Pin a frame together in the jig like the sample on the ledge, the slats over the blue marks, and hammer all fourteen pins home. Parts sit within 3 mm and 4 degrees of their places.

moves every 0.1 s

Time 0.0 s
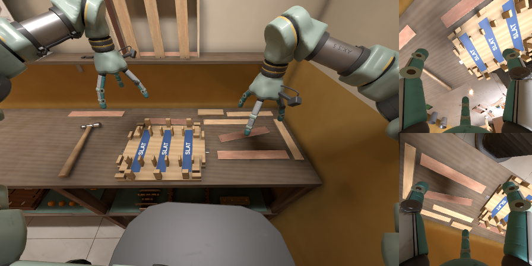C548 R547582341500600500400500504142t500418647i571541647m429541647e604540303 L429575364500600500600500496142t500582647i571459647m429459647e395531304 E503546

R500499499 L500499498
B501503504
B505511516
L499499499 B510523532
B515535548
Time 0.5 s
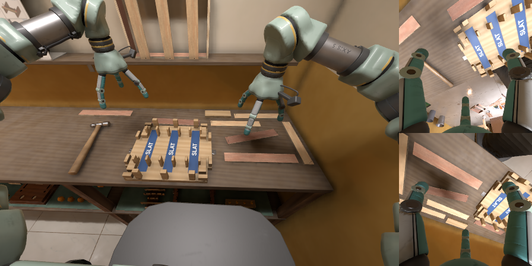C547 R546582342499600500400499504142t500418647i571541647m429541647e603540302 L428574365499600500600501496142t500582647i571459647m429459647e395531306 E503546

B518544561
B521551570
B522554574
L502496496 B521554574
B520551571
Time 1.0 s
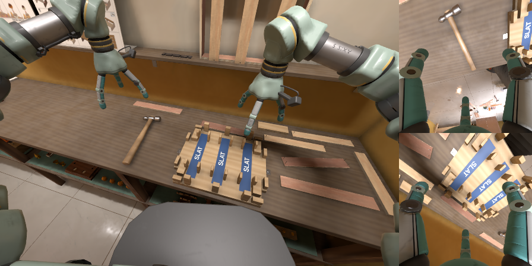C548 R547582341500600499400500504142t500418647i571541647m429541647e609540298 L429575364500600500600500496142t500582647i571459647m429459647e400531304 E503546

B518546564
B515537552
B511527537
B506515521
hold
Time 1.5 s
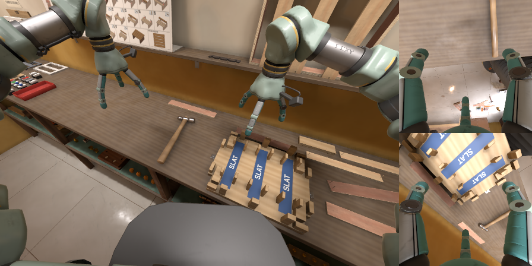C548 R548582341501600499400501504142t500418647i571541647m429541647e607540302 L430575364501600500600499496142t500582647i571459647m429459647e398531303 E503546

R506499497
hold
hold
hold
hold
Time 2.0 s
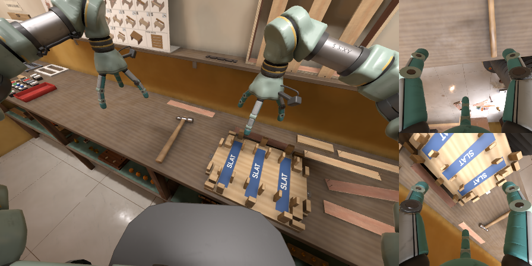C548 R547582342500600500400500504142t500418647i571541647m429541647e603540303 L428575364500600500600500496142t500582647i571459647m429459647e395531304 E503546

hold
hold
hold
hold
hold
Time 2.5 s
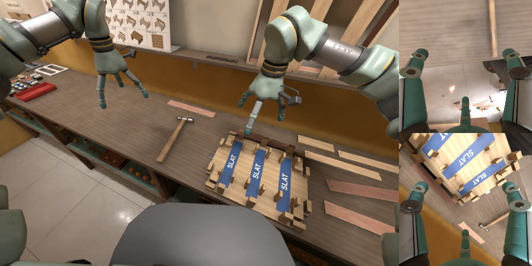C548 R547582341500600500400500504142t500418647i571541647m429541647e603540304 L429575364500600500600500496142t500582647i571459647m429459647e395531304 E503546

hold
R503501502500502498500t500504500i497498500m503498500 L500501495500495500500t500496500i496502500m504502500
R507503504500504496500t500512500i490494500m510494500 L501502490500489500500t500488500i489506500m511506500
R514507509501507493500i490494500m510494500 L501504484500480500500t500488500i490506500m510506500
R520510513501509490500t500510499i491495499m509495499 L502506480500474500500t500490500i491506500m509506500
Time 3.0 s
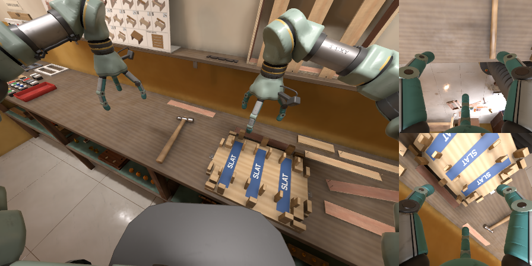C548 R549583343504600500400504508128t500428647i562536647m438536647e603540303 L429576362500600500600500506127t500572647i562464647m438464647e393532303 E503546

R524513518502511488500t500507500i491495500m509495500 L501508477500471500500t500493500i491506500m509506500
R526514520502513486500t500506500i490495500m510495500 L502509476500470500500t500495500i490505500m510506500
R527515521503513486500t500505500i490494500m510494500 L501508476500469500500t500495500i490505500m510505500
R528515521504514486500t500506500i490494500m510494500 L502508476500469500500t500494500i490505500m510505500
R528515520504513486500t500507500i490494500m510494500 L502508476500468500500t500493500i490506500m510505500
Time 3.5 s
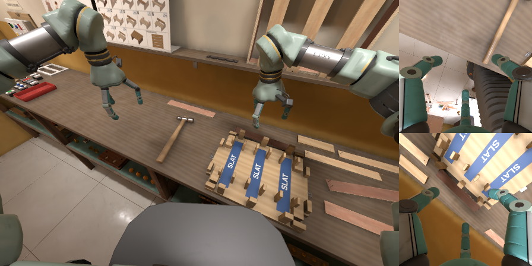C548 R561590353525597501407523528097t500439647i547527647m453527647e600538305 L430580352500600500585500552097t500561647i547472647m453473647e387537299 E503546

R528515520505513486500t500508500i490494500m510494500 L502508476500469500500t500492500i490506500m510506500
R528515520505513485500t500508500i490494500m510494500e484497508 L502509476500469500500t500492500i490506500m510506500
R527515520506512486500t500509500i495497500m505497500 L502508476500469500500t500491500i490506500m510506500
R525517519506511486500t500509500i496498500m504498500 L502508476499468500500t500491500i490506500m511506500
R523519517506510488500t500509500i496498500m504498500e485506509 L502508476499468500500t500491500i495503500m505503500e494518496
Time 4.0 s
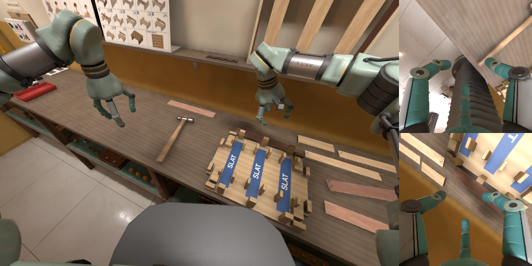C548 R573597362544590501420538546073t500452647i537521647m463521647e595538308 L430584342500600500553500585066t500548647i533481647m467481647e382543295 E503546

R518525513505508491500t500502500i495497499m505497499 L502508476500469500500t500488500i495503500m505503500
R512529508503505494500t500510498i484490496m517490496 L502509476500469500500t500488500
R506534503t500505500i499500500m501500500 L502508476500469500500t500497499i494504498m506504498
R503535500t500505500 L502508476499469500500t500490497i485509495m515509495
R502534499500500501500i507504502 L502508476500469500500t500497500i501500500m499500500
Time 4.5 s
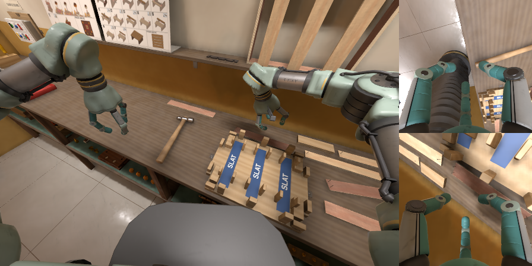C548 R577610365551586501426543552060t500460646i532519646m468519646e592545310 L431588333500600500510500600041t500534645i522487644m478487644e378550293 E503546

R501532499499500501500 L502508476500469500500i504498501
R501529499 L503508476500469500500m492495502e493511493
R500526499499500501500m499500500 L502508477500470500500e494509494
R501520499499500501500 L502507480500474500500
R501514499499500501500 L502505484500479500500
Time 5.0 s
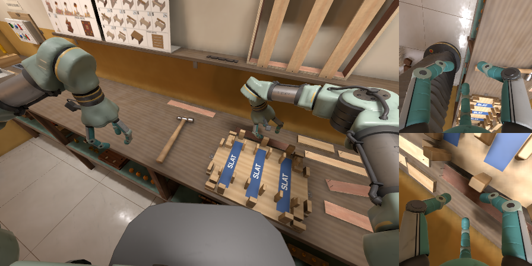C548 R577622365549587500425542551063t500461646i534519647m466520647e591553311 L432592324500600500468500595052t500534647i529484646m471483646e375555289 E503546

R501507499 L502502490499487500500
L501500495
hold
L501499498500500500500
hold
hold
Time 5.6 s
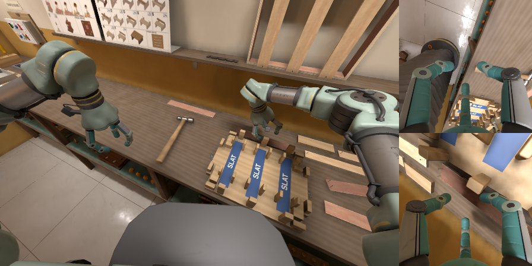C548 R577624365549587499425542551063t500461646i534519647m466520647e591555312 L432593322500600500460500592052t500534647i529484646m470483646e374556289 E503546

L500499499
hold
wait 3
R501498497 L502497498
hold
hold
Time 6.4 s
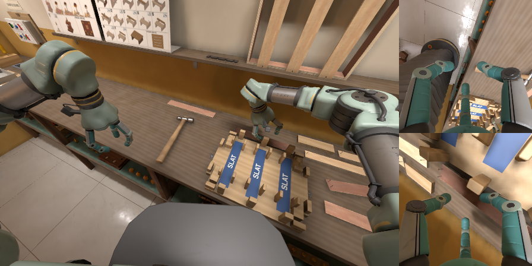C548 R577623365549587499425542551063t500461646i534519647m466520647e591555311 L432592322500600500460500592052t500534647i529484646m470483646e374556289 E503546

L501498498
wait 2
R501505500497500502500
R501511500494500503500
R501517501491500505500
R501519502489500507500
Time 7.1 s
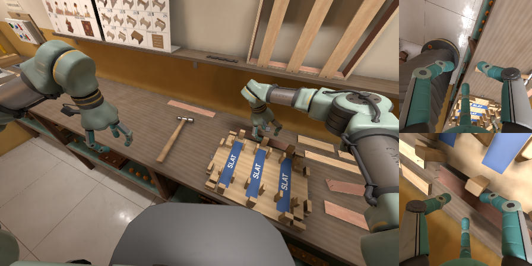C548 R577627365547588494424543549063t500461646i534519647m466520647e589557312 L432592322500600500460500592052t500534647i529484646m470483646e374556289 E503546

R502518502489500507500
R502514502489500507500
R502509501491499505500
R501506500494500504500
R501503499497500502500
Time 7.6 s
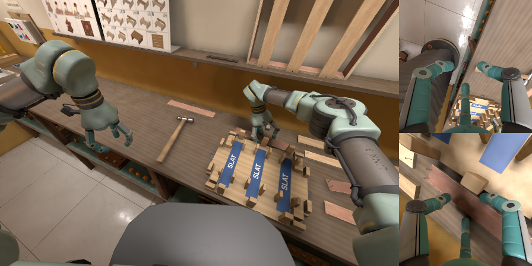C548 R578633366539590481420543542062t500461646i534519647m466520647e583561314 L432592322500600500460500592052t500534647i529484646m470483646e374556289 E503546

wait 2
Ri501502500
Ri502502500
Ri501501500m509495500
Ri490495500m509495501
Ri491496501m509495500
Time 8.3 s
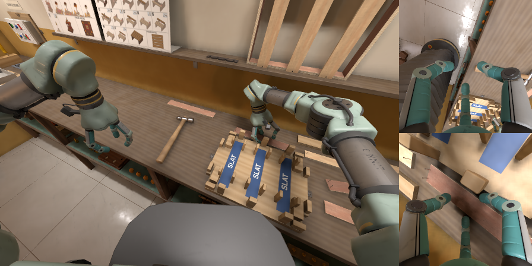C548 R578633366538590480420543542057t500461646i532518647m471517647e582562315 L432592322500600500460500592052t500534647i529484646m470483646e374556289 E503546

Rm509495499
Ri495498501m511494499
Ri495498500
Ri494498500m508497499
Rm507499498
Ri494501499m506499498
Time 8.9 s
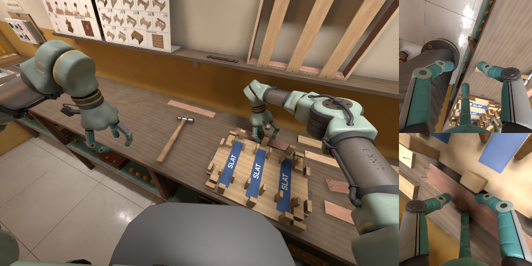C548 R578633366538590480420543542049t500461646i528514648m476512648e582562315 L432592322500600500460500592052t500534647i529484646m470483646e375556289 E503546

Ri495501499
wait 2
R501499498501500499500
R501496497503500498500
R500491496507500496500
R500485495511500494500 L502499499500501500500
R499473495514500493500 L506498500500504498500
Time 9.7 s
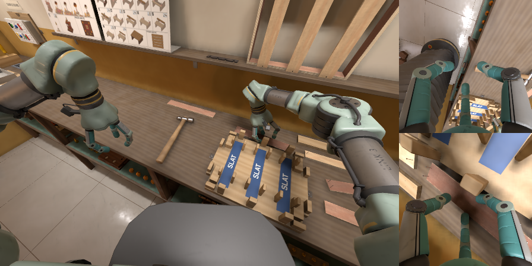C548 R578631366542590486422543545049t500461646i528515649m476512648e586560313 L432592322500600500460500592052t500534647i529484646m470483646e374556288 E503546

R499462494515500492500i495499499 L510498502500509496500
R499447495513500493500 L517498504501515493500
R499438496510500495500 L523498507501520491500
R497434497505498498500i494498498m505500498 L527497508502523489500
R495438496501495502500m505500499 L528497509502524489500
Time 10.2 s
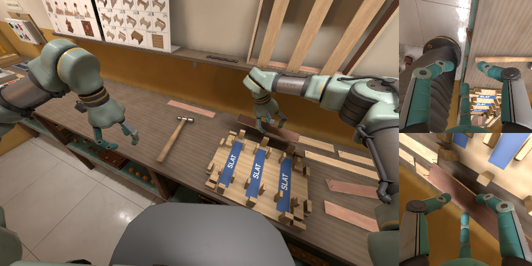C548 R577610365549587502425541552049t500461646i528515649m477512648e593545310 L439592324510600500481502598052t500534647i529484646m470483646e377558291 E503546

R487454493498489506500 L528497508503524489500
R481470489496482510500 L528498508504524489500
R475485487496476512500 L528498508505523488500
R473492486496474513500 L528498508506523488500
R471494486498472513500 L527497508506523488500
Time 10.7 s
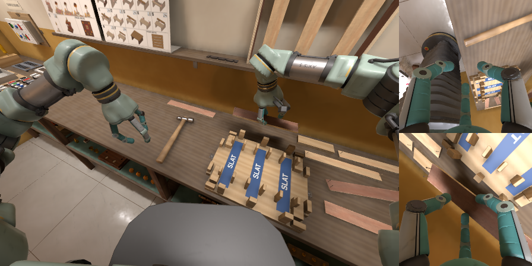C548 R570598362538592508412534532049t500461646i528515648m476513648e598537306 L450591328524597499513498599052t500534647i529484646m470483646e381562296 E503546

R471495485499472513500 L527497508507523488500
R470495485500471513500 L527498509508523488500
R471496485501471512500 L528498509509523488500
R471496486502471511500 L528498508510522489500
R471495486504471510500 L528498508510522489500
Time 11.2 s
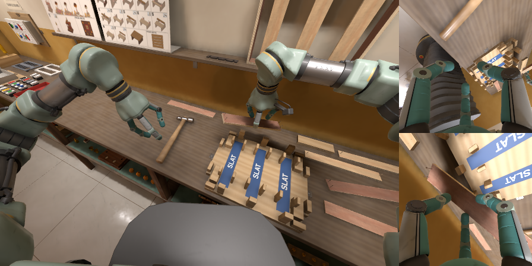C548 R555596356513597519402516488049t500461646i528515648m476513648e605541303 L463591333541591498546481587052t500534647i529484646m470483646e385567299 E503546

R470495486505471510500 L528498508511521488500
R470495485507471510500 L527498508511521488500
R471496485508471509500 L527498508512521488500
R471496485509472508500 L527498508513520488500
R471496486511472508500 L528498509514520488500
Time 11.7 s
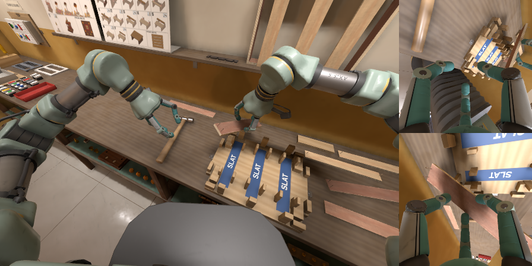C548 R542595351490595529414507449049t500461646i528515648m476513648e610546300 L475590337556583497565458564052t500534647i529484646m470483646e390572302 E503546

R470496486512472507500 L528498508514519488500e517518508
R470496486513472507500 L528498508515519488500
R471496486514473506500 L527498508515518488500
R471496486516474506500 L527498508516518488500
R470496486517475505500 L527498508516517488500
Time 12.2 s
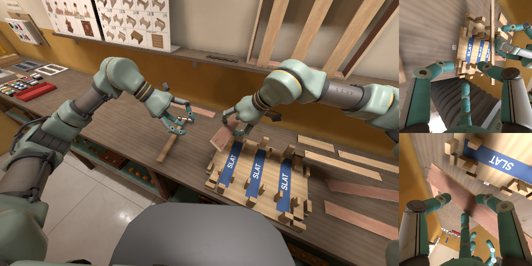C548 R529594345467586538441512421049t500461646i528514648m476513648e613552298 L487589341568573497570436533052t500534647i529484646m470483646e396578305 E503546

R470497486518475504500 L527498508517517488500
R471497486519476504500 L526498508517516488500
R475497488517480503500 L523499507515513490500
R481497490514485503500 L518499505512510492500
R488497494508491502500 L511498503508505495500
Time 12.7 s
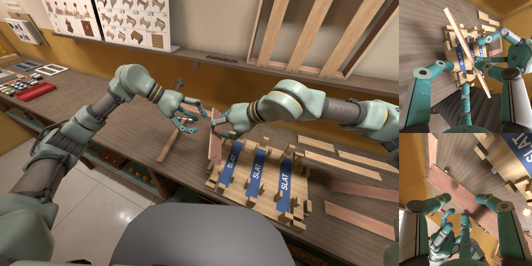C548 R518593341450575545465530411049t500461646i528515648m476513648e614558297 L497589344578563497563422504052t500534647i529484646m470483646e402584307 E503546

R494498496504496501500
L501499499
hold
hold
hold
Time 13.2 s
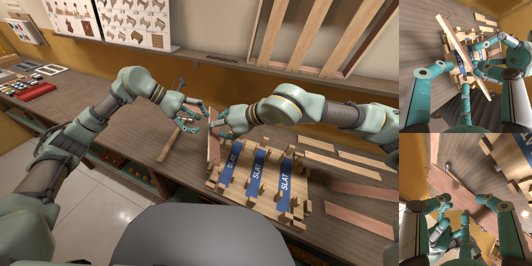C548 R515592340447571546470535411049t500461646i528515648m476513648e614559297 L499589345579561497561420498052t500534647i529484646m470483646e403585307 E503546

hold
hold
hold
R499499499 L499498499
hold
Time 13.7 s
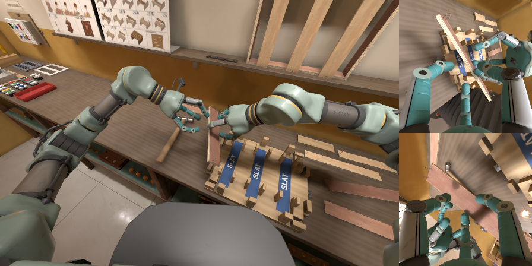C548 R515592340447572546470534411049t500461646i528515648m476513648e614559297 L499589345579561497561420498052t500534647i529484646m470483646e403585307 E503546

hold
hold
L506502498500501500500t500495500i497501500m503502500
L512506498499501501500t500494500i496502500m504502500
L517510497m504502500
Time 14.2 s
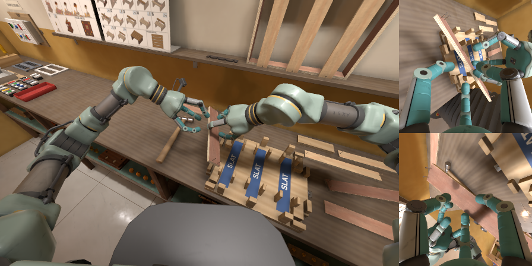C548 R515592340447572546470534411049t500461646i528515648m476513648e614559297 L500590345579561496561421498047t500530647i527484646m472484646e404585308 E503546

L519512497499501501500t500494499i496502500m504502500
L519512497500501501500t500494500i496502500m504502500
L517511498m504502500
L511507498t500496500i496502500m504502500
Lt500495500i496502500m504502500
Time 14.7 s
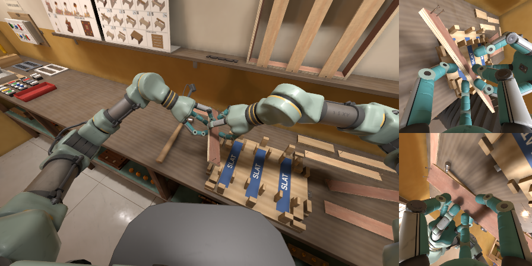C548 R515592340447572546470534411049t500461646i528515648m476513648e614559297 L507595345578562495562421498034t500523647i522487646m478487646e409587310 E503546

Lt500495500m504502500
Lt500495500i496502500m504503500
Lt500495500i497502500m504503500
Lt500495500i497502500m504503500
Lt500495500i496502500m504502500
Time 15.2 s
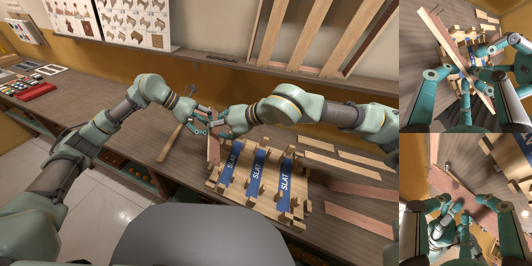C548 R515592340447572546470534411049t500461646i528515648m476513648e614559297 L508595345578562495562421498020t500515647i517490646m483490646e410587310 E503546

Lt500495500i496502500m504502500
Lt500500499i496502500m504502500
Lt500500499i496503500m500501500
Li496504500m499500500
Li496504500
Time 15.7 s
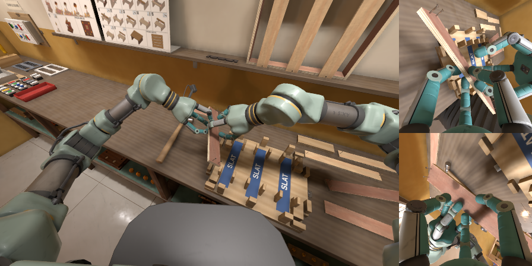C548 R515592340447572546470534411049t500461646i528515648m476513648e614559297 L508595345578562495562421498015t500515647i513492647m486491647e410587310 E503546

Lt500499500i495504500
Lt500495498i494504496m507504497
Lt500484492i483511488m519511489
Lt500475485i474516478m528517479
Lt500473483i476518478m525517480
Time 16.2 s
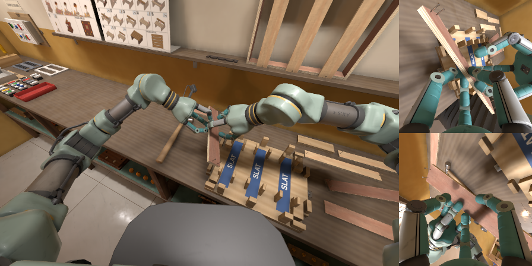C548 R515592340447571546470534411049t500461646i528514648m476513648e614559297 L508595345578562495562421498005t500513646i506494644m493493644e410587310 E503546

Ri496499499m504499499 Lt500473483m521516483
Ri499500500m501500500 Lt500474483i478518480m523516480
R499500498t500499500i501500500m499500500
Rt500497500i502501500m498501500 Li479519480
R500498498t500496500i504502500m497502500 Lt500475484i475517478
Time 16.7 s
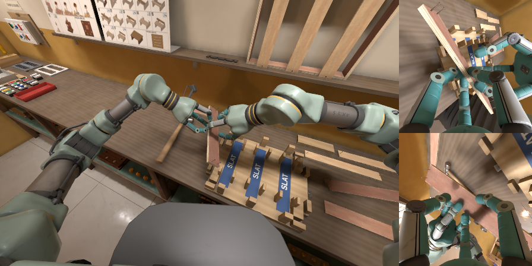C548 R515592340447571546470534411050t500460646i528515648m476513648e614559297 L508595345578562495562421498003t500512646i505494644m495493643e410587310 E503546

R505492499t500495500i505503500m496503500
R511485499t500499500 L500499498499499500500
R518475498t500502500i505504499m493504499 L501499498496497502500
R523470497t500505500i502503498m493504498e517481484 L502499497492493504500e504499502
R524476495498500499500t500505500m495503498 L503499495487488507500
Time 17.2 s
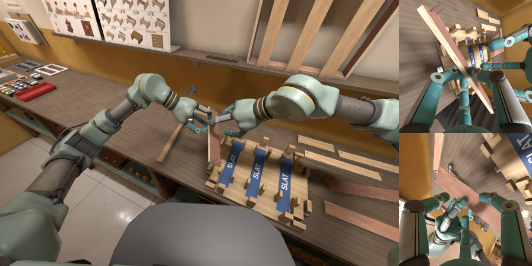C548 R520586340447571546470534411061t500458646i534519648m469517648e618555294 L508595344577563495563423503003t500512646i505494644m495493643e410587310 E503546

R522488493496501497500i499500499m498502499 L504500494482483510500
R524499490492502495500 L505500493478479512500
R528503487490504493500 L505501494477476512500
R532504485488504492500 L505501493477475512500
R533504484488504491500 L505501493478474513500
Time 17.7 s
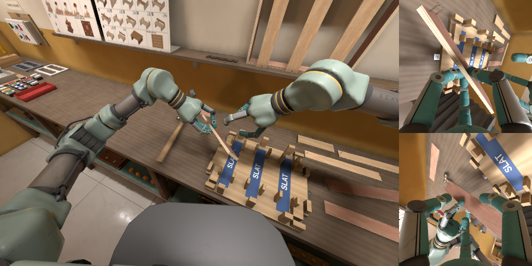C548 R532585336454580539469527409061t500462646i533519647m467519647e623550288 L510597342568573497567440543003t500512646i505494644m495493643e414583313 E503546

R533504484488504490500 L505501492478473513500
R533504484488505490500 L505500493479472513500
R533504484488505490500 L505501493480471512500
R533504484488505491500 L505501493482471512500
R533504484489505490500 L505501493483470512500e522492508
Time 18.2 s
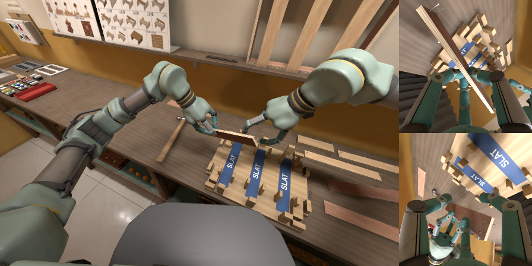C548 R546587329468591527465515407061t500462646i533519647m467519647e627546282 L512598340555584497549470582003t500512646i505494644m495493643e421579317 E503546

R533504484489505490500 L505501493483470512500
R533504484489505490500 L505501493484469512500
R533504484489505490500 L505501493485469512500i475517478
R533504484489505490500 L505500494487468512500
R534504484490505489500m507500499 L503502495488467512500
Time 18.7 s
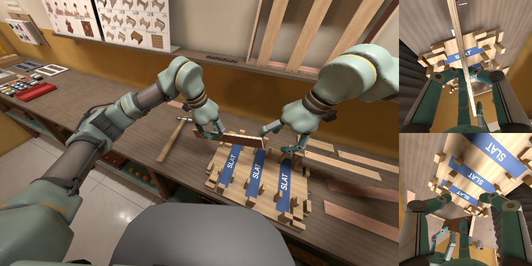C548 R561590323483598514460506409068t500462646i533519647m455519648e630543278 L515599337540591498511497599004t500512646i506495644m497491643e430575320 E503546

R535504483490505489500m513498498 L502503496489466512500
R534503483490505490500m521496498 L500503496489465512500
R530501484491504492500m529495498 L499504497490464513500i474517477
R525500487493503494500m535495497 L499504497491463513500
R516499491m538494495 L499504497493463513500i472518476m514523484e517486503
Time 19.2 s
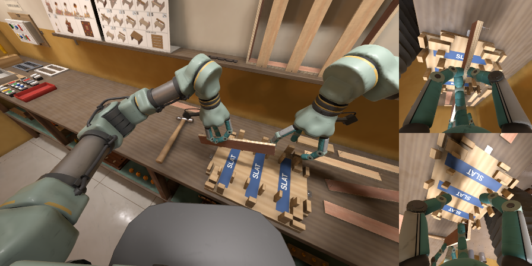C548 R574593318498600501453500412074t500462646i533519647m446520647e631540275 L517600334525597499463510592008t500510645i509494646m504486640e439571322 E503546

Rm540493494 L499504497494463512500e515482503
R504498496m541492493 L499503497496463512500e513477503
Rm542492492 L498505497496463512500t500482488i466518473
Rm538494491 L499506497498466511500m505522489e518482502
Rm530496491e501498497 L500510496498470510500t500488491m505515492e516487501
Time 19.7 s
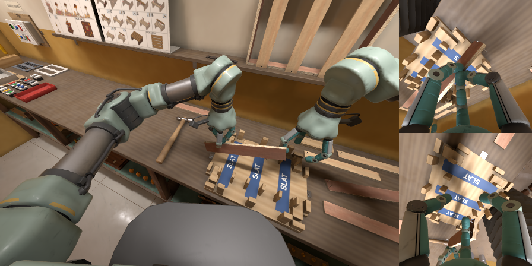C548 R576593317500600499453500412056t500462646i533519647m473517644e631540274 L519602332509600501421506561004t500501641i517497648m510494635e447563323 E503546

Rm522497493 L499516497500478508500
Rm500500501 L499520497500486505500t500487491i465509475m507515492
Rm480504507 L499522498500493502500i468505478
Rm476505508 L499519499t500507506i494490503m484502511
Rm481503505 L499511499t500506506m485503511
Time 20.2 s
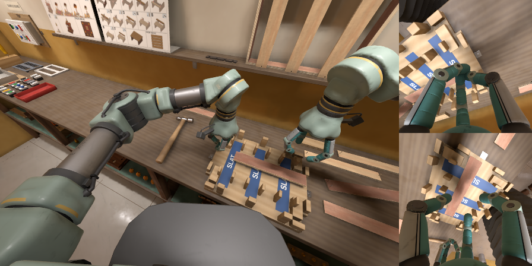C548 R576593316499600500453499412054t500462646i533519647m478518645e632539273 L519610332501600501409500542001t500501641i511507644m510494636e449565323 E503546

Lt500504505i492491502
R499498499 Lt500501501i490493498m489504505
Lt500498499i488496496m494505502
Lt500497499i488498496
R499498499500500499500 Lm496505501
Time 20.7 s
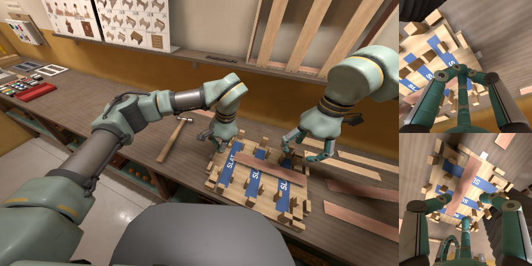C548 R576593316499600500453499412060t500462646i533519647m468519647e632539273 L519611332501600501409500542000t500505646i511502648m502494643e449566323 E503546

Li489498497
Lm496504501
Rt500498500i502501500m497501500 Li490498496
R498499499501496501500 L491497498500502500500t500504499i495496497m492501502
R497500500501491502500 L481495497500504500500t500517501i507488500m480494504
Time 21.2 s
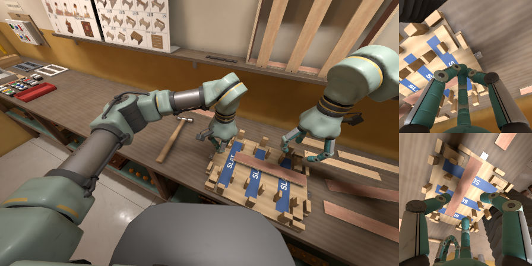C548 R576593317499600500455500411063t500460646i535520647m466519647e631539273 L517611332501600501410500543001t500507646i512501647m500493644e449566323 E503546

R495503501503483504500m499501500 L466492496500508500500t500524501i518483500m472489504
R492504502504475506500 L454489494500511500500t500525501i519484500m474488502
R491506503506468507500 L446487493500513500500m483492500
R490507503507464507500 L442487493500513500500
R491507504509463507500 L442487493500513501500m497499500
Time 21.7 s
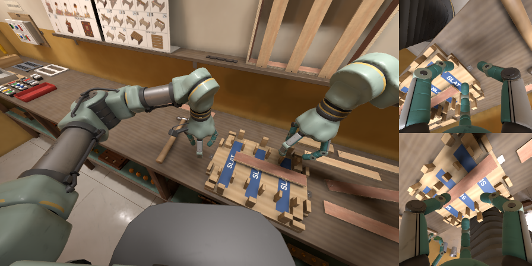C548 R573595318489599505494504400064t500460646i535520647m465520647e633542271 L498607329501600502418500557052t500535647i529483647m471482647e431563322 E503546

R491507504510463507500 L442486493499513501500m499500500
R491507504511463507500 L443486493499514501500t500499500m500501500
R491507504511463506500 L442487493499514501500
R490507504512463505500 L442487493500514501500i499500500
R490507504514463505500 L441487493500513501500
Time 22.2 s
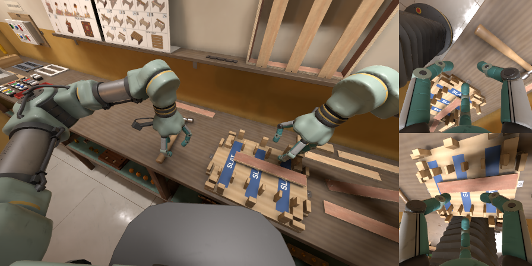C548 R569599321476596511545521413064t500460646i535520647m465520647e636546268 L474602327501600501431500573052t500534647i530483647m470483647e408557315 E503546

R490507503515464505500 L442487493500513500500
R490507504516464504500 L442487494499513500500
R491510503516467503500e503506494 L442487493499514500500
R492515503515470503500e503507494 L442486494500514501500
R494523502512477502500e502512497 L442487493500513501500
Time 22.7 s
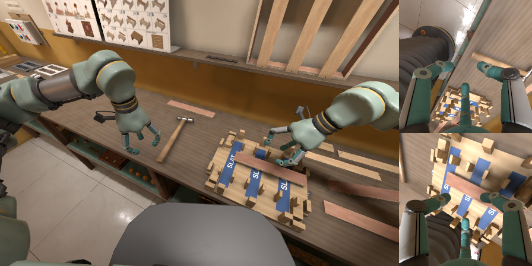C548 R566603323463592517578540451064t500460646i535520647m465520647e638549264 L449596324501600501447500585052t500534647i529483647m470483647e386551301 E503546

R495530501509484502500e501514498 L444487493500513501500
R497531501505491501500e500514502 L451488494500511500500
R499528499 L460491495499510500500
R500517499 L475494497
R500508499 L487496498500503501500
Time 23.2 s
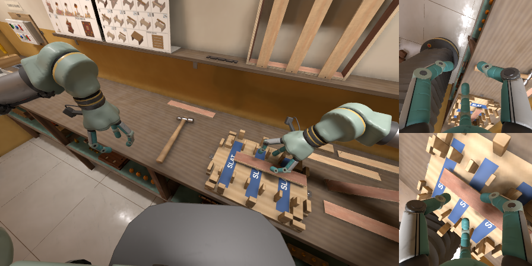C548 R565615323460590518582543463064t500460646i535520647m465520647e639555264 L432593322501600500460500592052t500534647i529483647m471483647e373548287 E503546

hold
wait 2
L500499499500500500500
hold
hold
R500505499
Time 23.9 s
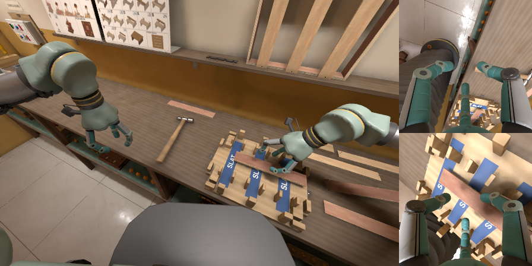C548 R565616323460590518582543463064t500460646i535520647m465520647e639555264 L431593322500600500460500592052t500534647i529483647m471483647e372547286 E503546

R501511499
R501518499
R501520499
R500518499501500499500
R500514499
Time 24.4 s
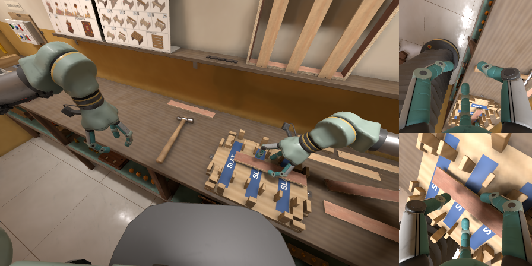C548 R565622323461590518582543463064t500460646i535520647m465520647e638558264 L431593322500600500460500592052t500534647i529483647m471483647e372547286 E503546

R500509499
R500506499500500500500 L500499498
R500503499
hold
hold
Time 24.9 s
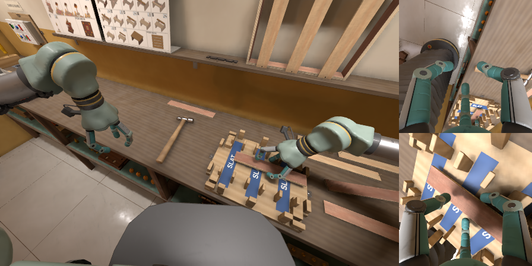C548 R565626323461590518582543463064t500460646i535520647m465520647e638559265 L431593322500600500460500592052t500534647i529483647m471483647e372547286 E503546

hold
Ri491495501m509495501
hold
Ri490495500m510494500
Ri490494499m511494499
Ri488494498m511494498
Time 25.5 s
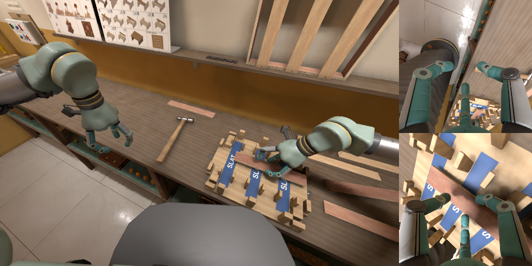C548 R565625324461590518582543463050t500460646i526514648m474513648e638559265 L431593322500600500460500592052t500534647i529483647m471483647e372547286 E503546

Ri488495498m512495498
Ri486496497m514496497
R499500499i486498497m514498497
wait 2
R499499499 L506498502500506497500
R499497499 L514498504500512494500
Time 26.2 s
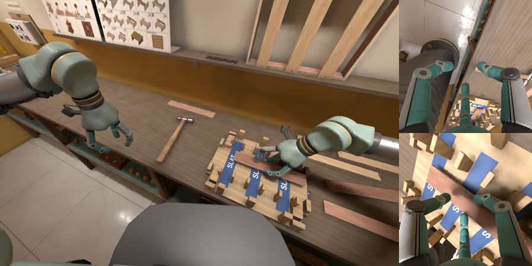C547 R565625324461590518582543463048t500460646i526511649m475511649e638559265 L431593322500600500460500592052t500534647i529483647m471483647e372547286 E503546

R499492499 L524498508501521490500
R499486499 L531498510502528488500
R500475499 L536497511503532486500
R500465499 L538497512505534484500
R498454500500501500500 L538497512507533484500
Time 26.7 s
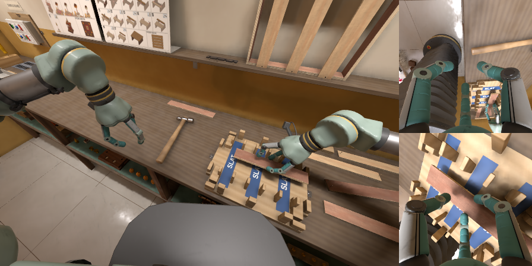C548 R565619323461590518582543463048t500460646i525512649m475512649e638557264 L445592327518598499499501600052t500534647i529483647m471483647e376550291 E503546

R495449500499503501500 L537497512508533483500
R486455503498509503500 L537497512510533484500
R477466506497516506500 L537497512511532484500
R468479509496522509500e490495521 L538498512512531484500
R463486512495526511500e489497524 L538498513513531483500
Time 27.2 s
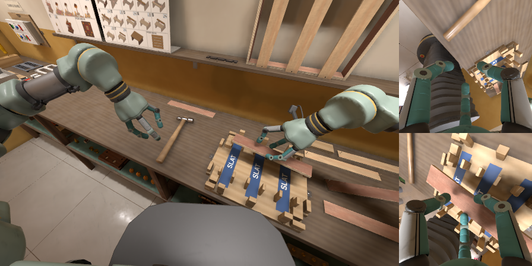C548 R559602326459589522573546449048t500460646i525512649m475512649e637552268 L462591333540592499544482588052t500534647i529483647m471483647e381555297 E503546

R461489512495527512500 L538498512515530483500e515521513
R460490512494527512500 L537497512517529483500
R460492512494527513500 L537498512518528483500
R460491512493527514500 L538498512520528483500
R460491512493527515500 L538498512521527483500
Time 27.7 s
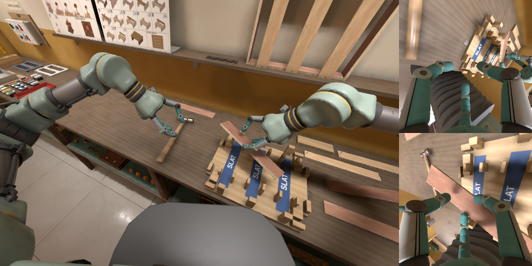C548 R542599331454583531538550423048t500460646i526512649m475512649e630553279 L478591339560580498568451555052t500534647i529483647m471483647e387564302 E503546

R461491512493526515500 L538498512522526483500
R461491512493526515500e477507530 L538498512523524483500
R461491512492525516500e476507529 L537498512523523484500
R460491512492525517500 L532498510521519486500
R462491512492524517500 L525498507517514489500
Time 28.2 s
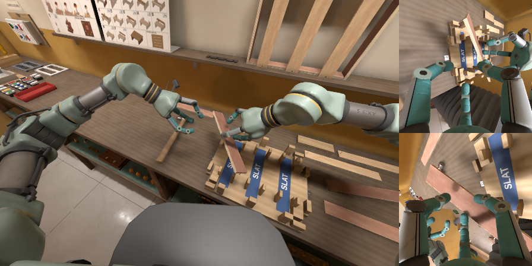C548 R525595337450577540496544411048t500460646i526512649m475512649e621555291 L495589344576565497565425509052t500534647i529483647m471483647e396572307 E503546

R467492510493520515500 L514498504511508493500
R474493507495515512500
R484496503497509507500 L501499499
R493497501
hold
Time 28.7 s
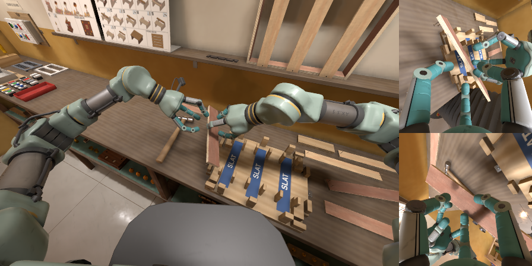C548 R515592340447572546471535411048t500460646i526512649m475512649e613559298 L499589345580560497560420497052t500534647i529483647m471483647e398575307 E503546

hold
hold
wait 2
L505502498501501500500t500494500i495503500m504503500
L511505497
L517509496502502501500t500494500i495503500m504503500
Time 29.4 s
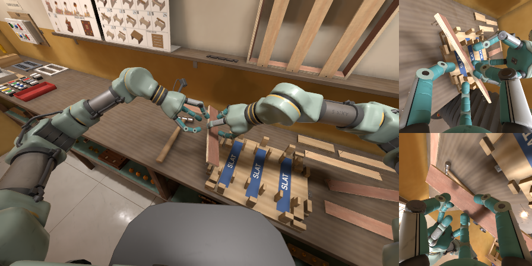C548 R515592341447572546471535411048t500460646i526512649m475512649e613559298 L501590345579561497561420497043t500529647i525485647m474485647e399575308 E503546

L519511497t500494500i495503500m505502500
L518511497t500494500i495503500m505502500
L515510498t500494500i495503500m505502500
L510506498t500494500i495503500m505503500
Lt500494500i495503500m504503500
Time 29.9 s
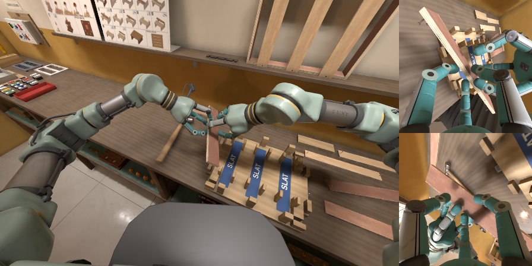C548 R515592340447572546471535411048t500460646i526512649m475512649e613559298 L507595345579561497561421495027t500520647i519489647m480488647e403578310 E503546

Lt500494500i495503500m504503500
L500499498t500494500i495504500m505503500
Lt500494500i495504500m505503500
Lt500494500i495503500m505503500
L500499499t500499499i494504499m505503500
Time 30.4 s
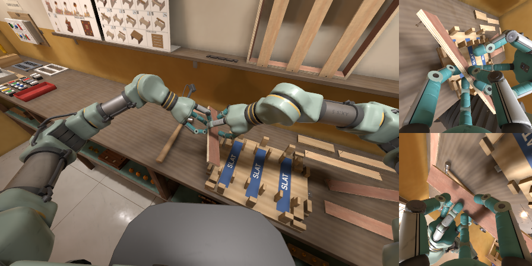C548 R515592340447572546471535411048t500460646i526512649m475512649e613559298 L507595345579561497561421495014t500514648i513491648m486492647e403578310 E503546

Li493505499m501501500
Li493505498
Lt500497499i498502499m502502499
Lt500486494i488508492m514509492
Lt500477487i478515482m525515482
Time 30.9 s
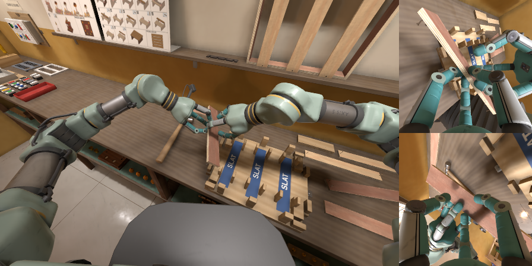C548 R515592340447572546471535411048t500460646i526512649m475512649e613559298 L507595345579561497561421495006t500514647i506493646m492493645e403578310 E503546

Lt500471481i471520473m530518475
Li475520476m524518479
hold
Lt500474483i476520477m525517478
Li477520477
Ri490498497m510498497
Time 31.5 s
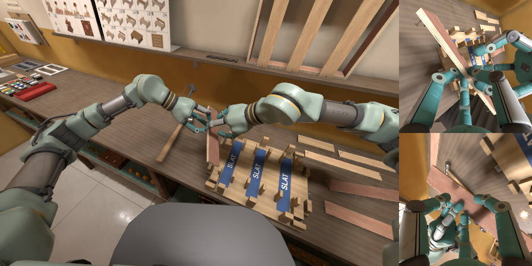C548 R515592340447572546471535411048t500460646i526512649m475512649e613559298 L507595345579561497561421495003t500513646i505494645m494494644e404578310 E503546

Ri496499499m503499499
R499500499t500499500i501500500m499500500
Rt500497500i502501500m498501500
R500498498t500496500i504502500m497502500 Li477521478
R505492498t500495500i505503500m496503500
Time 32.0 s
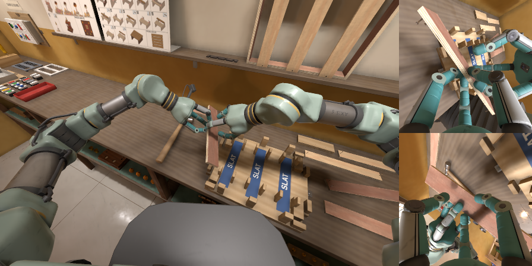C548 R515592340447572546471535411053t500457646i528513649m473513649e613559298 L507595345579561497561421495003t500513646i505494645m494494644e403578310 E503546

R510485497i509506498m490508498
R518475497t500500501i506506498m493506498 L502499498501501504500
R523470496499501500500t500503500m496504498 L506500498503503509500t499473483i478522478
R527476493497502498500t500506500i500502499 L511501498506505516500
R528489490493502496500t500506500 L515503498507507522500
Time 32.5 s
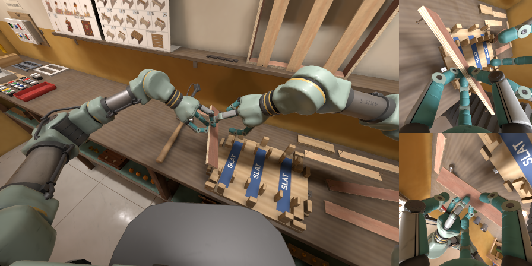C548 R523583339449573545470534411063t500459647i534519647m466519647e619554293 L509596344571570497569429490003t500513646i505494645m495494644e407574312 E503546

R535500485489504492500m501500500 L518504498508509527500
R543505481485505490500 L519505498508510529500
R549506478483507487500e517482480 L519504497508511530500
R551506476482507487500e516481479 L519504497507511530500t499473483i479523478
R550506476483507486500 L519504497506511530500
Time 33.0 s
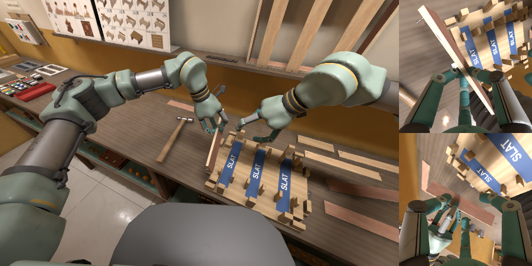C548 R542587331465588531466519408060t500462647i533519647m467519647e625548285 L516600344535593497589465471003t500513647i505494645m495494644e426554321 E503546

R550507476483507486500 L518506498504511529500
R550507477483508485500 L517509498503510527500
R550507477483508485500 L514512498502509523500t499473482i479523478
R550507477484508484500 L509517498502507516500
R548507478485508484500 L504521498501504509500
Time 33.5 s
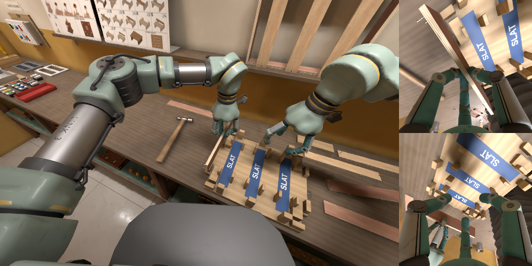C548 R565591321487599511459505409060t500462647i533519647m467519647e629542277 L521606344501600498591498458003t500513647i505495645m495494644e452542322 E503546

R540505481487507486500 L500520498501502504500t499473482
R530504485490506489500 L499516498t499472482i480524479
R518501490 L499509499t499472482
Lt499472482
R502499497499500498500 Lt499472482
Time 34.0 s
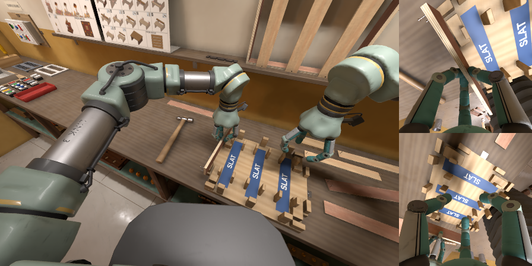C548 R576592316499600500453500412060t500462647i533519647m467519647e632540273 L522611344499600498591500458003t500513647i506495645m495494644e455545323 E503546

R499499499500500499500 Lt498472482
Lt498472482
Lt498472481i480524479
Lt498472481
Lt498472481
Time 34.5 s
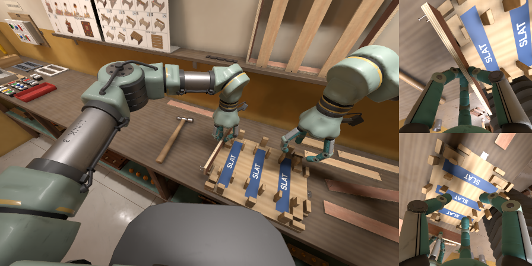C548 R576593316500600500453500412060t500462647i533519647m467519647e632540274 L522611344499600498591500458003t500513647i506495645m495494644e455545323 E503546

Lt498472481i481524479
Lt498472481
Lt498472481
Lt498472481
Lt498472481
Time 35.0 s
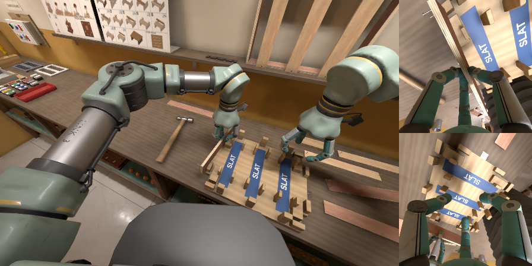C548 R576593316500600500453500412060t500462647i533519647m467519647e631540274 L522611344499600498591500458003t500513647i507496645m497494643e455545323 E503546

L498498499t498472481i480523480
L497498499t498471481
R498498499 Lt498471481
Lt498471481
Lt498471481i478521479m519517481
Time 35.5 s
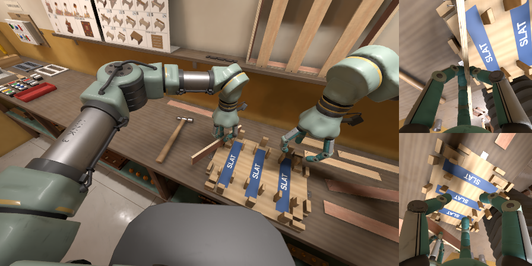C548 R576593316500600500453500412060t500462647i533519647m467519647e631540274 L521611344499600498591500458004t500514647i510498646m501494641e455545323 E503546

Lt498471481i476520478
Lt498471481m516516483
L499499499500499500500t498471481i475519478
L499499499500497500500t498471481m515517483
L499500499499495499500t498471481i474519478m516517483
L499500499499493499500t498471481
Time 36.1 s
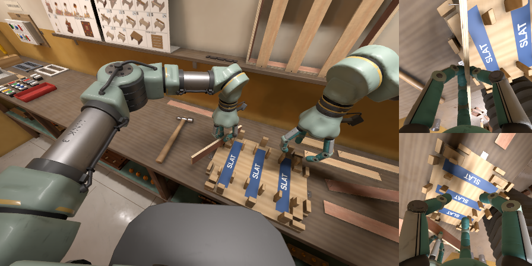C548 R576593316500600500453500412060t500462647i533519647m467519647e631540274 L521611344499600498592500460004t500514647i510498646m502494641e455545323 E503546

L499500499500492499500t498471481i474518478
L499499500500492499500t498471481
L499499500500492499500t498471481
L499499500500492499500t498471481i473518478
L499500499500492499500t498471481i473517478
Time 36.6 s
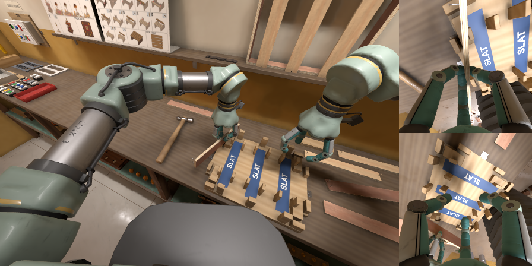C548 R576593316500600500453500412060t500462647i533519647m467519647e631540274 L521612344501600497596498471004t500513647i510498646m502494641e454546323 E503546

L499500499499493499500t498471481
L499500499499493499500t498471481
L499500500499492499500t498471481
L499500500500492499500t498471481
L500500500500492499500t498471481i473516478
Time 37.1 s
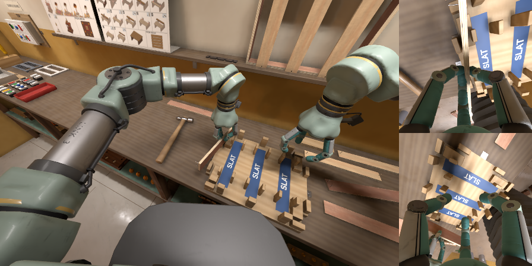C548 R576593316500600500453500412060t500462647i533519647m467519647e631540274 L522612345503600497598497482004t500513647i510498646m502494641e453548323 E503546

L500499499500492499500t498471481
L499500499499493500500t499471481
L499504499499494500500t499471481i472515478
L499509499t499471481
L499514499t499471481
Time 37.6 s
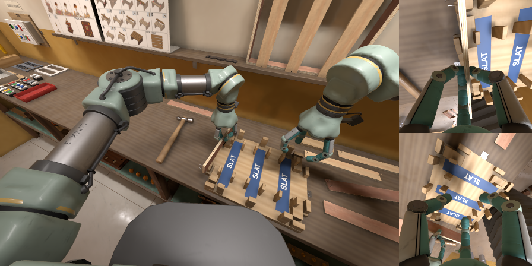C548 R576593316500600500453500412060t500462647i533519647m467519647e631540274 L522614345504600496600496492004t500513647i510498646m502494641e453549323 E503546

L499515499t499471481
L499512499t499471481
L499506499t499471481i472514478
Lt499471481
Lt499471481
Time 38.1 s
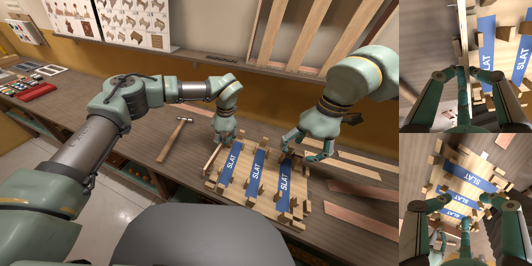C548 R576593316500600500453500412060t500462647i533519647m467519647e631540274 L522619345504600496600496492004t500513647i510498646m502494641e453552323 E503546

Lt499471481i471514478
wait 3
L498498497501498499500
L498497496501496499500
L497497494501494499500t499471481i471513478
L497497494501494499500
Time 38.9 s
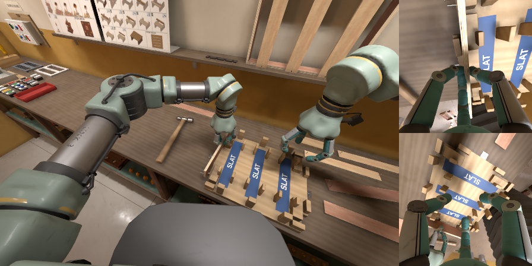C548 R576593316500600500453500412060t500462647i533519647m467519647e631540274 L522619344504600497600495495004t500513647i510497646m502493641e452552323 E503546

L497498494501494499500
L498500495
L498500497500497499500t499471481i470512478
hold
hold
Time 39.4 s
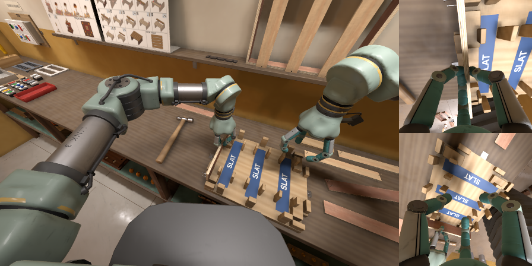C548 R576593316500600500453500412060t500462647i533519647m467519647e631540274 L521619343506600498600494501004t500513647i510497646m502493641e450553324 E503546

hold
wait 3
L499499499501501500500
L499499499502501500500t499472481i470511478
L500500499
L499501499
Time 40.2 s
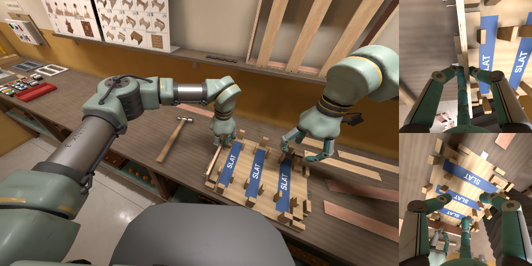C548 R576593316500600500453500412060t500462647i533519647m467519647e631540274 L521619343506600500600494501004t500513646i509497646m502493641e450553324 E503546

L499501498
L498502497
L498502498
L498504498499500500500
L499507499i469510478
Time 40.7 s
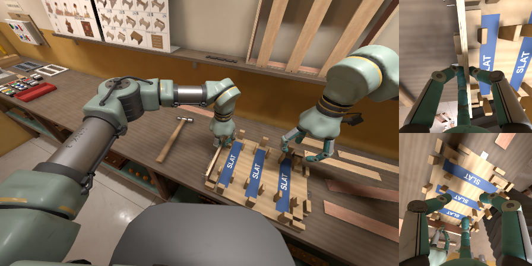C548 R576593316500600500453500412060t500462647i533519647m467519647e631540274 L521621343506600499600494501004t500513646i509497646m502493641e450554324 E503546

L499510499e505513500
L499512499499500500500
L499511499
L499507499
L499503499
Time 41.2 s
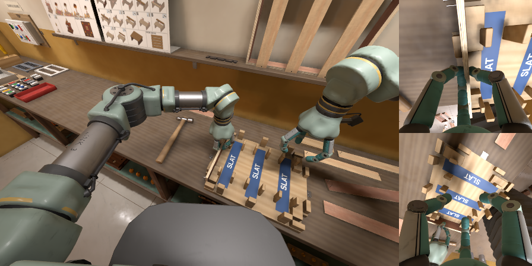C548 R576593316500600500453500412060t500462647i533519647m467519647e631540274 L521626343506600498600494501004t500513646i509497646m502493641e450559323 E503546

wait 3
R499499499
hold
L499500499
Li469509478
hold
hold
E493501
E471504
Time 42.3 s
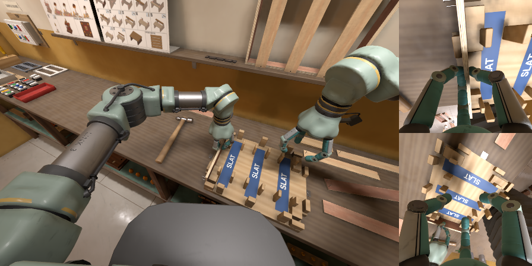C548 R575593317500600500454500411060t500462647i533519647m467519647e631540275 L520626343506600498600494502004t500513646i509496646m502493641e449559323 E502546

E439508
E404512
E375516
E358518
Lt500473482m516518482 E355518
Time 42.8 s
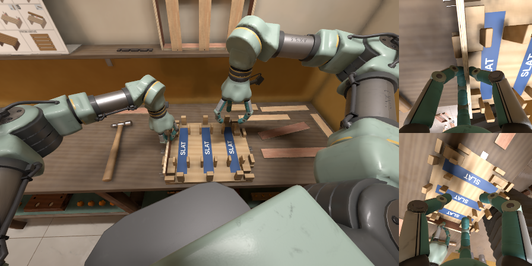C552 R517591344500600500506500400060t500462647i533519647m467519647e587539337 L457624337506600501585494553004t500513646i509496646m502493641e407557284 E471550

Li469509478m515518482 E366517
Li470509478 E390514
Lm514518482 E425509
Li471509478
Li471508479m514519481
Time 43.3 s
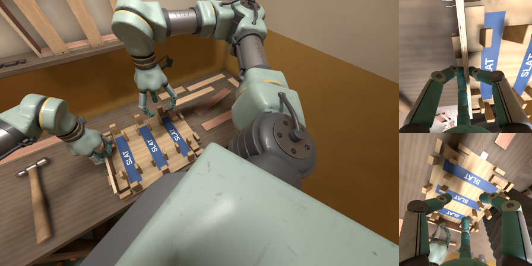C555 R464590340500600500550500414060t500462647i533519647m467519647e529537364 L412623307505600504552494585004t500512646i509496646m501492640e391556237 E445553

Li472508479
Lm513519481
Li473508480
Li474508481m512519481
Rm500501500 Lt500475484i475509482m513517482
R505499500500497500500t500498500i502501500m498502500 Lt500487493i492506494m503508492
R512501503499492501500 L500499498t500501500i507501501m493499499
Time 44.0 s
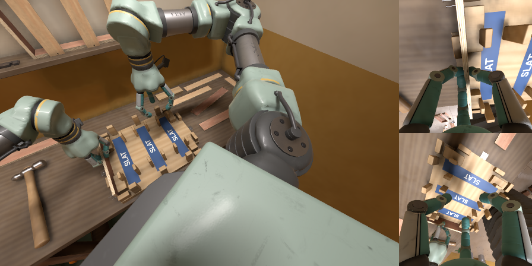C555 R462590339500600500553500415062t500461647i534519647m466520647e526537365 L411623305505600504551494586005t500513646i510496645m500492638e391556235 E444554

R525505510498485504500m498501500 Lt500502500i508501502m492498500
R537508516497477506500 Lt500503500i509500502m491498501
R549511522497470508500 L500498499t500503500i506498501m493498502
R555512524497465509500 Lt500508500i508494501m488497505
R558514526498463511500 L501494499t500518500i513489501m476492508
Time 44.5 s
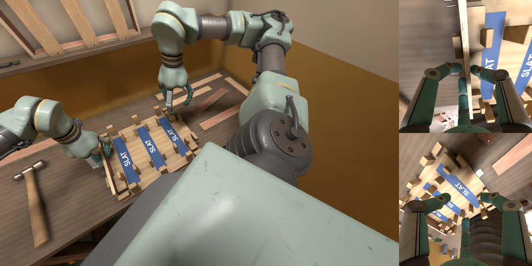C555 R479594347491599494581504441064t500460647i535520647m465520647e550544363 L410623305505600504550494586023t500521647i521493647m489487640e391556234 E444554

R558514526499462511500 L501489498t500518499i513490500m471490508
R558514526500462512500 L501480498t500511500i509492500m472491506
R559513526501462513500 L501470498t500503500m479495503
R559514526502462514500e556526461 L501458499i501498499m486500501
R560514527504463514500 L501448499t500499500i500499500m495503500
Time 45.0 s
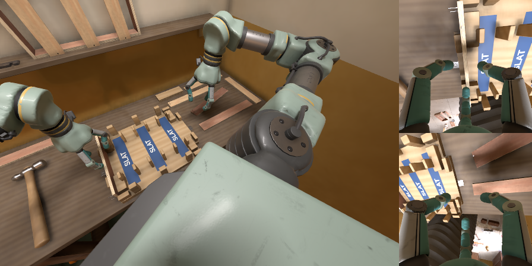C555 R503601359478596485597521492064t500460647i535520647m465520647e580555349 L410612305505600504550494586063t500535647i531484647m456478648e391550234 E444554

R559514526505463514500 L501449499i499499500m508505499
R558514526505463515500 L500456498m513505499
R555515525506465515500 L498470492499496500500m512504499
R551519523506468514500e519505478 L494482483499490500500i499500499m508502499
R542525519506475512500 L490491469498481500500i499500500
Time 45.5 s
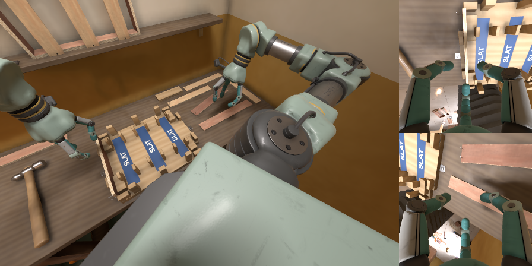C555 R526608371467591477583540540064t500460647i535520647m465520647e594560335 L409598302504600503545495589053t500534647i530483647m469483647e390539232 E444554

R529532512504482508500 L485494456498472500500m502500500
R517533506503489505500 L483495446498467500500
R507529502 L481494442498464500500e476507449
R503519500 L481493441498463499500e479506448
L482493442498463499500e482507448
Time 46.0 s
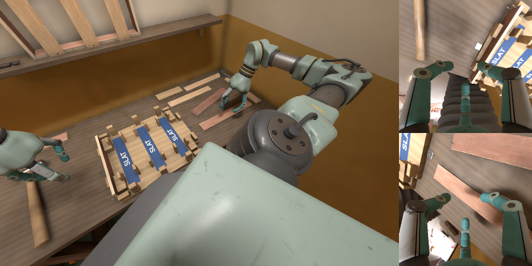C555 R532620374464590475574544551064t500460647i535520647m465520647e597562332 L402596280503600503497497600052t500534647i530483647m470483647e381540213 E444554

R500502499 L482494442498463500500
L482494441498463500500
L482494441498463500500
L482494441498463500500
L482494441498463500500
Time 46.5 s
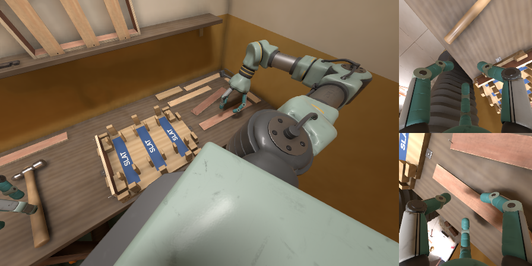C555 R532621374464590476574544551064t500460647i535520647m465520647e596562333 L394593256502600502446499584052t500534647i530483647m470483647e376542189 E444554

L482494442498463500500
L482493442499463500500
L482493442499463501500
L481493442499463501500
L481494442498463501500
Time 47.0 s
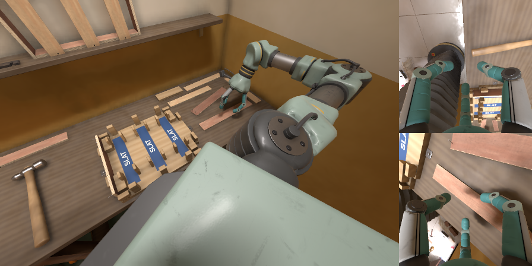C555 R532621374464590476574544551064t500460647i535520647m465520647e596562333 L387591232500600501410500543052t500534647i530483647m470483647e378543165 E444554

L484495448499467500500
L487496456499473500500
L492496471499482500500
L495497484499490500500
hold
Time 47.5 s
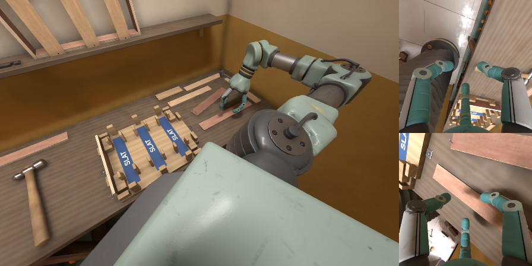C555 R532621374464590476574544551064t500460647i535520647m465520647e596562333 L382590218500600500401500513052t500534647i530483647m470483647e383544149 E444554

hold
hold
hold
hold
R501504498
R501511499
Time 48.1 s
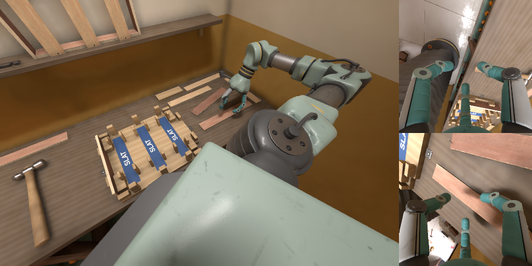C555 R532621374464590476574544551064t500460647i535520647m465520647e596562333 L382590218500600500401500512052t500534647i530483647m470483647e383544149 E444554

R501518499
R501520500
R501518499
R501514499
R501509498
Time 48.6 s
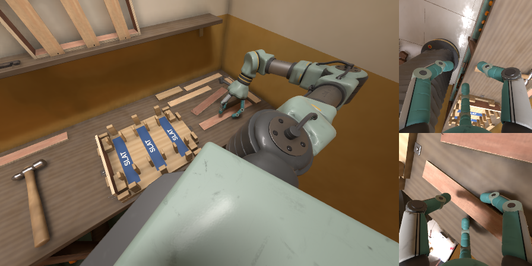C555 R532630374464590475574544551064t500460647i535520647m465520647e596563334 L382590218500600500401500512052t500534647i530483647m470483647e383544149 E444554

R500506499
hold
hold
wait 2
Ri490494501m509494501
hold
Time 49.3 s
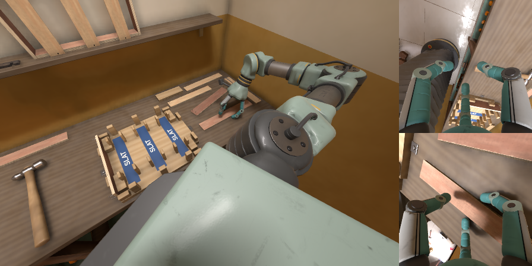C555 R532631374464590476574544551063t500460647i534519647m466519647e595564334 L382590218500600500401500512052t500534647i530483647m470483647e383544149 E444554

Ri490494500m510494500
Ri490494499m511494499
Ri487494497m513495498
Ri489496498m511497499
Ri492500499m508500499
R500500498m507501499
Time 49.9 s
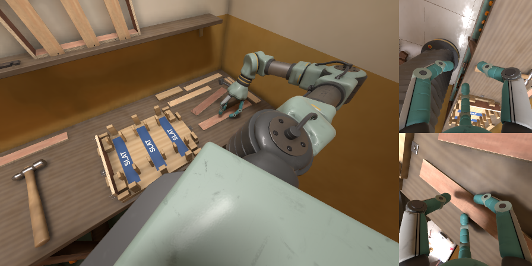C555 R532631374464590476574543551049t500460647i526512648m474512648e595564334 L382590218500600500401500512052t500534647i530483647m470483647e383544149 E444554

hold
Rm506501499
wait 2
R500499498
R500496498 L501499500
R500491498 L501499504502504500500
R500485498e500500500 L502499509504509498500
R500473499e501498499 L503498517506515497500
R500462499500500500500e501494500 L503498523508520496500
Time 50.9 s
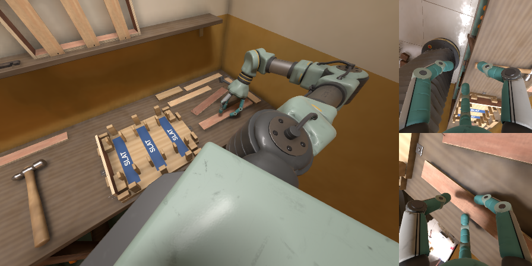C555 R532627374464590476574544551049t500460647i525513649m474514649e596563333 L383590221502600503402501521052t500534647i530483647m470483647e382544150 E444554

R497452497499501500500e502491499 L504498527510523496500
R491449493498503500500e499491503 L503498528511524496500
R476455484497507500500m507499498e497497504 L504498528512524497500
R461467474496511500500e495501506 L504498528512524498500
R448479466494515500500e491508509 L504498528513524498500
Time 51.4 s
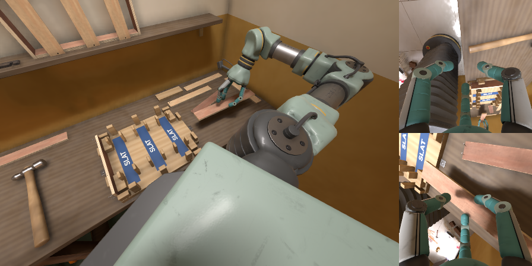C555 R525609370463589476577545545049t500460647i525513649m474514649e596561334 L384589233510598516415500553052t500534647i530483647m470483647e380547155 E444554

R441486463493517501500 L504498528513524499500
R439488461492518501500 L504498528513523499500
R438489461492518501500 L504498528513523500500
R438489460491518501500 L504498528514523501500
R438489460491518501500e472492528 L504498527515523501500
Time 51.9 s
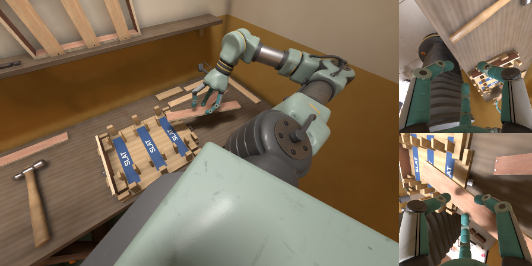C555 R500604354456587477585548519049t500460647i525513649m474514649e590563340 L386589247519594529438488578052t500534647i530483647m470483647e379550161 E444554

R438489460490518502500e467488530 L504498528515522502500
R438489460490517502500e463483532 L504498528516522502500
R438489461490517502500 L504498528516521503500
R438490460490517501500 L504498528516521504500
R437489460490517501500 L504499528516521505500
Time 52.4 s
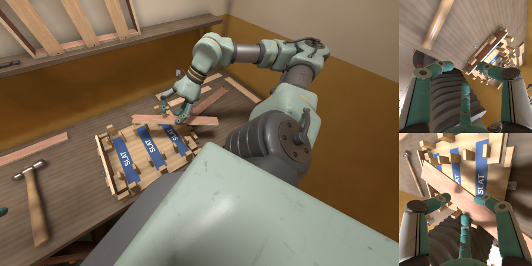C555 R474600338449583477586550491049t500460647i525513649m474514649e574554353 L388588259527587542466468589052t500534647i530483647m470483647e377555167 E444554

R437489460489517501500 L504498528517520505500
R437490460489517502500e427465527 L504498528517520505500
R437490460489517502500 L504498528518519506500
R438490460489516502500 L504498528518519507500
R437489460488516502500 L505498528519518507500
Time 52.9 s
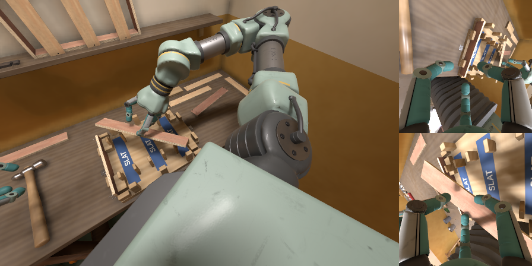C555 R447596321443579478580547463049t500460647i525513649m474514649e544540364 L389587272534577553496445583052t500534647i530483647m470483647e377560173 E444554

R437489460488516502500 L505499528519518507500
R437489460487516502500 L505498529519517508500
R438489461487516501500e419496494 L504499529519517509500
R441490462487515501500e425499490 L505498528519516509500
R449491467490513501500e436500488 L504498524516513508500
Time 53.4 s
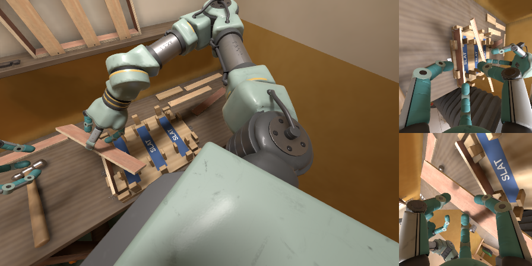C555 R421592305437574477568539438049t500460647i525513649m474514649e510537364 L391587285541566563524426563052t500534647i530483647m470483647e377567181 E444554

R461493474492510501500e451503488 L504498518513510506500
R477495484495506501500 L503498510508506504500
R490496492497503501500
L502498501
hold
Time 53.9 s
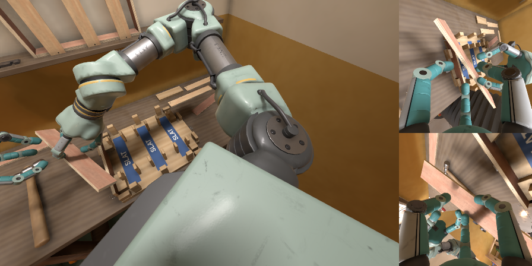C555 R410590298434572478562534429049t500460647i525513649m474514649e498537361 L392586290543561567533421551052t500534647i530483647m470483647e378570184 E444554

hold
hold
hold
hold
hold
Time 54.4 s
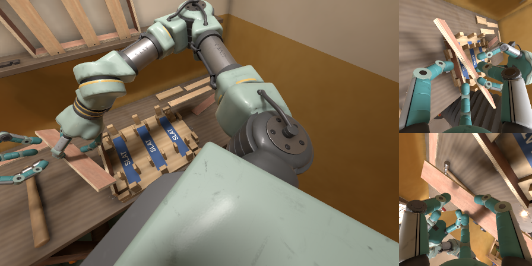C555 R410590298434572478562534429049t500460647i525513649m474514649e498537361 L392586291543561567533421551052t500534647i530483647m470483647e378570184 E444554

R502499500 L502498500
hold
R502499500
hold
hold
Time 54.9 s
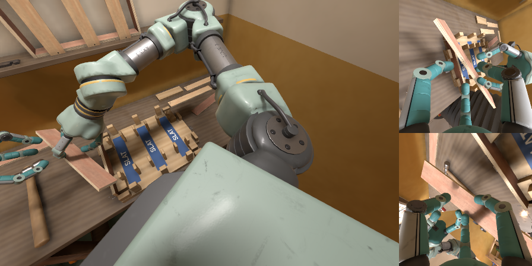C555 R410590298434572478562534429049t500460647i525513649m474514649e498537361 L392586291543561567533421551052t500534647i530483647m470483647e378570184 E444554

hold
L505503502501499499500t500495500i495503500m504503500
L509507505
L512512509t500495500i495503500m504503500
L512512511t500495500i495503500m505502500
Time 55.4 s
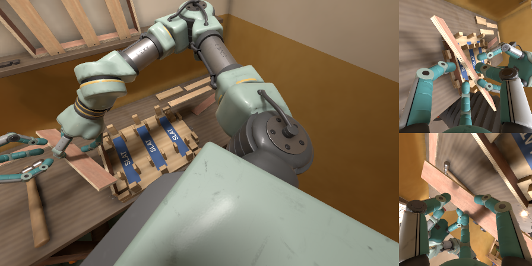C555 R410590298434572478562534429049t500460647i525513649m474514649e498537361 L394589292543560567532420551043t500529646i525485647m474485647e378572185 E444554

L511512512t500495500i495503500m505502500
L510510511t500495500i495503500m505502500
L507507508500499500500t500495500i495503500m504503500
Lt500495500i495503500m504503500
Lt500495500i495503500m504503500
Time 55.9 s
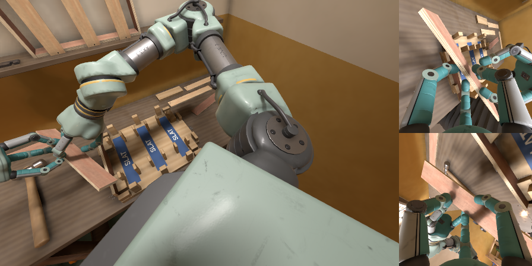C555 R410590298434572478562534429049t500460647i525513649m474514649e498537361 L397593297543560568532420551028t500522646i518489647m480489647e379574189 E444554

Lt500495500i495503500m505502500
Lt500495500i495503500m505502500
Lt500495500i495503500m505502500
Lt500495500i495503500m505503500
Lt500499500i499501499m505503500
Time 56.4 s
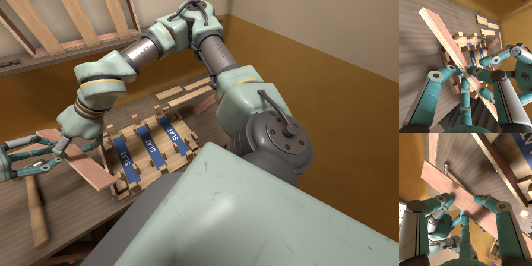C555 R410590298434572478562534429049t500460647i525513649m474514649e498537361 L397593297543560568532420551015t500516647i513492647m486491647e379574189 E444554

Lt500501500m505503500
Lt500494497i492505495m506504496
Lt500483492i480512488m517511488
Lt500474485i471517478m526516478
Lt500473483i474518478m525517478
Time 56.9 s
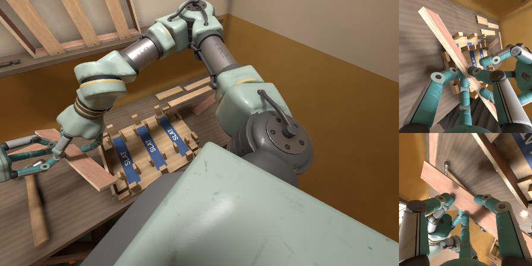C555 R410590298434572478562534429049t500460647i525513649m474514649e498537361 L397593297543560568532420551004t500514646i505494644m494494644e379574189 E444554

hold
Li475518477
Lt500475484
hold
Ri494499499m505499499
R501499499i498500500m502500500
R501500499t500499500i501500500m499500500
Rt500497500i502501500m498501500
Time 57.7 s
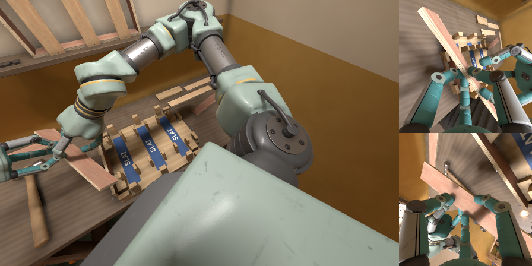C555 R410590298434572478562534429050t500460647i525513649m474514649e498537361 L397593297543560568532420551003t500513646i504494644m494494644e379574189 E444554

R501498500t500496500i504502500m496502500
R503492503t500495500i505503500m495503500
R506485507t500498500i509506498m491506498 L502498499
R510475514t500501500i506505498m495504498 L508499498496498499500
R514470518t500504500i504503498 L516499498492495498500
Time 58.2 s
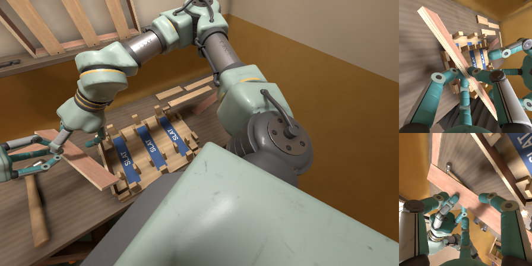C555 R412585301434572478562534429065t500456647i533519647m466519647e501535361 L398593297542561567531421553003t500513646i504494644m494494644e379574189 E444554

R517476518500501498500t500506500i501501499m500500499 L529500497484490496500
R519487516501502494500e518486501 L539501497479486495500
R524498517501503489500i499500500e516487500 L547502496475483495500
R528503520501504486500m501500500e517487500 L550503496473481496500
R533505522501505484500 L551503495473479497500
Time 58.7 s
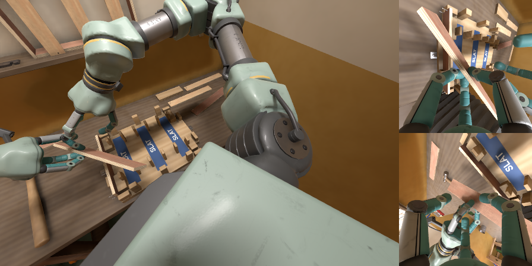C555 R421582310442579481563527427061t500461647i533519647m467519647e511530362 L415595295534578553511441580003t500513646i504494644m494494644e378567196 E444554

R534505523502505484500 L551502495473478498500
R535504524502505483500 L550502495475476499500
R535505524502505483500 L550502495475476500500
R535504523503505483500 L550503495476475501500
R534505523503506483500 L551503495477475502500
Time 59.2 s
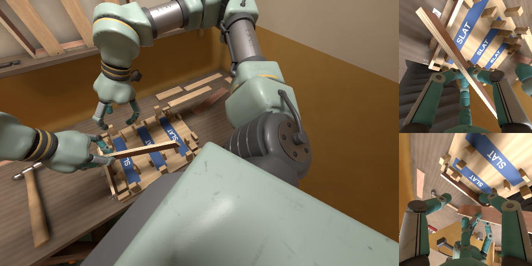C555 R436585321462592487562515423060t500461647i533519647m467519647e519527362 L436597293520593530480474594003t500513646i504494644m494494644e382555217 E444554

R534505523504506484500 L551503495478474504500
R534505523504506484500e511491498 L550504495479474505500
R534505523504506484500 L546506495481475506500
R534505523504506483500 L541509495484478506500
R534505523504506484500 L529515496489484505500
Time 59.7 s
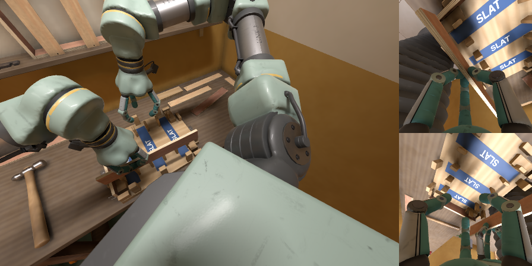C555 R451588331484599494557505418060t500461647i533519647m467519647e524524362 L455601291506600507448497586003t500513646i504494644m494494644e396548241 E444554

R533505522504506484500 L518521497493490503500e517515520
R528504519504505487500 L508521498
R521502514504504489500 L503517498
R513501508 L501509498
hold
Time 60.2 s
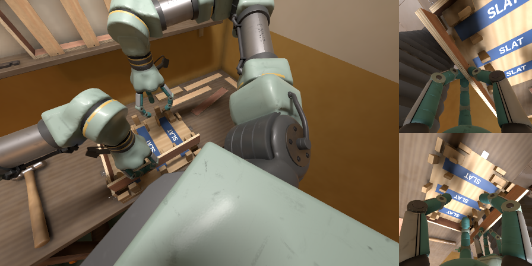C555 R461590339499600500552500415060t500461647i533519647m467519647e528522361 L458608291504600502443500582003t500513646i504494644m494494644e400553246 E444554

hold
hold
R500498498 L500499499
hold
hold
hold
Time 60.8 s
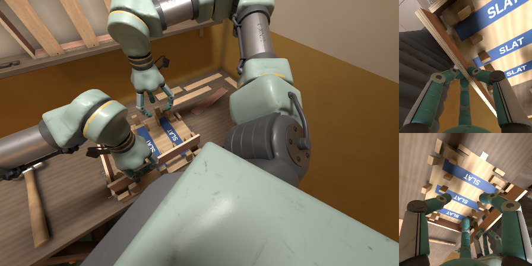C555 R461590339500600500552500415060t500461647i533519647m467519647e528522361 L458609291504600503443500582003t500513646i504494644m494494644e400553246 E444554

hold
R500498498 L500498498
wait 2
L499502498501501501500
R500499498 L498506497
L498512497501502501500
L499515498501501501500
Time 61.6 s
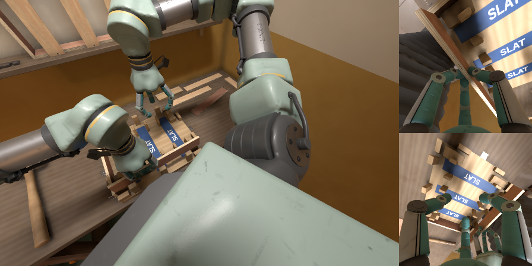C555 R461590339500600500552500415060t500461647i533519647m467519647e527522361 L457611290503600503444499583003t500513646i504494644m494494644e400554246 E444554

L500516498
L501514498
L501509498
hold
hold
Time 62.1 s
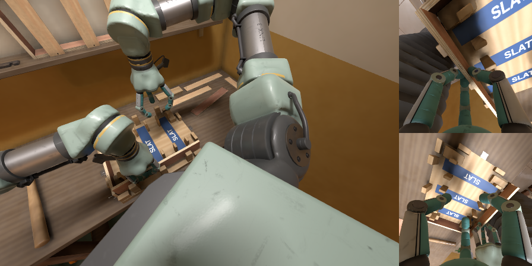C555 R461590339500600500552500415060t500461647i533519647m467519647e527522361 L457616290502600504445498583003t500513646i504494644m494494644e400558246 E444554

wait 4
L501499499
L501500499
L501501500
L501503499
L501505499
L500507499
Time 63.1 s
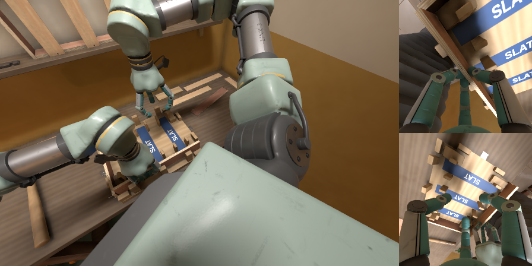C555 R461590339500600500552500415060t500461647i533519647m467519647e527522361 L457618290502600504445498583003t500513646i504494644m494494644e400559246 E444554

L500509499
L500510499
L500510498
L499508498
L498505497
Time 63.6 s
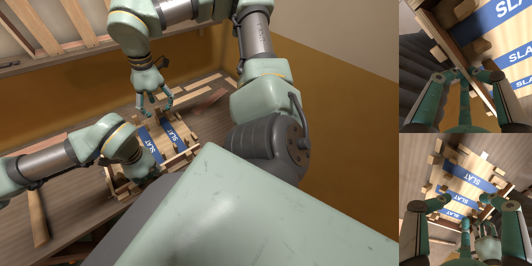C555 R461590339500600500552500415060t500461647i533519647m467519647e527522361 L457622290502600504445498583003t500513646i504494644m494494644e400562246 E444554

L497502497
L498500497
hold
hold
Lt500480489i481514484m519513485
Lt500493497i493505496m507505496
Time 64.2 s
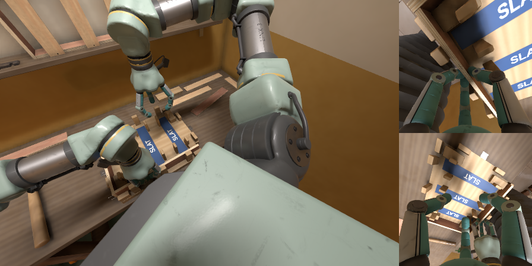C555 R461590339500600500552500415060t500461647i533519647m467519647e527522361 L456623290502600504445498583003t500513646i504494644m494494644e400562245 E444554

Lt500501500i501500500m499500500
Lt500502500i502499500m498499500
Lt500503500i503499500m498499500
L500497499t500503500i503498500m497498500
L500492499t500512499i515493501m487494501
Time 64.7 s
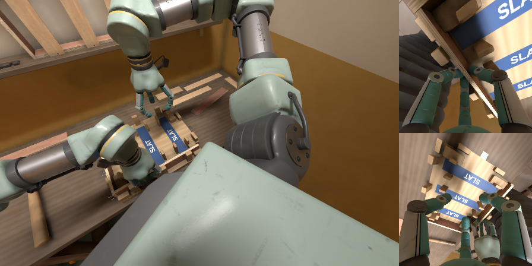C555 R461590339500600500552500415060t500461647i533519647m467519647e527522361 L456623290502600504445498583010t500517647i507492644m491492645e400562245 E444554

L500486499t500519499i525489501m478489501
L501476498t500517500i522490502
L501466498i514494501m485493501
L501454498m494497501
L501448498
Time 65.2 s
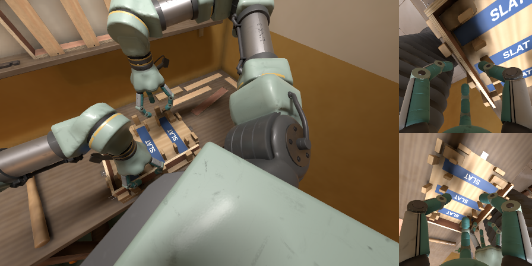C555 R461590339500600500552500415060t500461647i533519647m467519647e527522361 L456613290502600504445498583056t500536647i531482646m469482646e399555245 E444554

L500451499
L500461499i501500500
L500476499
hold
hold
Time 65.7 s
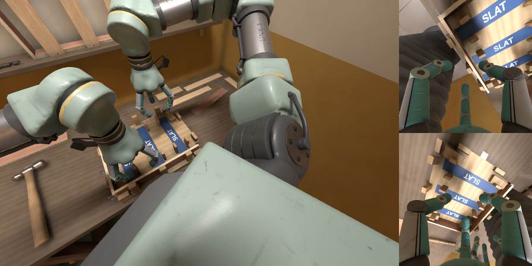C555 R461590339500600500552500415060t500461647i533519647m467519647e527522361 L456598290502600504445498583057t500537647i532482646m468481647e400544245 E444554

hold
hold
B500501497
B501505487
B502510473
B503515458
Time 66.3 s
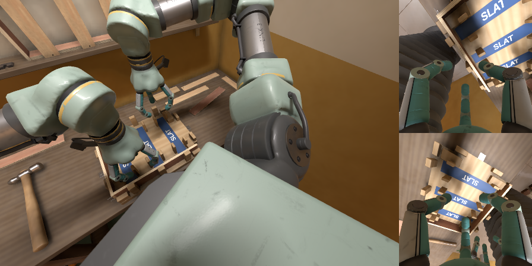C555 R461590339500600500552500415060t500461647i533519647m467519647e527522360 L456598290502600504445498583057t500537647i532482646m468481647e399544244 E444554

B504520446
B504524436
B505527428
B506528423
R501498499500501500500 B507529422
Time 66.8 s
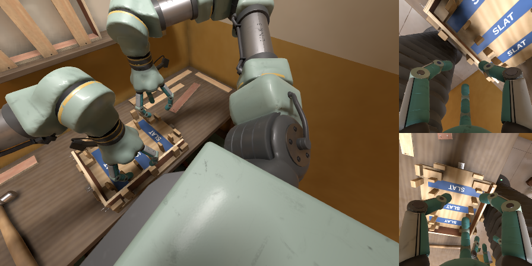C555 R461590339500600500552500415060t500461647i533519647m467519647e527522361 L456598290502600504445498583057t500537647i532482646m468481647e399544245 E444554

B506528423
R500499499 L500499499 B506526427
B505524434
B504521445
B503516457
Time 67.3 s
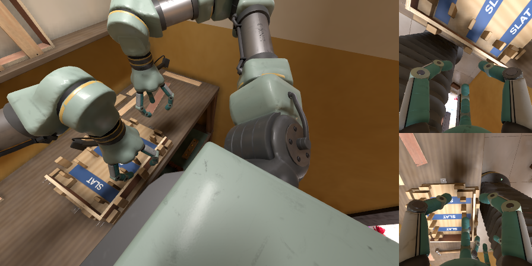C555 R461590339500600500552500414060t500461647i533519647m467519647e528522361 L456598290502600504445498583057t500537647i532482646m468481647e400544245 E444554

B502511470
B501505484
hold
hold
hold
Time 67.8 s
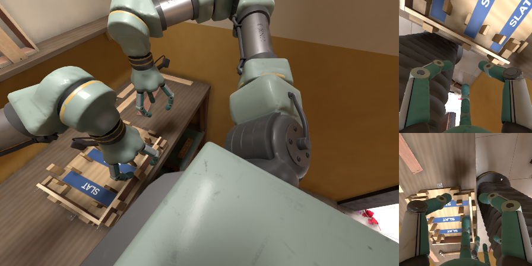C555 R461590339500600500552500414060t500461647i533519647m467519647e528522361 L456598290502600504445498583057t500537647i532482646m468481647e400544245 E444554

hold
hold
E503500
E519499
E547497
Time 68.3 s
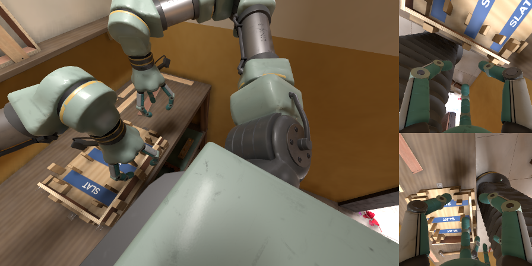C555 R463590339500600500550500414060t500461647i533519647m467519647e529522361 L457598290502600504446498584057t500537647i532482646m468481647e400544247 E445553

E581494
E613492
E638490
E653489
E658488
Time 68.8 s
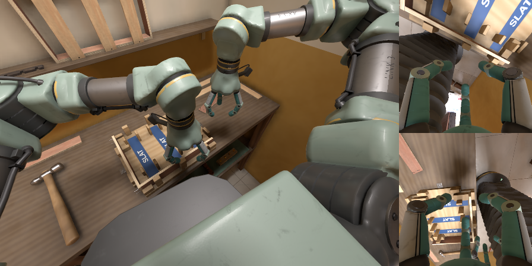C553 R528591342500600500497500400060t500461647i533519647m467519647e595523325 L497599303504600502499498600057t500537647i532482646m468481647e425545296 E476551

E651488
E633490
E606492
E570495
hold
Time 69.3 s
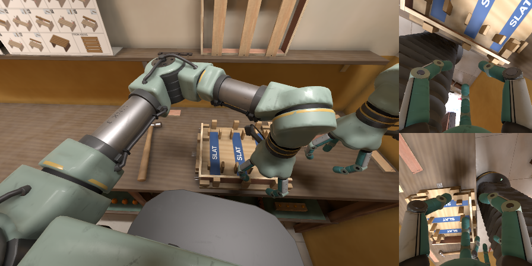C550 R592592300500600500436500423060t500461647i533519647m467519647e635524245 L544600289504600499560498580057t500537647i532482646m468481647e483546327 E514548

hold
hold
hold
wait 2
Rt500501500i499499500m501499500 L498499500t500501500m499500500
Rt500503499i496498499m504498499 L492499506501496501500t500509500i508495500m492496500
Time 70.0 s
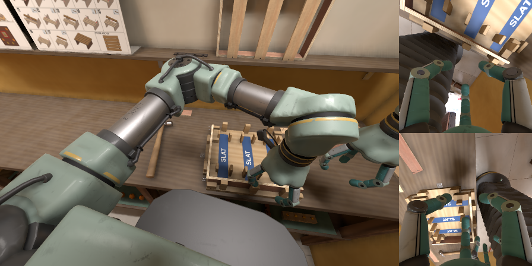C549 R596592295500600500432500426060t500462647i533519647m467519647e636524238 L547600286504600499565498576058t500537647i532482646m468481647e489546328 E517548

Rt500511497i487492496m513492496 L484498514502491502500t500518500i515491500m485492500
Rt500503499i497498499m503498499 L472498527503483504500t500524500i521488500m479488500
Rt500509498i489493497m511494497 L461497538505476506500
Rt500497502i505503502m495503502 L452498547506470507500
L447497551508468507500i504498500
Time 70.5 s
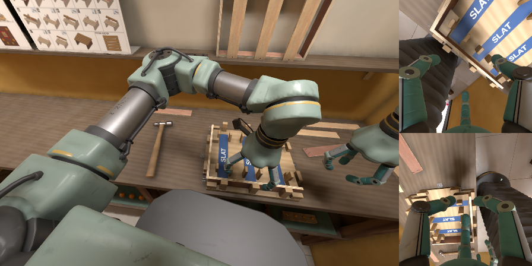C550 R596592295500600500432500426042t500469646i525514645m475514645e636524238 L533600300496600505539497592107t500562647i553469646m447469647e477544332 E517548

L446498553509467506500
L445497553510466506500
L445498553511466506500
L445497553512467505500
L446497554513467504500
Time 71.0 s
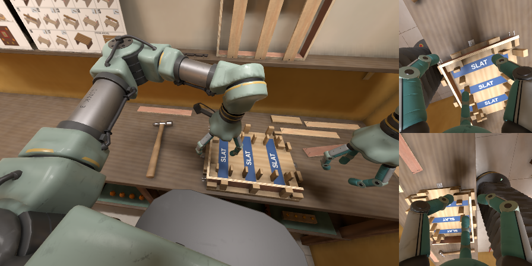C550 R596592295500600500432500426052t500466647i530517647m471517647e636524237 L510599323483597515492484598109t500562647i554469647m446469647e455539336 E517548

L445497554514467503500
L445498554515467503500e456495498
L445498554516468502500e458496496
L446498554517469502500e461500496
L446497554517469501500e462498494
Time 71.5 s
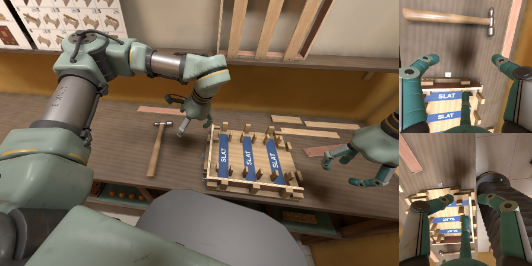C550 R596592295500600500432500426052t500466647i530517647m471517647e636524237 L487599347470592525449463578109t500562647i554469647m446469647e436536335 E517548

L445497553518469500500
R499499499 L445498553519470499500e469495492
L445498553520471499500e472496492
L446498554521471498500e476494492
L446498554521471498500e480496493
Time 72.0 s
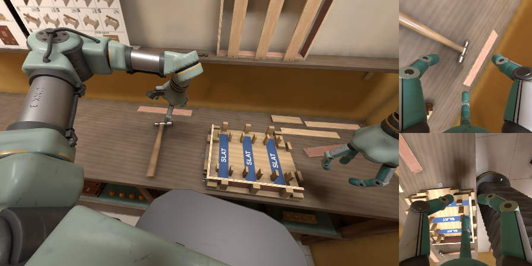C550 R596592295500600500432500426052t500466647i530517647m471517647e636524237 L464598370459585534423448536109t500562647i554469647m446469647e422535331 E517548

L446498554522472497500e483498494
L448500552522474497500e488504497
L452504550521477497500e492507499
L462513543517482497500e499514503
L474523537513487498500
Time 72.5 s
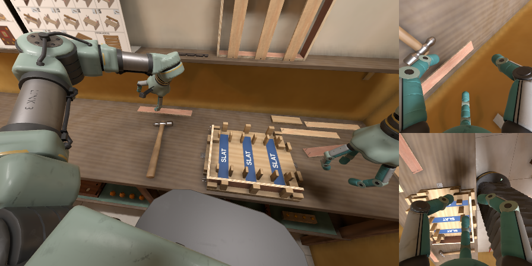C550 R596592295500600500432500426052t500466647i530517647m471517647e637524237 L443600392449576540415447492109t500562647i554469647m446469647e417536329 E517548

L487532528507492500500
L496536521
L501534515499499502500
L502531511497500501500
L502526509496500501500
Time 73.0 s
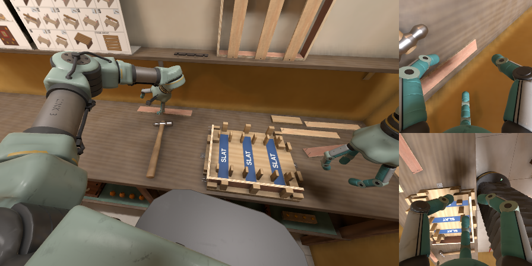C550 R596592295500600500432500426052t500466647i530517647m471517647e636524237 L441615400445574539417446486109t500562647i554469647m446469647e422546333 E517548

L501523508497500501500
L501518506497500501500
L500513505
hold
L500502500
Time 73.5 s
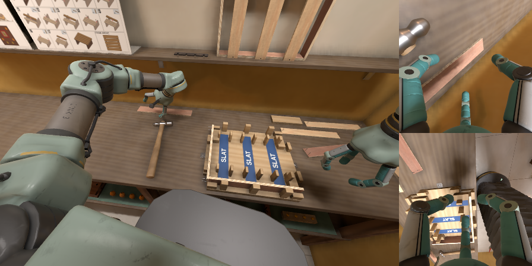C550 R596592295500600500432500426052t500466647i530517647m471517647e636524237 L442622403445575536417445488109t500562647i554469647m446469647e427552334 E517548

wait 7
R500499498
hold
hold
R500499499 L500498498
hold
hold
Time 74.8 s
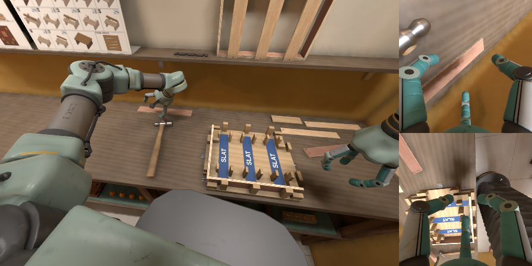C550 R597592295500600500432500426052t500466647i530517647m471517647e637524237 L442622402445575536417445488109t500562647i554469647m446469647e427552335 E517548

L499503501495500501500
L500508503490500501500
L500513505486500501500
L501514506484501501500
L500512505485501501500
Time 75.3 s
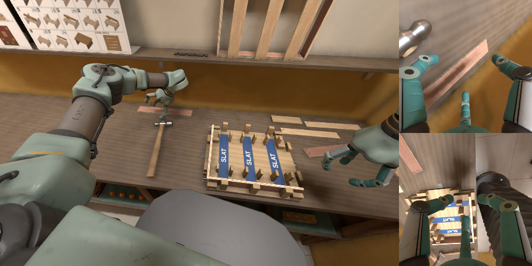C550 R597592295500600500432500426052t500466647i530517647m471517647e637524237 L442625404444578528418443494109t500562647i554469647m446469647e434555336 E517548

L500510503486501500500
L499508502488500500500
L499508502489500500500
L500507502490500501500
L500507501491500501500
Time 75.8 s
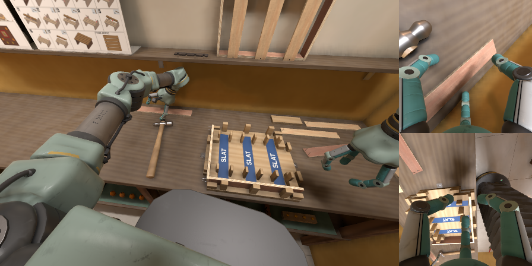C550 R597592295500600500432500426052t500466647i530517647m471517647e637524237 L442630405444582512418443506109t500562647i554469647m446469647e447562337 E517548

L500504499
hold
hold
hold
hold
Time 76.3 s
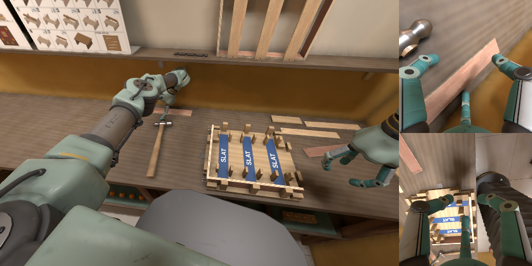C550 R597592295500600500432500426052t500466647i530517647m471517647e636524237 L442631406443582507418443510109t500562647i554469647m446469647e454565337 E517548

hold
L499499496
L498499495
hold
hold
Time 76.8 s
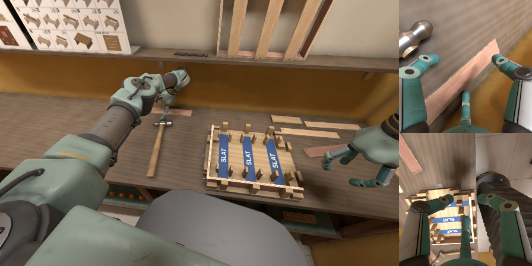C550 R597592295500600500432500426052t500466647i530517647m471517647e636524237 L442632405443582507419443510109t500562647i554469647m445469647e452565337 E517548

hold
hold
L499499497500500499500t500488500i493504500m507503500
L499499497500500498500t500485500i490506500m510505500
L499500497499500497500i490506500m510505500
L499499497499500497500t500495500i490506500m510506500
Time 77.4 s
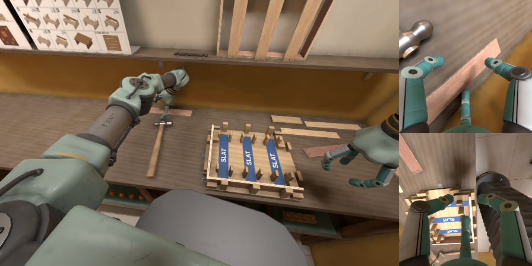C550 R597592295500600500432500426052t500466647i530517647m471517647e636524237 L442632405445583506417445510086t500548647i545475647m454474647e451564337 E517548

L500500497499500497500i490506500m510506500
L501499497500500497500t500499500i489506500m499500500
L500499497500500497500t500493500i490505500m497498500
L500499497500500497500t500488500i495502500
L500499497500500497500t500495500i499500500m502501500
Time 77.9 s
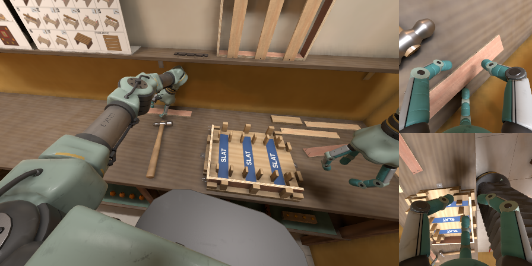C550 R597592295500600500432500426052t500466647i530517647m471517647e636524237 L443632405449586506415448510070t500540647i532481647m456475647e450564337 E517548

L500499497500500497500t500494498i490506497m514508498
L500499497500500496500t500496500i498501500m503501500
Lt500496500m507504500
L500499497500500496500t500493499i495503499m507504499
Lt500493498i492505497m510506498
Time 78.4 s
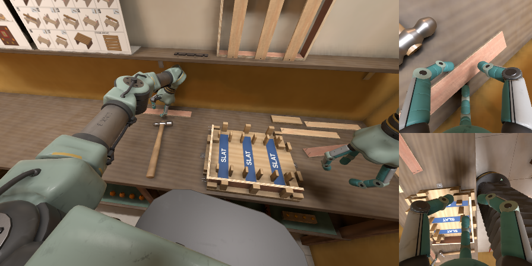C550 R597592295500600500432500426052t500466647i530517647m471517647e636524237 L443633405453588505413452510053t500533646i527484646m466481646e448564337 E517548

L500499497499500497500t500501500i502499500m504502500
L500499497499500497500m501500501
L500500497
L501500497500500498500
hold
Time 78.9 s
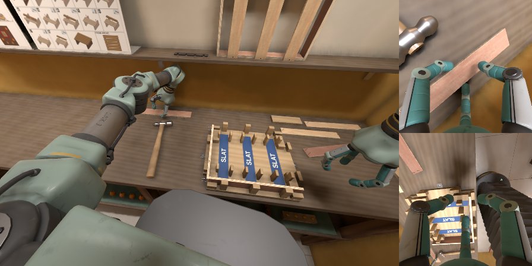C550 R597592295500600500432500426052t500466647i530517647m471517647e636524237 L444633405456590505411456510055t500536646i530483646m469482646e448564337 E517548

L501500497
hold
hold
hold
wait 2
Li491505501m509505501
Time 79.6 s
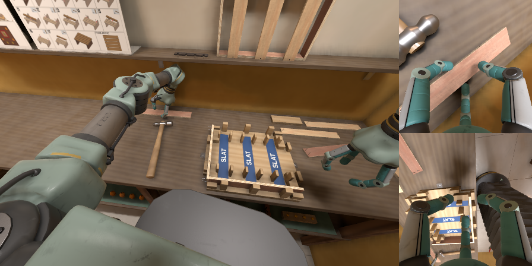C550 R597592295500600500432500426052t500466647i530517647m471517647e636524237 L444633405456590505411456510055t500536646i530482646m469482647e448564337 E517548

hold
Li491505500m509505500
Li489505499m512506499
Li488504498m513505498
Li490501499m510502499
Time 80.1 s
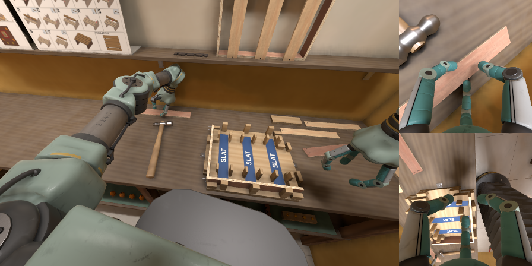C550 R597592295500600500432500426052t500466647i530517647m471517647e636524237 L444633405456590505411456510045t500536646i526488649m474488649e448564337 E517548

Lm508500498
Lm508499498
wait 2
L497500496502500500500
L497500495505500499500
L497498494509500499500
L497496493512500499500
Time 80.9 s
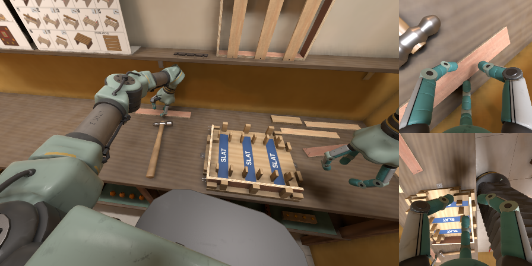C550 R597592295500600500432500426052t500466647i530517647m471517647e636524237 L444633405457590507411456509045t500536646i524488649m473488649e441561337 E517548

L497494492514500499500
L498491492515500498500
R496498502501496502500 L498485492516500498500
R492498507502491504500 L499479491516500498500
R486498512503485506500 L499471489514500498500
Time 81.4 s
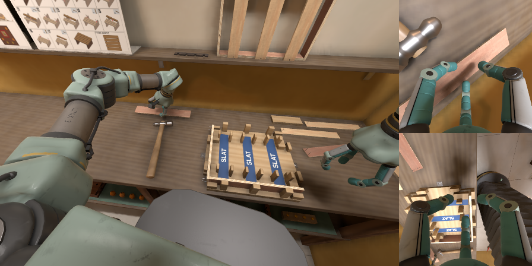C550 R596592296498600501435499424052t500466647i530517647m471517647e637525237 L444629402458586528410457499046t500536646i525487649m474486649e425556334 E517548

R482498517504480508500 L499466487512500498500
R479498519505477509500 L498459486510500498500
R478498520506476510500 L498455485507501498500
R478497520507476510500 L498448482505501498500
R477497520508476509500 L502445478502503498500
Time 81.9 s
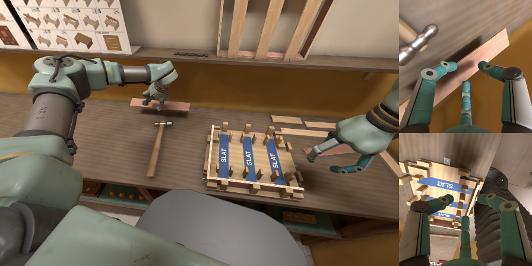C550 R587592304484599505463499407052t500466647i530517647m471517647e636527243 L444612397461583541409460494046t500536646i525487649m474486649e413546329 E517548

R478497520509476509500 L511452474498508497500
R478498520509476509500 L522464471494515496500
R478498521510477509500 L532479469491521495500
R478498520511477509500 L539488469490525495500e497492497
R478498520512477508500 L542493469491527494500e500496499
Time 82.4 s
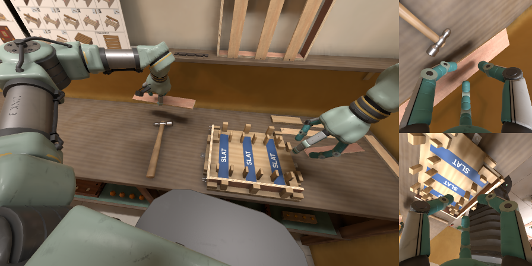C550 R577591313469595509496509400052t500466647i530517647m471517647e634530249 L454598386475588541408466516046t500536646i525487649m474486649e408538326 E517548

R478498520512477508500 L543494469492528494500e499498499
R478498520513478508500 L543495468494528493500e499502500
R478498520513478508500 L543495468495529493500
R478498520514479507500 L543495468496529492500
R478498520515479507500 L543495468497529492500
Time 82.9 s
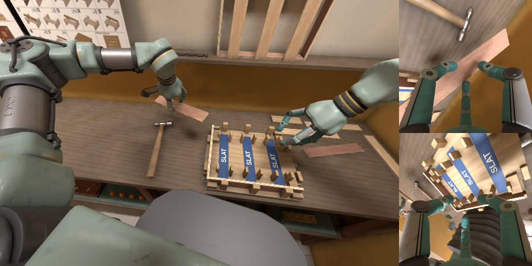C550 R567591322455588513527528408052t500466647i530517647m471517647e633535255 L473597373500592539420477556046t500536646i525487649m474486649e407538325 E517548

R478498520516480507500 L543495468499529492500
R478498520516480507500 L543495468501529492500
R478498520517480507500 L543496468503529491500
R478498520518480506500 L543495468504528491500
R478498520518481506500 L543496468505528491500e505508504
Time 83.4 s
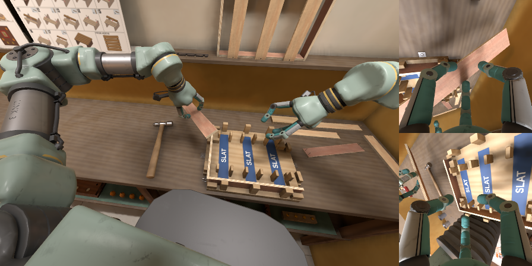C550 R557590331442579517548551429052t500466647i530517647m471517647e631542262 L492595360527590534448483584046t500536646i525487649m474486649e407542326 E517548

R477498520519482506500e490516519 L543495468507528491500
R478498520519482506500 L543496468508527490500
R478498520520483506500 L543495468510527490500
R478498520521483505500 L543496469511526490500
R478498519520484505500 L541496469512525490500
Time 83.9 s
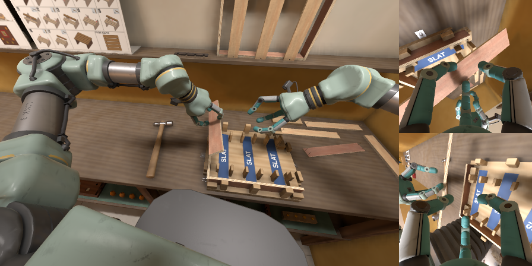C550 R548589340430568521558571460052t500466647i530517647m471517647e627549268 L512593347551581529482476596046t500536646i525487649m474486649e411545329 E517548

R481498517518487504500 L536496474511521491500
R485498513514490504500 L528497479509516492500
R491499507 L517497487506509495500
R496499503504497501500 L507498492
hold
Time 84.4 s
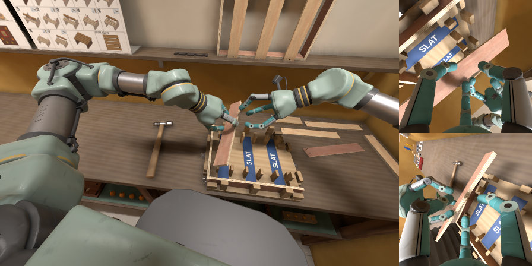C550 R542589346424561523558579482052t500466647i530517647m471517647e624555272 L523592339564572526500465594046t500536646i525487649m474486649e415550330 E517548

R499498498501500500500
R499498498
hold
hold
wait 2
L500499500
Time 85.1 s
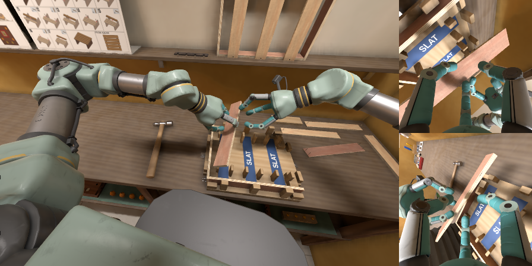C550 R542589346424560523558580483052t500466647i530517647m471517647e624555272 L523592339564572526500466594046t500536646i525487649m474486649e415550331 E517548

L501499501
hold
hold
hold
R495503498500500501500t500503500i498499500m502499500
R491508498500501501500t500506500i496498500m504498500
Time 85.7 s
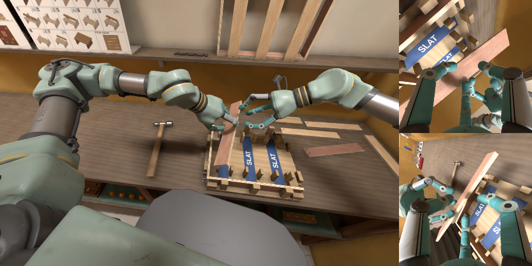C550 R541589346424560523558580483052t500466647i529517647m471517647e624555272 L523593340564572526500466594046t500536646i525487649m474486649e416550331 E517548

R486512499
R484513500500501501500t500506500i496498500m504498500
R483512501t500506500i496497500m504497500
R484511502t500506500i496497500m504497500
Rt500506500i496497500m504497500
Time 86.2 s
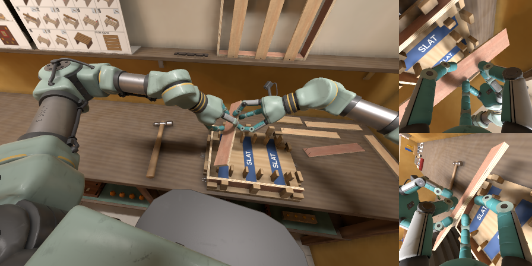C550 R535594346423559524557581482036t500476647i524513647m477513647e622558275 L523593340564572526500466594046t500536646i525487649m474486649e416550331 E517548

R495503500t500506500i495498500m504498500
Rt500506500i495498500m504498500
Rt500506500i495498500m504498500
Rt500506500i496497500m504498500
Rt500506500i496497500m504498500
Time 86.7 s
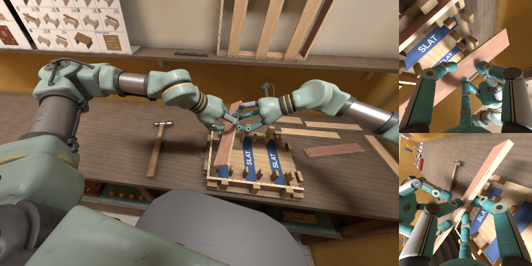C550 R534595347423559524557581482021t500485647i517510647m482510647e621559275 L523593340564572526500466594046t500536646i525487649m474486649e416550331 E517548

Rt500506500i496497500m504498500
Rt500501499i495497500m504497500
Ri495496499m504497500
Ri494496499m500500499
Ri494496499
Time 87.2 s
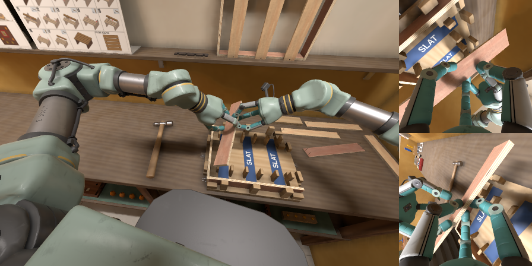C550 R534595347423559524557581482014t500485647i512508647m486508647e621559275 L523593340564572526500466594046t500536646i525487649m474486649e416550331 E517548

hold
Ri495496499m499500500
Rt500511495i489492493m511493495
Rt500520489i478485483m523487486
Rt500527482i472481473m529483477
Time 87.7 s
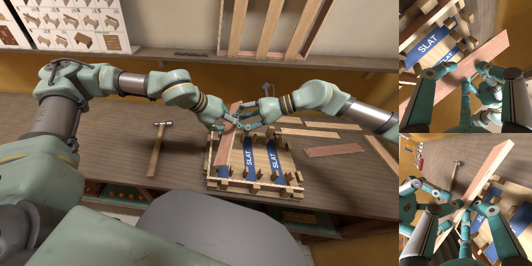C550 R534595347423559524557581482008t500486647i506507646m489507645e621559275 L523593340564572526500465594046t500536646i525487649m474486649e416550331 E517548

Rt500526484m524484480
Rt500526484i475482477 Li493501498m506502498
L500500499i498500499m502501499
Lt500501500i501499500m499500500
Ri475481477 Lt500503500i502499500m498499500
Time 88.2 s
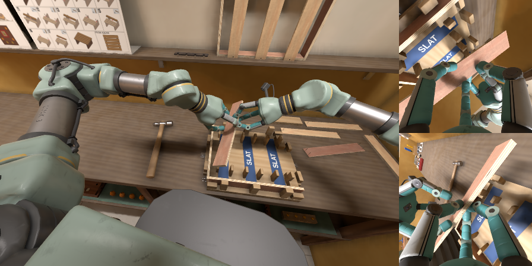C550 R534595347423559524557581482003t500488646i504507644m493507643e621559275 L523593340564572526500466594047t500536646i525487649m474485649e416550331 E517548

L499497499t500504500i504498500m497498500
L495492500t500505500i505497500m496497500
R500498499499500500500 L490485502t500506500i510493498m491494498e491488495
R503499500496503499500 L483475504t500502500i507495498m494496498
R507499502491506497500 L478470505t500499500i504497498m497498498
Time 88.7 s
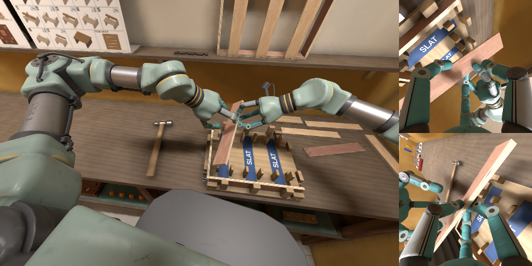C550 R534595347423560523557580481003t500488646i504507644m493507643e621558276 L521588341564572526500466594063t500543646i533482648m467481648e413546329 E517548

R513500504484511493500 L476475503498500502500t500495500
R518500507478516490500 L476487500496499505500i499500499
R522502508475520488500e487465512 L472498498494497509500m501500500
R525502509474523488500e484465514 L466503498492496512500
R525502509475524487500 L460504497491495513500
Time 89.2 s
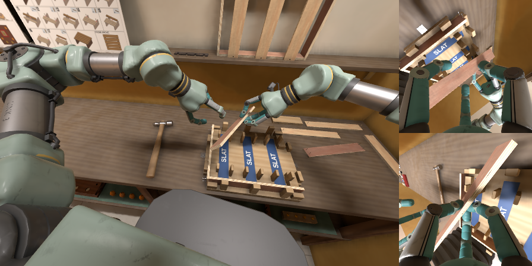C550 R544597350439577519557558442003t500488646i504507644m493507643e617547279 L508584341556580523500473596060t500538646i533481646m467481647e405541325 E517548

R525503509476526486500 L458505496491495514500
R524503509477527485500 L457505495491495514500
R525502509479528485500 L458505496491495514500
R525502509481528485500 L458505496491494515500
R525503509483529484500 L458505496492494515500
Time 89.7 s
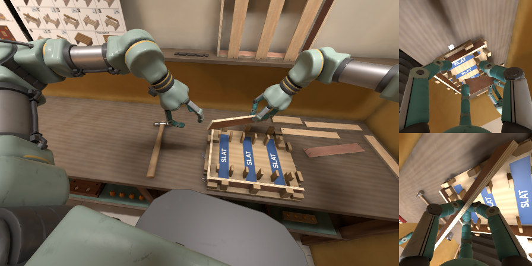C550 R555600355464593511535524409003t500488646i504507644m493507643e609536285 L489588340537592515496486599060t500538646i533481646m467481647e398537320 E517548

R525503509484530483500 L458505496492494515500
R525504509486530483500 L458504496492494515500
R523505508488529483500 L459504497493494515500
R521508507491526484500 L459505497493494515500
R516514505494520488500 L459505497493494515500
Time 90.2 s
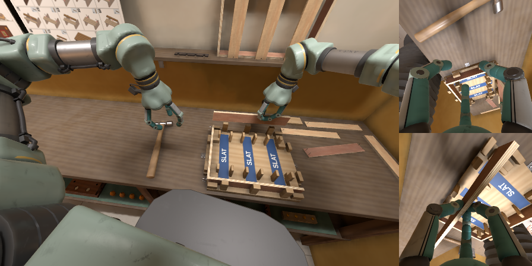C550 R565603359490600502497502400003t500488646i503507644m493507643e596530291 L470590338516599506490495599060t500538646i533481646m467481647e394535316 E517548

R511520503496513492500 L460505496493494515500
R506523500498507496500 L466504496495495513500
R502519499 L474503496496496510500e498493496
R501511498 L485501498498498507500
L493499498
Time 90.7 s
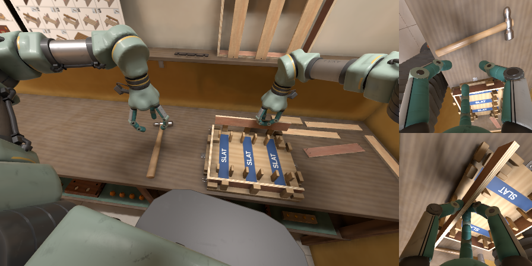C550 R567611359496600500488500401003t500488646i503507644m493507643e593534294 L458592337500600500484500599060t500538646i533481646m467481647e391532313 E517548

hold
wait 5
R501499498
R502498498 L502499498
hold
R502498498
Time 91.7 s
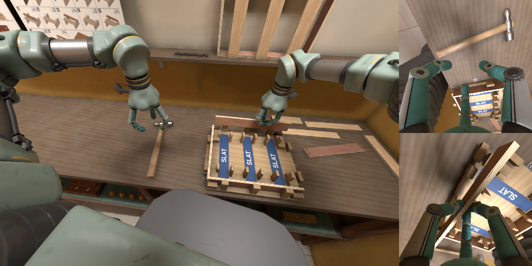C550 R568611359496600500488500401003t500488646i503507644m493507643e593534294 L458592337499600500484500599060t500538646i533481646m467481647e392532313 E517548

L501498498
hold
hold
R500501498502499501500
R500505498503498501500
R500511498503497501500
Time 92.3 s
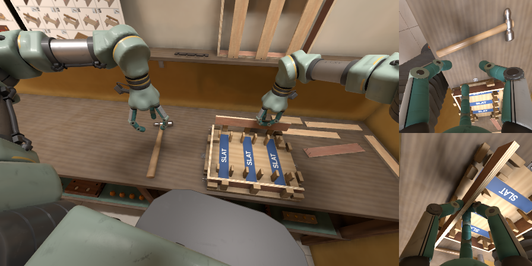C550 R568611359495600502489501401003t500488646i503507644m493507643e594534294 L458592337499600500484500599060t500538646i533481646m467481647e392532313 E517548

R500515498
R500517498502499500500
R501516498
R501510498
hold
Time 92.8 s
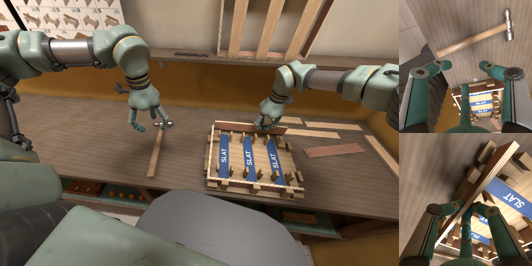C550 R568618359495600504491504400003t500488646i503507644m493507643e596538294 L458592337499600500484500599060t500538646i533481646m467481647e392532313 E517548

hold
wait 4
R500499499
R500500499
R500502499
R500503499499500501500
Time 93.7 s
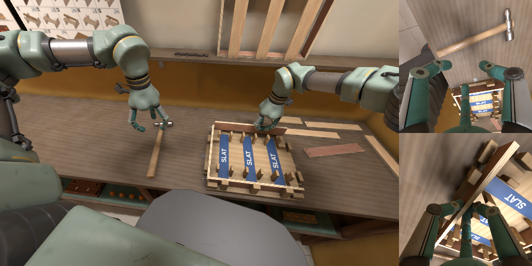C550 R568619360495600504491504400003t500488646i503507644m493507643e596539294 L458592337499600500484500599060t500538646i533481646m467481647e392532313 E517548

R500505499
R500506498
R500509498
R501510498
R500510498
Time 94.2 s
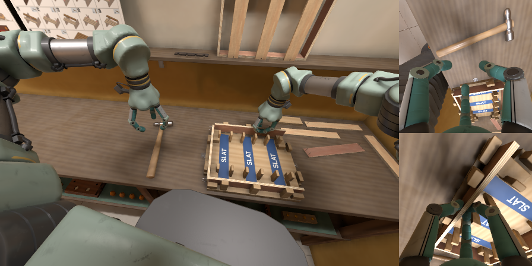C550 R568623360495600503491503400003t500488646i503507644m493507643e595541295 L458592337499600500484500599060t500538646i533481646m467481647e392532313 E517548

R499507499
R498504499
R497502499
hold
hold
hold
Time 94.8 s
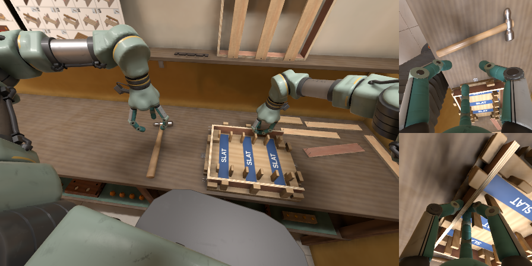C550 R567625360495600503491503400003t500488646i503507644m493507643e594543295 L458592337499600500484500599060t500538646i533481646m467481647e392532313 E517548

Rt500513493i486490490m512491492
R499500498t500501500i499500500m501500500
Rt500499500i501501500m499501500
R500499498t500497500i502501500m498501500
Rt500497499i503501499m497501499
R501496498t500492499i510504500m492503501
R501492498t500484500i521509501m483508502
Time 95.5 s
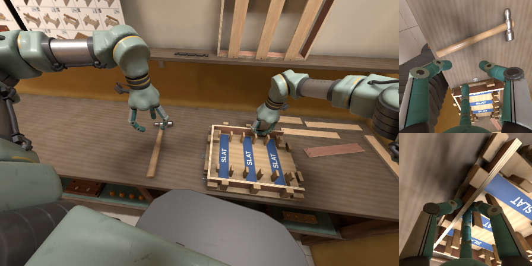C550 R566625360494600503491503400013t500483646i508509645m489509643e595543295 L458592337499600500484500599060t500538646i533481646m467481647e392532313 E517548

R501486498t500481501i524510502m479510503
R501476499i518507501m484507502
R501465499i511505500m491504501
R501454498i505502500
R500447498i502500500m498501500
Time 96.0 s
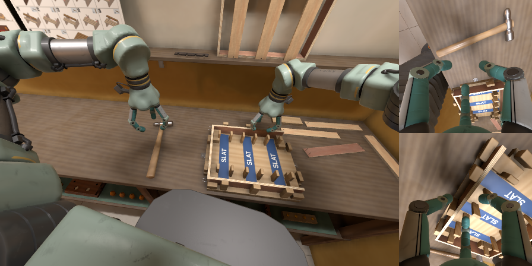C550 R567615360494600503491503400057t500464647i532519646m469518646e595537294 L458592337499600500484500599060t500538646i533481646m467481647e392532313 E517548

R500451498t500499500
R500461498
R501477498
hold
R501496499
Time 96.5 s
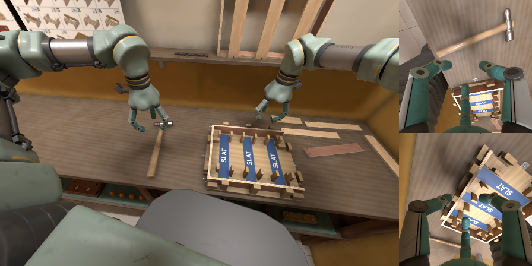C550 R567600360494600503491503400058t500463647i533518646m468519646e594528292 L458592337499600500484500599060t500538646i533481646m467481647e392532313 E517548

hold
hold
B500499500
B501491498
B504476496
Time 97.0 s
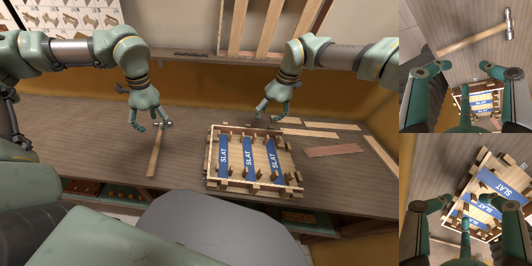C550 R567600360495600503491503400058t500463647i533518646m468519646e595528292 L458592337500600500484500599060t500538646i533481646m467481647e393532313 E517548

B507460494
L509497498 B508449493
B508446491
B508451492
B506464494
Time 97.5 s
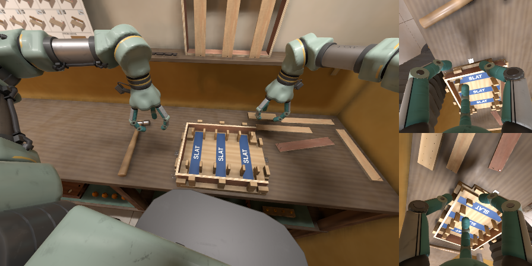C550 R566601360493600503491503400058t500463647i533518646m468519646e589528293 L457592337498600500484500599060t500538646i533481646m467481647e387531314 E517548

B503481497
hold
hold
hold
L504498499500500500500
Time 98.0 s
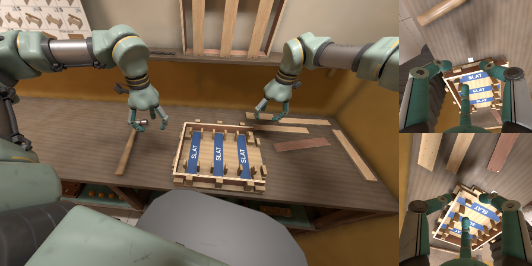C550 R567600360495600503491503400058t500463647i533518646m468519646e596528292 L458592337500600500484500599060t500538646i533481646m467481647e394532312 E517548

hold
hold
hold
hold
hold
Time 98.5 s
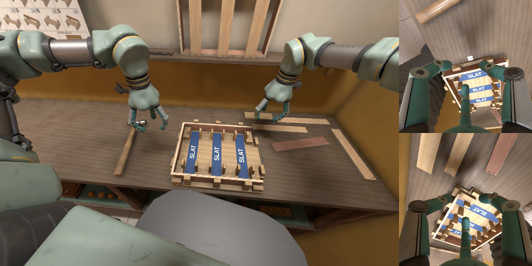C550 R566600360494600503491503400058t500463647i533518646m468519646e594528292 L458592337500600500484500599060t500538646i533481646m467481647e392532313 E517548

hold
hold
hold
R507500497500504499500t500497499i503502500m497502500 Lt500499500i499500500m501501500
R514501496500510497500 Lt500494499i491505498m509506498
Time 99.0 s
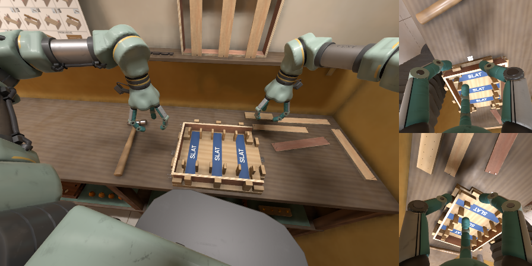C550 R567600360495600503490503401059t500462647i533518646m468519646e594528292 L458592337500600500484500599060t500538646i533481646m467481647e392532313 E517548

R525504494500518494500t500497500 Lt500497500i497501500m503502500
R534506492501525491500 Lt500493499i491505498m510506498
R543508490502531490500 Lt500485496i483510494m518510493
R547509490503534489500 Lt500501501i502499501m498499501
R550509489505536488500 Lm493496502
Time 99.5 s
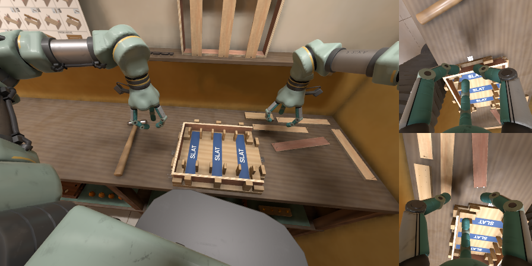C550 R581603358508600504456507410065t500459647i535520646m465520646e598527289 L458592337500600500484500599029t500525644i519489643m482490643e392532313 E517548

R549509489506536488500
R549509490507536488500e515509492 Li505497501
R549510490508535489500
R549510490510535489500e518516492
R549510490511534489500e516515493
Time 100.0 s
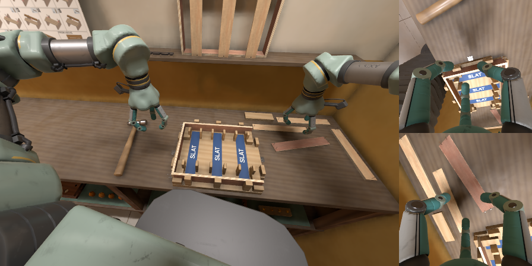C550 R605608354529596506418528450065t500459647i535520646m465520646e605529285 L458592337500600500484500599051t500534647i529483646m471483647e392532313 E517548

R545514490512532489500e514517495
R540518491511528490500
R529526492509521493500
R519532495506513495500
R509531497
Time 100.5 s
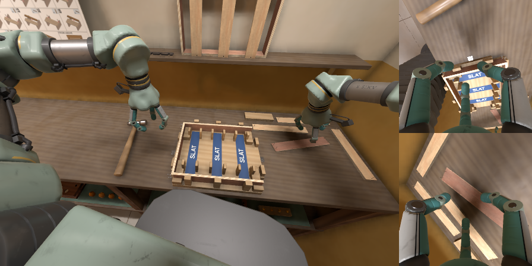C550 R619618351542591506411542484065t500459647i535520646m465520646e610536284 L458592337500600500484500599052t500534647i529483646m471483647e392532313 E517548

R504526498
R501515498
R500506498
hold
hold
hold
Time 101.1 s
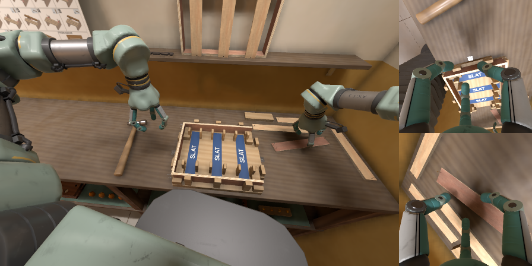C550 R620624351542590507411543485065t500459647i535520646m465520646e610541284 L458592337500600500484500599052t500534647i529483646m471483647e392532313 E517548

hold
hold
hold
hold
R499499499 L499499499
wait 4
R500505499501501500500
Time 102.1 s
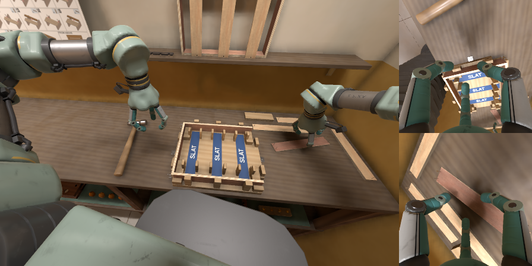C550 R619624351542590507411543485065t500459647i535520646m465520646e610541285 L457592337500600500484500599052t500534647i529483646m471483647e391532313 E517548

R500511499
R500517499
R500518499
R500516499
R500512499
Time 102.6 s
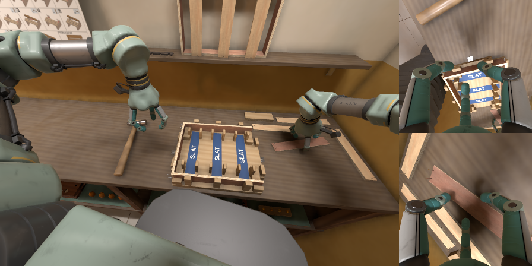C550 R619631352542590507411543486065t500459647i535520646m465520646e610545286 L457592337500600500484500599052t500534647i529483646m471483647e391532313 E517548

R500509499
R500506498501500499500
R500503498
R500501498
hold
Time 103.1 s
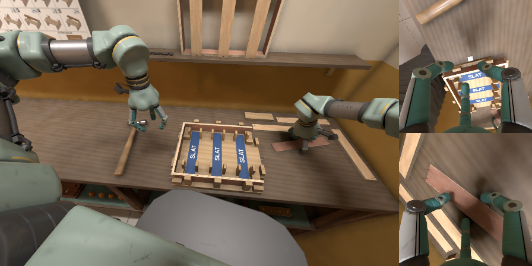C550 R619633352543590507411544486065t500459647i535520646m465520646e610547286 L457592337500600500484500599052t500534647i529483646m471483647e391532313 E517548

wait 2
Ri491495501m508495501
hold
Ri491495501m509494501
Ri490495500m510494500
Ri489495500m510494500
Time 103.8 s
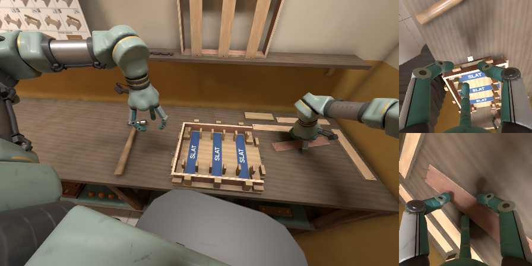C550 R619633352543590507411544486054t500459647i529515648m472515648e610547286 L457592337500600500484500599052t500534647i529483646m471483647e391532313 E517548

Ri488496499m512495499
Ri488497498m511498498
Ri491501499m508501499
hold
Ri492501499
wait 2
R501500499 L508498499499506498500
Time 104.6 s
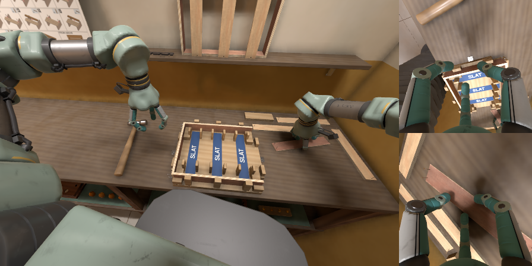C550 R619633352543590507411544486049t500459647i526512649m475512649e610547286 L457592338500600500484500599052t500534647i529483646m471483647e392532313 E517548

R501497499 L516498499499512495500
R501493499 L527497500498521490500
R501486498 L535497501499528487500
R501475498 L539497501499532484500
R500463498 L541497501501534484500
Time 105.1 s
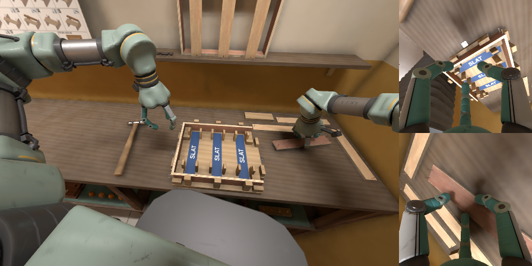C550 R619628352543590507411544486050t500459647i526514650m475514649e610545285 L470592338515599495519502598052t500534647i529483646m471483647e395534316 E517548

R497453497500499501500 L541497501502534483500
R492447496500497503500 L542497501504533482500
R480452493501492507500 L542498501505533481500
R466462490503486510500 L541498501506532481500
R453474486504481513500 L541497501508532481500
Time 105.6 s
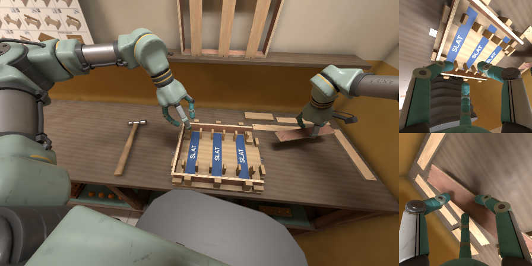C550 R612610350535593513410537477050t500459647i526514650m475514649e613532280 L488591339536593489562486577052t500534647i529483646m471483647e400538321 E517548

R447480484506478515500 L541497502509531481500
R444483483507476515500 L542497502511530480500
R443484483509476515500e518499479 L542498502512529480500
R442484483510476514500 L542498501513528479500
R442484484511476513500 L542498501514528479500
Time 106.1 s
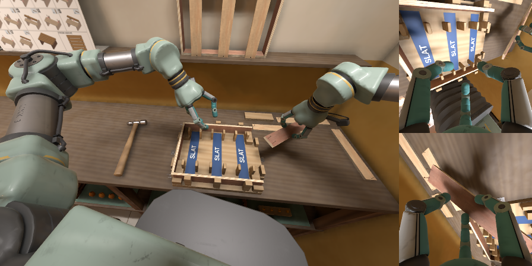C550 R587603344507595532416523450050t500459647i526514650m475514649e621529270 L507590340555582483580455540052t500534647i529483646m471483647e407545326 E517548

R442484484513476512500 L541498502515527478500
R442485484514476511500 L541498501516526478500e522523511
R443485483515477511500 L541499502518525477500e521523510
R443485483516477510500 L540498501519523478500
R443485483518478509500 L535499501517519481500
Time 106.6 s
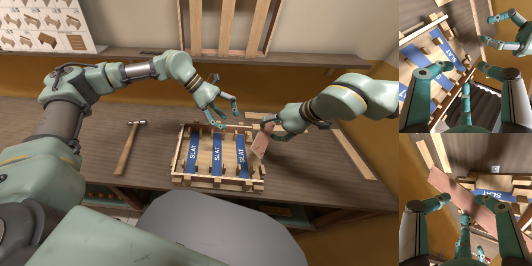C550 R562596337479585548434524429050t500459647i526514650m475514649e627533264 L525589342571567478568426496052t500534647i529483646m471483647e415554331 E517548

R444485484518479508500e503514501 L527498500513514485500
R451487486516483507500e501512504 L516499500508508490500
R461490489513487505500e499511506 L507498499504504495500
R476494492508492504500e499509504
R488497496504496502500
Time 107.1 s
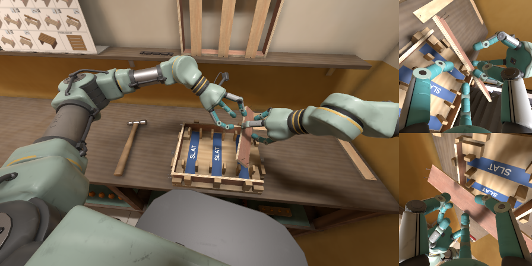C550 R544592333461572558448534422050t500459647i526514650m475514649e627538265 L531589342576561476558421482052t500534647i529483646m471483647e420559332 E517548

R497498498
hold
hold
hold
hold
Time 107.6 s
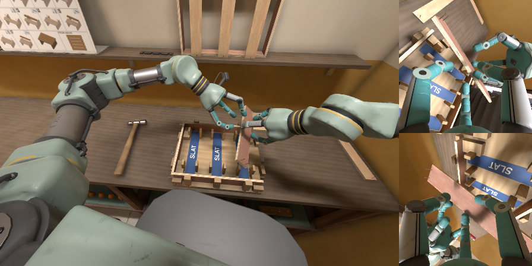C550 R544592333461572558448534422050t500459647i526514650m475514649e627538265 L530589342576561476558421482052t500534647i529483646m471483647e420559332 E517548

hold
hold
L499499499
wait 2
L503503497t500494500i496502500m504502500
L508507495499499501500
L512511493t500494500i496502500m504502500
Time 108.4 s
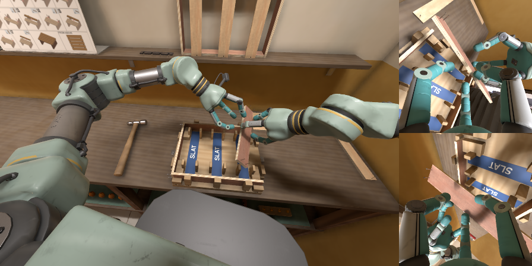C550 R544592333461572558448534422050t500459647i526514650m475514649e628538265 L531590342576561476558421483045t500530647i527484646m473485647e420560332 E517548

L514511492t500494500i496502500m504503500
L514511492t500494500i496502500m504503500
L513510493t500494500i496502500m504503500
L509507495t500494500i496502500m504502500
L505502497500500500500t500494500i496503500m504502500
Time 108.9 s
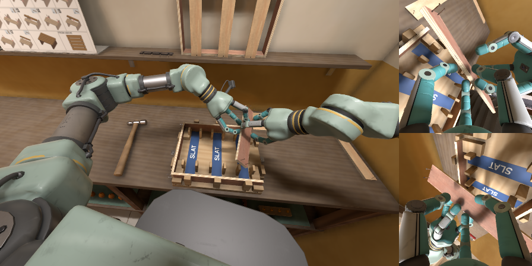C550 R544592333461572558448534422050t500459647i526514650m475514649e627538265 L537595339575561476559421484031t500521647i522487646m479488647e425562334 E517548

Lt500494500i496503500m504502500
Lt500494500i496503500m504502500
L499499499t500494500i496502500m504502500
Lt500494500i496502500m504502500
Lt500499499i496502500m504502500
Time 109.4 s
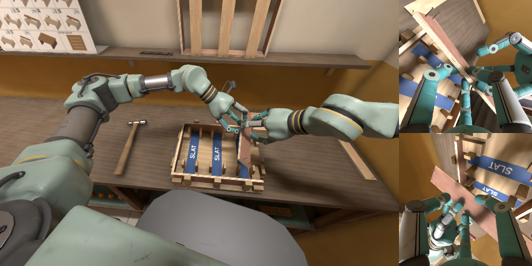C550 R544592333461572558448534422050t500459647i526514650m475514649e627538265 L537595339575561476559421484019t500514647i517490647m484491647e425562334 E517548

Lt500500499i496503500m504503500
Li495504500m505503500
Li495504500m505503500
Li495504499m500500499
Li494504499m499500499
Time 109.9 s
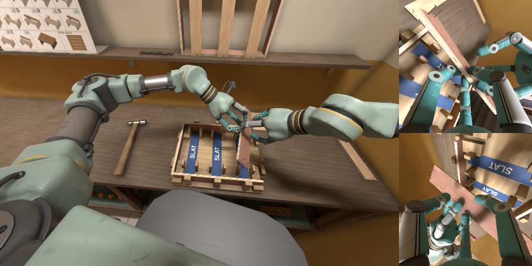C550 R544592333461572558448534422050t500459647i526515650m475514649e627538265 L537596339575561476559421484012t500515647i511492648m489493647e425562334 E517548

Li494504499
Li495504499
Li494505499
Lt500489495i488509492m511507494
Lt500479489i477515482m522513485
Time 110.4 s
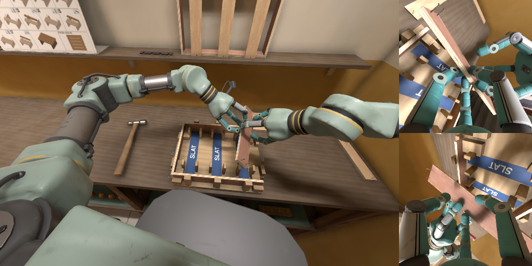C550 R544592333461572558448534422050t500459647i526514650m475514649e627538265 L537596339575561476559421484008t500515647i506494647m489493646e425562334 E517548

Ri494499499m506499499 Lt500472482i471519471m529517476
R499500499i498500500m502500500 Li474519474m525516479
Rt500499500i501500500m499500500 Li474520474m526516478
Rt500497500i502501500m498501500 Li475520475
R500498499t500496500i504502499m497502499 Lt500474484
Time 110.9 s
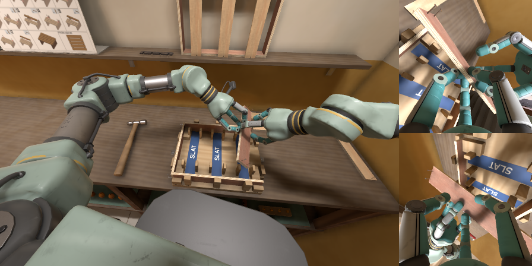C550 R544592333461572558448534422051t500458647i526514650m475514650e627538265 L537596339575561476559421484003t500513646i503494645m493494644e425562334 E517548

R504492497t500495500i505503499m495503499
R510485496i509505498m489507498 L500498499500500501500
R517475494t500501500i507504498m492505498 L504499498501499505500
R522471491t500504500i504503498m496503498 L509500497501499511500
R526477487496501498500t500506500i500501499m500500499 L517502496503498519500
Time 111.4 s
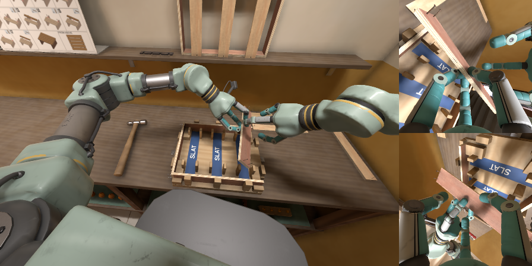C550 R549586332461572558448534422066t500456647i534519648m465520647e630535259 L538596339572565477563424484003t500513646i503494645m493494644e428560334 E517548

R529490481491503497500t500506500i499500499e508485477 L524504496504496527500
R536501472485505494500m501500500e507484476 L528504496506494532500
R543506465480506492500e507485474 L530505496507493534500
R549508459477508491500m501500500e507487473 L530505495508493535500
R551508457475508490500e506488475 L530506495508493535500t500474483i476521475
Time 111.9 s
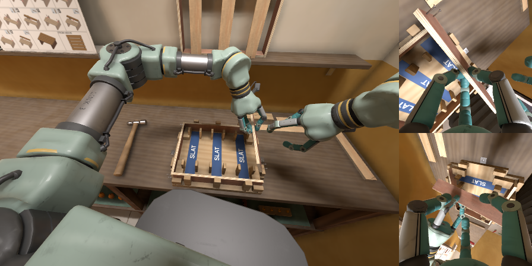C550 R565586320471585544445522420061t500462647i533519647m467520647e634528248 L548599338539591486590459485003t500513646i503494645m493494644e456540336 E517548

R551508456475509489500e504488478 L528508495508493533500
R551509457476509488500e502488481 L525511496508494529500
R551509458476510487500e501489484 L517517496506495521500
R549509460477510487500 L510521498504497513500
R542507465480509488500 L503521499
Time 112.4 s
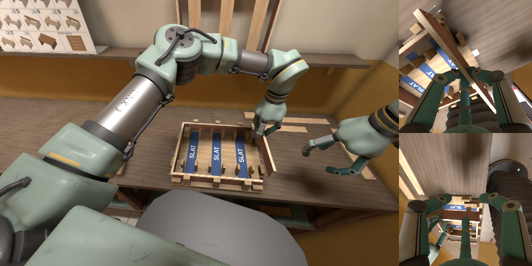C549 R587590302490599514436504423061t500462647i533519647m467519647e635524238 L557606338501600497600498492003t500513646i503494645m493494644e487533326 E517548

R532506472485506490500 L500518499
R519503483491504493500 L498511499501500500500
hold
R502499497 Li477522476
hold
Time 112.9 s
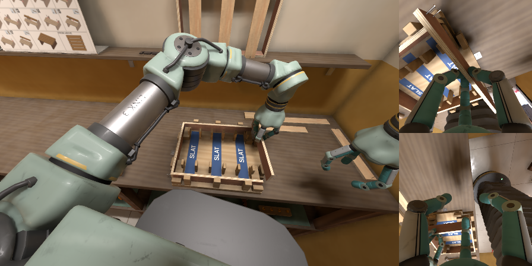C550 R597592294499600501431500427061t500462647i533519647m467519647e636523236 L557611338499600498600500492003t500513646i503494645m493494644e490536326 E517548

hold
hold
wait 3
R497499500 L498498499
hold
hold
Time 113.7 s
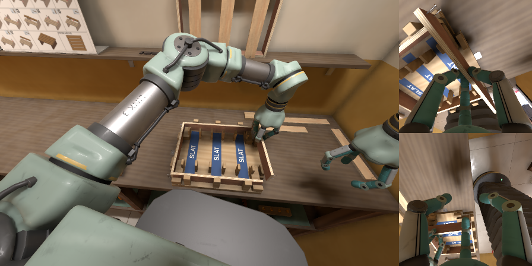C550 R597592295500600501431500427061t500462647i533519647m467519647e635523236 L557611338500600498600500492003t500513646i503495645m493494644e489536326 E517548

hold
hold
L499500499500502499500t499473483i478522477
L499503499499503497500
L500507498499503497500
L499510498
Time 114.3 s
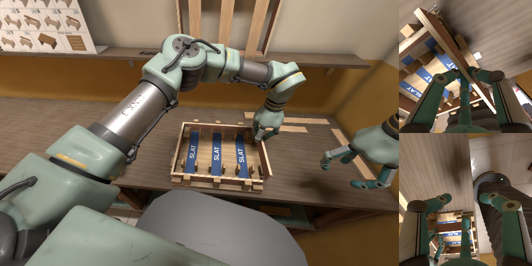C550 R597592295500600501431500427061t500462647i533519647m467519647e635523236 L557612338502600497599498489003t500513646i503495646m493494644e488537327 E517548

L498511499500501499500
L497511499
L497511500
L497510499
L497506499
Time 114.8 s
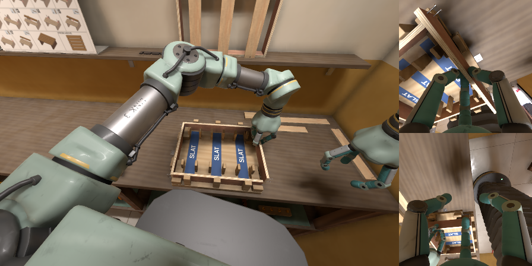C550 R597592295500600501431500427061t500462647i533519647m467519647e635523236 L557617338502600497599497488003t500513646i503495646m493494644e488540327 E517548

L498502499t499473482i478523477
hold
hold
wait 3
L498499499501500500500
L499499499502500500500
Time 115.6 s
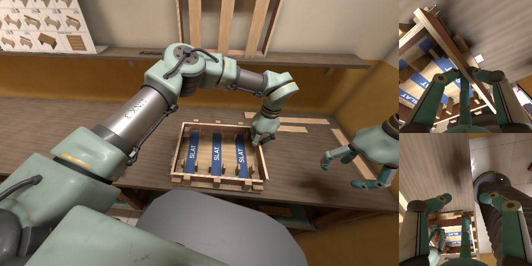C550 R597592295500600501431500427061t500462647i533519647m467519647e635523236 L557618338502600498599497489003t500513646i503495646m493495644e488541327 E517548

hold
L499500499502501500500t499472482i479524478
L498501499
L498502499
L498502498
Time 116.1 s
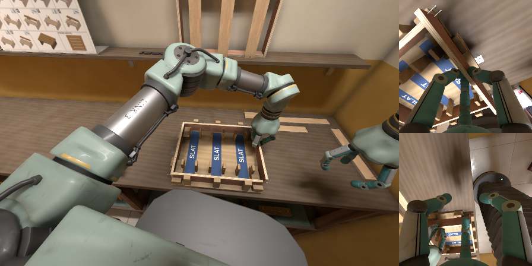C550 R597592295500600501431500427061t500462647i533519647m467519647e635523236 L557619338502600500599498488003t500513646i503495646m493495644e488541327 E517548

L498502498
L498503498499500500500
L498505499498500500500
L498507499
L499509499
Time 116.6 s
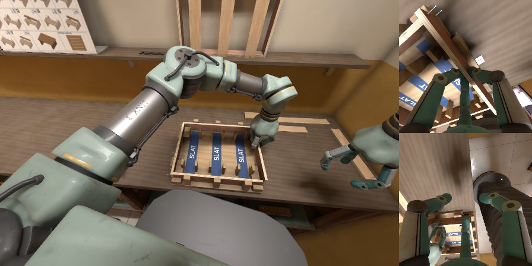C550 R597592295500600501431500427061t500462647i533519647m467519647e635523236 L557621338502600498599498488003t500513646i504495646m494495644e488543328 E517548

L499510499
L499510498500500500500
hold
L498503498
L498500499
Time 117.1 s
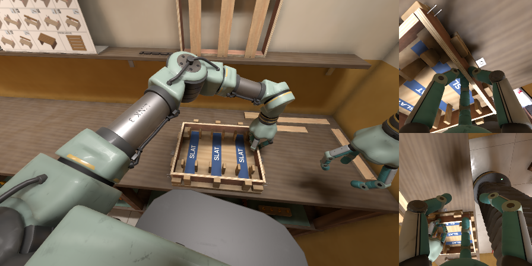C550 R597592295500600501431500427061t500462647i533519647m467519647e635523236 L557625337502600498599498488003t500513646i504495646m494495644e489545328 E517548

hold
Lt499472481i479524478
Lt499478487i481516484m519513485
Lt500492497i494507496m507505496
L499500499t500501500i501500500m499500500
Lt500502500i502499500m499499500
L499499499t500503499i503499499m498498499
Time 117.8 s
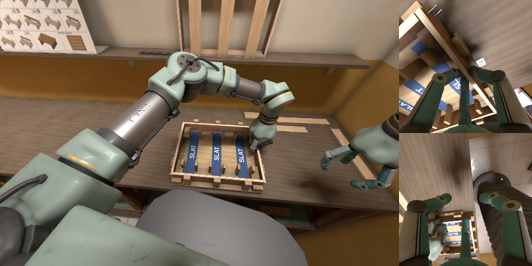C550 R597592295500600501431500427061t500462647i533519647m467519647e636523237 L557625338502600498599498488007t500516647i505493647m492494644e489545328 E517548

Lt500503499i503498499m497498499
L498496499t500512499i517492499m488494501
L498492499t500519500i526488500m480490503
L498486499t500517501m480490503
L499475499i514494501
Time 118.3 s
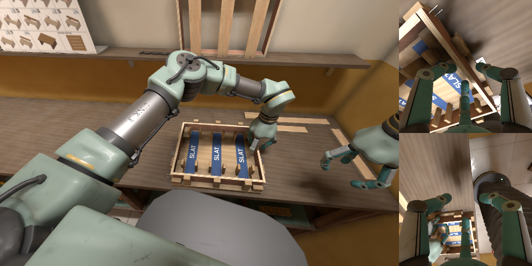C550 R597592295500600501431500427061t500462647i533519647m467519647e635523236 L557624337502600498599498488039t500531646i523485646m479487646e489544328 E517548

L499465499
L499454500t500501500m497499500
L498448499
L498451499
L498460499
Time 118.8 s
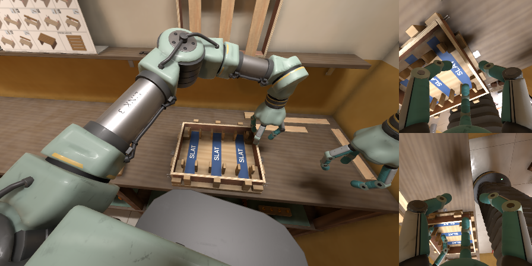C550 R597592295500600501431500427061t500462647i533519647m467519647e635523236 L557606337502600498599498488057t500537647i532482646m469482647e487533326 E517548

L498476499
hold
hold
hold
B500500501
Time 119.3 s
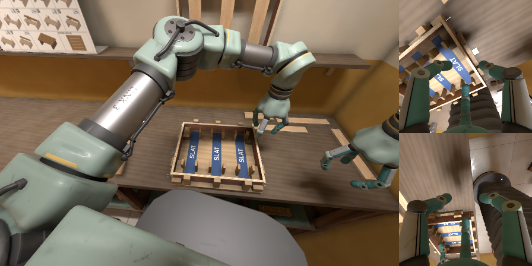C550 R597592295500600501431500427061t500462647i533519647m467519647e635523236 L557600337502600498599498488057t500537647i532482646m469482647e487529325 E517548

B500497509
B501491523
B501484540
B502478554
B503474565
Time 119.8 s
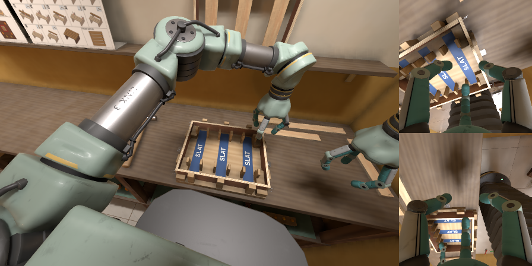C550 R597592295500600501431500427061t500462647i533519647m467519647e635523233 L558600338502600498599498488057t500537647i532482646m469482647e489529326 E517548

B504471572
B503471574
B503472571
B503475563
B502480551
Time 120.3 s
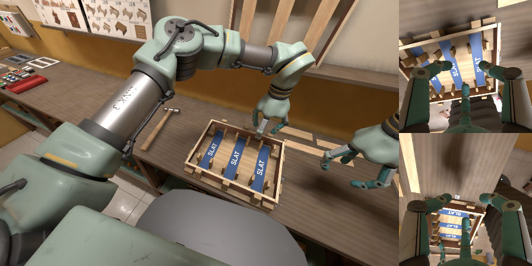C550 R596592295500600500431500427061t500462647i533519647m467519647e634523234 L557600338502600498599498488057t500537647i532482646m469482647e488529326 E517548

B501486537
B501492520
hold
hold
B500500500
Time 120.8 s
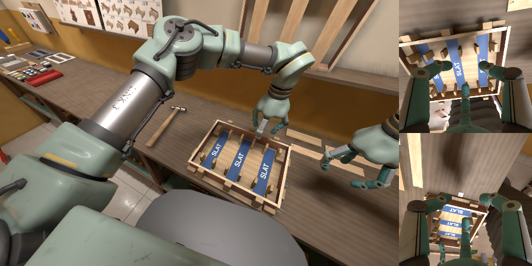C550 R596592295500600501431500427061t500462647i533519647m467519647e635523237 L557600337502600498599498488057t500537647i532482646m469482647e487529325 E517548

E491501
E468503
E435506
E401509
E374511
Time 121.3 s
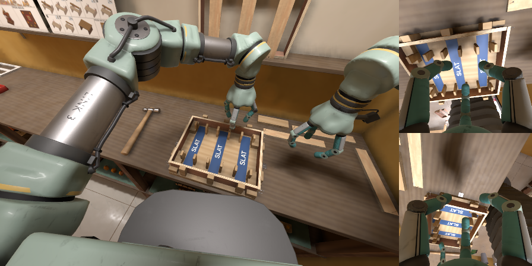C551 R575592318499600500453500412061t500462647i533519647m467519647e628522272 L526600349502600499599498515057t500537647i532482646m469482647e462529318 E502550

E359512
E359512
E374511
E403509
E440506
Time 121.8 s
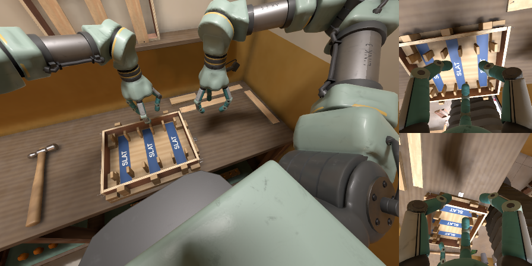C554 R505591346499600500516500401061t500462647i533519647m467519647e575521341 L447598340503600500570498572057t500537647i532482646m469482647e414527277 E465553

hold
hold
hold
hold
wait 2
R503499500500504499500t500496500i503502500m497502500 L495498491500496500500
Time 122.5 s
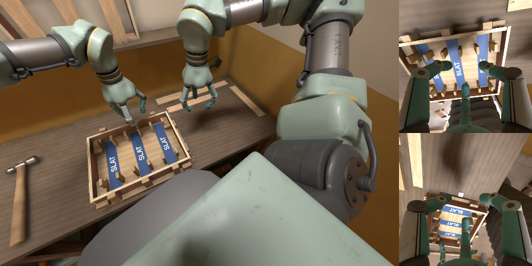C555 R497590346499600500523500403061t500462647i533519647m467519647e567521346 L439598336503600501565498576057t500537647i532482646m469482647e411527271 E461553

R506499503500510498500t500488500i511506500m489506500 L490497483500491500500
R511500507499519496500t500480500i517510500m482510500 L482496472500484500500
R514500509499526495500t500475500i522513500m478513500 L477495465500479500500
R518500512499532493500t500476500i524514500m476514500 L474495460499475500500
R520501513500535492500t500482500i519511499m481511499e504509502 L473495458499474500500
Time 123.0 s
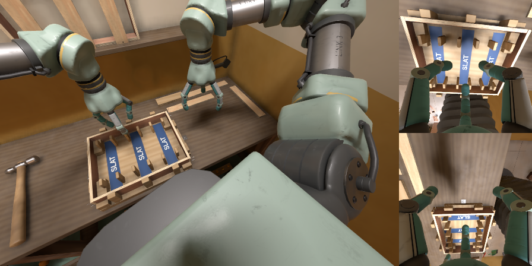C555 R503591350506600498490498400122t500431647i560535648m440535648e569522346 L431597324502600501543498590057t500537647i532482646m469482647e400524263 E461553

R521501515501537492500t500489500i511506499m489506499e504510502 L473495457499474500500
R522502515501537491500t500492499 L472495457499474500500
R522501515502537491500 L472495458499474500500
R522501514503536491500t500498500 L472495458499474500500
R521501514504536491500t500501500e501508502 L473495457499474500500
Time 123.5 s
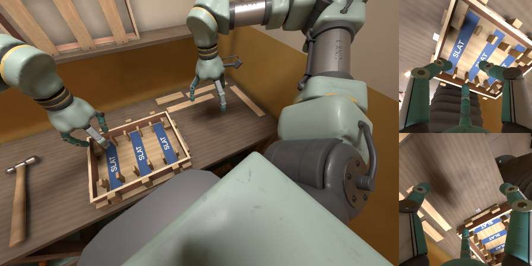C555 R512592357516599494440505420139t500421647i567538647m433539647e571525346 L420595307502600501506499600057t500537647i532482646m468482647e387521247 E461553

R521501514505536490500e501509503 L473495457499474500500
R522501514505536490500 L473495457499474500500
R521501515506536489500 L472495458499474501500
R522501515507536489500 L472496458499474500500
R521501514508536489500 L472495458499474500500
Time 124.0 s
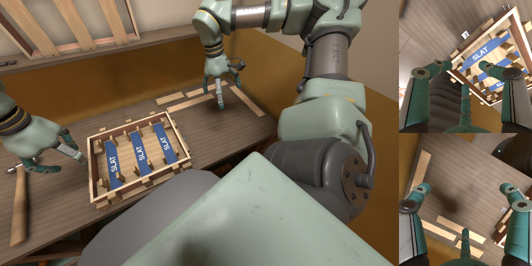C555 R521593364527596491410522462138t500423647i567538647m433539647e572528347 L408594289501600501467500595057t500537647i532482646m468482647e377520229 E461553

R521501514509535489500e497507503 L472495458500474500500
R522501514509534489500e498508503 L473495458499474501500
R522501515510534488500 L473495458499474501500
R522501515510534488500 L473495458499474500500
R521501515512534488500 L473495458500475500500
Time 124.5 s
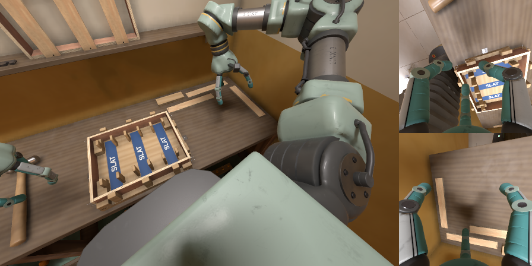C555 R531594371537592487409539515138t500423647i567538647m433539647e572530347 L397592272501600501434500575057t500537647i532482646m469482647e371521209 E461553

R521501514512534488500 L473495458500475500500
R521501514513533487500 L472495458500474501500
R522501514513533487500 L473495459499475501500
R522502515514532487500 L477496465499478500500
R522502515515532487500 L483497472499483500500
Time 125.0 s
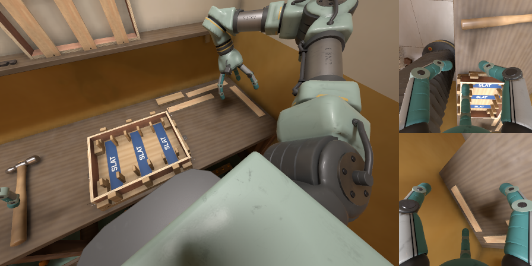C555 R540595377546587484436545562138t500423647i567538647m433539647e571531348 L386591256500600501412500548057t500537647i532482646m469482647e369524189 E461553

R522502515515531487500 L490498483500490500500
R522505515515529487500
R521512514513524489500
R519521513509519492500
R517530511504512496500
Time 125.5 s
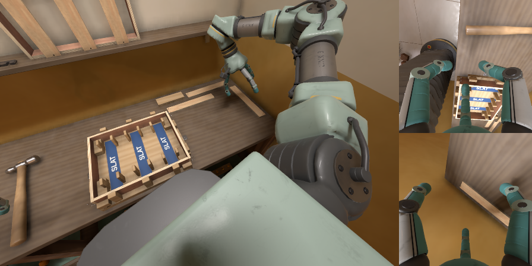C555 R548599383553583481470539587138t500423647i567538647m433539647e570534350 L384590253500600501409500542057t500537647i532482646m468482647e369525184 E461553

R516536510500507499500
R514536509497503502500
R511533508495502504500
R509528507494501505500
R508524505494501505500
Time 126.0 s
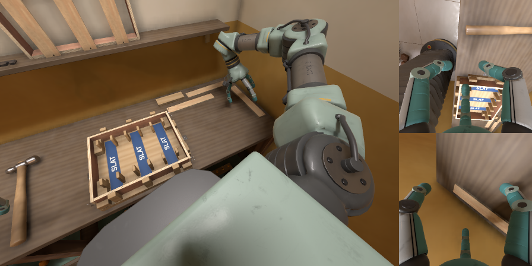C555 R554615388550582473475543587138t500423647i567538647m433539647e568544351 L384590253500600501409500542057t500537647i532482646m468482647e369525184 E461553

R506518504496500504500
R504512503497500503500
R502506501
hold
hold
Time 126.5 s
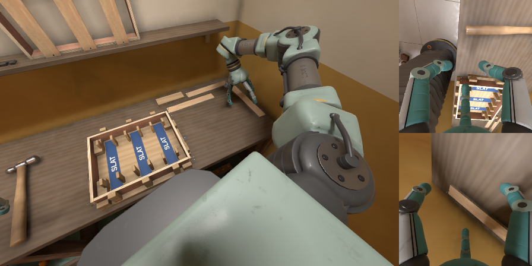C555 R555620389547583469474546585138t500423647i567538647m433539647e567548352 L384590253500600501409500542057t500537647i532482646m468482647e369525184 E461553

hold
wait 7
R502502502497500504500
R504506505493501507500
R506511508490501510500
R506512508489501511500 L501499500
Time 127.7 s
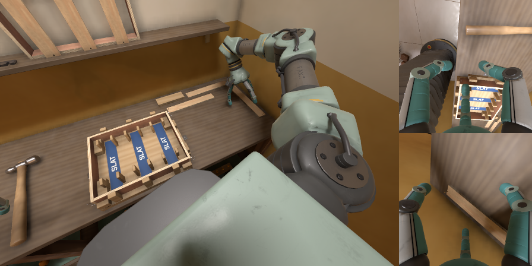C555 R556622391541584464472550582138t500423647i567538647m433539647e565550353 L384590253500600501409500542057t500537647i532482646m468482647e369525184 E461553

R506512507491500511500
R505510505493500510500
R504508502495500508500 L500499498
R504507501496500507500 L500499498
R504506500497500507500
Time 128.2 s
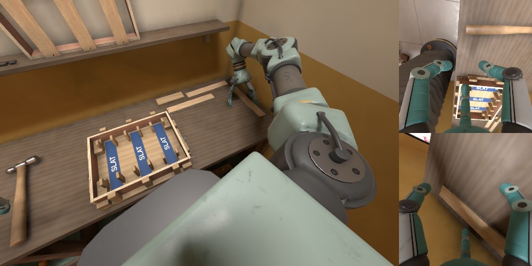C555 R558627393529584454465554576138t500423647i567538647m433539647e558556354 L384590253500600501409500542057t500537647i532482646m468482647e369525184 E461553

R503505500497499506500
R502503499498500504500
R501501499499500502500
hold
hold
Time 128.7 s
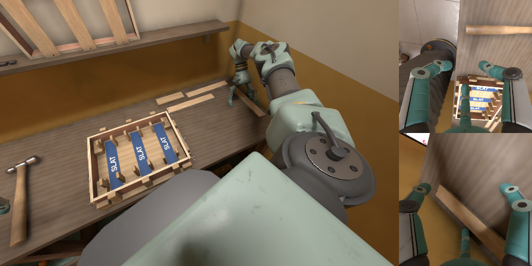C555 R559629393525584452461554575138t500423647i567538647m433539647e556559355 L384590253500600501409500542057t500537647i532482646m468482647e369525184 E461553

hold
hold
hold
hold
R501497497
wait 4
R500499498t500508500i493496500m507496500
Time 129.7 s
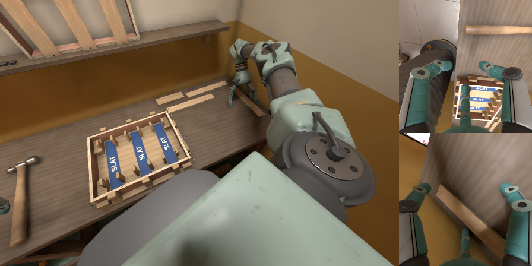C555 R559628393525584452461554575138t500423647i567538647m433539647e556558355 L384590253500600501409500542057t500537647i532482646m468482647e369525184 E461553

Rt500512500i489494500m510494500
R499500499501500501500t500511500i490494500m510494500
Rt500507500i490494500m509495500
R499500499502500501500t500505500i490494500m510495500
Rt500504500i490494500m510495500
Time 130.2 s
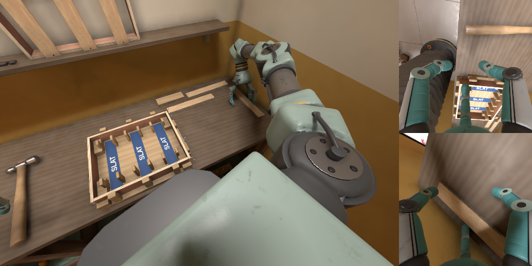C555 R558629394524585453461553575107t500437647i552530647m447531647e556559355 L384590253500600501409500542057t500537647i532482646m469482647e369525184 E461553

R500500499t500505500i490494500m510494500
R500499499502500501500t500507500i490494500m510494500
R499500499t500509500i490494500m510494500
Rt500509500i490494500m510494500
R499499499501500500500t500509500i490494500m510494500
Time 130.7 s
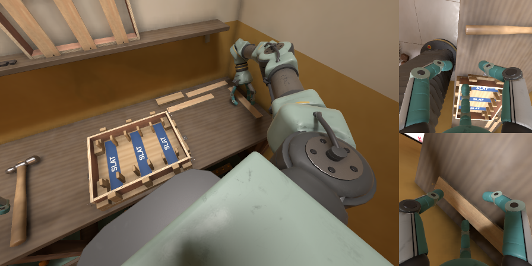C555 R558629394523586454460551576078t500447647i538521647m461522647e558558354 L384590253500600501409500542057t500537647i532482646m468482647e369525184 E461553

R499499499501500500500t500508500i490494500m511494500
R499500499502500501500t500511500i495498500m506497500
Rt500512500i496498500m505497500
R500499499t500512500m504498500
R500499499501500501500t500503499i493496498m507496498
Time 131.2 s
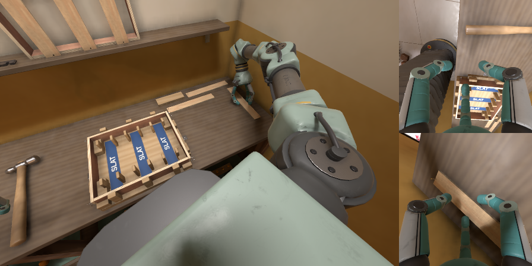C555 R558630395522587456460549577053t500463647i529517647m470517647e559558354 L384590253500600501409500542057t500537647i532482646m469482647e369525184 E461553

R499499500t500510497i484491494m517491494
R499499499502500501500t500504499i497498499m504498499
R499499499t500510498i494496498m507496498
R500498499t500498501i509505503m491505503
R500498499501500500500
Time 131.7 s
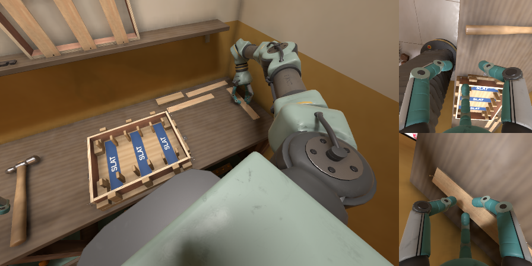C555 R558630395522588457459548578034t500472645i520512644m480512645e560558354 L384590253500600501409500542057t500537647i532482646m469482647e369525184 E461553

R500499499501500500500
R499499499502500501500
R500499500t500500501
R500499500m497503501
R499499500501500501500
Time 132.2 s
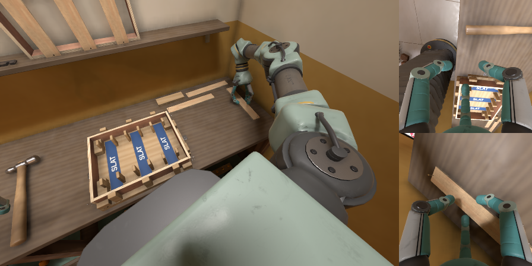C555 R557630396521589459459546579047t500468647i527516646m472516647e561558354 L384590253500600501409500542057t500537647i532482646m468482647e369525184 E461553

R499499499m500501500
R499499499502500501500
hold
R499499499
R499499499501500500500
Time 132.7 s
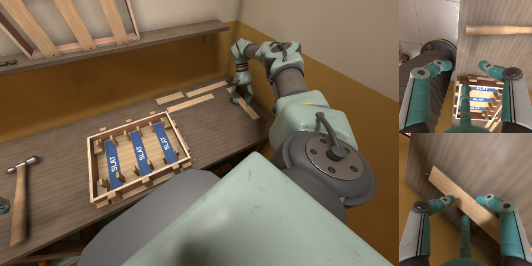C555 R557631396520590461459544580048t500468647i527516646m472517647e562558354 L384590253500600501409500542057t500537647i532482646m468482647e369525184 E461553

R499500500501500500500
hold
R499500500
hold
hold
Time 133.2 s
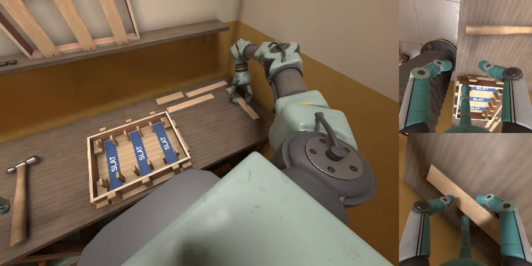C555 R557631397520590461459544580048t500468647i527516646m472516647e561558354 L384590253500600501409500542057t500537647i532482646m468482647e369525184 E461553

R500498498m501500500
hold
hold
Ri491495501m508495500
Ri492495501m508495501
Ri491495500m509495500
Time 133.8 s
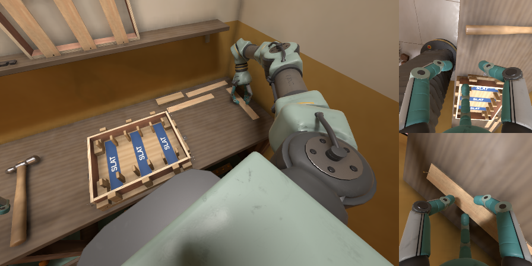C555 R557631397520590461459543580041t500468647i523512648m476512648e561558354 L384590253500600501409500542057t500537647i532482646m468482647e369525184 E461553

Ri490495499m509496500
Ri488496498m511497499
Ri487497498m512498499
Ri488499497m512500498
hold
Ri488499496
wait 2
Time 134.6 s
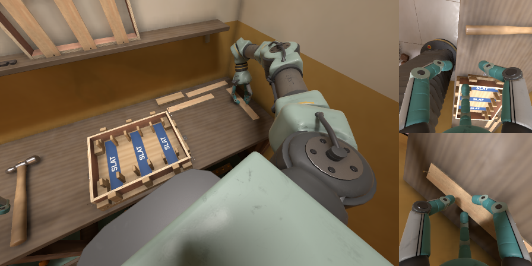C555 R557631397520590462459543580038t500468647i522510649m477510650e561558354 L384591253500600501409500542057t500537647i532482646m468482647e369525184 E461553

R500499497501500498500
R500497497502500496500
R499494496504500492500
R498491496506500489500
R495486495508500487500
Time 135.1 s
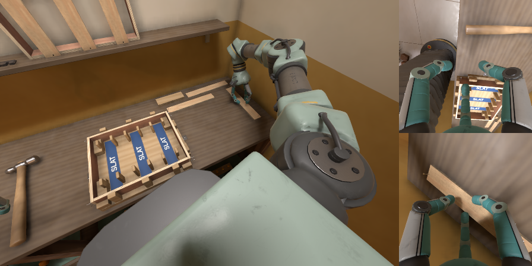C555 R556629397528590466463543582038t500468647i522510649m477512650e563556353 L384590253500600501409500542057t500537647i532482646m468482647e369525184 E461553

R494482494509500487500
R492477492510500486500
R492473491511499486500
R491467489511499488500
R489461488510498491500
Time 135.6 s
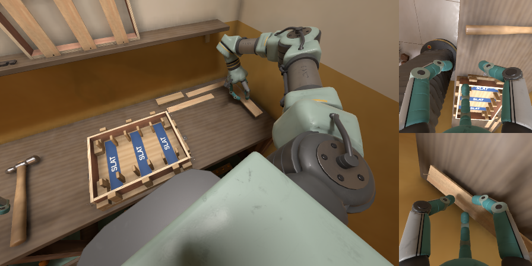C555 R553619394546587480469536588038t500468647i522510649m477512650e567548352 L384590253500600501409500542057t500537647i532482646m468482647e369525184 E461553

R487452487509498494500
R484447486507497495500
R478448483504494499500
R471455479500490502500
R464470475495483505500
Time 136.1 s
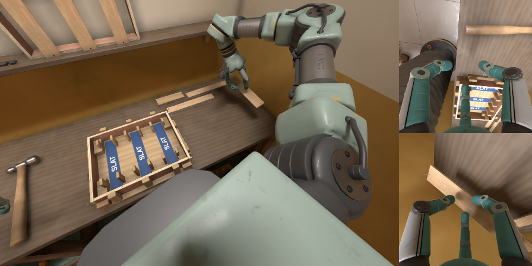C555 R545599388549587491462530587038t500468647i522510649m477512650e570536350 L384590253500600501409500542057t500537647i532482646m468482647e369525184 E461553

R460483472492477507500
R457493471491472509500
R456497471491471509500
R455498470491470509500
R455498470491470508500
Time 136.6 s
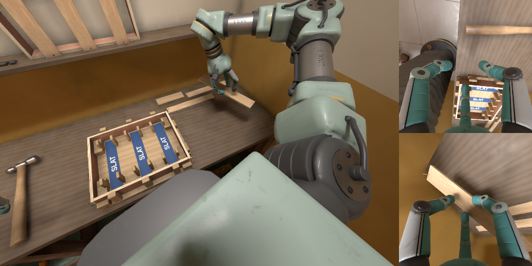C555 R526597376541591498428534561038t500468647i522510649m477512650e567534350 L384590253500600501409500542057t500537647i532482646m468482647e369525184 E461553

R455498469492470508500
R455498470493470508500
R455498470494469508500
R456498470494469507500
R456498470495469506500
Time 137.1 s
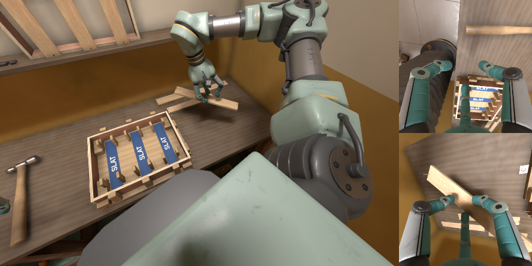C555 R507597364530595505406529519038t500468647i522510649m477512650e560533352 L384591253500600501409500542057t500537647i532482646m468482647e369525184 E461553

R456498470496469506500
R456498470496468505500
R456498470497468505500
R456498470498468504500
R455498470498468504500
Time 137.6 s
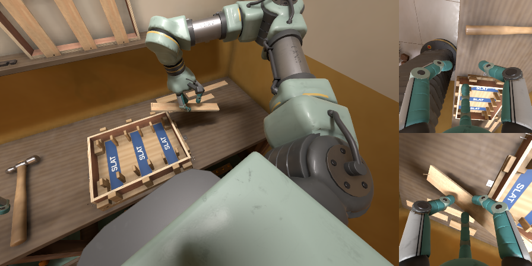C555 R488597352520597513407523473038t500468647i522510649m477512650e547532354 L384591253500600501409500542057t500537647i532482646m468482647e370525184 E461553

R456498471499468503500
R456498471500468503500
R456499470501468502500
R456498470501468502500
R456498470502468501500
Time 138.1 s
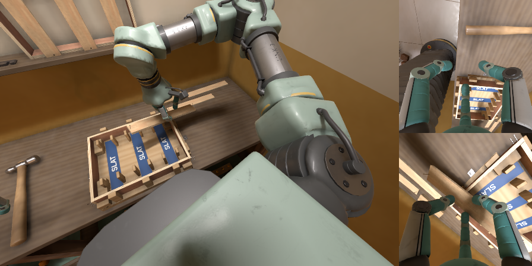C555 R468597339509598520429521433038t500468647i522510649m477512650e529531353 L384591253500600501409500542057t500537647i532482646m468482647e370525184 E461553

R456498471502468501500
R456498471503468501500
R456498471504468501500
R456498471505468500500
R456499471506469499500e455490481
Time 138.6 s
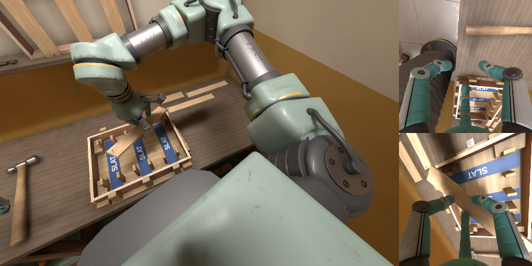C555 R449596327498596527467525409038t500468647i522510649m477512650e511528349 L384591253500600501409500542057t500537647i532482646m468482647e370525184 E461553

R457499471506469498500
R457499471507469498500
R457498471507469498500
R457498471508469498500
R457498471509469497500e460488468
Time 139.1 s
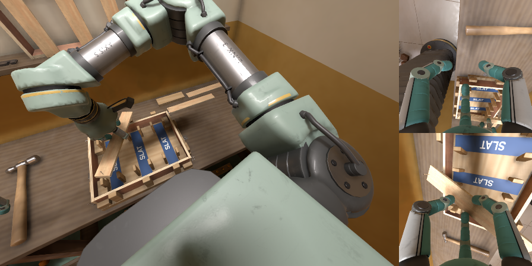C555 R430596315488593534511535407038t500468647i522510649m477512650e492524338 L384591253500600501409500542057t500537647i532482646m468482647e370525184 E461553

R458499472509470497500
R464504475509474497500
R472511480507480497500
R484521488504488498500
R493528495502494500500
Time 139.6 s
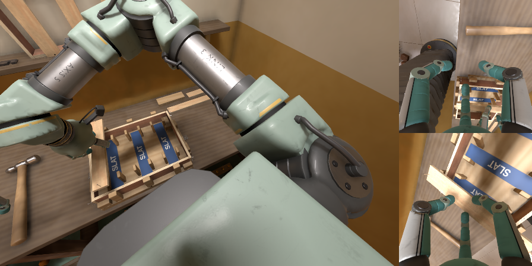C554 R416601307481590539541543420038t500468647i522510649m477512650e479522327 L385591253500600501409500542057t500537647i532482646m468482647e370525185 E461553

R499527499
R501523500
R502513499
hold
hold
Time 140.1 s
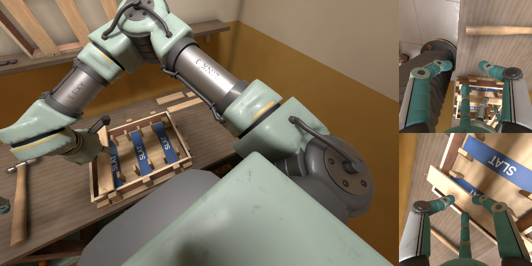C555 R416608306479590539541544420038t500468647i522510649m477512650e477528327 L385591253500600501409500542057t500537647i532482646m468482647e370525184 E461553

hold
hold
hold
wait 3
R502499502
hold
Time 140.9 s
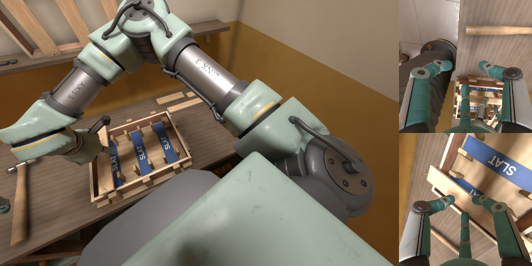C555 R416609306479590539541544420038t500468647i522510649m477512650e477529327 L384591253500600501409500542057t500537647i532482646m468482647e370525184 E461553

hold
hold
R502498500
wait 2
R502500501
R502503502499499501500
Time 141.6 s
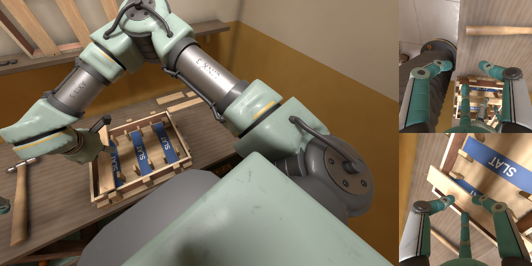C555 R416609307479590539541544420038t500468647i522510649m477512650e477529327 L384591253500600501409500542057t500537647i532482646m468482647e370525184 E461553

R502506503498498502500
R502508502
R502506501
hold
hold
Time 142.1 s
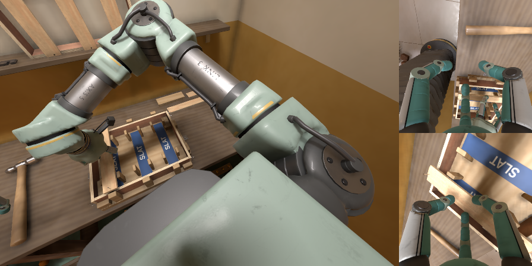C555 R416612308477590537542543420038t500468647i522510649m477512650e478531329 L384590253500600501409500542057t500537647i532482646m468482647e370525184 E461553

hold
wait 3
R501499500500500501500
R500499501501500502500
R500500501
R501501500
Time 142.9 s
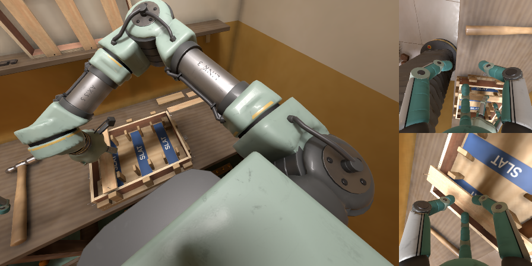C555 R416612308476590537541544420038t500468647i522510649m477512650e478531329 L384591253500600501409500542057t500537647i532482646m468482647e370525184 E461553

R502502499501500501500
R502502498
R502502499500500500500
R502503499499500499500
R501503500498500499500
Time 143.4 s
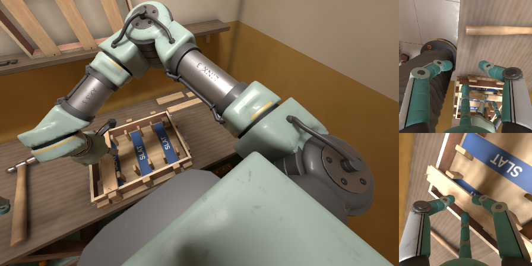C555 R416613308476590537541544420038t500468647i522510649m477512650e478532329 L384591253500600501409500542057t500537647i532482646m468482647e370525184 E461553

R501503501
hold
R502500500
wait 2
R502500500i494499498m506499498
Ri500501500m500501500
Rt500498500i501501500m499501500
R501498500t500497500i503502500m497502500
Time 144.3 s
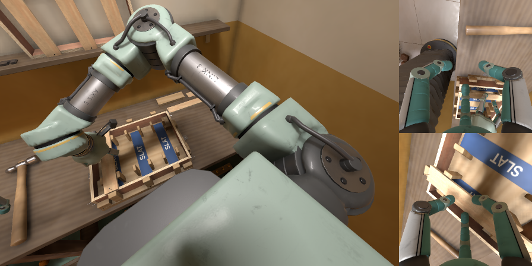C555 R416614308476590536541543420039t500468647i522510649m477512650e478534330 L384590253500600501409500542057t500537647i532482646m468482647e370525184 E461553

R501494500t500495500i504503500m496503500
R501488500t500492500i510507499m491506499
R501478499t500491500i511508498m488508497
R502469499t500496500i508506498m493505497
R502457500t500501500i503503499m497503498
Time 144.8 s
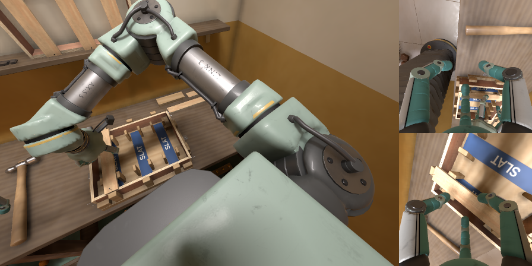C555 R416609308476590536541543420062t500458647i533518648m467519648e479530330 L384591253500600501409500542057t500537647i532482646m468482647e370525184 E461553

R502449500t500505500i500501499m501500499
R501448500
R502456501500501500500
R509472507500504500500
R517487515500509501500
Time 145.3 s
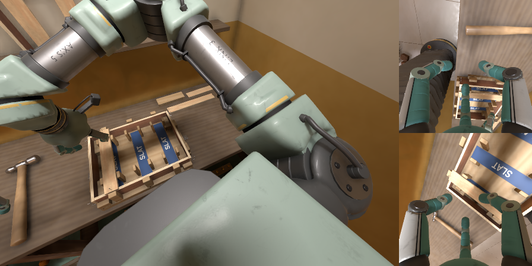C555 R416590308477590537540543419059t500463647i532518647m467519647e483518329 L384590253500600501409500542057t500537647i532482646m468482647e370525184 E461553

R531498527500517503500
R542503539500524505500
R552504548500530506500
R557505552501532507500
R559505553502533508500
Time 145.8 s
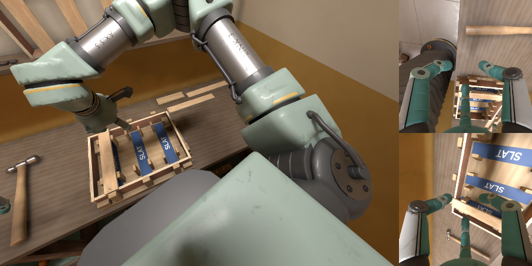C555 R433591325484589543508545411059t500463647i532518647m467519647e497518338 L384590253500600501409500542057t500537647i532482646m468482647e370525184 E461553

R559505553503533508500
R559505554504534509500e548504521
R559505554505534509500
R559505554506533510500
R559505554507532511500
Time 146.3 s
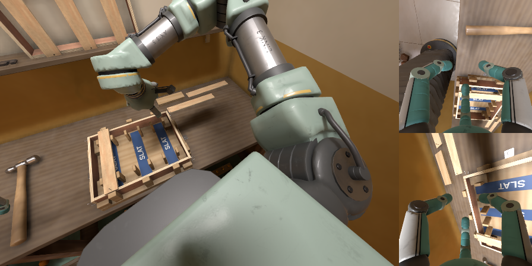C555 R457594348496585553460547422059t500463647i532518647m467519647e518520348 L384590253500600501409500542057t500537647i532482646m468482647e370525184 E461553

R559505555508532512500
R559505555508531513500
R559505554509531513500
R558506553510530513500
R553511552510528513500e544520504
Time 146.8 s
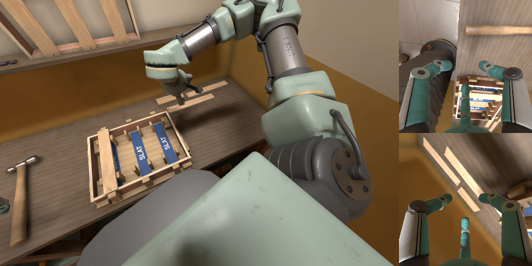C555 R482596372507578562422543455059t500463647i532519647m467519647e542526353 L384590253500600501409500542057t500537647i532482646m468482647e370525184 E461553

R544518549509524512500e534522503
R529530543507517508500 Le501496503
R514542536503511504500
R501549528500505501500
R495550521497502499500
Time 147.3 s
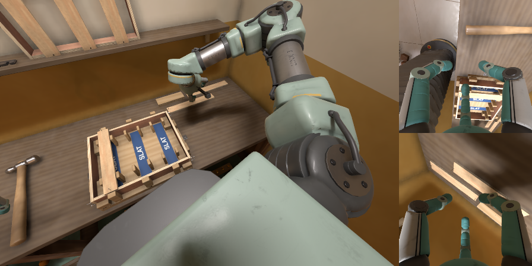C555 R493610391515575565409536479059t500463647i532519647m467519647e549538355 L384590253500600501409500542057t500537647i532482646m468482647e370524184 E461553

R494541513496500498500
R496529508
R498515503498500499500
R500506501
hold
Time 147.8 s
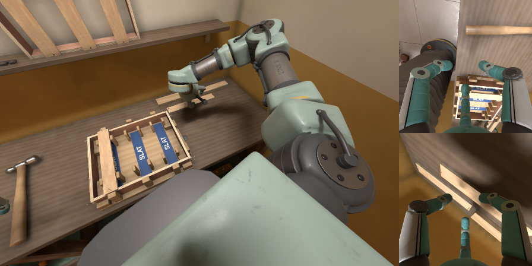C555 R492622394517577562410537478059t500463647i532519647m467519647e545546356 L384590253500600501409500542057t500537647i532482646m468482647e370524184 E461553

hold
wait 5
R500498498
hold
hold
hold
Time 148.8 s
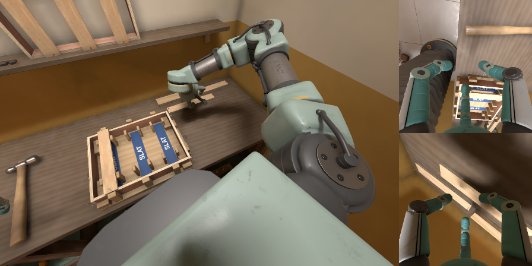C555 R491622394517577562410537478059t500463647i532519647m467519647e545546356 L384590253500600501409500542057t500537647i532482646m468482647e370524184 E461553

L502499499
hold
R500500500499500500500
R499504501495500498500
R498508504490500495500
R498512506484499492500
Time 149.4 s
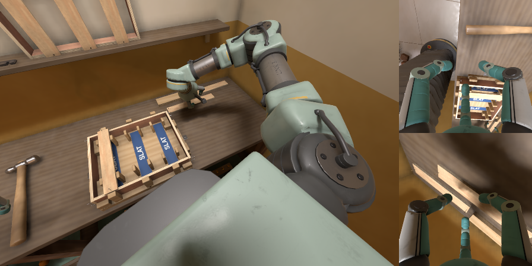C555 R491624395520580556411539475059t500463647i532519647m467519647e544546356 L384590253500600501409500542057t500537647i532482646m468482647e370524184 E461553

R497514508480499490500
R497513507479500490500
R497510506480500490500
R498507504482500491500
R498506504484500491500
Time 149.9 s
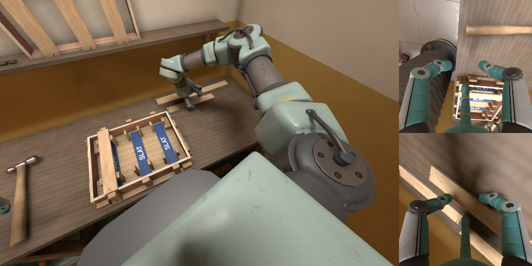C555 R490630397532589531417543463059t500463647i532519647m467519647e533549356 L385590253500600501409500542057t500537647i532482646m469482647e370524184 E461553

R499505503486500493500
R499504502489500494500
hold
hold
R501499499499500500500
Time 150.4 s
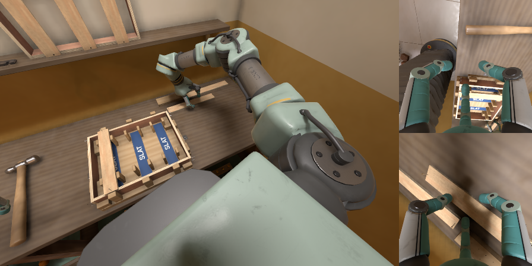C555 R489631398538590521420543458059t500463647i532519647m467519647e525551355 L385590253500600501409500542057t500537647i532482646m468482647e370524184 E461553

R501499499
hold
hold
Ri491495500m508495500
Ri492495501m509495501
Ri491495501m509495501
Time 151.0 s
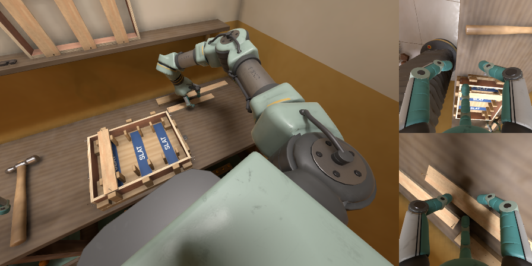C555 R489631398538590520420543458051t500463647i527516647m472516647e525551355 L385590253500600501409500542057t500537647i532482646m468482647e370524184 E461553

Ri491495500m510495500
Ri490496500m510495499
Ri489496499m512495498
Ri488497499m512497498
Ri489498498m509500499
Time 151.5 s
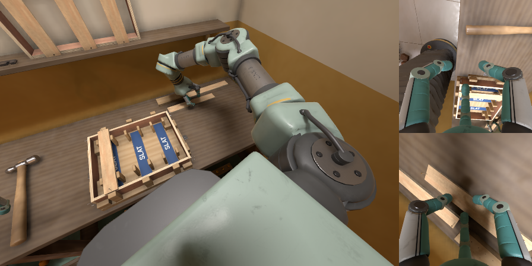C555 R489631398538590520420543458042t500463647i523510649m477510649e525551356 L385590253500600501409500542057t500537647i532482646m468482647e370524184 E461553

Ri492501499
Rm508501498
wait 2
R503500499502500501500
R503499499505500502500
R504497498509500504500 L501498500
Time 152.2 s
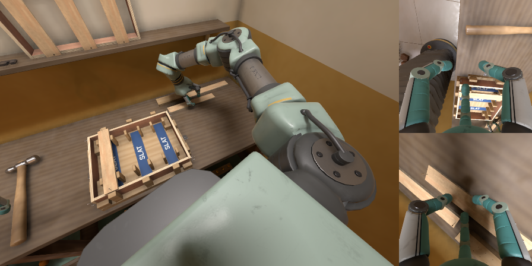C555 R489631398537590522420543459042t500463647i522511650m477511649e526550356 L385591253500600501409500542057t500537647i532482646m468482647e370524184 E461553

R504495497512500506500
R505493495516500508500
R505491494519500510500
R505487491522500511500e527492501
R505481490524500512500e528488499 L501499499
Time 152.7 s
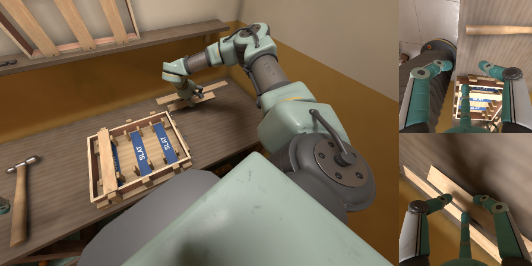C555 R491628396526585545414542470043t500463647i523512650m478512649e537548356 L384591253500600501409500542057t500537647i532482646m468482647e370525184 E461553

R506470487523500512500
R507461484521500512500
R510447481516500509500
R511438477511499506500
R507440472504496501500
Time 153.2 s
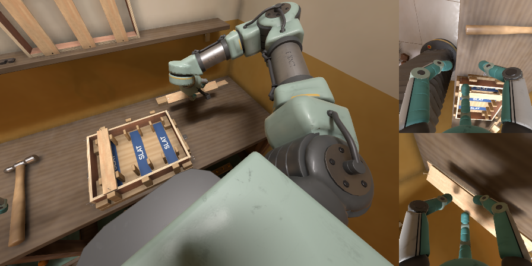C555 R494607390513574566409535479043t500463647i523512650m478512649e550537355 L384589253500600501409500542057t500537647i532482646m468482647e370524184 E461553

R499449467499492496500
R486467462495486492500e487470495
R475482459492480488500
R467493457491476487500
R464497457491474486500
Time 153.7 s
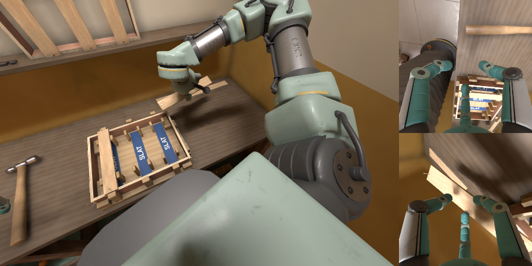C555 R485597373508578562423544454043t500463647i523512650m478512649e546526353 L384591253500600501409500542057t500537647i532482646m468482647e370524184 E461553

R464498456492473487500
R464498456492472487500
R464498455492471488500
R464498456493471489500
R464498456494471489500e461490492
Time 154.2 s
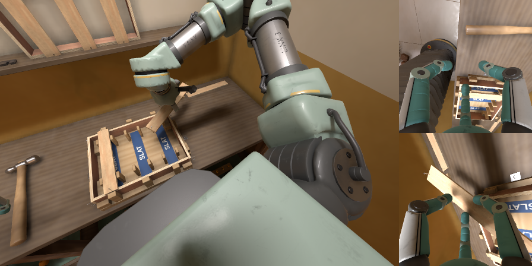C555 R470597355498584555457549424043t500463647i523512650m478512649e531522351 L384590253500600501409500542057t500537647i532482646m468482647e370524184 E461553

R464498456495471490500
R464498456495471490500
R464498456496470491500
R464498457496470491500
R464498457497470492500
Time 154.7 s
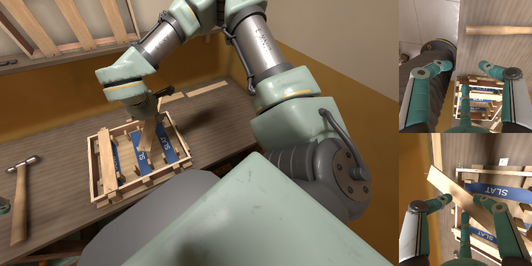C555 R454597336489588547501547412043t500463647i523512650m478512649e515518346 L384591253500600501409500542057t500537647i532482646m468482647e370524184 E461553

R464498457497470492500
R466499457498470493500
R471504463499474494500e468500486
R477510470500479496500e473504489
R486520482500487498500e479512495
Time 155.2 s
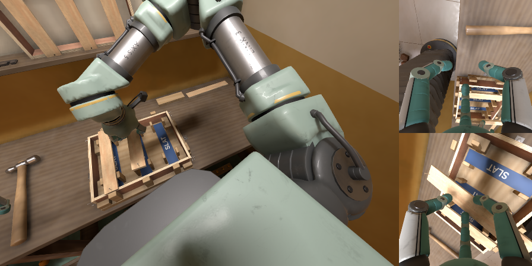C555 R440599320481590540539544419043t500463647i523512650m478512649e500517340 L384591253500600501409500542057t500537647i532482646m468482647e370524184 E461553

R494527491
R499528498
R501523500
R502514500
hold
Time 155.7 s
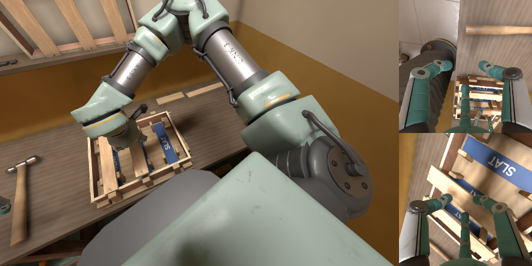C555 R439609318480590539541544420043t500463647i523512650m478512649e495524340 L385591253500600501409500542057t500537647i532482646m468482647e370524184 E461553

R502500499500499500500
hold
hold
hold
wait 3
R502499500
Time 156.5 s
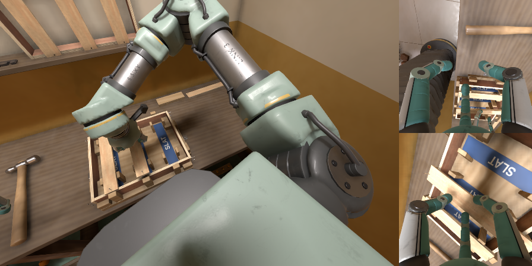C555 R439609318480590538542543420043t500463647i523512650m478512649e496525340 L385591253500600501409500542057t500537647i532482646m468482647e370524184 E461553

hold
hold
R501504501501500500500
R500508501503500500500
R500508501
hold
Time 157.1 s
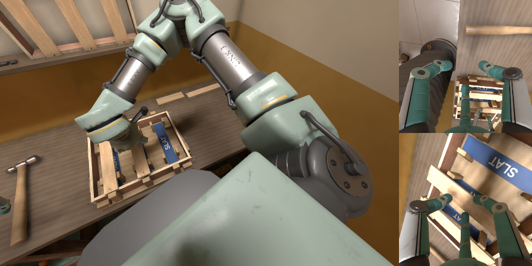C555 R439612319480589541542545421043t500463647i523512650m478512649e494526340 L385591253500600501409500542057t500537647i532482646m468482647e370524184 E461553

hold
hold
hold
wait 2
R501499499501500500500
hold
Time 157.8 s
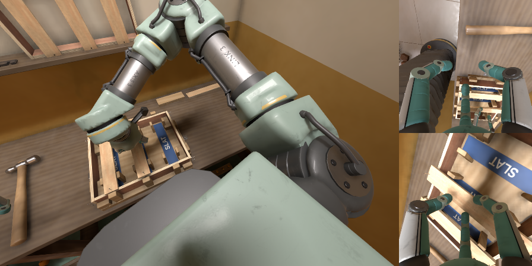C555 R439612319480589541542546422043t500463647i523512650m478512649e494526340 L385591253500600501409500542057t500537647i532482646m468482647e370524184 E461553

R501501499502500500500
R502502500
R502502499
R503501498
R502502498499500500500
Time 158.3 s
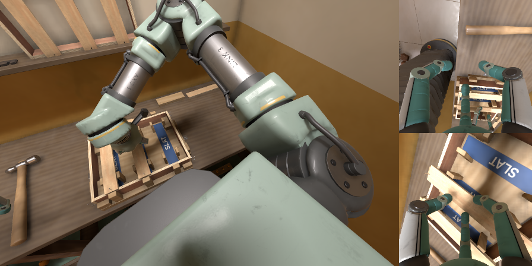C555 R439613319480588542542547422043t500463647i523512650m478512649e492526339 L385591253500600501409500542057t500537647i532482646m468482647e370524184 E461553

R502503499498500500500
R501504500
R501503501
hold
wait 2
R502500500i496499499m504500499
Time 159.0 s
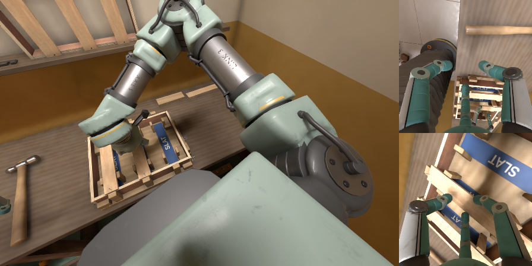C555 R439614319480589541542545421043t500463647i523512650m478512649e493528340 L385591253500600501409500542057t500537647i532482646m468482647e370524184 E461553

Ri499500500m499500500
Rt500498500i501501500m499501500
R501498500t500497500i503502500m497502500
R501494500t500495500i505503500m496503500
R501488500t500492500i510506499m490506499
R501479500500500500500t500495500i512507497m489507498
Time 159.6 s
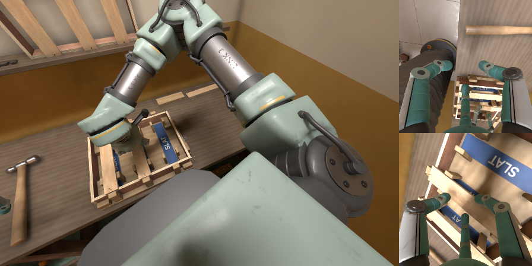C555 R439613319480589541542545421053t500458647i527515650m473514649e493527340 L385591253500600501409500542057t500537647i532482646m468482647e370524184 E461553

R502470499t500499500i507505497m493505498
R502457499t500504500i503502498m498502499
R502448500t500506500i499500499m501500499
R501448500t500506499e515466492
R501456500
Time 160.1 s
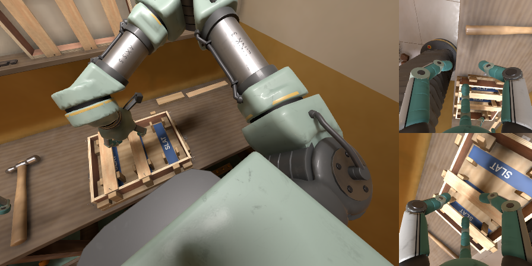C555 R439596319480589541542545421060t500461647i533519647m468518647e498516338 L385591253500600501409500542057t500537647i532482646m468482647e370524184 E461553

R501472499t500502500
hold
hold
R502499500
hold
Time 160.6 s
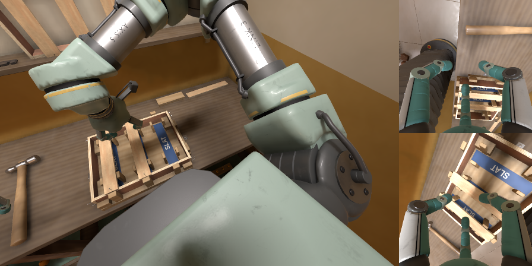C555 R439590319480589541542545421059t500463647i533519647m468518647e500511337 L384591253500600501409500542057t500537647i532482646m468482647e370524184 E461553

R502499500
hold
B501502505
B502509519
B504518537
B506524551
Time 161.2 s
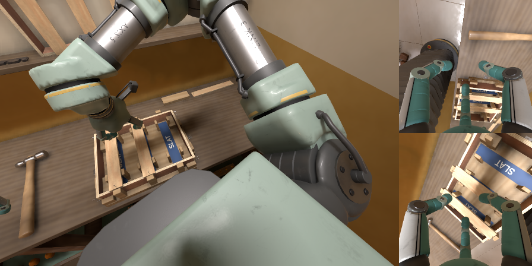C555 R438589318480589540542545421059t500463647i533519647m468518647e498511335 L384590253500600500409499542057t500537647i532482646m468482647e368524183 E461553

B507526556
B506524551
B504517536
B502508516
hold
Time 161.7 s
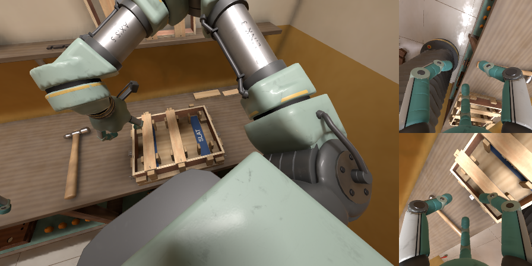C554 R440590319481589541542545422059t500463647i533519647m468518647e504511339 L386591254501600501409500542057t500537647i532482646m468482647e373524186 E461553

hold
hold
hold
hold
hold
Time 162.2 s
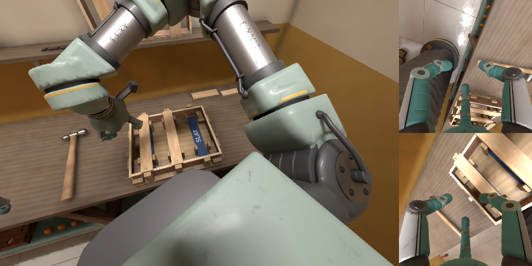C555 R439590319480589541542545421059t500463647i533519647m468518647e500511337 L384591253500600501409500542057t500537647i532482646m468482647e370524184 E461553

hold
hold
hold
hold
hold
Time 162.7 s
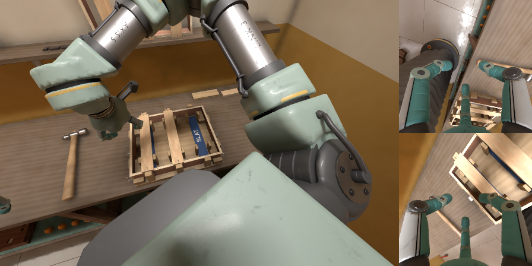C555 R439590319480589541542545421059t500463647i533519647m468518647e500511337 L385591253500600501409500542057t500537647i532482646m468482647e370524184 E461553

R502499500
R509499505500503501500
R519500512500507501500
R534501523499513503500
R546502533499518504500
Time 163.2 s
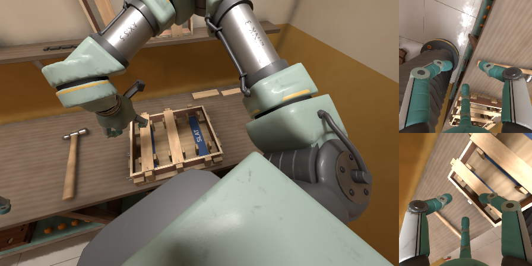C555 R444590322482589542536546419059t500463647i533519647m468518647e505511339 L385591253500600501409500542057t500537647i532482646m468482647e370524185 E461553

R556502540500522505500
R562502543500524505500
R564502544501525505500
R564502544501525505500e564508513
R564503545502525505500e567509510
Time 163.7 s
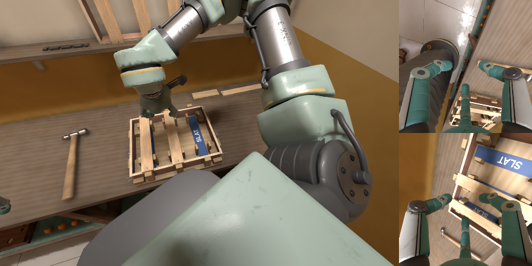C555 R468591341490588546503547412059t500463647i533519647m468518647e530514348 L384591253500600501409500542057t500537647i532482646m468482647e370524184 E461553

R564503545502525506500e567511505
R564503545503525506500
R564503544503525506500
R564503544504524507500
R564503544505524507500
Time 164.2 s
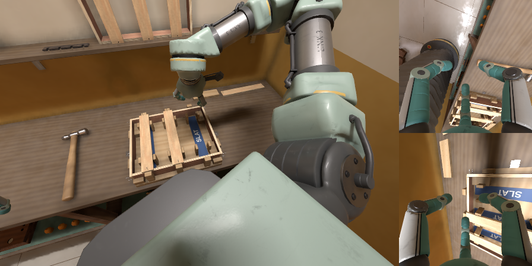C555 R495593360500586551468548419059t500463647i533519647m468518647e559521349 L384591253500600501409500542057t500537647i532482646m468482647e370524184 E461553

R564503545506524507500
R563503545506524507500
R563503544506524508500
R563503544506524508500e551539481
R564503544507524508500e547539479
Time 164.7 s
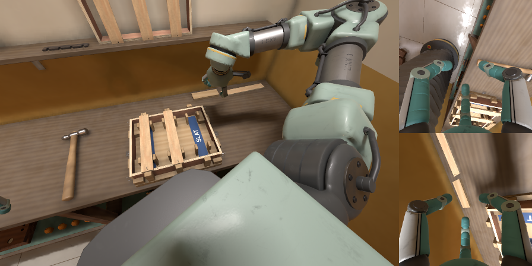C555 R521595380509583556437548439059t500463647i533519647m468518647e586534342 L384591253500600501409500542057t500537647i532482646m468482647e370524184 E461553

R564503544508523508500
R564503544508523508500
R563502544509523508500
R563502544509523509500
R562503544510522509500
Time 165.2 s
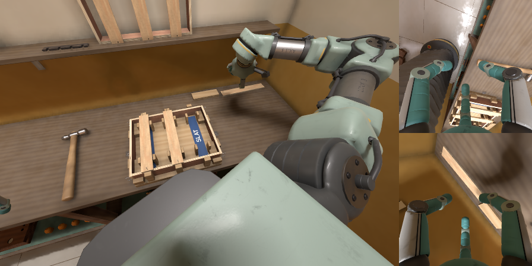C555 R548596400519578560415543470059t500463647i533519647m468518647e601548333 L384590253500600501409500542057t500537647i532482646m468482647e369524184 E461553

R556508543509520509500
R548517541508517507500
R531530537506512505500
R516542532503507502500
R503548526499503500500
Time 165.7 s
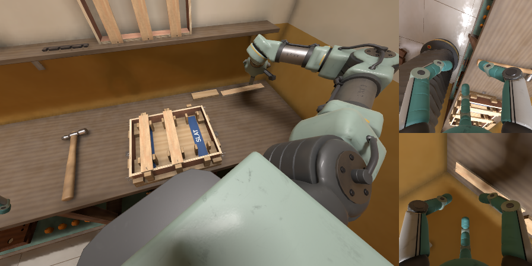C555 R567606418525574562407536495059t500463647i533519647m468518647e601551332 L384590253500600501409500542057t500537647i532482646m468482647e369524184 E461553

R497548520496501499500
R495539513496500499500
R496528508497500499500
R498515503
R499505500499500500500
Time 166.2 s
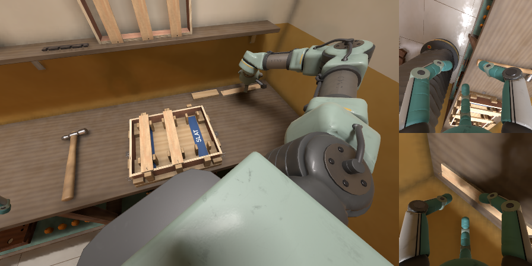C555 R566622424527577558407537494059t500463647i533519647m468518647e593550339 L384591253500600501409500542057t500537647i532482646m468482647e370524184 E461553

hold
hold
L500499499
hold
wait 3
R499498497 L500499498
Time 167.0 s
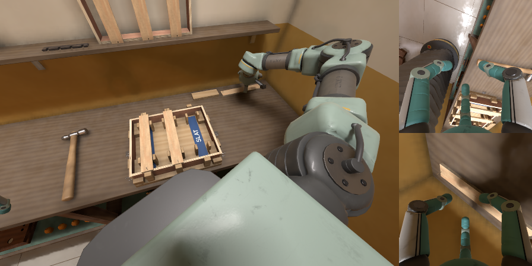C555 R566622424527577558407537494059t500463647i533519647m468518647e592550340 L384590253500600501409500542057t500537647i532482646m468482647e369524184 E461553

hold
L499499498
hold
hold
hold
R499502501494500498500
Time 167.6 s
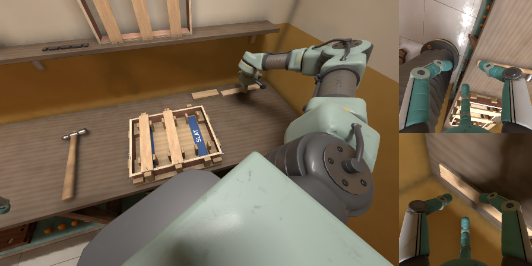C555 R565622424527577558407537494059t500463647i533519647m468518647e592550340 L384590253500600501409500542057t500537647i532482646m468482647e369524184 E461553

R499507504489500496500
R497511507482500494500
R497514508479500493500e458504525
R497512508478500493500
R497510506479500494500
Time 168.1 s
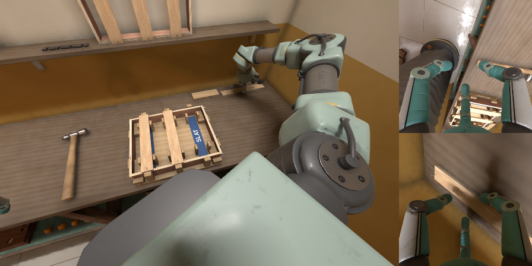C555 R565628426534586538411542484059t500463647i533519647m468518647e579550347 L384590253500600501409500542057t500537647i532482646m468482647e370524184 E461553

R498506504481500495500 L501499498
R498504503482500495500
R499504502485500495500
R498503502488500496500
R498502500
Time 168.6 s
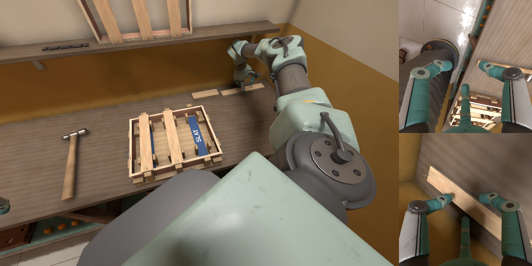C555 R565631428540590516414543474059t500463647i533519647m468518647e561555354 L384590253500600501409500542057t500537647i532482646m468482647e370524184 E461553

R499500499497500499500
hold
hold
R501498498500500500500
R500498498
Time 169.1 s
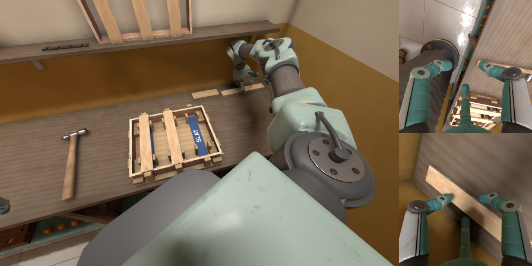C555 R564631428541590514414543472059t500463647i533519647m468518647e557556355 L384590253500600501409500542057t500537647i532482646m468482647e370524184 E461553

hold
Ri492496500m509495500
Ri491495501m508495501
Ri491495501m509495501
Ri491495500m510495500
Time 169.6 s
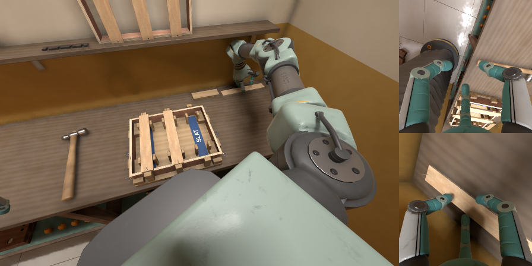C555 R564631428541590513414543472049t500463647i526515648m474514648e557556355 L384590253500600501409500542057t500537647i532482646m468482647e370524184 E461553

Ri490495499m511495499
Ri489495499m512495498
Rm511497498
Ri492500499m509500498
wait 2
R502499498502500500500
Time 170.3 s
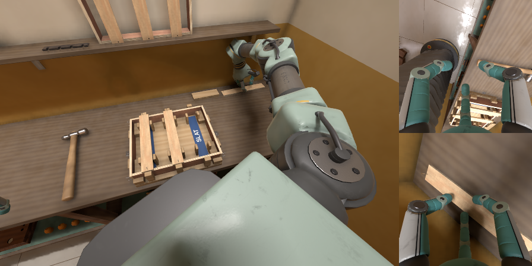C555 R564631428541590513414543472042t500463647i523511649m478510649e557556355 L384590253500600501409500542057t500537647i532482646m468482647e370524184 E461553

R502498497505500501500
R503496496509500502500
R503494495513500504500
R503492494517500505500
R503490492520500506500
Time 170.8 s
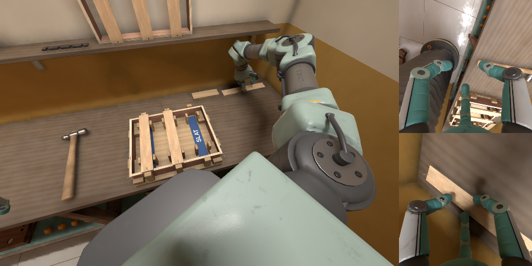C555 R565630427538589525413543478043t500463647i523512650m478511649e569552351 L384590253500600501409500542057t500537647i532482646m468482647e370524184 E461553

R502485490523500507500
R502480488526499508500
R502470486526499509500
R503460483523499509500
R505446479517500507500
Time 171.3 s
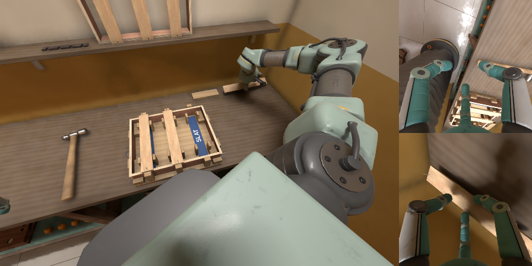C555 R566620424528579555408538492043t500463647i523512650m478512649e592551340 L384590253500600501409500542057t500537647i532482646m468482647e369524184 E461553

R506438476511500504500
R505439474504497499500
R501449473498493495500
R495467475492486489500
R488482479488481485500
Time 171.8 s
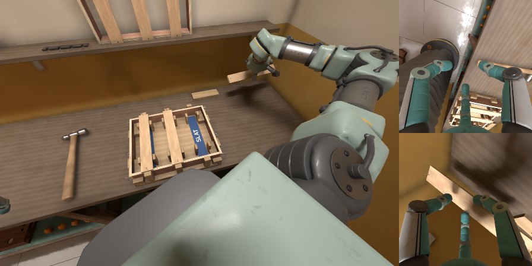C555 R567598414524575562409540488043t500463647i523512650m478512649e604552330 L384590253500600501409500542057t500537647i532482646m468482647e369524184 E461553

R485493481485477483500
R482496482485476483500
R483498482484475483500
R483498481485474483500
R483497481484474484500
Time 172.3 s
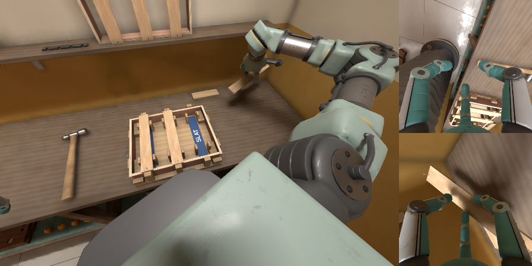C555 R560597406524581553433553449043t500463647i523512650m478512649e602550332 L384590253500600501409500542057t500537647i532482646m468482647e369524184 E461553

R483497481485474485500
R483497482484473486500e489489508
R483498482484472486500
R483498482485472487500
R483498482485472487500
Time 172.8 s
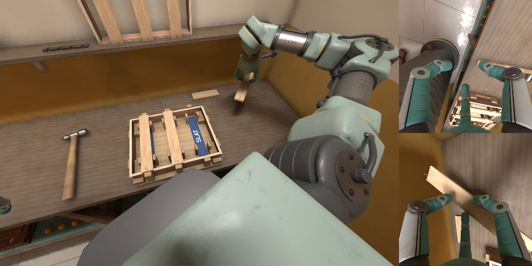C555 R553597398523587543471548417043t500463647i523512650m478512649e599548335 L384591253500600501409500542057t500537647i532482646m468482647e369525184 E461553

R483498482485472488500
R483497482485472489500
R483498482485471490500
R483498482485471490500
R484498482485470491500e487488508
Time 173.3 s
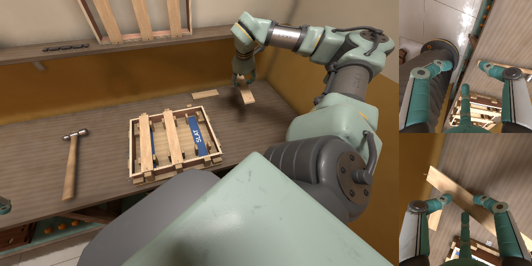C555 R546597391522592533516530406043t500463647i523512650m478512649e595544337 L384591253500600501409500542057t500537647i532482646m468482647e369525184 E461553

R483497481485470491500e488485507
R483497481485470492500
R483497481485470493500
R483498482485470494500
R484498482486469495500
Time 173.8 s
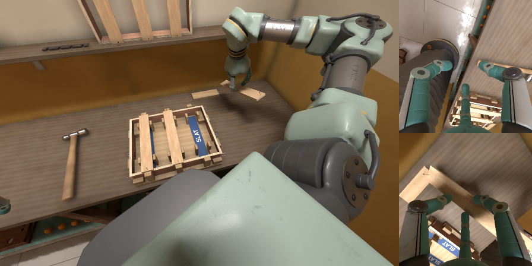C555 R539597384521595523554508416043t500463647i523512650m478512649e590539340 L384591253500600501409500542057t500537647i532482646m468482647e369524184 E461553

R484498482486469495500
R484498482486469496500
R483498482486469497500
R483498482486469498500
R483498482486469498500
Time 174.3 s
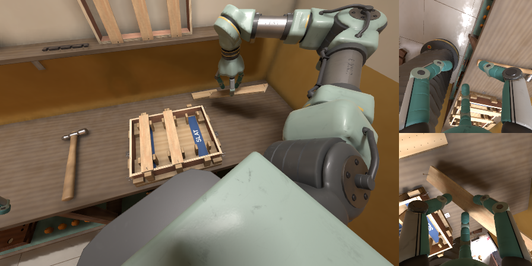C555 R531597376519597511588488453043t500463647i523512650m478512649e585536342 L384591253500600501409500542057t500537647i532482646m468482647e370524184 E461553

R484498482486469498500
R484498482486469499500
R484498482486469500500
R483498482486469501500
R483498482487468502500
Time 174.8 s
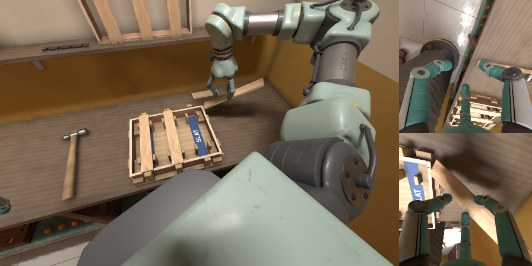C555 R524597368519598500598481500044t500463647i524515650m478512649e580532345 L384591253500600501409500542057t500537647i532482646m468482647e369524184 E461553

R482499482487468503500
R483499482487468504500
R483499482487469504500
R483499482487469505500
R483499483487469505500e484493505
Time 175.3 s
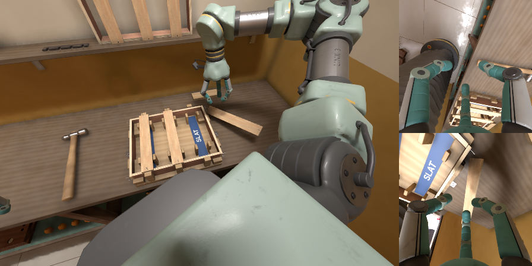C555 R517597360517598489588490547034t500463647i516512648m486511647e575531347 L384591253500600501409500542057t500537647i532482646m468482647e370524184 E461553

R484499482487469506500
R484499482487469507500
R484498482487469508500
R484498482487469508500
R484499482488469509500
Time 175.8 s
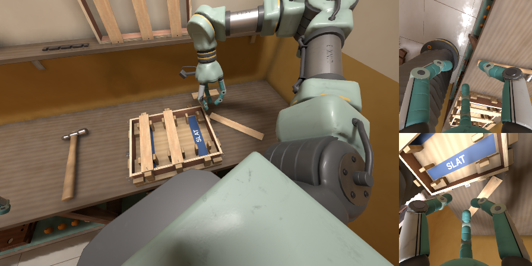C555 R510596353515596478557510581033t500463647i516511648m486511647e569529349 L384590253500600501409500542057t500537647i532482646m468482647e370524184 E461553

R483499482488469510500
R483499483488470511500
R484499482488470511500
R484499483488470511500
R484499482488470512500
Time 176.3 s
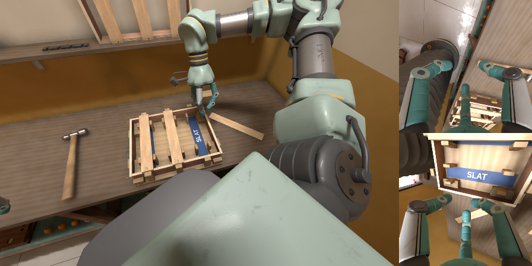C555 R503596345514593467513531594033t500463647i516511648m486511647e563529351 L384590253500600501409500542057t500537647i532482646m468482647e370524184 E461553

R484500483488471513500
R486504485490475512500
R489511487492481510500
R494521492495488506500
R498528495
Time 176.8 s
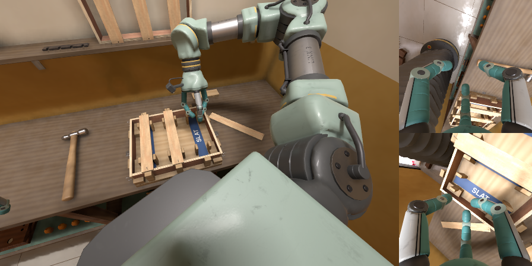C555 R497600339512590458476543587033t500463647i516511648m486511647e558533353 L384591253500600501409500542057t500537647i532482646m468482647e370524184 E461553

R500528498
R501523499
R501513499e495504502
R501506499
hold
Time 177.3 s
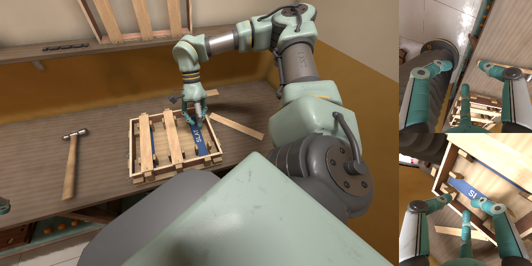C555 R497609339512590458475544586033t500463647i516511648m486511647e557537354 L384591253500600501409500542057t500537647i532482646m468482647e370524184 E461553

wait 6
R501499500
hold
hold
hold
R504499500502504499500t500506500i511504499m487505500
R507499501504509498500t500501500i516507499m482508500
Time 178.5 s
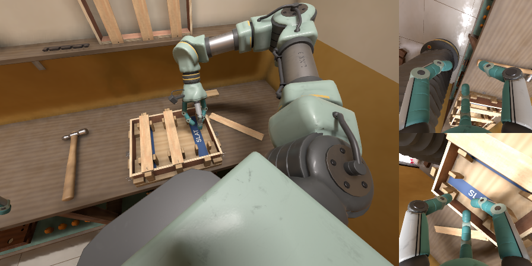C555 R497609339512590458475543587035t500464647i517512647m485511647e557537354 L384591253500600501409500542057t500537647i532482646m468482647e370524184 E461553

R513498504507517497500t500499500i515507499
R517498505509524496500m490505500
R521498507511530496500
R523499507511533496500
R524499508511535496500
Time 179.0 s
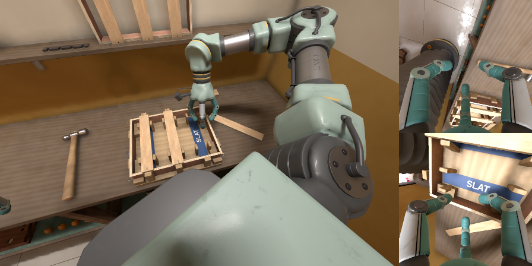C555 R504609342504594467509532594058t500463647i532518646m468519647e569538350 L384591253500600501409500542057t500537647i532482646m468482647e370524184 E461553

R524499508510536497500
R524498508510536498500
R523498508509536499500
R524498508508536500500
R524499508507536501500
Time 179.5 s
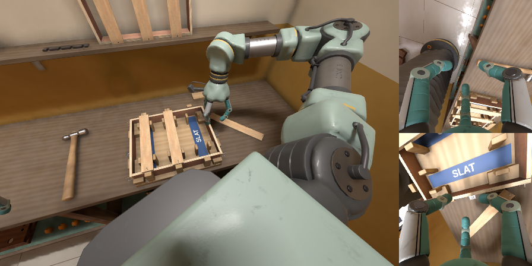C555 R513609347493598482557519580058t500463647i532519646m468519647e586543343 L384591253500600501409500542057t500537647i532482646m468482647e370525184 E461553

R524499508506537503500
R523499508505537504500
R523499507505537505500
R523498507504536505500
R524499507503536506500
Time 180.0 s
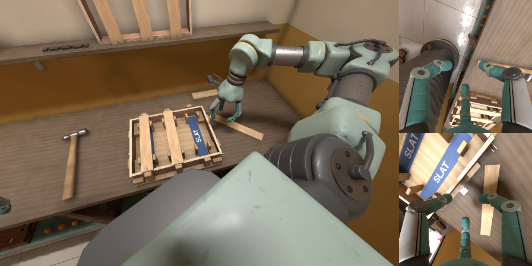C555 R523609351481598496589519541058t500463647i532519646m468519647e601550333 L384591253500600501409500542057t500537647i532482646m468482647e369525184 E461553

R524499508502536508500
R524499508501536509500e526523468
R524499508501536510500
R523499508500535511500
R523500507499534512500
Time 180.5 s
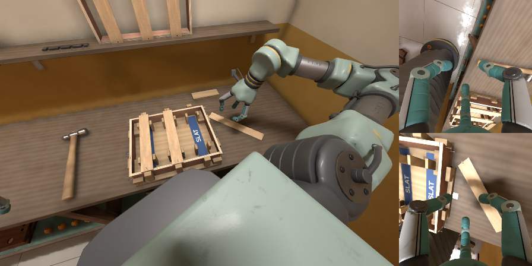C555 R532609355470595511595531491058t500463647i532519646m468519647e613559319 L384590253500600501409500542057t500537647i532482646m468482647e369524184 E461553

R521503507498532512500e516524469
R519509506498528511500e513524471
R514519504499521508500e509521477
R509528502499513505500e507515483
R505529500500507503500e503509490
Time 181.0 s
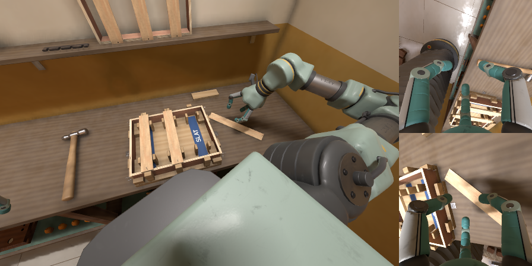C555 R539615359463590521579543457058t500463647i532519646m468519647e619569307 L384591253500600501409500542057t500537647i532482646m468482647e369524185 E461553

R502525500e500506496
R501515499
hold
hold
hold
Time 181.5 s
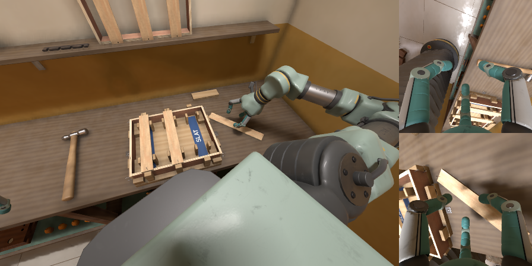C555 R540622359462590522577544455058t500463647i532519646m468519647e619571305 L384591253500600501409500542057t500537647i532482646m468482647e369524184 E461553

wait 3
R500504499
R500511498
R500517498
R500519498e499491505
R500517499
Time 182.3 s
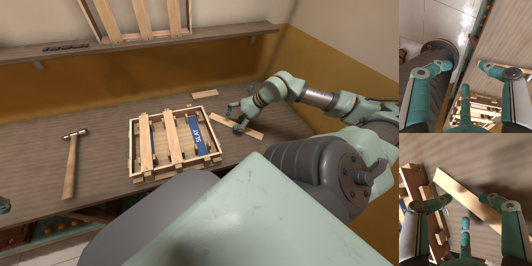C555 R539627359462590522578544455058t500463647i532519646m468519647e619571305 L384591253500600501409500542057t500537647i532482646m468482647e369524184 E461553

R500514499
R500509499e498492506
R500506498e498491506
R500502499500499500500e499492505
Re499497503
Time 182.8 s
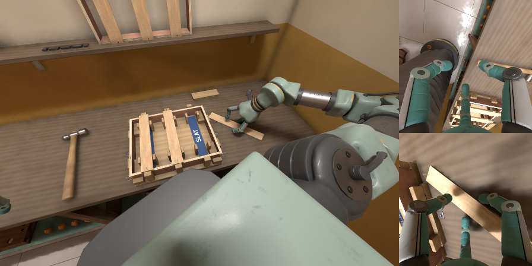C555 R539631359462590522578544455058t500463647i532519646m468519647e619567307 L384591253500600501409500542057t500537647i532482646m468482647e369524184 E461553

R500499499
hold
hold
Ri492495502m508495501
hold
Ri491495501m509495501
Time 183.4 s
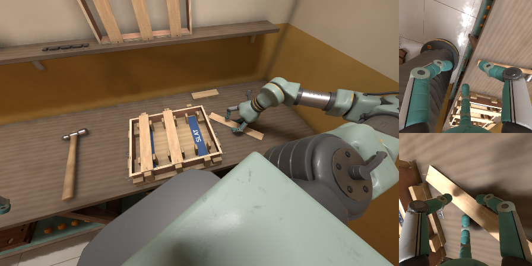C555 R539631359462590522578544455050t500463647i527515648m474515648e619567307 L384590253500600501409500542057t500537647i532482646m468482647e369524184 E461553

Ri489494499m510494499
Ri487493497m511494498
Rm512495497
Ri492498498m509498498
Ri493501499m508501499
hold
Ri494501499m507501499
hold
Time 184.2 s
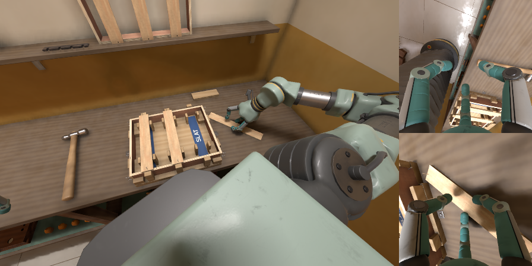C555 R539631359462590522578544455042t500463647i523510649m477511649e619567307 L384591254500600501409500542057t500537647i532482646m468482647e369524185 E461553

hold
R501499499
R500496499e499495503
R500491499e500491503
R500484499
R500472499
R500459499
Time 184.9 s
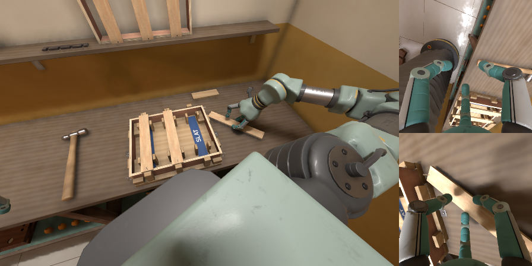C555 R539627358462590522578544455043t500463647i523511649m478512649e620564307 L384590253500600501409500542057t500537647i532482646m468482647e369524184 E461553

R500445499
R500437498500500499500e499494504
R498436498500498498500e495493511
R496441498500495497500e492491517
R491457496501487495500
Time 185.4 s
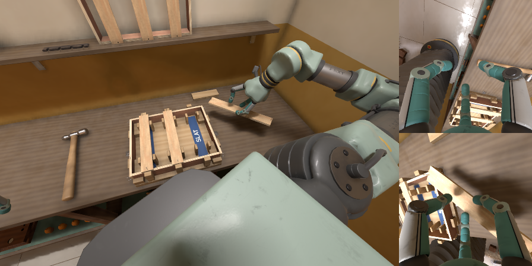C555 R539603358463591521579542457043t500463647i523511649m478512649e619562309 L384591253500600501409500542057t500537647i532482646m468482647e369524185 E461553

R486474494501480492500
R482489492502474489500
R480495492502471489500
R480498491501469489500
R480498491500468490500
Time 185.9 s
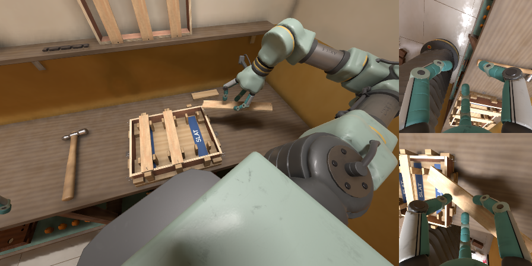C555 R532597356470595511594531489043t500463647i523511649m478512649e612555320 L384591253500600501409500542057t500537647i532482646m468482647e369525184 E461553

R480499490500468491500
R479498491499469492500
R479499491499469493500
R479498491498468493500
R480498491497468494500
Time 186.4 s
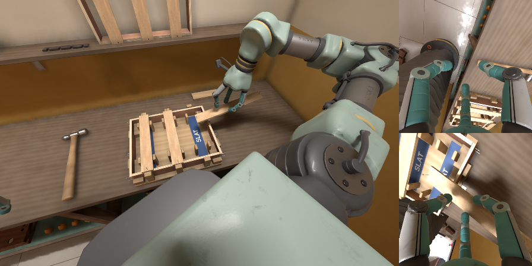C555 R524597352480598498592519533043t500463647i523511649m478512649e602550332 L384591253500600501409500542057t500537647i532482646m468482647e369524184 E461553

R480498491497468495500
R480499491496468496500
R480499491496468497500e468487522
R480499491495468498500
R480498492494468498500
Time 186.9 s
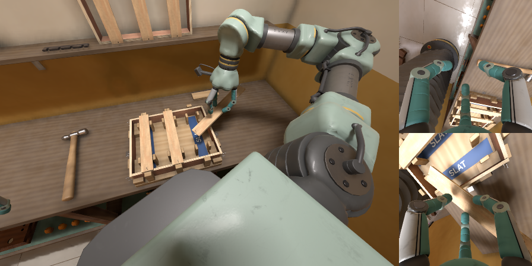C555 R515597348490598486568517571043t500463647i523511649m478512649e590545341 L384591253500600501409500542057t500537647i532482646m468482647e369524184 E461553

R480498491494468499500
R479498491493468500500
R480499491492468501500
R480499491492468502500
R480499491491469503500
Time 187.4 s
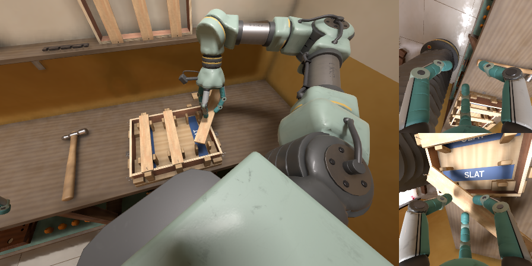C555 R507597344501596473529526592043t500463647i523511649m478512649e576541348 L384591253500600501409500542057t500537647i532482646m468482647e370524184 E461553

R480499491491469504500
R480499491490470504500
R480500491490470504500
R483505493490474504500
R486511494492479504500
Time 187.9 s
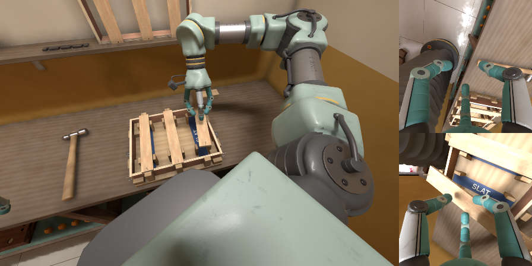C555 R499597340510592461486540591043t500463647i523511649m478512649e563540353 L384591253500600501409500542057t500537647i532482646m468482647e370524184 E461553

R492521496495487503500
R497527497
R500528498
R501523499
R501514499
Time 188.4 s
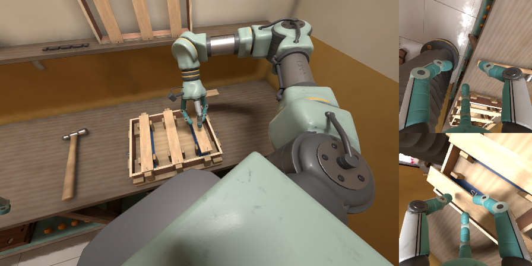C555 R497607339513590458474544586043t500463647i523511649m478512649e559545354 L384591253500600501409500542057t500537647i532482646m468482647e370524184 E461553

hold
hold
hold
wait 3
R502503498499501500500
R503507497
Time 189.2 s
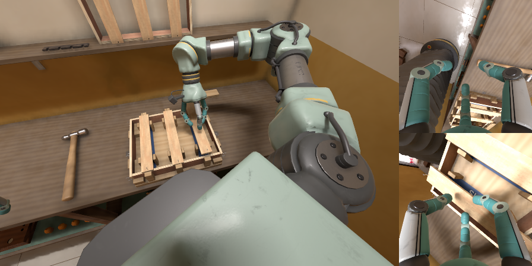C555 R497609339512590458475543586043t500463647i523511649m478512649e559546354 L384591253500600501409500542057t500537647i532482646m468482647e370524184 E461553

R503507497
hold
hold
hold
hold
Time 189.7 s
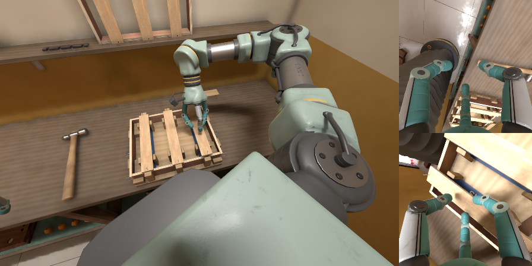C555 R497612339512590457475544586043t500463647i523511649m478512649e559547354 L384591253500600501409500542057t500537647i532482646m468482647e370524184 E461553

hold
hold
R500500499
R500501499501500501500
R500502499
R500502499502500501500
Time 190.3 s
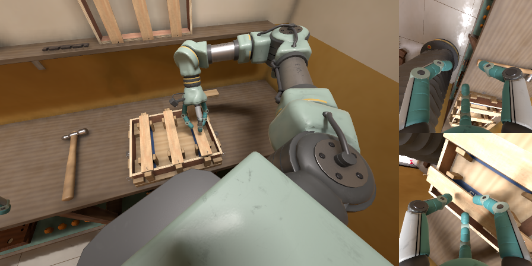C555 R497612339512590458475544586043t500463647i523511649m478512649e560547354 L384591253500600501409500542057t500537647i532482646m468482647e370524184 E461553

R501502498
R501501497
R501502497499500500500
R501502498498500500500
R500503500
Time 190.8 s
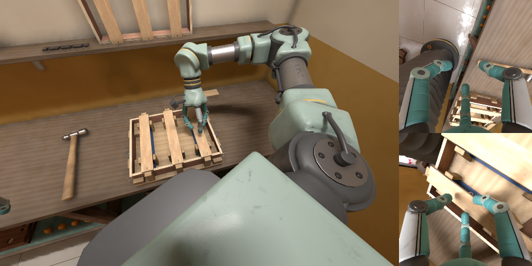C555 R497614338511590458475543587043t500463647i523512649m478513649e560548354 L384591253500600501409500542057t500537647i532482646m468482647e370524184 E461553

R500503500498500499500
hold
hold
R501500499
hold
hold
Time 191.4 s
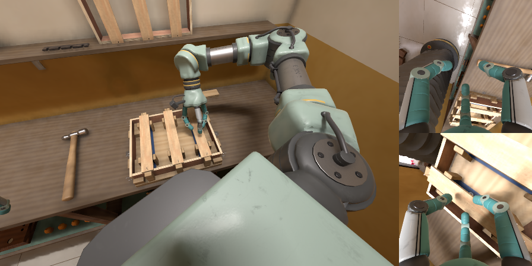C555 R497615338512589457475545586043t500463647i523512649m478512649e559549355 L384591253500600501409500542057t500537647i532482646m468482647e370524184 E461553

R501500499i497500499m503500499
Ri500501500m500501500
Rt500498500i501501500m498501500
R501499499t500497500i503502500m497502500
R501494499t500495500i504503500m496503500
R501488499t500493500i510507499m490506499
R501478499t500496500i511508498m490506499
R500469499t500501500i507505498m493504498
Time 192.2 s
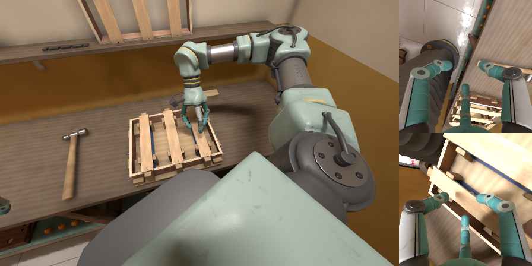C555 R497612338512589457475545586060t500456647i531517648m470517648e559547354 L384591253500600501409500542057t500537647i532482646m468482647e370524184 E461553

R500457499t500505500i502502499m497502499
R500449499t500507500m500500499
R501449499i498499500
R501456499
R501472499500500500500e498484498
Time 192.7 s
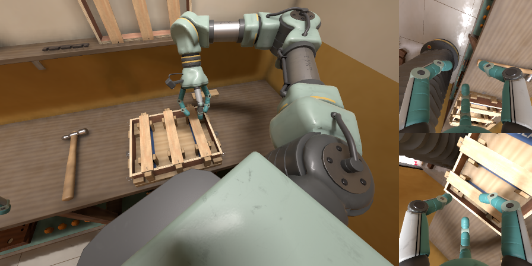C555 R497593338512589457475545586059t500463647i533519647m467518647e560539353 L384591253500600501409500542057t500537647i532482646m468482647e370524184 E461553

Re497490499
hold
hold
R501499499
B500501500
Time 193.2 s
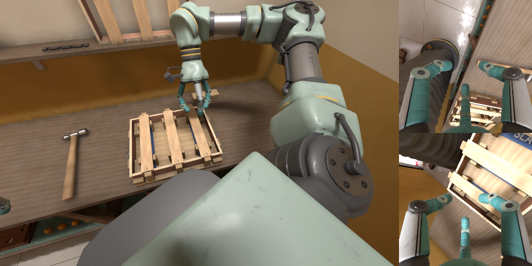C555 R497590338512589457475545586058t500463647i532518647m467518647e560536353 L384591253500600501409500542057t500537647i532482646m468482647e370524184 E461553

B503507500
B508519500
B514532500
B518544500
B522553501
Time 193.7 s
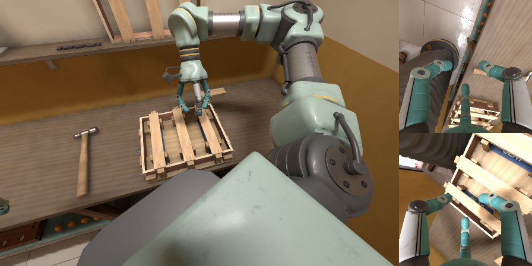C555 R496590338512589456475545586058t500463647i532518647m467518647e560536353 L383590253500600500409500542057t500537647i532482646m468482647e371525184 E461553

B524559501
B525559500
B523555500
B520548500
B516539500
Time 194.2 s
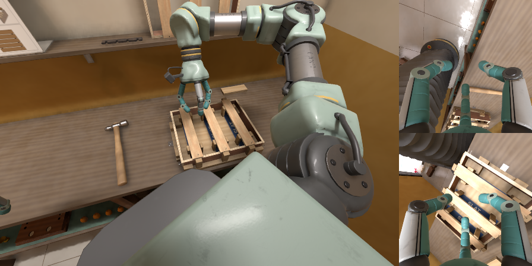C555 R498590339512589457475545586058t500463647i532518647m467518647e564536354 L385591253501600501409500542057t500537647i532482646m468482647e373524185 E461553

B512527500
B506513500
hold
hold
hold
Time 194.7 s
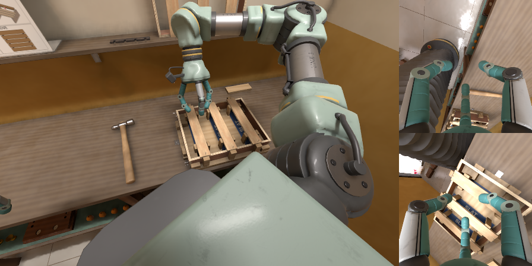C555 R498590338512589457475545586058t500463647i532518647m467518647e561536352 L385590253500600501409500542057t500537647i532482646m468482647e369524184 E461553

hold
hold
hold
hold
hold
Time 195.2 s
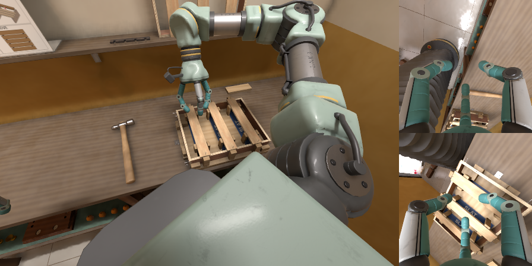C555 R498590338512589457475545586058t500463647i532518647m467518647e561536353 L384591253500600501409500542057t500537647i532482646m468482647e370524184 E461553

hold
R497500500501502499500 L507503499501502495500t500506500i506497500m494497500
R490501500502505498500 L512509499502504488500t500515500i513493500m487492500
R479504501504509497500 L521516499504506477500t500522500i519489500m480489500
R471505501506513496500 L528519500507508469500t500521500i519489500m481489500
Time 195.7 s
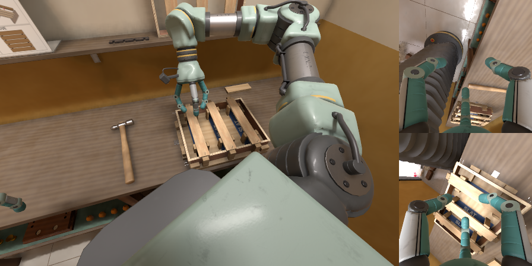C555 R494591339512590458480544588058t500463647i532518647m467518647e557536353 L388593253512599502412509546082t500550647i542476647m458476647e369528182 E461553

R465507502508516495500 L531518502512507463500
R462507502508518494500 L530513505518505461500
R461508502508519494500 L522505509523500462500
R461507502508519495500 L513499513527495465500
R462507502509519496500 L499492516529488469500
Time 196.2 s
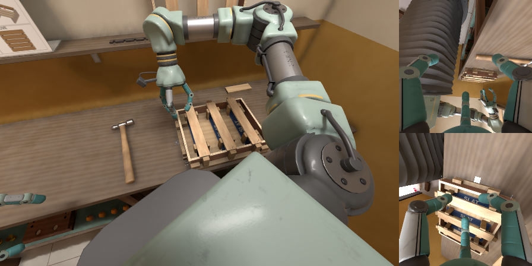C555 R479594340510593466507534594058t500463647i532518647m467518647e544537355 L400598257561576524428539558111t500563647i555468647m445469647e368545173 E461553

R462508502508519496500 L486488518530482473500
R462508503508519496500 L470484518530476479500
R461508503508519496500 L457483516529471484500
R461508503508519497500 L443481511526466489500
R462508503508520497500 L435480506523463492500
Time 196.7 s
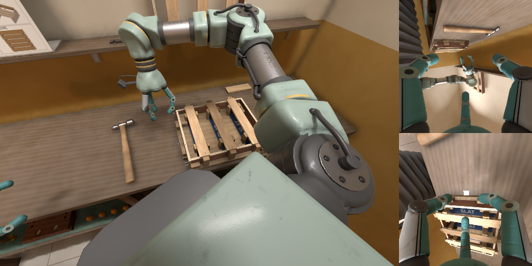C555 R460599342507597475537520590058t500463647i532518647m467518647e528538355 L384590266558533575419537546111t500563647i555468647m445468647e373555158 E461553

R462508503508520498500 L428479500519461495500
R462508503508520498500 L427478496515461496500
R462508503507520499500 L426475491512461497500
R462508503507520499500 L428471487509461496500
R462508503507520499500 L431465484507461495500
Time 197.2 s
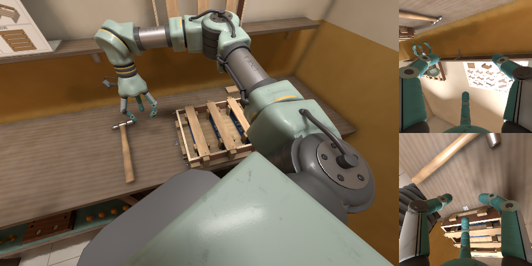C555 R443602344504599484563510577058t500463647i532518647m467518647e513540352 L351580264508513599407536503111t500563647i555468647m445469647e380555146 E461553

R464508503507519499500 L438461482506463493500
R470506503506516500500 L452463485505469492500
R477504502505512500500 L467466489505476492500
R483503502504510501500 L478469493504481492500
R485503501503509501500 L483470495503484492500
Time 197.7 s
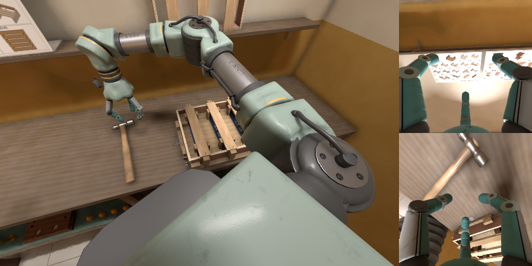C555 R431605345502600491578504563058t500463647i532518647m467518647e501541348 L332566258470508595417547470111t500563647i555468647m445469647e384553141 E461553

R486503501503508501500 L485471496503485492500
R487502501502507500500 L491474499502487492500
R489501501502506500500 L498478502500489491500
R490501501502506500500 L504481505498492491500
R491501500502506501500 L506482506498493491500
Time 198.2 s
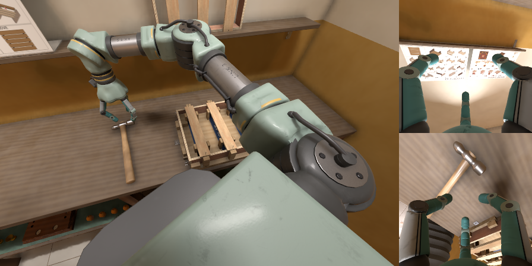C555 R425607345501600494584502554058t500463647i532518647m467518647e496543345 L329557258455512589430557457111t500563647i555468647m445468647e384551141 E461553

R491502500502506501500 L507482506498493491500
R491501500502505501500 L507482506499492491500
R490502500502505500500 L509485507497493491500
R488505501503507500500e489503494 L521495513489497489500e485507522
R485509501503509500500e481509488 L535506521480502487500e478510534
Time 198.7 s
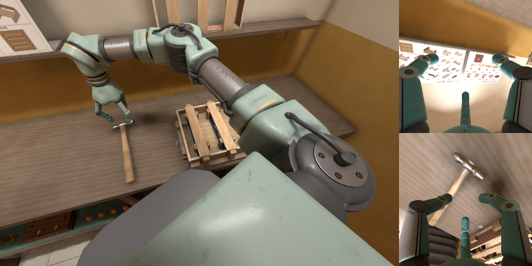C555 R420608346500600497588501547058t500463647i532518647m467518647e491544343 L332552262450523583443563448111t500563647i555468647m445468647e381551145 E461553

R485514501503508501500 L550519526471508487500e474510544
R489520501502506501500 L561530527464516489500
R495525501 L561534520464522493500
R499527500 L561536513464527495500
R501525499 L560534507467530496500
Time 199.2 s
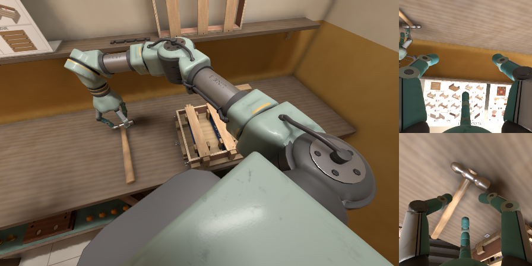C555 R416618346500600499591501541058t500463647i532518647m467518647e487550340 L357567271476567570435542437111t500564647i555468647m445468647e372554163 E461553

R502519499500500500500 L559530502470533496500
R502512499e496509498 L557527499473536496500e490494537
Re497506498 L556522495475538496500
L553518493478539496500
L550512491482538495500
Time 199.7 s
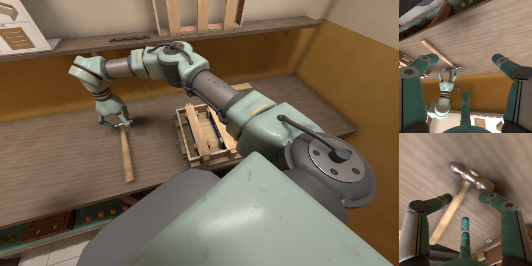C555 R416622346500600499591500541058t500463647i532518647m467518647e486552339 L381577269511590543410527467111t500564647i555468647m445468647e367550178 E461553

L542508491486533494500e496493526
L532504492490525495500e497495519
L520501494494516497500
hold
hold
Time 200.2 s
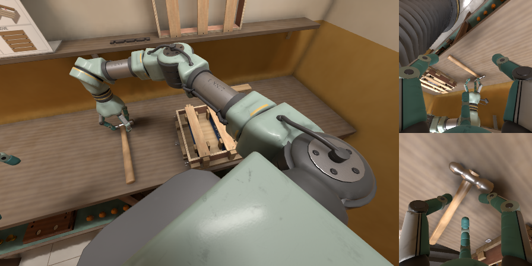C555 R416623346500600499591501540058t500463647i532518647m467518647e486553339 L391581266526593526405530491111t500564647i555468647m445468647e366550185 E461553

hold
L502498500
L502498500500500500500
hold
hold
R503498500
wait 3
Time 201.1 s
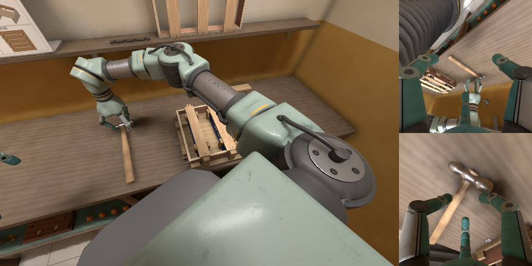C555 R416623346500600499591501540058t500463647i532518647m467518647e487553340 L391581266527593526405530492111t500564647i555468647m445468647e366550185 E461553

hold
Rt500486500i492496502m507496502
Ri493496502
Ri492496501m507496502
Ri490494499m509495500
Ri489494499m510495499
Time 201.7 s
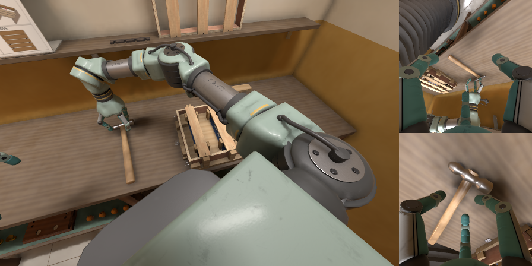C555 R416623346500600499591500540055t500450647i524514649m475514649e487553340 L391581266527593526405530492111t500564647i555468647m445468647e366550185 E461553

Ri490494499m511494499
Ri492495498m510495498
hold
Rm504498499
hold
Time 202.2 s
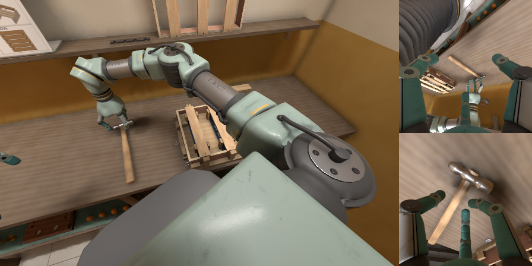C555 R416623346500600499591500540036t500449647i512507646m488507647e487553340 L391581266527593526405530492111t500564647i555468647m445468647e366550185 E461553

Ri499500500
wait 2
R502505499
R502510500
R502516500501501500500
R501518500
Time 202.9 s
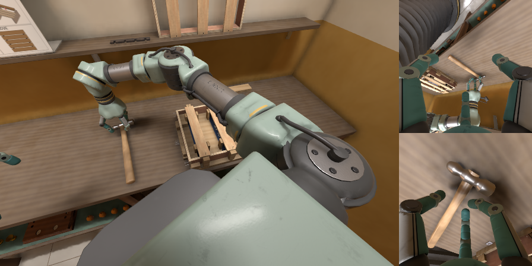C555 R416626346500600500592500540036t500449647i512507646m488507647e486555339 L391581266527593526405530492111t500564647i555468647m445468647e366550185 E461553

R501518500
R502517500
R502515500
R502511499
R502507499
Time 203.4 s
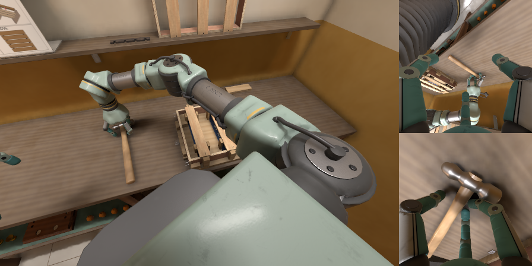C555 R416633346500600500592500540036t500449647i512507646m488507647e486559338 L391581266527593526405530492111t500564647i555468647m445468647e366550185 E461553

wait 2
Ri501500501
hold
Rt500511500m508495498
Rt500515502m514492492
Rt500515502
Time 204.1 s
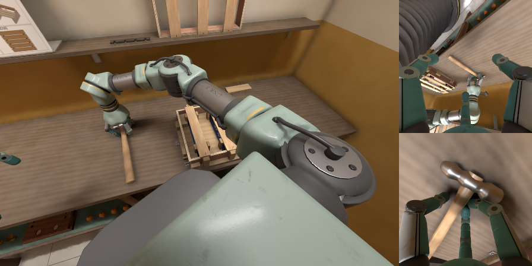C555 R416634346500600500592500540022t500460648i512507647m497502643e486560338 L391581266527593526405530492111t500564647i555468647m445468647e366550185 E461553

Rt500515501i485491491
Rt500517499m507494493
Rt500516499m507494492
Rt500516499i489494493m510493491
Rt500518498m512491489
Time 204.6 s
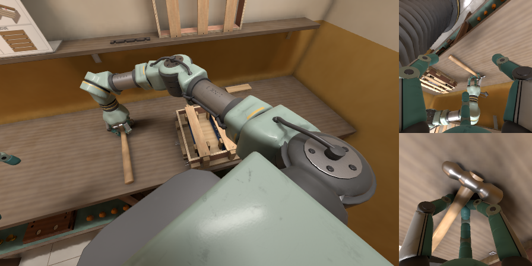C555 R416634346499600500592501540013t500468651i508505645m498501641e486560339 L391581266527593526405530492111t500564647i555468647m445468647e366550185 E461553

Rt500518497
hold
hold
R503499500m511489489 L512497507499500501500
R503495500 L524495515498500502500
R503486500 L541493527496500504500
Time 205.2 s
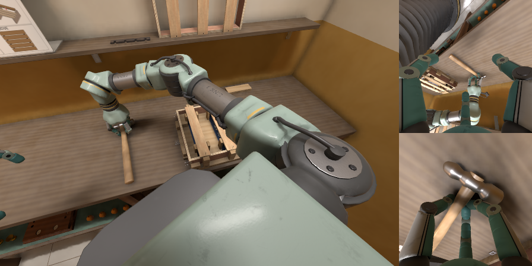C555 R416633346499600500592501540013t500469652i509505646m498502641e486560339 L394580268526593525405529491111t500564647i555468647m445468647e366549189 E461553

R503475500 L552491535495500506500
R503462500 L560489540495500507500
R506453500500500499500 L563488541495500507500
R512447500501500497500e503471502 L563489541495500507500
R518444499502500496500e506466503 L563489541495500507500
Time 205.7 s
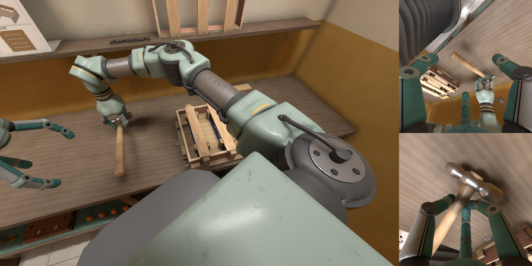C555 R418619346501600500592499540013t500469652i509505646m499502641e487550340 L417576284517597518403520489111t500564647i555468647m445468647e369537217 E461553

R524443499503501495500e511463504 L563490541494500507500
R528442500503501494500 L563489541494500507500
R530442501503501493500 L561490540495500507500
R529445501502501493500 L557493537496500506500
R524454500502501494500 L545502529497500505500
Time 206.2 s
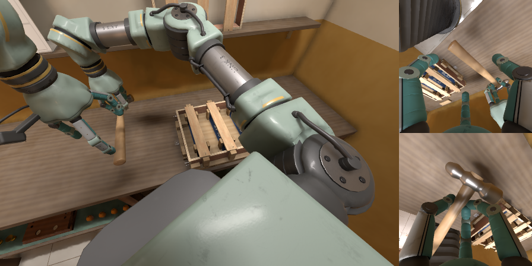C555 R428596347510599504592489538013t500469652i509505646m499502641e493533341 L442573301507599509401508488111t500564647i555468647m445468647e387523248 E461553

R517466499502501496500 L530511519498500503500
R510480498 L515516509
L505517502
R501495498500500499500 L501511499
R500497498 L500505498
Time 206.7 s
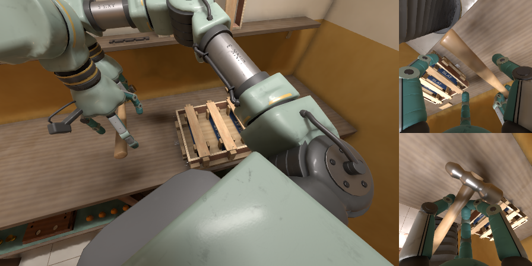C555 R433588347513599506592486538013t500469652i509505646m499502641e496526341 L449578307505600507401505488111t500564647i555468647m445468647e394525257 E461553

hold
hold
hold
hold
hold
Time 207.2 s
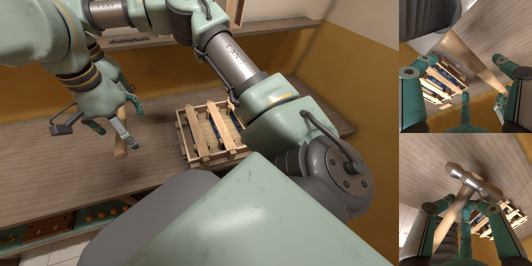C555 R433587347514599505591485538013t500469652i509505646m499502641e495526340 L449579307505600507401506488111t500564647i555468647m445468647e394525256 E461553

hold
hold
R500498498
hold
hold
R500497498 L499499499499501499500t500490500i493504500m507504500
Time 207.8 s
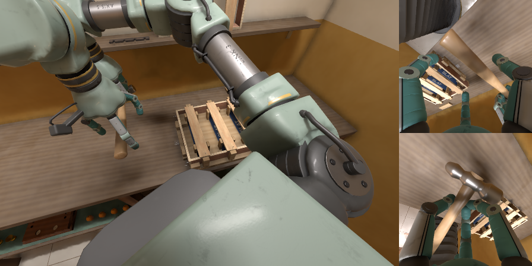C555 R433588347514599506591485538013t500469652i509505646m499502641e495526340 L449579307505600507401506488111t500563647i555468647m445469647e394525256 E461553

L498498499499501497500t500486500i490506500m510506500
L496498499498502495500i490506500m510506500
L495498499498502494500i490506500m510506500
L495498499497502494500i490506500m510506500
L495499500497502493500t500498500i490506500m510506500
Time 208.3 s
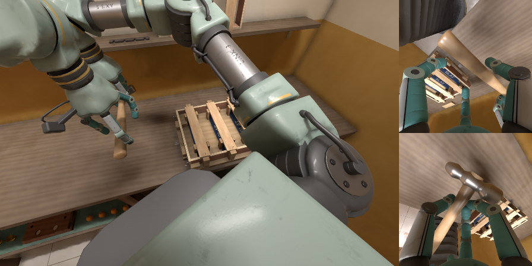C555 R433588347514599505591485538013t500469652i509505646m499502641e495526340 L448578307512599504401512490078t500550647i540477647m460477647e392528255 E461553

L497502499497502494500t500495500i490505500m509505500
L498508500498502495500t500489500i495502500m505502500
L502517499499501497500t500496500i499500500m501500500e496525504
L504526499t500492498i490506497m511506497e497528505
L506532499t500496500i498501500m502501500e499531507
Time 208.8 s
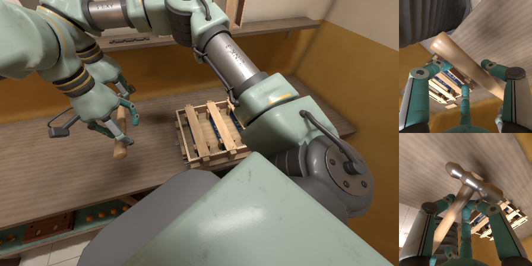C555 R433588347514599506591485538013t500469652i509505646m499502641e495526340 L448585307518598501402518492057t500540646i530482646m470483646e389535256 E461553

L507533499t500492498i492505498m508505498
L507533499t500485496i485509495m515509495
L507531498t500499500i503499501m497498501
L506526499t500504502i507496502m493496502
L505521499
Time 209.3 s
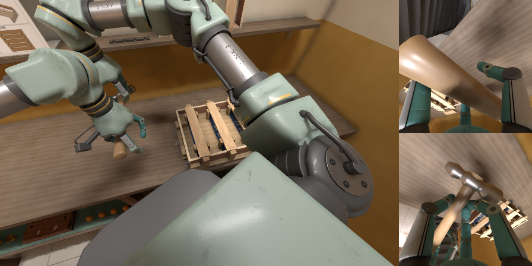C555 R433588347514599506591485538013t500469652i509505646m499502641e495526340 L450598307518598501402518492052t500535646i529483646m471483646e389546258 E461553

L504516499
L503512499t500501500
L502507498
hold
hold
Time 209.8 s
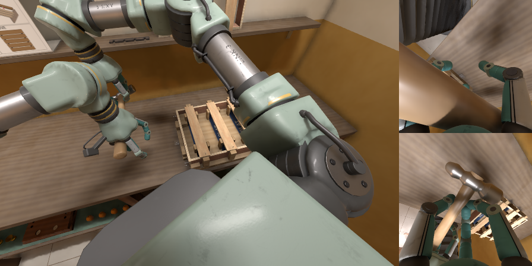C555 R433588347514599505591485538013t500469652i509505646m499502641e495526340 L451603307518598501402518492057t500537647i532482646m468482647e390550258 E461553

hold
Lt500501500m509505500
Lm507504502
Lm515509495
Lm515509494
Lm515509493
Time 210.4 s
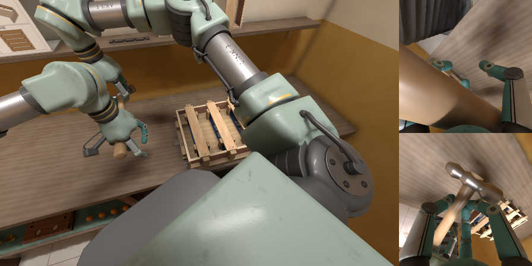C555 R433588347514599505591485538013t500469652i509505646m499502641e495526340 L451603307518598501402518492046t500538647i532482646m484491643e390550258 E461553

Lm514508492
L501499499m514508491
Lm513507490
Lm512507489
Lm511507489
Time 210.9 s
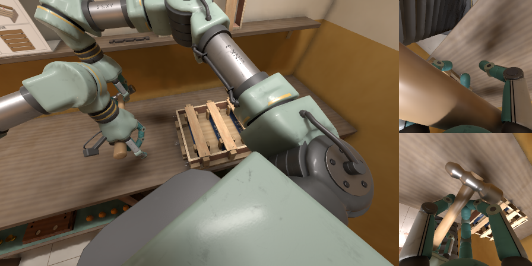C555 R433588347514599505591485538013t500469652i509505646m499502641e495526340 L451603307518598501402518492036t500538647i532482646m503502629e390550258 E461553

Lm511506488
Lm510506487
Lm509505487
Li491505500m504502493
Li493504502m505503489
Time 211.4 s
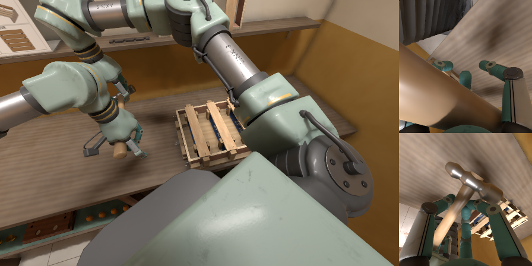C555 R433588347514599506591485538013t500469652i509505646m499502641e495526340 L451603307518598501402518492043t500538647i529484647m516509613e390550258 E461553

Lt500499499i485509495m503502490
Lt500496498i485509494m503502491
Lt500497498i485509493m501501492
Lt500498498i486508492m500500493
Lt500499498i486508491m500500494
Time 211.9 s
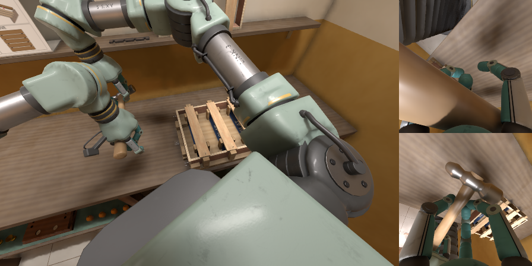C555 R433588347514599506591485538013t500469652i509505646m499502641e495526340 L451603307518598501402518492027t500535644i508496639m518511600e390550258 E461553

Lt500498498i487507490m499499494
Lt500497498i488507489
Lt500496498i489506489
Lt500496497i489506488
Lt500497498i490506487
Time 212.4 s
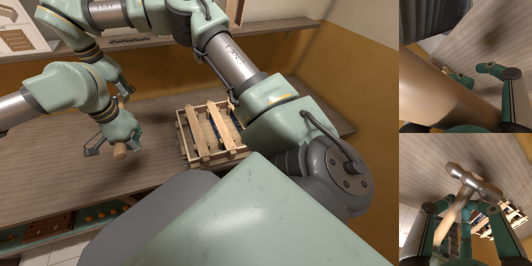C555 R433588347514599505591485538013t500469652i509505646m499502641e495526340 L451603307518598501402518492024t500529641i491505623m518510595e390550258 E461553

Li491505487
Li492505487m500500501
Lt500499499i495503492
Lt500491502i496502499m501500514
Lt500473504i505495520m495497538
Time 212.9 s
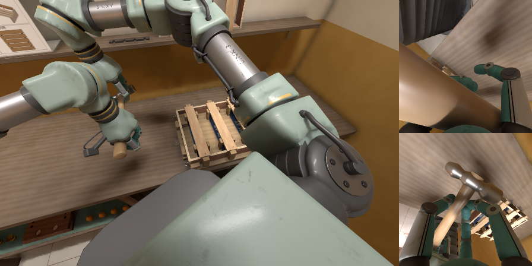C555 R433588347514599505591485538013t500469652i509505646m499502641e495526340 L451603307518598501402518492025t500524641i487507621m520512596e390550258 E461553

Lt500456500i518486532m478487556
Lt500447487i524483530m465480553
Lt500460485i518490516m471483532
Lt500467481i513496508m473488518
Rm505492496 Lt500472483i501503501m484494509
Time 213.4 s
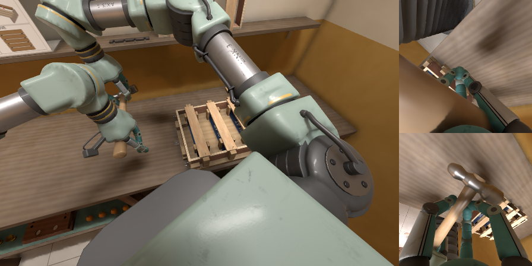C555 R433587347514599505592485537014t500472652i508508646m498505642e496526340 L450603307520598500403520487012t500495649i509481655m514495644e389551257 E461553

Rt500515496m508487492 Lt500477485i480517489m500508496
Rt500516496m507484491 Lt500487489i451540433m526526444
Rm507482490 Lt500500491i468534382m510518391
Rt500517496m508482489 Lt500505490i498517374m484500386
Rm508483489 Lt500512495i527494407m464477424
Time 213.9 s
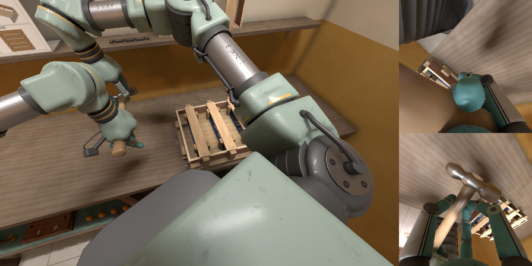C555 R433588347514599505591485538013t500470653i508506645m497504642e495526340 L451603307519598501402519490038t500495640i473514580m539524560e389550258 E461553

Lt500508495i530483436m464473458
Li532481442m456469461
Lt500502498i537479443m451467462
R501500498t500514497i492495495m504496497 Lt500500498i541475444m450468461
Rt500505499i498498498m501499499 Li543474444m447468460
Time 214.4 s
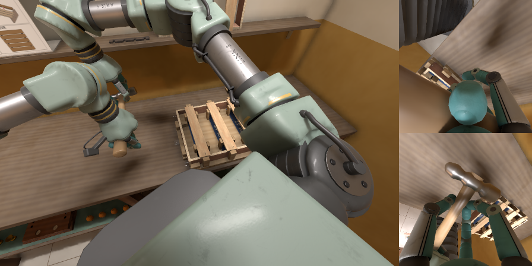C555 R433588347513599506591485538014t500471653i508506646m497504642e495526340 L451603307519598500402519491036t500501635i473514577m540524557e390550258 E461553

Rt500499500i502500500m498500500 Lt500499500i543473445m445468459
Rt500497500i503500500m497500500 Lm443466460
R501498499t500496499i503501500m496501500 Lt500499500m443467458
R501496499t500496499i504502500m495502501 Lt500499500m442467460
R500494498t500497496i511506501m485507503 Li542472446m442469459
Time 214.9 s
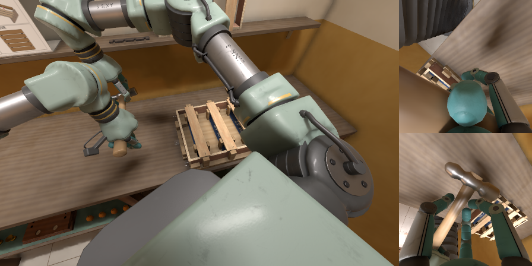C555 R433587347514599506591485538023t500466652i513508646m493506643e495526340 L451603307519598499402519491036t500500635i473514577m541524557e390550258 E461553

R499489498t500497496i515508501m480510504 Lt500499501m441468460
R499483497t500501495m484508503 Lt500500501i542471446m441469459
R498475497t500503497m490505502 Lm440470458
R499469496500501501500 Lm439468460
R506470496501507501500 Li541470446m439470458
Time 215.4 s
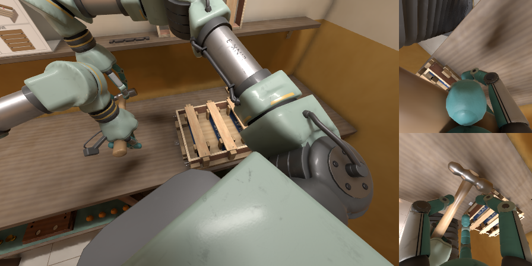C555 R432579346513599505592486537046t500467647i527515647m475515646e495522338 L451603307519598499402519491037t500500636i473515578m542524557e390550259 E461553

R516476497502514502500t500502500m498500500 L500496499m439470461
R531486498502523503500m499500500 L500492499m438471458
R541494498503530504500 L501486499i541469447m436470459
R547498499502534504500 L501478499
R549499498502536504500e548511522 L501471500i540468447m438472459
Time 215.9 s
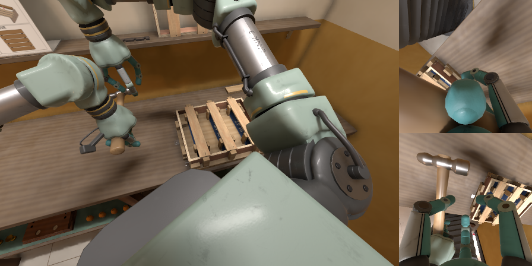C555 R445575346510599504599490500046t500469647i527515647m474515646e508518343 L451599307519598499402519491037t500500636i474516578m542525557e390548258 E461553

R549499498502536504500 L501468499m436470459
R549500497502536504500 L500466499m438472458
R548500498502536504500 L500466498i540467447m437470460
R548500498501536504500 L500467498m435469459
R548499498501537503500 L500471499m437471457
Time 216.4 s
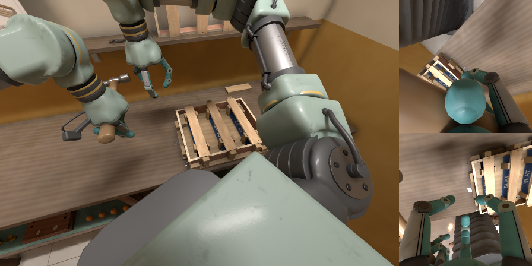C555 R466575346505600503586497450046t500469647i527515647m474515646e530523351 L451586307519598499402519491037t500500636i474516578m543525557e391537258 E461553

R548499498501537503500 L500477499m437470460
R547499497500536503500 L500485499
R547500497500536503500 Li540466448m437471457
R547500497499536503500 Lm435469459
R546500498499535502500 Lm438471457
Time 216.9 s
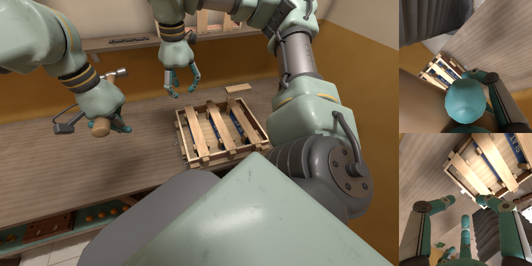C555 R486575346501600501549500413046t500469647i527515647m474515646e551529352 L451582307519598499402519491037t500500636i474516578m543525557e391533257 E461553

R540499498499530502500
R531499498500523501500 Lm438470458
R518498497500514501500 Lt500501500m437470456
R508499498500507500500 Lm435469458
Lm436469458
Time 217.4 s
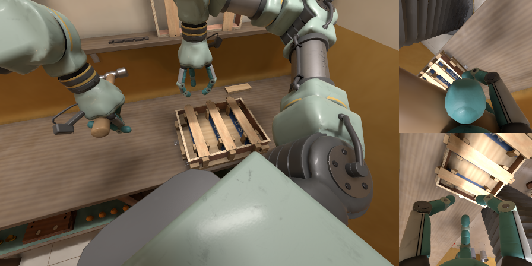C555 R496576346499600500524500403046t500469647i527515647m474515646e564533351 L451582307519598499402519491038t500501637i474516578m543525557e391533257 E461553

hold
Lt500499500m435468458
R500498498 Lm437470456
Lm437469459
Lt500499500
Lm437469456
Lm435468458
Lm438470457
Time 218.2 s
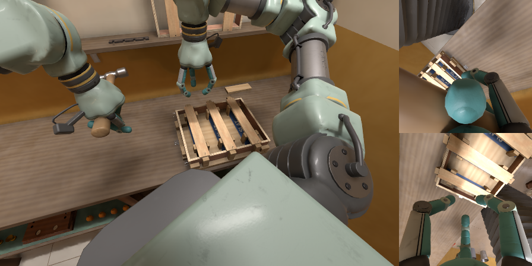C555 R496576346500600500524500403046t500469647i527515647m474515646e564533351 L451582307519598499402519491038t500500638i474516578m543525557e391533257 E461553

hold
R500498498 Lt500500501
Li540466449m437469456
Lm435468458
Lm436468458
hold
Lm435467457
Lm437469456 B498501496
Lm437468458 B494503485
R500498497 B487506468
Lm437469455 B480508452
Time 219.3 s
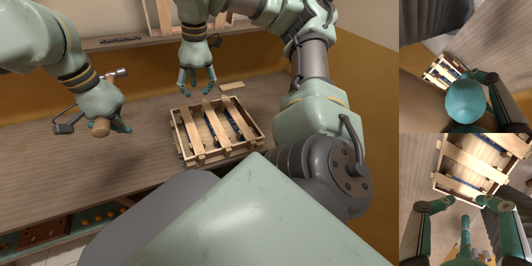C555 R496576345500600499524499403046t500469647i527515647m474515646e562533351 L451582307520598499402519491037t500500638i474516578m543525557e391533255 E461553

Lm435467457 B474511439
Lt500499499m438469456 B471513431
B470514427
Lt500499499 B471513429
Lm437469455 B473512436
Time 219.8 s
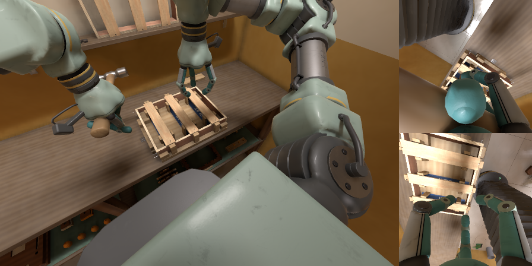C555 R495575346500600500524500403046t500469647i527515647m474515646e559533354 L450582307519598499402519492038t500499637i474516578m543525557e389533256 E461553

Lt500498499m435467457 B478510447
Lt500499500 B484507461
Lt500499500 B491504478
hold
Lt500499500m437469455
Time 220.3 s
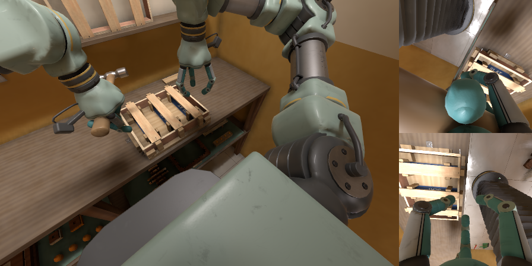C555 R495575346500600500524500403046t500469647i527515647m474515646e563533351 L450582308519598499402519491038t500498637i474516578m543525557e391533258 E461553

Lm436468458
hold
Lm436469455
Li540466450m435467457
Lt500501500m437469455
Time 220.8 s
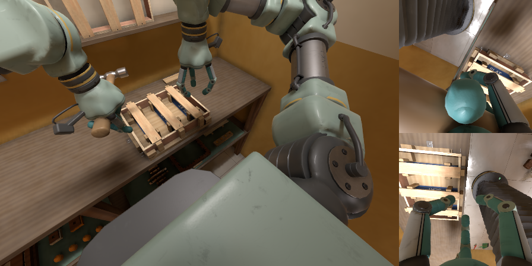C555 R496575346500600500524500403046t500469647i527515647m474515646e564533351 L451582307519598499402519491039t500498637i474516578m543525557e391533257 E461553

hold
Lm437469456
Lm436468454
Lt500499499i540467450m435467456
Lt500499500
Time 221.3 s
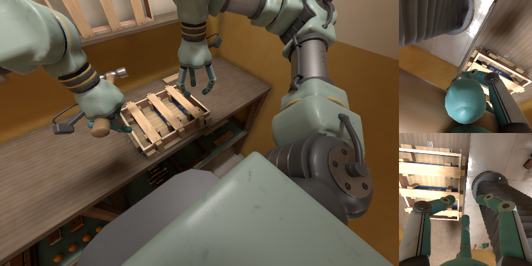C555 R495576346500600500524500403046t500469647i527515647m474515646e564533350 L451582307519598499402519491038t500499637i474516578m543525557e391533257 E461553

R501500498 L501499496500500500500
R505507497496500500500 L502501486497498499500
R512518496492501500500 L504505473493495499500m437468454
R524534494484503500500 L507508456489491499500m436468457
R534548490478504500500 L510511443485489499500
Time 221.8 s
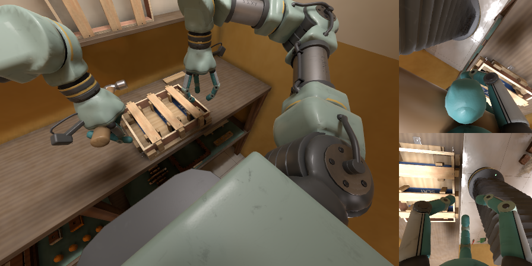C555 R500583345500599488522489403046t500469647i527515647m474515646e568537350 L453585297522597489404520483038t500498637i474516578m543525557e390533256 E461553

R543557485474506500500 L511514435482487498500i541467450m436468454
R547560480473507500500 L511516433480486498500m434467456
R548559476474508500500 L510518434479485498500t500500499m437469455
R548558473476509500500 L509520436478485498500
R547558469478509499500 L507522439478485498500t500501500
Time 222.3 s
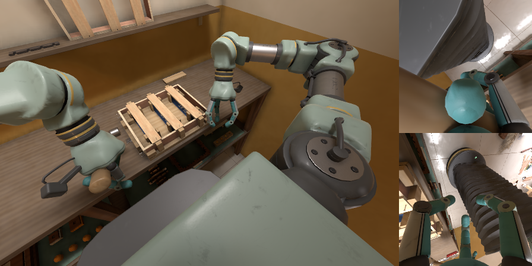C555 R520608335497588452512453413046t500469647i527515647m474515646e587553343 L457593270532588465411515457038t500498636i474516578m543525557e383535249 E461553

R545558466480509498500 L505523444479486498500t500500501m436468454
R541559463483508497500 L503521455483488498500t500499500i541467451m435467456
R536560461486506496500 L502516467487491499500
R530562460490503495500 L501509481
R525564459492501494500 Lm434467456
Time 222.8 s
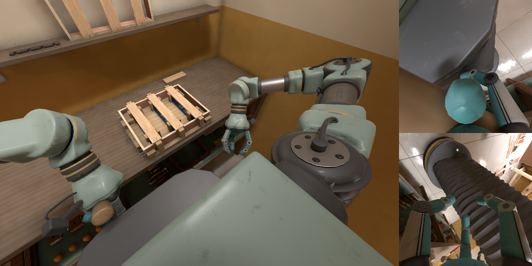C555 R535632322495576435502435424046t500469647i527515647m474515646e598559335 L459600255541577451418507443039t500498637i474516578m543525557e378544244 E461553

R519566459494499495500 L500499497501499502500m436469454
R514568459496497495500e480525512 Lm436468457
R509569459498495496500
R505569460499494497500 Lm436469454
R503570460500494498500 Lt500501501m434467456
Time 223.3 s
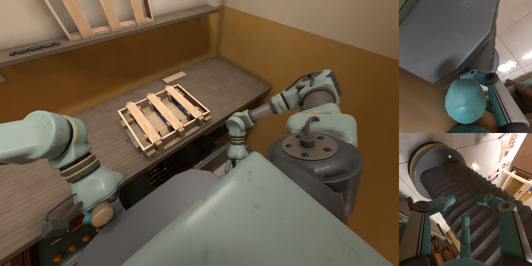C555 R541664303505571429501429429046t500469647i527515647m474515646e590571339 L459600254542576451419507442039t500498636i474516578m543525557e378545243 E461553

R502570461502494499500 Lm437469455
R502571462503493499500 Lt500501500
R503571463504493500500
R504572465505493500500 Lm436469454
R505572466506493500500 Lm434467456
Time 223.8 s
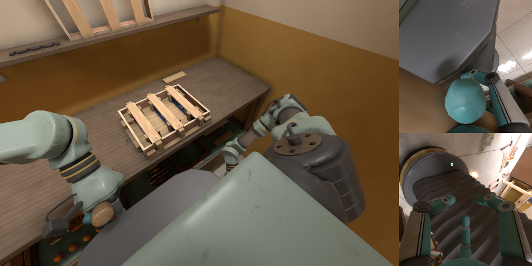C555 R543695288512573433507432427046t500469647i527515647m474515646e577592338 L459600254542576451419507442038t500499637i474516578m543525557e378545243 E461553

R507572467507493499500
R510572468507492499500 Lt500499500
R514572470508491499500
R517572471510490499500e469550466 Lm436469454
R521572473511489498500 Lm436468457
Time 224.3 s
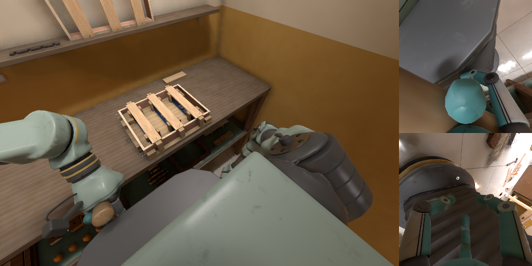C555 R549727275521579443516440422046t500469647i527515647m474515646e564615327 L459600254542576451419507442039t500498637i474516578m543525557e378545243 E461553

R525571476512487498500 Lt500498499
R528567479513485498500 Lt500499500m436469454
R530562482514484498500 Lm434467456
R525548486512486498500 Lm437469455
R519534490509489499500 Lt500499499
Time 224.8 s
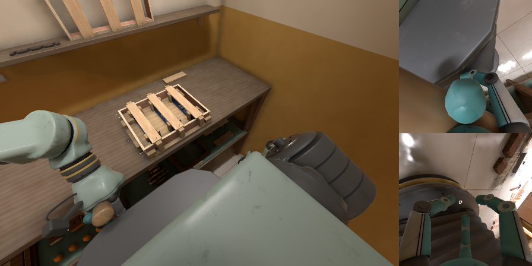C555 R560753268533587463531453418046t500469647i527515647m474515646e554633305 L459600254542576451419507442039t500497637i474516578m543525557e378545244 E461553

R510518495 Lt500501500
R506507498503497500500 Lm436469454
Lt500500499m434468456
R501499500 Lt500500501
Lt500499500
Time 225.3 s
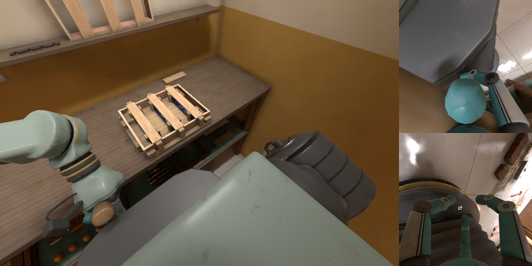C555 R562757267535588467534455417046t500469647i527515647m474515646e552636299 L459600254542576451419507442039t500498637i474516578m543525557e378545244 E461553

L509500506504502500500
L553510543517511487500m436469454e530535542
L589517572528518477500m435468457
L543506533514508490500
L469489473493492511500m435469454
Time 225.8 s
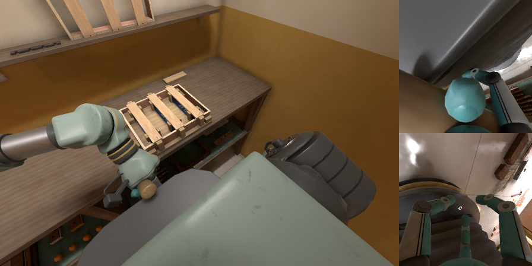C555 R562756267535588467534456417046t500469647i527515647m474515646e552636300 L476604268550577461419526448037t500501638i475515577m543525557e388557258 E461553

L475491480499502506500t500497498i541469453m434467456
L537506528514514489500t500498499m435468457
L535505525512512491500i540468453m434467456
L472491475493497510500t500497499m436469454
L466488473495501509500i540469454m435468453
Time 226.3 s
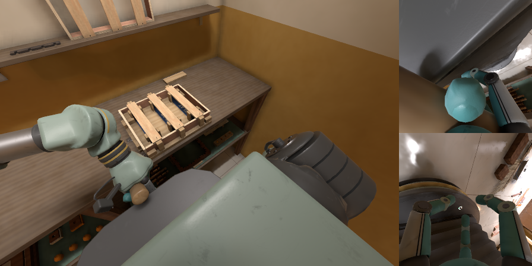C555 R562756267535588467534455417046t500469647i527515647m474515646e551636299 L470603264547578458419520445037t500499638i476515576m543525557e385554254 E461553

L526503520511513492500t500497499m434467455
L542506530514514489500i539468453m435467456
L484494484496500506500m434467456e492488489
L460487468493498511500m437468454e477472472
L512500509506510496500m436467454
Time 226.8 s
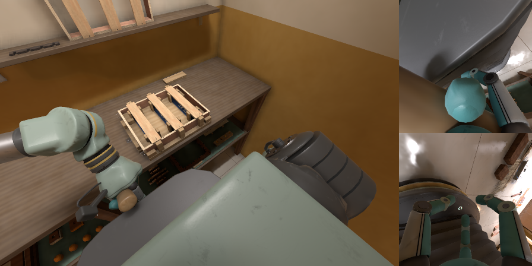C555 R562757268535588467534455417046t500469647i527515647m474515646e551636299 L468602262547577457419518444036t500500638i476515576m543525557e382551250 E461553

L545507533515515488500t500498499m436467457
L499498496501504502500m435466456
L459488465491495513500m436467454
L499497498503508500500i538468454m437468455
L545506533515514487500t500497499m436467454
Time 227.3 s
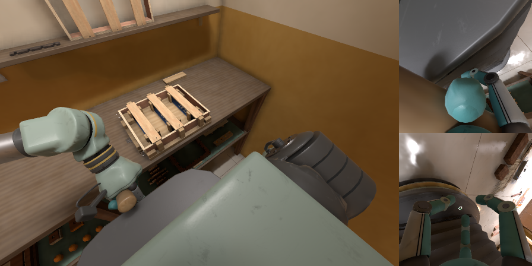C554 R563756268535588467534456417046t500469647i527515647m474515646e552637300 L472603266548577459418524448036t500500638i476515576m543525557e382551251 E461553

L513500508505507497500t500497498m437468454
L460488466490494513500m434466455
L486494488500505504500t500494497m436467454
L543506532515514488500m434466456e531531532
L525503517509509494500t500496498m434466455
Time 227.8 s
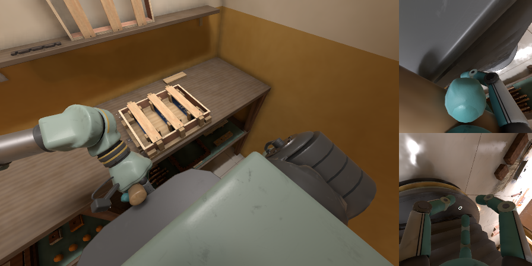C554 R563756268535588467534456417046t500469647i527515647m474515646e552637300 L474604267549577459417527450037t500498637i477515576m543525557e386555255 E461553

L464489469490495512500t500497499m437467454
L474491480497503507500t500494497m436466456
L537505528513513490500t500496496m435466456
L535505524512511491500
L472491475493497510500t500497498m437467454
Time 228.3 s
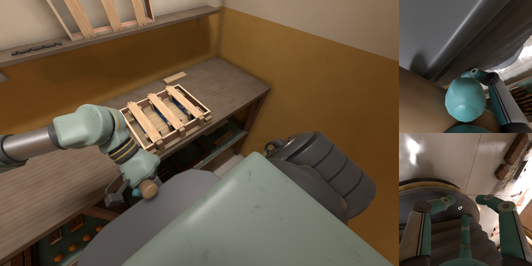C555 R563757268535588467534456417046t500469647i527515647m474515646e552637299 L477605270551577462419528449036t500499636i477514575m543525557e389558258 E461553

L466489472495500510500m436467453
L527503520511512493500t500498500m436466457
L542506530514513489500m435466456e529529534
L484494485496500506500t500499499m436467454
L460487467492497511500m437467455
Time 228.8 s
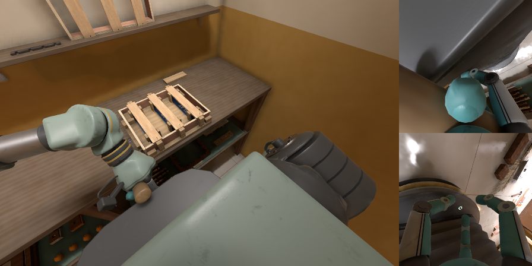C555 R562757267535588467534455417046t500469647i527515647m474515646e551636299 L471603265548578459418522447036t500499636i477514576m543525557e386556255 E461553

L512500509506509496500t500497498m436467453
L545506532515514488500m437467454
L499498496501503502500m434466455
L458488465491494513500t500497498m436467454
L498497498503507500500t500497499m434466456
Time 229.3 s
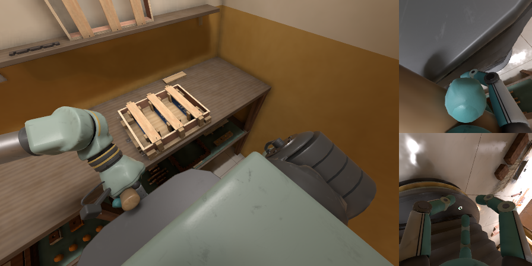C555 R562757267535588467534455417046t500469647i527515647m474515646e551636299 L468602262547577457419518445037t500498635i477515576m543525557e382553251 E461553

L545506533515514488500m437467454
L513500508505506498500t500498500m436467454
R501500500 L460488466489493514500m436466456
L485494488500504504500t500495498m434466456e492491491
L542506531515514488500t500497498m437468454
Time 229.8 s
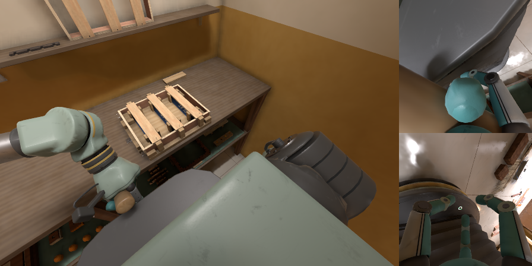C554 R563757268535588467534456417046t500469647i527515647m474515646e552637300 L470603264547577458418522447037t500498636i477515576m543525557e382551250 E461553

L525503517509509494500m436467454
L464489469490494512500m436467457
L475491480497501507500t500494497m435466455
L537505527513513490500m437467455
L535505524512511491500m434466456
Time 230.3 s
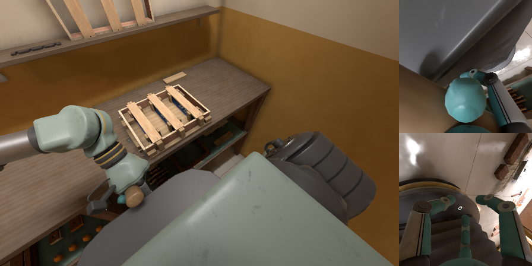C554 R563756268535588467534456417046t500469647i527515647m474515646e553637300 L477604269550577460417530452037t500498636i477514575m543525557e385555254 E461553

L472491475493496510500t500498499m436467453
L465489473495499510500m434466455
L527503520510511493500m436467454e522520522
L542506530514513489500m434466456
L484494485496500506500
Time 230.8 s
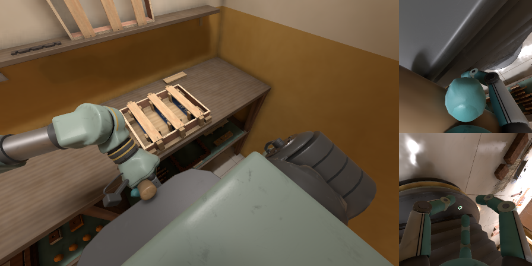C554 R563756268535588467534456417046t500469647i527515647m474515646e552636300 L478604270551577462418529450035t500500637i477514575m543525557e389559258 E461553

L433481445484491519500m437468454
L436483445483492517500t500496498m435467456
Lt500497498m434466456
Lt500499500m436467455
Lm437468454
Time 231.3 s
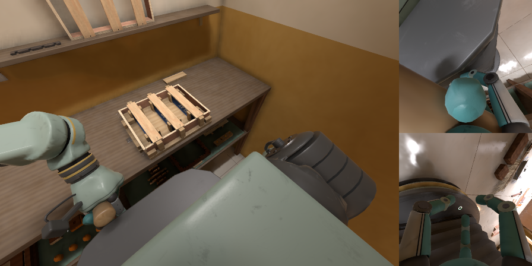C554 R563756268535588467534456417046t500469647i527515647m474515646e552636300 L460600255543576452420508440037t500497636i478514576m543525557e378547243 E461553

Lm436467457
Lm434466456
Lm436467454
L514501510506503499500m437467455
L557512548518513487500m436467454
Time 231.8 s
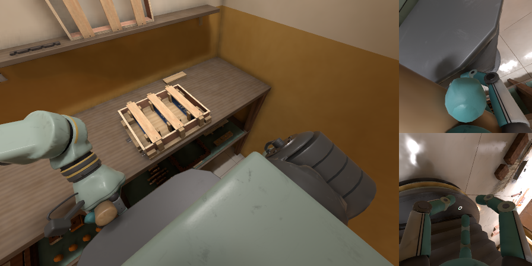C555 R563756268535588467534456417046t500469647i527515647m474515646e552636300 L462601256544577453419510442036t500498637i478514576m543525557e378547244 E461553

L589518574527519478500m434466455
L540507533512508492500t500497498m435467457
L471491476493492511500t500498499m436467454
L481493486500503505500m434466455
L542507531515515488500m437468454e531531530
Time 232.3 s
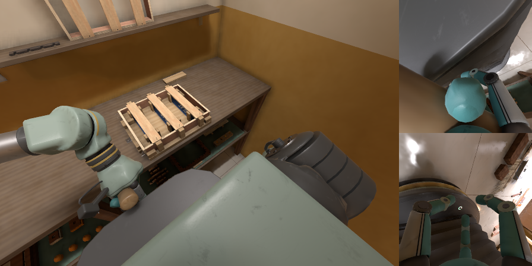C554 R563756268535588467534456417046t500469647i527515647m474515646e552636300 L471603265547577458418521447035t500499637i478514576m543525557e383552251 E461553

L538505527513512490500m435467456e528525531
L473491476493496510500m434466456e483480479
L460487469493501510500t500493497m434466455
L518501513508513495500t500495497m437468454
L551508536517517486500m436467457
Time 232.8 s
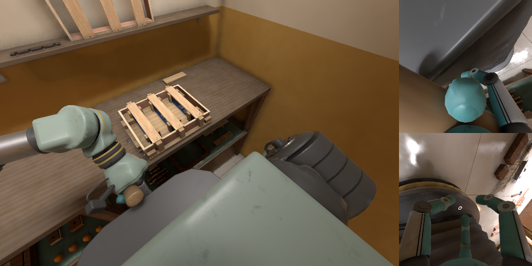C554 R563757268535588467534456417046t500469647i527515647m474515646e552637300 L475605269550577460417528451035t500499637i478514575m543525557e385555253 E461553

L502498499502504501500m434466455
L454487463491495513500t500496498
L490495492500508502500t500495498m437467455
L549507535516517487500m436467453
L528503519510511494500m437467454
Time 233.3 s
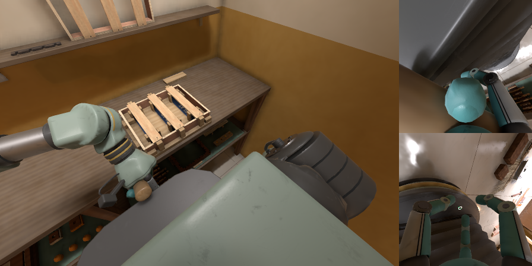C554 R563757268535588467534456417046t500469647i527515647m474515646e552637300 L479605272551576460418530451036t500501638i477513574m543525557e388557257 E461553

L462489468491495513500t500497499m434466455e477473472
L468489474495503508500m436467453
L533504524512515490500m434466455
L547507533515515488500m437467454
L488495488498501505500m436467454
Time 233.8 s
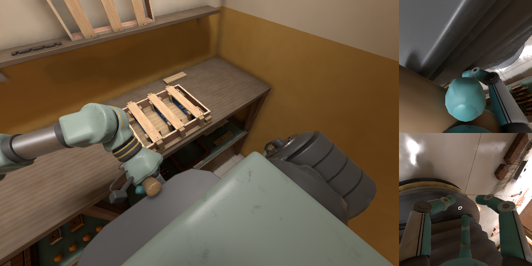C554 R563757268535588467534456417046t500469647i527515647m474515646e552637300 L480605272552577463419530449036t500502638i478513575m543525557e390561260 E461553

L455486464492498512500m436466456
L503498501504510498500m435466455
L551507536517517486500t500497498m437467454
L516501510506507498500m436467454
L456488464489493514500m436466456
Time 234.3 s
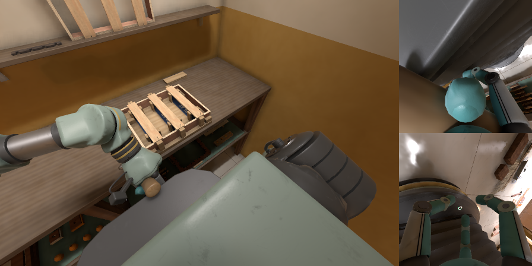C555 R563757268535588467534456417046t500469647i527515647m474515646e552637299 L477605270551577462419528448035t500501637i478513575m543525557e389559259 E461553

L478492482497505505500m435466456e488486488
L543506531515516488500t500496498m437467455e534531532
L539505527513514490500m434465456
L473491476493497510500t500496498m436467453
L459487468493501511500t500493496m434466455
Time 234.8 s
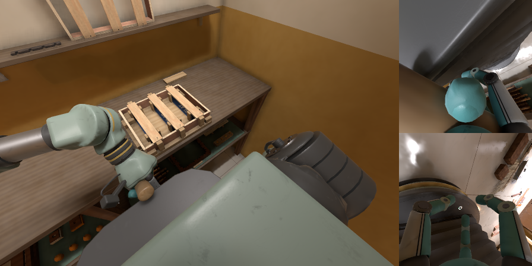C555 R562757267535588467534455417046t500469647i527515647m474515646e551637299 L472604266548577459419522446034t500500637i478513575m543525557e387558256 E461553

L518501513508512495500m436467454
L551507536517516487500m434466455
L503498499502504501500
L454487463491495514500t500496498m437467454
L490495491501507502500m436466456e496495496
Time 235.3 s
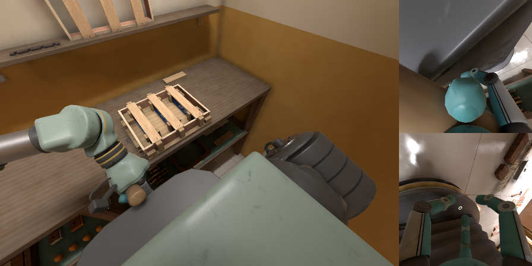C555 R562757267535588467534455417046t500469647i527515647m474515646e551637299 L469603264547577457419519445035t500499636i478513575m543525557e384554253 E461553

L548507535516516487500m435466455
L528503519509510493500m437467455
L462489468490494513500t500498499m437467454
L468489474495503508500m436466456
L533504524512514491500m435466456
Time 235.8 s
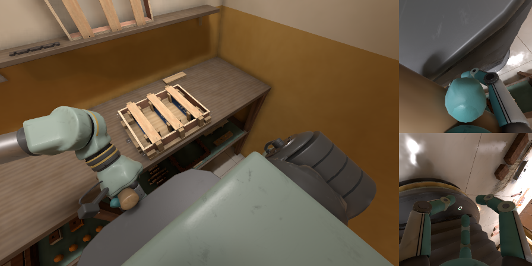C555 R562757267535588467534455417046t500469647i527515647m474515646e551637299 L468603263547577457419518444034t500500636i478513575m543525557e382553250 E461553

L547507533515515488500m436467454
L488495488498500505500m437467455e492490492
L455486464492497512500m436467453e471469468
L503498501504509498500t500495498m434466455
L551508536517517487500m435466456
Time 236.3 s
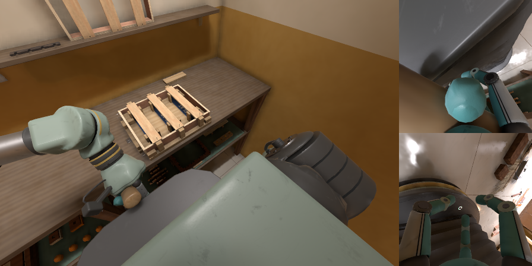C554 R563757268535588467534456417046t500469647i527515647m474515646e552637300 L474604268549577459418526449034t500500636i479513575m543525557e384555252 E461553

L516501510506508497500m436467454
L456488464490493514500m434466456
L478491482498505505500m437467454
L543506531515515488500m436466456
L539505527513513491500m435466456e528523532
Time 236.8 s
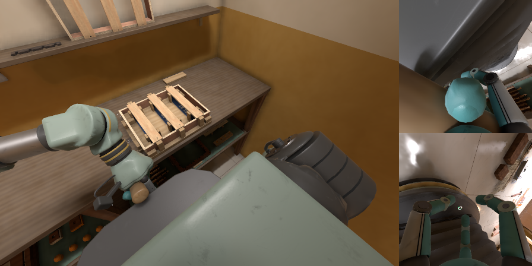C554 R563757268535588467534456417046t500469647i527515647m474515646e552637300 L479605271551576460418530452035t500501637i478513574m543525557e387557256 E461553

L472492476493497510500e485479480
L429481443484494519500m437467454e459452450
L440484450485494516500m436466457
L473490473m434465456
Lm435466456
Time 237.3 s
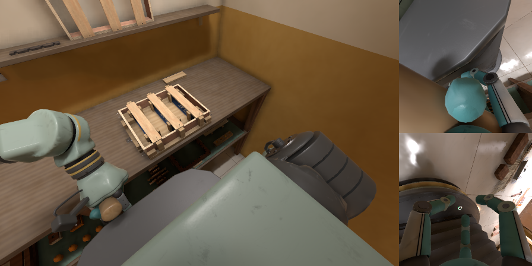C554 R563756268535588467534456417046t500469647i527515647m474515646e552636300 L461601257544577453420509440034t500499636i479513575m543525557e379549245 E461553

Lt500497498m437467455
Lm436467454
Lt500498499m437467454
L522503517508505496500m434466456
L568513554521515483500m436467454
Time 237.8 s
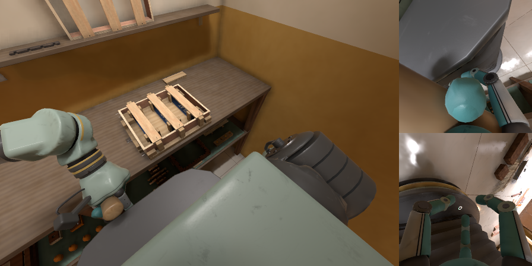C555 R563756268535588467534456417046t500469647i527515647m474515646e552636300 L464601259545577454419514444034t500500636i479513575m543525557e379549246 E461553

L586516567526519479500m434466456
L526503519508506496500m437468454
L456488465491491514500i536469455m436467454
L477491482498505505500m436467457
L542506531515515488500t500496498m435466456e533529531
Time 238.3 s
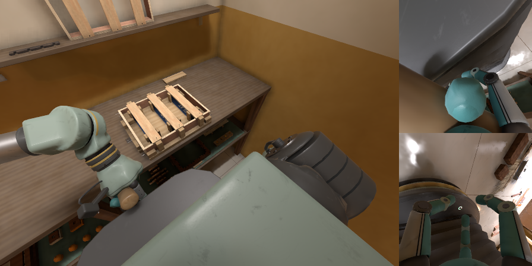C554 R563756268535588467534456417046t500469647i527515647m474515646e552636300 L471603265548577458418521446034t500500636i479513575m543525557e383553251 E461553

L539505527513513490500m437468455e528526531
L473492476493497510500m436467454e483480479
L459487468494501510500m436467456e475471474
L517501512508512495500t500495498m435466456e517513516
L551507536517516487500t500496498m437467455e536532538
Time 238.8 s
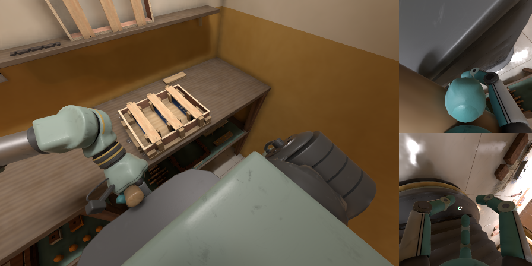C554 R563757268535588467534456417046t500469647i527515647m474515646e552637299 L471604266548577458418523447034t500500636i479513575m543525557e384556253 E461553

L502498499501504501500m434466456
L454487463490495514500m436467453
L490495491500507502500m434466456
L548507535517516487500m436467454
L528503519510510493500m435466456
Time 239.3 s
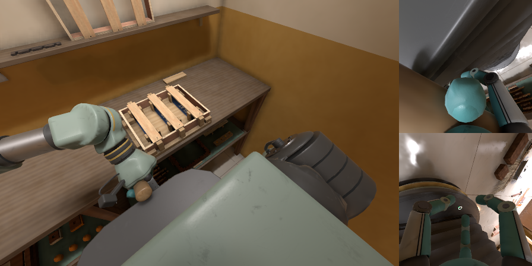C554 R563757268535588467534456417046t500469647i527515647m474515646e552637300 L480605272552576460418530451035t500501636i478513574m543525557e388559257 E461553

L458489465490494514500i535469454m434466456
L428481442484495519500i536470455m437467454
L446485454487495514500m436466457
L479492478i535469454m435466456
L495496493500502503500m437467455
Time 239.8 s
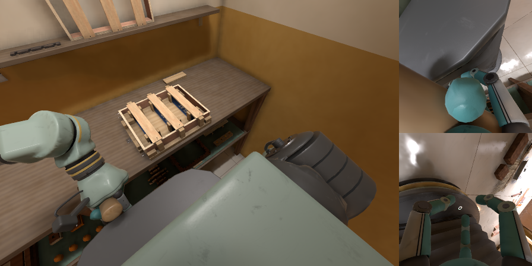C554 R563757268535588467534456417046t500469647i527515647m474515646e552637300 L461601257544577453420510440034t500500636i479513575m543525557e379549245 E461553

hold
Lt500497499m436466457
L500498500m435466456
Lt500498499m436467454
L498503498m437467455
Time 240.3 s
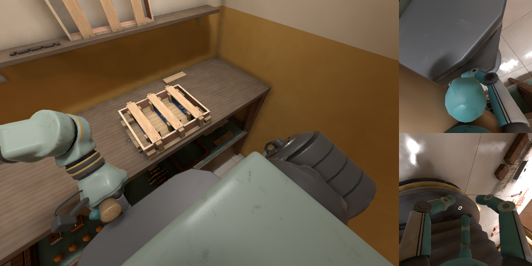C555 R562757267535588467534455417046t500469647i527515647m474515646e552637299 L461601257543577452419509442034t500500636i479513575m543525557e378549245 E461553

L495514495m436467454e497513496
L515525512508505496500m434466456
L563530550521515483500m436466457
L583524566526518479500m436467454
L526504519508505496500m435466456
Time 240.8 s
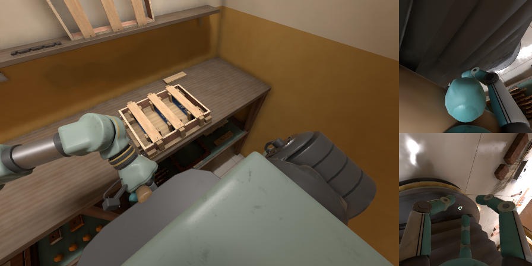C555 R563757268535588467534456417046t500469647i527515647m474515646e552637300 L478612270551576460418529450036t500504637i478513574m543525557e388565256 E461553

L457487465491492514500m437468455
L478491482499506505500m436467457
L542506532515516488500t500496498m435466456e532529530
L539505527513513490500t500496498e529527531
L472491476493497510500m437468455
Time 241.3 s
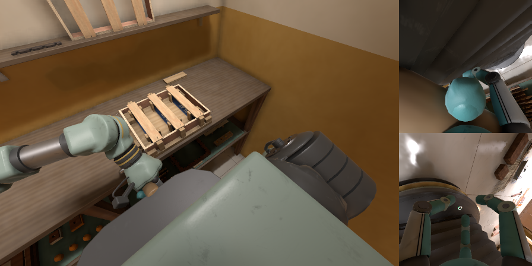C554 R563756268535588467534456417046t500469647i527515647m474515646e552637300 L477611271552577463420530448035t500502637i479513575m543525557e389566257 E461553

L459487467494501510500i536470455m436467457
L518501513508513495500t500495498m434466456
L551507536516517487500i535469454m435466456
L502497499501505501500m437467456
L453486462491495514500m436467454
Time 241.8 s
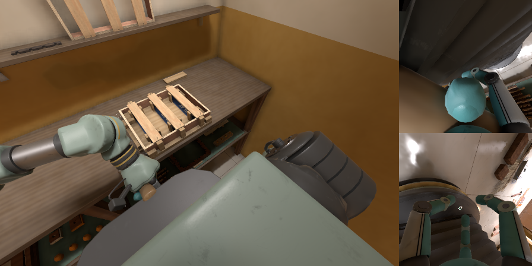C554 R563756268535588467534456417046t500469647i527515647m474515646e552637300 L477611270551577463419529448034t500501637i479513575m543525557e388565256 E461553

L490495491501508502500m437467455e496493497
L548507535516517487500m435466456e537533535
L528503519509511493500t500497498m437467454e521517524
L462489468490494513500m435466456e477470474
L468489474495503508500m438467455e481475482
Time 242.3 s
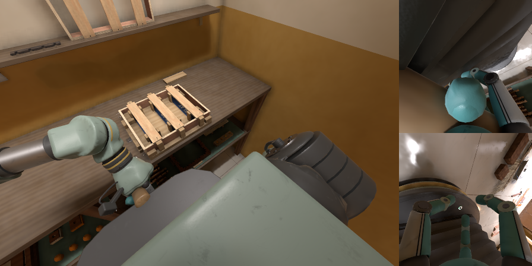C555 R562757267535588467534455417046t500469647i527515647m474515646e551637299 L469610264547577458419520445034t500500636i479513575m543525557e384562253 E461553

L532504524512514491500t500496498m437467455e527521525
L547506533515515488500m436466457
L487494487498501506500m435466456
L455485463492498512500m438468455
L503498501504509499500m436467454
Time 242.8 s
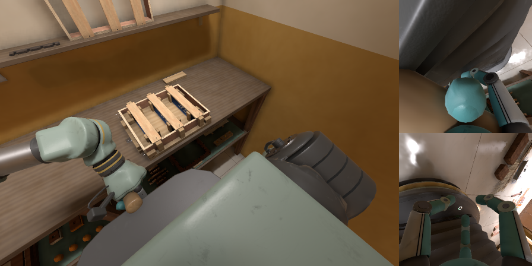C555 R562757267535588467534455417046t500469647i527515647m474515646e551637299 L467609262547577458419519445034t500500636i479513575m543525557e382560250 E461553

L551507537516516486500t500497499m436466458
L515501510506507497500m435466457e512508514
L455488463489493514500m437467456e472469468
L478492482497505505500m435466457e488485489
L542506531514516489500m436467454e534528532
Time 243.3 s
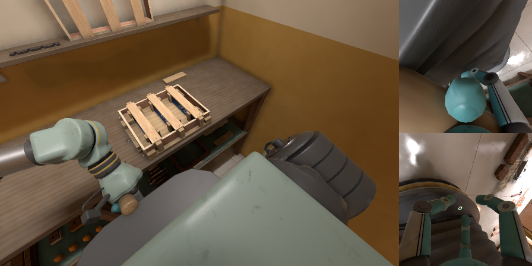C554 R563757268535588467534456417046t500469647i527515647m474515646e552637300 L469609264548577458419522446034t500500636i479513575m543525557e381559249 E461553

L539505527513513491500m435466456
L472491475493497510500m437467455
L459486468494500511500m435466456
L517501513508511495500t500496498
L551507536517516487500i534469453m437467455
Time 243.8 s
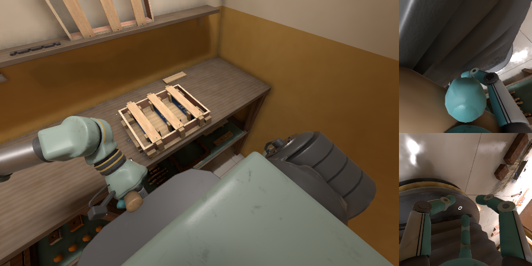C554 R563756268535588467534456417046t500469647i527515647m474515646e552636300 L474610268549577460417528451034t500500636i479513575m543525557e383561251 E461553

L502498499501504501500m436467458
L454486462490494514500i535469454m435466456e469465467
L490494491500506502500t500495497m437467456e497495497
L548507535516516487500
L528503519509510494500m436467458
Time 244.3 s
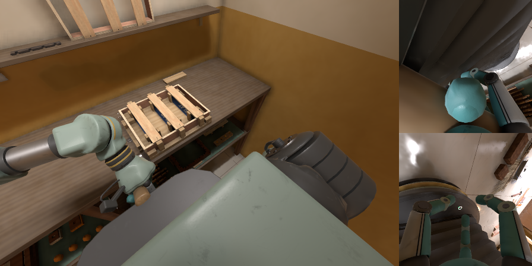C554 R563756268535588467534456417046t500469647i527515647m474515646e552637300 L478611271551576460418530452034t500501636i479513574m543525557e387564255 E461553

L462489468490494513500m435466457
L467489474495502508500m437467455
L532504524512514491500m438467456
L547507533515515488500t500497499i534469453m437467455
L488495487498500506500m435466457e494490493
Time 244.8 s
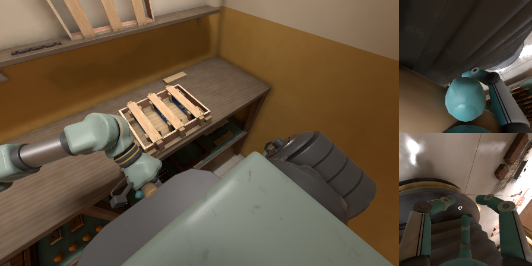C554 R563756268535588467534456417046t500469647i527515647m474515646e552637300 L478611271552577462419530450035t500502636i479513575m543525557e389566258 E461553

L455486463492496513500m436467457
L503498501504508499500m437467455
L550507536517516486500m435466457
L516501510505507497500m438468456
L455488463489492514500t500497499m437467458
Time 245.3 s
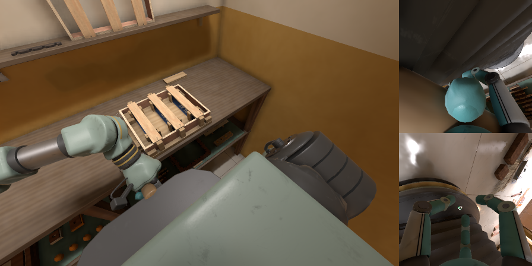C555 R562757267535588467534456417046t500469647i527515647m474515646e552637299 L475611269551577461419528449034t500500636i480513575m543525557e388567256 E461553

L478492482497504506500m435466457e487483489
L542506531515515489500e532528530
L539505527513513491500m438468456e529524532
L472491476493496510500m437467458e483477481
L459487468493499511500t500494497m435466457
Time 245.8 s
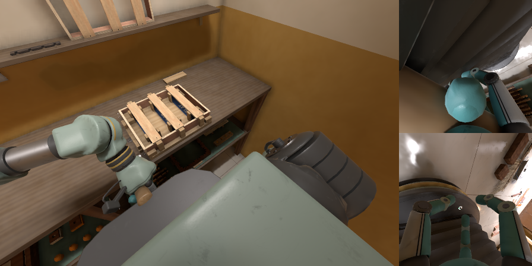C555 R562757267535588467534455417046t500469647i527515647m474515646e551636299 L470610265548578459418522447034t500500636i480513575m543525557e386564254 E461553

L517501512507510495500
L551507536516515486500m438468456
L502497499502503501500m437467455
L438484451486490519500m438468456
L431482443483493518500m435466457
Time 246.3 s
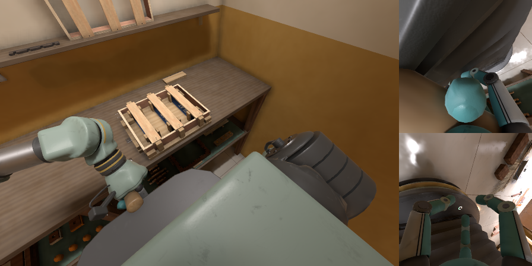C555 R562757267535588467534455417046t500469647i527515647m474515646e551636299 L465609261546577456419516443034t500500636i480513575m543525557e382561250 E461553

L458488463490496511500m437467455
L487494485t500497498m435466457
Lm438468456
Lm437468456
L515501511505503499500t500498499i534469452m437467458e508507513
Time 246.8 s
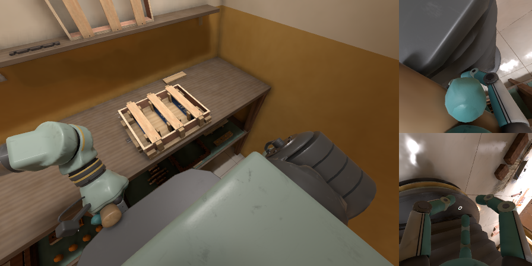C555 R562756267535588467534455417046t500469647i527515647m474515646e552636299 L459607255543576452419509442034t500499635i480513575m543525557e377554243 E461553

L556510545517512488500m436466458e536534546
L592516573526519479500m438468456e563555569
L546505536513509492500t500498499m437467456e530521536
L472490476493492512500m437467459e480474479
L476491481498502506500t500495498i534469453m436467458
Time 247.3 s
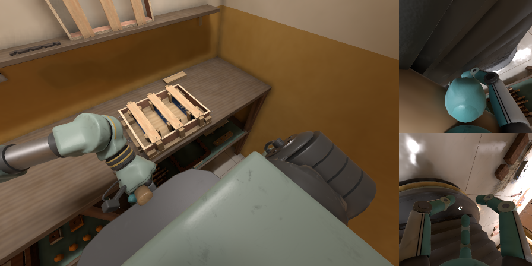C555 R562757267535588467534455417046t500469647i527515647m474515646e551636299 L470609265547577458419520445034t500501636i480513575m543525557e386563254 E461553

L537505528513514489500m438468457
L543506530514514489500t500497499m435466458
L479493481495498508500m437468456
L457487465493500512500m435466457
L510499507506511497500t500495498m437468456e511508510
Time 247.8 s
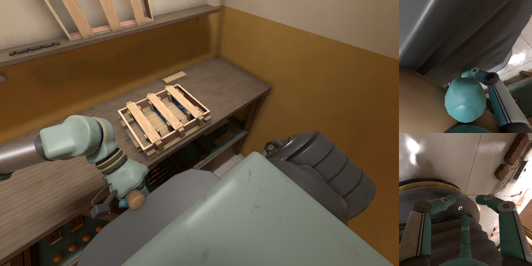C555 R562756267535588467534455417046t500469647i527515647m474515646e551636299 L470609265548577458419519444034t500501636i480513575m543525557e383560251 E461553

L551507537517517486500m436466458
L509499504504506499500
L454487462490495514500m438468456
L484494486499507504500t500494497m437467459
L546507534516517487500m436466458
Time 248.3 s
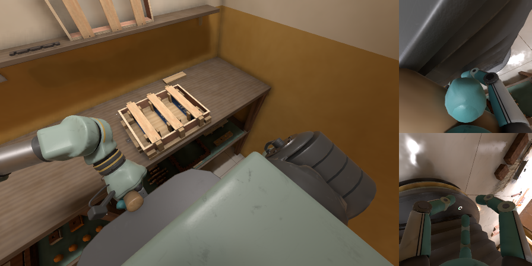C555 R562757267535588467534455417046t500469647i527515647m474515646e552636299 L469609264547577458419519444033t500500636i480513575m543525557e383560251 E461553

L534504524511512492500m438468457e526521527
L466490471492496511500e480476478
L463488471494503509500i534469453m437467459
L525504519510514493500m436466458
L550507535516516487500t500496498m438468456
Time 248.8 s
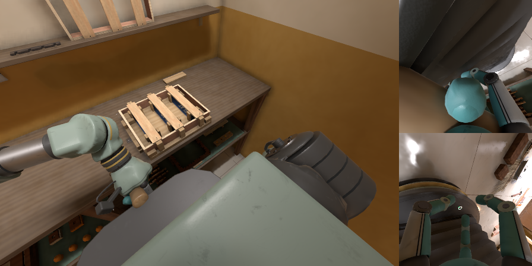C554 R563756268535588467534456417046t500469647i527515647m474515646e552637300 L476611270550577460417529452033t500500636i480513575m543525557e386563254 E461553

L495496493500502503500m438468458
L454486463492497513500m438468456
L497497496502509500500t500495497m436466458e503498503
L550507537517517487500m437467459e540534536
L523502514508509495500m438468456
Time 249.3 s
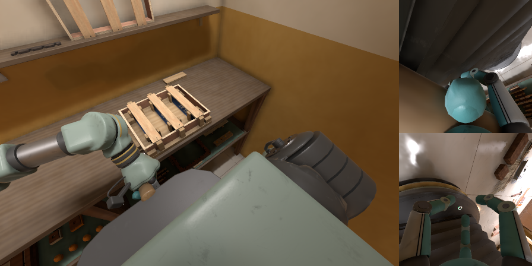C554 R563756268535588467534456417046t500469647i527515647m474515646e552637300 L480611272552576461418530451034t500501636i479513574m543525557e389566257 E461553

L458488465490493514500t500497499m436466459
L473490478496504506500m439468457
L538505529514515490500m438467460
L544506531514515489500i533468451m436466459e533526534
L480493481495499508500e487484487
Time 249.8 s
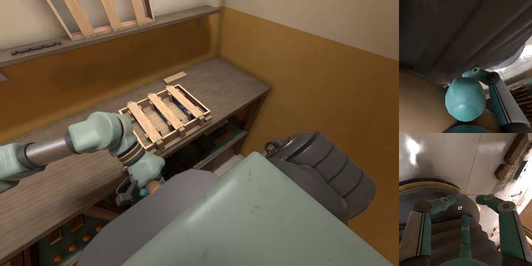C554 R563756268535588467534456417046t500469647i527515647m474515646e552637300 L480611272552576461419530450035t500502637i479513574m543525557e391567259 E461553

L457487465493499511500m439468457
L511500507506511497500m438467460
L552508537517517486500m436466459
L510499505504506499500m437466459
L455487463490494514500t500496498m439468458
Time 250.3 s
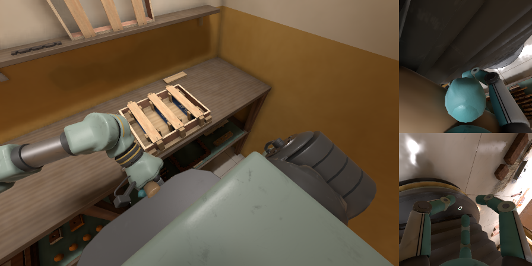C555 R562756267535588467534456417046t500469647i527515647m474515646e552636300 L476610270551577462419527448033t500500636i480513575m543525557e389567257 E461553

L484493487499507504500m438468457e492489494
L546507534516516488500m439468458
L534505524511512492500m436466459
L467490471492495511500m438468457
L464488471494502509500i533469452m437467459
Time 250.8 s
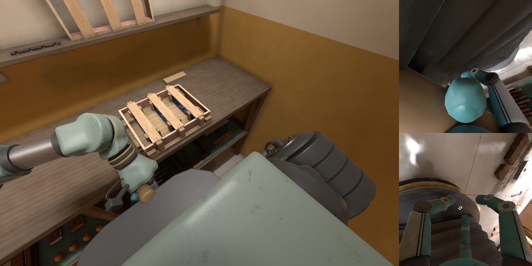C555 R562757267535588467534455417046t500469647i527515647m474515646e551636299 L471609265548577459419521445033t500500636i480513575m543525557e387564255 E461553

L526503519510513492500m439468458
L550507535516516487500m439468457e538533537
L496496493500502503500m438467460
L455486463492497513500m437467459
L497497497502509501500m439468458
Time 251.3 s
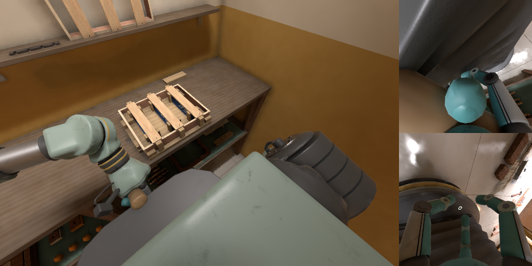C555 R562756267535588467534455417046t500469647i527515647m474515646e551636299 L469609264547577458419519445033t500500636i480513575m543525557e384562252 E461553

L550508537517517487500m438468457
L523502515508509495500m438467460e518513519
L453487461488492515500m437467460e468466466
L430481442483494518500i533469451m439468459e456453452
L449487457m437467460
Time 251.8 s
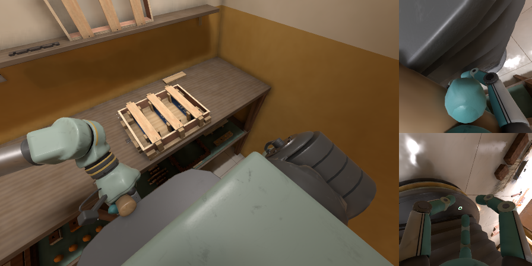C555 R562757267535588467534455417046t500469647i527515647m474515646e551637299 L463608259545577455420511441033t500500636i480513575m543525557e380559247 E461553

L482493481i532468450m438468458
Lm437467460
Lm439468458
Lt500498498m437467460
Lt500498499m440468459
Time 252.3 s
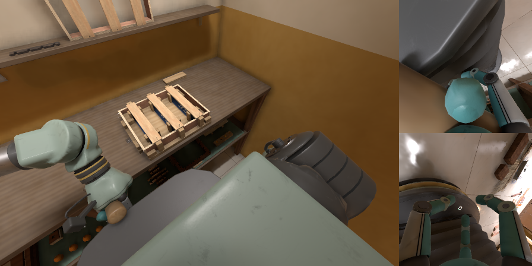C555 R562757267535588467534455417046t500469647i527515647m474515646e551637299 L461607256543576452419509442033t500500635i480513575m543525557e378557244 E461553

L525504520509506495500t500498499m439468458
L572514558523516482500m438467461
L582515565525518480500m437467460
L518501513506504498500m440469459
L455487464491492514500m439468458e468465468
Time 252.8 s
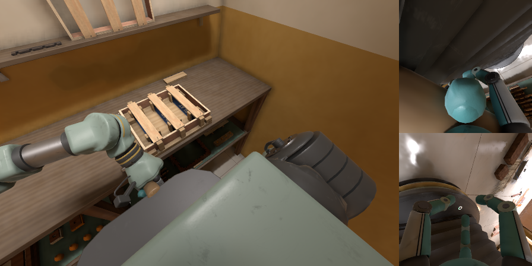C555 R562757267535588467534455417046t500469647i527515647m474515646e552637299 L476611270550577461419527448034t500501636i480513575m543525557e389567257 E461553

L484493486499506503500m439468461e493491494
L546507534516516487500t500496498m438467460
L534504523511512492500m440468460
L466490471492496512500i531468449m437467461
L463488470494503509500m439468458
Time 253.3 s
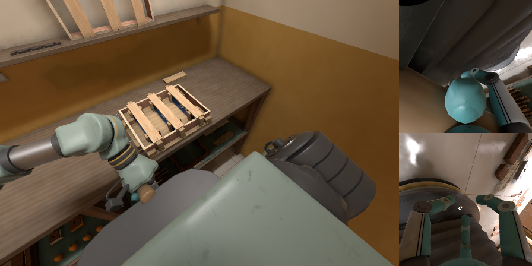C555 R562756267535588467534455417046t500469647i527515647m474515646e552636300 L476610269550577461419526447033t500500636i480513575m543525557e387565255 E461553

L525503519510514493500t500496499m437467460e523517520
L549507535516516487500m439468459
L495496493500502503500m438467461
L454486463492497513500
L497497496502509500500m440468459
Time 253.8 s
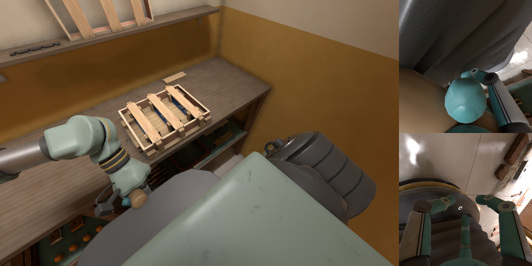C555 R562757267535588467534455417046t500469647i527515647m474515646e551637299 L469609264547577458419519444033t500500636i480513575m543525557e384563252 E461553

L550507536517517487500t500496498m439467462
L522502514508509495500m438467461e518512519
L452487461488492515500t500497498m440468460e468466466
L429481442483495518500e455453452
L449486456t500497498m439468462
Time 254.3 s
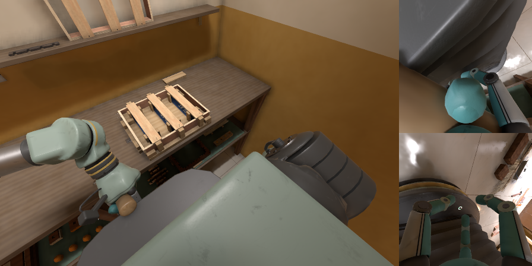C555 R562757267535588467534455417046t500469647i527515647m474515646e551636299 L463608259545577455421512440033t500499636i480513575m543525557e380559247 E461553

L481493480t500497498m438467461
L496497494500503503500m440468459
Lm440469461
Li531468448m439468459
Lt500498499m438467461
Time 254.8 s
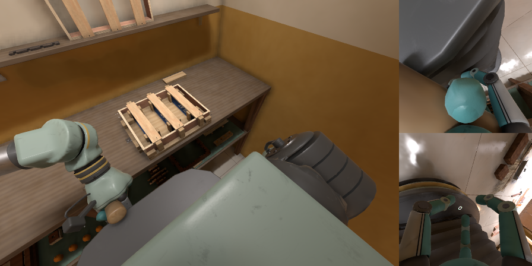C555 R562756267535588467534455417046t500469647i527515647m474515646e552636300 L461607256543576452419509442033t500499635i480513575m543525557e378556245 E461553

L494498505m440468460
L486498515503500503500m438467462
L474499529505500504500
L464501542506500505500t500498499m441469460
L457502550506499505500m440468463
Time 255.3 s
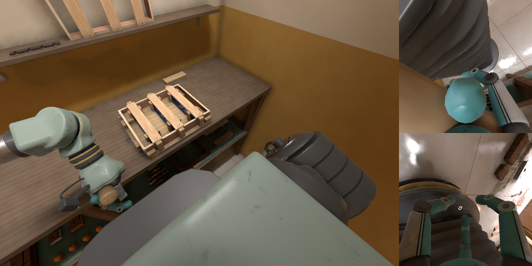C555 R562756267535588467534455417046t500469647i527515647m474515646e552636300 L452608267542578454419509442033t500500636i480513575m543525557e378554244 E461553

L454502554506499505500t500498500m438467462
L454501555507500506500m441469461
L453501555507500506500
L454501555507500506500i531468447m440468463
L454501555507499506500m439468462
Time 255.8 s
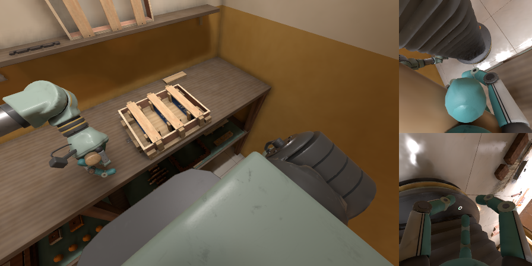C555 R563756267535588467534455417046t500469647i527515647m474515646e552636300 L432609290539582459419510442034t500501637i480513575m543525557e381552249 E461553

L459501549507500506500t500497498m440469460
L466500539506500506500m441469461
L478499525m440469460
Lm438467462
Lm440468463
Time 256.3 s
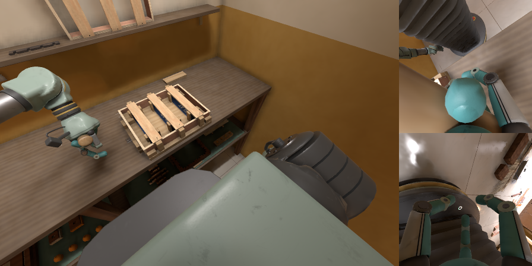C555 R563756267535588467534455417046t500469647i527515647m474515646e552636299 L421610303537585463419510442034t500501636i480513575m543525557e387552256 E461553

Lm440469460
Lm438468462
Lm441469461
L515503512507504500500t500497499i531469447m440468463
L560519551522518492500m439468462
L581526567529524488500t500497500
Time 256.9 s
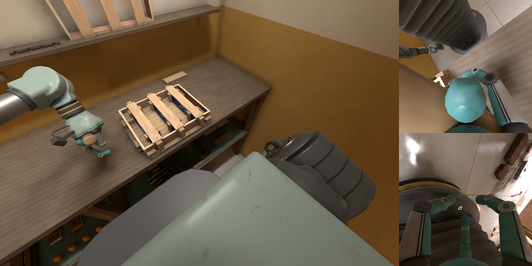C555 R563756267535588467534456417046t500469647i527515647m474515646e552636300 L426612309537587467416516447034t500502637i480513575m543525557e390555259 E461553

L529507522512508497500m441469461
L461482466491487509500m440468463
L483486481497502504500m438467462
L539511532515518495500t500495497m439468462
L540510528513516495500t500495496m441469461
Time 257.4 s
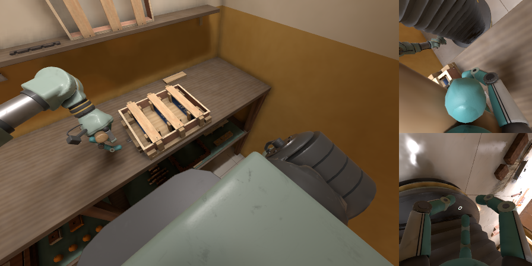C554 R563756268535588467534456417046t500469647i527515647m474515646e553636300 L433615315540588474415524453034t500501638i480513576m543525557e394559263 E461553

L475488475492495506500t500495496m440469460
L466479465490497506500t500493495m441469461
L516503512507513499500m438467462
L550514537517520493500m440469460
L504498499501504501500t500497499m439467462
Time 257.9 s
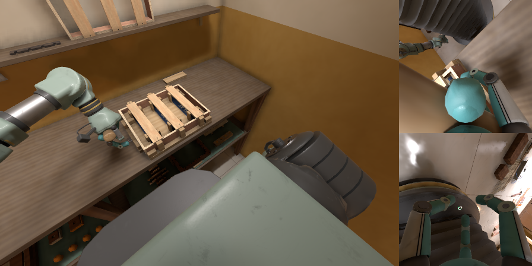C554 R563756268535588467534456417046t500469647i527515647m474515646e553636300 L437617319540588475414527456033t500500635i480513575m543525557e397562265 E461553

L458479461488491508500m441469461
L491492490499506502500m441469460
L545513535516520494500m440468463
L529506519509513497500t500498499m439467462
L464483467489491509500m441469461
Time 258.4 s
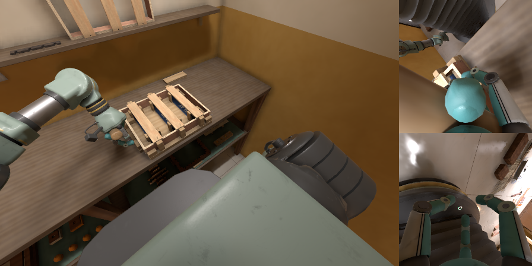C555 R563756268535588467534456417046t500469647i527515647m474515646e552636300 L437618320541588477416527454034t500501636i480513575m543525557e397564265 E461553

L473482472493500505500t500496499i532470447m440468460
L529508524512516497500m440468463
L547513533515519494500m439467462
L489493487496499504500m441469461
L460478461489493507500m438467462
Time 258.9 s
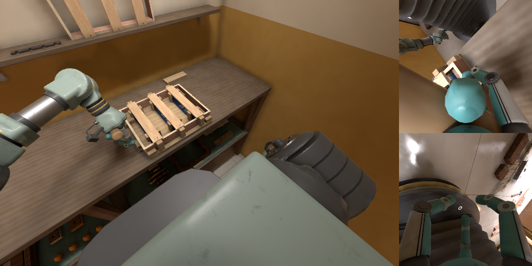C555 R563756267535588467534456417046t500469647i527515647m474515646e552636300 L436616318540588476416526453033t500501637i480513576m543525557e395563263 E461553

L502497501503508501500m440468460
L549514537517520493500t500497498m438467462
L517502509505509499500m440468460
L458481462487489509500m439467462
L482487480495502504500
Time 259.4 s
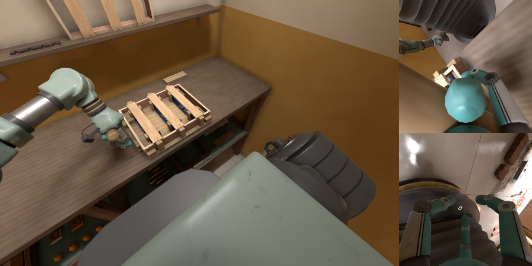C555 R562756267535588467534455417046t500469647i527515647m474515646e552636299 L432614314540588473416523450033t500500636i480513575m543525557e392561261 E461553

L539511531515518495500m441469461
L539510527513516495500m440468463
L474487475492494507500m439467462
L465480465490496506500t500496498m441469461
L515503512507511499500
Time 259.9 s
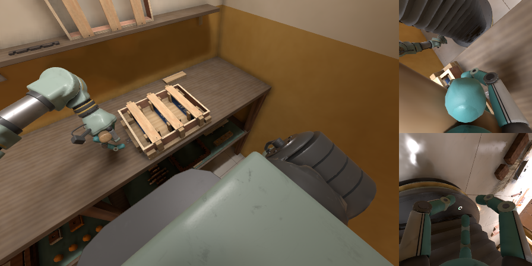C555 R562756267535588467534455417046t500469647i527515647m474515646e551636299 L427613311538588472418519446033t500500636i480513575m543525557e389559258 E461553

L550514536516520493500m440468463
L504498499501504502500m439467462
L457479461488490509500m440468460
L491492490499504503500m441469461
L545513535516519494500m440468460
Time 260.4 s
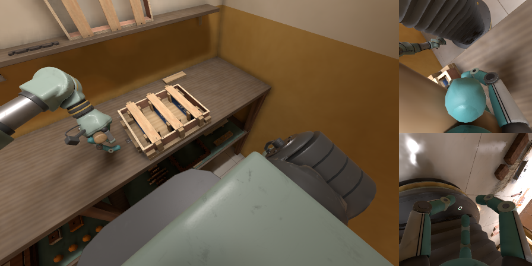C555 R562756267535588467534455417046t500469647i527515647m474515646e552636299 L428613311538588471417519447033t500500636i480513575m543525557e389559259 E461553

L528507519509512497500m438467462
L464484467489491508500m440468463
L472482471492498505500m440468460
L529507523512515496500t500497499m439467462
L546512533515518494500m441469461
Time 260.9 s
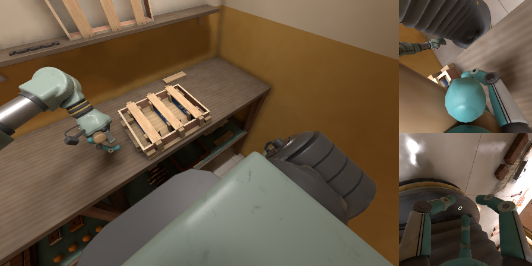C554 R563756268535588467534456417046t500469647i527515647m474515646e552636300 L431614314540588473416523451033t500500636i480513575m543525557e392561261 E461553

L489493487496499504500m440468463
L459479461488492508500m439467462
L502498500503507501500
L549514537517519493500m441469461
L517502509506508499500m440468463
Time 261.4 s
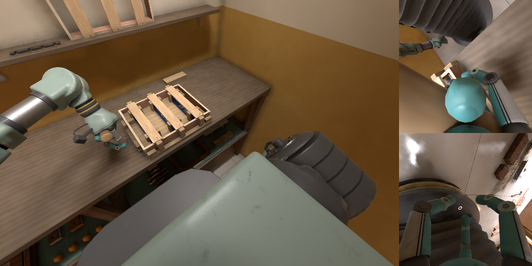C554 R563756268535588467534456417046t500469647i527515647m474515646e553636300 L436616318541588475414527457033t500500636i480513575m543525557e396564264 E461553

L457481462487489510500m438467462
L480486480495501504500m439467462
L538511531514517495500m441468461
L539510527513515495500m440468460
L475488475492494507500m441468461
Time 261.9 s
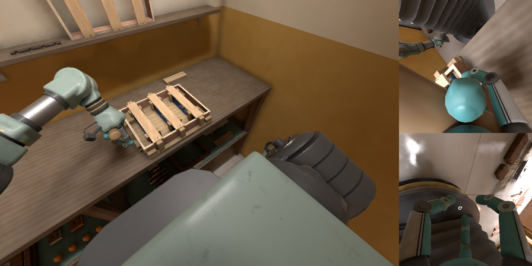C554 R563756268535588467534456417046t500469647i527515647m474515646e553636300 L438617320541588477415528456034t500501637i480513575m543525557e398566266 E461553

L464480465490495507500m439467462
L514503512507511499500m440468460
L549514536517519493500m439467462
L504498498501503502500m441469461
L442474449483485511500m441468460
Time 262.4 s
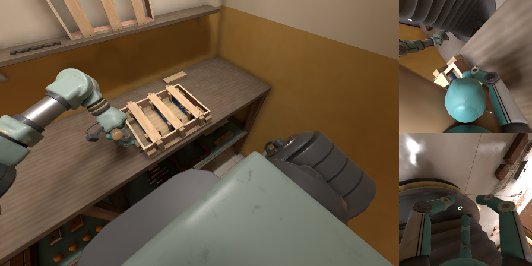C555 R563756267535588467534456417046t500469647i527515647m474515646e552636300 L437617318541588477415527455034t500501637i480513575m543525557e396565264 E461553

L434471442481486511500t500496498m440468463
L458482462489491507500m439467462
Lm441469461
Lm440468460
L501497500m440468463
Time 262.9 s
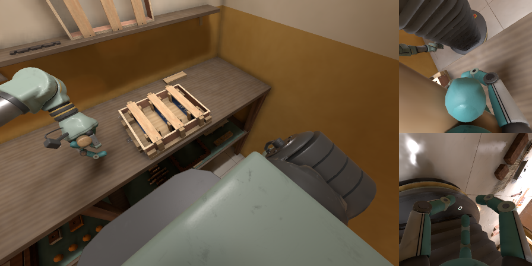C555 R563756267535588467534456417046t500469647i527515647m474515646e552636300 L421610303538586465421511440033t500500636i480513575m543525557e386555254 E461553

Li532471446m439467462
L502498501503502502500m441469461
L536510530513511497500m439467462
L582525568527524490500t500498499m440468460
L573521558522520492500m438467462
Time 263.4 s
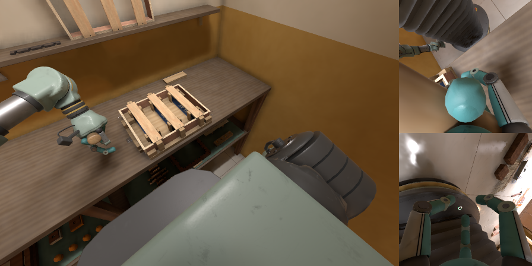C554 R563756268535588467534456417046t500469647i527515647m474515646e553636300 L430614312539587470416521451033t500500636i480513575m543525557e392561261 E461553

L501495498500499504500m440468460
L464480466491491508500m439467462
L504497502504507500500
L549514537517519493500m441469461
L517503510505507499500m440468463
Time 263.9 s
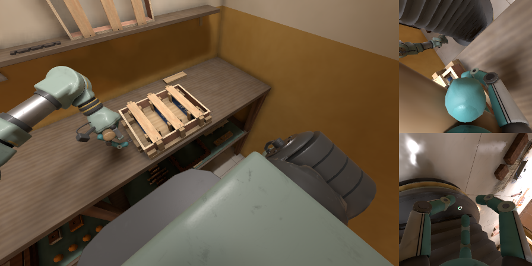C554 R563756268535588467534456417046t500469647i527515647m474515646e553636300 L438616319540588474414527457033t500500636i480513575m543525557e398565266 E461553

L458481463488489510500m439467462
L480486479495501504500m441469461
L538511531515518495500t500497498
L543512531514517494500i532471447m440468463
L480489479494496506500t500497499m439467462
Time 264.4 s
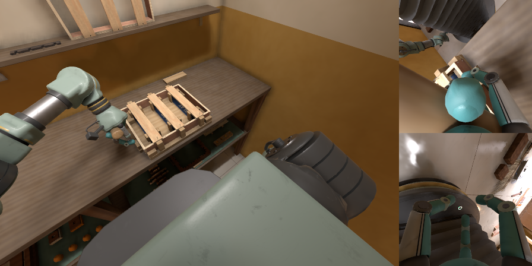C554 R563756268535588467534456417046t500469647i527515647m474515646e553636300 L439618321540589477415527455034t500502636i480513575m543525557e399566267 E461553

L461478461489495507500m440468460
L506499504504509500500t500496499m441468461
L553515540518521492500i532470447m440468460
L517502509505508499500m439467462
L457480461488489510500m440467463
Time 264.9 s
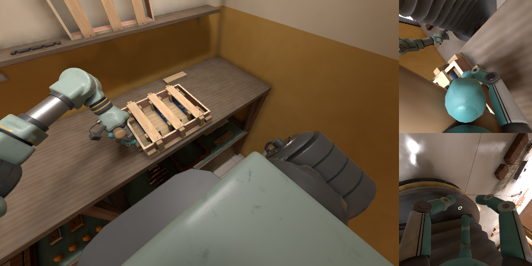C555 R563756268535588467534456417046t500469647i527515647m474515646e552636300 L439617321541588478416527454034t500502637i480513575m543525557e398567266 E461553

L480485478495502504500m440468460
L538511531514518495500m439467462
L545512532514518494500t500497498m441468461
L484491483495497505500m440468463
L458476458488494508500m439467462
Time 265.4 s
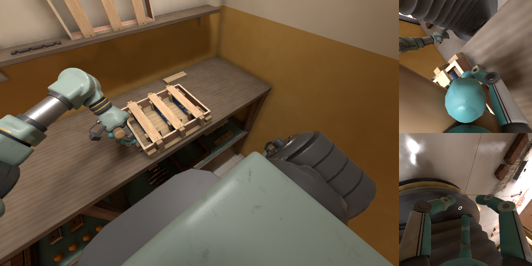C555 R563756267535588467534456417046t500469647i527515647m474515646e552636300 L438616319541588476416526453033t500501636i480513575m543525557e396565264 E461553

L500497499502508502500
L553515540518521493500m441469461
L526505517508511498500m440468463
L456481461487488510500m438467462
L434469439480488511500m439467462
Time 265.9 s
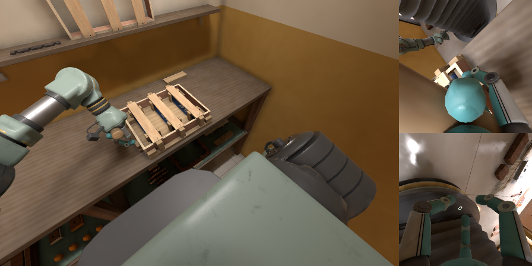C555 R563756267535588467534456417046t500469647i527515647m474515646e552636300 L438616319541588477416526453034t500501636i480513575m543525557e395564263 E461553

L446479454486490509500t500496498m441468461
L480489479m440468460
Lm441468461
Lt500497499m439467462
Lt500498499m441468460
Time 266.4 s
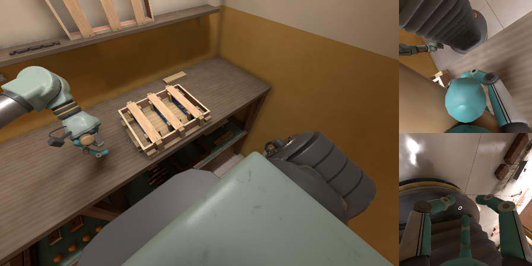C555 R563756267535588467534455417046t500469647i527515647m474515646e552636300 L422610305537586465420511441033t500499636i480513575m543525557e387556256 E461553

Lm439467462
L498502497m441468461
L495512495m441468460
L510525508507505500500t500498499m440468463
L553537545520518493500m439467462
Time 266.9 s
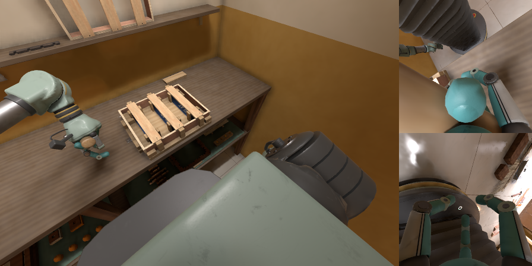C555 R563756267535588467534456417046t500469647i527515647m474515646e552636300 L421614304537586466419512442033t500500636i480513575m543525557e387559255 E461553

L585537570529527488500m441469461
L541513532514512496500t500498499m440468460
L465483468491488509500m440468463
L467479467491498506500t500494497m439467462
L520505517509514498500m441468461
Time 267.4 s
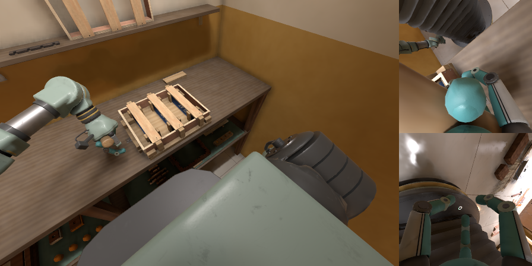C555 R562756267535588467534455417046t500469647i527515647m474515646e552636299 L427619310539588471418518445034t500501636i480513575m543525557e389565258 E461553

L555515541518522493500m439467462
L507498501502505502500t500497499m440468460
L455476457487491509500t500496499m439467462
L484488483496504503500m441468460
L544512535516520494500m439467462
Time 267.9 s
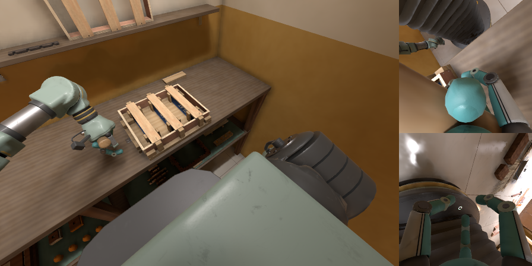C555 R562756267535588467534455417046t500469647i527515647m474515646e552636299 L427619310538588471418518446033t500500636i480513575m543525557e390565258 E461553

L541511530514516495500
L476487477493495507500m441468461
L460477461489496507500m440468463
L506499505504510500500t500496498m439467462
L555515541518522492500m441468461
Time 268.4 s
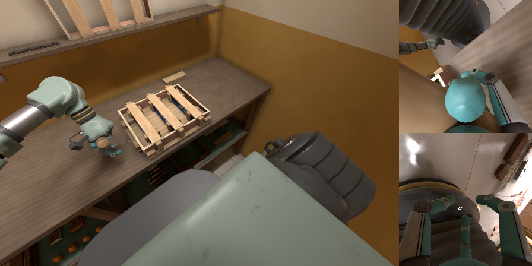C555 R563756267535588467534456417046t500469647i527515647m474515646e552636300 L428620312539588472417520448033t500500636i480513575m543525557e391566259 E461553

L520503512506509499500
L456479461488489510500m440468463
L475483475494501505500m439467462
L533509528513517496500m440468460
L549514536516519494500t500497498m441468461
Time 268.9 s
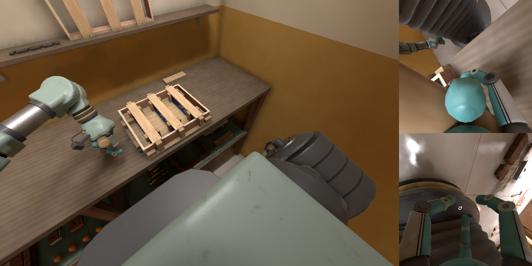C554 R563756268535588467534456417046t500469647i527515647m474515646e553636300 L431620314540588473416523451033t500500636i480513575m543525557e394568261 E461553

L492493489497500504500m440468460
L456475457487492508500m439467462
L494493493500506502500m440468463e500498500
L550514539518520493500m440468460
L531507521510513497500m439467462
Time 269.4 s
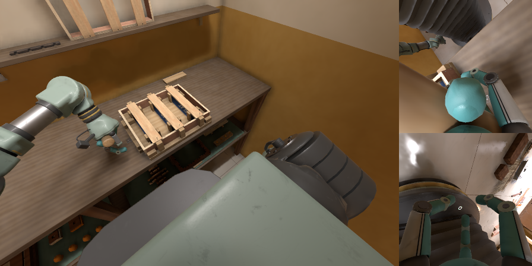C554 R563756268535588467534456417046t500469647i527515647m474515646e553637300 L435622317540588474414526455033t500500636i480513575m543525557e397570263 E461553

L464483467489491509500t500497499m441469461
L466479467490498506500m440468463
L520504517509513498500m439467462
L554515540518521492500
L507498501502504502500m441469461
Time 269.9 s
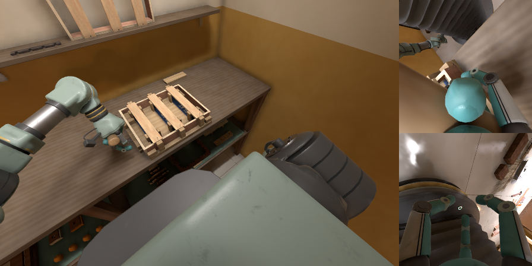C554 R563756268535588467534456417046t500469647i527515647m474515646e553637300 L437623319540588475414527456034t500501636i480513575m543525557e399572265 E461553

L454477457487489509500m440468463
L484488483496503504500m438467462
L543512535516519494500m439467462
L541510530514517495500m441468461
L476487477493495507500m440468460
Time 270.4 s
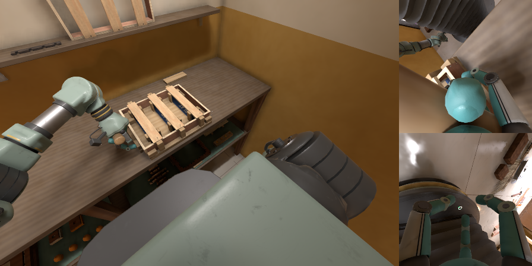C554 R563757268535588467534456417046t500469647i527515647m474515646e552637300 L438624320541588477415528455034t500502637i480513575m543525557e399573265 E461553

L459477460489495507500m441468460
L506499504504509500500m438467462
L554516541518521492500m441468460e547532532
L520502512506509499500m439467462e516511513
L456480461487488510500i532470447m441469461
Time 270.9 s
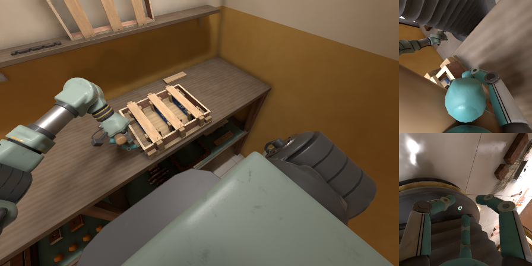C555 R563757267535588467534456417046t500469647i527515647m474515646e552637300 L437624319541588477415528454034t500502637i480513575m543525557e398574264 E461553

L474483474493500505500m441468460
L533509527513516496500m440468463
L549513536516519494500m439467462
L492493489497499504500m441469461
L455476457488491508500t500496498m440468460
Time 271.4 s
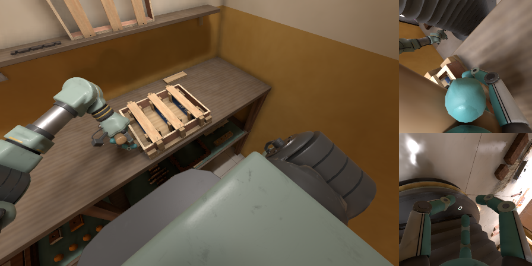C555 R562756267535588467534456417046t500469647i527515647m474515646e552636300 L437622318541588476415527454033t500501636i480513575m543525557e397572263 E461553

L493493493500505502500m440468463
L550514539518521493500m439467462
L531507521510513497500m441468461
L464483467489491509500m439467462
L466479466490496507500m440468460
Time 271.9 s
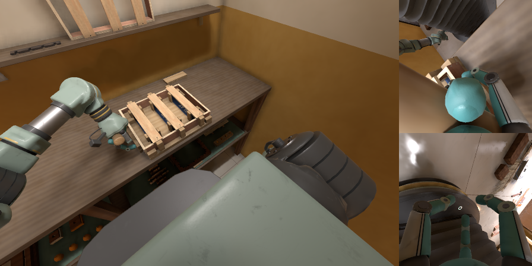C555 R562756267535588467534455417046t500469647i527515647m474515646e552636299 L434621315540588474416525452033t500500636i480513575m543525557e395571262 E461553

L520504516509512498500m439467462e522513515
L554515540518520493500m441468460
L506498501502504501500m439467462
L453477458487489510500t500497498
L482488483496502504500m441468461
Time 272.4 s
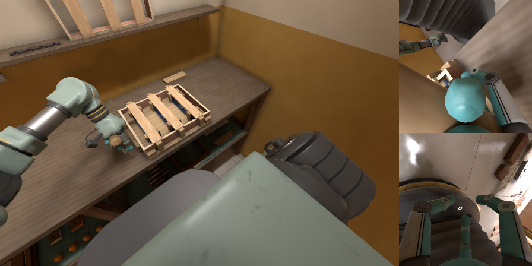C555 R562757267535588467534455417046t500469647i527515647m474515646e551636299 L431621313539588473416522450033t500500636i480513575m543525557e393570260 E461553

L544512535516519494500m440468463
L541511529513516495500m439467462
L477487477493494507500m441468461
L434468440481486511500
L438474447483487511500m440468463
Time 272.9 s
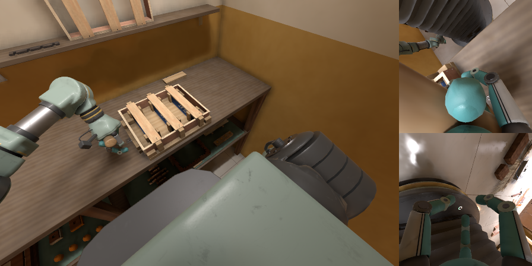C555 R562757267535588467534455417046t500469647i527515647m474515646e551636299 L431621313539588472416521450033t500500635i480513575m543525557e390567258 E461553

L470486471t500497499m439467462
Lm440468460
Lm441468461
Lm440468460
L524507520509508500500t500497499m439467462e517515516
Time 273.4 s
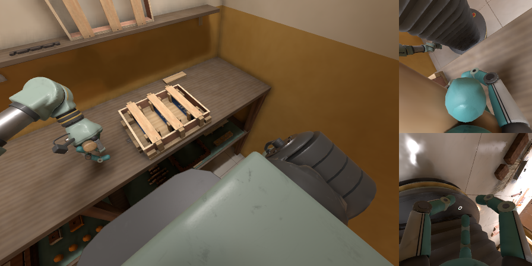C555 R562757267535588467534455417046t500469647i527515647m474515646e552637299 L420616303537586465420511441033t500500636i480513575m543525557e386563254 E461553

L567524556522521496500m440468463e552540541
L586529569527526493500m440468460
L534502526509508496500t500497499m439467462
L461469469488485501500m441469461
L471474473492496500500m440468463
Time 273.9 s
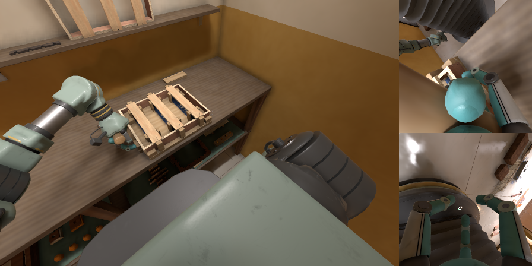C555 R562757267535588467534455417046t500469647i527515647m474515646e551636299 L434620316540587473416523451033t500500637i480513575m543525557e395571262 E461553

L523510518511513500500m439467462
L562528544521523499500
L517503510505507502500m441469461
L454467460486488503500m440468463
L467474470490499501500m438467462
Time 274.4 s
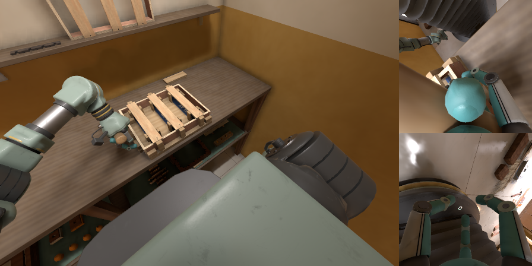C555 R562756267535588467534455417046t500469647i527515647m474515646e551636299 L434620316540588474417523450033t500500637i480513575m543525557e395571262 E461553

L522509517511515500500t500497498m439467462
L561527543521524499500m441468461e553536533
L517503509506508501500m440468460
L454467459486488503500m441468461
L466474469490498501500m439467462
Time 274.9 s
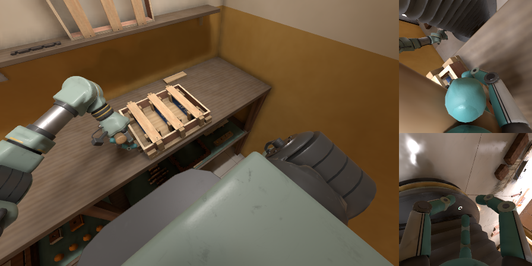C555 R562757267535588467534455417046t500469647i527515647m474515646e551636299 L435620316541588474417524450033t500500636i480513575m543525557e396572262 E461553

L519508515509514501500m441468460
L563529545522525499500m439467462
L522506513507510501500m441468461
L456469461486488503500m441468460
L462470466488497501500t500495497m440468463
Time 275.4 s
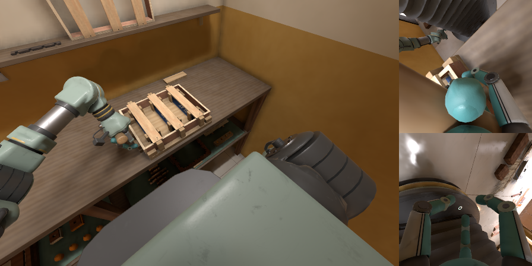C555 R562757267535588467534455417046t500469647i527515647m474515646e551636299 L435621317541588474416524451033t500500636i480513575m543525557e396572263 E461553

L513504510507512501500t500496498m439467462e517509511
L564529545523526499500m441469461e556538535
L528510517509512501500t500497499m440468460e523517515
L459472465488489503500m440468463
L458468463487496500500m439467462
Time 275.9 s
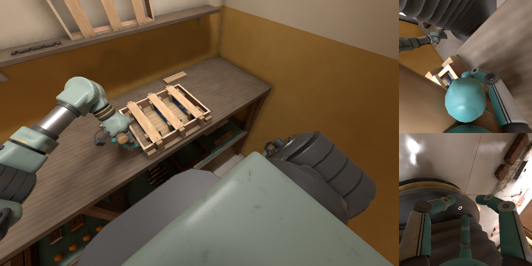C555 R562756267535588467534455417046t500469647i527515647m474515646e552636299 L436621317540588475416524451033t500500636i480513575m543525557e397573263 E461553

L506500505505510501500m441468461
L563529545522525499500m439467462
L535513523512514501500m440468460
L468478472490491504500m439467462
L453464457485494501500m441468460
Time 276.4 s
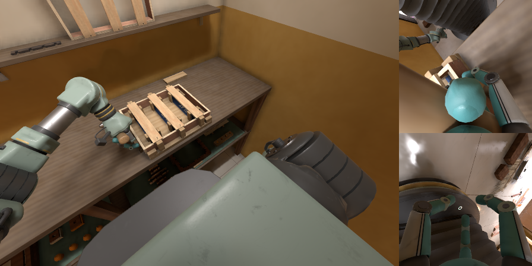C555 R562756267535588467534455417046t500469647i527515647m474515646e552636300 L437622318540588476416525452033t500500636i480513575m543525557e398574264 E461553

L495494496501507501500m439467462
L558527543521524499500e555535533
L545519531515518500500m441468461
L482485483494495503500m440467463
L438455444480488501500m439467462
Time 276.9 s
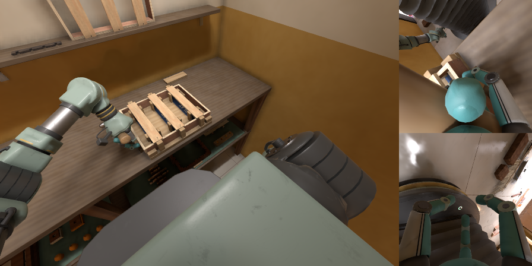C555 R563757268535588467534456417046t500469647i527515647m474515646e552637300 L439624321539589479415526453034t500502637i480513575m543525557e400575265 E461553

L436462448481488503500m441468461
L464477468490494502500
Lm440467463
Lm439467462
L501497500501501502500m440468460
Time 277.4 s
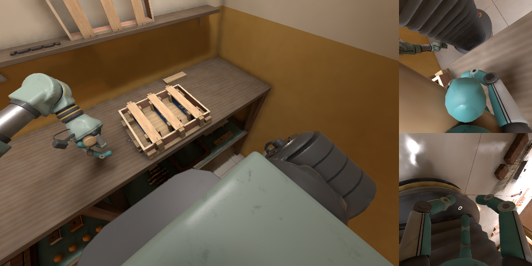C555 R563757267535588467534456417046t500469647i527515647m474515646e552637299 L422614306543583466422516440033t500500636i480513575m543525557e388565256 E461553

Lm441468461
Lm440468460
Lm439467462
Lm440467463
Lt500497499m440468460
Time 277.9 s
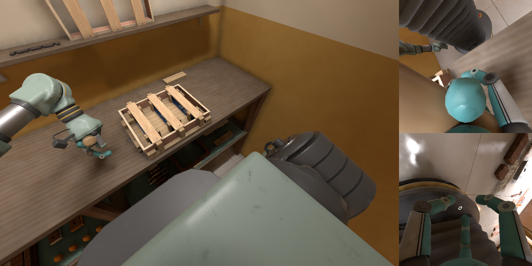C555 R563757267535588467534455417046t500469647i527515647m474515646e552637299 L422614306544583465422516440033t500500636i480513575m543525557e388565256 E461553

Lm439467462
Lm441469461 B502493505
Lt500497499m440468463 B505480513
Lt500498499m439467462 B509465524
Lt500497498 B512453532
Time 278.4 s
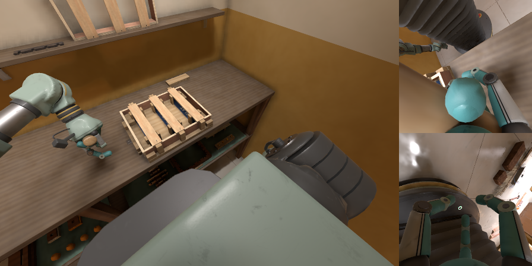C554 R564756269535588468534456417046t500469647i527515647m474515646e553637298 L423614307544583465422516440034t500501637i480513575m543525557e388565258 E461553

Lm441469461 B515445537
Lt500497497m440468463 B516442539
Lt500497498m438467462 B516445537
Lt500498499i532470447m439467462 B513453532
Lt500498499m441469461 B510465524
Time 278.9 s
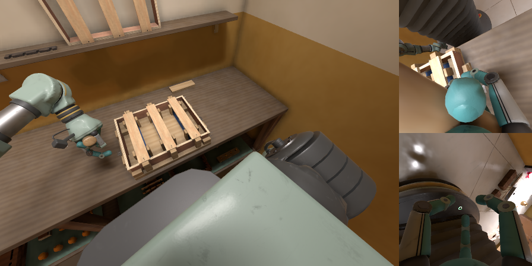C555 R562757266535588467534455417046t500469647i527515647m474515646e550636296 L422614305543583465422515440033t500500635i480513575m543525557e386564254 E461553

Lm440468460 B505479515
Lm441469461
Lm438467462
Lm440468460
Lm439467462
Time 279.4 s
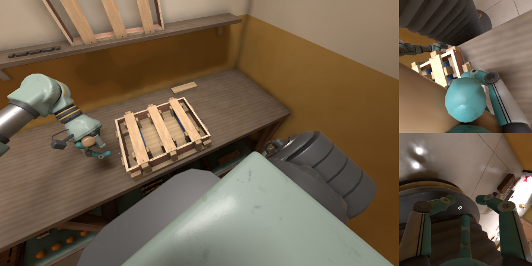C554 R563756268535588467534456417046t500469647i527515647m474515646e552637300 L422614305544583465422516440033t500500635i480513575m543525557e388565256 E461553

Lm441469461
Lm441468460
Lt500498499m440468463
Lm439467462
Lm441469461
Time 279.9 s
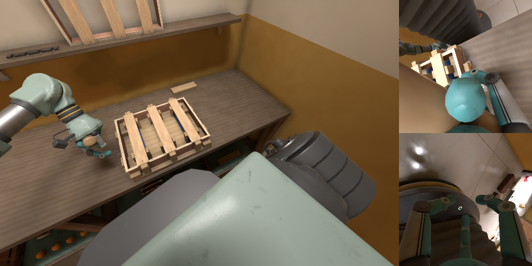C555 R563757267535588467534455417046t500469647i527515647m474515646e552637299 L422614305543583465422516440033t500499635i480513575m543525557e388565256 E461553

Lm440468460
Lt500499501m440468463
Lm439467462
L501499498500501501500m441469461
L501503492503505504500m438467462
L500508484506510509500m440468460
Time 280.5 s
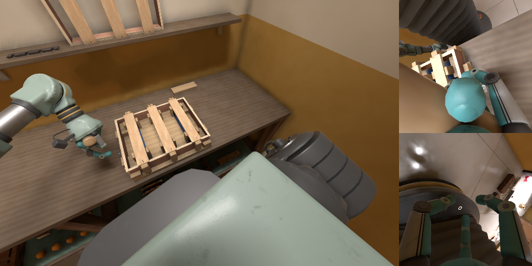C555 R563757267535588467534455417046t500469647i527515647m474515646e552637299 L422614305543583464421516441033t500500637i480513575m543525557e388565256 E461553

L496513475511518517500m438467462
L491518469514524523500m440468460
L484520469516529526500m439467462
L478521473517530528500m438467462
L470519481517531528500m441469461e489517479
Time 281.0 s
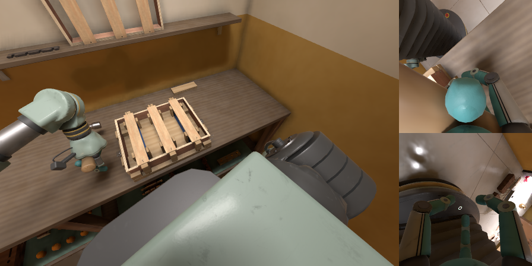C555 R563757267535588467534456417046t500469647i527515647m474515646e552637299 L417623294507595470404498472033t500500637i480513575m543525557e382568248 E461553

L465516487518530527500m440468463
L459511496518530527500t500498499m439467462e489519475
L455507502518530527500m441469461e489521472
L451502511518530527500e490521470
L450497518518531527500m440468463e493532466
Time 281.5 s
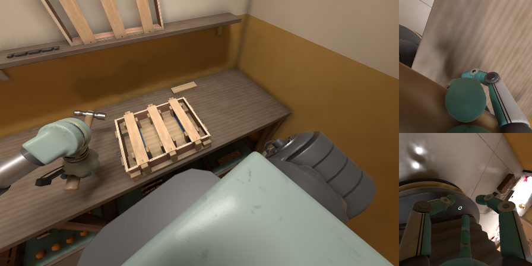C555 R563757267535588467534455417046t500469647i527515647m474515646e552636299 L398629293463593499408463512033t500500636i480513575m543525557e378576238 E461553

L449490527518530526500m439467462e496536465
L449484533518530526500t500498500i531469447m440468460
L449476540519530526500m441469461
L451469546519531527500t500497499m440468460
L456462553519531526500t500498499m438467462
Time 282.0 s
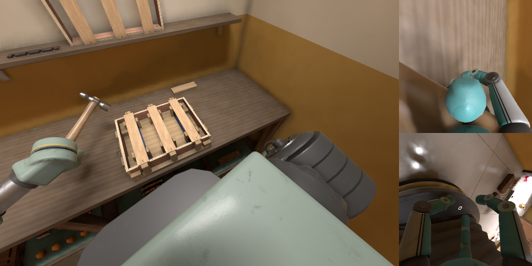C555 R563757267535588467534455417046t500469647i527515647m474515646e552637299 L376623309440570539439429535033t500500637i480513575m543525557e376587225 E461553

L461457557519530525500t500497498i531469447m440468463
L468452560518530523500t500497499m440469460
L475449561517529522500m438467462
L481445561516528521500t500497499m441469461
L487444560515526519500m440468463
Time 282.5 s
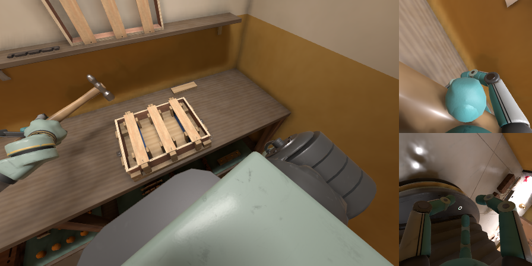C555 R563757267535588467534455417046t500469647i527515647m474515646e552637299 L362603335445536575486407534034t500498637i480513575m543525557e373578224 E461553

L493449551513522515500t500496498m439467462
L497459539510517511500t500497499
L500474523507511505500t500499500m441469461
Li531470447m440468463
Lm438467462
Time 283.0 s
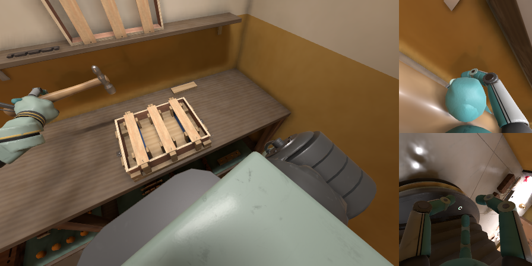C555 R563757267535588467534455417046t500469647i527515647m474515646e552637299 L361588351459517590511403523034t500499637i480513575m543525557e373572228 E461553

Lt500499500m439468462
L500497499t500499500m441469461
Lt500499500i532470447m440469460
Lt500499500m441469461
Lt500499500m438467462
L504509498498499501500t500499500m440469460
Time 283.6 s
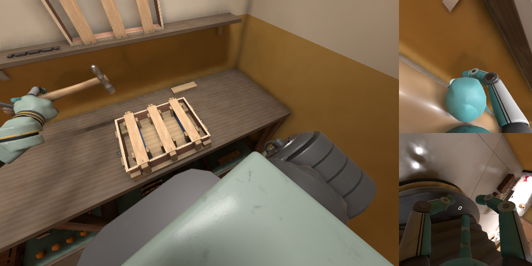C555 R563757267535588467534455417046t500469647i527515647m474515646e552637299 L360588351460516590511403522033t500500639i480513575m543525557e373572228 E461553

L515569494489495518500t500499499m438468462
L526616490481493531500t500499499m441469461
L514555495490497511500t500499499m440469460
L495457502505503484500m440468463
L497488498499501499500t500496498m439468462
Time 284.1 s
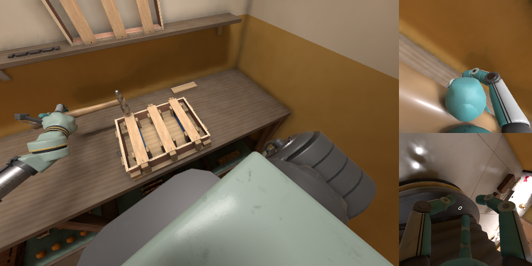C555 R562757267535588467534455417046t500469647i527515647m474515646e552636299 L363602350456521587517406531034t500501639i480513575m543525557e376582231 E461553

L511545496492497520500t500496498m441469461e516525511
L509531495494499510500m440469460e507513506
L493450502507503486500t500497499m440468463
L496485499500501501500t500495498m439468462
L511543497493497521500m441469461
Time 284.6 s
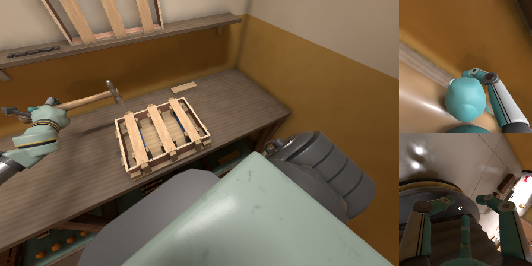C555 R562757267535588467534455417046t500469647i527515647m474515646e552636299 L362599351456520588516406530033t500501639i480513575m543525557e375577230 E461553

L509530496494499510500t500497498m438467462
L493450502507503486500m440469460
L496484498500501501500t500495497m438467462
L511543496493498521500t500497497m440469460
L510530495494499511500m439467462e508516505
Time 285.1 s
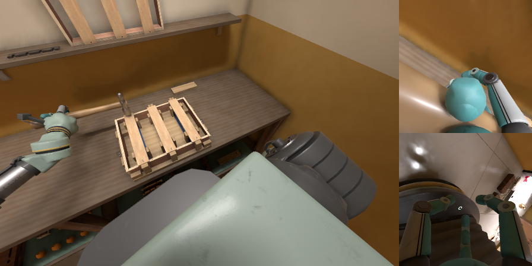C555 R563757268535588467534456417046t500469647i527515647m474515646e552636300 L365611350452520586524409535034t500502638i480513574m543525557e377582232 E461553

L493450502507503486500m438467462e488470495
L496484499500501500500t500495497m441469461
L510543496493498520500t500496498m440468463
L509531495494499510500t500497498m439467462
L493451502507503486500m441469461
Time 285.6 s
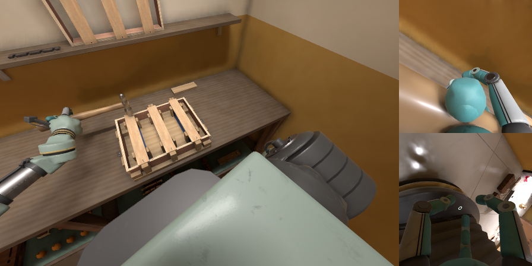C554 R562757268535588467534456417046t500469647i527515647m474515646e551637300 L365610350453522586522409535033t500501636i480513575m543525557e378585233 E461553

L496484499500501500500m441469461
L511543496493498520500m440468463
L510531495494499510500m439467462e508516506
L494450502507503486500m440468460e488471495
L496483499500501500500m439467462
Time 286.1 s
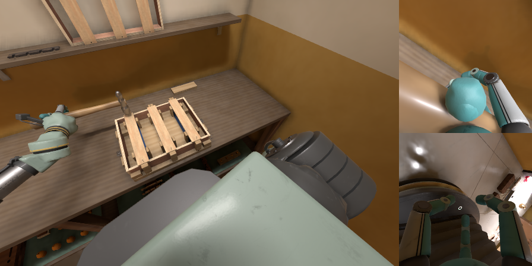C555 R562757267535588467534455417046t500469647i527515647m474515646e552637299 L363602350456521587518407531033t500499635i480513575m543525557e377582231 E461553

L511543496493497519500t500498499m441469460
L509531495495499509500t500498500m440468463
L493450501507503485500m439467462
L495482498500501499500
L511542496493498519500m441469460
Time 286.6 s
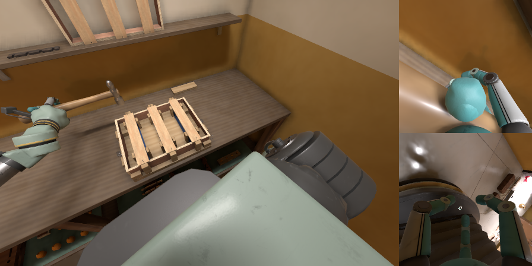C555 R563757268535588467534456417046t500469647i527515647m474515646e552637299 L363602350455520587519407532033t500500636i480513575m543525557e375579230 E461553

L510532496495499510500t500498499m440468463e508516505
L494451502507503486500m438467462
L495482499500501499500m439467462
L510543496493497519500m441469461
L509531495494499509500m440468460
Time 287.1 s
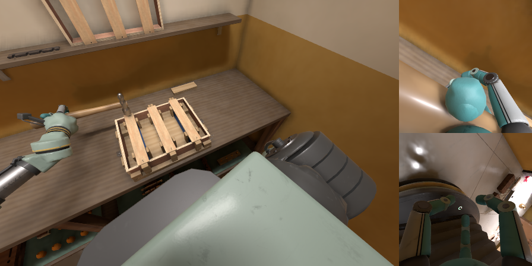C555 R563757268535588467534456417046t500469647i527515647m474515646e552637299 L365611350452520585526410535034t500501637i480513575m543525557e377582232 E461553

L494451501507503486500m441469460
L496482498500501499500m438467462
L511543496493498519500m440468460
L509531495495499509500m439467462
L493451502507503485500m441469460
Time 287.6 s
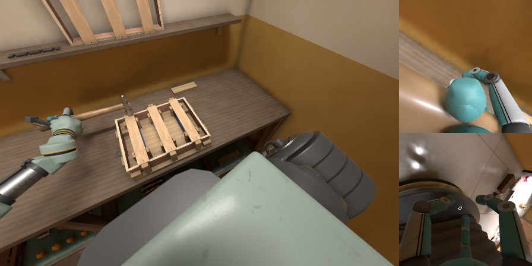C554 R563757268535588467534456417046t500469647i527515647m474515646e552637300 L366611350452520586525410535034t500502637i480513575m543525557e379586232 E461553

L495482499501501498500e494488498
L511543496493497519500m440468463e516524510
L510534495494499510500m439467462
L493449502507503485500m441469460
L493474499501502497500i532471447m440468460
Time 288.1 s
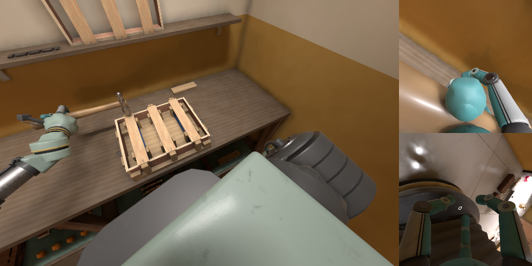C555 R562757267535588467534455417046t500469647i527515647m474515646e551637299 L363603350455521587518407532033t500500636i480513575m543525557e377583231 E461553

L510541496494498519500t500498498m440468463
L512542494493498513500m439467462
L494455501506503486500t500499499m441469461
L492465499502502493500m439467462
L507535497494498517500m440468459e513520509
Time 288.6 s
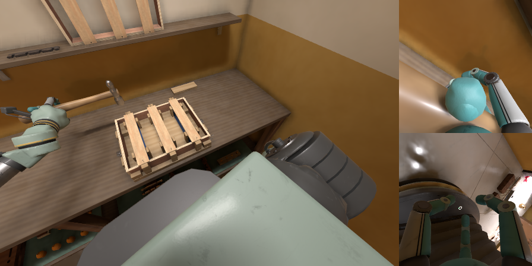C555 R563757267535588467534455417046t500469647i527515647m474515646e552637299 L362600350456521587518407531033t500500636i480513575m543525557e375579230 E461553

L514551493492498516500m438467462e514527508
L496466501505502490500m440468460e492480498
L483411503510506477500m439467462
L484413505511505480500t500497499
Lm441469460
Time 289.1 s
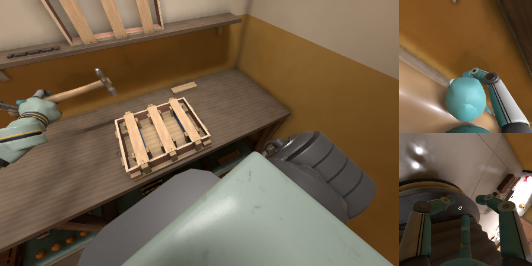C555 R563757267535588467534455417046t500469647i527515647m474515646e552637299 L361590351460521589508404526033t500500636i480513575m543525557e373574229 E461553

Lm440468463
Lm439467462
Lm441469461
Lm441469460
L504497501m440468463
L517497509m438467462
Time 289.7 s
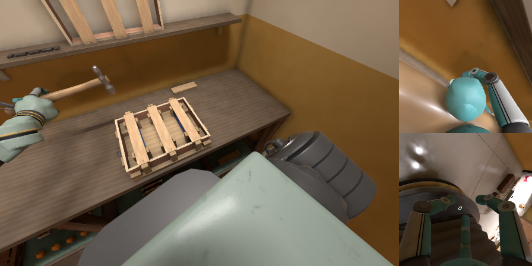C555 R563757267535588467534455417046t500469647i527515647m474515646e552637299 L361589351460520590509404526033t500500636i480513575m543525557e373572229 E461553

L532497518500501497500m439467462
L543498525500502497500m441469461
L546498527499502498500m440468460
L546498527499502498500m441469460
L546514521497500503500t500499499i532471446m438467461
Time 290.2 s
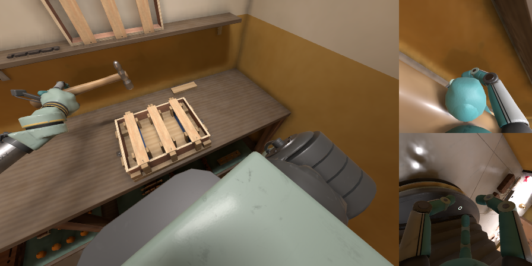C555 R563757267535588467534455417046t500469647i527515647m474515646e552637299 L377589361462521590510404526033t500500636i480513575m543525557e379574240 E461553

L545575502491493521500m440468460
L539611486487488532500m439467462
L514541493495496510500m441469460
L492450506506505485500t500498499
L495493500498501502500t500496499m440468463
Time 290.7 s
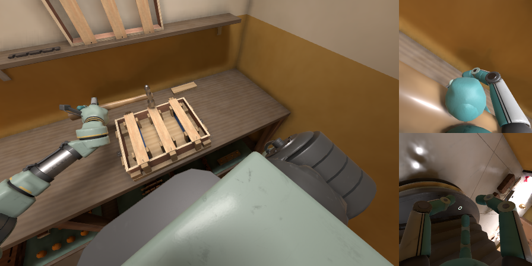C555 R562757268535588467534456417046t500469647i527515647m474515646e551637300 L387606363455522587519408534033t500501636i480513575m543525557e387586247 E461553

L510544490494495520500t500496499m439467462e520526507
L508522494496499507500t500497499m441469460e506509503
L492447507506506487500m440468460
L497492500499502504500t500496498m440468463
L511545490494495521500m439467462
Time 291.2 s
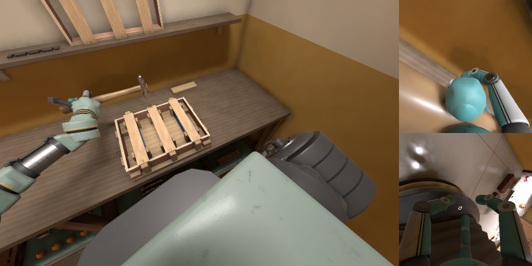C555 R562757267535588467534455417046t500469647i527515647m474515646e551637299 L385599364457521588517406530033t500500636i480513575m543525557e385581247 E461553

L508523493496498507500m441469461
L492447507506506486500m439467462
L496491500498501503500m440468460
L511545490494495520500m438467462e520526507
L508523493496498508500i532471447m440468460
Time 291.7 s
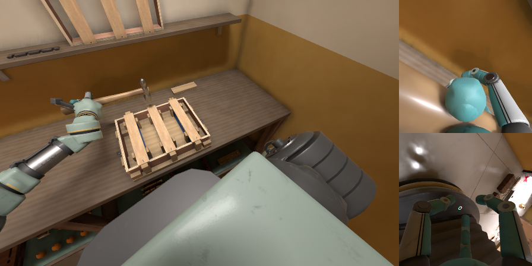C555 R563757267535588467534455417046t500469647i527515647m474515646e552637299 L387609362453521586524410536033t500500636i480513575m543525557e388587247 E461553

L492448507507506486500m439467462
L497491500499502503500
L511545490494495520500t500497499m441469460
L508523493496498507500m440468463
L492447507506505486500m439467462e484468497
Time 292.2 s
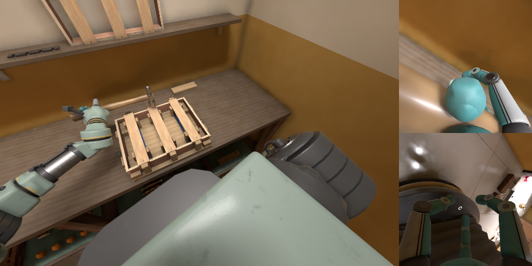C554 R562757268535588467534456417046t500469647i527515647m474515646e552637300 L389610362452520585523409534034t500502637i480513575m543525557e390589248 E461553

L497491500499501502500m441468461
L512545490494495519500m441469460
L508524493496499507500i532470447m440468463
L492447506506506486500m439467462
L496490500499502502500m440468460
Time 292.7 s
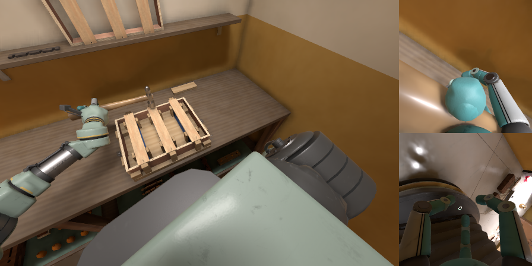C555 R562757267535588467534456417046t500469647i527515647m474515646e551637299 L387606363455522587520408533033t500500636i480513575m543525557e387586247 E461553

L512545489494495519500t500498498m441468461
L508524493496498506500m440468460e507512503
L493448507506505485500t500499499m439467462
L497490501499501502500m440467463
L512545490494495519500m440468460
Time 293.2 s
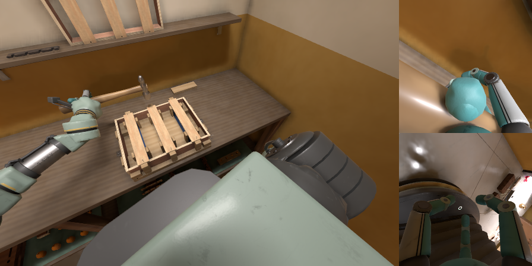C555 R562756267535588467534455417046t500469647i527515647m474515646e552636299 L385599364456520588518406530033t500500636i480513575m543525557e385582247 E461553

L508524493496499507500m439467462
L492447506506506485500m441468460
L496490500499501502500m440468463
L511544489494495519500m439467462
L508524493496499506500i532470447e507511502
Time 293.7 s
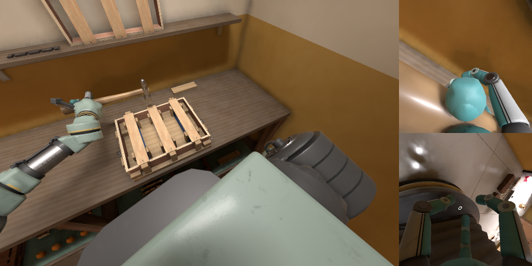C555 R563756267535588467534456417046t500469647i527515647m474515646e552636300 L387609362453521586525410536033t500500636i480513575m543525557e389588247 E461553

L492448507506506485500m441469460e483467497
L496489500499501501500m440468463e495489501
L511545489494494519500m438467462
L508524493496498506500m439467462
L492448507506506485500i532471446m441468461
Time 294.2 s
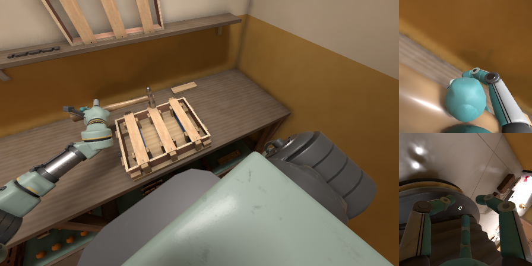C555 R562757268535588467534456417046t500469647i527515647m474515646e552637300 L389611362452520585524410535034t500502636i480513575m543525557e390590248 E461553

L496489500499502501500t500496499m440468460
L512544489494495518500m441468460
L508524493497498506500m438467461e507513501
L492448507507505485500m440468460
L496489501499501501500m439467462
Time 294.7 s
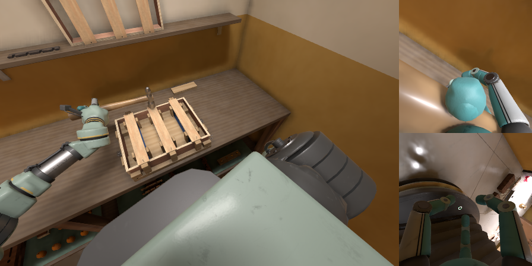C555 R562757267535588467534456417046t500469647i527515647m474515646e551637299 L387606363455521587521408533033t500500636i480513575m543525557e387586247 E461553

L512545490494495518500m441469460
L508524493496499506500m441468460
L492448506506506485500m440468463
L496488500499501501500m439467462
L512544489494495518500m441469460
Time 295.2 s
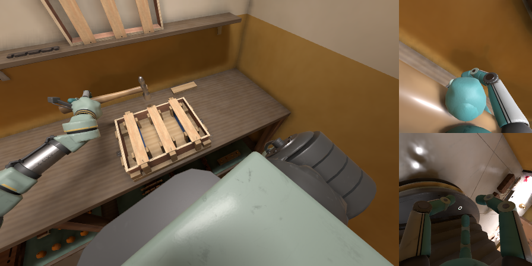C555 R562757267535588467534455417046t500469647i527515647m474515646e551636299 L386601363457521588519407531033t500500636i480513575m543525558e385582246 E461553

L508524493496498506500m440468460e507512502
L488433510508507480500t500499499m440468463e479458496
L480411514509510477500m439467462
L488431510508508483500m441468461
Lm439467462
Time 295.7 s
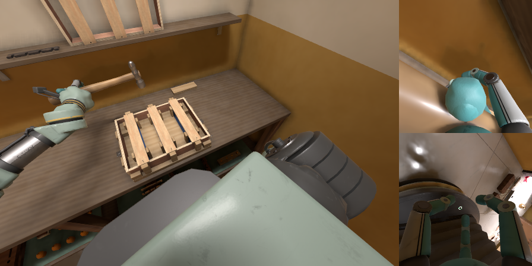C555 R563757267535588467534455417046t500469647i527515647m474515646e552637299 L384590365463522590510404527033t500500636i480513575m543525557e383576245 E461553

L501492498m440468459
Lt500499500m438467461
Lm441468460
L502497499m439467462
L513497506499500498500
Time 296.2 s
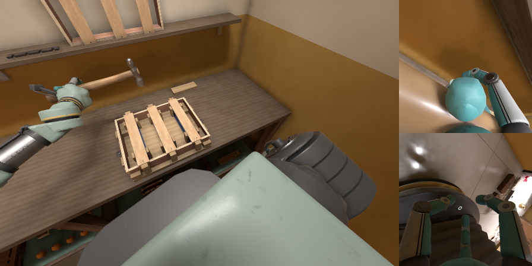C555 R563757267535588467534455417046t500469647i527515647m474515646e552637299 L384589366464521591511404526033t500500637i480513575m543525557e382576245 E461553

L528497516498501497500m441468460
L541497524498502497500m440468463
L546497527497502497500m439467462
L547497527497502498500m441468461
L546502523497501500500m441469460
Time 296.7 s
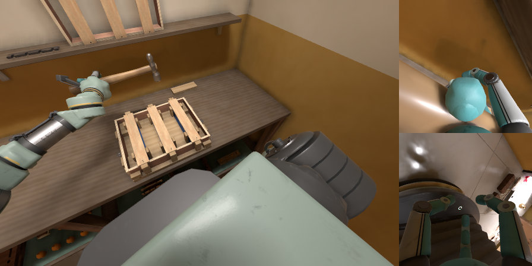C555 R562757267535588467534455417046t500469647i527515647m474515646e551637299 L401589376466524591512405529033t500501637i480513575m543525557e391575256 E461553

L544549502496493514500m440468463
L540605475494482530500m439467462
L528592471496485526500m440468460
L503500496501499499500t500499499m439467462
L484436519500513483500i533471447m441469460
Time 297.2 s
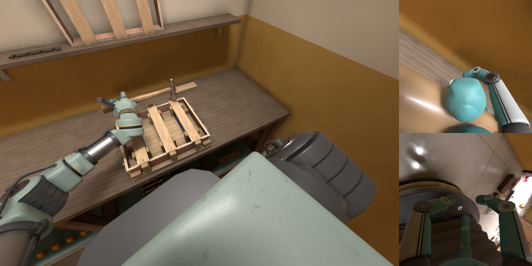C554 R562757268535588467534456417046t500469647i527515647m474515646e551637300 L411608374453522585520408535034t500502637i480512575m543525557e406591263 E461553

L491468511499507498500t500495497m440468463
L511545483497493520500m439467462e523529501
L519569472t500497498
L501493497500501500500m441468460
L484432520500513484500t500495498m440468463
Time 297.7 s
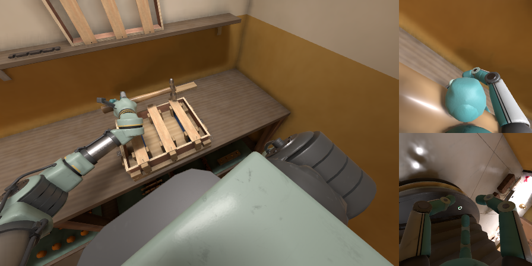C554 R562757268535588467534456417046t500469647i527515647m474515646e551637300 L411608374453522585519408535033t500501636i480513575m543525557e406591263 E461553

L491467512499508498500i532471447m438467462
L511545483497493521500m439467462
L519570472496490524500m441468461
L502494497501501500500m440468460
L484433520500513484500m441468460e468445501
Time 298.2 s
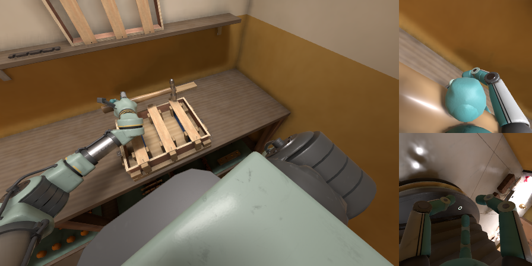C554 R562757268535588467534456417046t500469647i527515647m474515646e551637300 L411608374453522585520408535033t500500636i480513575m543525557e406592263 E461553

L490467512499507498500m439467462
L510545482497493520500m441468460
L519569472m439467462
L502494497500501500500m441468460
L484431520500513483500
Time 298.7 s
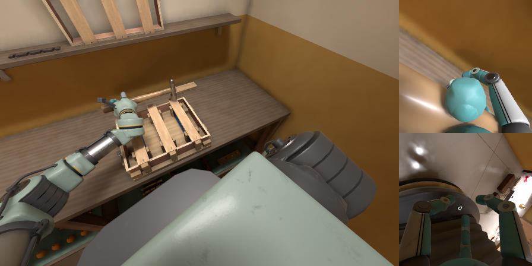C554 R562757268535588467534456417046t500469647i527515647m474515646e551637300 L411608374453522585520409535033t500500636i480513575m543525557e406592263 E461553

L491467512499507497500m440467463
L510544483497493520500m439467462e523530500
L519570473496490523500m441468460e531548499
L501493497501501500500t500498500m440468460e497496500
L484431519501513483500m440467463e468446501
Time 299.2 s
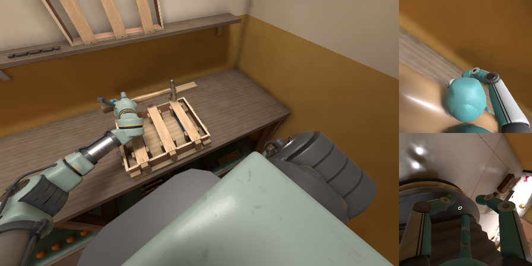C554 R562757268535588467534456417046t500469647i527515647m474515646e551636300 L411608374453522585520409535033t500500636i480513575m543525557e406591263 E461553

L491466511499507497500m439467462
L511545482497493519500t500498499m441468461
L519569473496490522500m439467462
L501491499501502499500m440468460
L484432519501513484500m439467462
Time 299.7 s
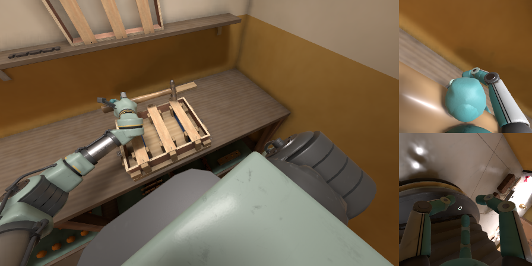C554 R562757268535588467534456417046t500469647i527515647m474515646e551637300 L411608375453522586521409535033t500500637i480513575m543525557e406591263 E461553

L492474509499506499500t500497498m441468460
L513553479497491521500t500498498m439467462
L516558477496491519500
L497473504502504493500m441468460e490481502
L485436519500512485500m440467463
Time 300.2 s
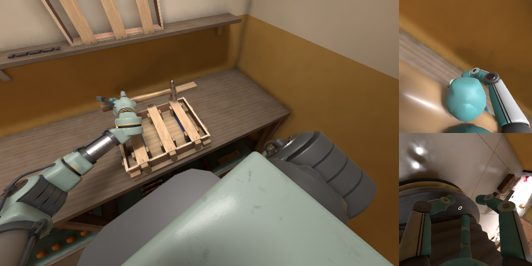C555 R562757267535588467534456417046t500469647i527515647m474515646e551637300 L410606375454523586520408535033t500500635i480513575m543525557e405591263 E461553

L495487503500503503500m439467462
L517565475496490523500m441468461
L512546481497493515500m441468460
L492453511503507487500t500499500m440467463
L485442518500511487500m439467462
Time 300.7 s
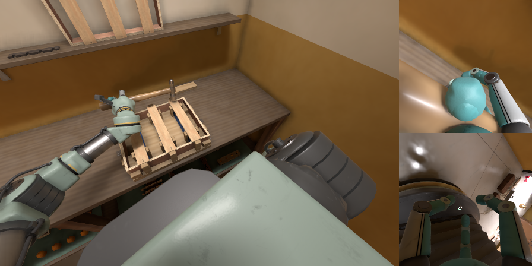C555 R562757267535588467534456417046t500469647i527515647m474515646e551637300 L409604376456523587519408534033t500500636i480513575m543525557e404590263 E461553

L500501498500499507500m440468460
L520571472496489524500m441468461e535549499
L509530486498495510500t500498499m440468460e513521500
L488437516503510483500m439467462e474454501
L486451516500510490500m440467463
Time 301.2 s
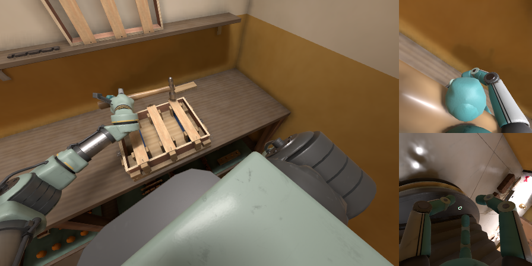C555 R562757267535588467534455417046t500469647i527515647m474515646e551637299 L409602377457524587518408534033t500500636i480513575m543525557e404588263 E461553

L504519492499496512500t500497499m440468460
L520572472496489524500m439467462
L506512491500498505500m441468460
L486430518503512482500m440468463
L489462512500507494500i532471446m439467462
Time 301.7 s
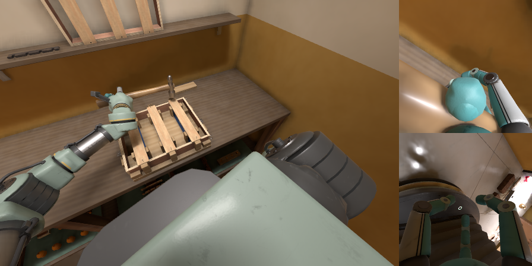C555 R562757267535588467534455417046t500469647i527515647m474515646e551637299 L409600377458523588518407533033t500499636i480513575m543525557e403588262 E461553

L508537485498493517500e521525501
L519568474496490522500t500499499m441469460
L501492498501501499500m440468463
L485431519501512483500m438467462
L492472508499505498500m439467462
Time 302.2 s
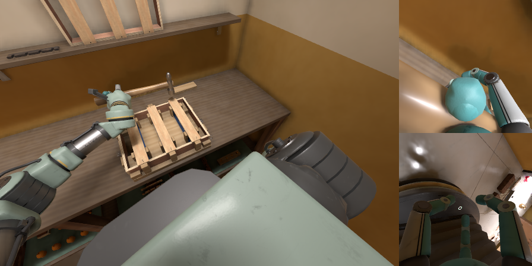C555 R562757267535588467534455417046t500469647i527515647m474515646e551637299 L408599377458523588518407533033t500500636i480513575m543525557e402586262 E461553

L513554479497491521500m441468461
L516559477497491518500m440468460
L497474505502504493500m441468460e490483501
L485435519500512484500m439467462e468448501
L496486503500502502500t500497499m441468460e493487502
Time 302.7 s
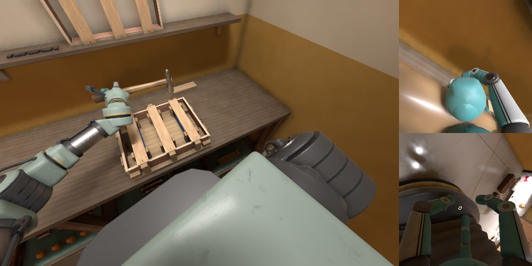C555 R562757267535588467534455417046t500469647i527515647m474515646e551636299 L408598378459523588518407533033t500500636i480513575m543525557e401584263 E461553

L517565474496490523500m439467462
L513546481498493514500m441468460
L492453511503507487500
L478411527502516477500m440467463
L481416524504514481500t500497499m439467461
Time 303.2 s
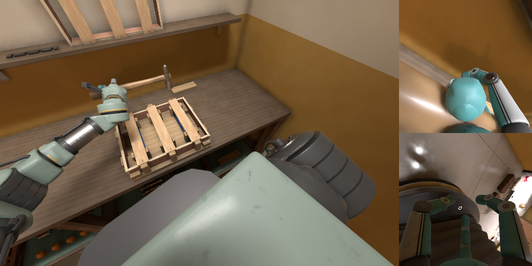C555 R562757267535588467534455417046t500469647i527515647m474515646e551636299 L408594379462524589514406532033t500500636i480513575m543525557e400582262 E461553

L494458508m442468460
L499486499m440468460
Lm440467463
Lm439467462
L499497498500500497500m441468461
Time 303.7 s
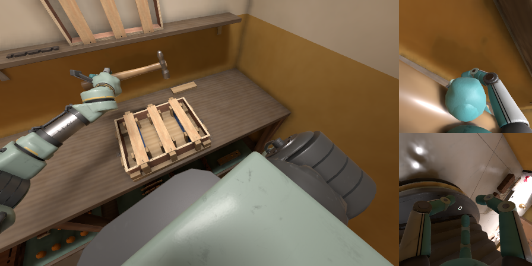C555 R562757267535588467534455417046t500469647i527515647m474515646e551636299 L407588380467525591513406530033t500500636i480513575m543525557e397575262 E461553

L501498496500501497500t500499499m439467462
L509497488501504496500m440468459
L519497478502509496500m438467462
L533497467503515496500m441468460
L542497459503519496500m439467462
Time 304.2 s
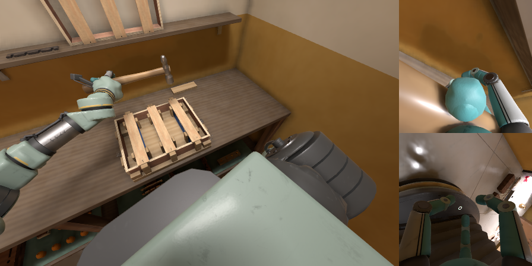C555 R562757267535588467534455417046t500469647i527515647m474515646e551636299 L415588373478523595515405527033t500500636i480513575m543525557e393576258 E461553

L549497454503521496500
L552497453503521495500m441468460
L554496454503521495500m440467463
L552496457502519495500t500499500m439467462
L544496464502516496500t500499499m441468461
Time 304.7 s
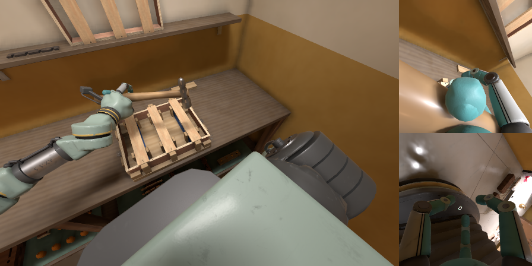C555 R562757267535588467534455417046t500469647i527515647m474515646e551636299 L437587356506519598519403517033t500500636i480513575m543525557e385580248 E461553

L532497473501512496500t500499499
L519497484500507497500m440468463
L508498493t500498499m439467462
Lm440468460
Lm439467462
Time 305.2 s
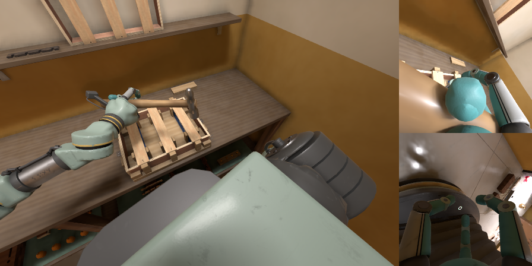C555 R562757267535588467534455417046t500469647i527515647m474515646e551636299 L444587351515517597520403514033t500500636i480513575m543525557e384581246 E461553

Lm441469460
L501505498499500500500m440468463
L510559495501499518500m439467462
L519616492502498538500
L513572493500499522500t500498500m441469460
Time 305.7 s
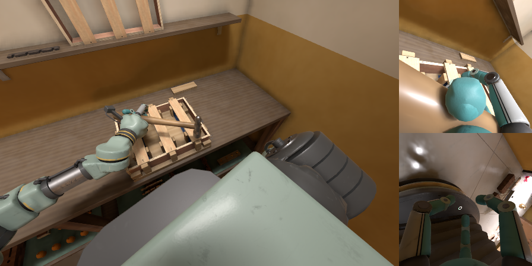C555 R562757267535588467534456417046t500469647i527515647m474515646e551636300 L447609350509518598541410513033t500501636i480513575m543525557e388590246 E461553

L495462500498501486500m440468460
L491459499499500491500t500497500m440468463
L506529498504500517500m439467462
L513556493502500521500t500498500m441468461
L498479499500500494500m439467462
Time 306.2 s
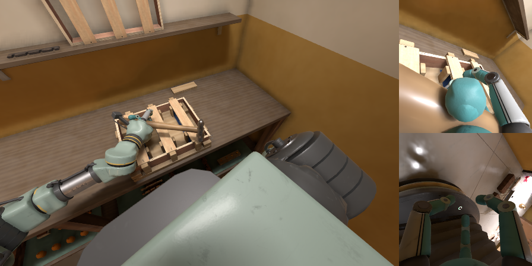C555 R563757268535588467534456417046t500469647i527515647m474515646e552637300 L448610350510519598539409514035t500503638i480513575m543525557e391594245 E461553

L489441500499501486500t500495498i533471447m440468460
L500499499504500508500t500496497m439467461
L513562493503500526500m441468460
L504518496501500507500m439467462
L490435501499501481500
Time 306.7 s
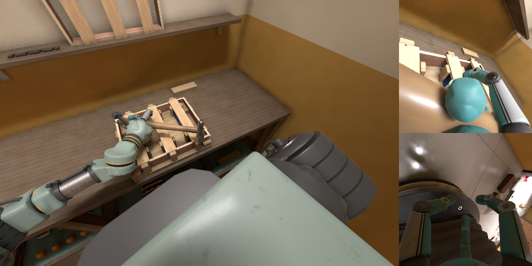C555 R562757268535588467534456417046t500469647i527515647m474515646e551636300 L448609350511521597537408516034t500501637i480513575m543525557e391594245 E461553

L493471500502500497500m441468460
L510548496504499523500t500497499m440467463
L510550494501500518500m439467462
L495458500499500487500m441468461
L489448500500500489500m442468461
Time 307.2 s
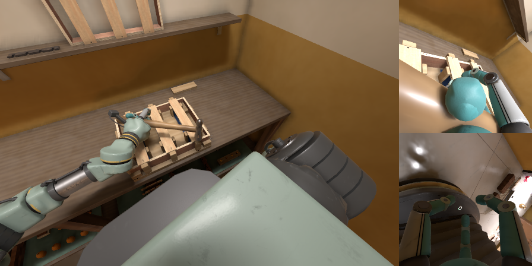C555 R562757267535588467534455417046t500469647i527515647m474515646e551636300 L446603350511520597532406516033t500500636i480513575m543525557e390593245 E461553

L504516498504500513500t500497498m440467463
L513564492502500524500m439467462
L501499498500500500500m441468460
L489434501499501482500m441468461
L496484500502500502500i532471447m440468460
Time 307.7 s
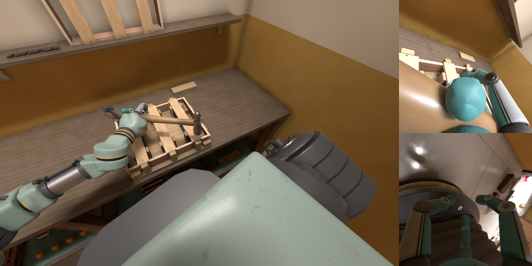C555 R562757267535588467534455417046t500469647i527515647m474515646e551637299 L446598350512519598529406515033t500499636i480513575m543525557e388591245 E461553

L512557494503500524500m439467461
L507535495501500513500m440467463
L492443501499501481500t500499499m440468460
L491458500500500492500m439467462
L507535497504500518500t500498499m441468460
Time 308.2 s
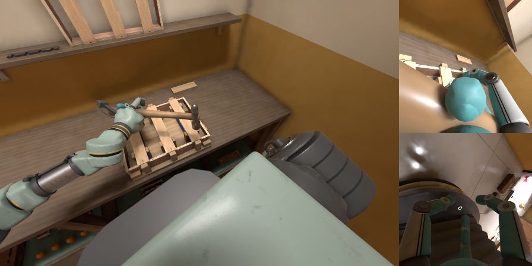C555 R562757267535588467534455417046t500469647i527515647m474515646e551637299 L445598350512519597530406515033t500500636i480513575m543525557e387588245 E461553

L513560493502500522500m440467463
L498478499500500493500m439467462
L489438500499501484500
L500499499503500506500t500497499m441468460
L512563493502500524500m440467463
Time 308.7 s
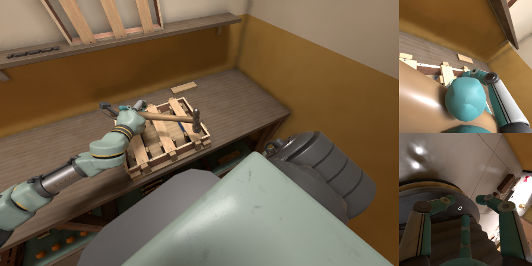C555 R562757267535588467534456417046t500469647i527515647m474515646e551636299 L446604350510519598537408514033t500500636i480513575m543525557e388589245 E461553

L504519496500500507500m438467462
L490434502499501479500m439467462
L493469501501499496500m441468461
L510548496503499521500m440468460
L510550493501500518500m441468460
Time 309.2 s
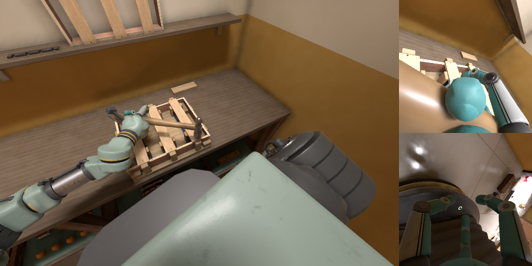C555 R562757267535588467534456417046t500469647i527515647m474515646e551636299 L448610350509519598542410514033t500500636i480513575m543525557e389592245 E461553

L494458500499501486500m438467461
L489446500499501487500m441468460
L504515498503500511500t500498499m439467462
L513565492502500524500m441468460
L501499497501500500500
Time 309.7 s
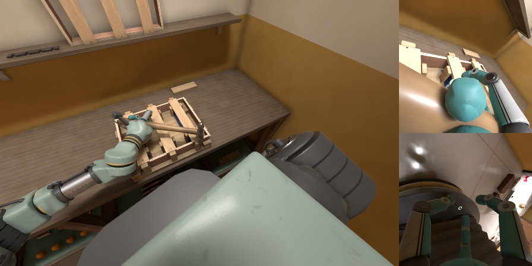C555 R562757267535588467534456417046t500469647i527515647m474515646e552637300 L449611350510519598541410514034t500501637i480513575m543525557e391596245 E461553

L489433501499501481500m440467463
L496483500502500500500m439467462
L512558494502500523500m441468460
L507536495500500512500m440468460
L492443502499500481500i532471446m440467463
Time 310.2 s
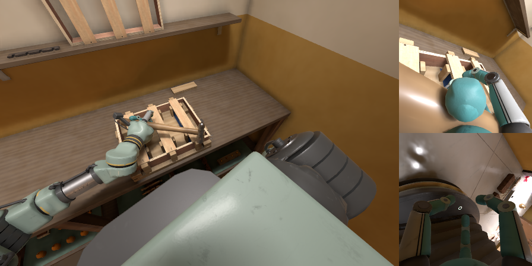C555 R562757268535588467534456417046t500469647i527515647m474515646e551637300 L448610350510521597539409515034t500501637i480513575m543525558e392596245 E461553

L490456501500500491500m439467462
L507535497503500517500m441468461
L512560492501500521500m439467462
L498479498500500493500m440468459
L488436501499501483500t500497499m439467462
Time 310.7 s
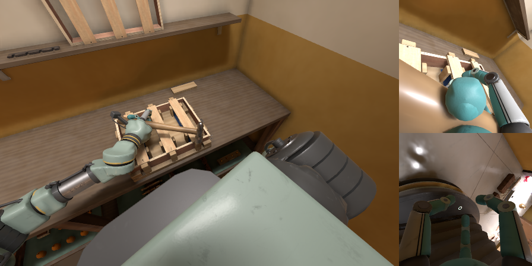C555 R562757267535588467534455417046t500469647i527515647m474515646e551636300 L446605350510520597535407515033t500500636i480513575m543525557e391595244 E461553

L499494500502500504500m441468460
L513567493502500525500m439467462
L506529495501500510500
L489431502499501478500m441468460
L482404503499501473500m440468463
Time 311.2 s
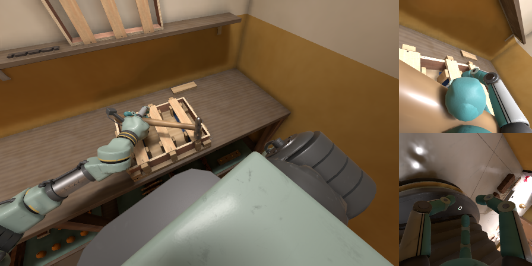C555 R562757267535588467534455417046t500469647i527515647m474515646e551636299 L445599351512519598530406515033t500500636i480513575m543525557e389594244 E461553

L489422502500501479500m439467461
L498471497m441468461
Lm441468460
Lm440467463
L501502499499500499500m438467462
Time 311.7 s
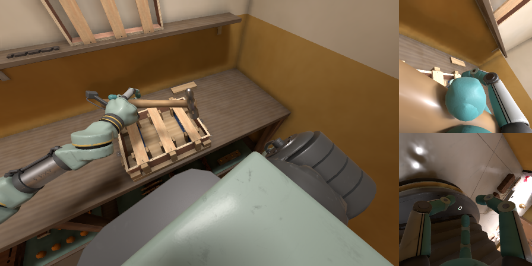C555 R562757267535588467534455417046t500469647i527515647m474515646e551636299 L444587351515517597520403514033t500500636i480513575m543525558e385583245 E461553

L508551497500499515500t500499499m439467462
L517613493501498535500m441468461
L514587493501499526500m440468460
L497480498500501490500m441468460
L491456499499501488500m439467462
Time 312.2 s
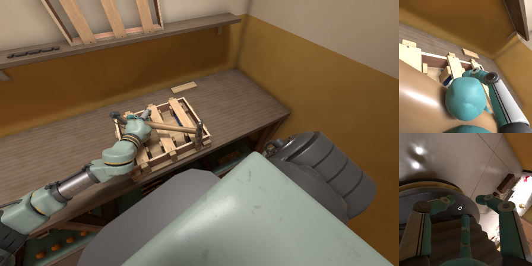C555 R562757267535588467534455417046t500469647i527515647m474515646e551636299 L446605350511519598533407515033t500501636i480513575m543525557e391596244 E461553

L504523498502500512500t500497499m440468460
L512556494500500521500m439467462
L499485499500500495500m441468460
L489443500500500486500
L500503499503499508500m440467462
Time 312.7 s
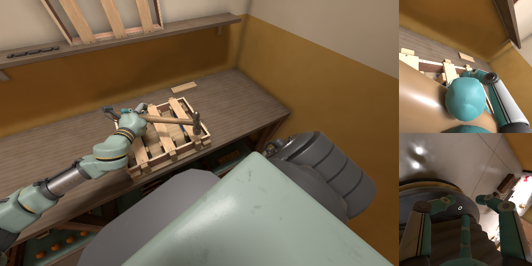C555 R562757267535588467534455417046t500469647i527515647m474515646e551637299 L445600350512518598530406514033t500500636i480513575m543525557e389592244 E461553

L512556494502500523500t500498499m439467462
L502506497500500503500m441468460
L490439501500501483500m440468460
L496489500502499503500m440468463
L511553495502500522500m439467462
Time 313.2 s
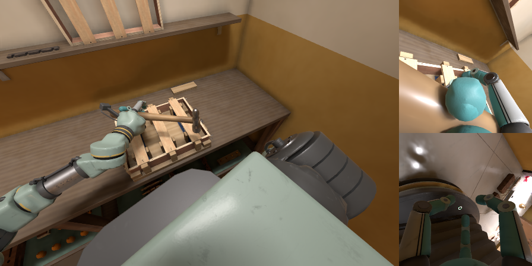C555 R562757267535588467534455417046t500469647i527515647m474515646e551636299 L445600351512518598530406514033t500500636i480513575m543525557e388591244 E461553

L505525496500500509500t500498499m441468461
L489430501500501477500m439467462
L482407502500501475500m440468460
L491428501501502481500m438467461
Lm440467463
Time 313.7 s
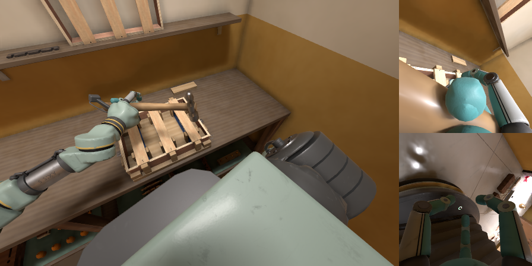C555 R562757267535588467534455417046t500469647i527515647m474515646e551636299 L444589350515517597519403514033t500500636i480513575m543525557e385585244 E461553

L500493498500500498500m440468460
Lt500499499m439467462
Lm441468460
Lm440467462
Lm439467462
L491497494t500499500
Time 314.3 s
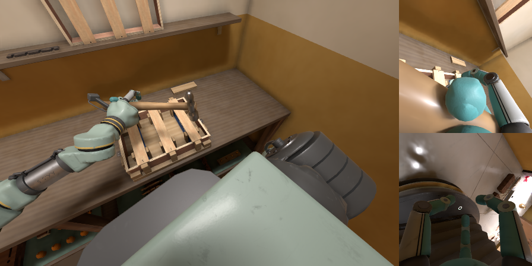C555 R562757267535588467534455417046t500469647i527515647m474515646e551636299 L444589351515516598520403513033t500500635i480513575m543525557e385585244 E461553

L476496487m441468460
L463495481500501497500t500499500m440468460
L456495477m440467463
L455495476m439467462
L455495476500501498500m441468461
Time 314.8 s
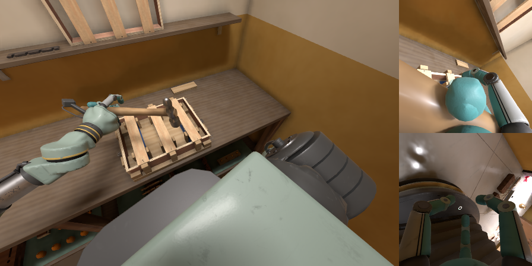C555 R563757267535588467534455417046t500469647i527515647m474515646e552636300 L429587343516515598520403512033t500501636i480513575m543525557e377582232 E461553

L470536478499499512500m439467462e492514466
L493600480498496533500t500499499m440468459
L508602485498496532500m438467461
L502508497499500501500m440467463
L491439504500502483500t500497499m440468460
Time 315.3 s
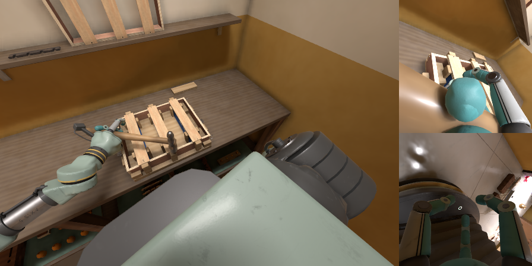C554 R563757268535588467534456417046t500469647i527515647m474515646e551637300 L425610337510521597537408516035t500503637i480513575m543525557e378593223 E461553

L499486502503500503500m439467462
L512558493501498525500t500497499m441468460
L508535494500499513500m440468463
L493443503501502482500m439467462
L492459502502501494500t500494497
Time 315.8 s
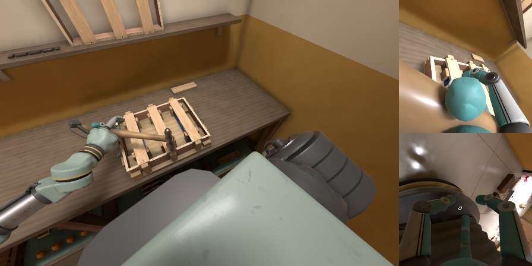C555 R562757268535588467534456417046t500469647i527515647m474515646e551637299 L423601339512519597530406514033t500501636i480513575m543525557e377590223 E461553

L507535496503499519500m441468460e514528499
L512560491500498523500i532471447m440468460
L499479500501501494500m440467463
L490440503501502486500m439467462
L500499500504500508500m441468461
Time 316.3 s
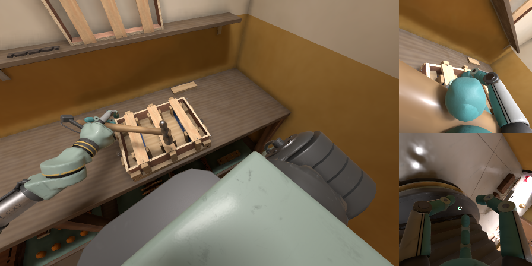C555 R562756267535588467534455417046t500469647i527515647m474515646e552636300 L423598339513518598529405514033t500499635i480513575m543525557e376588223 E461553

L512563492500498525500m439467462
L504518496500499508500m440468460
L492435504501502481500m439467462
L494471502503501498500t500496499m441468460
L510549494502498522500m439467462
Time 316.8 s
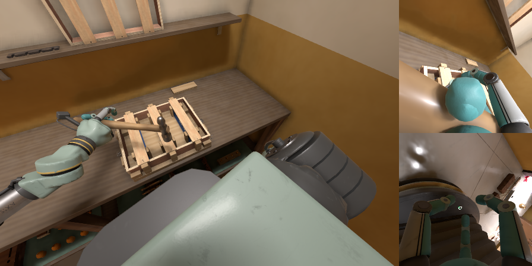C555 R562756267535588467534455417046t500469647i527515647m474515646e551636300 L423600339512518598532406513033t500499636i480513575m543525557e375586223 E461553

L510550493500498518500
L496458502501502487500m441468460
L490447503502502489500t500496498m440467463
L503517498503499513500m439467461e509517498
L512565490500498524500m441468461
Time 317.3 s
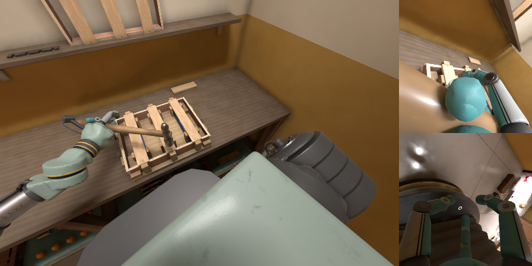C555 R562757268535588467534456417046t500469647i527515647m474515646e551637300 L424607338510519598539409514033t500500636i480513575m543525557e376588223 E461553

L501499498500500501500m441468460
L490435504501503482500m440467463
L497484501503500502500m439467462
L511559492501498524500m440468460
L508538493499498514500m441468461
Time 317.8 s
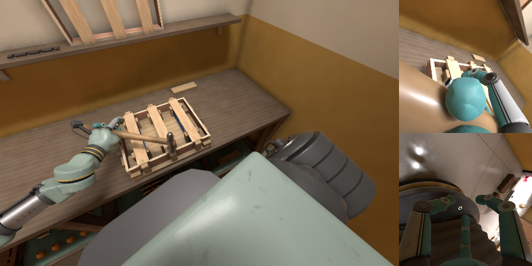C555 R562757267535588467534456417046t500469647i527515647m474515646e551637299 L424607338510519598540409514033t500500636i480513575m543525557e378592223 E461553

L493445503500502482500m440468460
L491450503502502490500t500496497m439467462
L505523498503499514500m440467462
L513570490500498525500m440468460
L502502497500500501500m439467462
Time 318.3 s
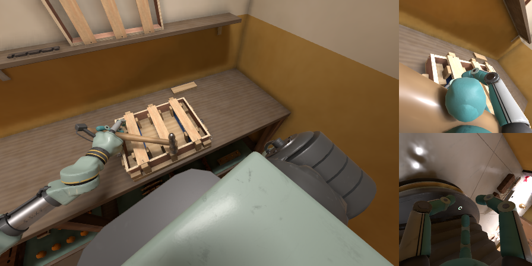C555 R563757268535588467534456417046t500469647i527515647m474515646e552637299 L425611338509520598540410514034t500502636i480513575m543525557e379594223 E461553

L489430504501503481500m441468460
L495473502503500498500m440467463e495490500
L510556493501498524500t500498500m439467462e520538497
L510552492499498518500
L496460502500502487500m441468460
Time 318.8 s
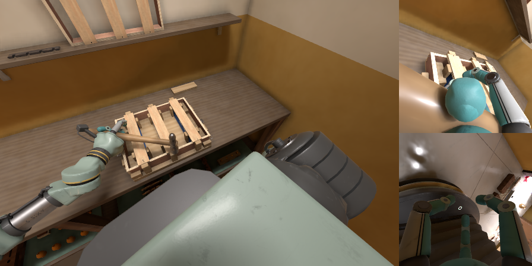C554 R563757268535588467534456417046t500469647i527515647m474515646e551637300 L425611337510521597539409516034t500502637i480513575m543525557e380596223 E461553

L490439503501502486500m440468463
L501504499503500508500m438467461
L513570490500497526500m439467462
L504521496500499507500m441468461
L491431505501503479500m440468460
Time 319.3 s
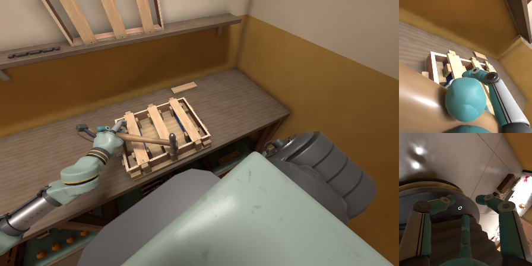C554 R562757268535588467534456417046t500469647i527515647m474515646e551637300 L424610337510521597538409516033t500501636i480513575m543525558e379595223 E461553

L492460503502501493500m441468460
L508542495502498520500m438467461
L512564491499498523500m441468460
L499481499501501494500m439467462
L489432504501503482500i533471447m441468460e482462501
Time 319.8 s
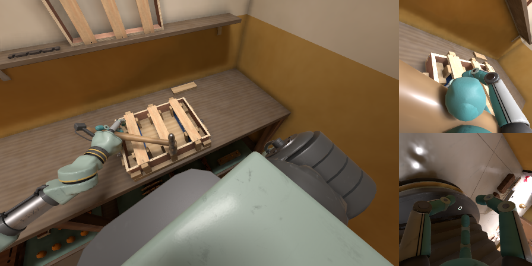C555 R562757268535588467534456417046t500469647i527515647m474515646e551637299 L424606338511520597535408515033t500500636i480513575m543525557e378593223 E461553

L498487500503500502500
L512565491500498525500m440467462
L507537494500499514500m439467462
L493442504501502481500m441468460
L490448504502501489500m440468460
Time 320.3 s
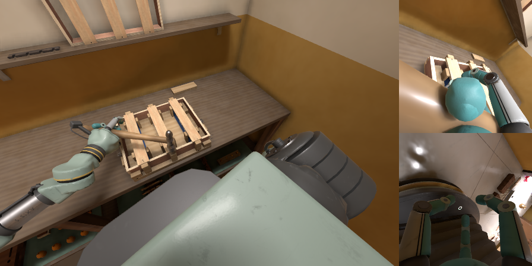C555 R562757268535588467534456417046t500469647i527515647m474515646e551637299 L423601339512518598531406514033t500500636i480513575m543525557e378593223 E461553

L504523497502499513500m440467463
L512570490499497525500m439467462
L502502497500500501500m441468461
L487415506501503475500m439467462
L485405508503503474500m440468460
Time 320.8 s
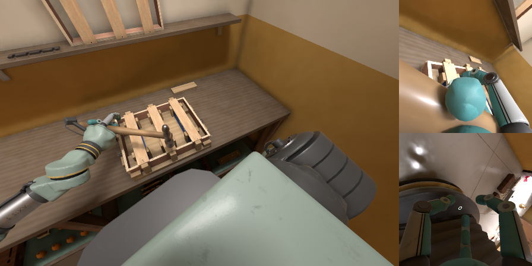C555 R562757267535588467534455417046t500469647i527515647m474515646e551637299 L422597339513517598527405513033t500500636i480513575m543525557e377590223 E461553

L493436504m439467461
Lm441468460
Lm439467462
hold
L499497498m441468460
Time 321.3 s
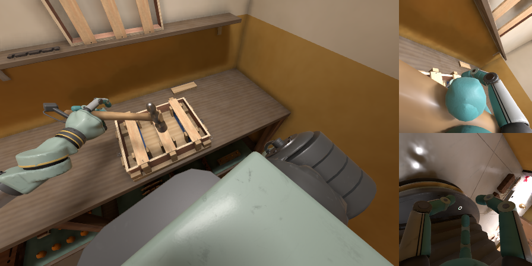C555 R562757267535588467534455417046t500469647i527515647m474515646e551637299 L421587339516515598520403511033t500500636i480513575m543525557e373581223 E461553

L486498490499499498500m440467463
L470499480499498498500m439467462e490495471
L457499471499497498500t500499499m441468461e486492458
L452499467499497497500m441468460e487490454
L452499467498496497500t500499500m440468463e488487454
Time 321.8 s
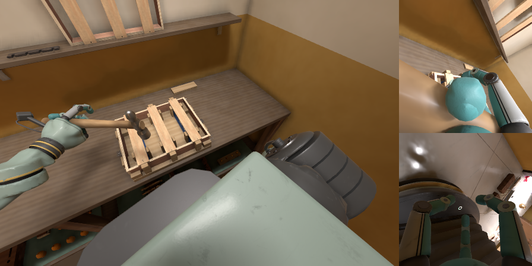C555 R563757267535588467534456417046t500469647i527515647m474515646e552637300 L407587330513514598520403512033t500500636i480513575m543525557e370580211 E461553

L455506470498497500500t500499500m438467462
L480556483498500518500m439467462
L508613499498505538500m441468461
L515580503497504525500t500499499m440468460
L496475497499498489500t500499499m441468460
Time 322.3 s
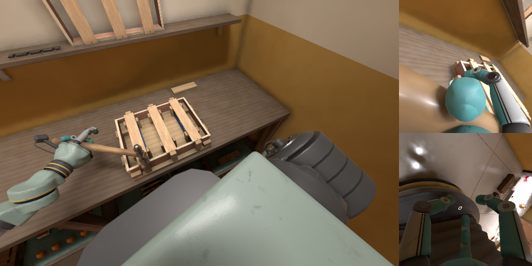C554 R563757268535588467534456417046t500469647i527515647m474515646e552637300 L402611326512521597538409515035t500503637i480512575m543525557e373589204 E461553

L486448492500495488500m439467461
L504509500504500511500t500496499m440468460
L518564503500504525500t500496499m439467462
L505510500500501504500m441468460e504510502
L486437494501496483500
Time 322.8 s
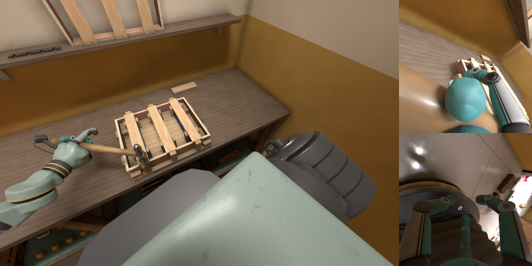C555 R562757268535588467534456417046t500469647i527515647m474515646e551637300 L401608326511521597535408516033t500501637i480512575m543525557e372587204 E461553

L494478497503498501500m440468463
L516554503502504524500t500497498i532471447m439467462
L512543501500503516500t500498498m441468460
L490452495501497484500m440468460
L484451494502495490500m440468463
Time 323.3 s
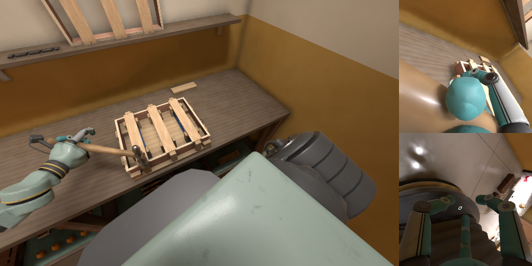C555 R562757267535588467534455417046t500469647i527515647m474515646e551637299 L399602325510518598531406514033t500500635i480513575m543525557e371587202 E461553

L504524503502501515500m439467461
L517562503499504523500m440468460e516539509
L500489498500500497500m441468461
L484438492501496485500t500496499m440468460
L497490499504499506500m439467461
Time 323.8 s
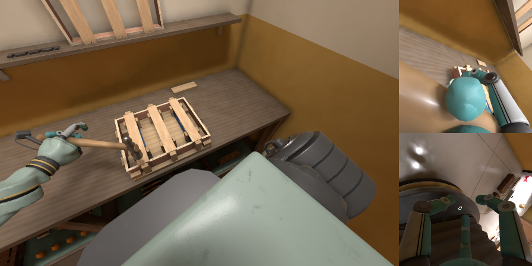C555 R563757267535588467534455417046t500469647i527515647m474515646e552637299 L399599325510518598529405515033t500500636i480513575m543525557e370583201 E461553

L517559503501504525500m440467462
L508526501500502510500m440468460
L488440494501496480500m439467462
L489465495503497495500m441468460
L513543503502503520500m440467462e516534506
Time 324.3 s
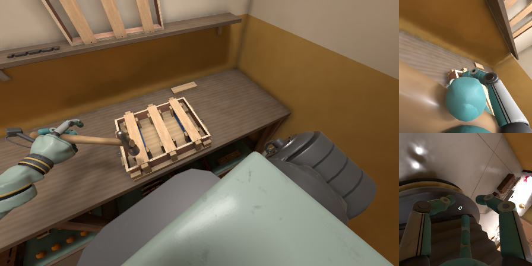C555 R562757268535588467534456417046t500469647i527515647m474515646e551637300 L399599325510518598530406514033t500499636i480513575m543525557e369581201 E461553

L516556502499504520500t500498499m439467462
L495469496500498490500
L484444492501495487500m441469460
L502507500503500510500m440468463
L517564503500504525500m438467462
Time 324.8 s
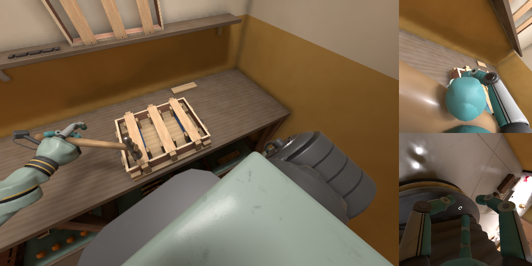C554 R562757268535588467534456417046t500469647i527515647m474515646e551637299 L400606325509519598538408514033t500500636i480513575m543525558e370583201 E461553

L504509500500501504500m439467462
L486436494501497481500t500498499m441468461
L493477497503498499500t500497498m440468460e497494495
L516553503501504523500m441468460e517538508
L512543501499502515500m438467461
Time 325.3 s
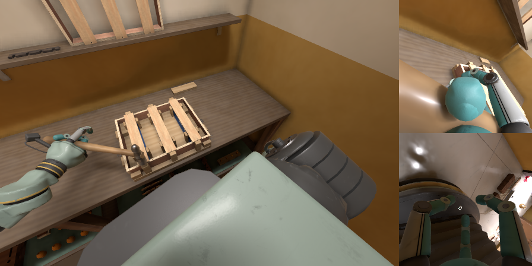C554 R562757268535588467534456417046t500469647i527515647m474515646e551637300 L402611326511519598541410513034t500501636i480513575m543525557e371586202 E461553

L490451495501497484500m440468460
L486452493502496490500m439467462
L508526502502502515500m441468460
L517563503499504523500
L500490498500499497500m440467462
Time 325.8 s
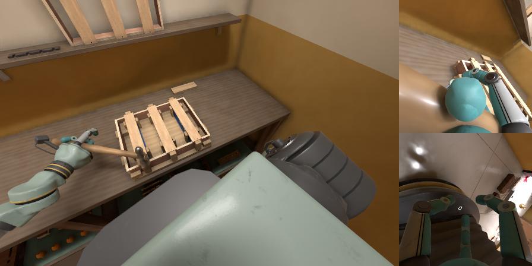C554 R563757268535588467534456417046t500469647i527515647m474515646e552637300 L403611326512520597540409514034t500501636i480513575m543525557e372589204 E461553

L484437492501496483500i533471447m439467462
L497490499503499504500t500497499m441468460e501503497
L517561503500504524500m440468460
L508527501500501510500m440467463
L488440494501496480500m439467462
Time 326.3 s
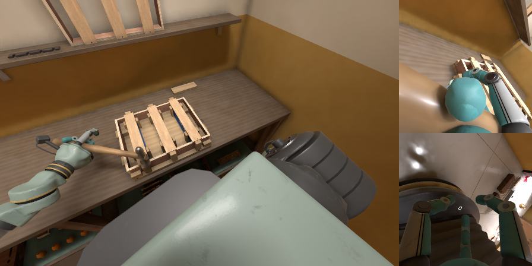C555 R563757268535588467534456417046t500469647i527515647m474515646e551637300 L402610326511521597539409515033t500501636i480513575m543525558e373590204 E461553

L489463495502496494500m441469461
L513542503501503519500m438467462
L516556502499504519500m440468459
L495470497500498490500m438467461e494485496
L484443492501496486500m441468460
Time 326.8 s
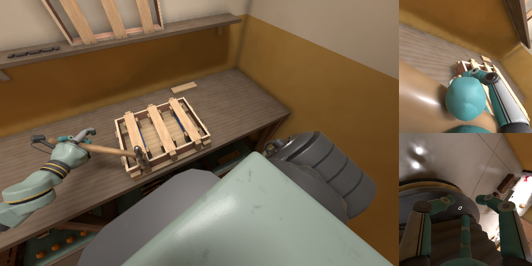C555 R562757268535588467534456417046t500469647i527515647m474515646e551637300 L402610326510521597538409515033t500501636i480513575m543525558e372587203 E461553

L502506500502501509500m439467461
L517564502499505524500
L504509500500501503500m441468460
L482420493501495475500m440468463
L477407490503493474500t500497499m439467462
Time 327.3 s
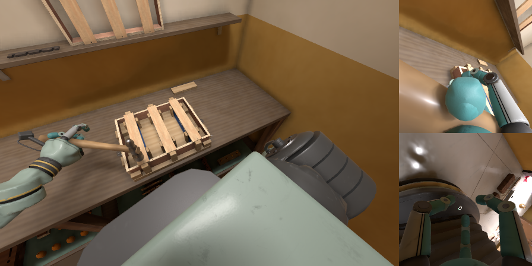C555 R563757267535588467534455417046t500469647i527515647m474515646e552637299 L398597325510517598527405514033t500500636i480513575m543525558e370584201 E461553

L490437492m441468461
Lm441468460
Lm440467463
L500497500t500499499m439467462
Lm440468460
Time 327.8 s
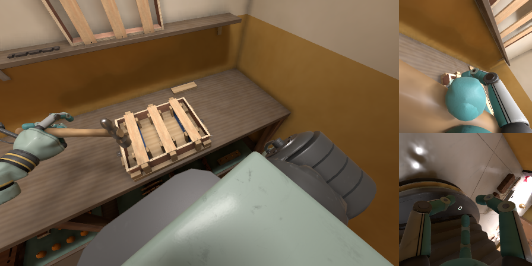C555 R563757267535588467534455417046t500469647i527515647m474515646e552637299 L397588323510515598519403513033t500500636i480513575m543525558e368576199 E461553

Lm441468461 B500499499
Lm440468460 B500498496
Lm438467461 B499497494
Lt500499500m440467462 B499496491
Lm440468460 B499494489
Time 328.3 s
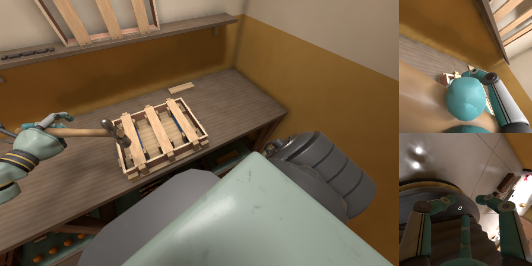C555 R563757268535588467534456417046t500469647i527515647m474515646e552637300 L397588323510515598519403512033t500500636i480513575m543525558e368576199 E461553

Lm439467462 B499493487
Lm441469460 B498492486
Lm440468462 B498491484
Lt500499499m439467462 B498491483
B498491483
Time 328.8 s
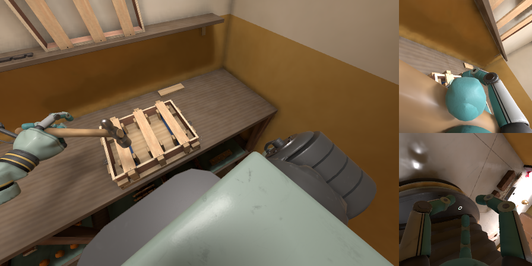C555 R562757267535588467534456417046t500469647i527515647m474515646e551637300 L397588323510515598520403513033t500501636i480513575m543525558e367576198 E461553

Lm441469460 B497491482
Lm440468460 B497490482
Lt500498499m440468463 B498491482
Lm439467462 B498491483
Lm441469461 B498492484
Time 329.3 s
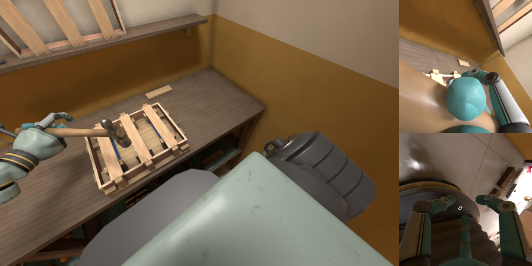C555 R563757267535588467534455417046t500469647i527515647m474515646e551637299 L397588323510515598520403513033t500500636i480513575m543525558e367576198 E461553

Lt500499500m438467462 B498492486
Lm440468459 B499493488
Lm438467461 B499494490
Lm440468460 B499496492
Lt500498498m439467462 B499497494
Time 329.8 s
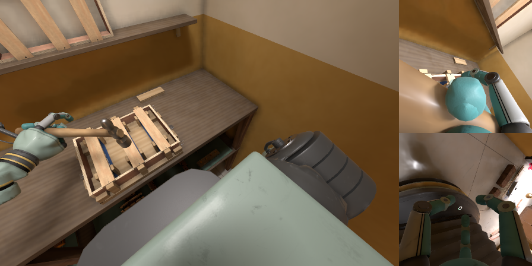C555 R562757267535588467534455417046t500469647i527515647m474515646e551637299 L397588323510515598520403513033t500500636i480513575m543525558e367576199 E461553

hold
Lt500498498m441469460 B500499498
Lt500498499m440468462 B500499498
Lt500499500m439467461 B500498496
Lm441468461 B499497494
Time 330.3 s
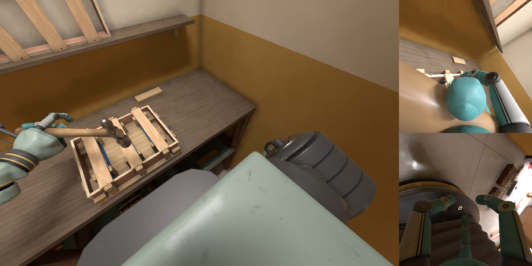C555 R563757268535588467534456417046t500469647i527515647m474515646e551637300 L397588324510515598519403512034t500498635i480513575m543525558e368576199 E461553

Lt500499501m441469460 B499496492
Lt500498501m440468463 B498495490
Lm439467462 B498493488
Lm440468460 B498492486
Lt500499500m439467462 B499492485
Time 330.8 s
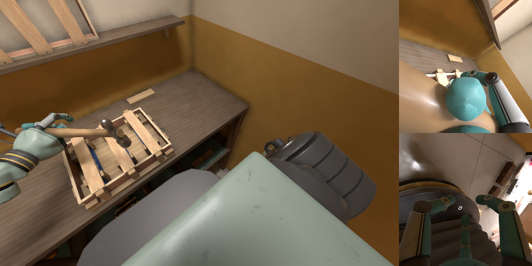C555 R563757268535588467534456417046t500469647i527515647m474515646e551637300 L397588323510515598520403512034t500498636i480513575m543525558e367576198 E461553

Lm441469460 B498492484
Lm440468462 B498491483
Lm439467462 B498490482
B498490482
Lt500500501m441469460 B497491482
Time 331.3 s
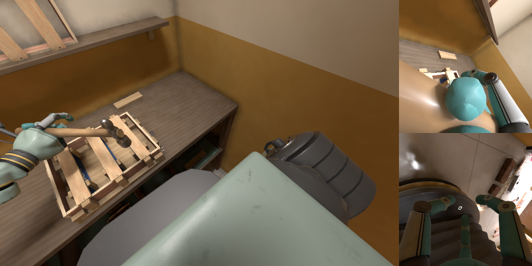C555 R563757267535588467534455417046t500469647i527515647m474515646e551637299 L397588323510515598520403513034t500499637i480513575m543525558e367576198 E461553

Lm440468460 B498491482
Lm440468463 B498491482
Lm439467462 B498491483
Lt500500499i533472446m441469461 B498491484
Lm438467462 B498492486
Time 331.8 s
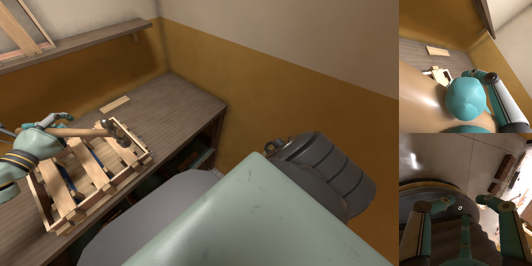C555 R563757268535588467534456417046t500469647i527515647m474515646e551637299 L397588324510515598520403513033t500500638i480513575m543525558e367576198 E461553

Lt500499500m440468459 B498493487
Lt500499500m438467461 B499494489
Lm440468460 B499495490
Lm439467462 B499496492
B499497494
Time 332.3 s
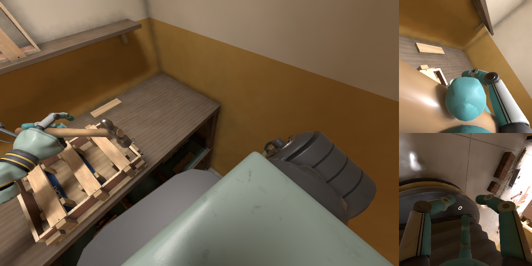C555 R563757267535588467534455417046t500469647i527515647m474515646e551637299 L397588323510515598520403513033t500501638i480513575m543525558e368576199 E461553

Lt500498499m441469460
Lt500498498m440468462
Lt500498499m439467462 B500499498
Lt500498499m441469461 B500498496
Lm441469460 B499496493
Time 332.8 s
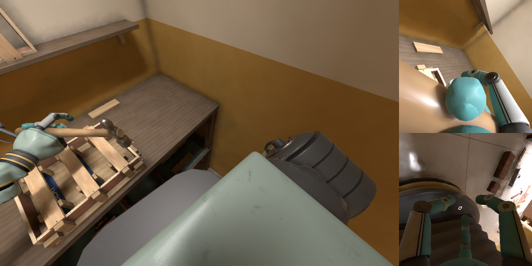C555 R563757268535588467534456417046t500469647i527515647m474515646e552637300 L397588324510514598519403512033t500499638i480513575m543525558e368576199 E461553

Lt500498499m440468463 B499495491
Lt500497498m438467462 B498494488
Lt500498499m439467462 B498493487
Lm441469461 B498492485
Lt500500501m440468460 B498491484
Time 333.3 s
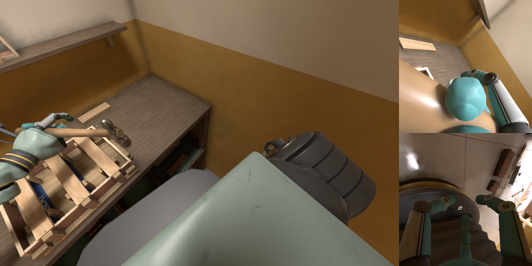C555 R563757268535588467534456417046t500469647i527515647m474515646e551637300 L397588323510515598520403512034t500499637i480513575m543525558e367576198 E461553

Lm441469460 B498491483
Lm438467461 B498491482
Lt500500499m440468460 B498491482
Lt500500499m439467462 B498490482
Lt500501500 B498490483
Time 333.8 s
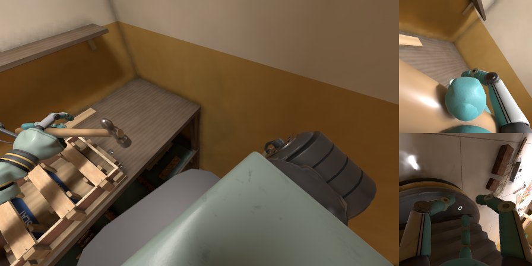C555 R563757268535588467534456417046t500469647i527515647m474515646e551637300 L397588324510515598520403512033t500500638i480513575m543525558e367576198 E461553

Lt500499500m441469460 B498491484
Lm440468462 B498493485
Lm439467462 B498493487
Lm441469461 B499494488
Lt500498499m441469460 B499495491
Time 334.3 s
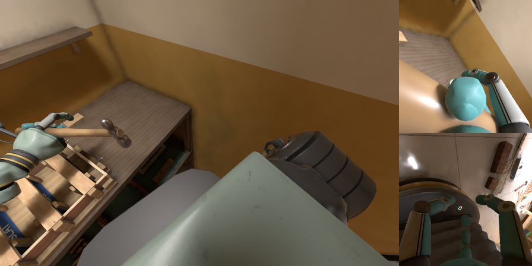C555 R563757268535588467534456417046t500469647i527515647m474515646e551637300 L397588324510515598520403512033t500500638i480513575m543525558e368576199 E461553

Lm440468463 B499497493
Lt500498499m438467462 B499498496
Lt500498499m439467462
Lm441469461 B500499498
Lm440468460 B500498497
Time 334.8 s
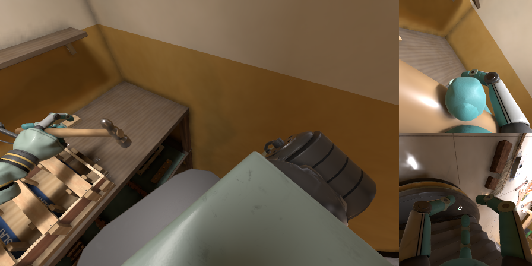C555 R563757268535588467534456417046t500469647i527515647m474515646e551637300 L397588324510514598519403512034t500499638i480513575m543525558e368576199 E461553

Lt500498498m441469460 B499496494
Lt500498499m438467461 B499495491
Lt500498498m440468460 B499494489
Lt500499500m439467462 B499493487
Lt500500501 B498492485
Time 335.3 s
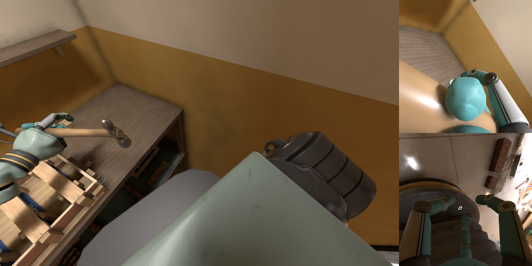C555 R563757268535588467534456417046t500469647i527515647m474515646e551637300 L397588323510515598520403512034t500499637i480513575m543525558e368576198 E461553

Lm441469460 B498492484
Lm440468463 B498491483
Lm439467462 B498491482
Lt500499500m441469461 B497490482
Lt500500499m441469460 B497491482
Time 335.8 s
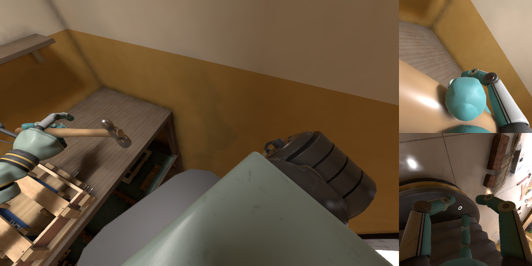C555 R563757267535588467534455417046t500469647i527515647m474515646e551637299 L397588323510515598519403513033t500500639i480513575m543525558e367576198 E461553

Lt500500499m440468463 B498491483
Lt500500499m438467462 B498491483
Lt500499500m439467462 B498492485
Lt500498500m441469461 B498493486
Lt500498499m440468460 B499494489
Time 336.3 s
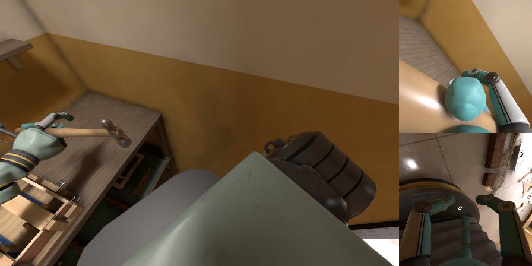C555 R562757267535588467534455417046t500469647i527515647m474515646e551637299 L397588323510515598520403513033t500500639i480513575m543525558e367576198 E461553

Lm441469460 B499494491
Lm438467461 B499496493
Lt500498499m440468460 B499498495
Lm439467462
B500499497
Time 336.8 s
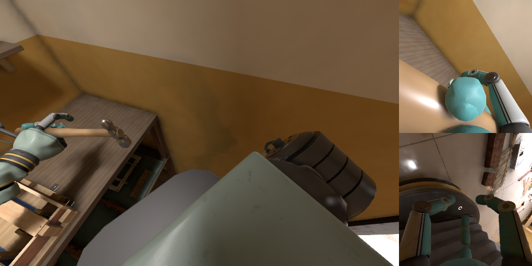C555 R562757267535588467534456417046t500469647i527515647m474515646e551637299 L397588323510515598520403513033t500499637i480513575m543525558e367576199 E461553

Lt500498498m441469460 B500497494
Lt500498499m440468462 B499494489
Lm439467461 B498492487
Lm441469461 B498491485
Lt500499500m441469460 B498492485
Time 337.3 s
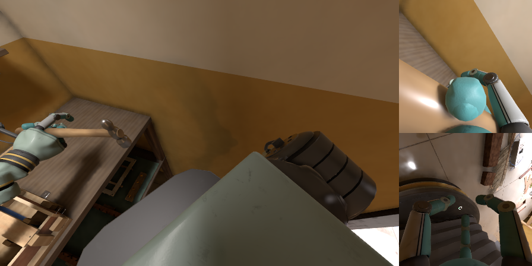C555 R562757267535588467534456417046t500469647i527515647m474515646e550637299 L397588323510515598520403512034t500499637i480513575m543525558e367576198 E461553

Lt500500501m440468463 B499494487
Lm439467462 B499496491
Lm440468460
Lm439467462
Lt500500499m441469460
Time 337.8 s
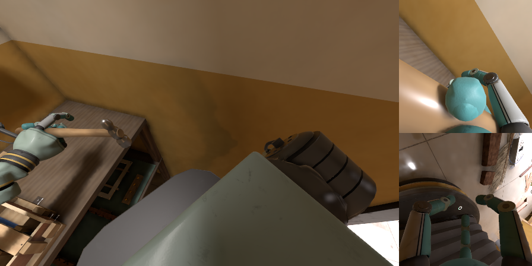C555 R562757267535588467534455417046t500469647i527515647m474515646e551637299 L397588323510515598520403513033t500500639i480513575m543525558e368576199 E461553

Lm440468462
Lt500500499m439467462
Lt500499500
Lt500498500m441469460
Lt500498499m440468460
Lm440468463
Lt500498499m439467462
Lm441469461
Lt500498499m438467462
Lm440468459
L501498499500500500500t500498498m438467461 E505499
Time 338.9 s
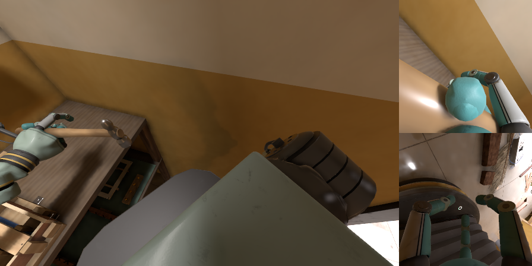C555 R563757267535588467534456417046t500469647i527515647m474515646e552637299 L397588324510515598520403512034t500499637i480513575m543525558e368576199 E461553

Lt500499499m440468460 E521496
Lt500499499m439467462 E547492
Lt500498499 E578488
Lt500499499m441469460 E609484
Lm440468463 E636480
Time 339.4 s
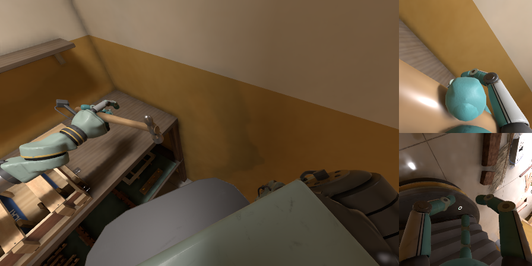C552 R572758245522588458505455411046t500469647i527515647m474515646e572638278 L433589351541514590524403504034t500499637i480513575m543525558e366578243 E480550

Lm439467462 E656477
Lm441468461 E668475
Lm441469460 E672474
Lm440468463 E668475
Lm438467462 E656476
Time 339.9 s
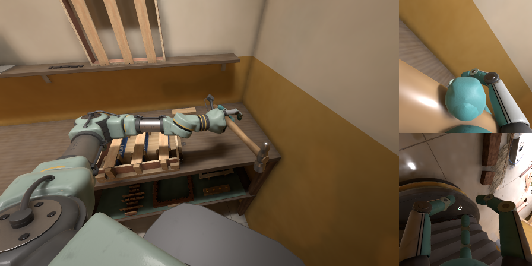C544 R560761183483588455436456438046t500469647i527515647m474515646e586641205 L551592358595514528519403484034t500499636i480513575m543525558e424581338 E529543

Lt500498499m439467462 E636480
Lm441469461 E609483
Lm440468460 E577488
Lt500498499m441469460
Lt500499500m438467461
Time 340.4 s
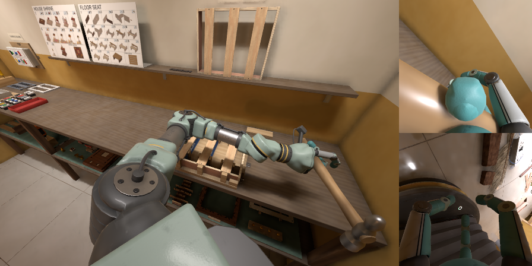C540 R533763159464588469414456474046t500469647i527515647m474515646e566643167 L606594319597514481509403477034t500498636i480513575m543525558e485583360 E557539

Lm440468460
Li532471446m439467462
hold
Lm441469460
Lm440468463
L498500502499499503500t500499499m439467462
L493503511503497507500t500498499m441468461
L487507523507495513500t500497498m441469460
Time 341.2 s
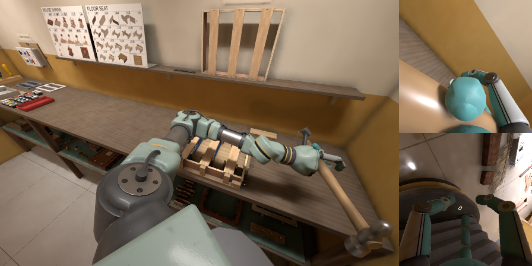C540 R532763159463588469414455476046t500469647i527515647m474515646e565643166 L607595318597516480511404476034t500499636i480513575m543525558e486582360 E558539

L480510537513492520500t500498499m440468463
L475512547517489525500m439467462
L473511551520487528500m440468460
L473509550521487530500t500499500m441469461
L475505546520487530500m440468460
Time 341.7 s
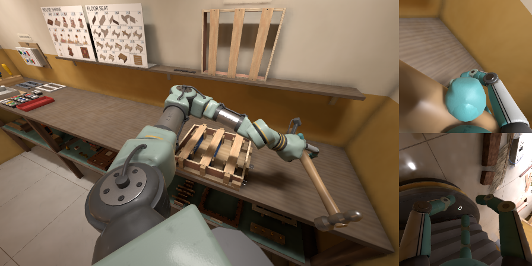C540 R533763159463588469414456476046t500469647i527515647m474515646e566643166 L597601337588547504544422457034t500498636i480513575m543525557e483558364 E558539

L478502543520487530500i532472446m438467461
L481500539520487530500t500500499m440468463e524454491
L484499536521487530500m440468460
L487497532521487529500t500501500m439467462
L491496530521487529500t500498499m441469460
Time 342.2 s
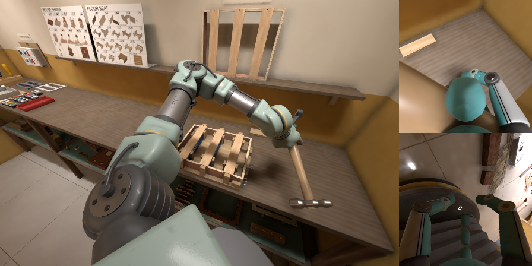C540 R533763159463588469414456476046t500469647i527515647m474515646e566643166 L588603356558572538578464449033t500499636i480513575m543525557e492539360 E558539

L495495527521486528500t500499500m440468463
L498495523519487527500m439467462e555483475
L500495516516489523500t500499500e547492478
L501496509511492517500m441469460
L501497504t500498499i533472446m440468463
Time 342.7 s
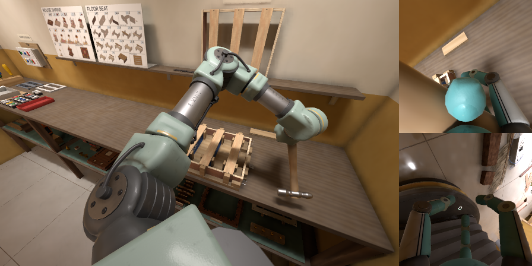C540 R532763159463588469414455476046t500469647i527515647m474515646e565643166 L585602367523571566591508460034t500499636i480513575m543525557e512531351 E558539

L500497501501498504500m438467462
Lt500498499m439467462
Lm441468461
Lt500497498m440468460
Lt500498499m441468460
Lm438467462
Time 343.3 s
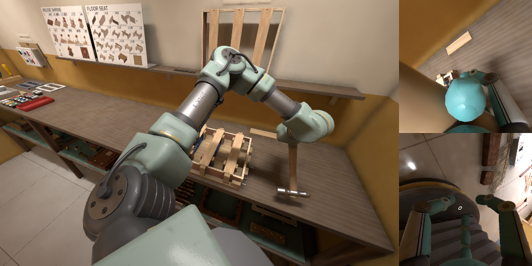C540 R532763159463588469414455476046t500469647i527515647m474515646e565643166 L586602367520570569592512462034t500498636i480513575m543525557e515531350 E558539

L480501507499503507500m440468460
L422510532505511526500t500499500m439467462
L397514542506514534500m441469460
L468503511499504510500m441468460
L539492479493495487500t500499499m440468463
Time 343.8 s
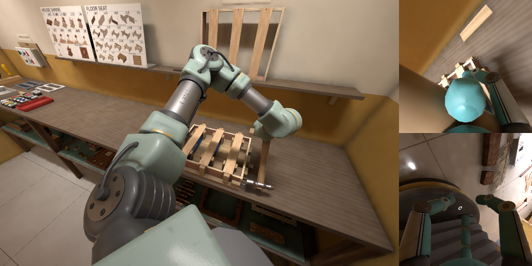C540 R533763158464588469414456476046t500469647i527515647m474515646e566643166 L567605376509570571587530460033t500500637i480512575m543525557e501531355 E558539

L503500495499507505500m439467462
L454504515502512519500m442469460
L488499503499505506500t500497499i533472447m440468460
L542491479493497486500t500497499m440467463
L502499496498508504500m439467462
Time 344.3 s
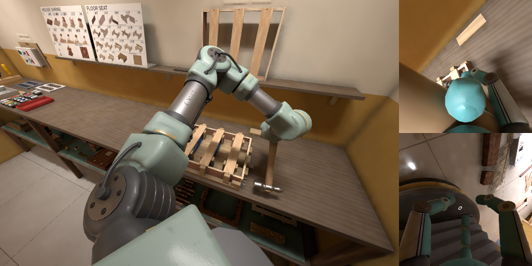C540 R533763158464588469414456476046t500469647i527515647m474515646e566643166 L574604372513570570589523461033t500500637i480512575m543525557e506531354 E558539

L453505516502513519500m441468460e464502513
L488500502499505505500i533471447m442468461
L543491478494497486500t500497498m441468460
L503499495499508504500i533471447m439466462
L454505516502513520500m440467463
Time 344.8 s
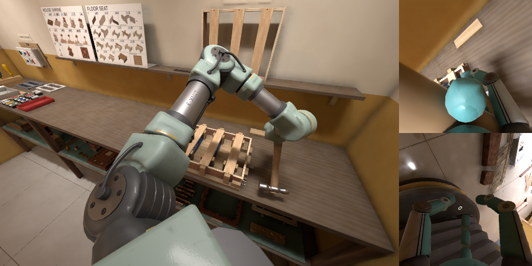C540 R532763159463588469414455476046t500469647i527515647m474515646e565643166 L570604374511569571587529459033t500500637i480513575m543525557e507530353 E558539

L488500503499505506500m441468460
L543491479493497486500m439467462
L503498496498508504500m442468460
L453504516502513519500t500496498i532470447m440467463
L488500503499505505500m439467462
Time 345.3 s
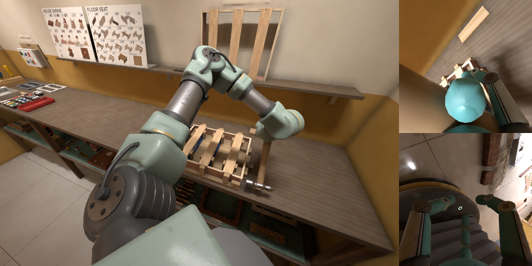C540 R532763159463588469414455476046t500469647i527515647m474515646e564643167 L566605376509569571584533457033t500500637i480513575m543525557e501531356 E558539

L543491478494497486500
L503499496499508504500m442468461
L454505516502513520500m440467463e466502512
L488500503498505505500m439466462
L543491478493497486500m439467462
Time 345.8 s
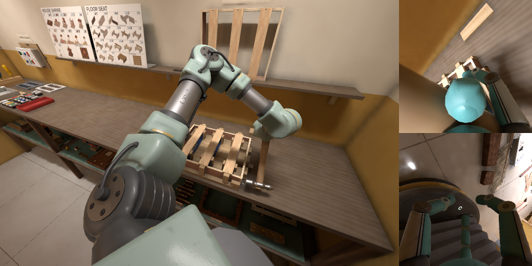C540 R532763159463588469414455476046t500469647i527515647m474515646e565643166 L567605376508570571587530460033t500501637i480513575m543525557e501531356 E558539

L503498495498508504500m442468461
L454504516502513520500m441468460
L488500503499505505500
L543491478494496486500m439467462
L503499495499507504500m441468460
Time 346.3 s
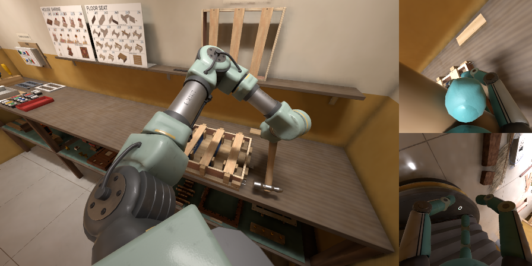C540 R533762158464588469414456476046t500469647i527515647m474515646e566643166 L574604372513570571589523461033t500500636i480513575m543525557e506531354 E558539

L454505516502513519500m439467462
L489500503498505505500m442468461
L543491479493497485500t500497498m441468460
L503498495499507504500i532470447m440467463e503499499
L454504516502512520500m439467462e466501512
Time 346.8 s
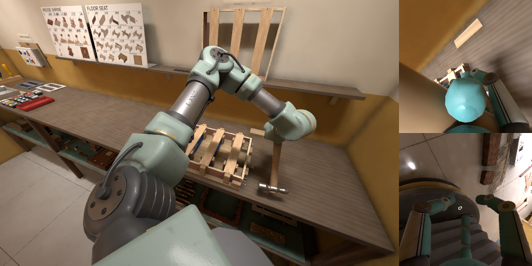C540 R532763159463588469414455476046t500469647i527515647m474515646e565643166 L570604374511569571586529459033t500500636i480513575m543525557e507531354 E558539

L489499502499505506500m442468461e492499503
L544491478493497486500m440468460
L504499495498508503500m440467463
L454505516502512519500m439467462
L488500503499505505500m441468461
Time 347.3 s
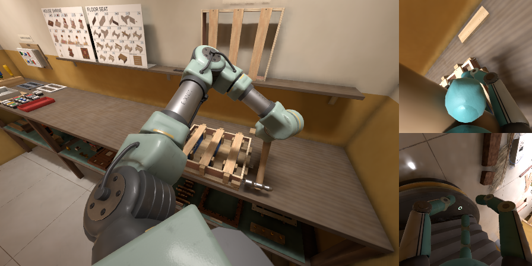C540 R532763159463588469414455476046t500469647i527515647m474515646e564643166 L564605377509569571585533458034t500501636i480513575m543525557e501531356 E558539

L543490478493496486500m439467462
L504498495499507503500m440468460
L454504516502512519500t500497499m439467462
L489500503499505505500m441468460
L543491478493496486500t500498499i532470447m439467462
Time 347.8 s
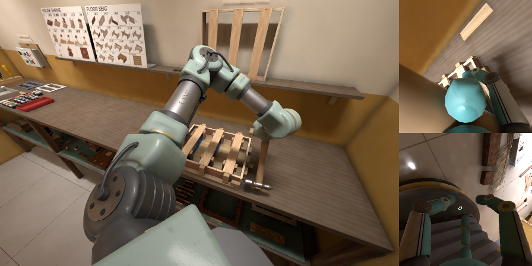C540 R532763159463588469414456476046t500469647i527515647m474515646e565643166 L567605376509569571586530460033t500501636i480513575m543525557e500531356 E558539

L504498495498507503500
L454504516502512519500t500497499m441468461
L489500503499505505500m440467463e491500504
L543491478493496486500m439467462
L504499495498507503500m441468461
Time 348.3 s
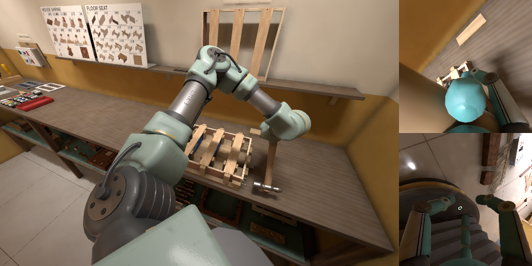C540 R533763158464588469414456476046t500469647i527515647m474515646e566643166 L574604372513570570589523460033t500500637i480513575m543525557e506531354 E558539

L454504516502512519500
L489500503499505505500t500497498m440468463
L562487470492493479500m439467462
L581487461492495477500i532471447m441468460
L554489471m441468461
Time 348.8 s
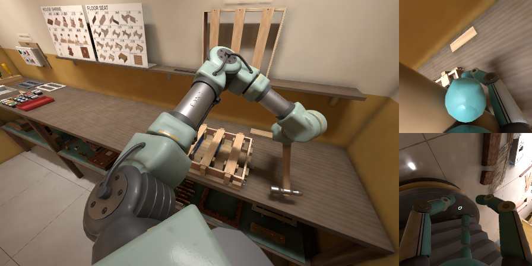C540 R532763159463588469414456476046t500469647i527515647m474515646e565643166 L583603368517570569592514463033t500500636i480513575m543525557e512531351 E558539

Lm440468460
L503496496497502499500m439467462
Lm440467463
Lm440468460
L499498498m439467462
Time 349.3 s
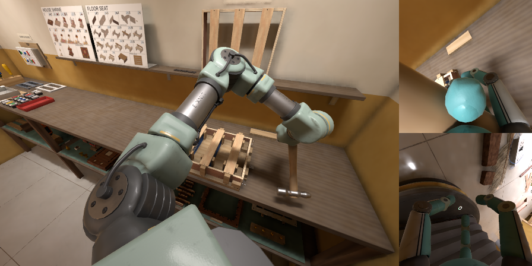C540 R532763159464588469414456476046t500469647i527515647m474515646e565643166 L586602367520570569592512462033t500500636i480513575m543525557e515531350 E558539

L485500504499502505500m441468461
L427506529505510523500m440468463
L392510544508515534500m439467462
L456505518499505513500
L535497484490494488500t500498499m441469461
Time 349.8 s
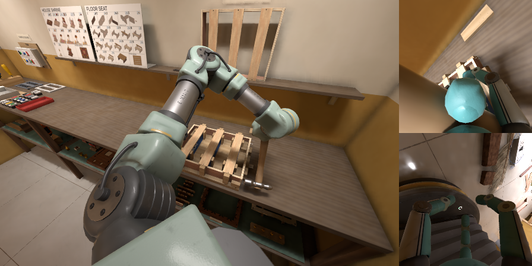C540 R533763159464588469414456476046t500469647i527515647m474515646e566643166 L565605376509569571586530460034t500502637i480513575m543525557e499531356 E558539

L508501494497505503500t500495498i533471447m440468463
L453501515504513519500m438467462e464500511
L480500505500506508500m439467462
L542493480492496486500t500497499m441468461
L510499493497507502500t500494497m441468460
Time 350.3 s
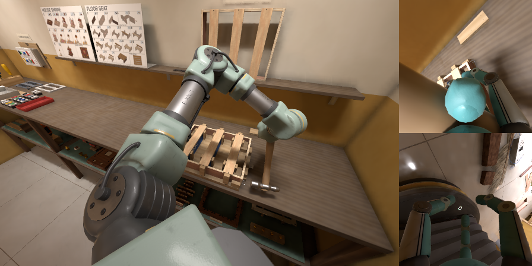C540 R533763159464588469414456476046t500469647i527515647m474515646e566643166 L573604373513570570589523461033t500501637i480513575m543525557e504531355 E558539

L454502515504513519500
L481500506500506509500t500496498i532471447m439467462
L543494480492496486500m441468460
L510499493497507502500m439467462
L453502514504513519500t500496498m442468461
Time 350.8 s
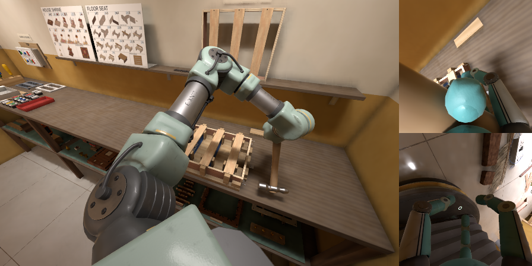C540 R532763159463588469414455476046t500469647i527515647m474515646e565643166 L570605374511570571587527459033t500500636i480513575m543525557e506531354 E558539

L480500505500507508500m441468460
L543494480492496486500m440467463
L510499493497507502500m439467462
L453502515504513519500m442468461
L480500505500507508500m440468460e484500506
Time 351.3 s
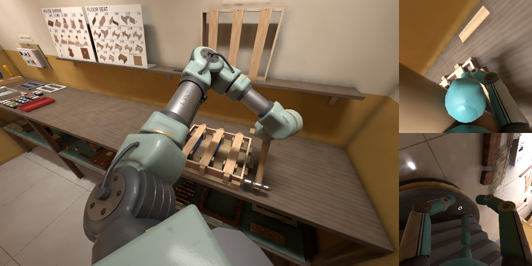C540 R531763159463588469414455476046t500469647i527515647m474515646e564643167 L562605377509569572585532458034t500501636i480513575m543525557e500532356 E558539

L543494480492496486500i532470447m440467463
L510499493497507502500m439467462
L454502514504513519500m442468461
L480500505500506508500m439467462
L543494480492496486500t500497499m441468460
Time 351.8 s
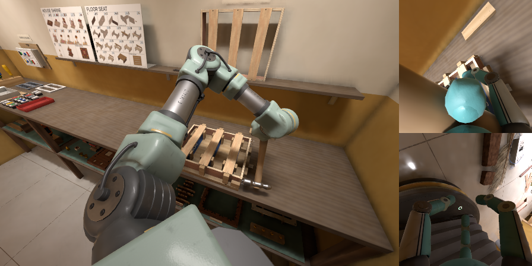C540 R532763159463588469414456476046t500469647i527515647m474515646e565643166 L564605376508569572586531460033t500500636i480513575m543525557e498531357 E558539

L510499493497506502500m439467462
L454502515503513519500m441468460
L481500505500507508500t500497498m439467462
L543494480492496486500
L510499493498506502500m442468461e509500497
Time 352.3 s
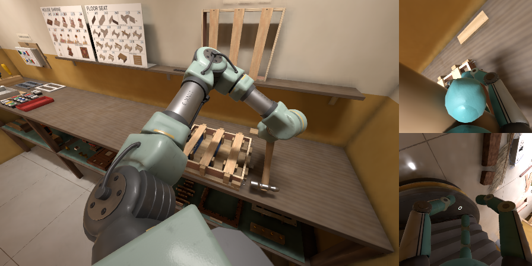C540 R533763159464588469414456476046t500469647i527515647m474515646e566643166 L573605373513570570589523461033t500500636i480513575m543525557e504532355 E558539

L454501514503513519500m440467463
L481500505500506508500m439467462
L543493480491496486500m441468461
L510499493497506502500m442468461
L453501514503513519500m440467463
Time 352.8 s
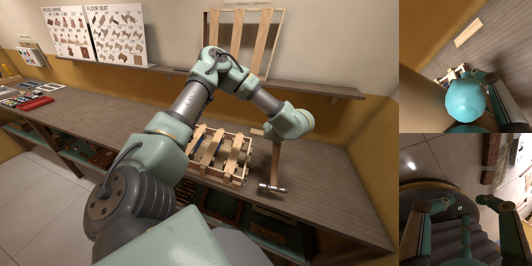C540 R532763159463588469414455476046t500469647i527515647m474515646e565643166 L570604374511570571587527459033t500500636i480513575m543525557e506531354 E558539

L480500505500506508500m439467462
L543494480492496486500m441468460
L511499493497506502500m441468461
L454502514503513519500m440468460
L481500505500506508500m439467462
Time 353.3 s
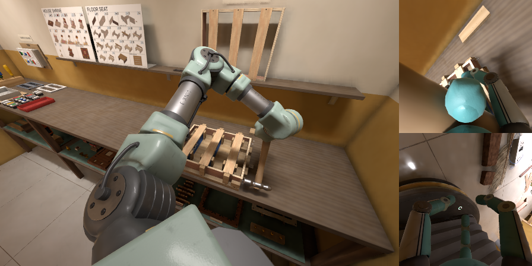C540 R531763159463588469414455476046t500469647i527515647m474515646e564643166 L562605377509569572584533458034t500501636i480513575m543525557e500532356 E558539

L543494480492496486500m440467463
L510499493497506501500m441468460e509500497
L454501514503513518500m439467462
L481500505500506508500i532470447m441468461
L543494480492496486500m440468463
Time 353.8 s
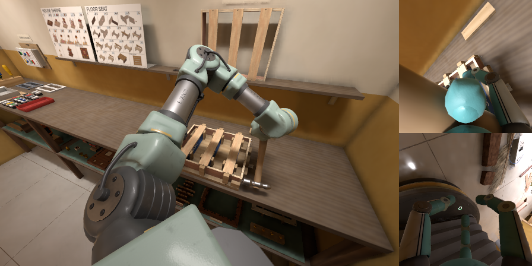C540 R532763159463588469414455476046t500469647i527515647m474515646e565643166 L564605377508569572586531460033t500501636i480513575m543525557e498531357 E558539

L511499493497506502500t500494498m439467462
L454501514503513519500
L481500505500506508500m442469461
L543494480492496486500m440468463
L510499493497506501500m439467462
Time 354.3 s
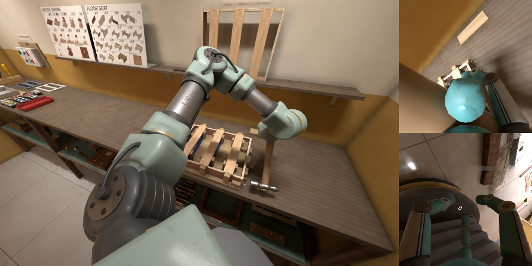C540 R533763159464588469414456476046t500469647i527515647m474515646e566643166 L573604373513570570589523460033t500499636i480513575m543525557e504531355 E558539

L454501514503512519500
L480500505500506508500t500497498m441468461
L558493474490494482500m439467462
L582493464488495478500m441468460
L560492472m439467462
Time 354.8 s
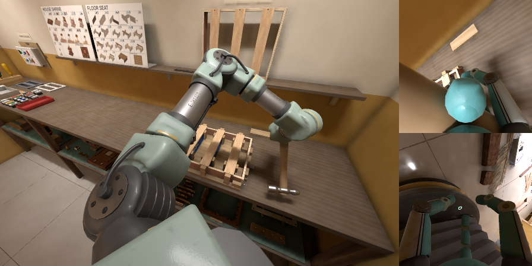C540 R532763159463588469414456476046t500469647i527515647m474515646e566643166 L582604370517571568592514462033t500500636i480513575m543525557e510532353 E558539

Lm441468460
L503497495m439467462
hold
Lt500498499m441468461
L495498500498501501500m440468463
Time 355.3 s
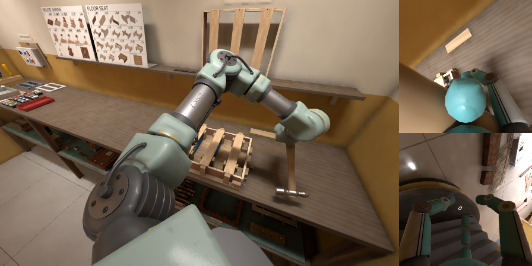C540 R532763159464588469414456476046t500469647i527515647m474515646e565643166 L584604368519572567591512461033t500500636i480513575m543525557e513533351 E558539

L446502520504508517500m439467462e465496514
L389507543512516535500t500498499m441468461
L430503527506509521500
L525496488493496491500t500498499m440468463
L527499486495501496500m439467462
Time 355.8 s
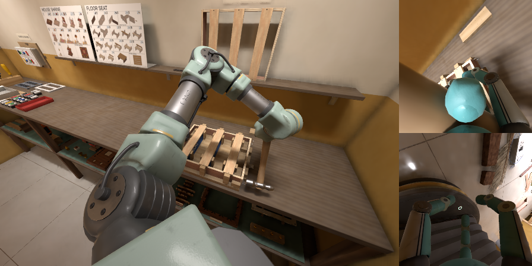C540 R533763158464588469414456476046t500469647i527515647m474515646e566643166 L571605374512570570588524460033t500501636i480513575m543525557e502531355 E558539

L462501511503512516500t500496498m440468460
L462502511502509515500m439467462
L534495484493497490500m441469461
L528498485495503496500m440468463
L462501511503513516500t500496499i532471446m439467462
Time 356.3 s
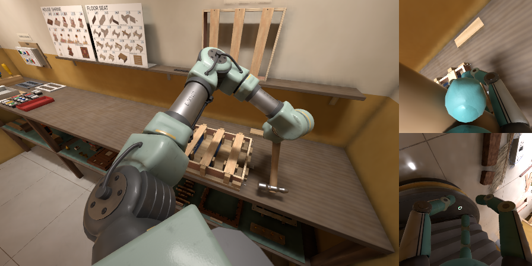C540 R532763159463588469414455476046t500469647i527515647m474515646e565643166 L572605374512570570588525460033t500500636i480513575m543525557e506532354 E558539

L463502511502510514500
L534495484493498489500m442468461e522500491
L529498486495503496500t500494497m440468460
L463500512503513516500m440467463
L463501511502509515500m439467462
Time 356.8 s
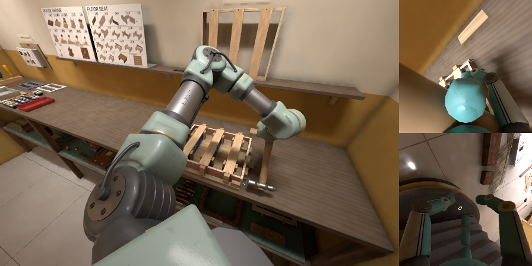C540 R531763159463588469414455476046t500469647i527515647m474515646e564643166 L563605378509569572584533457033t500501636i480513575m543525557e501531356 E558539

L534495483492498489500m441468461
L529498485495503496500m439467462
L463501511503513516500t500496498m440468460
L463502511502509515500m439467462
L534495483492498489500m441468460
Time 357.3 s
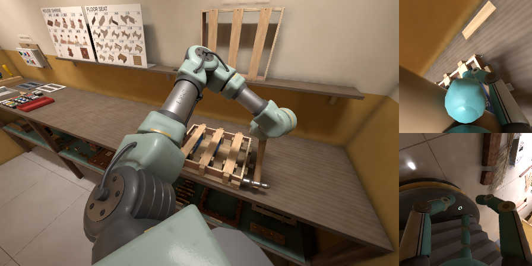C540 R532763159463588469414455476046t500469647i527515647m474515646e565643166 L562605377507569572586532460034t500501637i480512575m543525557e497531357 E558539

L529498485495503496500m439467462
L462500511503513516500i532471447
L463502511502509515500i532470447m442468461
L538494482492497488500m440467463
L582493464488495479500m439467462
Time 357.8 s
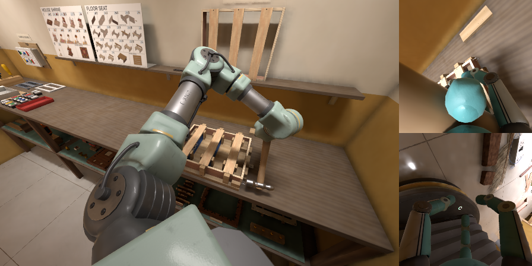C540 R533762159464588469414456476046t500469647i527515647m474515646e566643166 L571604374512570570589524461033t500500636i480513575m543525557e502532356 E558539

L571491468489497481500m441468461
L531496483494500493500m442468461
Lm440467463
Lm439467462
Lm441468460
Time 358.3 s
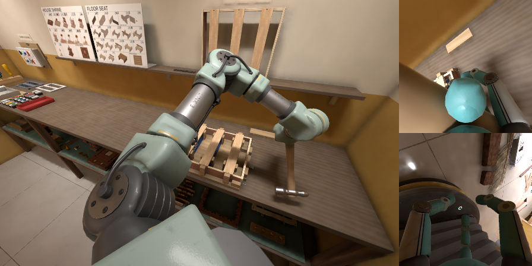C540 R532763159463588469414456476046t500469647i527515647m474515646e566643166 L584603369519572567592512462033t500499636i480513575m543525557e512533352 E558539

Lt500498499m441468461
L502504496m440468460
L505512494499500500500m439467462
L466521511504506513500m440467463e488507508
L403525540509515534500m441468460e443506525
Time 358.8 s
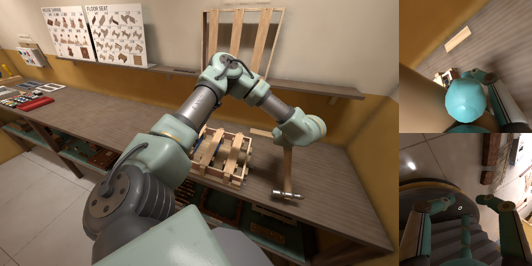C540 R532763159463588469414455476046t500469647i527515647m474515646e565643166 L579609370516570569589519459033t500500636i480513575m543525557e513535352 E558539

L420515533506512527500m439467462e452502521
L511497493496498495500m441469461
L534495480495499492500m440468463
L473502507501511513500m439467462
L456505515502511518500
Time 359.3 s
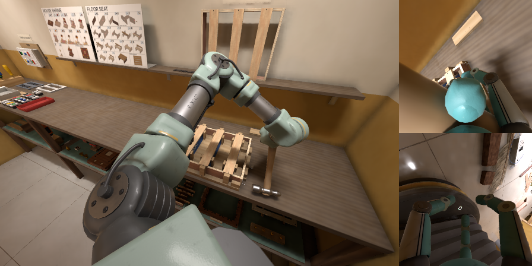C540 R531763159463588469414455476046t500469647i527515647m474515646e564643167 L566611376509569572584533458033t500500636i480513575m543525557e507535355 E558539

L521494489495500493500m441469461
L535494481495501491500i532470447m440468460
L473502508501512513500t500496498m440468463
L456505515502511518500m439467462
L522494488495500493500m441468461
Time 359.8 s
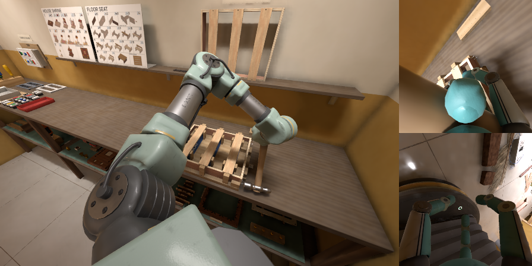C540 R532763159463588469414455476046t500469647i527515647m474515646e565643166 L564611377507569572585533460034t500502637i480513575m543525557e501535357 E558539

L536494480495500491500m439467462
L473502508500512513500t500495498m440468460
L456505515502511518500m439467462
L522494488495500493500m441468460e513499494
L536494480495500491500m439467462
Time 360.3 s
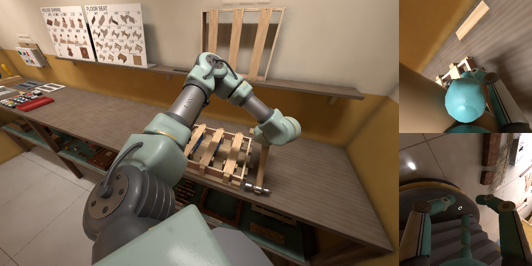C540 R533763158464588469414456476046t500469647i527515647m474515646e566643166 L571611374511570571588526461033t500499636i480513575m543525557e504535356 E558539

L474502508500511513500
L456505515502511518500t500497498m441468461
L522494488496500493500t500498499m440467463
L536494480495500491500t500496498m439467462
L474501508500511512500m441468461
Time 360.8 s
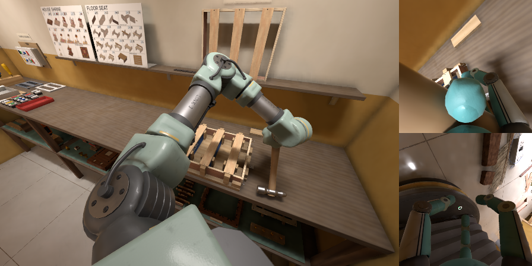C540 R532763159463588469414455476046t500469647i527515647m474515646e565643166 L574610372513570570589524460033t500500636i480513575m543525557e509535354 E558539

L456505515501511518500
L522494488495500493500m440468463
L537494480495500491500t500496498i532471447m439467462
L474501507501511512500m441468460
L457505514502510518500m441468461
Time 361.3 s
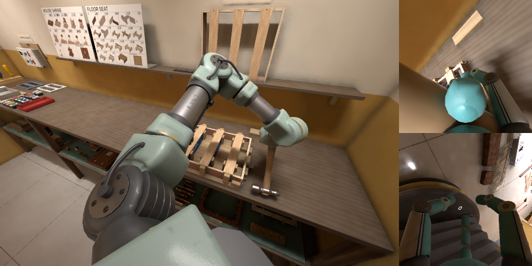C540 R531763159463588469414455476046t500469647i527515647m474515646e564643167 L566611376509569572584533457033t500500636i480513575m543525557e506535355 E558539

L522494488495500493500m440468460
L537494480495500491500m441468461
L474501508500511512500m439467462e479500507
L457505515502510518500m441468460
L522494488495499493500m439467462
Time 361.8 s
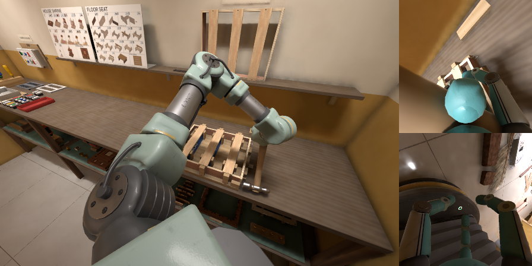C540 R532763159463588469414455476046t500469647i527515647m474515646e564643166 L564611377508569572585533459034t500502637i480513575m543525557e501535357 E558539

L537494480495500491500m442469461
L474501507500511512500m441468460
L457505514501510518500m440467463
L522494488495499493500m439467462
L538493480495500491500m441468461
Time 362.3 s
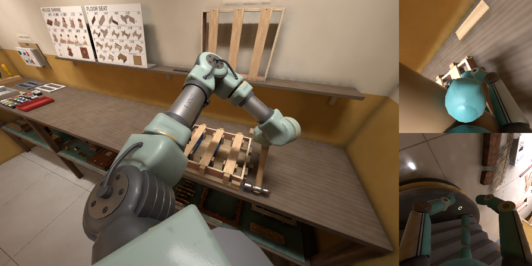C540 R533763158464588469414456476046t500469647i527515647m474515646e566643166 L571611374511570571588527460033t500500636i480513575m543525557e505535356 E558539

L475501508500511512500m442468461
L457505515502510517500m440467463
L522494488495499493500m439467462
L537493480495499490500m441468460
L474501508500510512500m439467462
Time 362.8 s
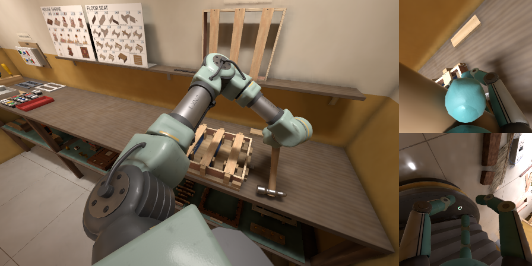C540 R532763159463588469414455476046t500469647i527515647m474515646e565643166 L575610372513570570588524460033t500500636i480513575m543525557e509535354 E558539

L456505515502510517500m441468461
L522494488495499493500m440468463
L537493479495499490500m439467462
L475502507500510512500e481500506
L457505514502510518500m442468461
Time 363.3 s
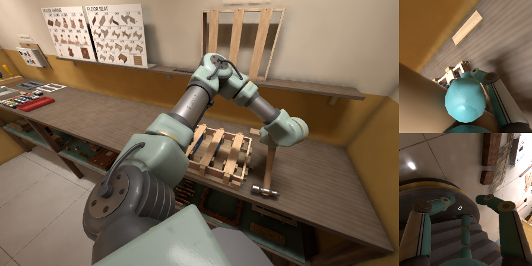C540 R531763159463588469414455476046t500469647i527515647m474515646e564643167 L566611376509569572584534457033t500500636i480513575m543525557e506535355 E558539

L522494488495500493500m440468460
L537493480495499490500m440468463
L474501508500510512500m439467462
L456505515502510517500m441468461
L522494488495499493500m439467462
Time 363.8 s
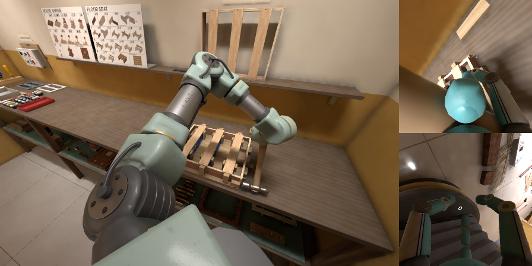C540 R532763159463588469414455476046t500469647i527515647m474515646e565643166 L563611377508569572585533458034t500501636i480513575m543525557e500535357 E558539

L577487462491493477500m441468460
L576486463491495478500m439467462
Lm441468460
L510496492m439467462
Lt500498499
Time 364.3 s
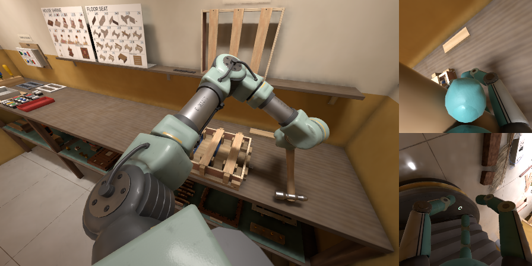C540 R532763159463588469414455476046t500469647i527515647m474515646e565643166 L585608367518570569592513462033t500500636i480513575m543525557e515535351 E558539

L498497499497501499500m441468461
Lm440467463
L476501509500503507500m439467462
L416510536505512527500t500498500m441468461
L400512542506513531500
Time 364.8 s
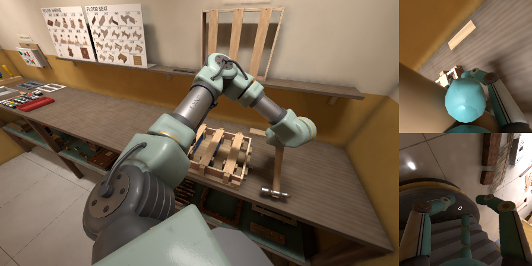C540 R532763159463588469414455476046t500469647i527515647m474515646e565643166 L577609371516570570589521459033t500500636i480513575m543525557e510535354 E558539

L474501509498503506500m440468463
L535491481493495487500m439467462
L493499500499506507500t500496498e496499501
L452505517503510520500m441468461
L495498499498503502500m439467462
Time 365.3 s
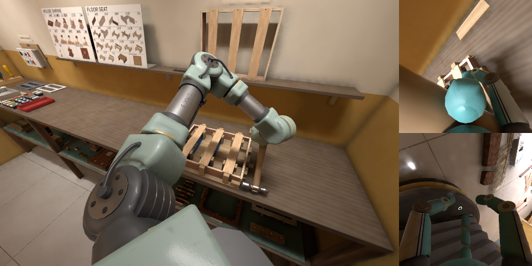C540 R532763159463588469414455476046t500469647i527515647m474515646e564643167 L562611378508569571585533458035t500503638i480513575m543525557e499535358 E558539

L541492478494497487500t500497498m441468460
L495500499499509505500t500495497m439467462
L453505516502512519500t500496498m441468460
L497499499498503503500m439467462
L543491478494497488500t500496498
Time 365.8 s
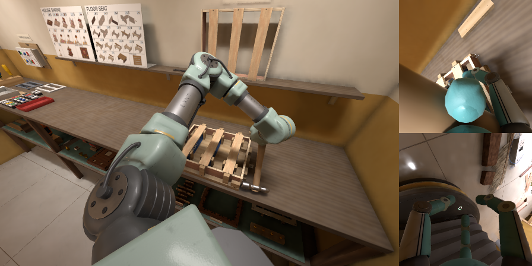C540 R532763159463588469414456476046t500469647i527515647m474515646e565643166 L566611376509569571587530461033t500501636i480513575m543525557e500535357 E558539

L496499498499509506500m441468461
L453505516502513519500m440467463
L496499499498504502500i532471447m439467462
L542492479494497487500m441468461
L496499499499508506500m442468461
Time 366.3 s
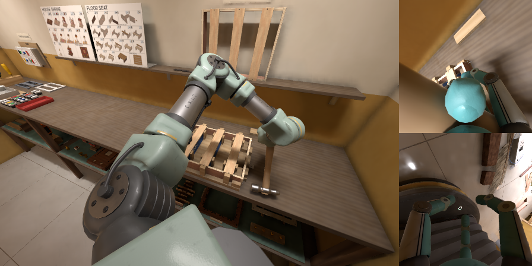C540 R533762158464588469414456476046t500469647i527515647m474515646e566643166 L572610373513570571589523461033t500500636i480513575m543525557e506536355 E558539

L453505516502512519500m440467463e465500512
L497498499497504503500m439467462
L543491478493498487500
L496499498499509506500m441468461
L453505516502512519500m441468460
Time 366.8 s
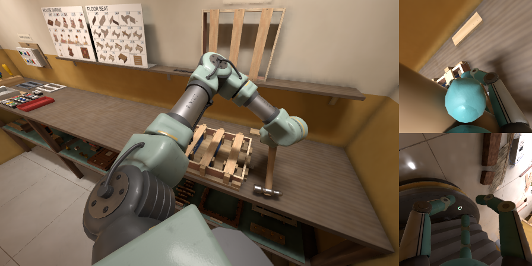C540 R532763159463588469414455476046t500469647i527515647m474515646e564643166 L567611375511569571586530458033t500500636i480513575m543525557e506535355 E558539

L496499499498503502500m441468461
L542491478494497487500m439467462
L496499498499509506500m441468460
L453505516502512519500m439467462
L496499500498504503500m442468461
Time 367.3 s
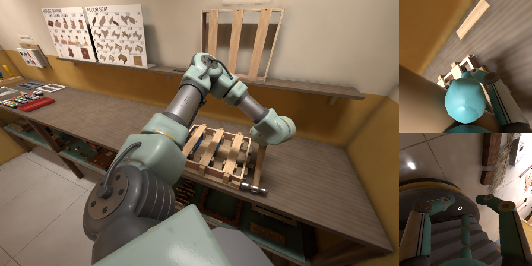C540 R532763159463588469414455476046t500469647i527515647m474515646e564643167 L562611378509569571585532458034t500501636i480513575m543525557e500536358 E558539

L542491479494497487500t500497499m441468460
L496499499499508506500m440467463
L454505516502512519500m439467462
L497499499497504502500i532470447m442469461
L543491478493497487500m440468460
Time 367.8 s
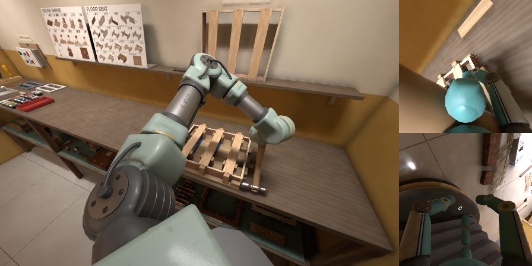C540 R532763159463588469414456476046t500469647i527515647m474515646e565643166 L566611376509570571587530460033t500500636i480513575m543525557e500536357 E558539

L496499498499508506500m440468463
L453504516502512519500t500497498m439467462
L496499499498504502500m440468460e496499501
L566488468492494478500t500497498i532470447m441468461
L579487461492496477500m440468460
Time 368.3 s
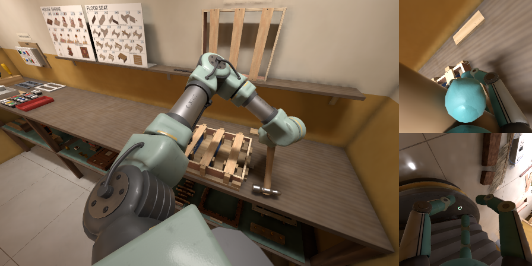C540 R533763158464588469414456476046t500469647i527515647m474515646e566643166 L576610372515570570590519461033t500500636i480513575m543525557e507535355 E558539

L550489473m439467462
L516495489m440467463
Lm440468460
Lm439467462
Lt500498499m441469461
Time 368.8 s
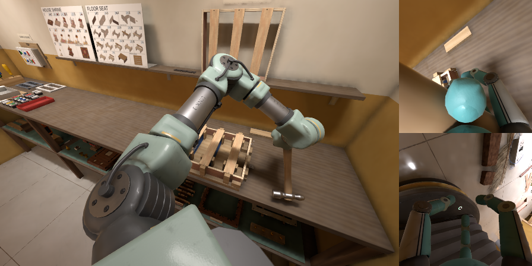C540 R532763159464588469414456476046t500469647i527515647m474515646e565643166 L583608368520570569592512462033t500500635i480513575m543525557e514535352 E558539

L500495500498500500500m440468463
L504487507502500498500m439467462
L508476516508500496500t500498500e497505503
L513463527516499492500m441469461e498506503
L516454535522499490500i532471446m440468460
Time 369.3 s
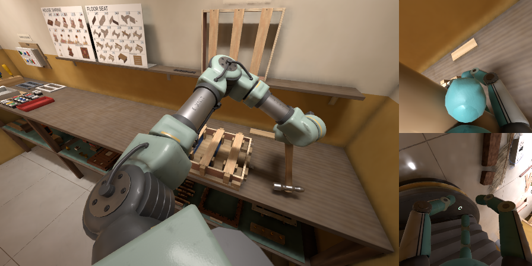C540 R532763159463588469414455476046t500469647i527515647m474515646e565643166 L587601375523559577592512463033t500501637i480513575m543525557e513536352 E558539

L519448539527499487500m440468463
L519447539530499487500m439467462e505511500
L519451535531499486500m441469461e508518500
L517457531530499486500t500498499m439467462e511521499
L513467524526499488500m440468460e510521499
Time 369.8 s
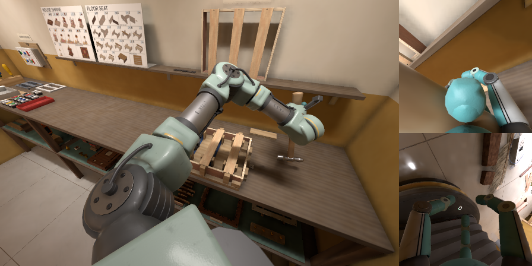C540 R532763159463588469414455476046t500469647i527515647m474515646e565643166 L595579391528514595595509470033t500501637i480513575m543525557e516540352 E558539

L509476516519499491500m438467462e508522500
L504486508511500495500m440468463
Lt500497498m440468460
Lm439467462
Lm441469461
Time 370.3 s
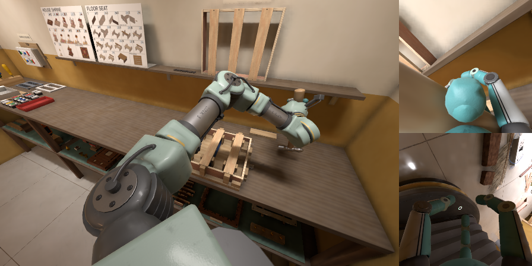C540 R532763159463588469414456476046t500469647i527515647m474515646e565643166 L597575395529498596596508472033t500500636i480513575m543525557e517546352 E558539

Lm440468463
L497498500t500499499m439467462
L455502524504495515500
L398508554510488536500t500499500m441469461
L427505538506491525500m440468460e452492520
L517496489496502492500m440468463e517500492
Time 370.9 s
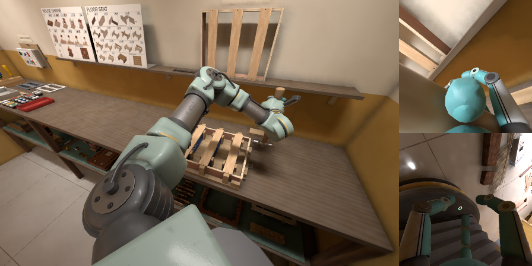C540 R532763159463588469414455476046t500469647i527515647m474515646e565643166 L576576406521498598594528480035t500503637i480513575m543525557e502544359 E557539

L529499482497503495500m439468462
L470502513504499518500t500496498m440468460
L461502518504496519500m441469461
L526495484497505491500m440468460e520501491
L529498482498505495500m441469461e529501489
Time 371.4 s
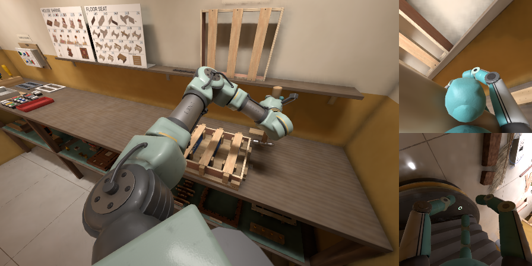C540 R532763159463588469414455476046t500469647i527515647m474515646e565643166 L578576405519499598595525482034t500501637i480512575m543525557e504546358 E557539

L468502514504499518500t500496498m438467462e479492506
L461503518504496519500m441468460e473494510
L527495483497505492500i532471447m439467462e520501491
L530498481498505495500e527502490
L469501513504500518500t500496498m441469460e479493506
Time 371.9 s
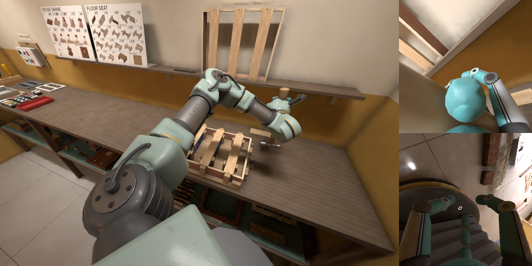C540 R532763158464588469414456476046t500469647i527515647m474515646e566643166 L587576400524498597596517477033t500500636i480513575m543525557e511546355 E558539

L461502518504497518500m440468463e472492510
L527495483497505491500m439467462e520502491
L530498481498505494500e527503490
L469501513504499518500m441469461e479493506
L461503518504496519500i532470447m440468460
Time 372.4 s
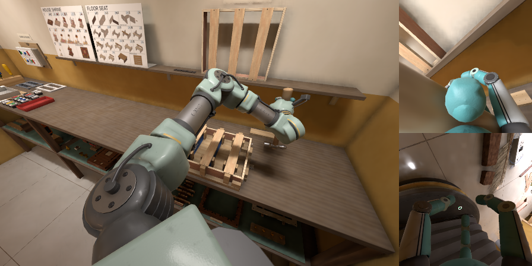C540 R532763159463588469414455476046t500469647i527515647m474515646e565643166 L583576402522498597595524479033t500500636i480513575m543525557e507545357 E558539

L527495483496504492500t500497499m440468463
L531498481498505494500m439467462
L469501513504499517500m440468460e479493506
L460502518504497518500m441469461
L527494483497505491500m440468460
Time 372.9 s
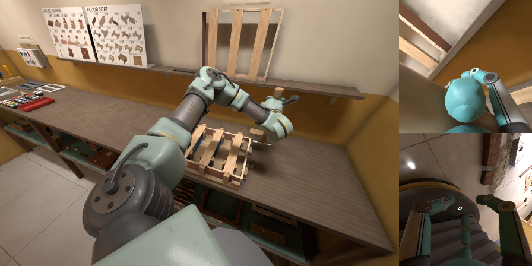C540 R532763159463588469414455476046t500469647i527515647m474515646e564643166 L575576406520498598594528482034t500501637i480513575m543525557e501544359 E557539

L531497481498505494500m439467462
L470501513504499517500m440468463e480495506
L461502518504496518500m439467462e472493510
L527494483496505491500m441469461e522499490
L531497481497505494500m440468463
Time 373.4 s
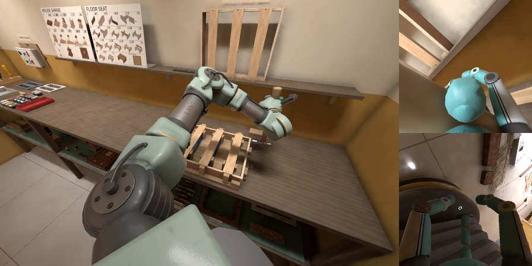C540 R532763159463588469414456476046t500469647i527515647m474515646e565643166 L578577405519498598595526482033t500500636i480513575m543525557e505546358 E558539

L470501513504499517500m438467462
L461503518504496518500m441468460
L527495483497505491500m439467462e522501490
L531497481497505493500t500496498
L470500513504499517500t500497498m441469460
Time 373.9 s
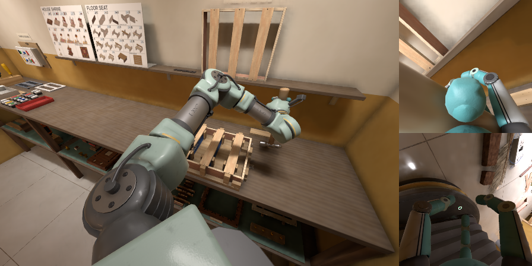C540 R533762158464588469414456476046t500469647i527515647m474515646e566643165 L587576400524498597596518477033t500500636i480513575m543525557e511546355 E558539

L461502517504496518500i532470447m440468463
L527494483496505491500m439467462e523500490
L532497480497505493500t500496498m441469461
L471500513504499516500m440468460
L461503517504496518500m441469460
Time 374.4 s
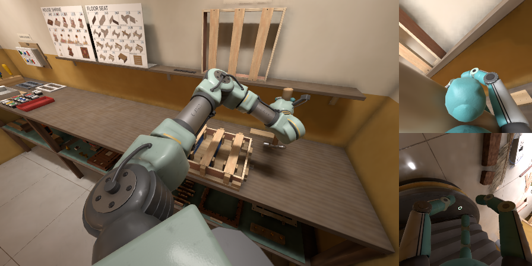C540 R532763159463588469414455476046t500469647i527515647m474515646e564643166 L583576402522498598595524479033t500500636i480513575m543525557e507546357 E558539

L527495483496505491500m438467462e522500490
L532496480497505493500m441468460
L471500513504499516500t500497499m439467462
L461502517504496517500
L527495483496505491500m441469460
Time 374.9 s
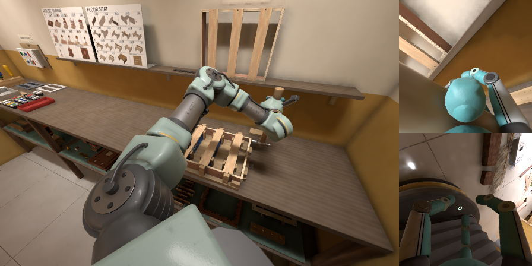C540 R532763159463588469414455476046t500469647i527515647m474515646e564643166 L575576406520498598594530482034t500501636i480513575m543525557e501545359 E557539

L532497480497505493500m440468463e529501489
L471501513503499516500m439467462e481491505
L462502517504496517500m441469461
L527494483496505491500m440468460
L533496480497505493500m441469461
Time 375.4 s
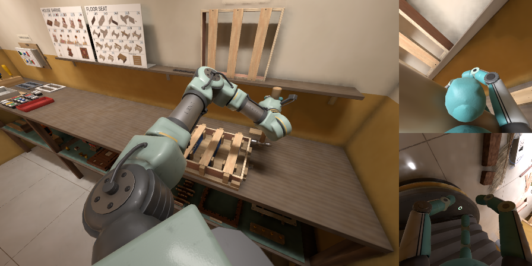C540 R532763159463588469414455476046t500469647i527515647m474515646e565643166 L576577406519498598594529482034t500501637i480513575m543525557e504546358 E558539

L471500512503499516500m438467462e479494506
L462502517504496517500m440468460e475493509
L529494481496505490500m439467462e524499489
L577492456493510476500
L572490457493511479500m441469460
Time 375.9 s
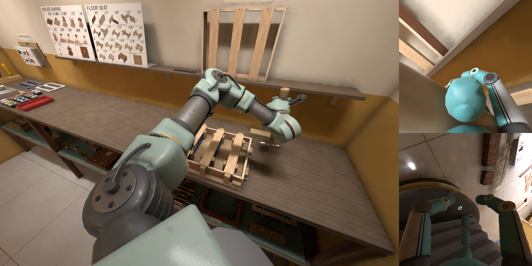C540 R533762158464588469414456476046t500469647i527515647m474515646e566643165 L589576399524498597596515476033t500500636i480513575m543525557e513546354 E558539

L534495477i532471447m440468463
Lm439467462
Lm441469461
Lt500498499m440468460
Lm441469460
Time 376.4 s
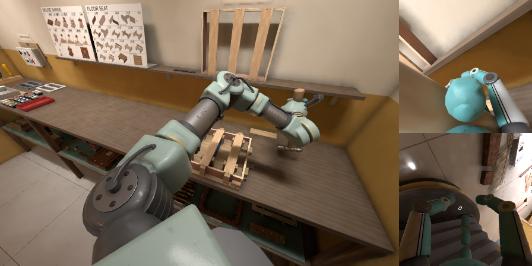C540 R532763159464588469414456476046t500469647i527515647m474515646e565643166 L597575395528499596596508472033t500500636i480513575m543525557e517547352 E558539

L472500513502497509500m438467462
L413506545508491529500t500498499m440468460
L407507548508490530500m439467462
L483499507499499502500e492496503
L533494479494504487500m441469461e529501489
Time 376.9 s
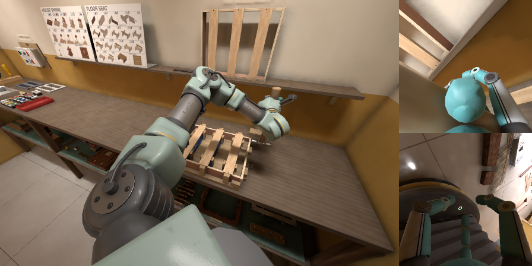C540 R533763158464588469414456476046t500469647i527515647m474515646e566643166 L576577405521498598594527481034t500502637i480513575m543525557e502545359 E558539

L486500505502499510500m440468463e492496502
L455502521505495520500m439467462e466495511
L503497496499501500500e504499498
L538494477495506488500m441469461e532502488
L487499505502501510500m440468460e494494501
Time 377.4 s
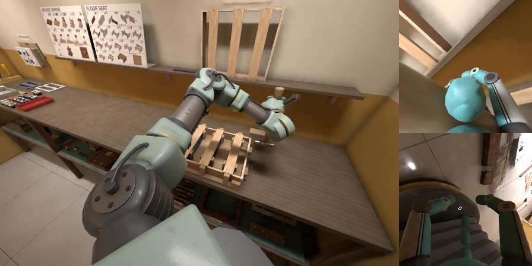C540 R532762158464588469414456476046t500469647i527515647m474515646e566643165 L583576402523499597596520478033t500500636i480513575m543525557e507546357 E558539

L455503521505496521500t500497499m440468463e468493510
L504498496499502501500m439467462e505499498
L567493461493509479500m440469460e553507479
L574491457493511479500t500496498m441469461
L544493471m440468460
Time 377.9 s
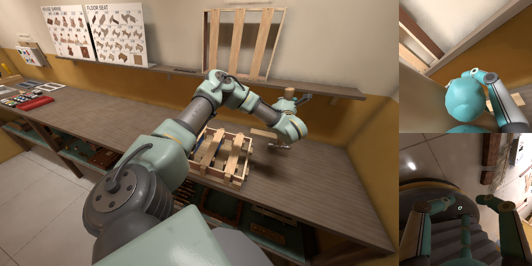C540 R533763158464588469414456476046t500469647i527515647m474515646e566643166 L592575397526499596596509474033t500500636i480513575m543525557e514547354 E558539

Lm441469460
Lm438467462
Lt500498499m440469460
Lm439467462
L501500498m438467462
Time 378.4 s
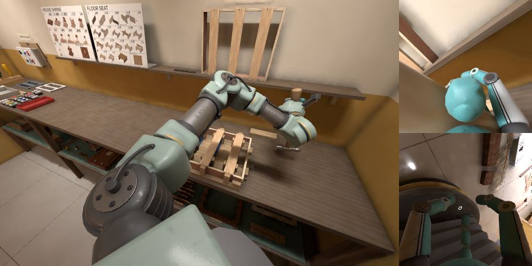C540 R532763159464588469414456476046t500469647i527515647m474515646e566643166 L595575396528499596596508472033t500500636i480513575m543525557e515546353 E558539

L504510495500499499500m441469460
L493520501501496504500t500499499m440468463
L442524531506493523500m439467462
L401520555509491538500
L451506526503496517500m441469461e468494514
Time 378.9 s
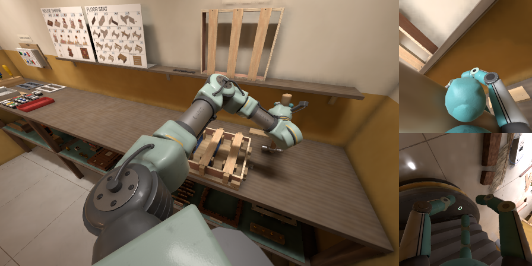C540 R531763159463588469414455476046t500469647i527515647m474515646e564643166 L581582403522498597594529479033t500500636i480513575m543525557e506549358 E558539

L536494476495503484500m440468460e533504485
L523498484500502498500m440468463e524503491
L461502519505499522500t500496499i532471447m439467462e471489509
L459503521504498519500m440468460
L530494481496504489500t500496499m441469461
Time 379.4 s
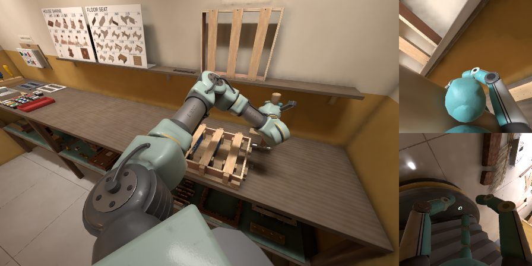C540 R531763159463588469414455476046t500469647i527515647m474515646e564643166 L576582406520499598594528481035t500503637i480513575m543525557e502548359 E557539

L531497479498504493500m440468460
L470501514504501518500m441469460e478491507
L452504524505497522500t500496498m438467462
L516495488498503495500m440469460
L539496474497504490500m439467462
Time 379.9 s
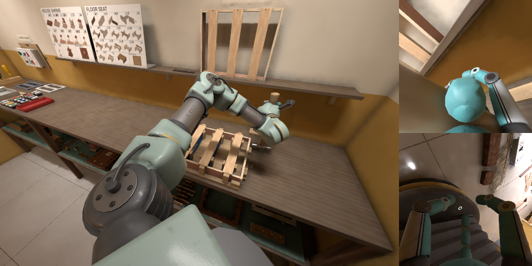C540 R532763159463588469414455476046t500469647i527515647m474515646e565643166 L577583405519498598595525482033t500501637i480513575m543525557e505549358 E558539

L485500506502502513500i532470447e489493503
L449505526505497524500t500497498i532470447m441469460e463488513
L500497498500501501500m440468463e504497498
L544494471496504486500m439467462
L500499498501503507500m441469461
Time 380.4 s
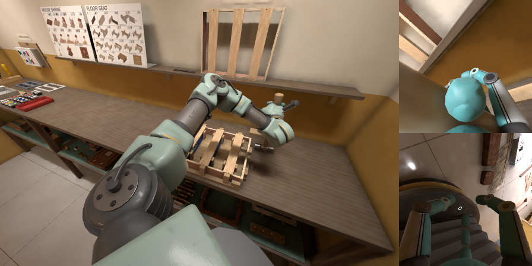C540 R532763159464588469414456476046t500469647i527515647m474515646e565643166 L580583404520498598595523481033t500500636i480513575m543525557e510550356 E558539

L450504525505498524500m440468460
L484500507501500508500m438467462e490496504
L545492471495505484500m440468463e540505483
L513498490501503502500m440468460e516500494
L454502523505498523500m439467462e466489511
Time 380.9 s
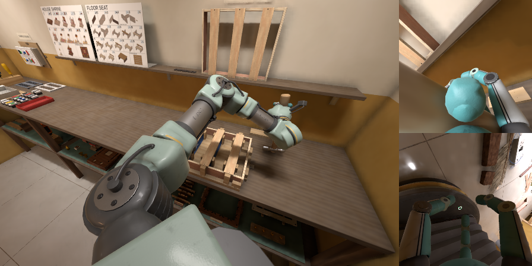C540 R532763158463588469414456476046t500469647i527515647m474515646e565643166 L587582399523498597596517477033t500500636i480513575m543525557e512550355 E558539

L470502514503499514500t500498499m441469460e480492508
L539493475495505485500
L524497484499503497500m440468463
L460502519504499521500t500497499m439467462
L460504520503497519500m441469461
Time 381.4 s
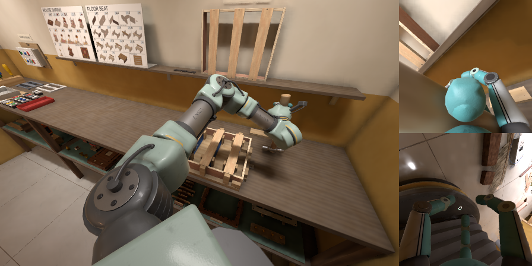C540 R532763159463588469414455476046t500469647i527515647m474515646e564643166 L582582403521498598595525480033t500500636i480513575m543525557e507549357 E558539

L530494480496504489500e527503488
L533497478498504493500m440468463
L471501513504501517500m438467462
L452505524504497522500m439467462
L516496489498502494500m441469461e517500492
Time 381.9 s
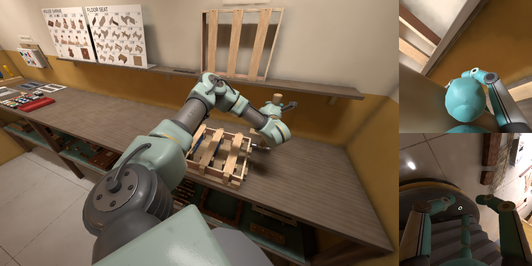C540 R531763159463588469414455476046t500469647i527515647m474515646e564643167 L576583406521498598594529480034t500502637i480513575m543525557e502549359 E557539

L540495474497503489500t500495498m439467462e537505485
L486499505502502511500m440468460e492492502
L450504525504497523500m438467462e462490514
L500497498499501501500i532470447m440468463e502498499
L545494471496504485500m440468460e541507483
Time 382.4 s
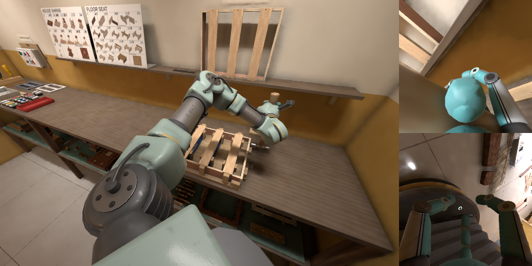C540 R532763159463588469414455476046t500469647i527515647m474515646e565643166 L576583406520498598594527482033t500501637i480513575m543525557e504549359 E558539

L500499497501502506500m439467462
L450504524504498524500t500497498m441469460
L484500506501500508500
L545492471495505483500t500498499m440468463
L513498490500502501500t500496498m439467462e516500494
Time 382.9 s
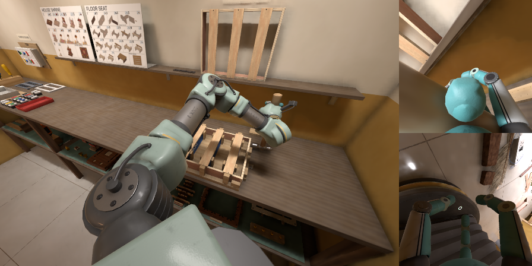C540 R533763158464588469414456476046t500469647i527515647m474515646e566643166 L582583403521498598595522480033t500500636i480513575m543525557e509551357 E558539

L454503523504498522500m441469461e465487511
L470501514502498513500e479490508
L539493474495505485500t500498499m440468463
L525497483499503496500m438467462
L461502519504499521500m439467462
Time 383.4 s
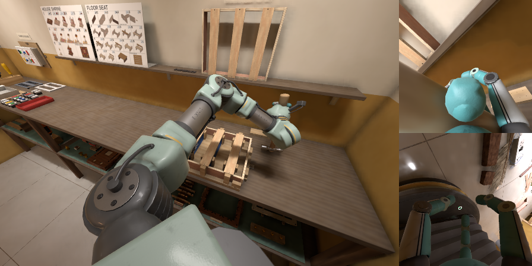C540 R533762158464588469414456476046t500469647i527515647m474515646e566643165 L588581399524498597596517477033t500500636i480513575m543525557e513550355 E558539

L459504521503497518500m441469461e470492512
L530494481496504488500m439467462e526501488
L534497478498503491500m440468460
L472501513503500517500m438467462
L452505524504497522500t500497499m440468463
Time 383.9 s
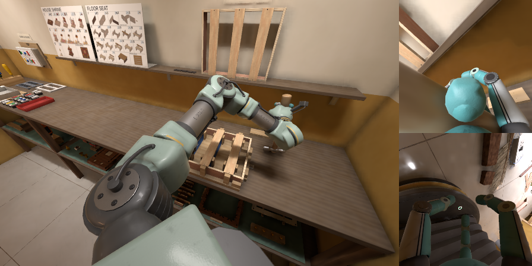C540 R532763159463588469414455476046t500469647i527515647m474515646e564643166 L584582402522498598595523479033t500500636i480513575m543525557e509550357 E558539

L515495488497502494500m440468460e515500493
L572491455493506475500m439467462
L574490454494508477500m441469460
L539495473
Lm440468463
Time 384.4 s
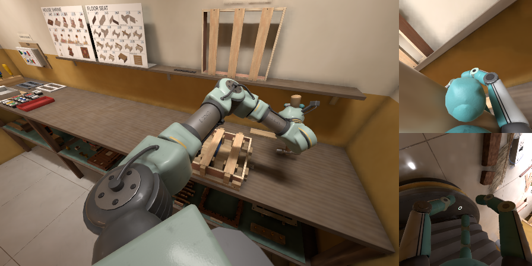C540 R532763159463588469414455476046t500469647i527515647m474515646e565643166 L596581395525498597597507475033t500500636i480513575m543525557e518552352 E558539

Li532471447m439467462
Lm441469461
hold
L483499508500499506500m440468463
L433504537505495524500m438467462
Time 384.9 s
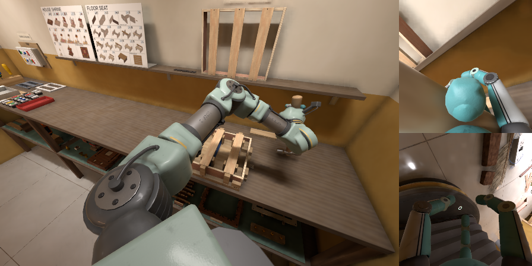C540 R532763159463588469414455476046t500469647i527515647m474515646e565643166 L596581394526498597596508474033t500500636i480513575m543525557e519552352 E558539

L396508557508492536500m439467462e421483532
L451502525502497514500m441469461e465492515
L531494479495503484500m438467462e528504488
L515498489499502499500m440468460e515503495
L457502521505498522500m438467462e466490510
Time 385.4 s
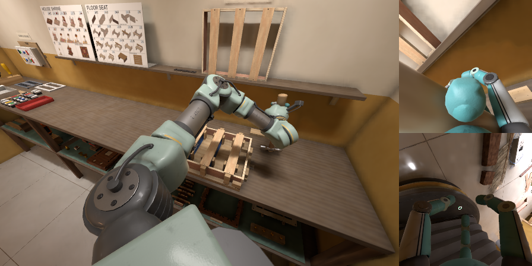C540 R532762158463588469414456476046t500469647i527515647m474515646e566643166 L586582400524498597596517477033t500500636i480513575m543525557e511550356 E558539

L465502517503498516500m440468463e474494510
L535493477496504486500m440468460e531504487
L527497482499503495500t500495497m439467462e528503490
L464502517504500520500m441469460e475489507
L455504523504497521500i532471447e467491512
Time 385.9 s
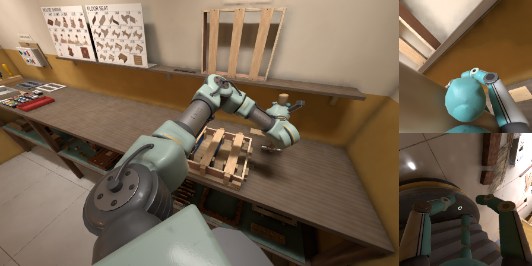C540 R532763159463588469414455476046t500469647i527515647m474515646e565643166 L584582401523498597596518478033t500500636i480513575m543525557e507549358 E558539

L524495484497503492500m440468463e521503491
L536496476498504492500m439467462
L478500510503502515500t500496498i532471447m441469461
L450504525504497523500
L508496493499502498500m440468463e510500496
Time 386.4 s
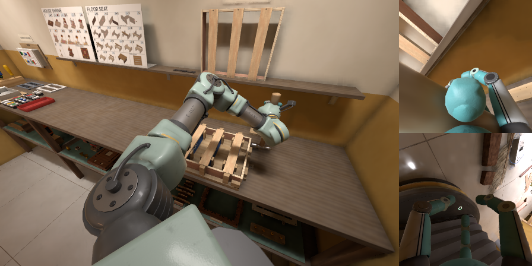C540 R531763159463588469414455476046t500469647i527515647m474515646e564642166 L574582407521499598594528480034t500501636i480513575m543525557e500549360 E557539

L542495473497504488500m438467462e540505485
L493499501502502510500m439467462e498493500
L450504525504497524500t500497499m441469461
L492499502500501505500i532470447m439467462
L562491461494506479500m440468460
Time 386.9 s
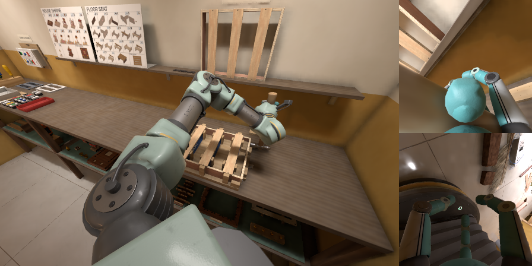C540 R532763159463588469414455476046t500469647i527515647m474515646e565643166 L574583407519498598595526482034t500501636i480513575m543525557e501549359 E558539

L575491453494508478500m439467462
L551492466t500497499m440468463
Lm440468460
Lm439467462
Lm441469460
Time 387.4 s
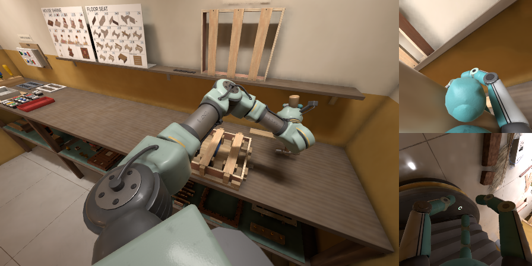C540 R532763159463588469414455476046t500469647i527515647m474515646e565643166 L594581395525498597597507475033t500500636i480513575m543525557e516553354 E558539

Lm441468460
L494498503500500502500t500498499m440468463
L448503529504496520500m439467462e462489517
L398509557509492538500m441469461e424482529
L434505536505495523500e454486518
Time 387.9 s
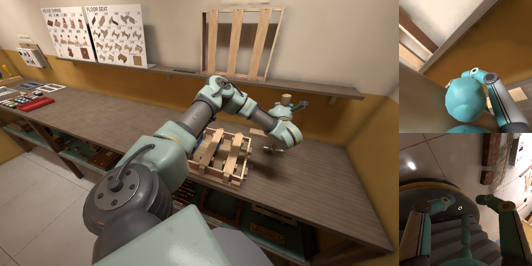C540 R531763159463588469414455476046t500469647i527515647m474515646e564643167 L581582403523498597594526479033t500500636i480513575m543525557e505550358 E558539

L524495483496502488500m440468463
L533497479498503493500m438467462
L472501513504500518500t500496498m439467462
L453504524504497522500t500496498m441469461
L516496488498503495500m439467462e517500493
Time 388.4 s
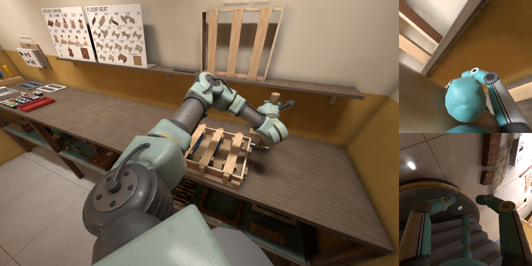C540 R531763159463588469414455476046t500469647i527515647m474515646e564642166 L574582407521499598594528481034t500502637i480513575m543525557e500549360 E557539

L539496475497504490500m440468460
L485500505503502513500m438467462
L450505525505497524500t500497498m440468463
L500498497500501501500m440468460
L544494472496504487500m439467462
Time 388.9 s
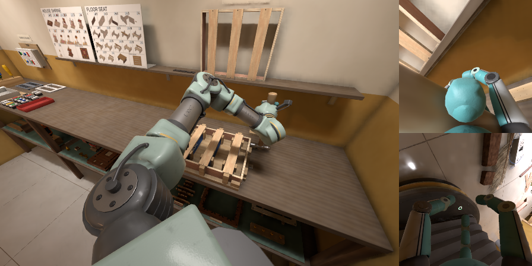C540 R532763159463588469414455476046t500469647i527515647m474515646e564643166 L574583407520498598594528481034t500502637i480513575m543525557e501550360 E558539

L499499498501503507500m441469460e501495499
L450504525505498524500
L484500507501500508500t500497499m440468463
L545493471495505485500m439467462e540505484
L512499490500503503500m441469460e514498495
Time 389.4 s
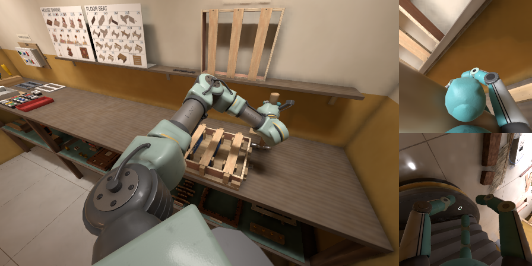C540 R532763159463588469414456476046t500469647i527515647m474515646e565643166 L576583406519498598595525482033t500500636i480513575m543525557e506551358 E558539

L454503522505498524500m440468460e466488510
L470502514502498514500m438467462e479494508
L540493475495504485500m440468463e534506486
L523498485500503498500m440468460e522501492
L460502520505500522500m439467462e469490509
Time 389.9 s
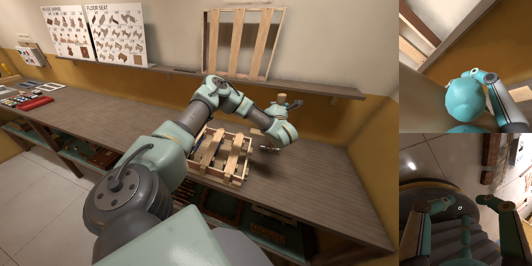C540 R533763158464588469414456476046t500469647i527515647m474515646e566643166 L583582402522498598596518479033t500500636i480513575m543525557e511551356 E558539

L459503520504498519500m441469460e470491511
L532494479496504488500e528503488
L574493454494506478500m440468463
L568491457495508481500m439467462
Lm441469461
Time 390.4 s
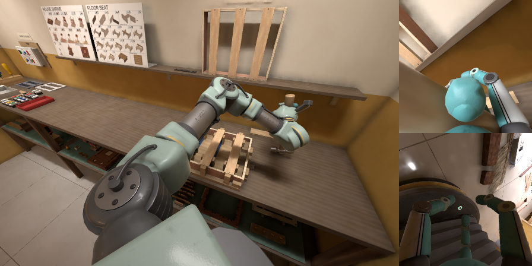C540 R532763159463588469414456476046t500469647i527515647m474515646e566643166 L593581396524498597597508476033t500500636i480513575m543525557e516552353 E558539

L507497492499502499500
Lm440468463
Lm438467462
Lt500498499m439467462
Lm441469461
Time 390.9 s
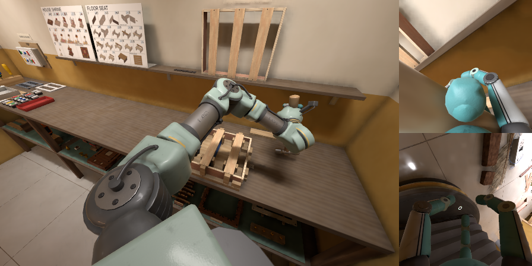C540 R532763159464588469414456476046t500469647i527515647m474515646e566643166 L594581395526498597596507474033t500500636i480513575m543525557e517552353 E558539

Lm439467462
Lm440468460
Lm438467462
L499494499m440468463
L499488499m440468460
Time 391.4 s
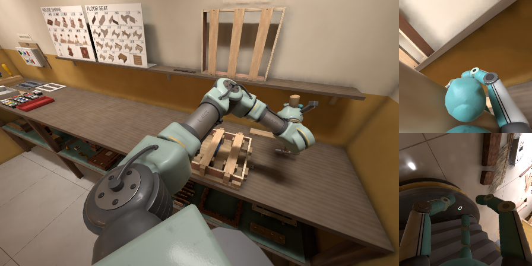C540 R532763159463588469414456476046t500469647i527515647m474515646e565643166 L595580395526498597596508474033t500501636i480513575m543525557e517552353 E558539

L499477499m439467462
L498466498498500499500m441469460
L495460495495500496500t500498500
L490463491490500492500m440468463
L485474486484500487500m439467462
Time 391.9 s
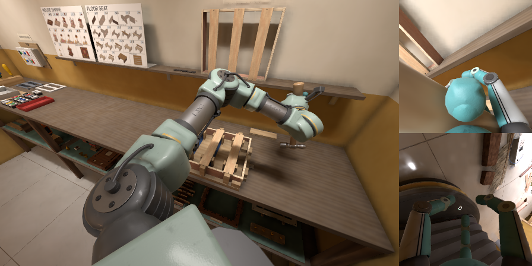C540 R532763159463588469414455476046t500469647i527515647m474515646e565643166 L593568393526502597597501474034t500501637i480513575m543525557e514545354 E558539

L480489481477499482500m441469461
L475501477472497479500e479493508
L473508474469495476500m440468463
L472511473468493476500m438467462
L472512472467491476500t500497498i532471447m439467462
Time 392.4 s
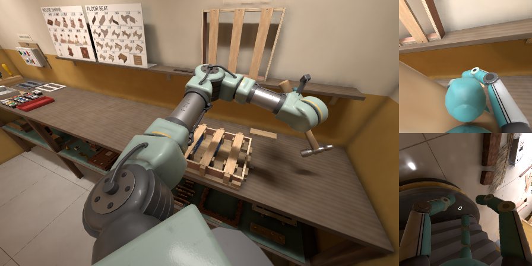C540 R532763159463588469414456476046t500469647i527515647m474515646e565643166 L583571384526531591592463486034t500501637i480513575m543525557e504542357 E558539

L471513473467489476500m441469461
L472513473467486477500m438467462
L471513473467484478500m440469460
L472513473467483479500m438467462
L472512473467481480500m440469460
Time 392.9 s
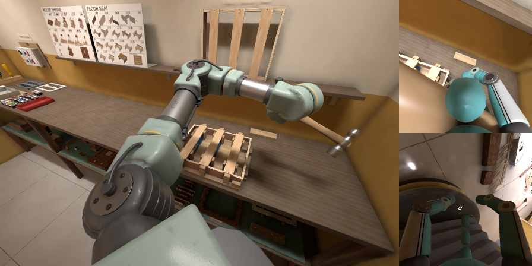C540 R532763159463588469414455476046t500469647i527515647m474515646e565643166 L571578372524561576575438526033t500501636i480513575m543525557e496540360 E558539

L472513473467480481500m439467462
L472513473468478482500m438467462
L471513474468477484500m441469461
L471513474468475486500m440468463
L472513474469474487500t500498499m439468462
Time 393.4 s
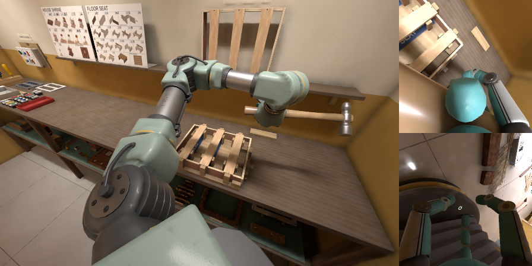C540 R532763159463588469414456476046t500469647i527515647m474515646e565643166 L560586361519584550544447572033t500501637i480513575m543525557e486538361 E558539

L472513474469473489500t500497498
L472513474470473491500m441469461
L472513474471472493500m440469460
L472514474471471495500t500498500m440468463
L473514474472471497500m439468462
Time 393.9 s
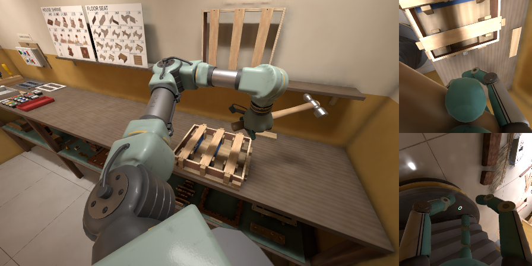C540 R533763159463588469414456476046t500469647i527515647m474515646e566643166 L548593349513597518503481598034t500501637i480513575m543525557e475539362 E558539

L473514474473470499500m441469461
L473514474474470501500t500498499m438467462
L472514474474470504500t500498499m440469460
L472515475475471506500t500497498m438467462
L472515475476471508500m440468463
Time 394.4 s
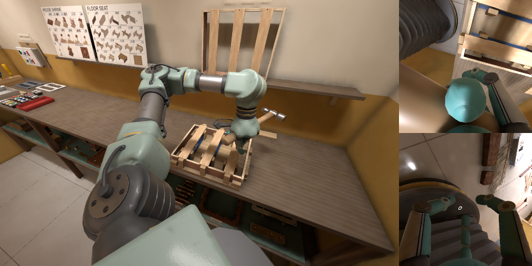C540 R533763159463588469414456476046t500469647i527515647m474515646e566643166 L537601338507598483460518590034t500501637i480513575m543525557e465544363 E558539

L473514475477472509500t500497497m440469460
L475513476479474510500t500497497m439467462
L478511479483478510500m441469461
L483508484488484508500t500497498m440468463
L489504489493490505500m439467462
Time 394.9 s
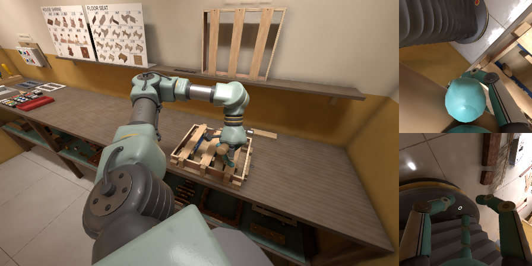C540 R533763159463588469414456476046t500469647i527515647m474515646e566643166 L527606328503590457429532563033t500500634i480513575m543525557e456550362 E558539

L494501494497495502500
Lm441469461
Lm440468460
L500497499t500498499m440468463
Lt500498500m439467462
Lm441469461 B500502500
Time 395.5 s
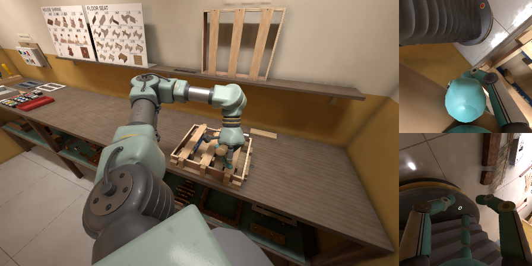C540 R533763159463588469414456476046t500469647i527515647m474515646e566643166 L526607327503588453427533559033t500500635i480513575m543525557e455551362 E558539

Lm439467462 B499507502
Lm440468460 B497515504
L498498501503500499500m438467462 B494525507
Lm440468463 B493534509
Lm440468460 B491542512
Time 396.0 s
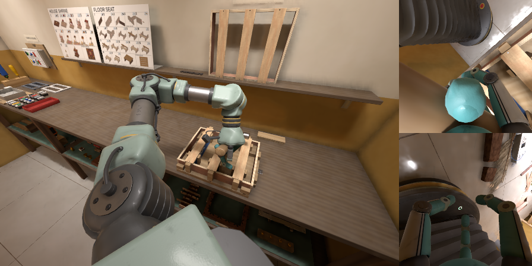C540 R532763159463588469414455476046t500469647i527515647m474515646e566643165 L526607328502589454427533560033t500500636i480513575m543525557e456551361 E558539

L497498502t500497498m439467462 B490549514
Lm441469461 B488555515
Lm440468463 B487560516
Lt500497498m439467462 B486564518
Lt500497498 B485567519
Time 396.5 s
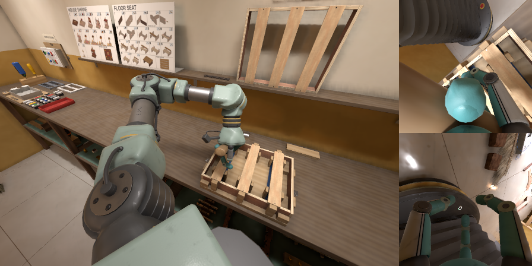C540 R532763159463588469414455476046t500469647i527515647m474515646e567643163 L526607327502589454427533560033t500500635i480513575m543525557e458551360 E558539

Lm441469461 B485569519
Lt500497498m440468460 B485570519
Lt500497498m440468463 B485569519
Lm439467462 B485567519
Lt500498498m441469461 B486564518
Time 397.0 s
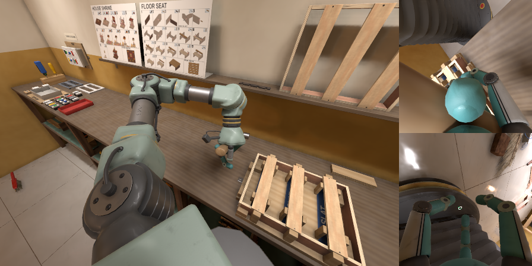C540 R533762158464588469414456476046t500469647i527515647m474515646e568643163 L526607327502589454427533559033t500499634i480513575m543525557e459551359 E558539

Lm439467462 B487560517
Lm440468460 B488555515
Lm438467462 B489549513
Lm440468463 B491542512
Lm440468460 B493533510
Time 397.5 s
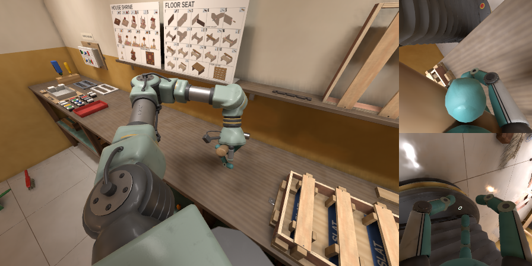C540 R533762158464588469414456476046t500469647i527515647m474515646e568643164 L527607327503589454427533559033t500500633i480513575m543525557e458551360 E558539

Lm439467462 B495525507
Lm441469461 B497516504
Lm440468463 B499508502
Lt500499500m439467462
hold
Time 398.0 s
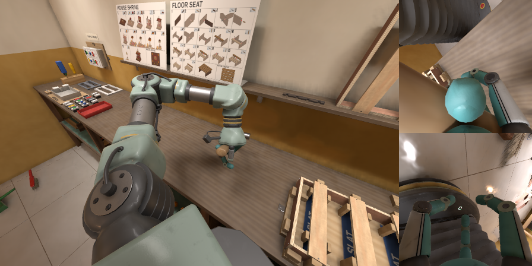C540 R533763158463588469414455476046t500469647i527515647m474515646e566643166 L527607327502589454427533559033t500500633i480513575m543525557e456550362 E558539

Lm441469461
Lt500499500m440468460
Lm440468463
Lm439467462
Lt500498500m441469461
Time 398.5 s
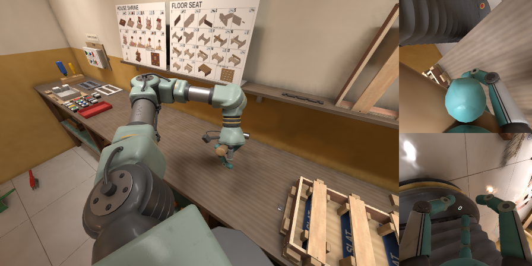C540 R533763159464588469414456476046t500469647i527515647m474515646e566643166 L526607327502589454427533559033t500500634i480513575m543525557e455551362 E558539

Lm439467462
Lt500498500m440468460
Lm438467462
Lt500498500m440468463
Lm440468460
L500502497500500500500m439467462
L502509495501500500500m441469461
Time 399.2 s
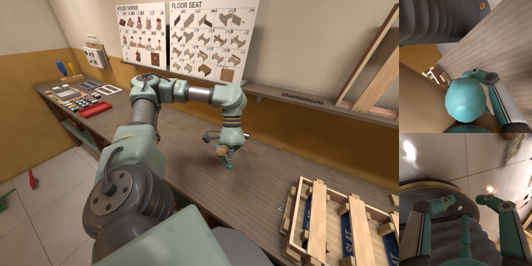C540 R533763159464588469414456476046t500469647i527515647m474515646e566643166 L526607327502588453427533559033t500501636i480513575m543525557e455551362 E558539

L504519493502501499500m440468463
L506531492504501498500m439467462
L506539492505501498500
L504544493m441469461
L502542496t500497498m440468460
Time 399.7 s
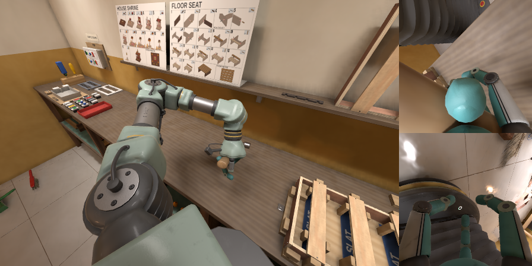C540 R533763159463588469414456476046t500469647i527515647m474515646e566643166 L529621325502588453427533560033t500501636i480513575m543525557e459556363 E558539

L500537498m440468463
L499529499m439467462
L499522498t500497498m441469461
L499516498m439467462
L499511499m440468460
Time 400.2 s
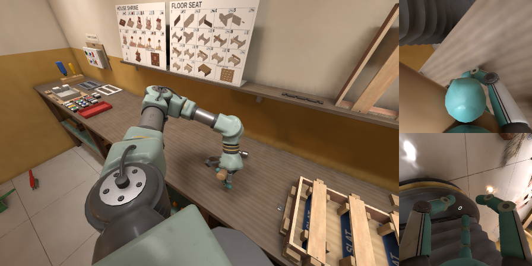C540 R533763159463588469414456476046t500469647i527515647m474515646e566643166 L529634324502588453427533560033t500500635i480513575m543525557e462561363 E558539

L500506499m438467462
Lm440468463
Lm440468460
Lm439467462
Li533472446m441469461
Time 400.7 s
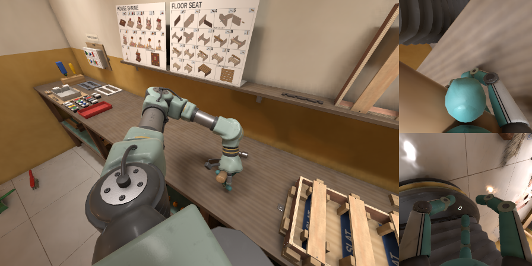C540 R533763159463588469414456476046t500469647i527515647m474515646e566643166 L529636324502589455428533561033t500499634i480513575m543525557e462562363 E558539

L499498500m440468463
Lt500513504i515485452m470484459
Lt500510501i501498474m500499500
Lt500510502i499501509m502501517
Lt500510501i500501512m501501517
Lt500510501i502502513m499501518
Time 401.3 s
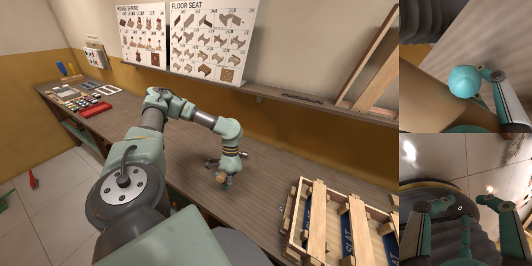C540 R533763159463588469414456476046t500469647i527515647m474515646e566643166 L529636325503590456427532561044t500512637i478513582m546526569e461562363 E558539

Lt500510501i504501514m497501518
Lt500510500i505500514m497499518
Lt500509500i505498514m496498518
Li505496514m496496518
hold
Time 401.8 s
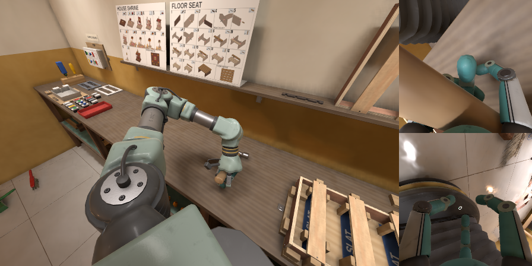C540 R533763159463588469414456476046t500469647i527515647m474515646e566643166 L529636324503590456427532561048t500528637i484512603m542525594e461562363 E558539

hold
Lt500501500i508495513m494496513
Lt500503500i508494513m493496512
L501498498t500504500i508494513m493496510
Lt500504500i510494512m493497508
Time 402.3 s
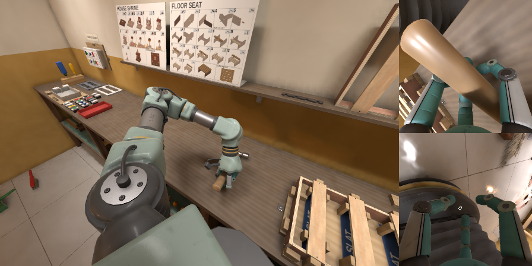C540 R533763159463588469414456476046t500469647i527515647m474515646e566643166 L529636324503590456428532561038t500530637i492506618m535520610e461562363 E558539

Li511494511m493497507
Li512494511m493496508
Li512494510m492496508
Li513493509m492495509
Lt500504501i506496506m492495510
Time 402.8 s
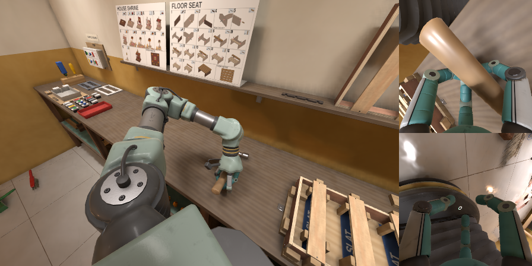C540 R533763159463588469414456476046t500469647i527515647m474515646e566643166 L529636324503590456428532561030t500533638i507497634m524515622e462562363 E558539

Lt500496500i508494506m492495510
Lt500497501i514491506m487493513
Lt500490499i515491506m486493512
Lt500489497i515491505m487492511
Lt500490496i514492503m488493507
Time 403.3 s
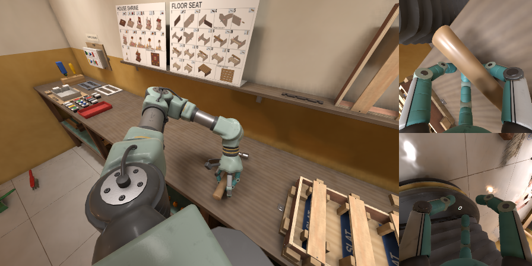C540 R533763159463588469414456476046t500469647i527515647m474515646e566643166 L529636324503590456428532561027t500527638i526485645m506505641e462562363 E558539

Lt500496497m489493505
Lt500505499m490494504
Lt500521508m489493504
Lt500523509m488493504
Lm488493504
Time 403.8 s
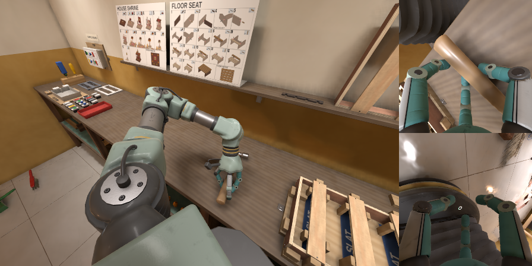C540 R533763159463588469414456476046t500469647i527515647m474515646e566643166 L529636324503590456428532561040t500534640i536480646m493496647e462562363 E558539

Lt500508505m488493503
Lt500502504m492496500
Lt500497502m493496499
Lt500497500m493496499
Lt500495499m493496498
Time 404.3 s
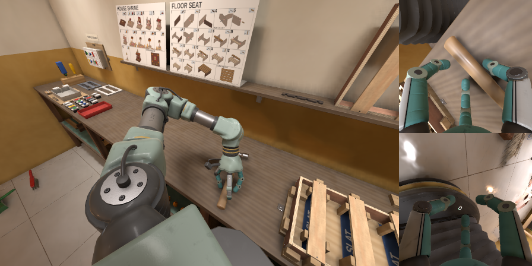C540 R533763159463588469414456476046t500469647i527515647m474515646e566643166 L529636324503590456428532561058t500544647i536480646m478488649e462562363 E558539

Lt500497500m493496498
Lm493496498
Lm491494499
Lm492495499
hold
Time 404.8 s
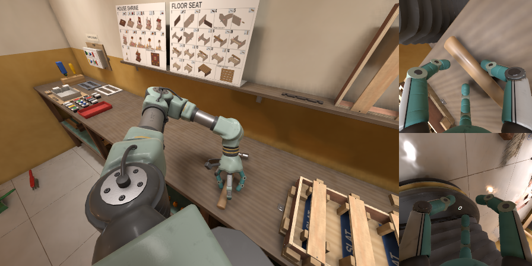C540 R533763159463588469414456476046t500469647i527515647m474515646e566643166 L529636324503590456428532561064t500541647i536480646m467481647e462562363 E558539

Lm497498500
hold
hold
L500494498
L500490499
L500483499
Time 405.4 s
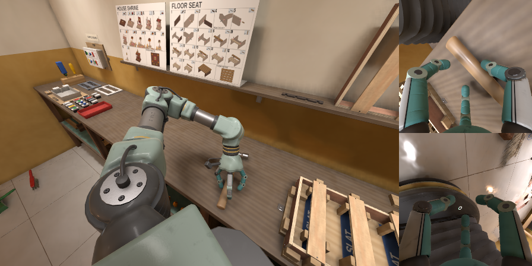C540 R533763159463588469414456476046t500469647i527515647m474515646e566643166 L529635324503590456428532561067t500541647i536480646m464479647e462561363 E558539

L500478499
L500471499
L500466500e497484499
L500459500
L500454500
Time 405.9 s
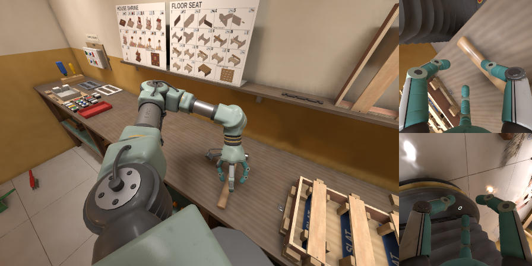C540 R533763159463588469414456476046t500469647i527515647m474515646e566643166 L529621325503590456428532561067t500541647i536480646m464479647e460556363 E558539

L500450499
L500450500
L500454500
L500462500
L499475499
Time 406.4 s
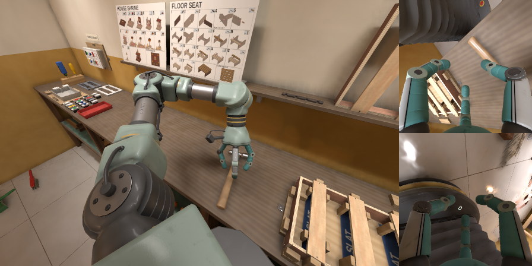C540 R533763159463588469414456476046t500469647i527515647m474515646e566643166 L529603325503590456428532561067t500541647i536480646m464479647e458549363 E558539

hold
hold
hold
hold
hold
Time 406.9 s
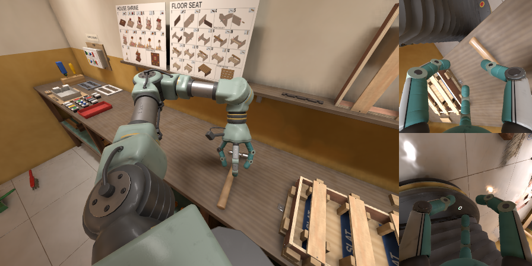C540 R533763159463588469414456476046t500469647i527515647m474515646e566643166 L529601325503590456428532561067t500541647i536480646m464479647e458548362 E558539

hold
hold
hold
hold
hold
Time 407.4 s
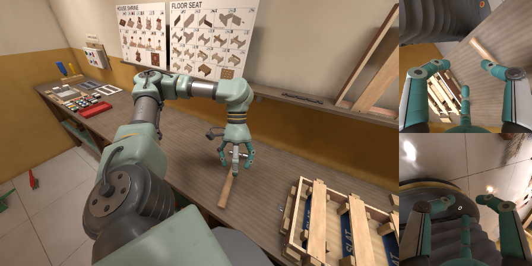C540 R533763159463588469414456476046t500469647i527515647m474515646e566643166 L529601325503590456428532561067t500541647i536480646m464479647e458548362 E558539

done
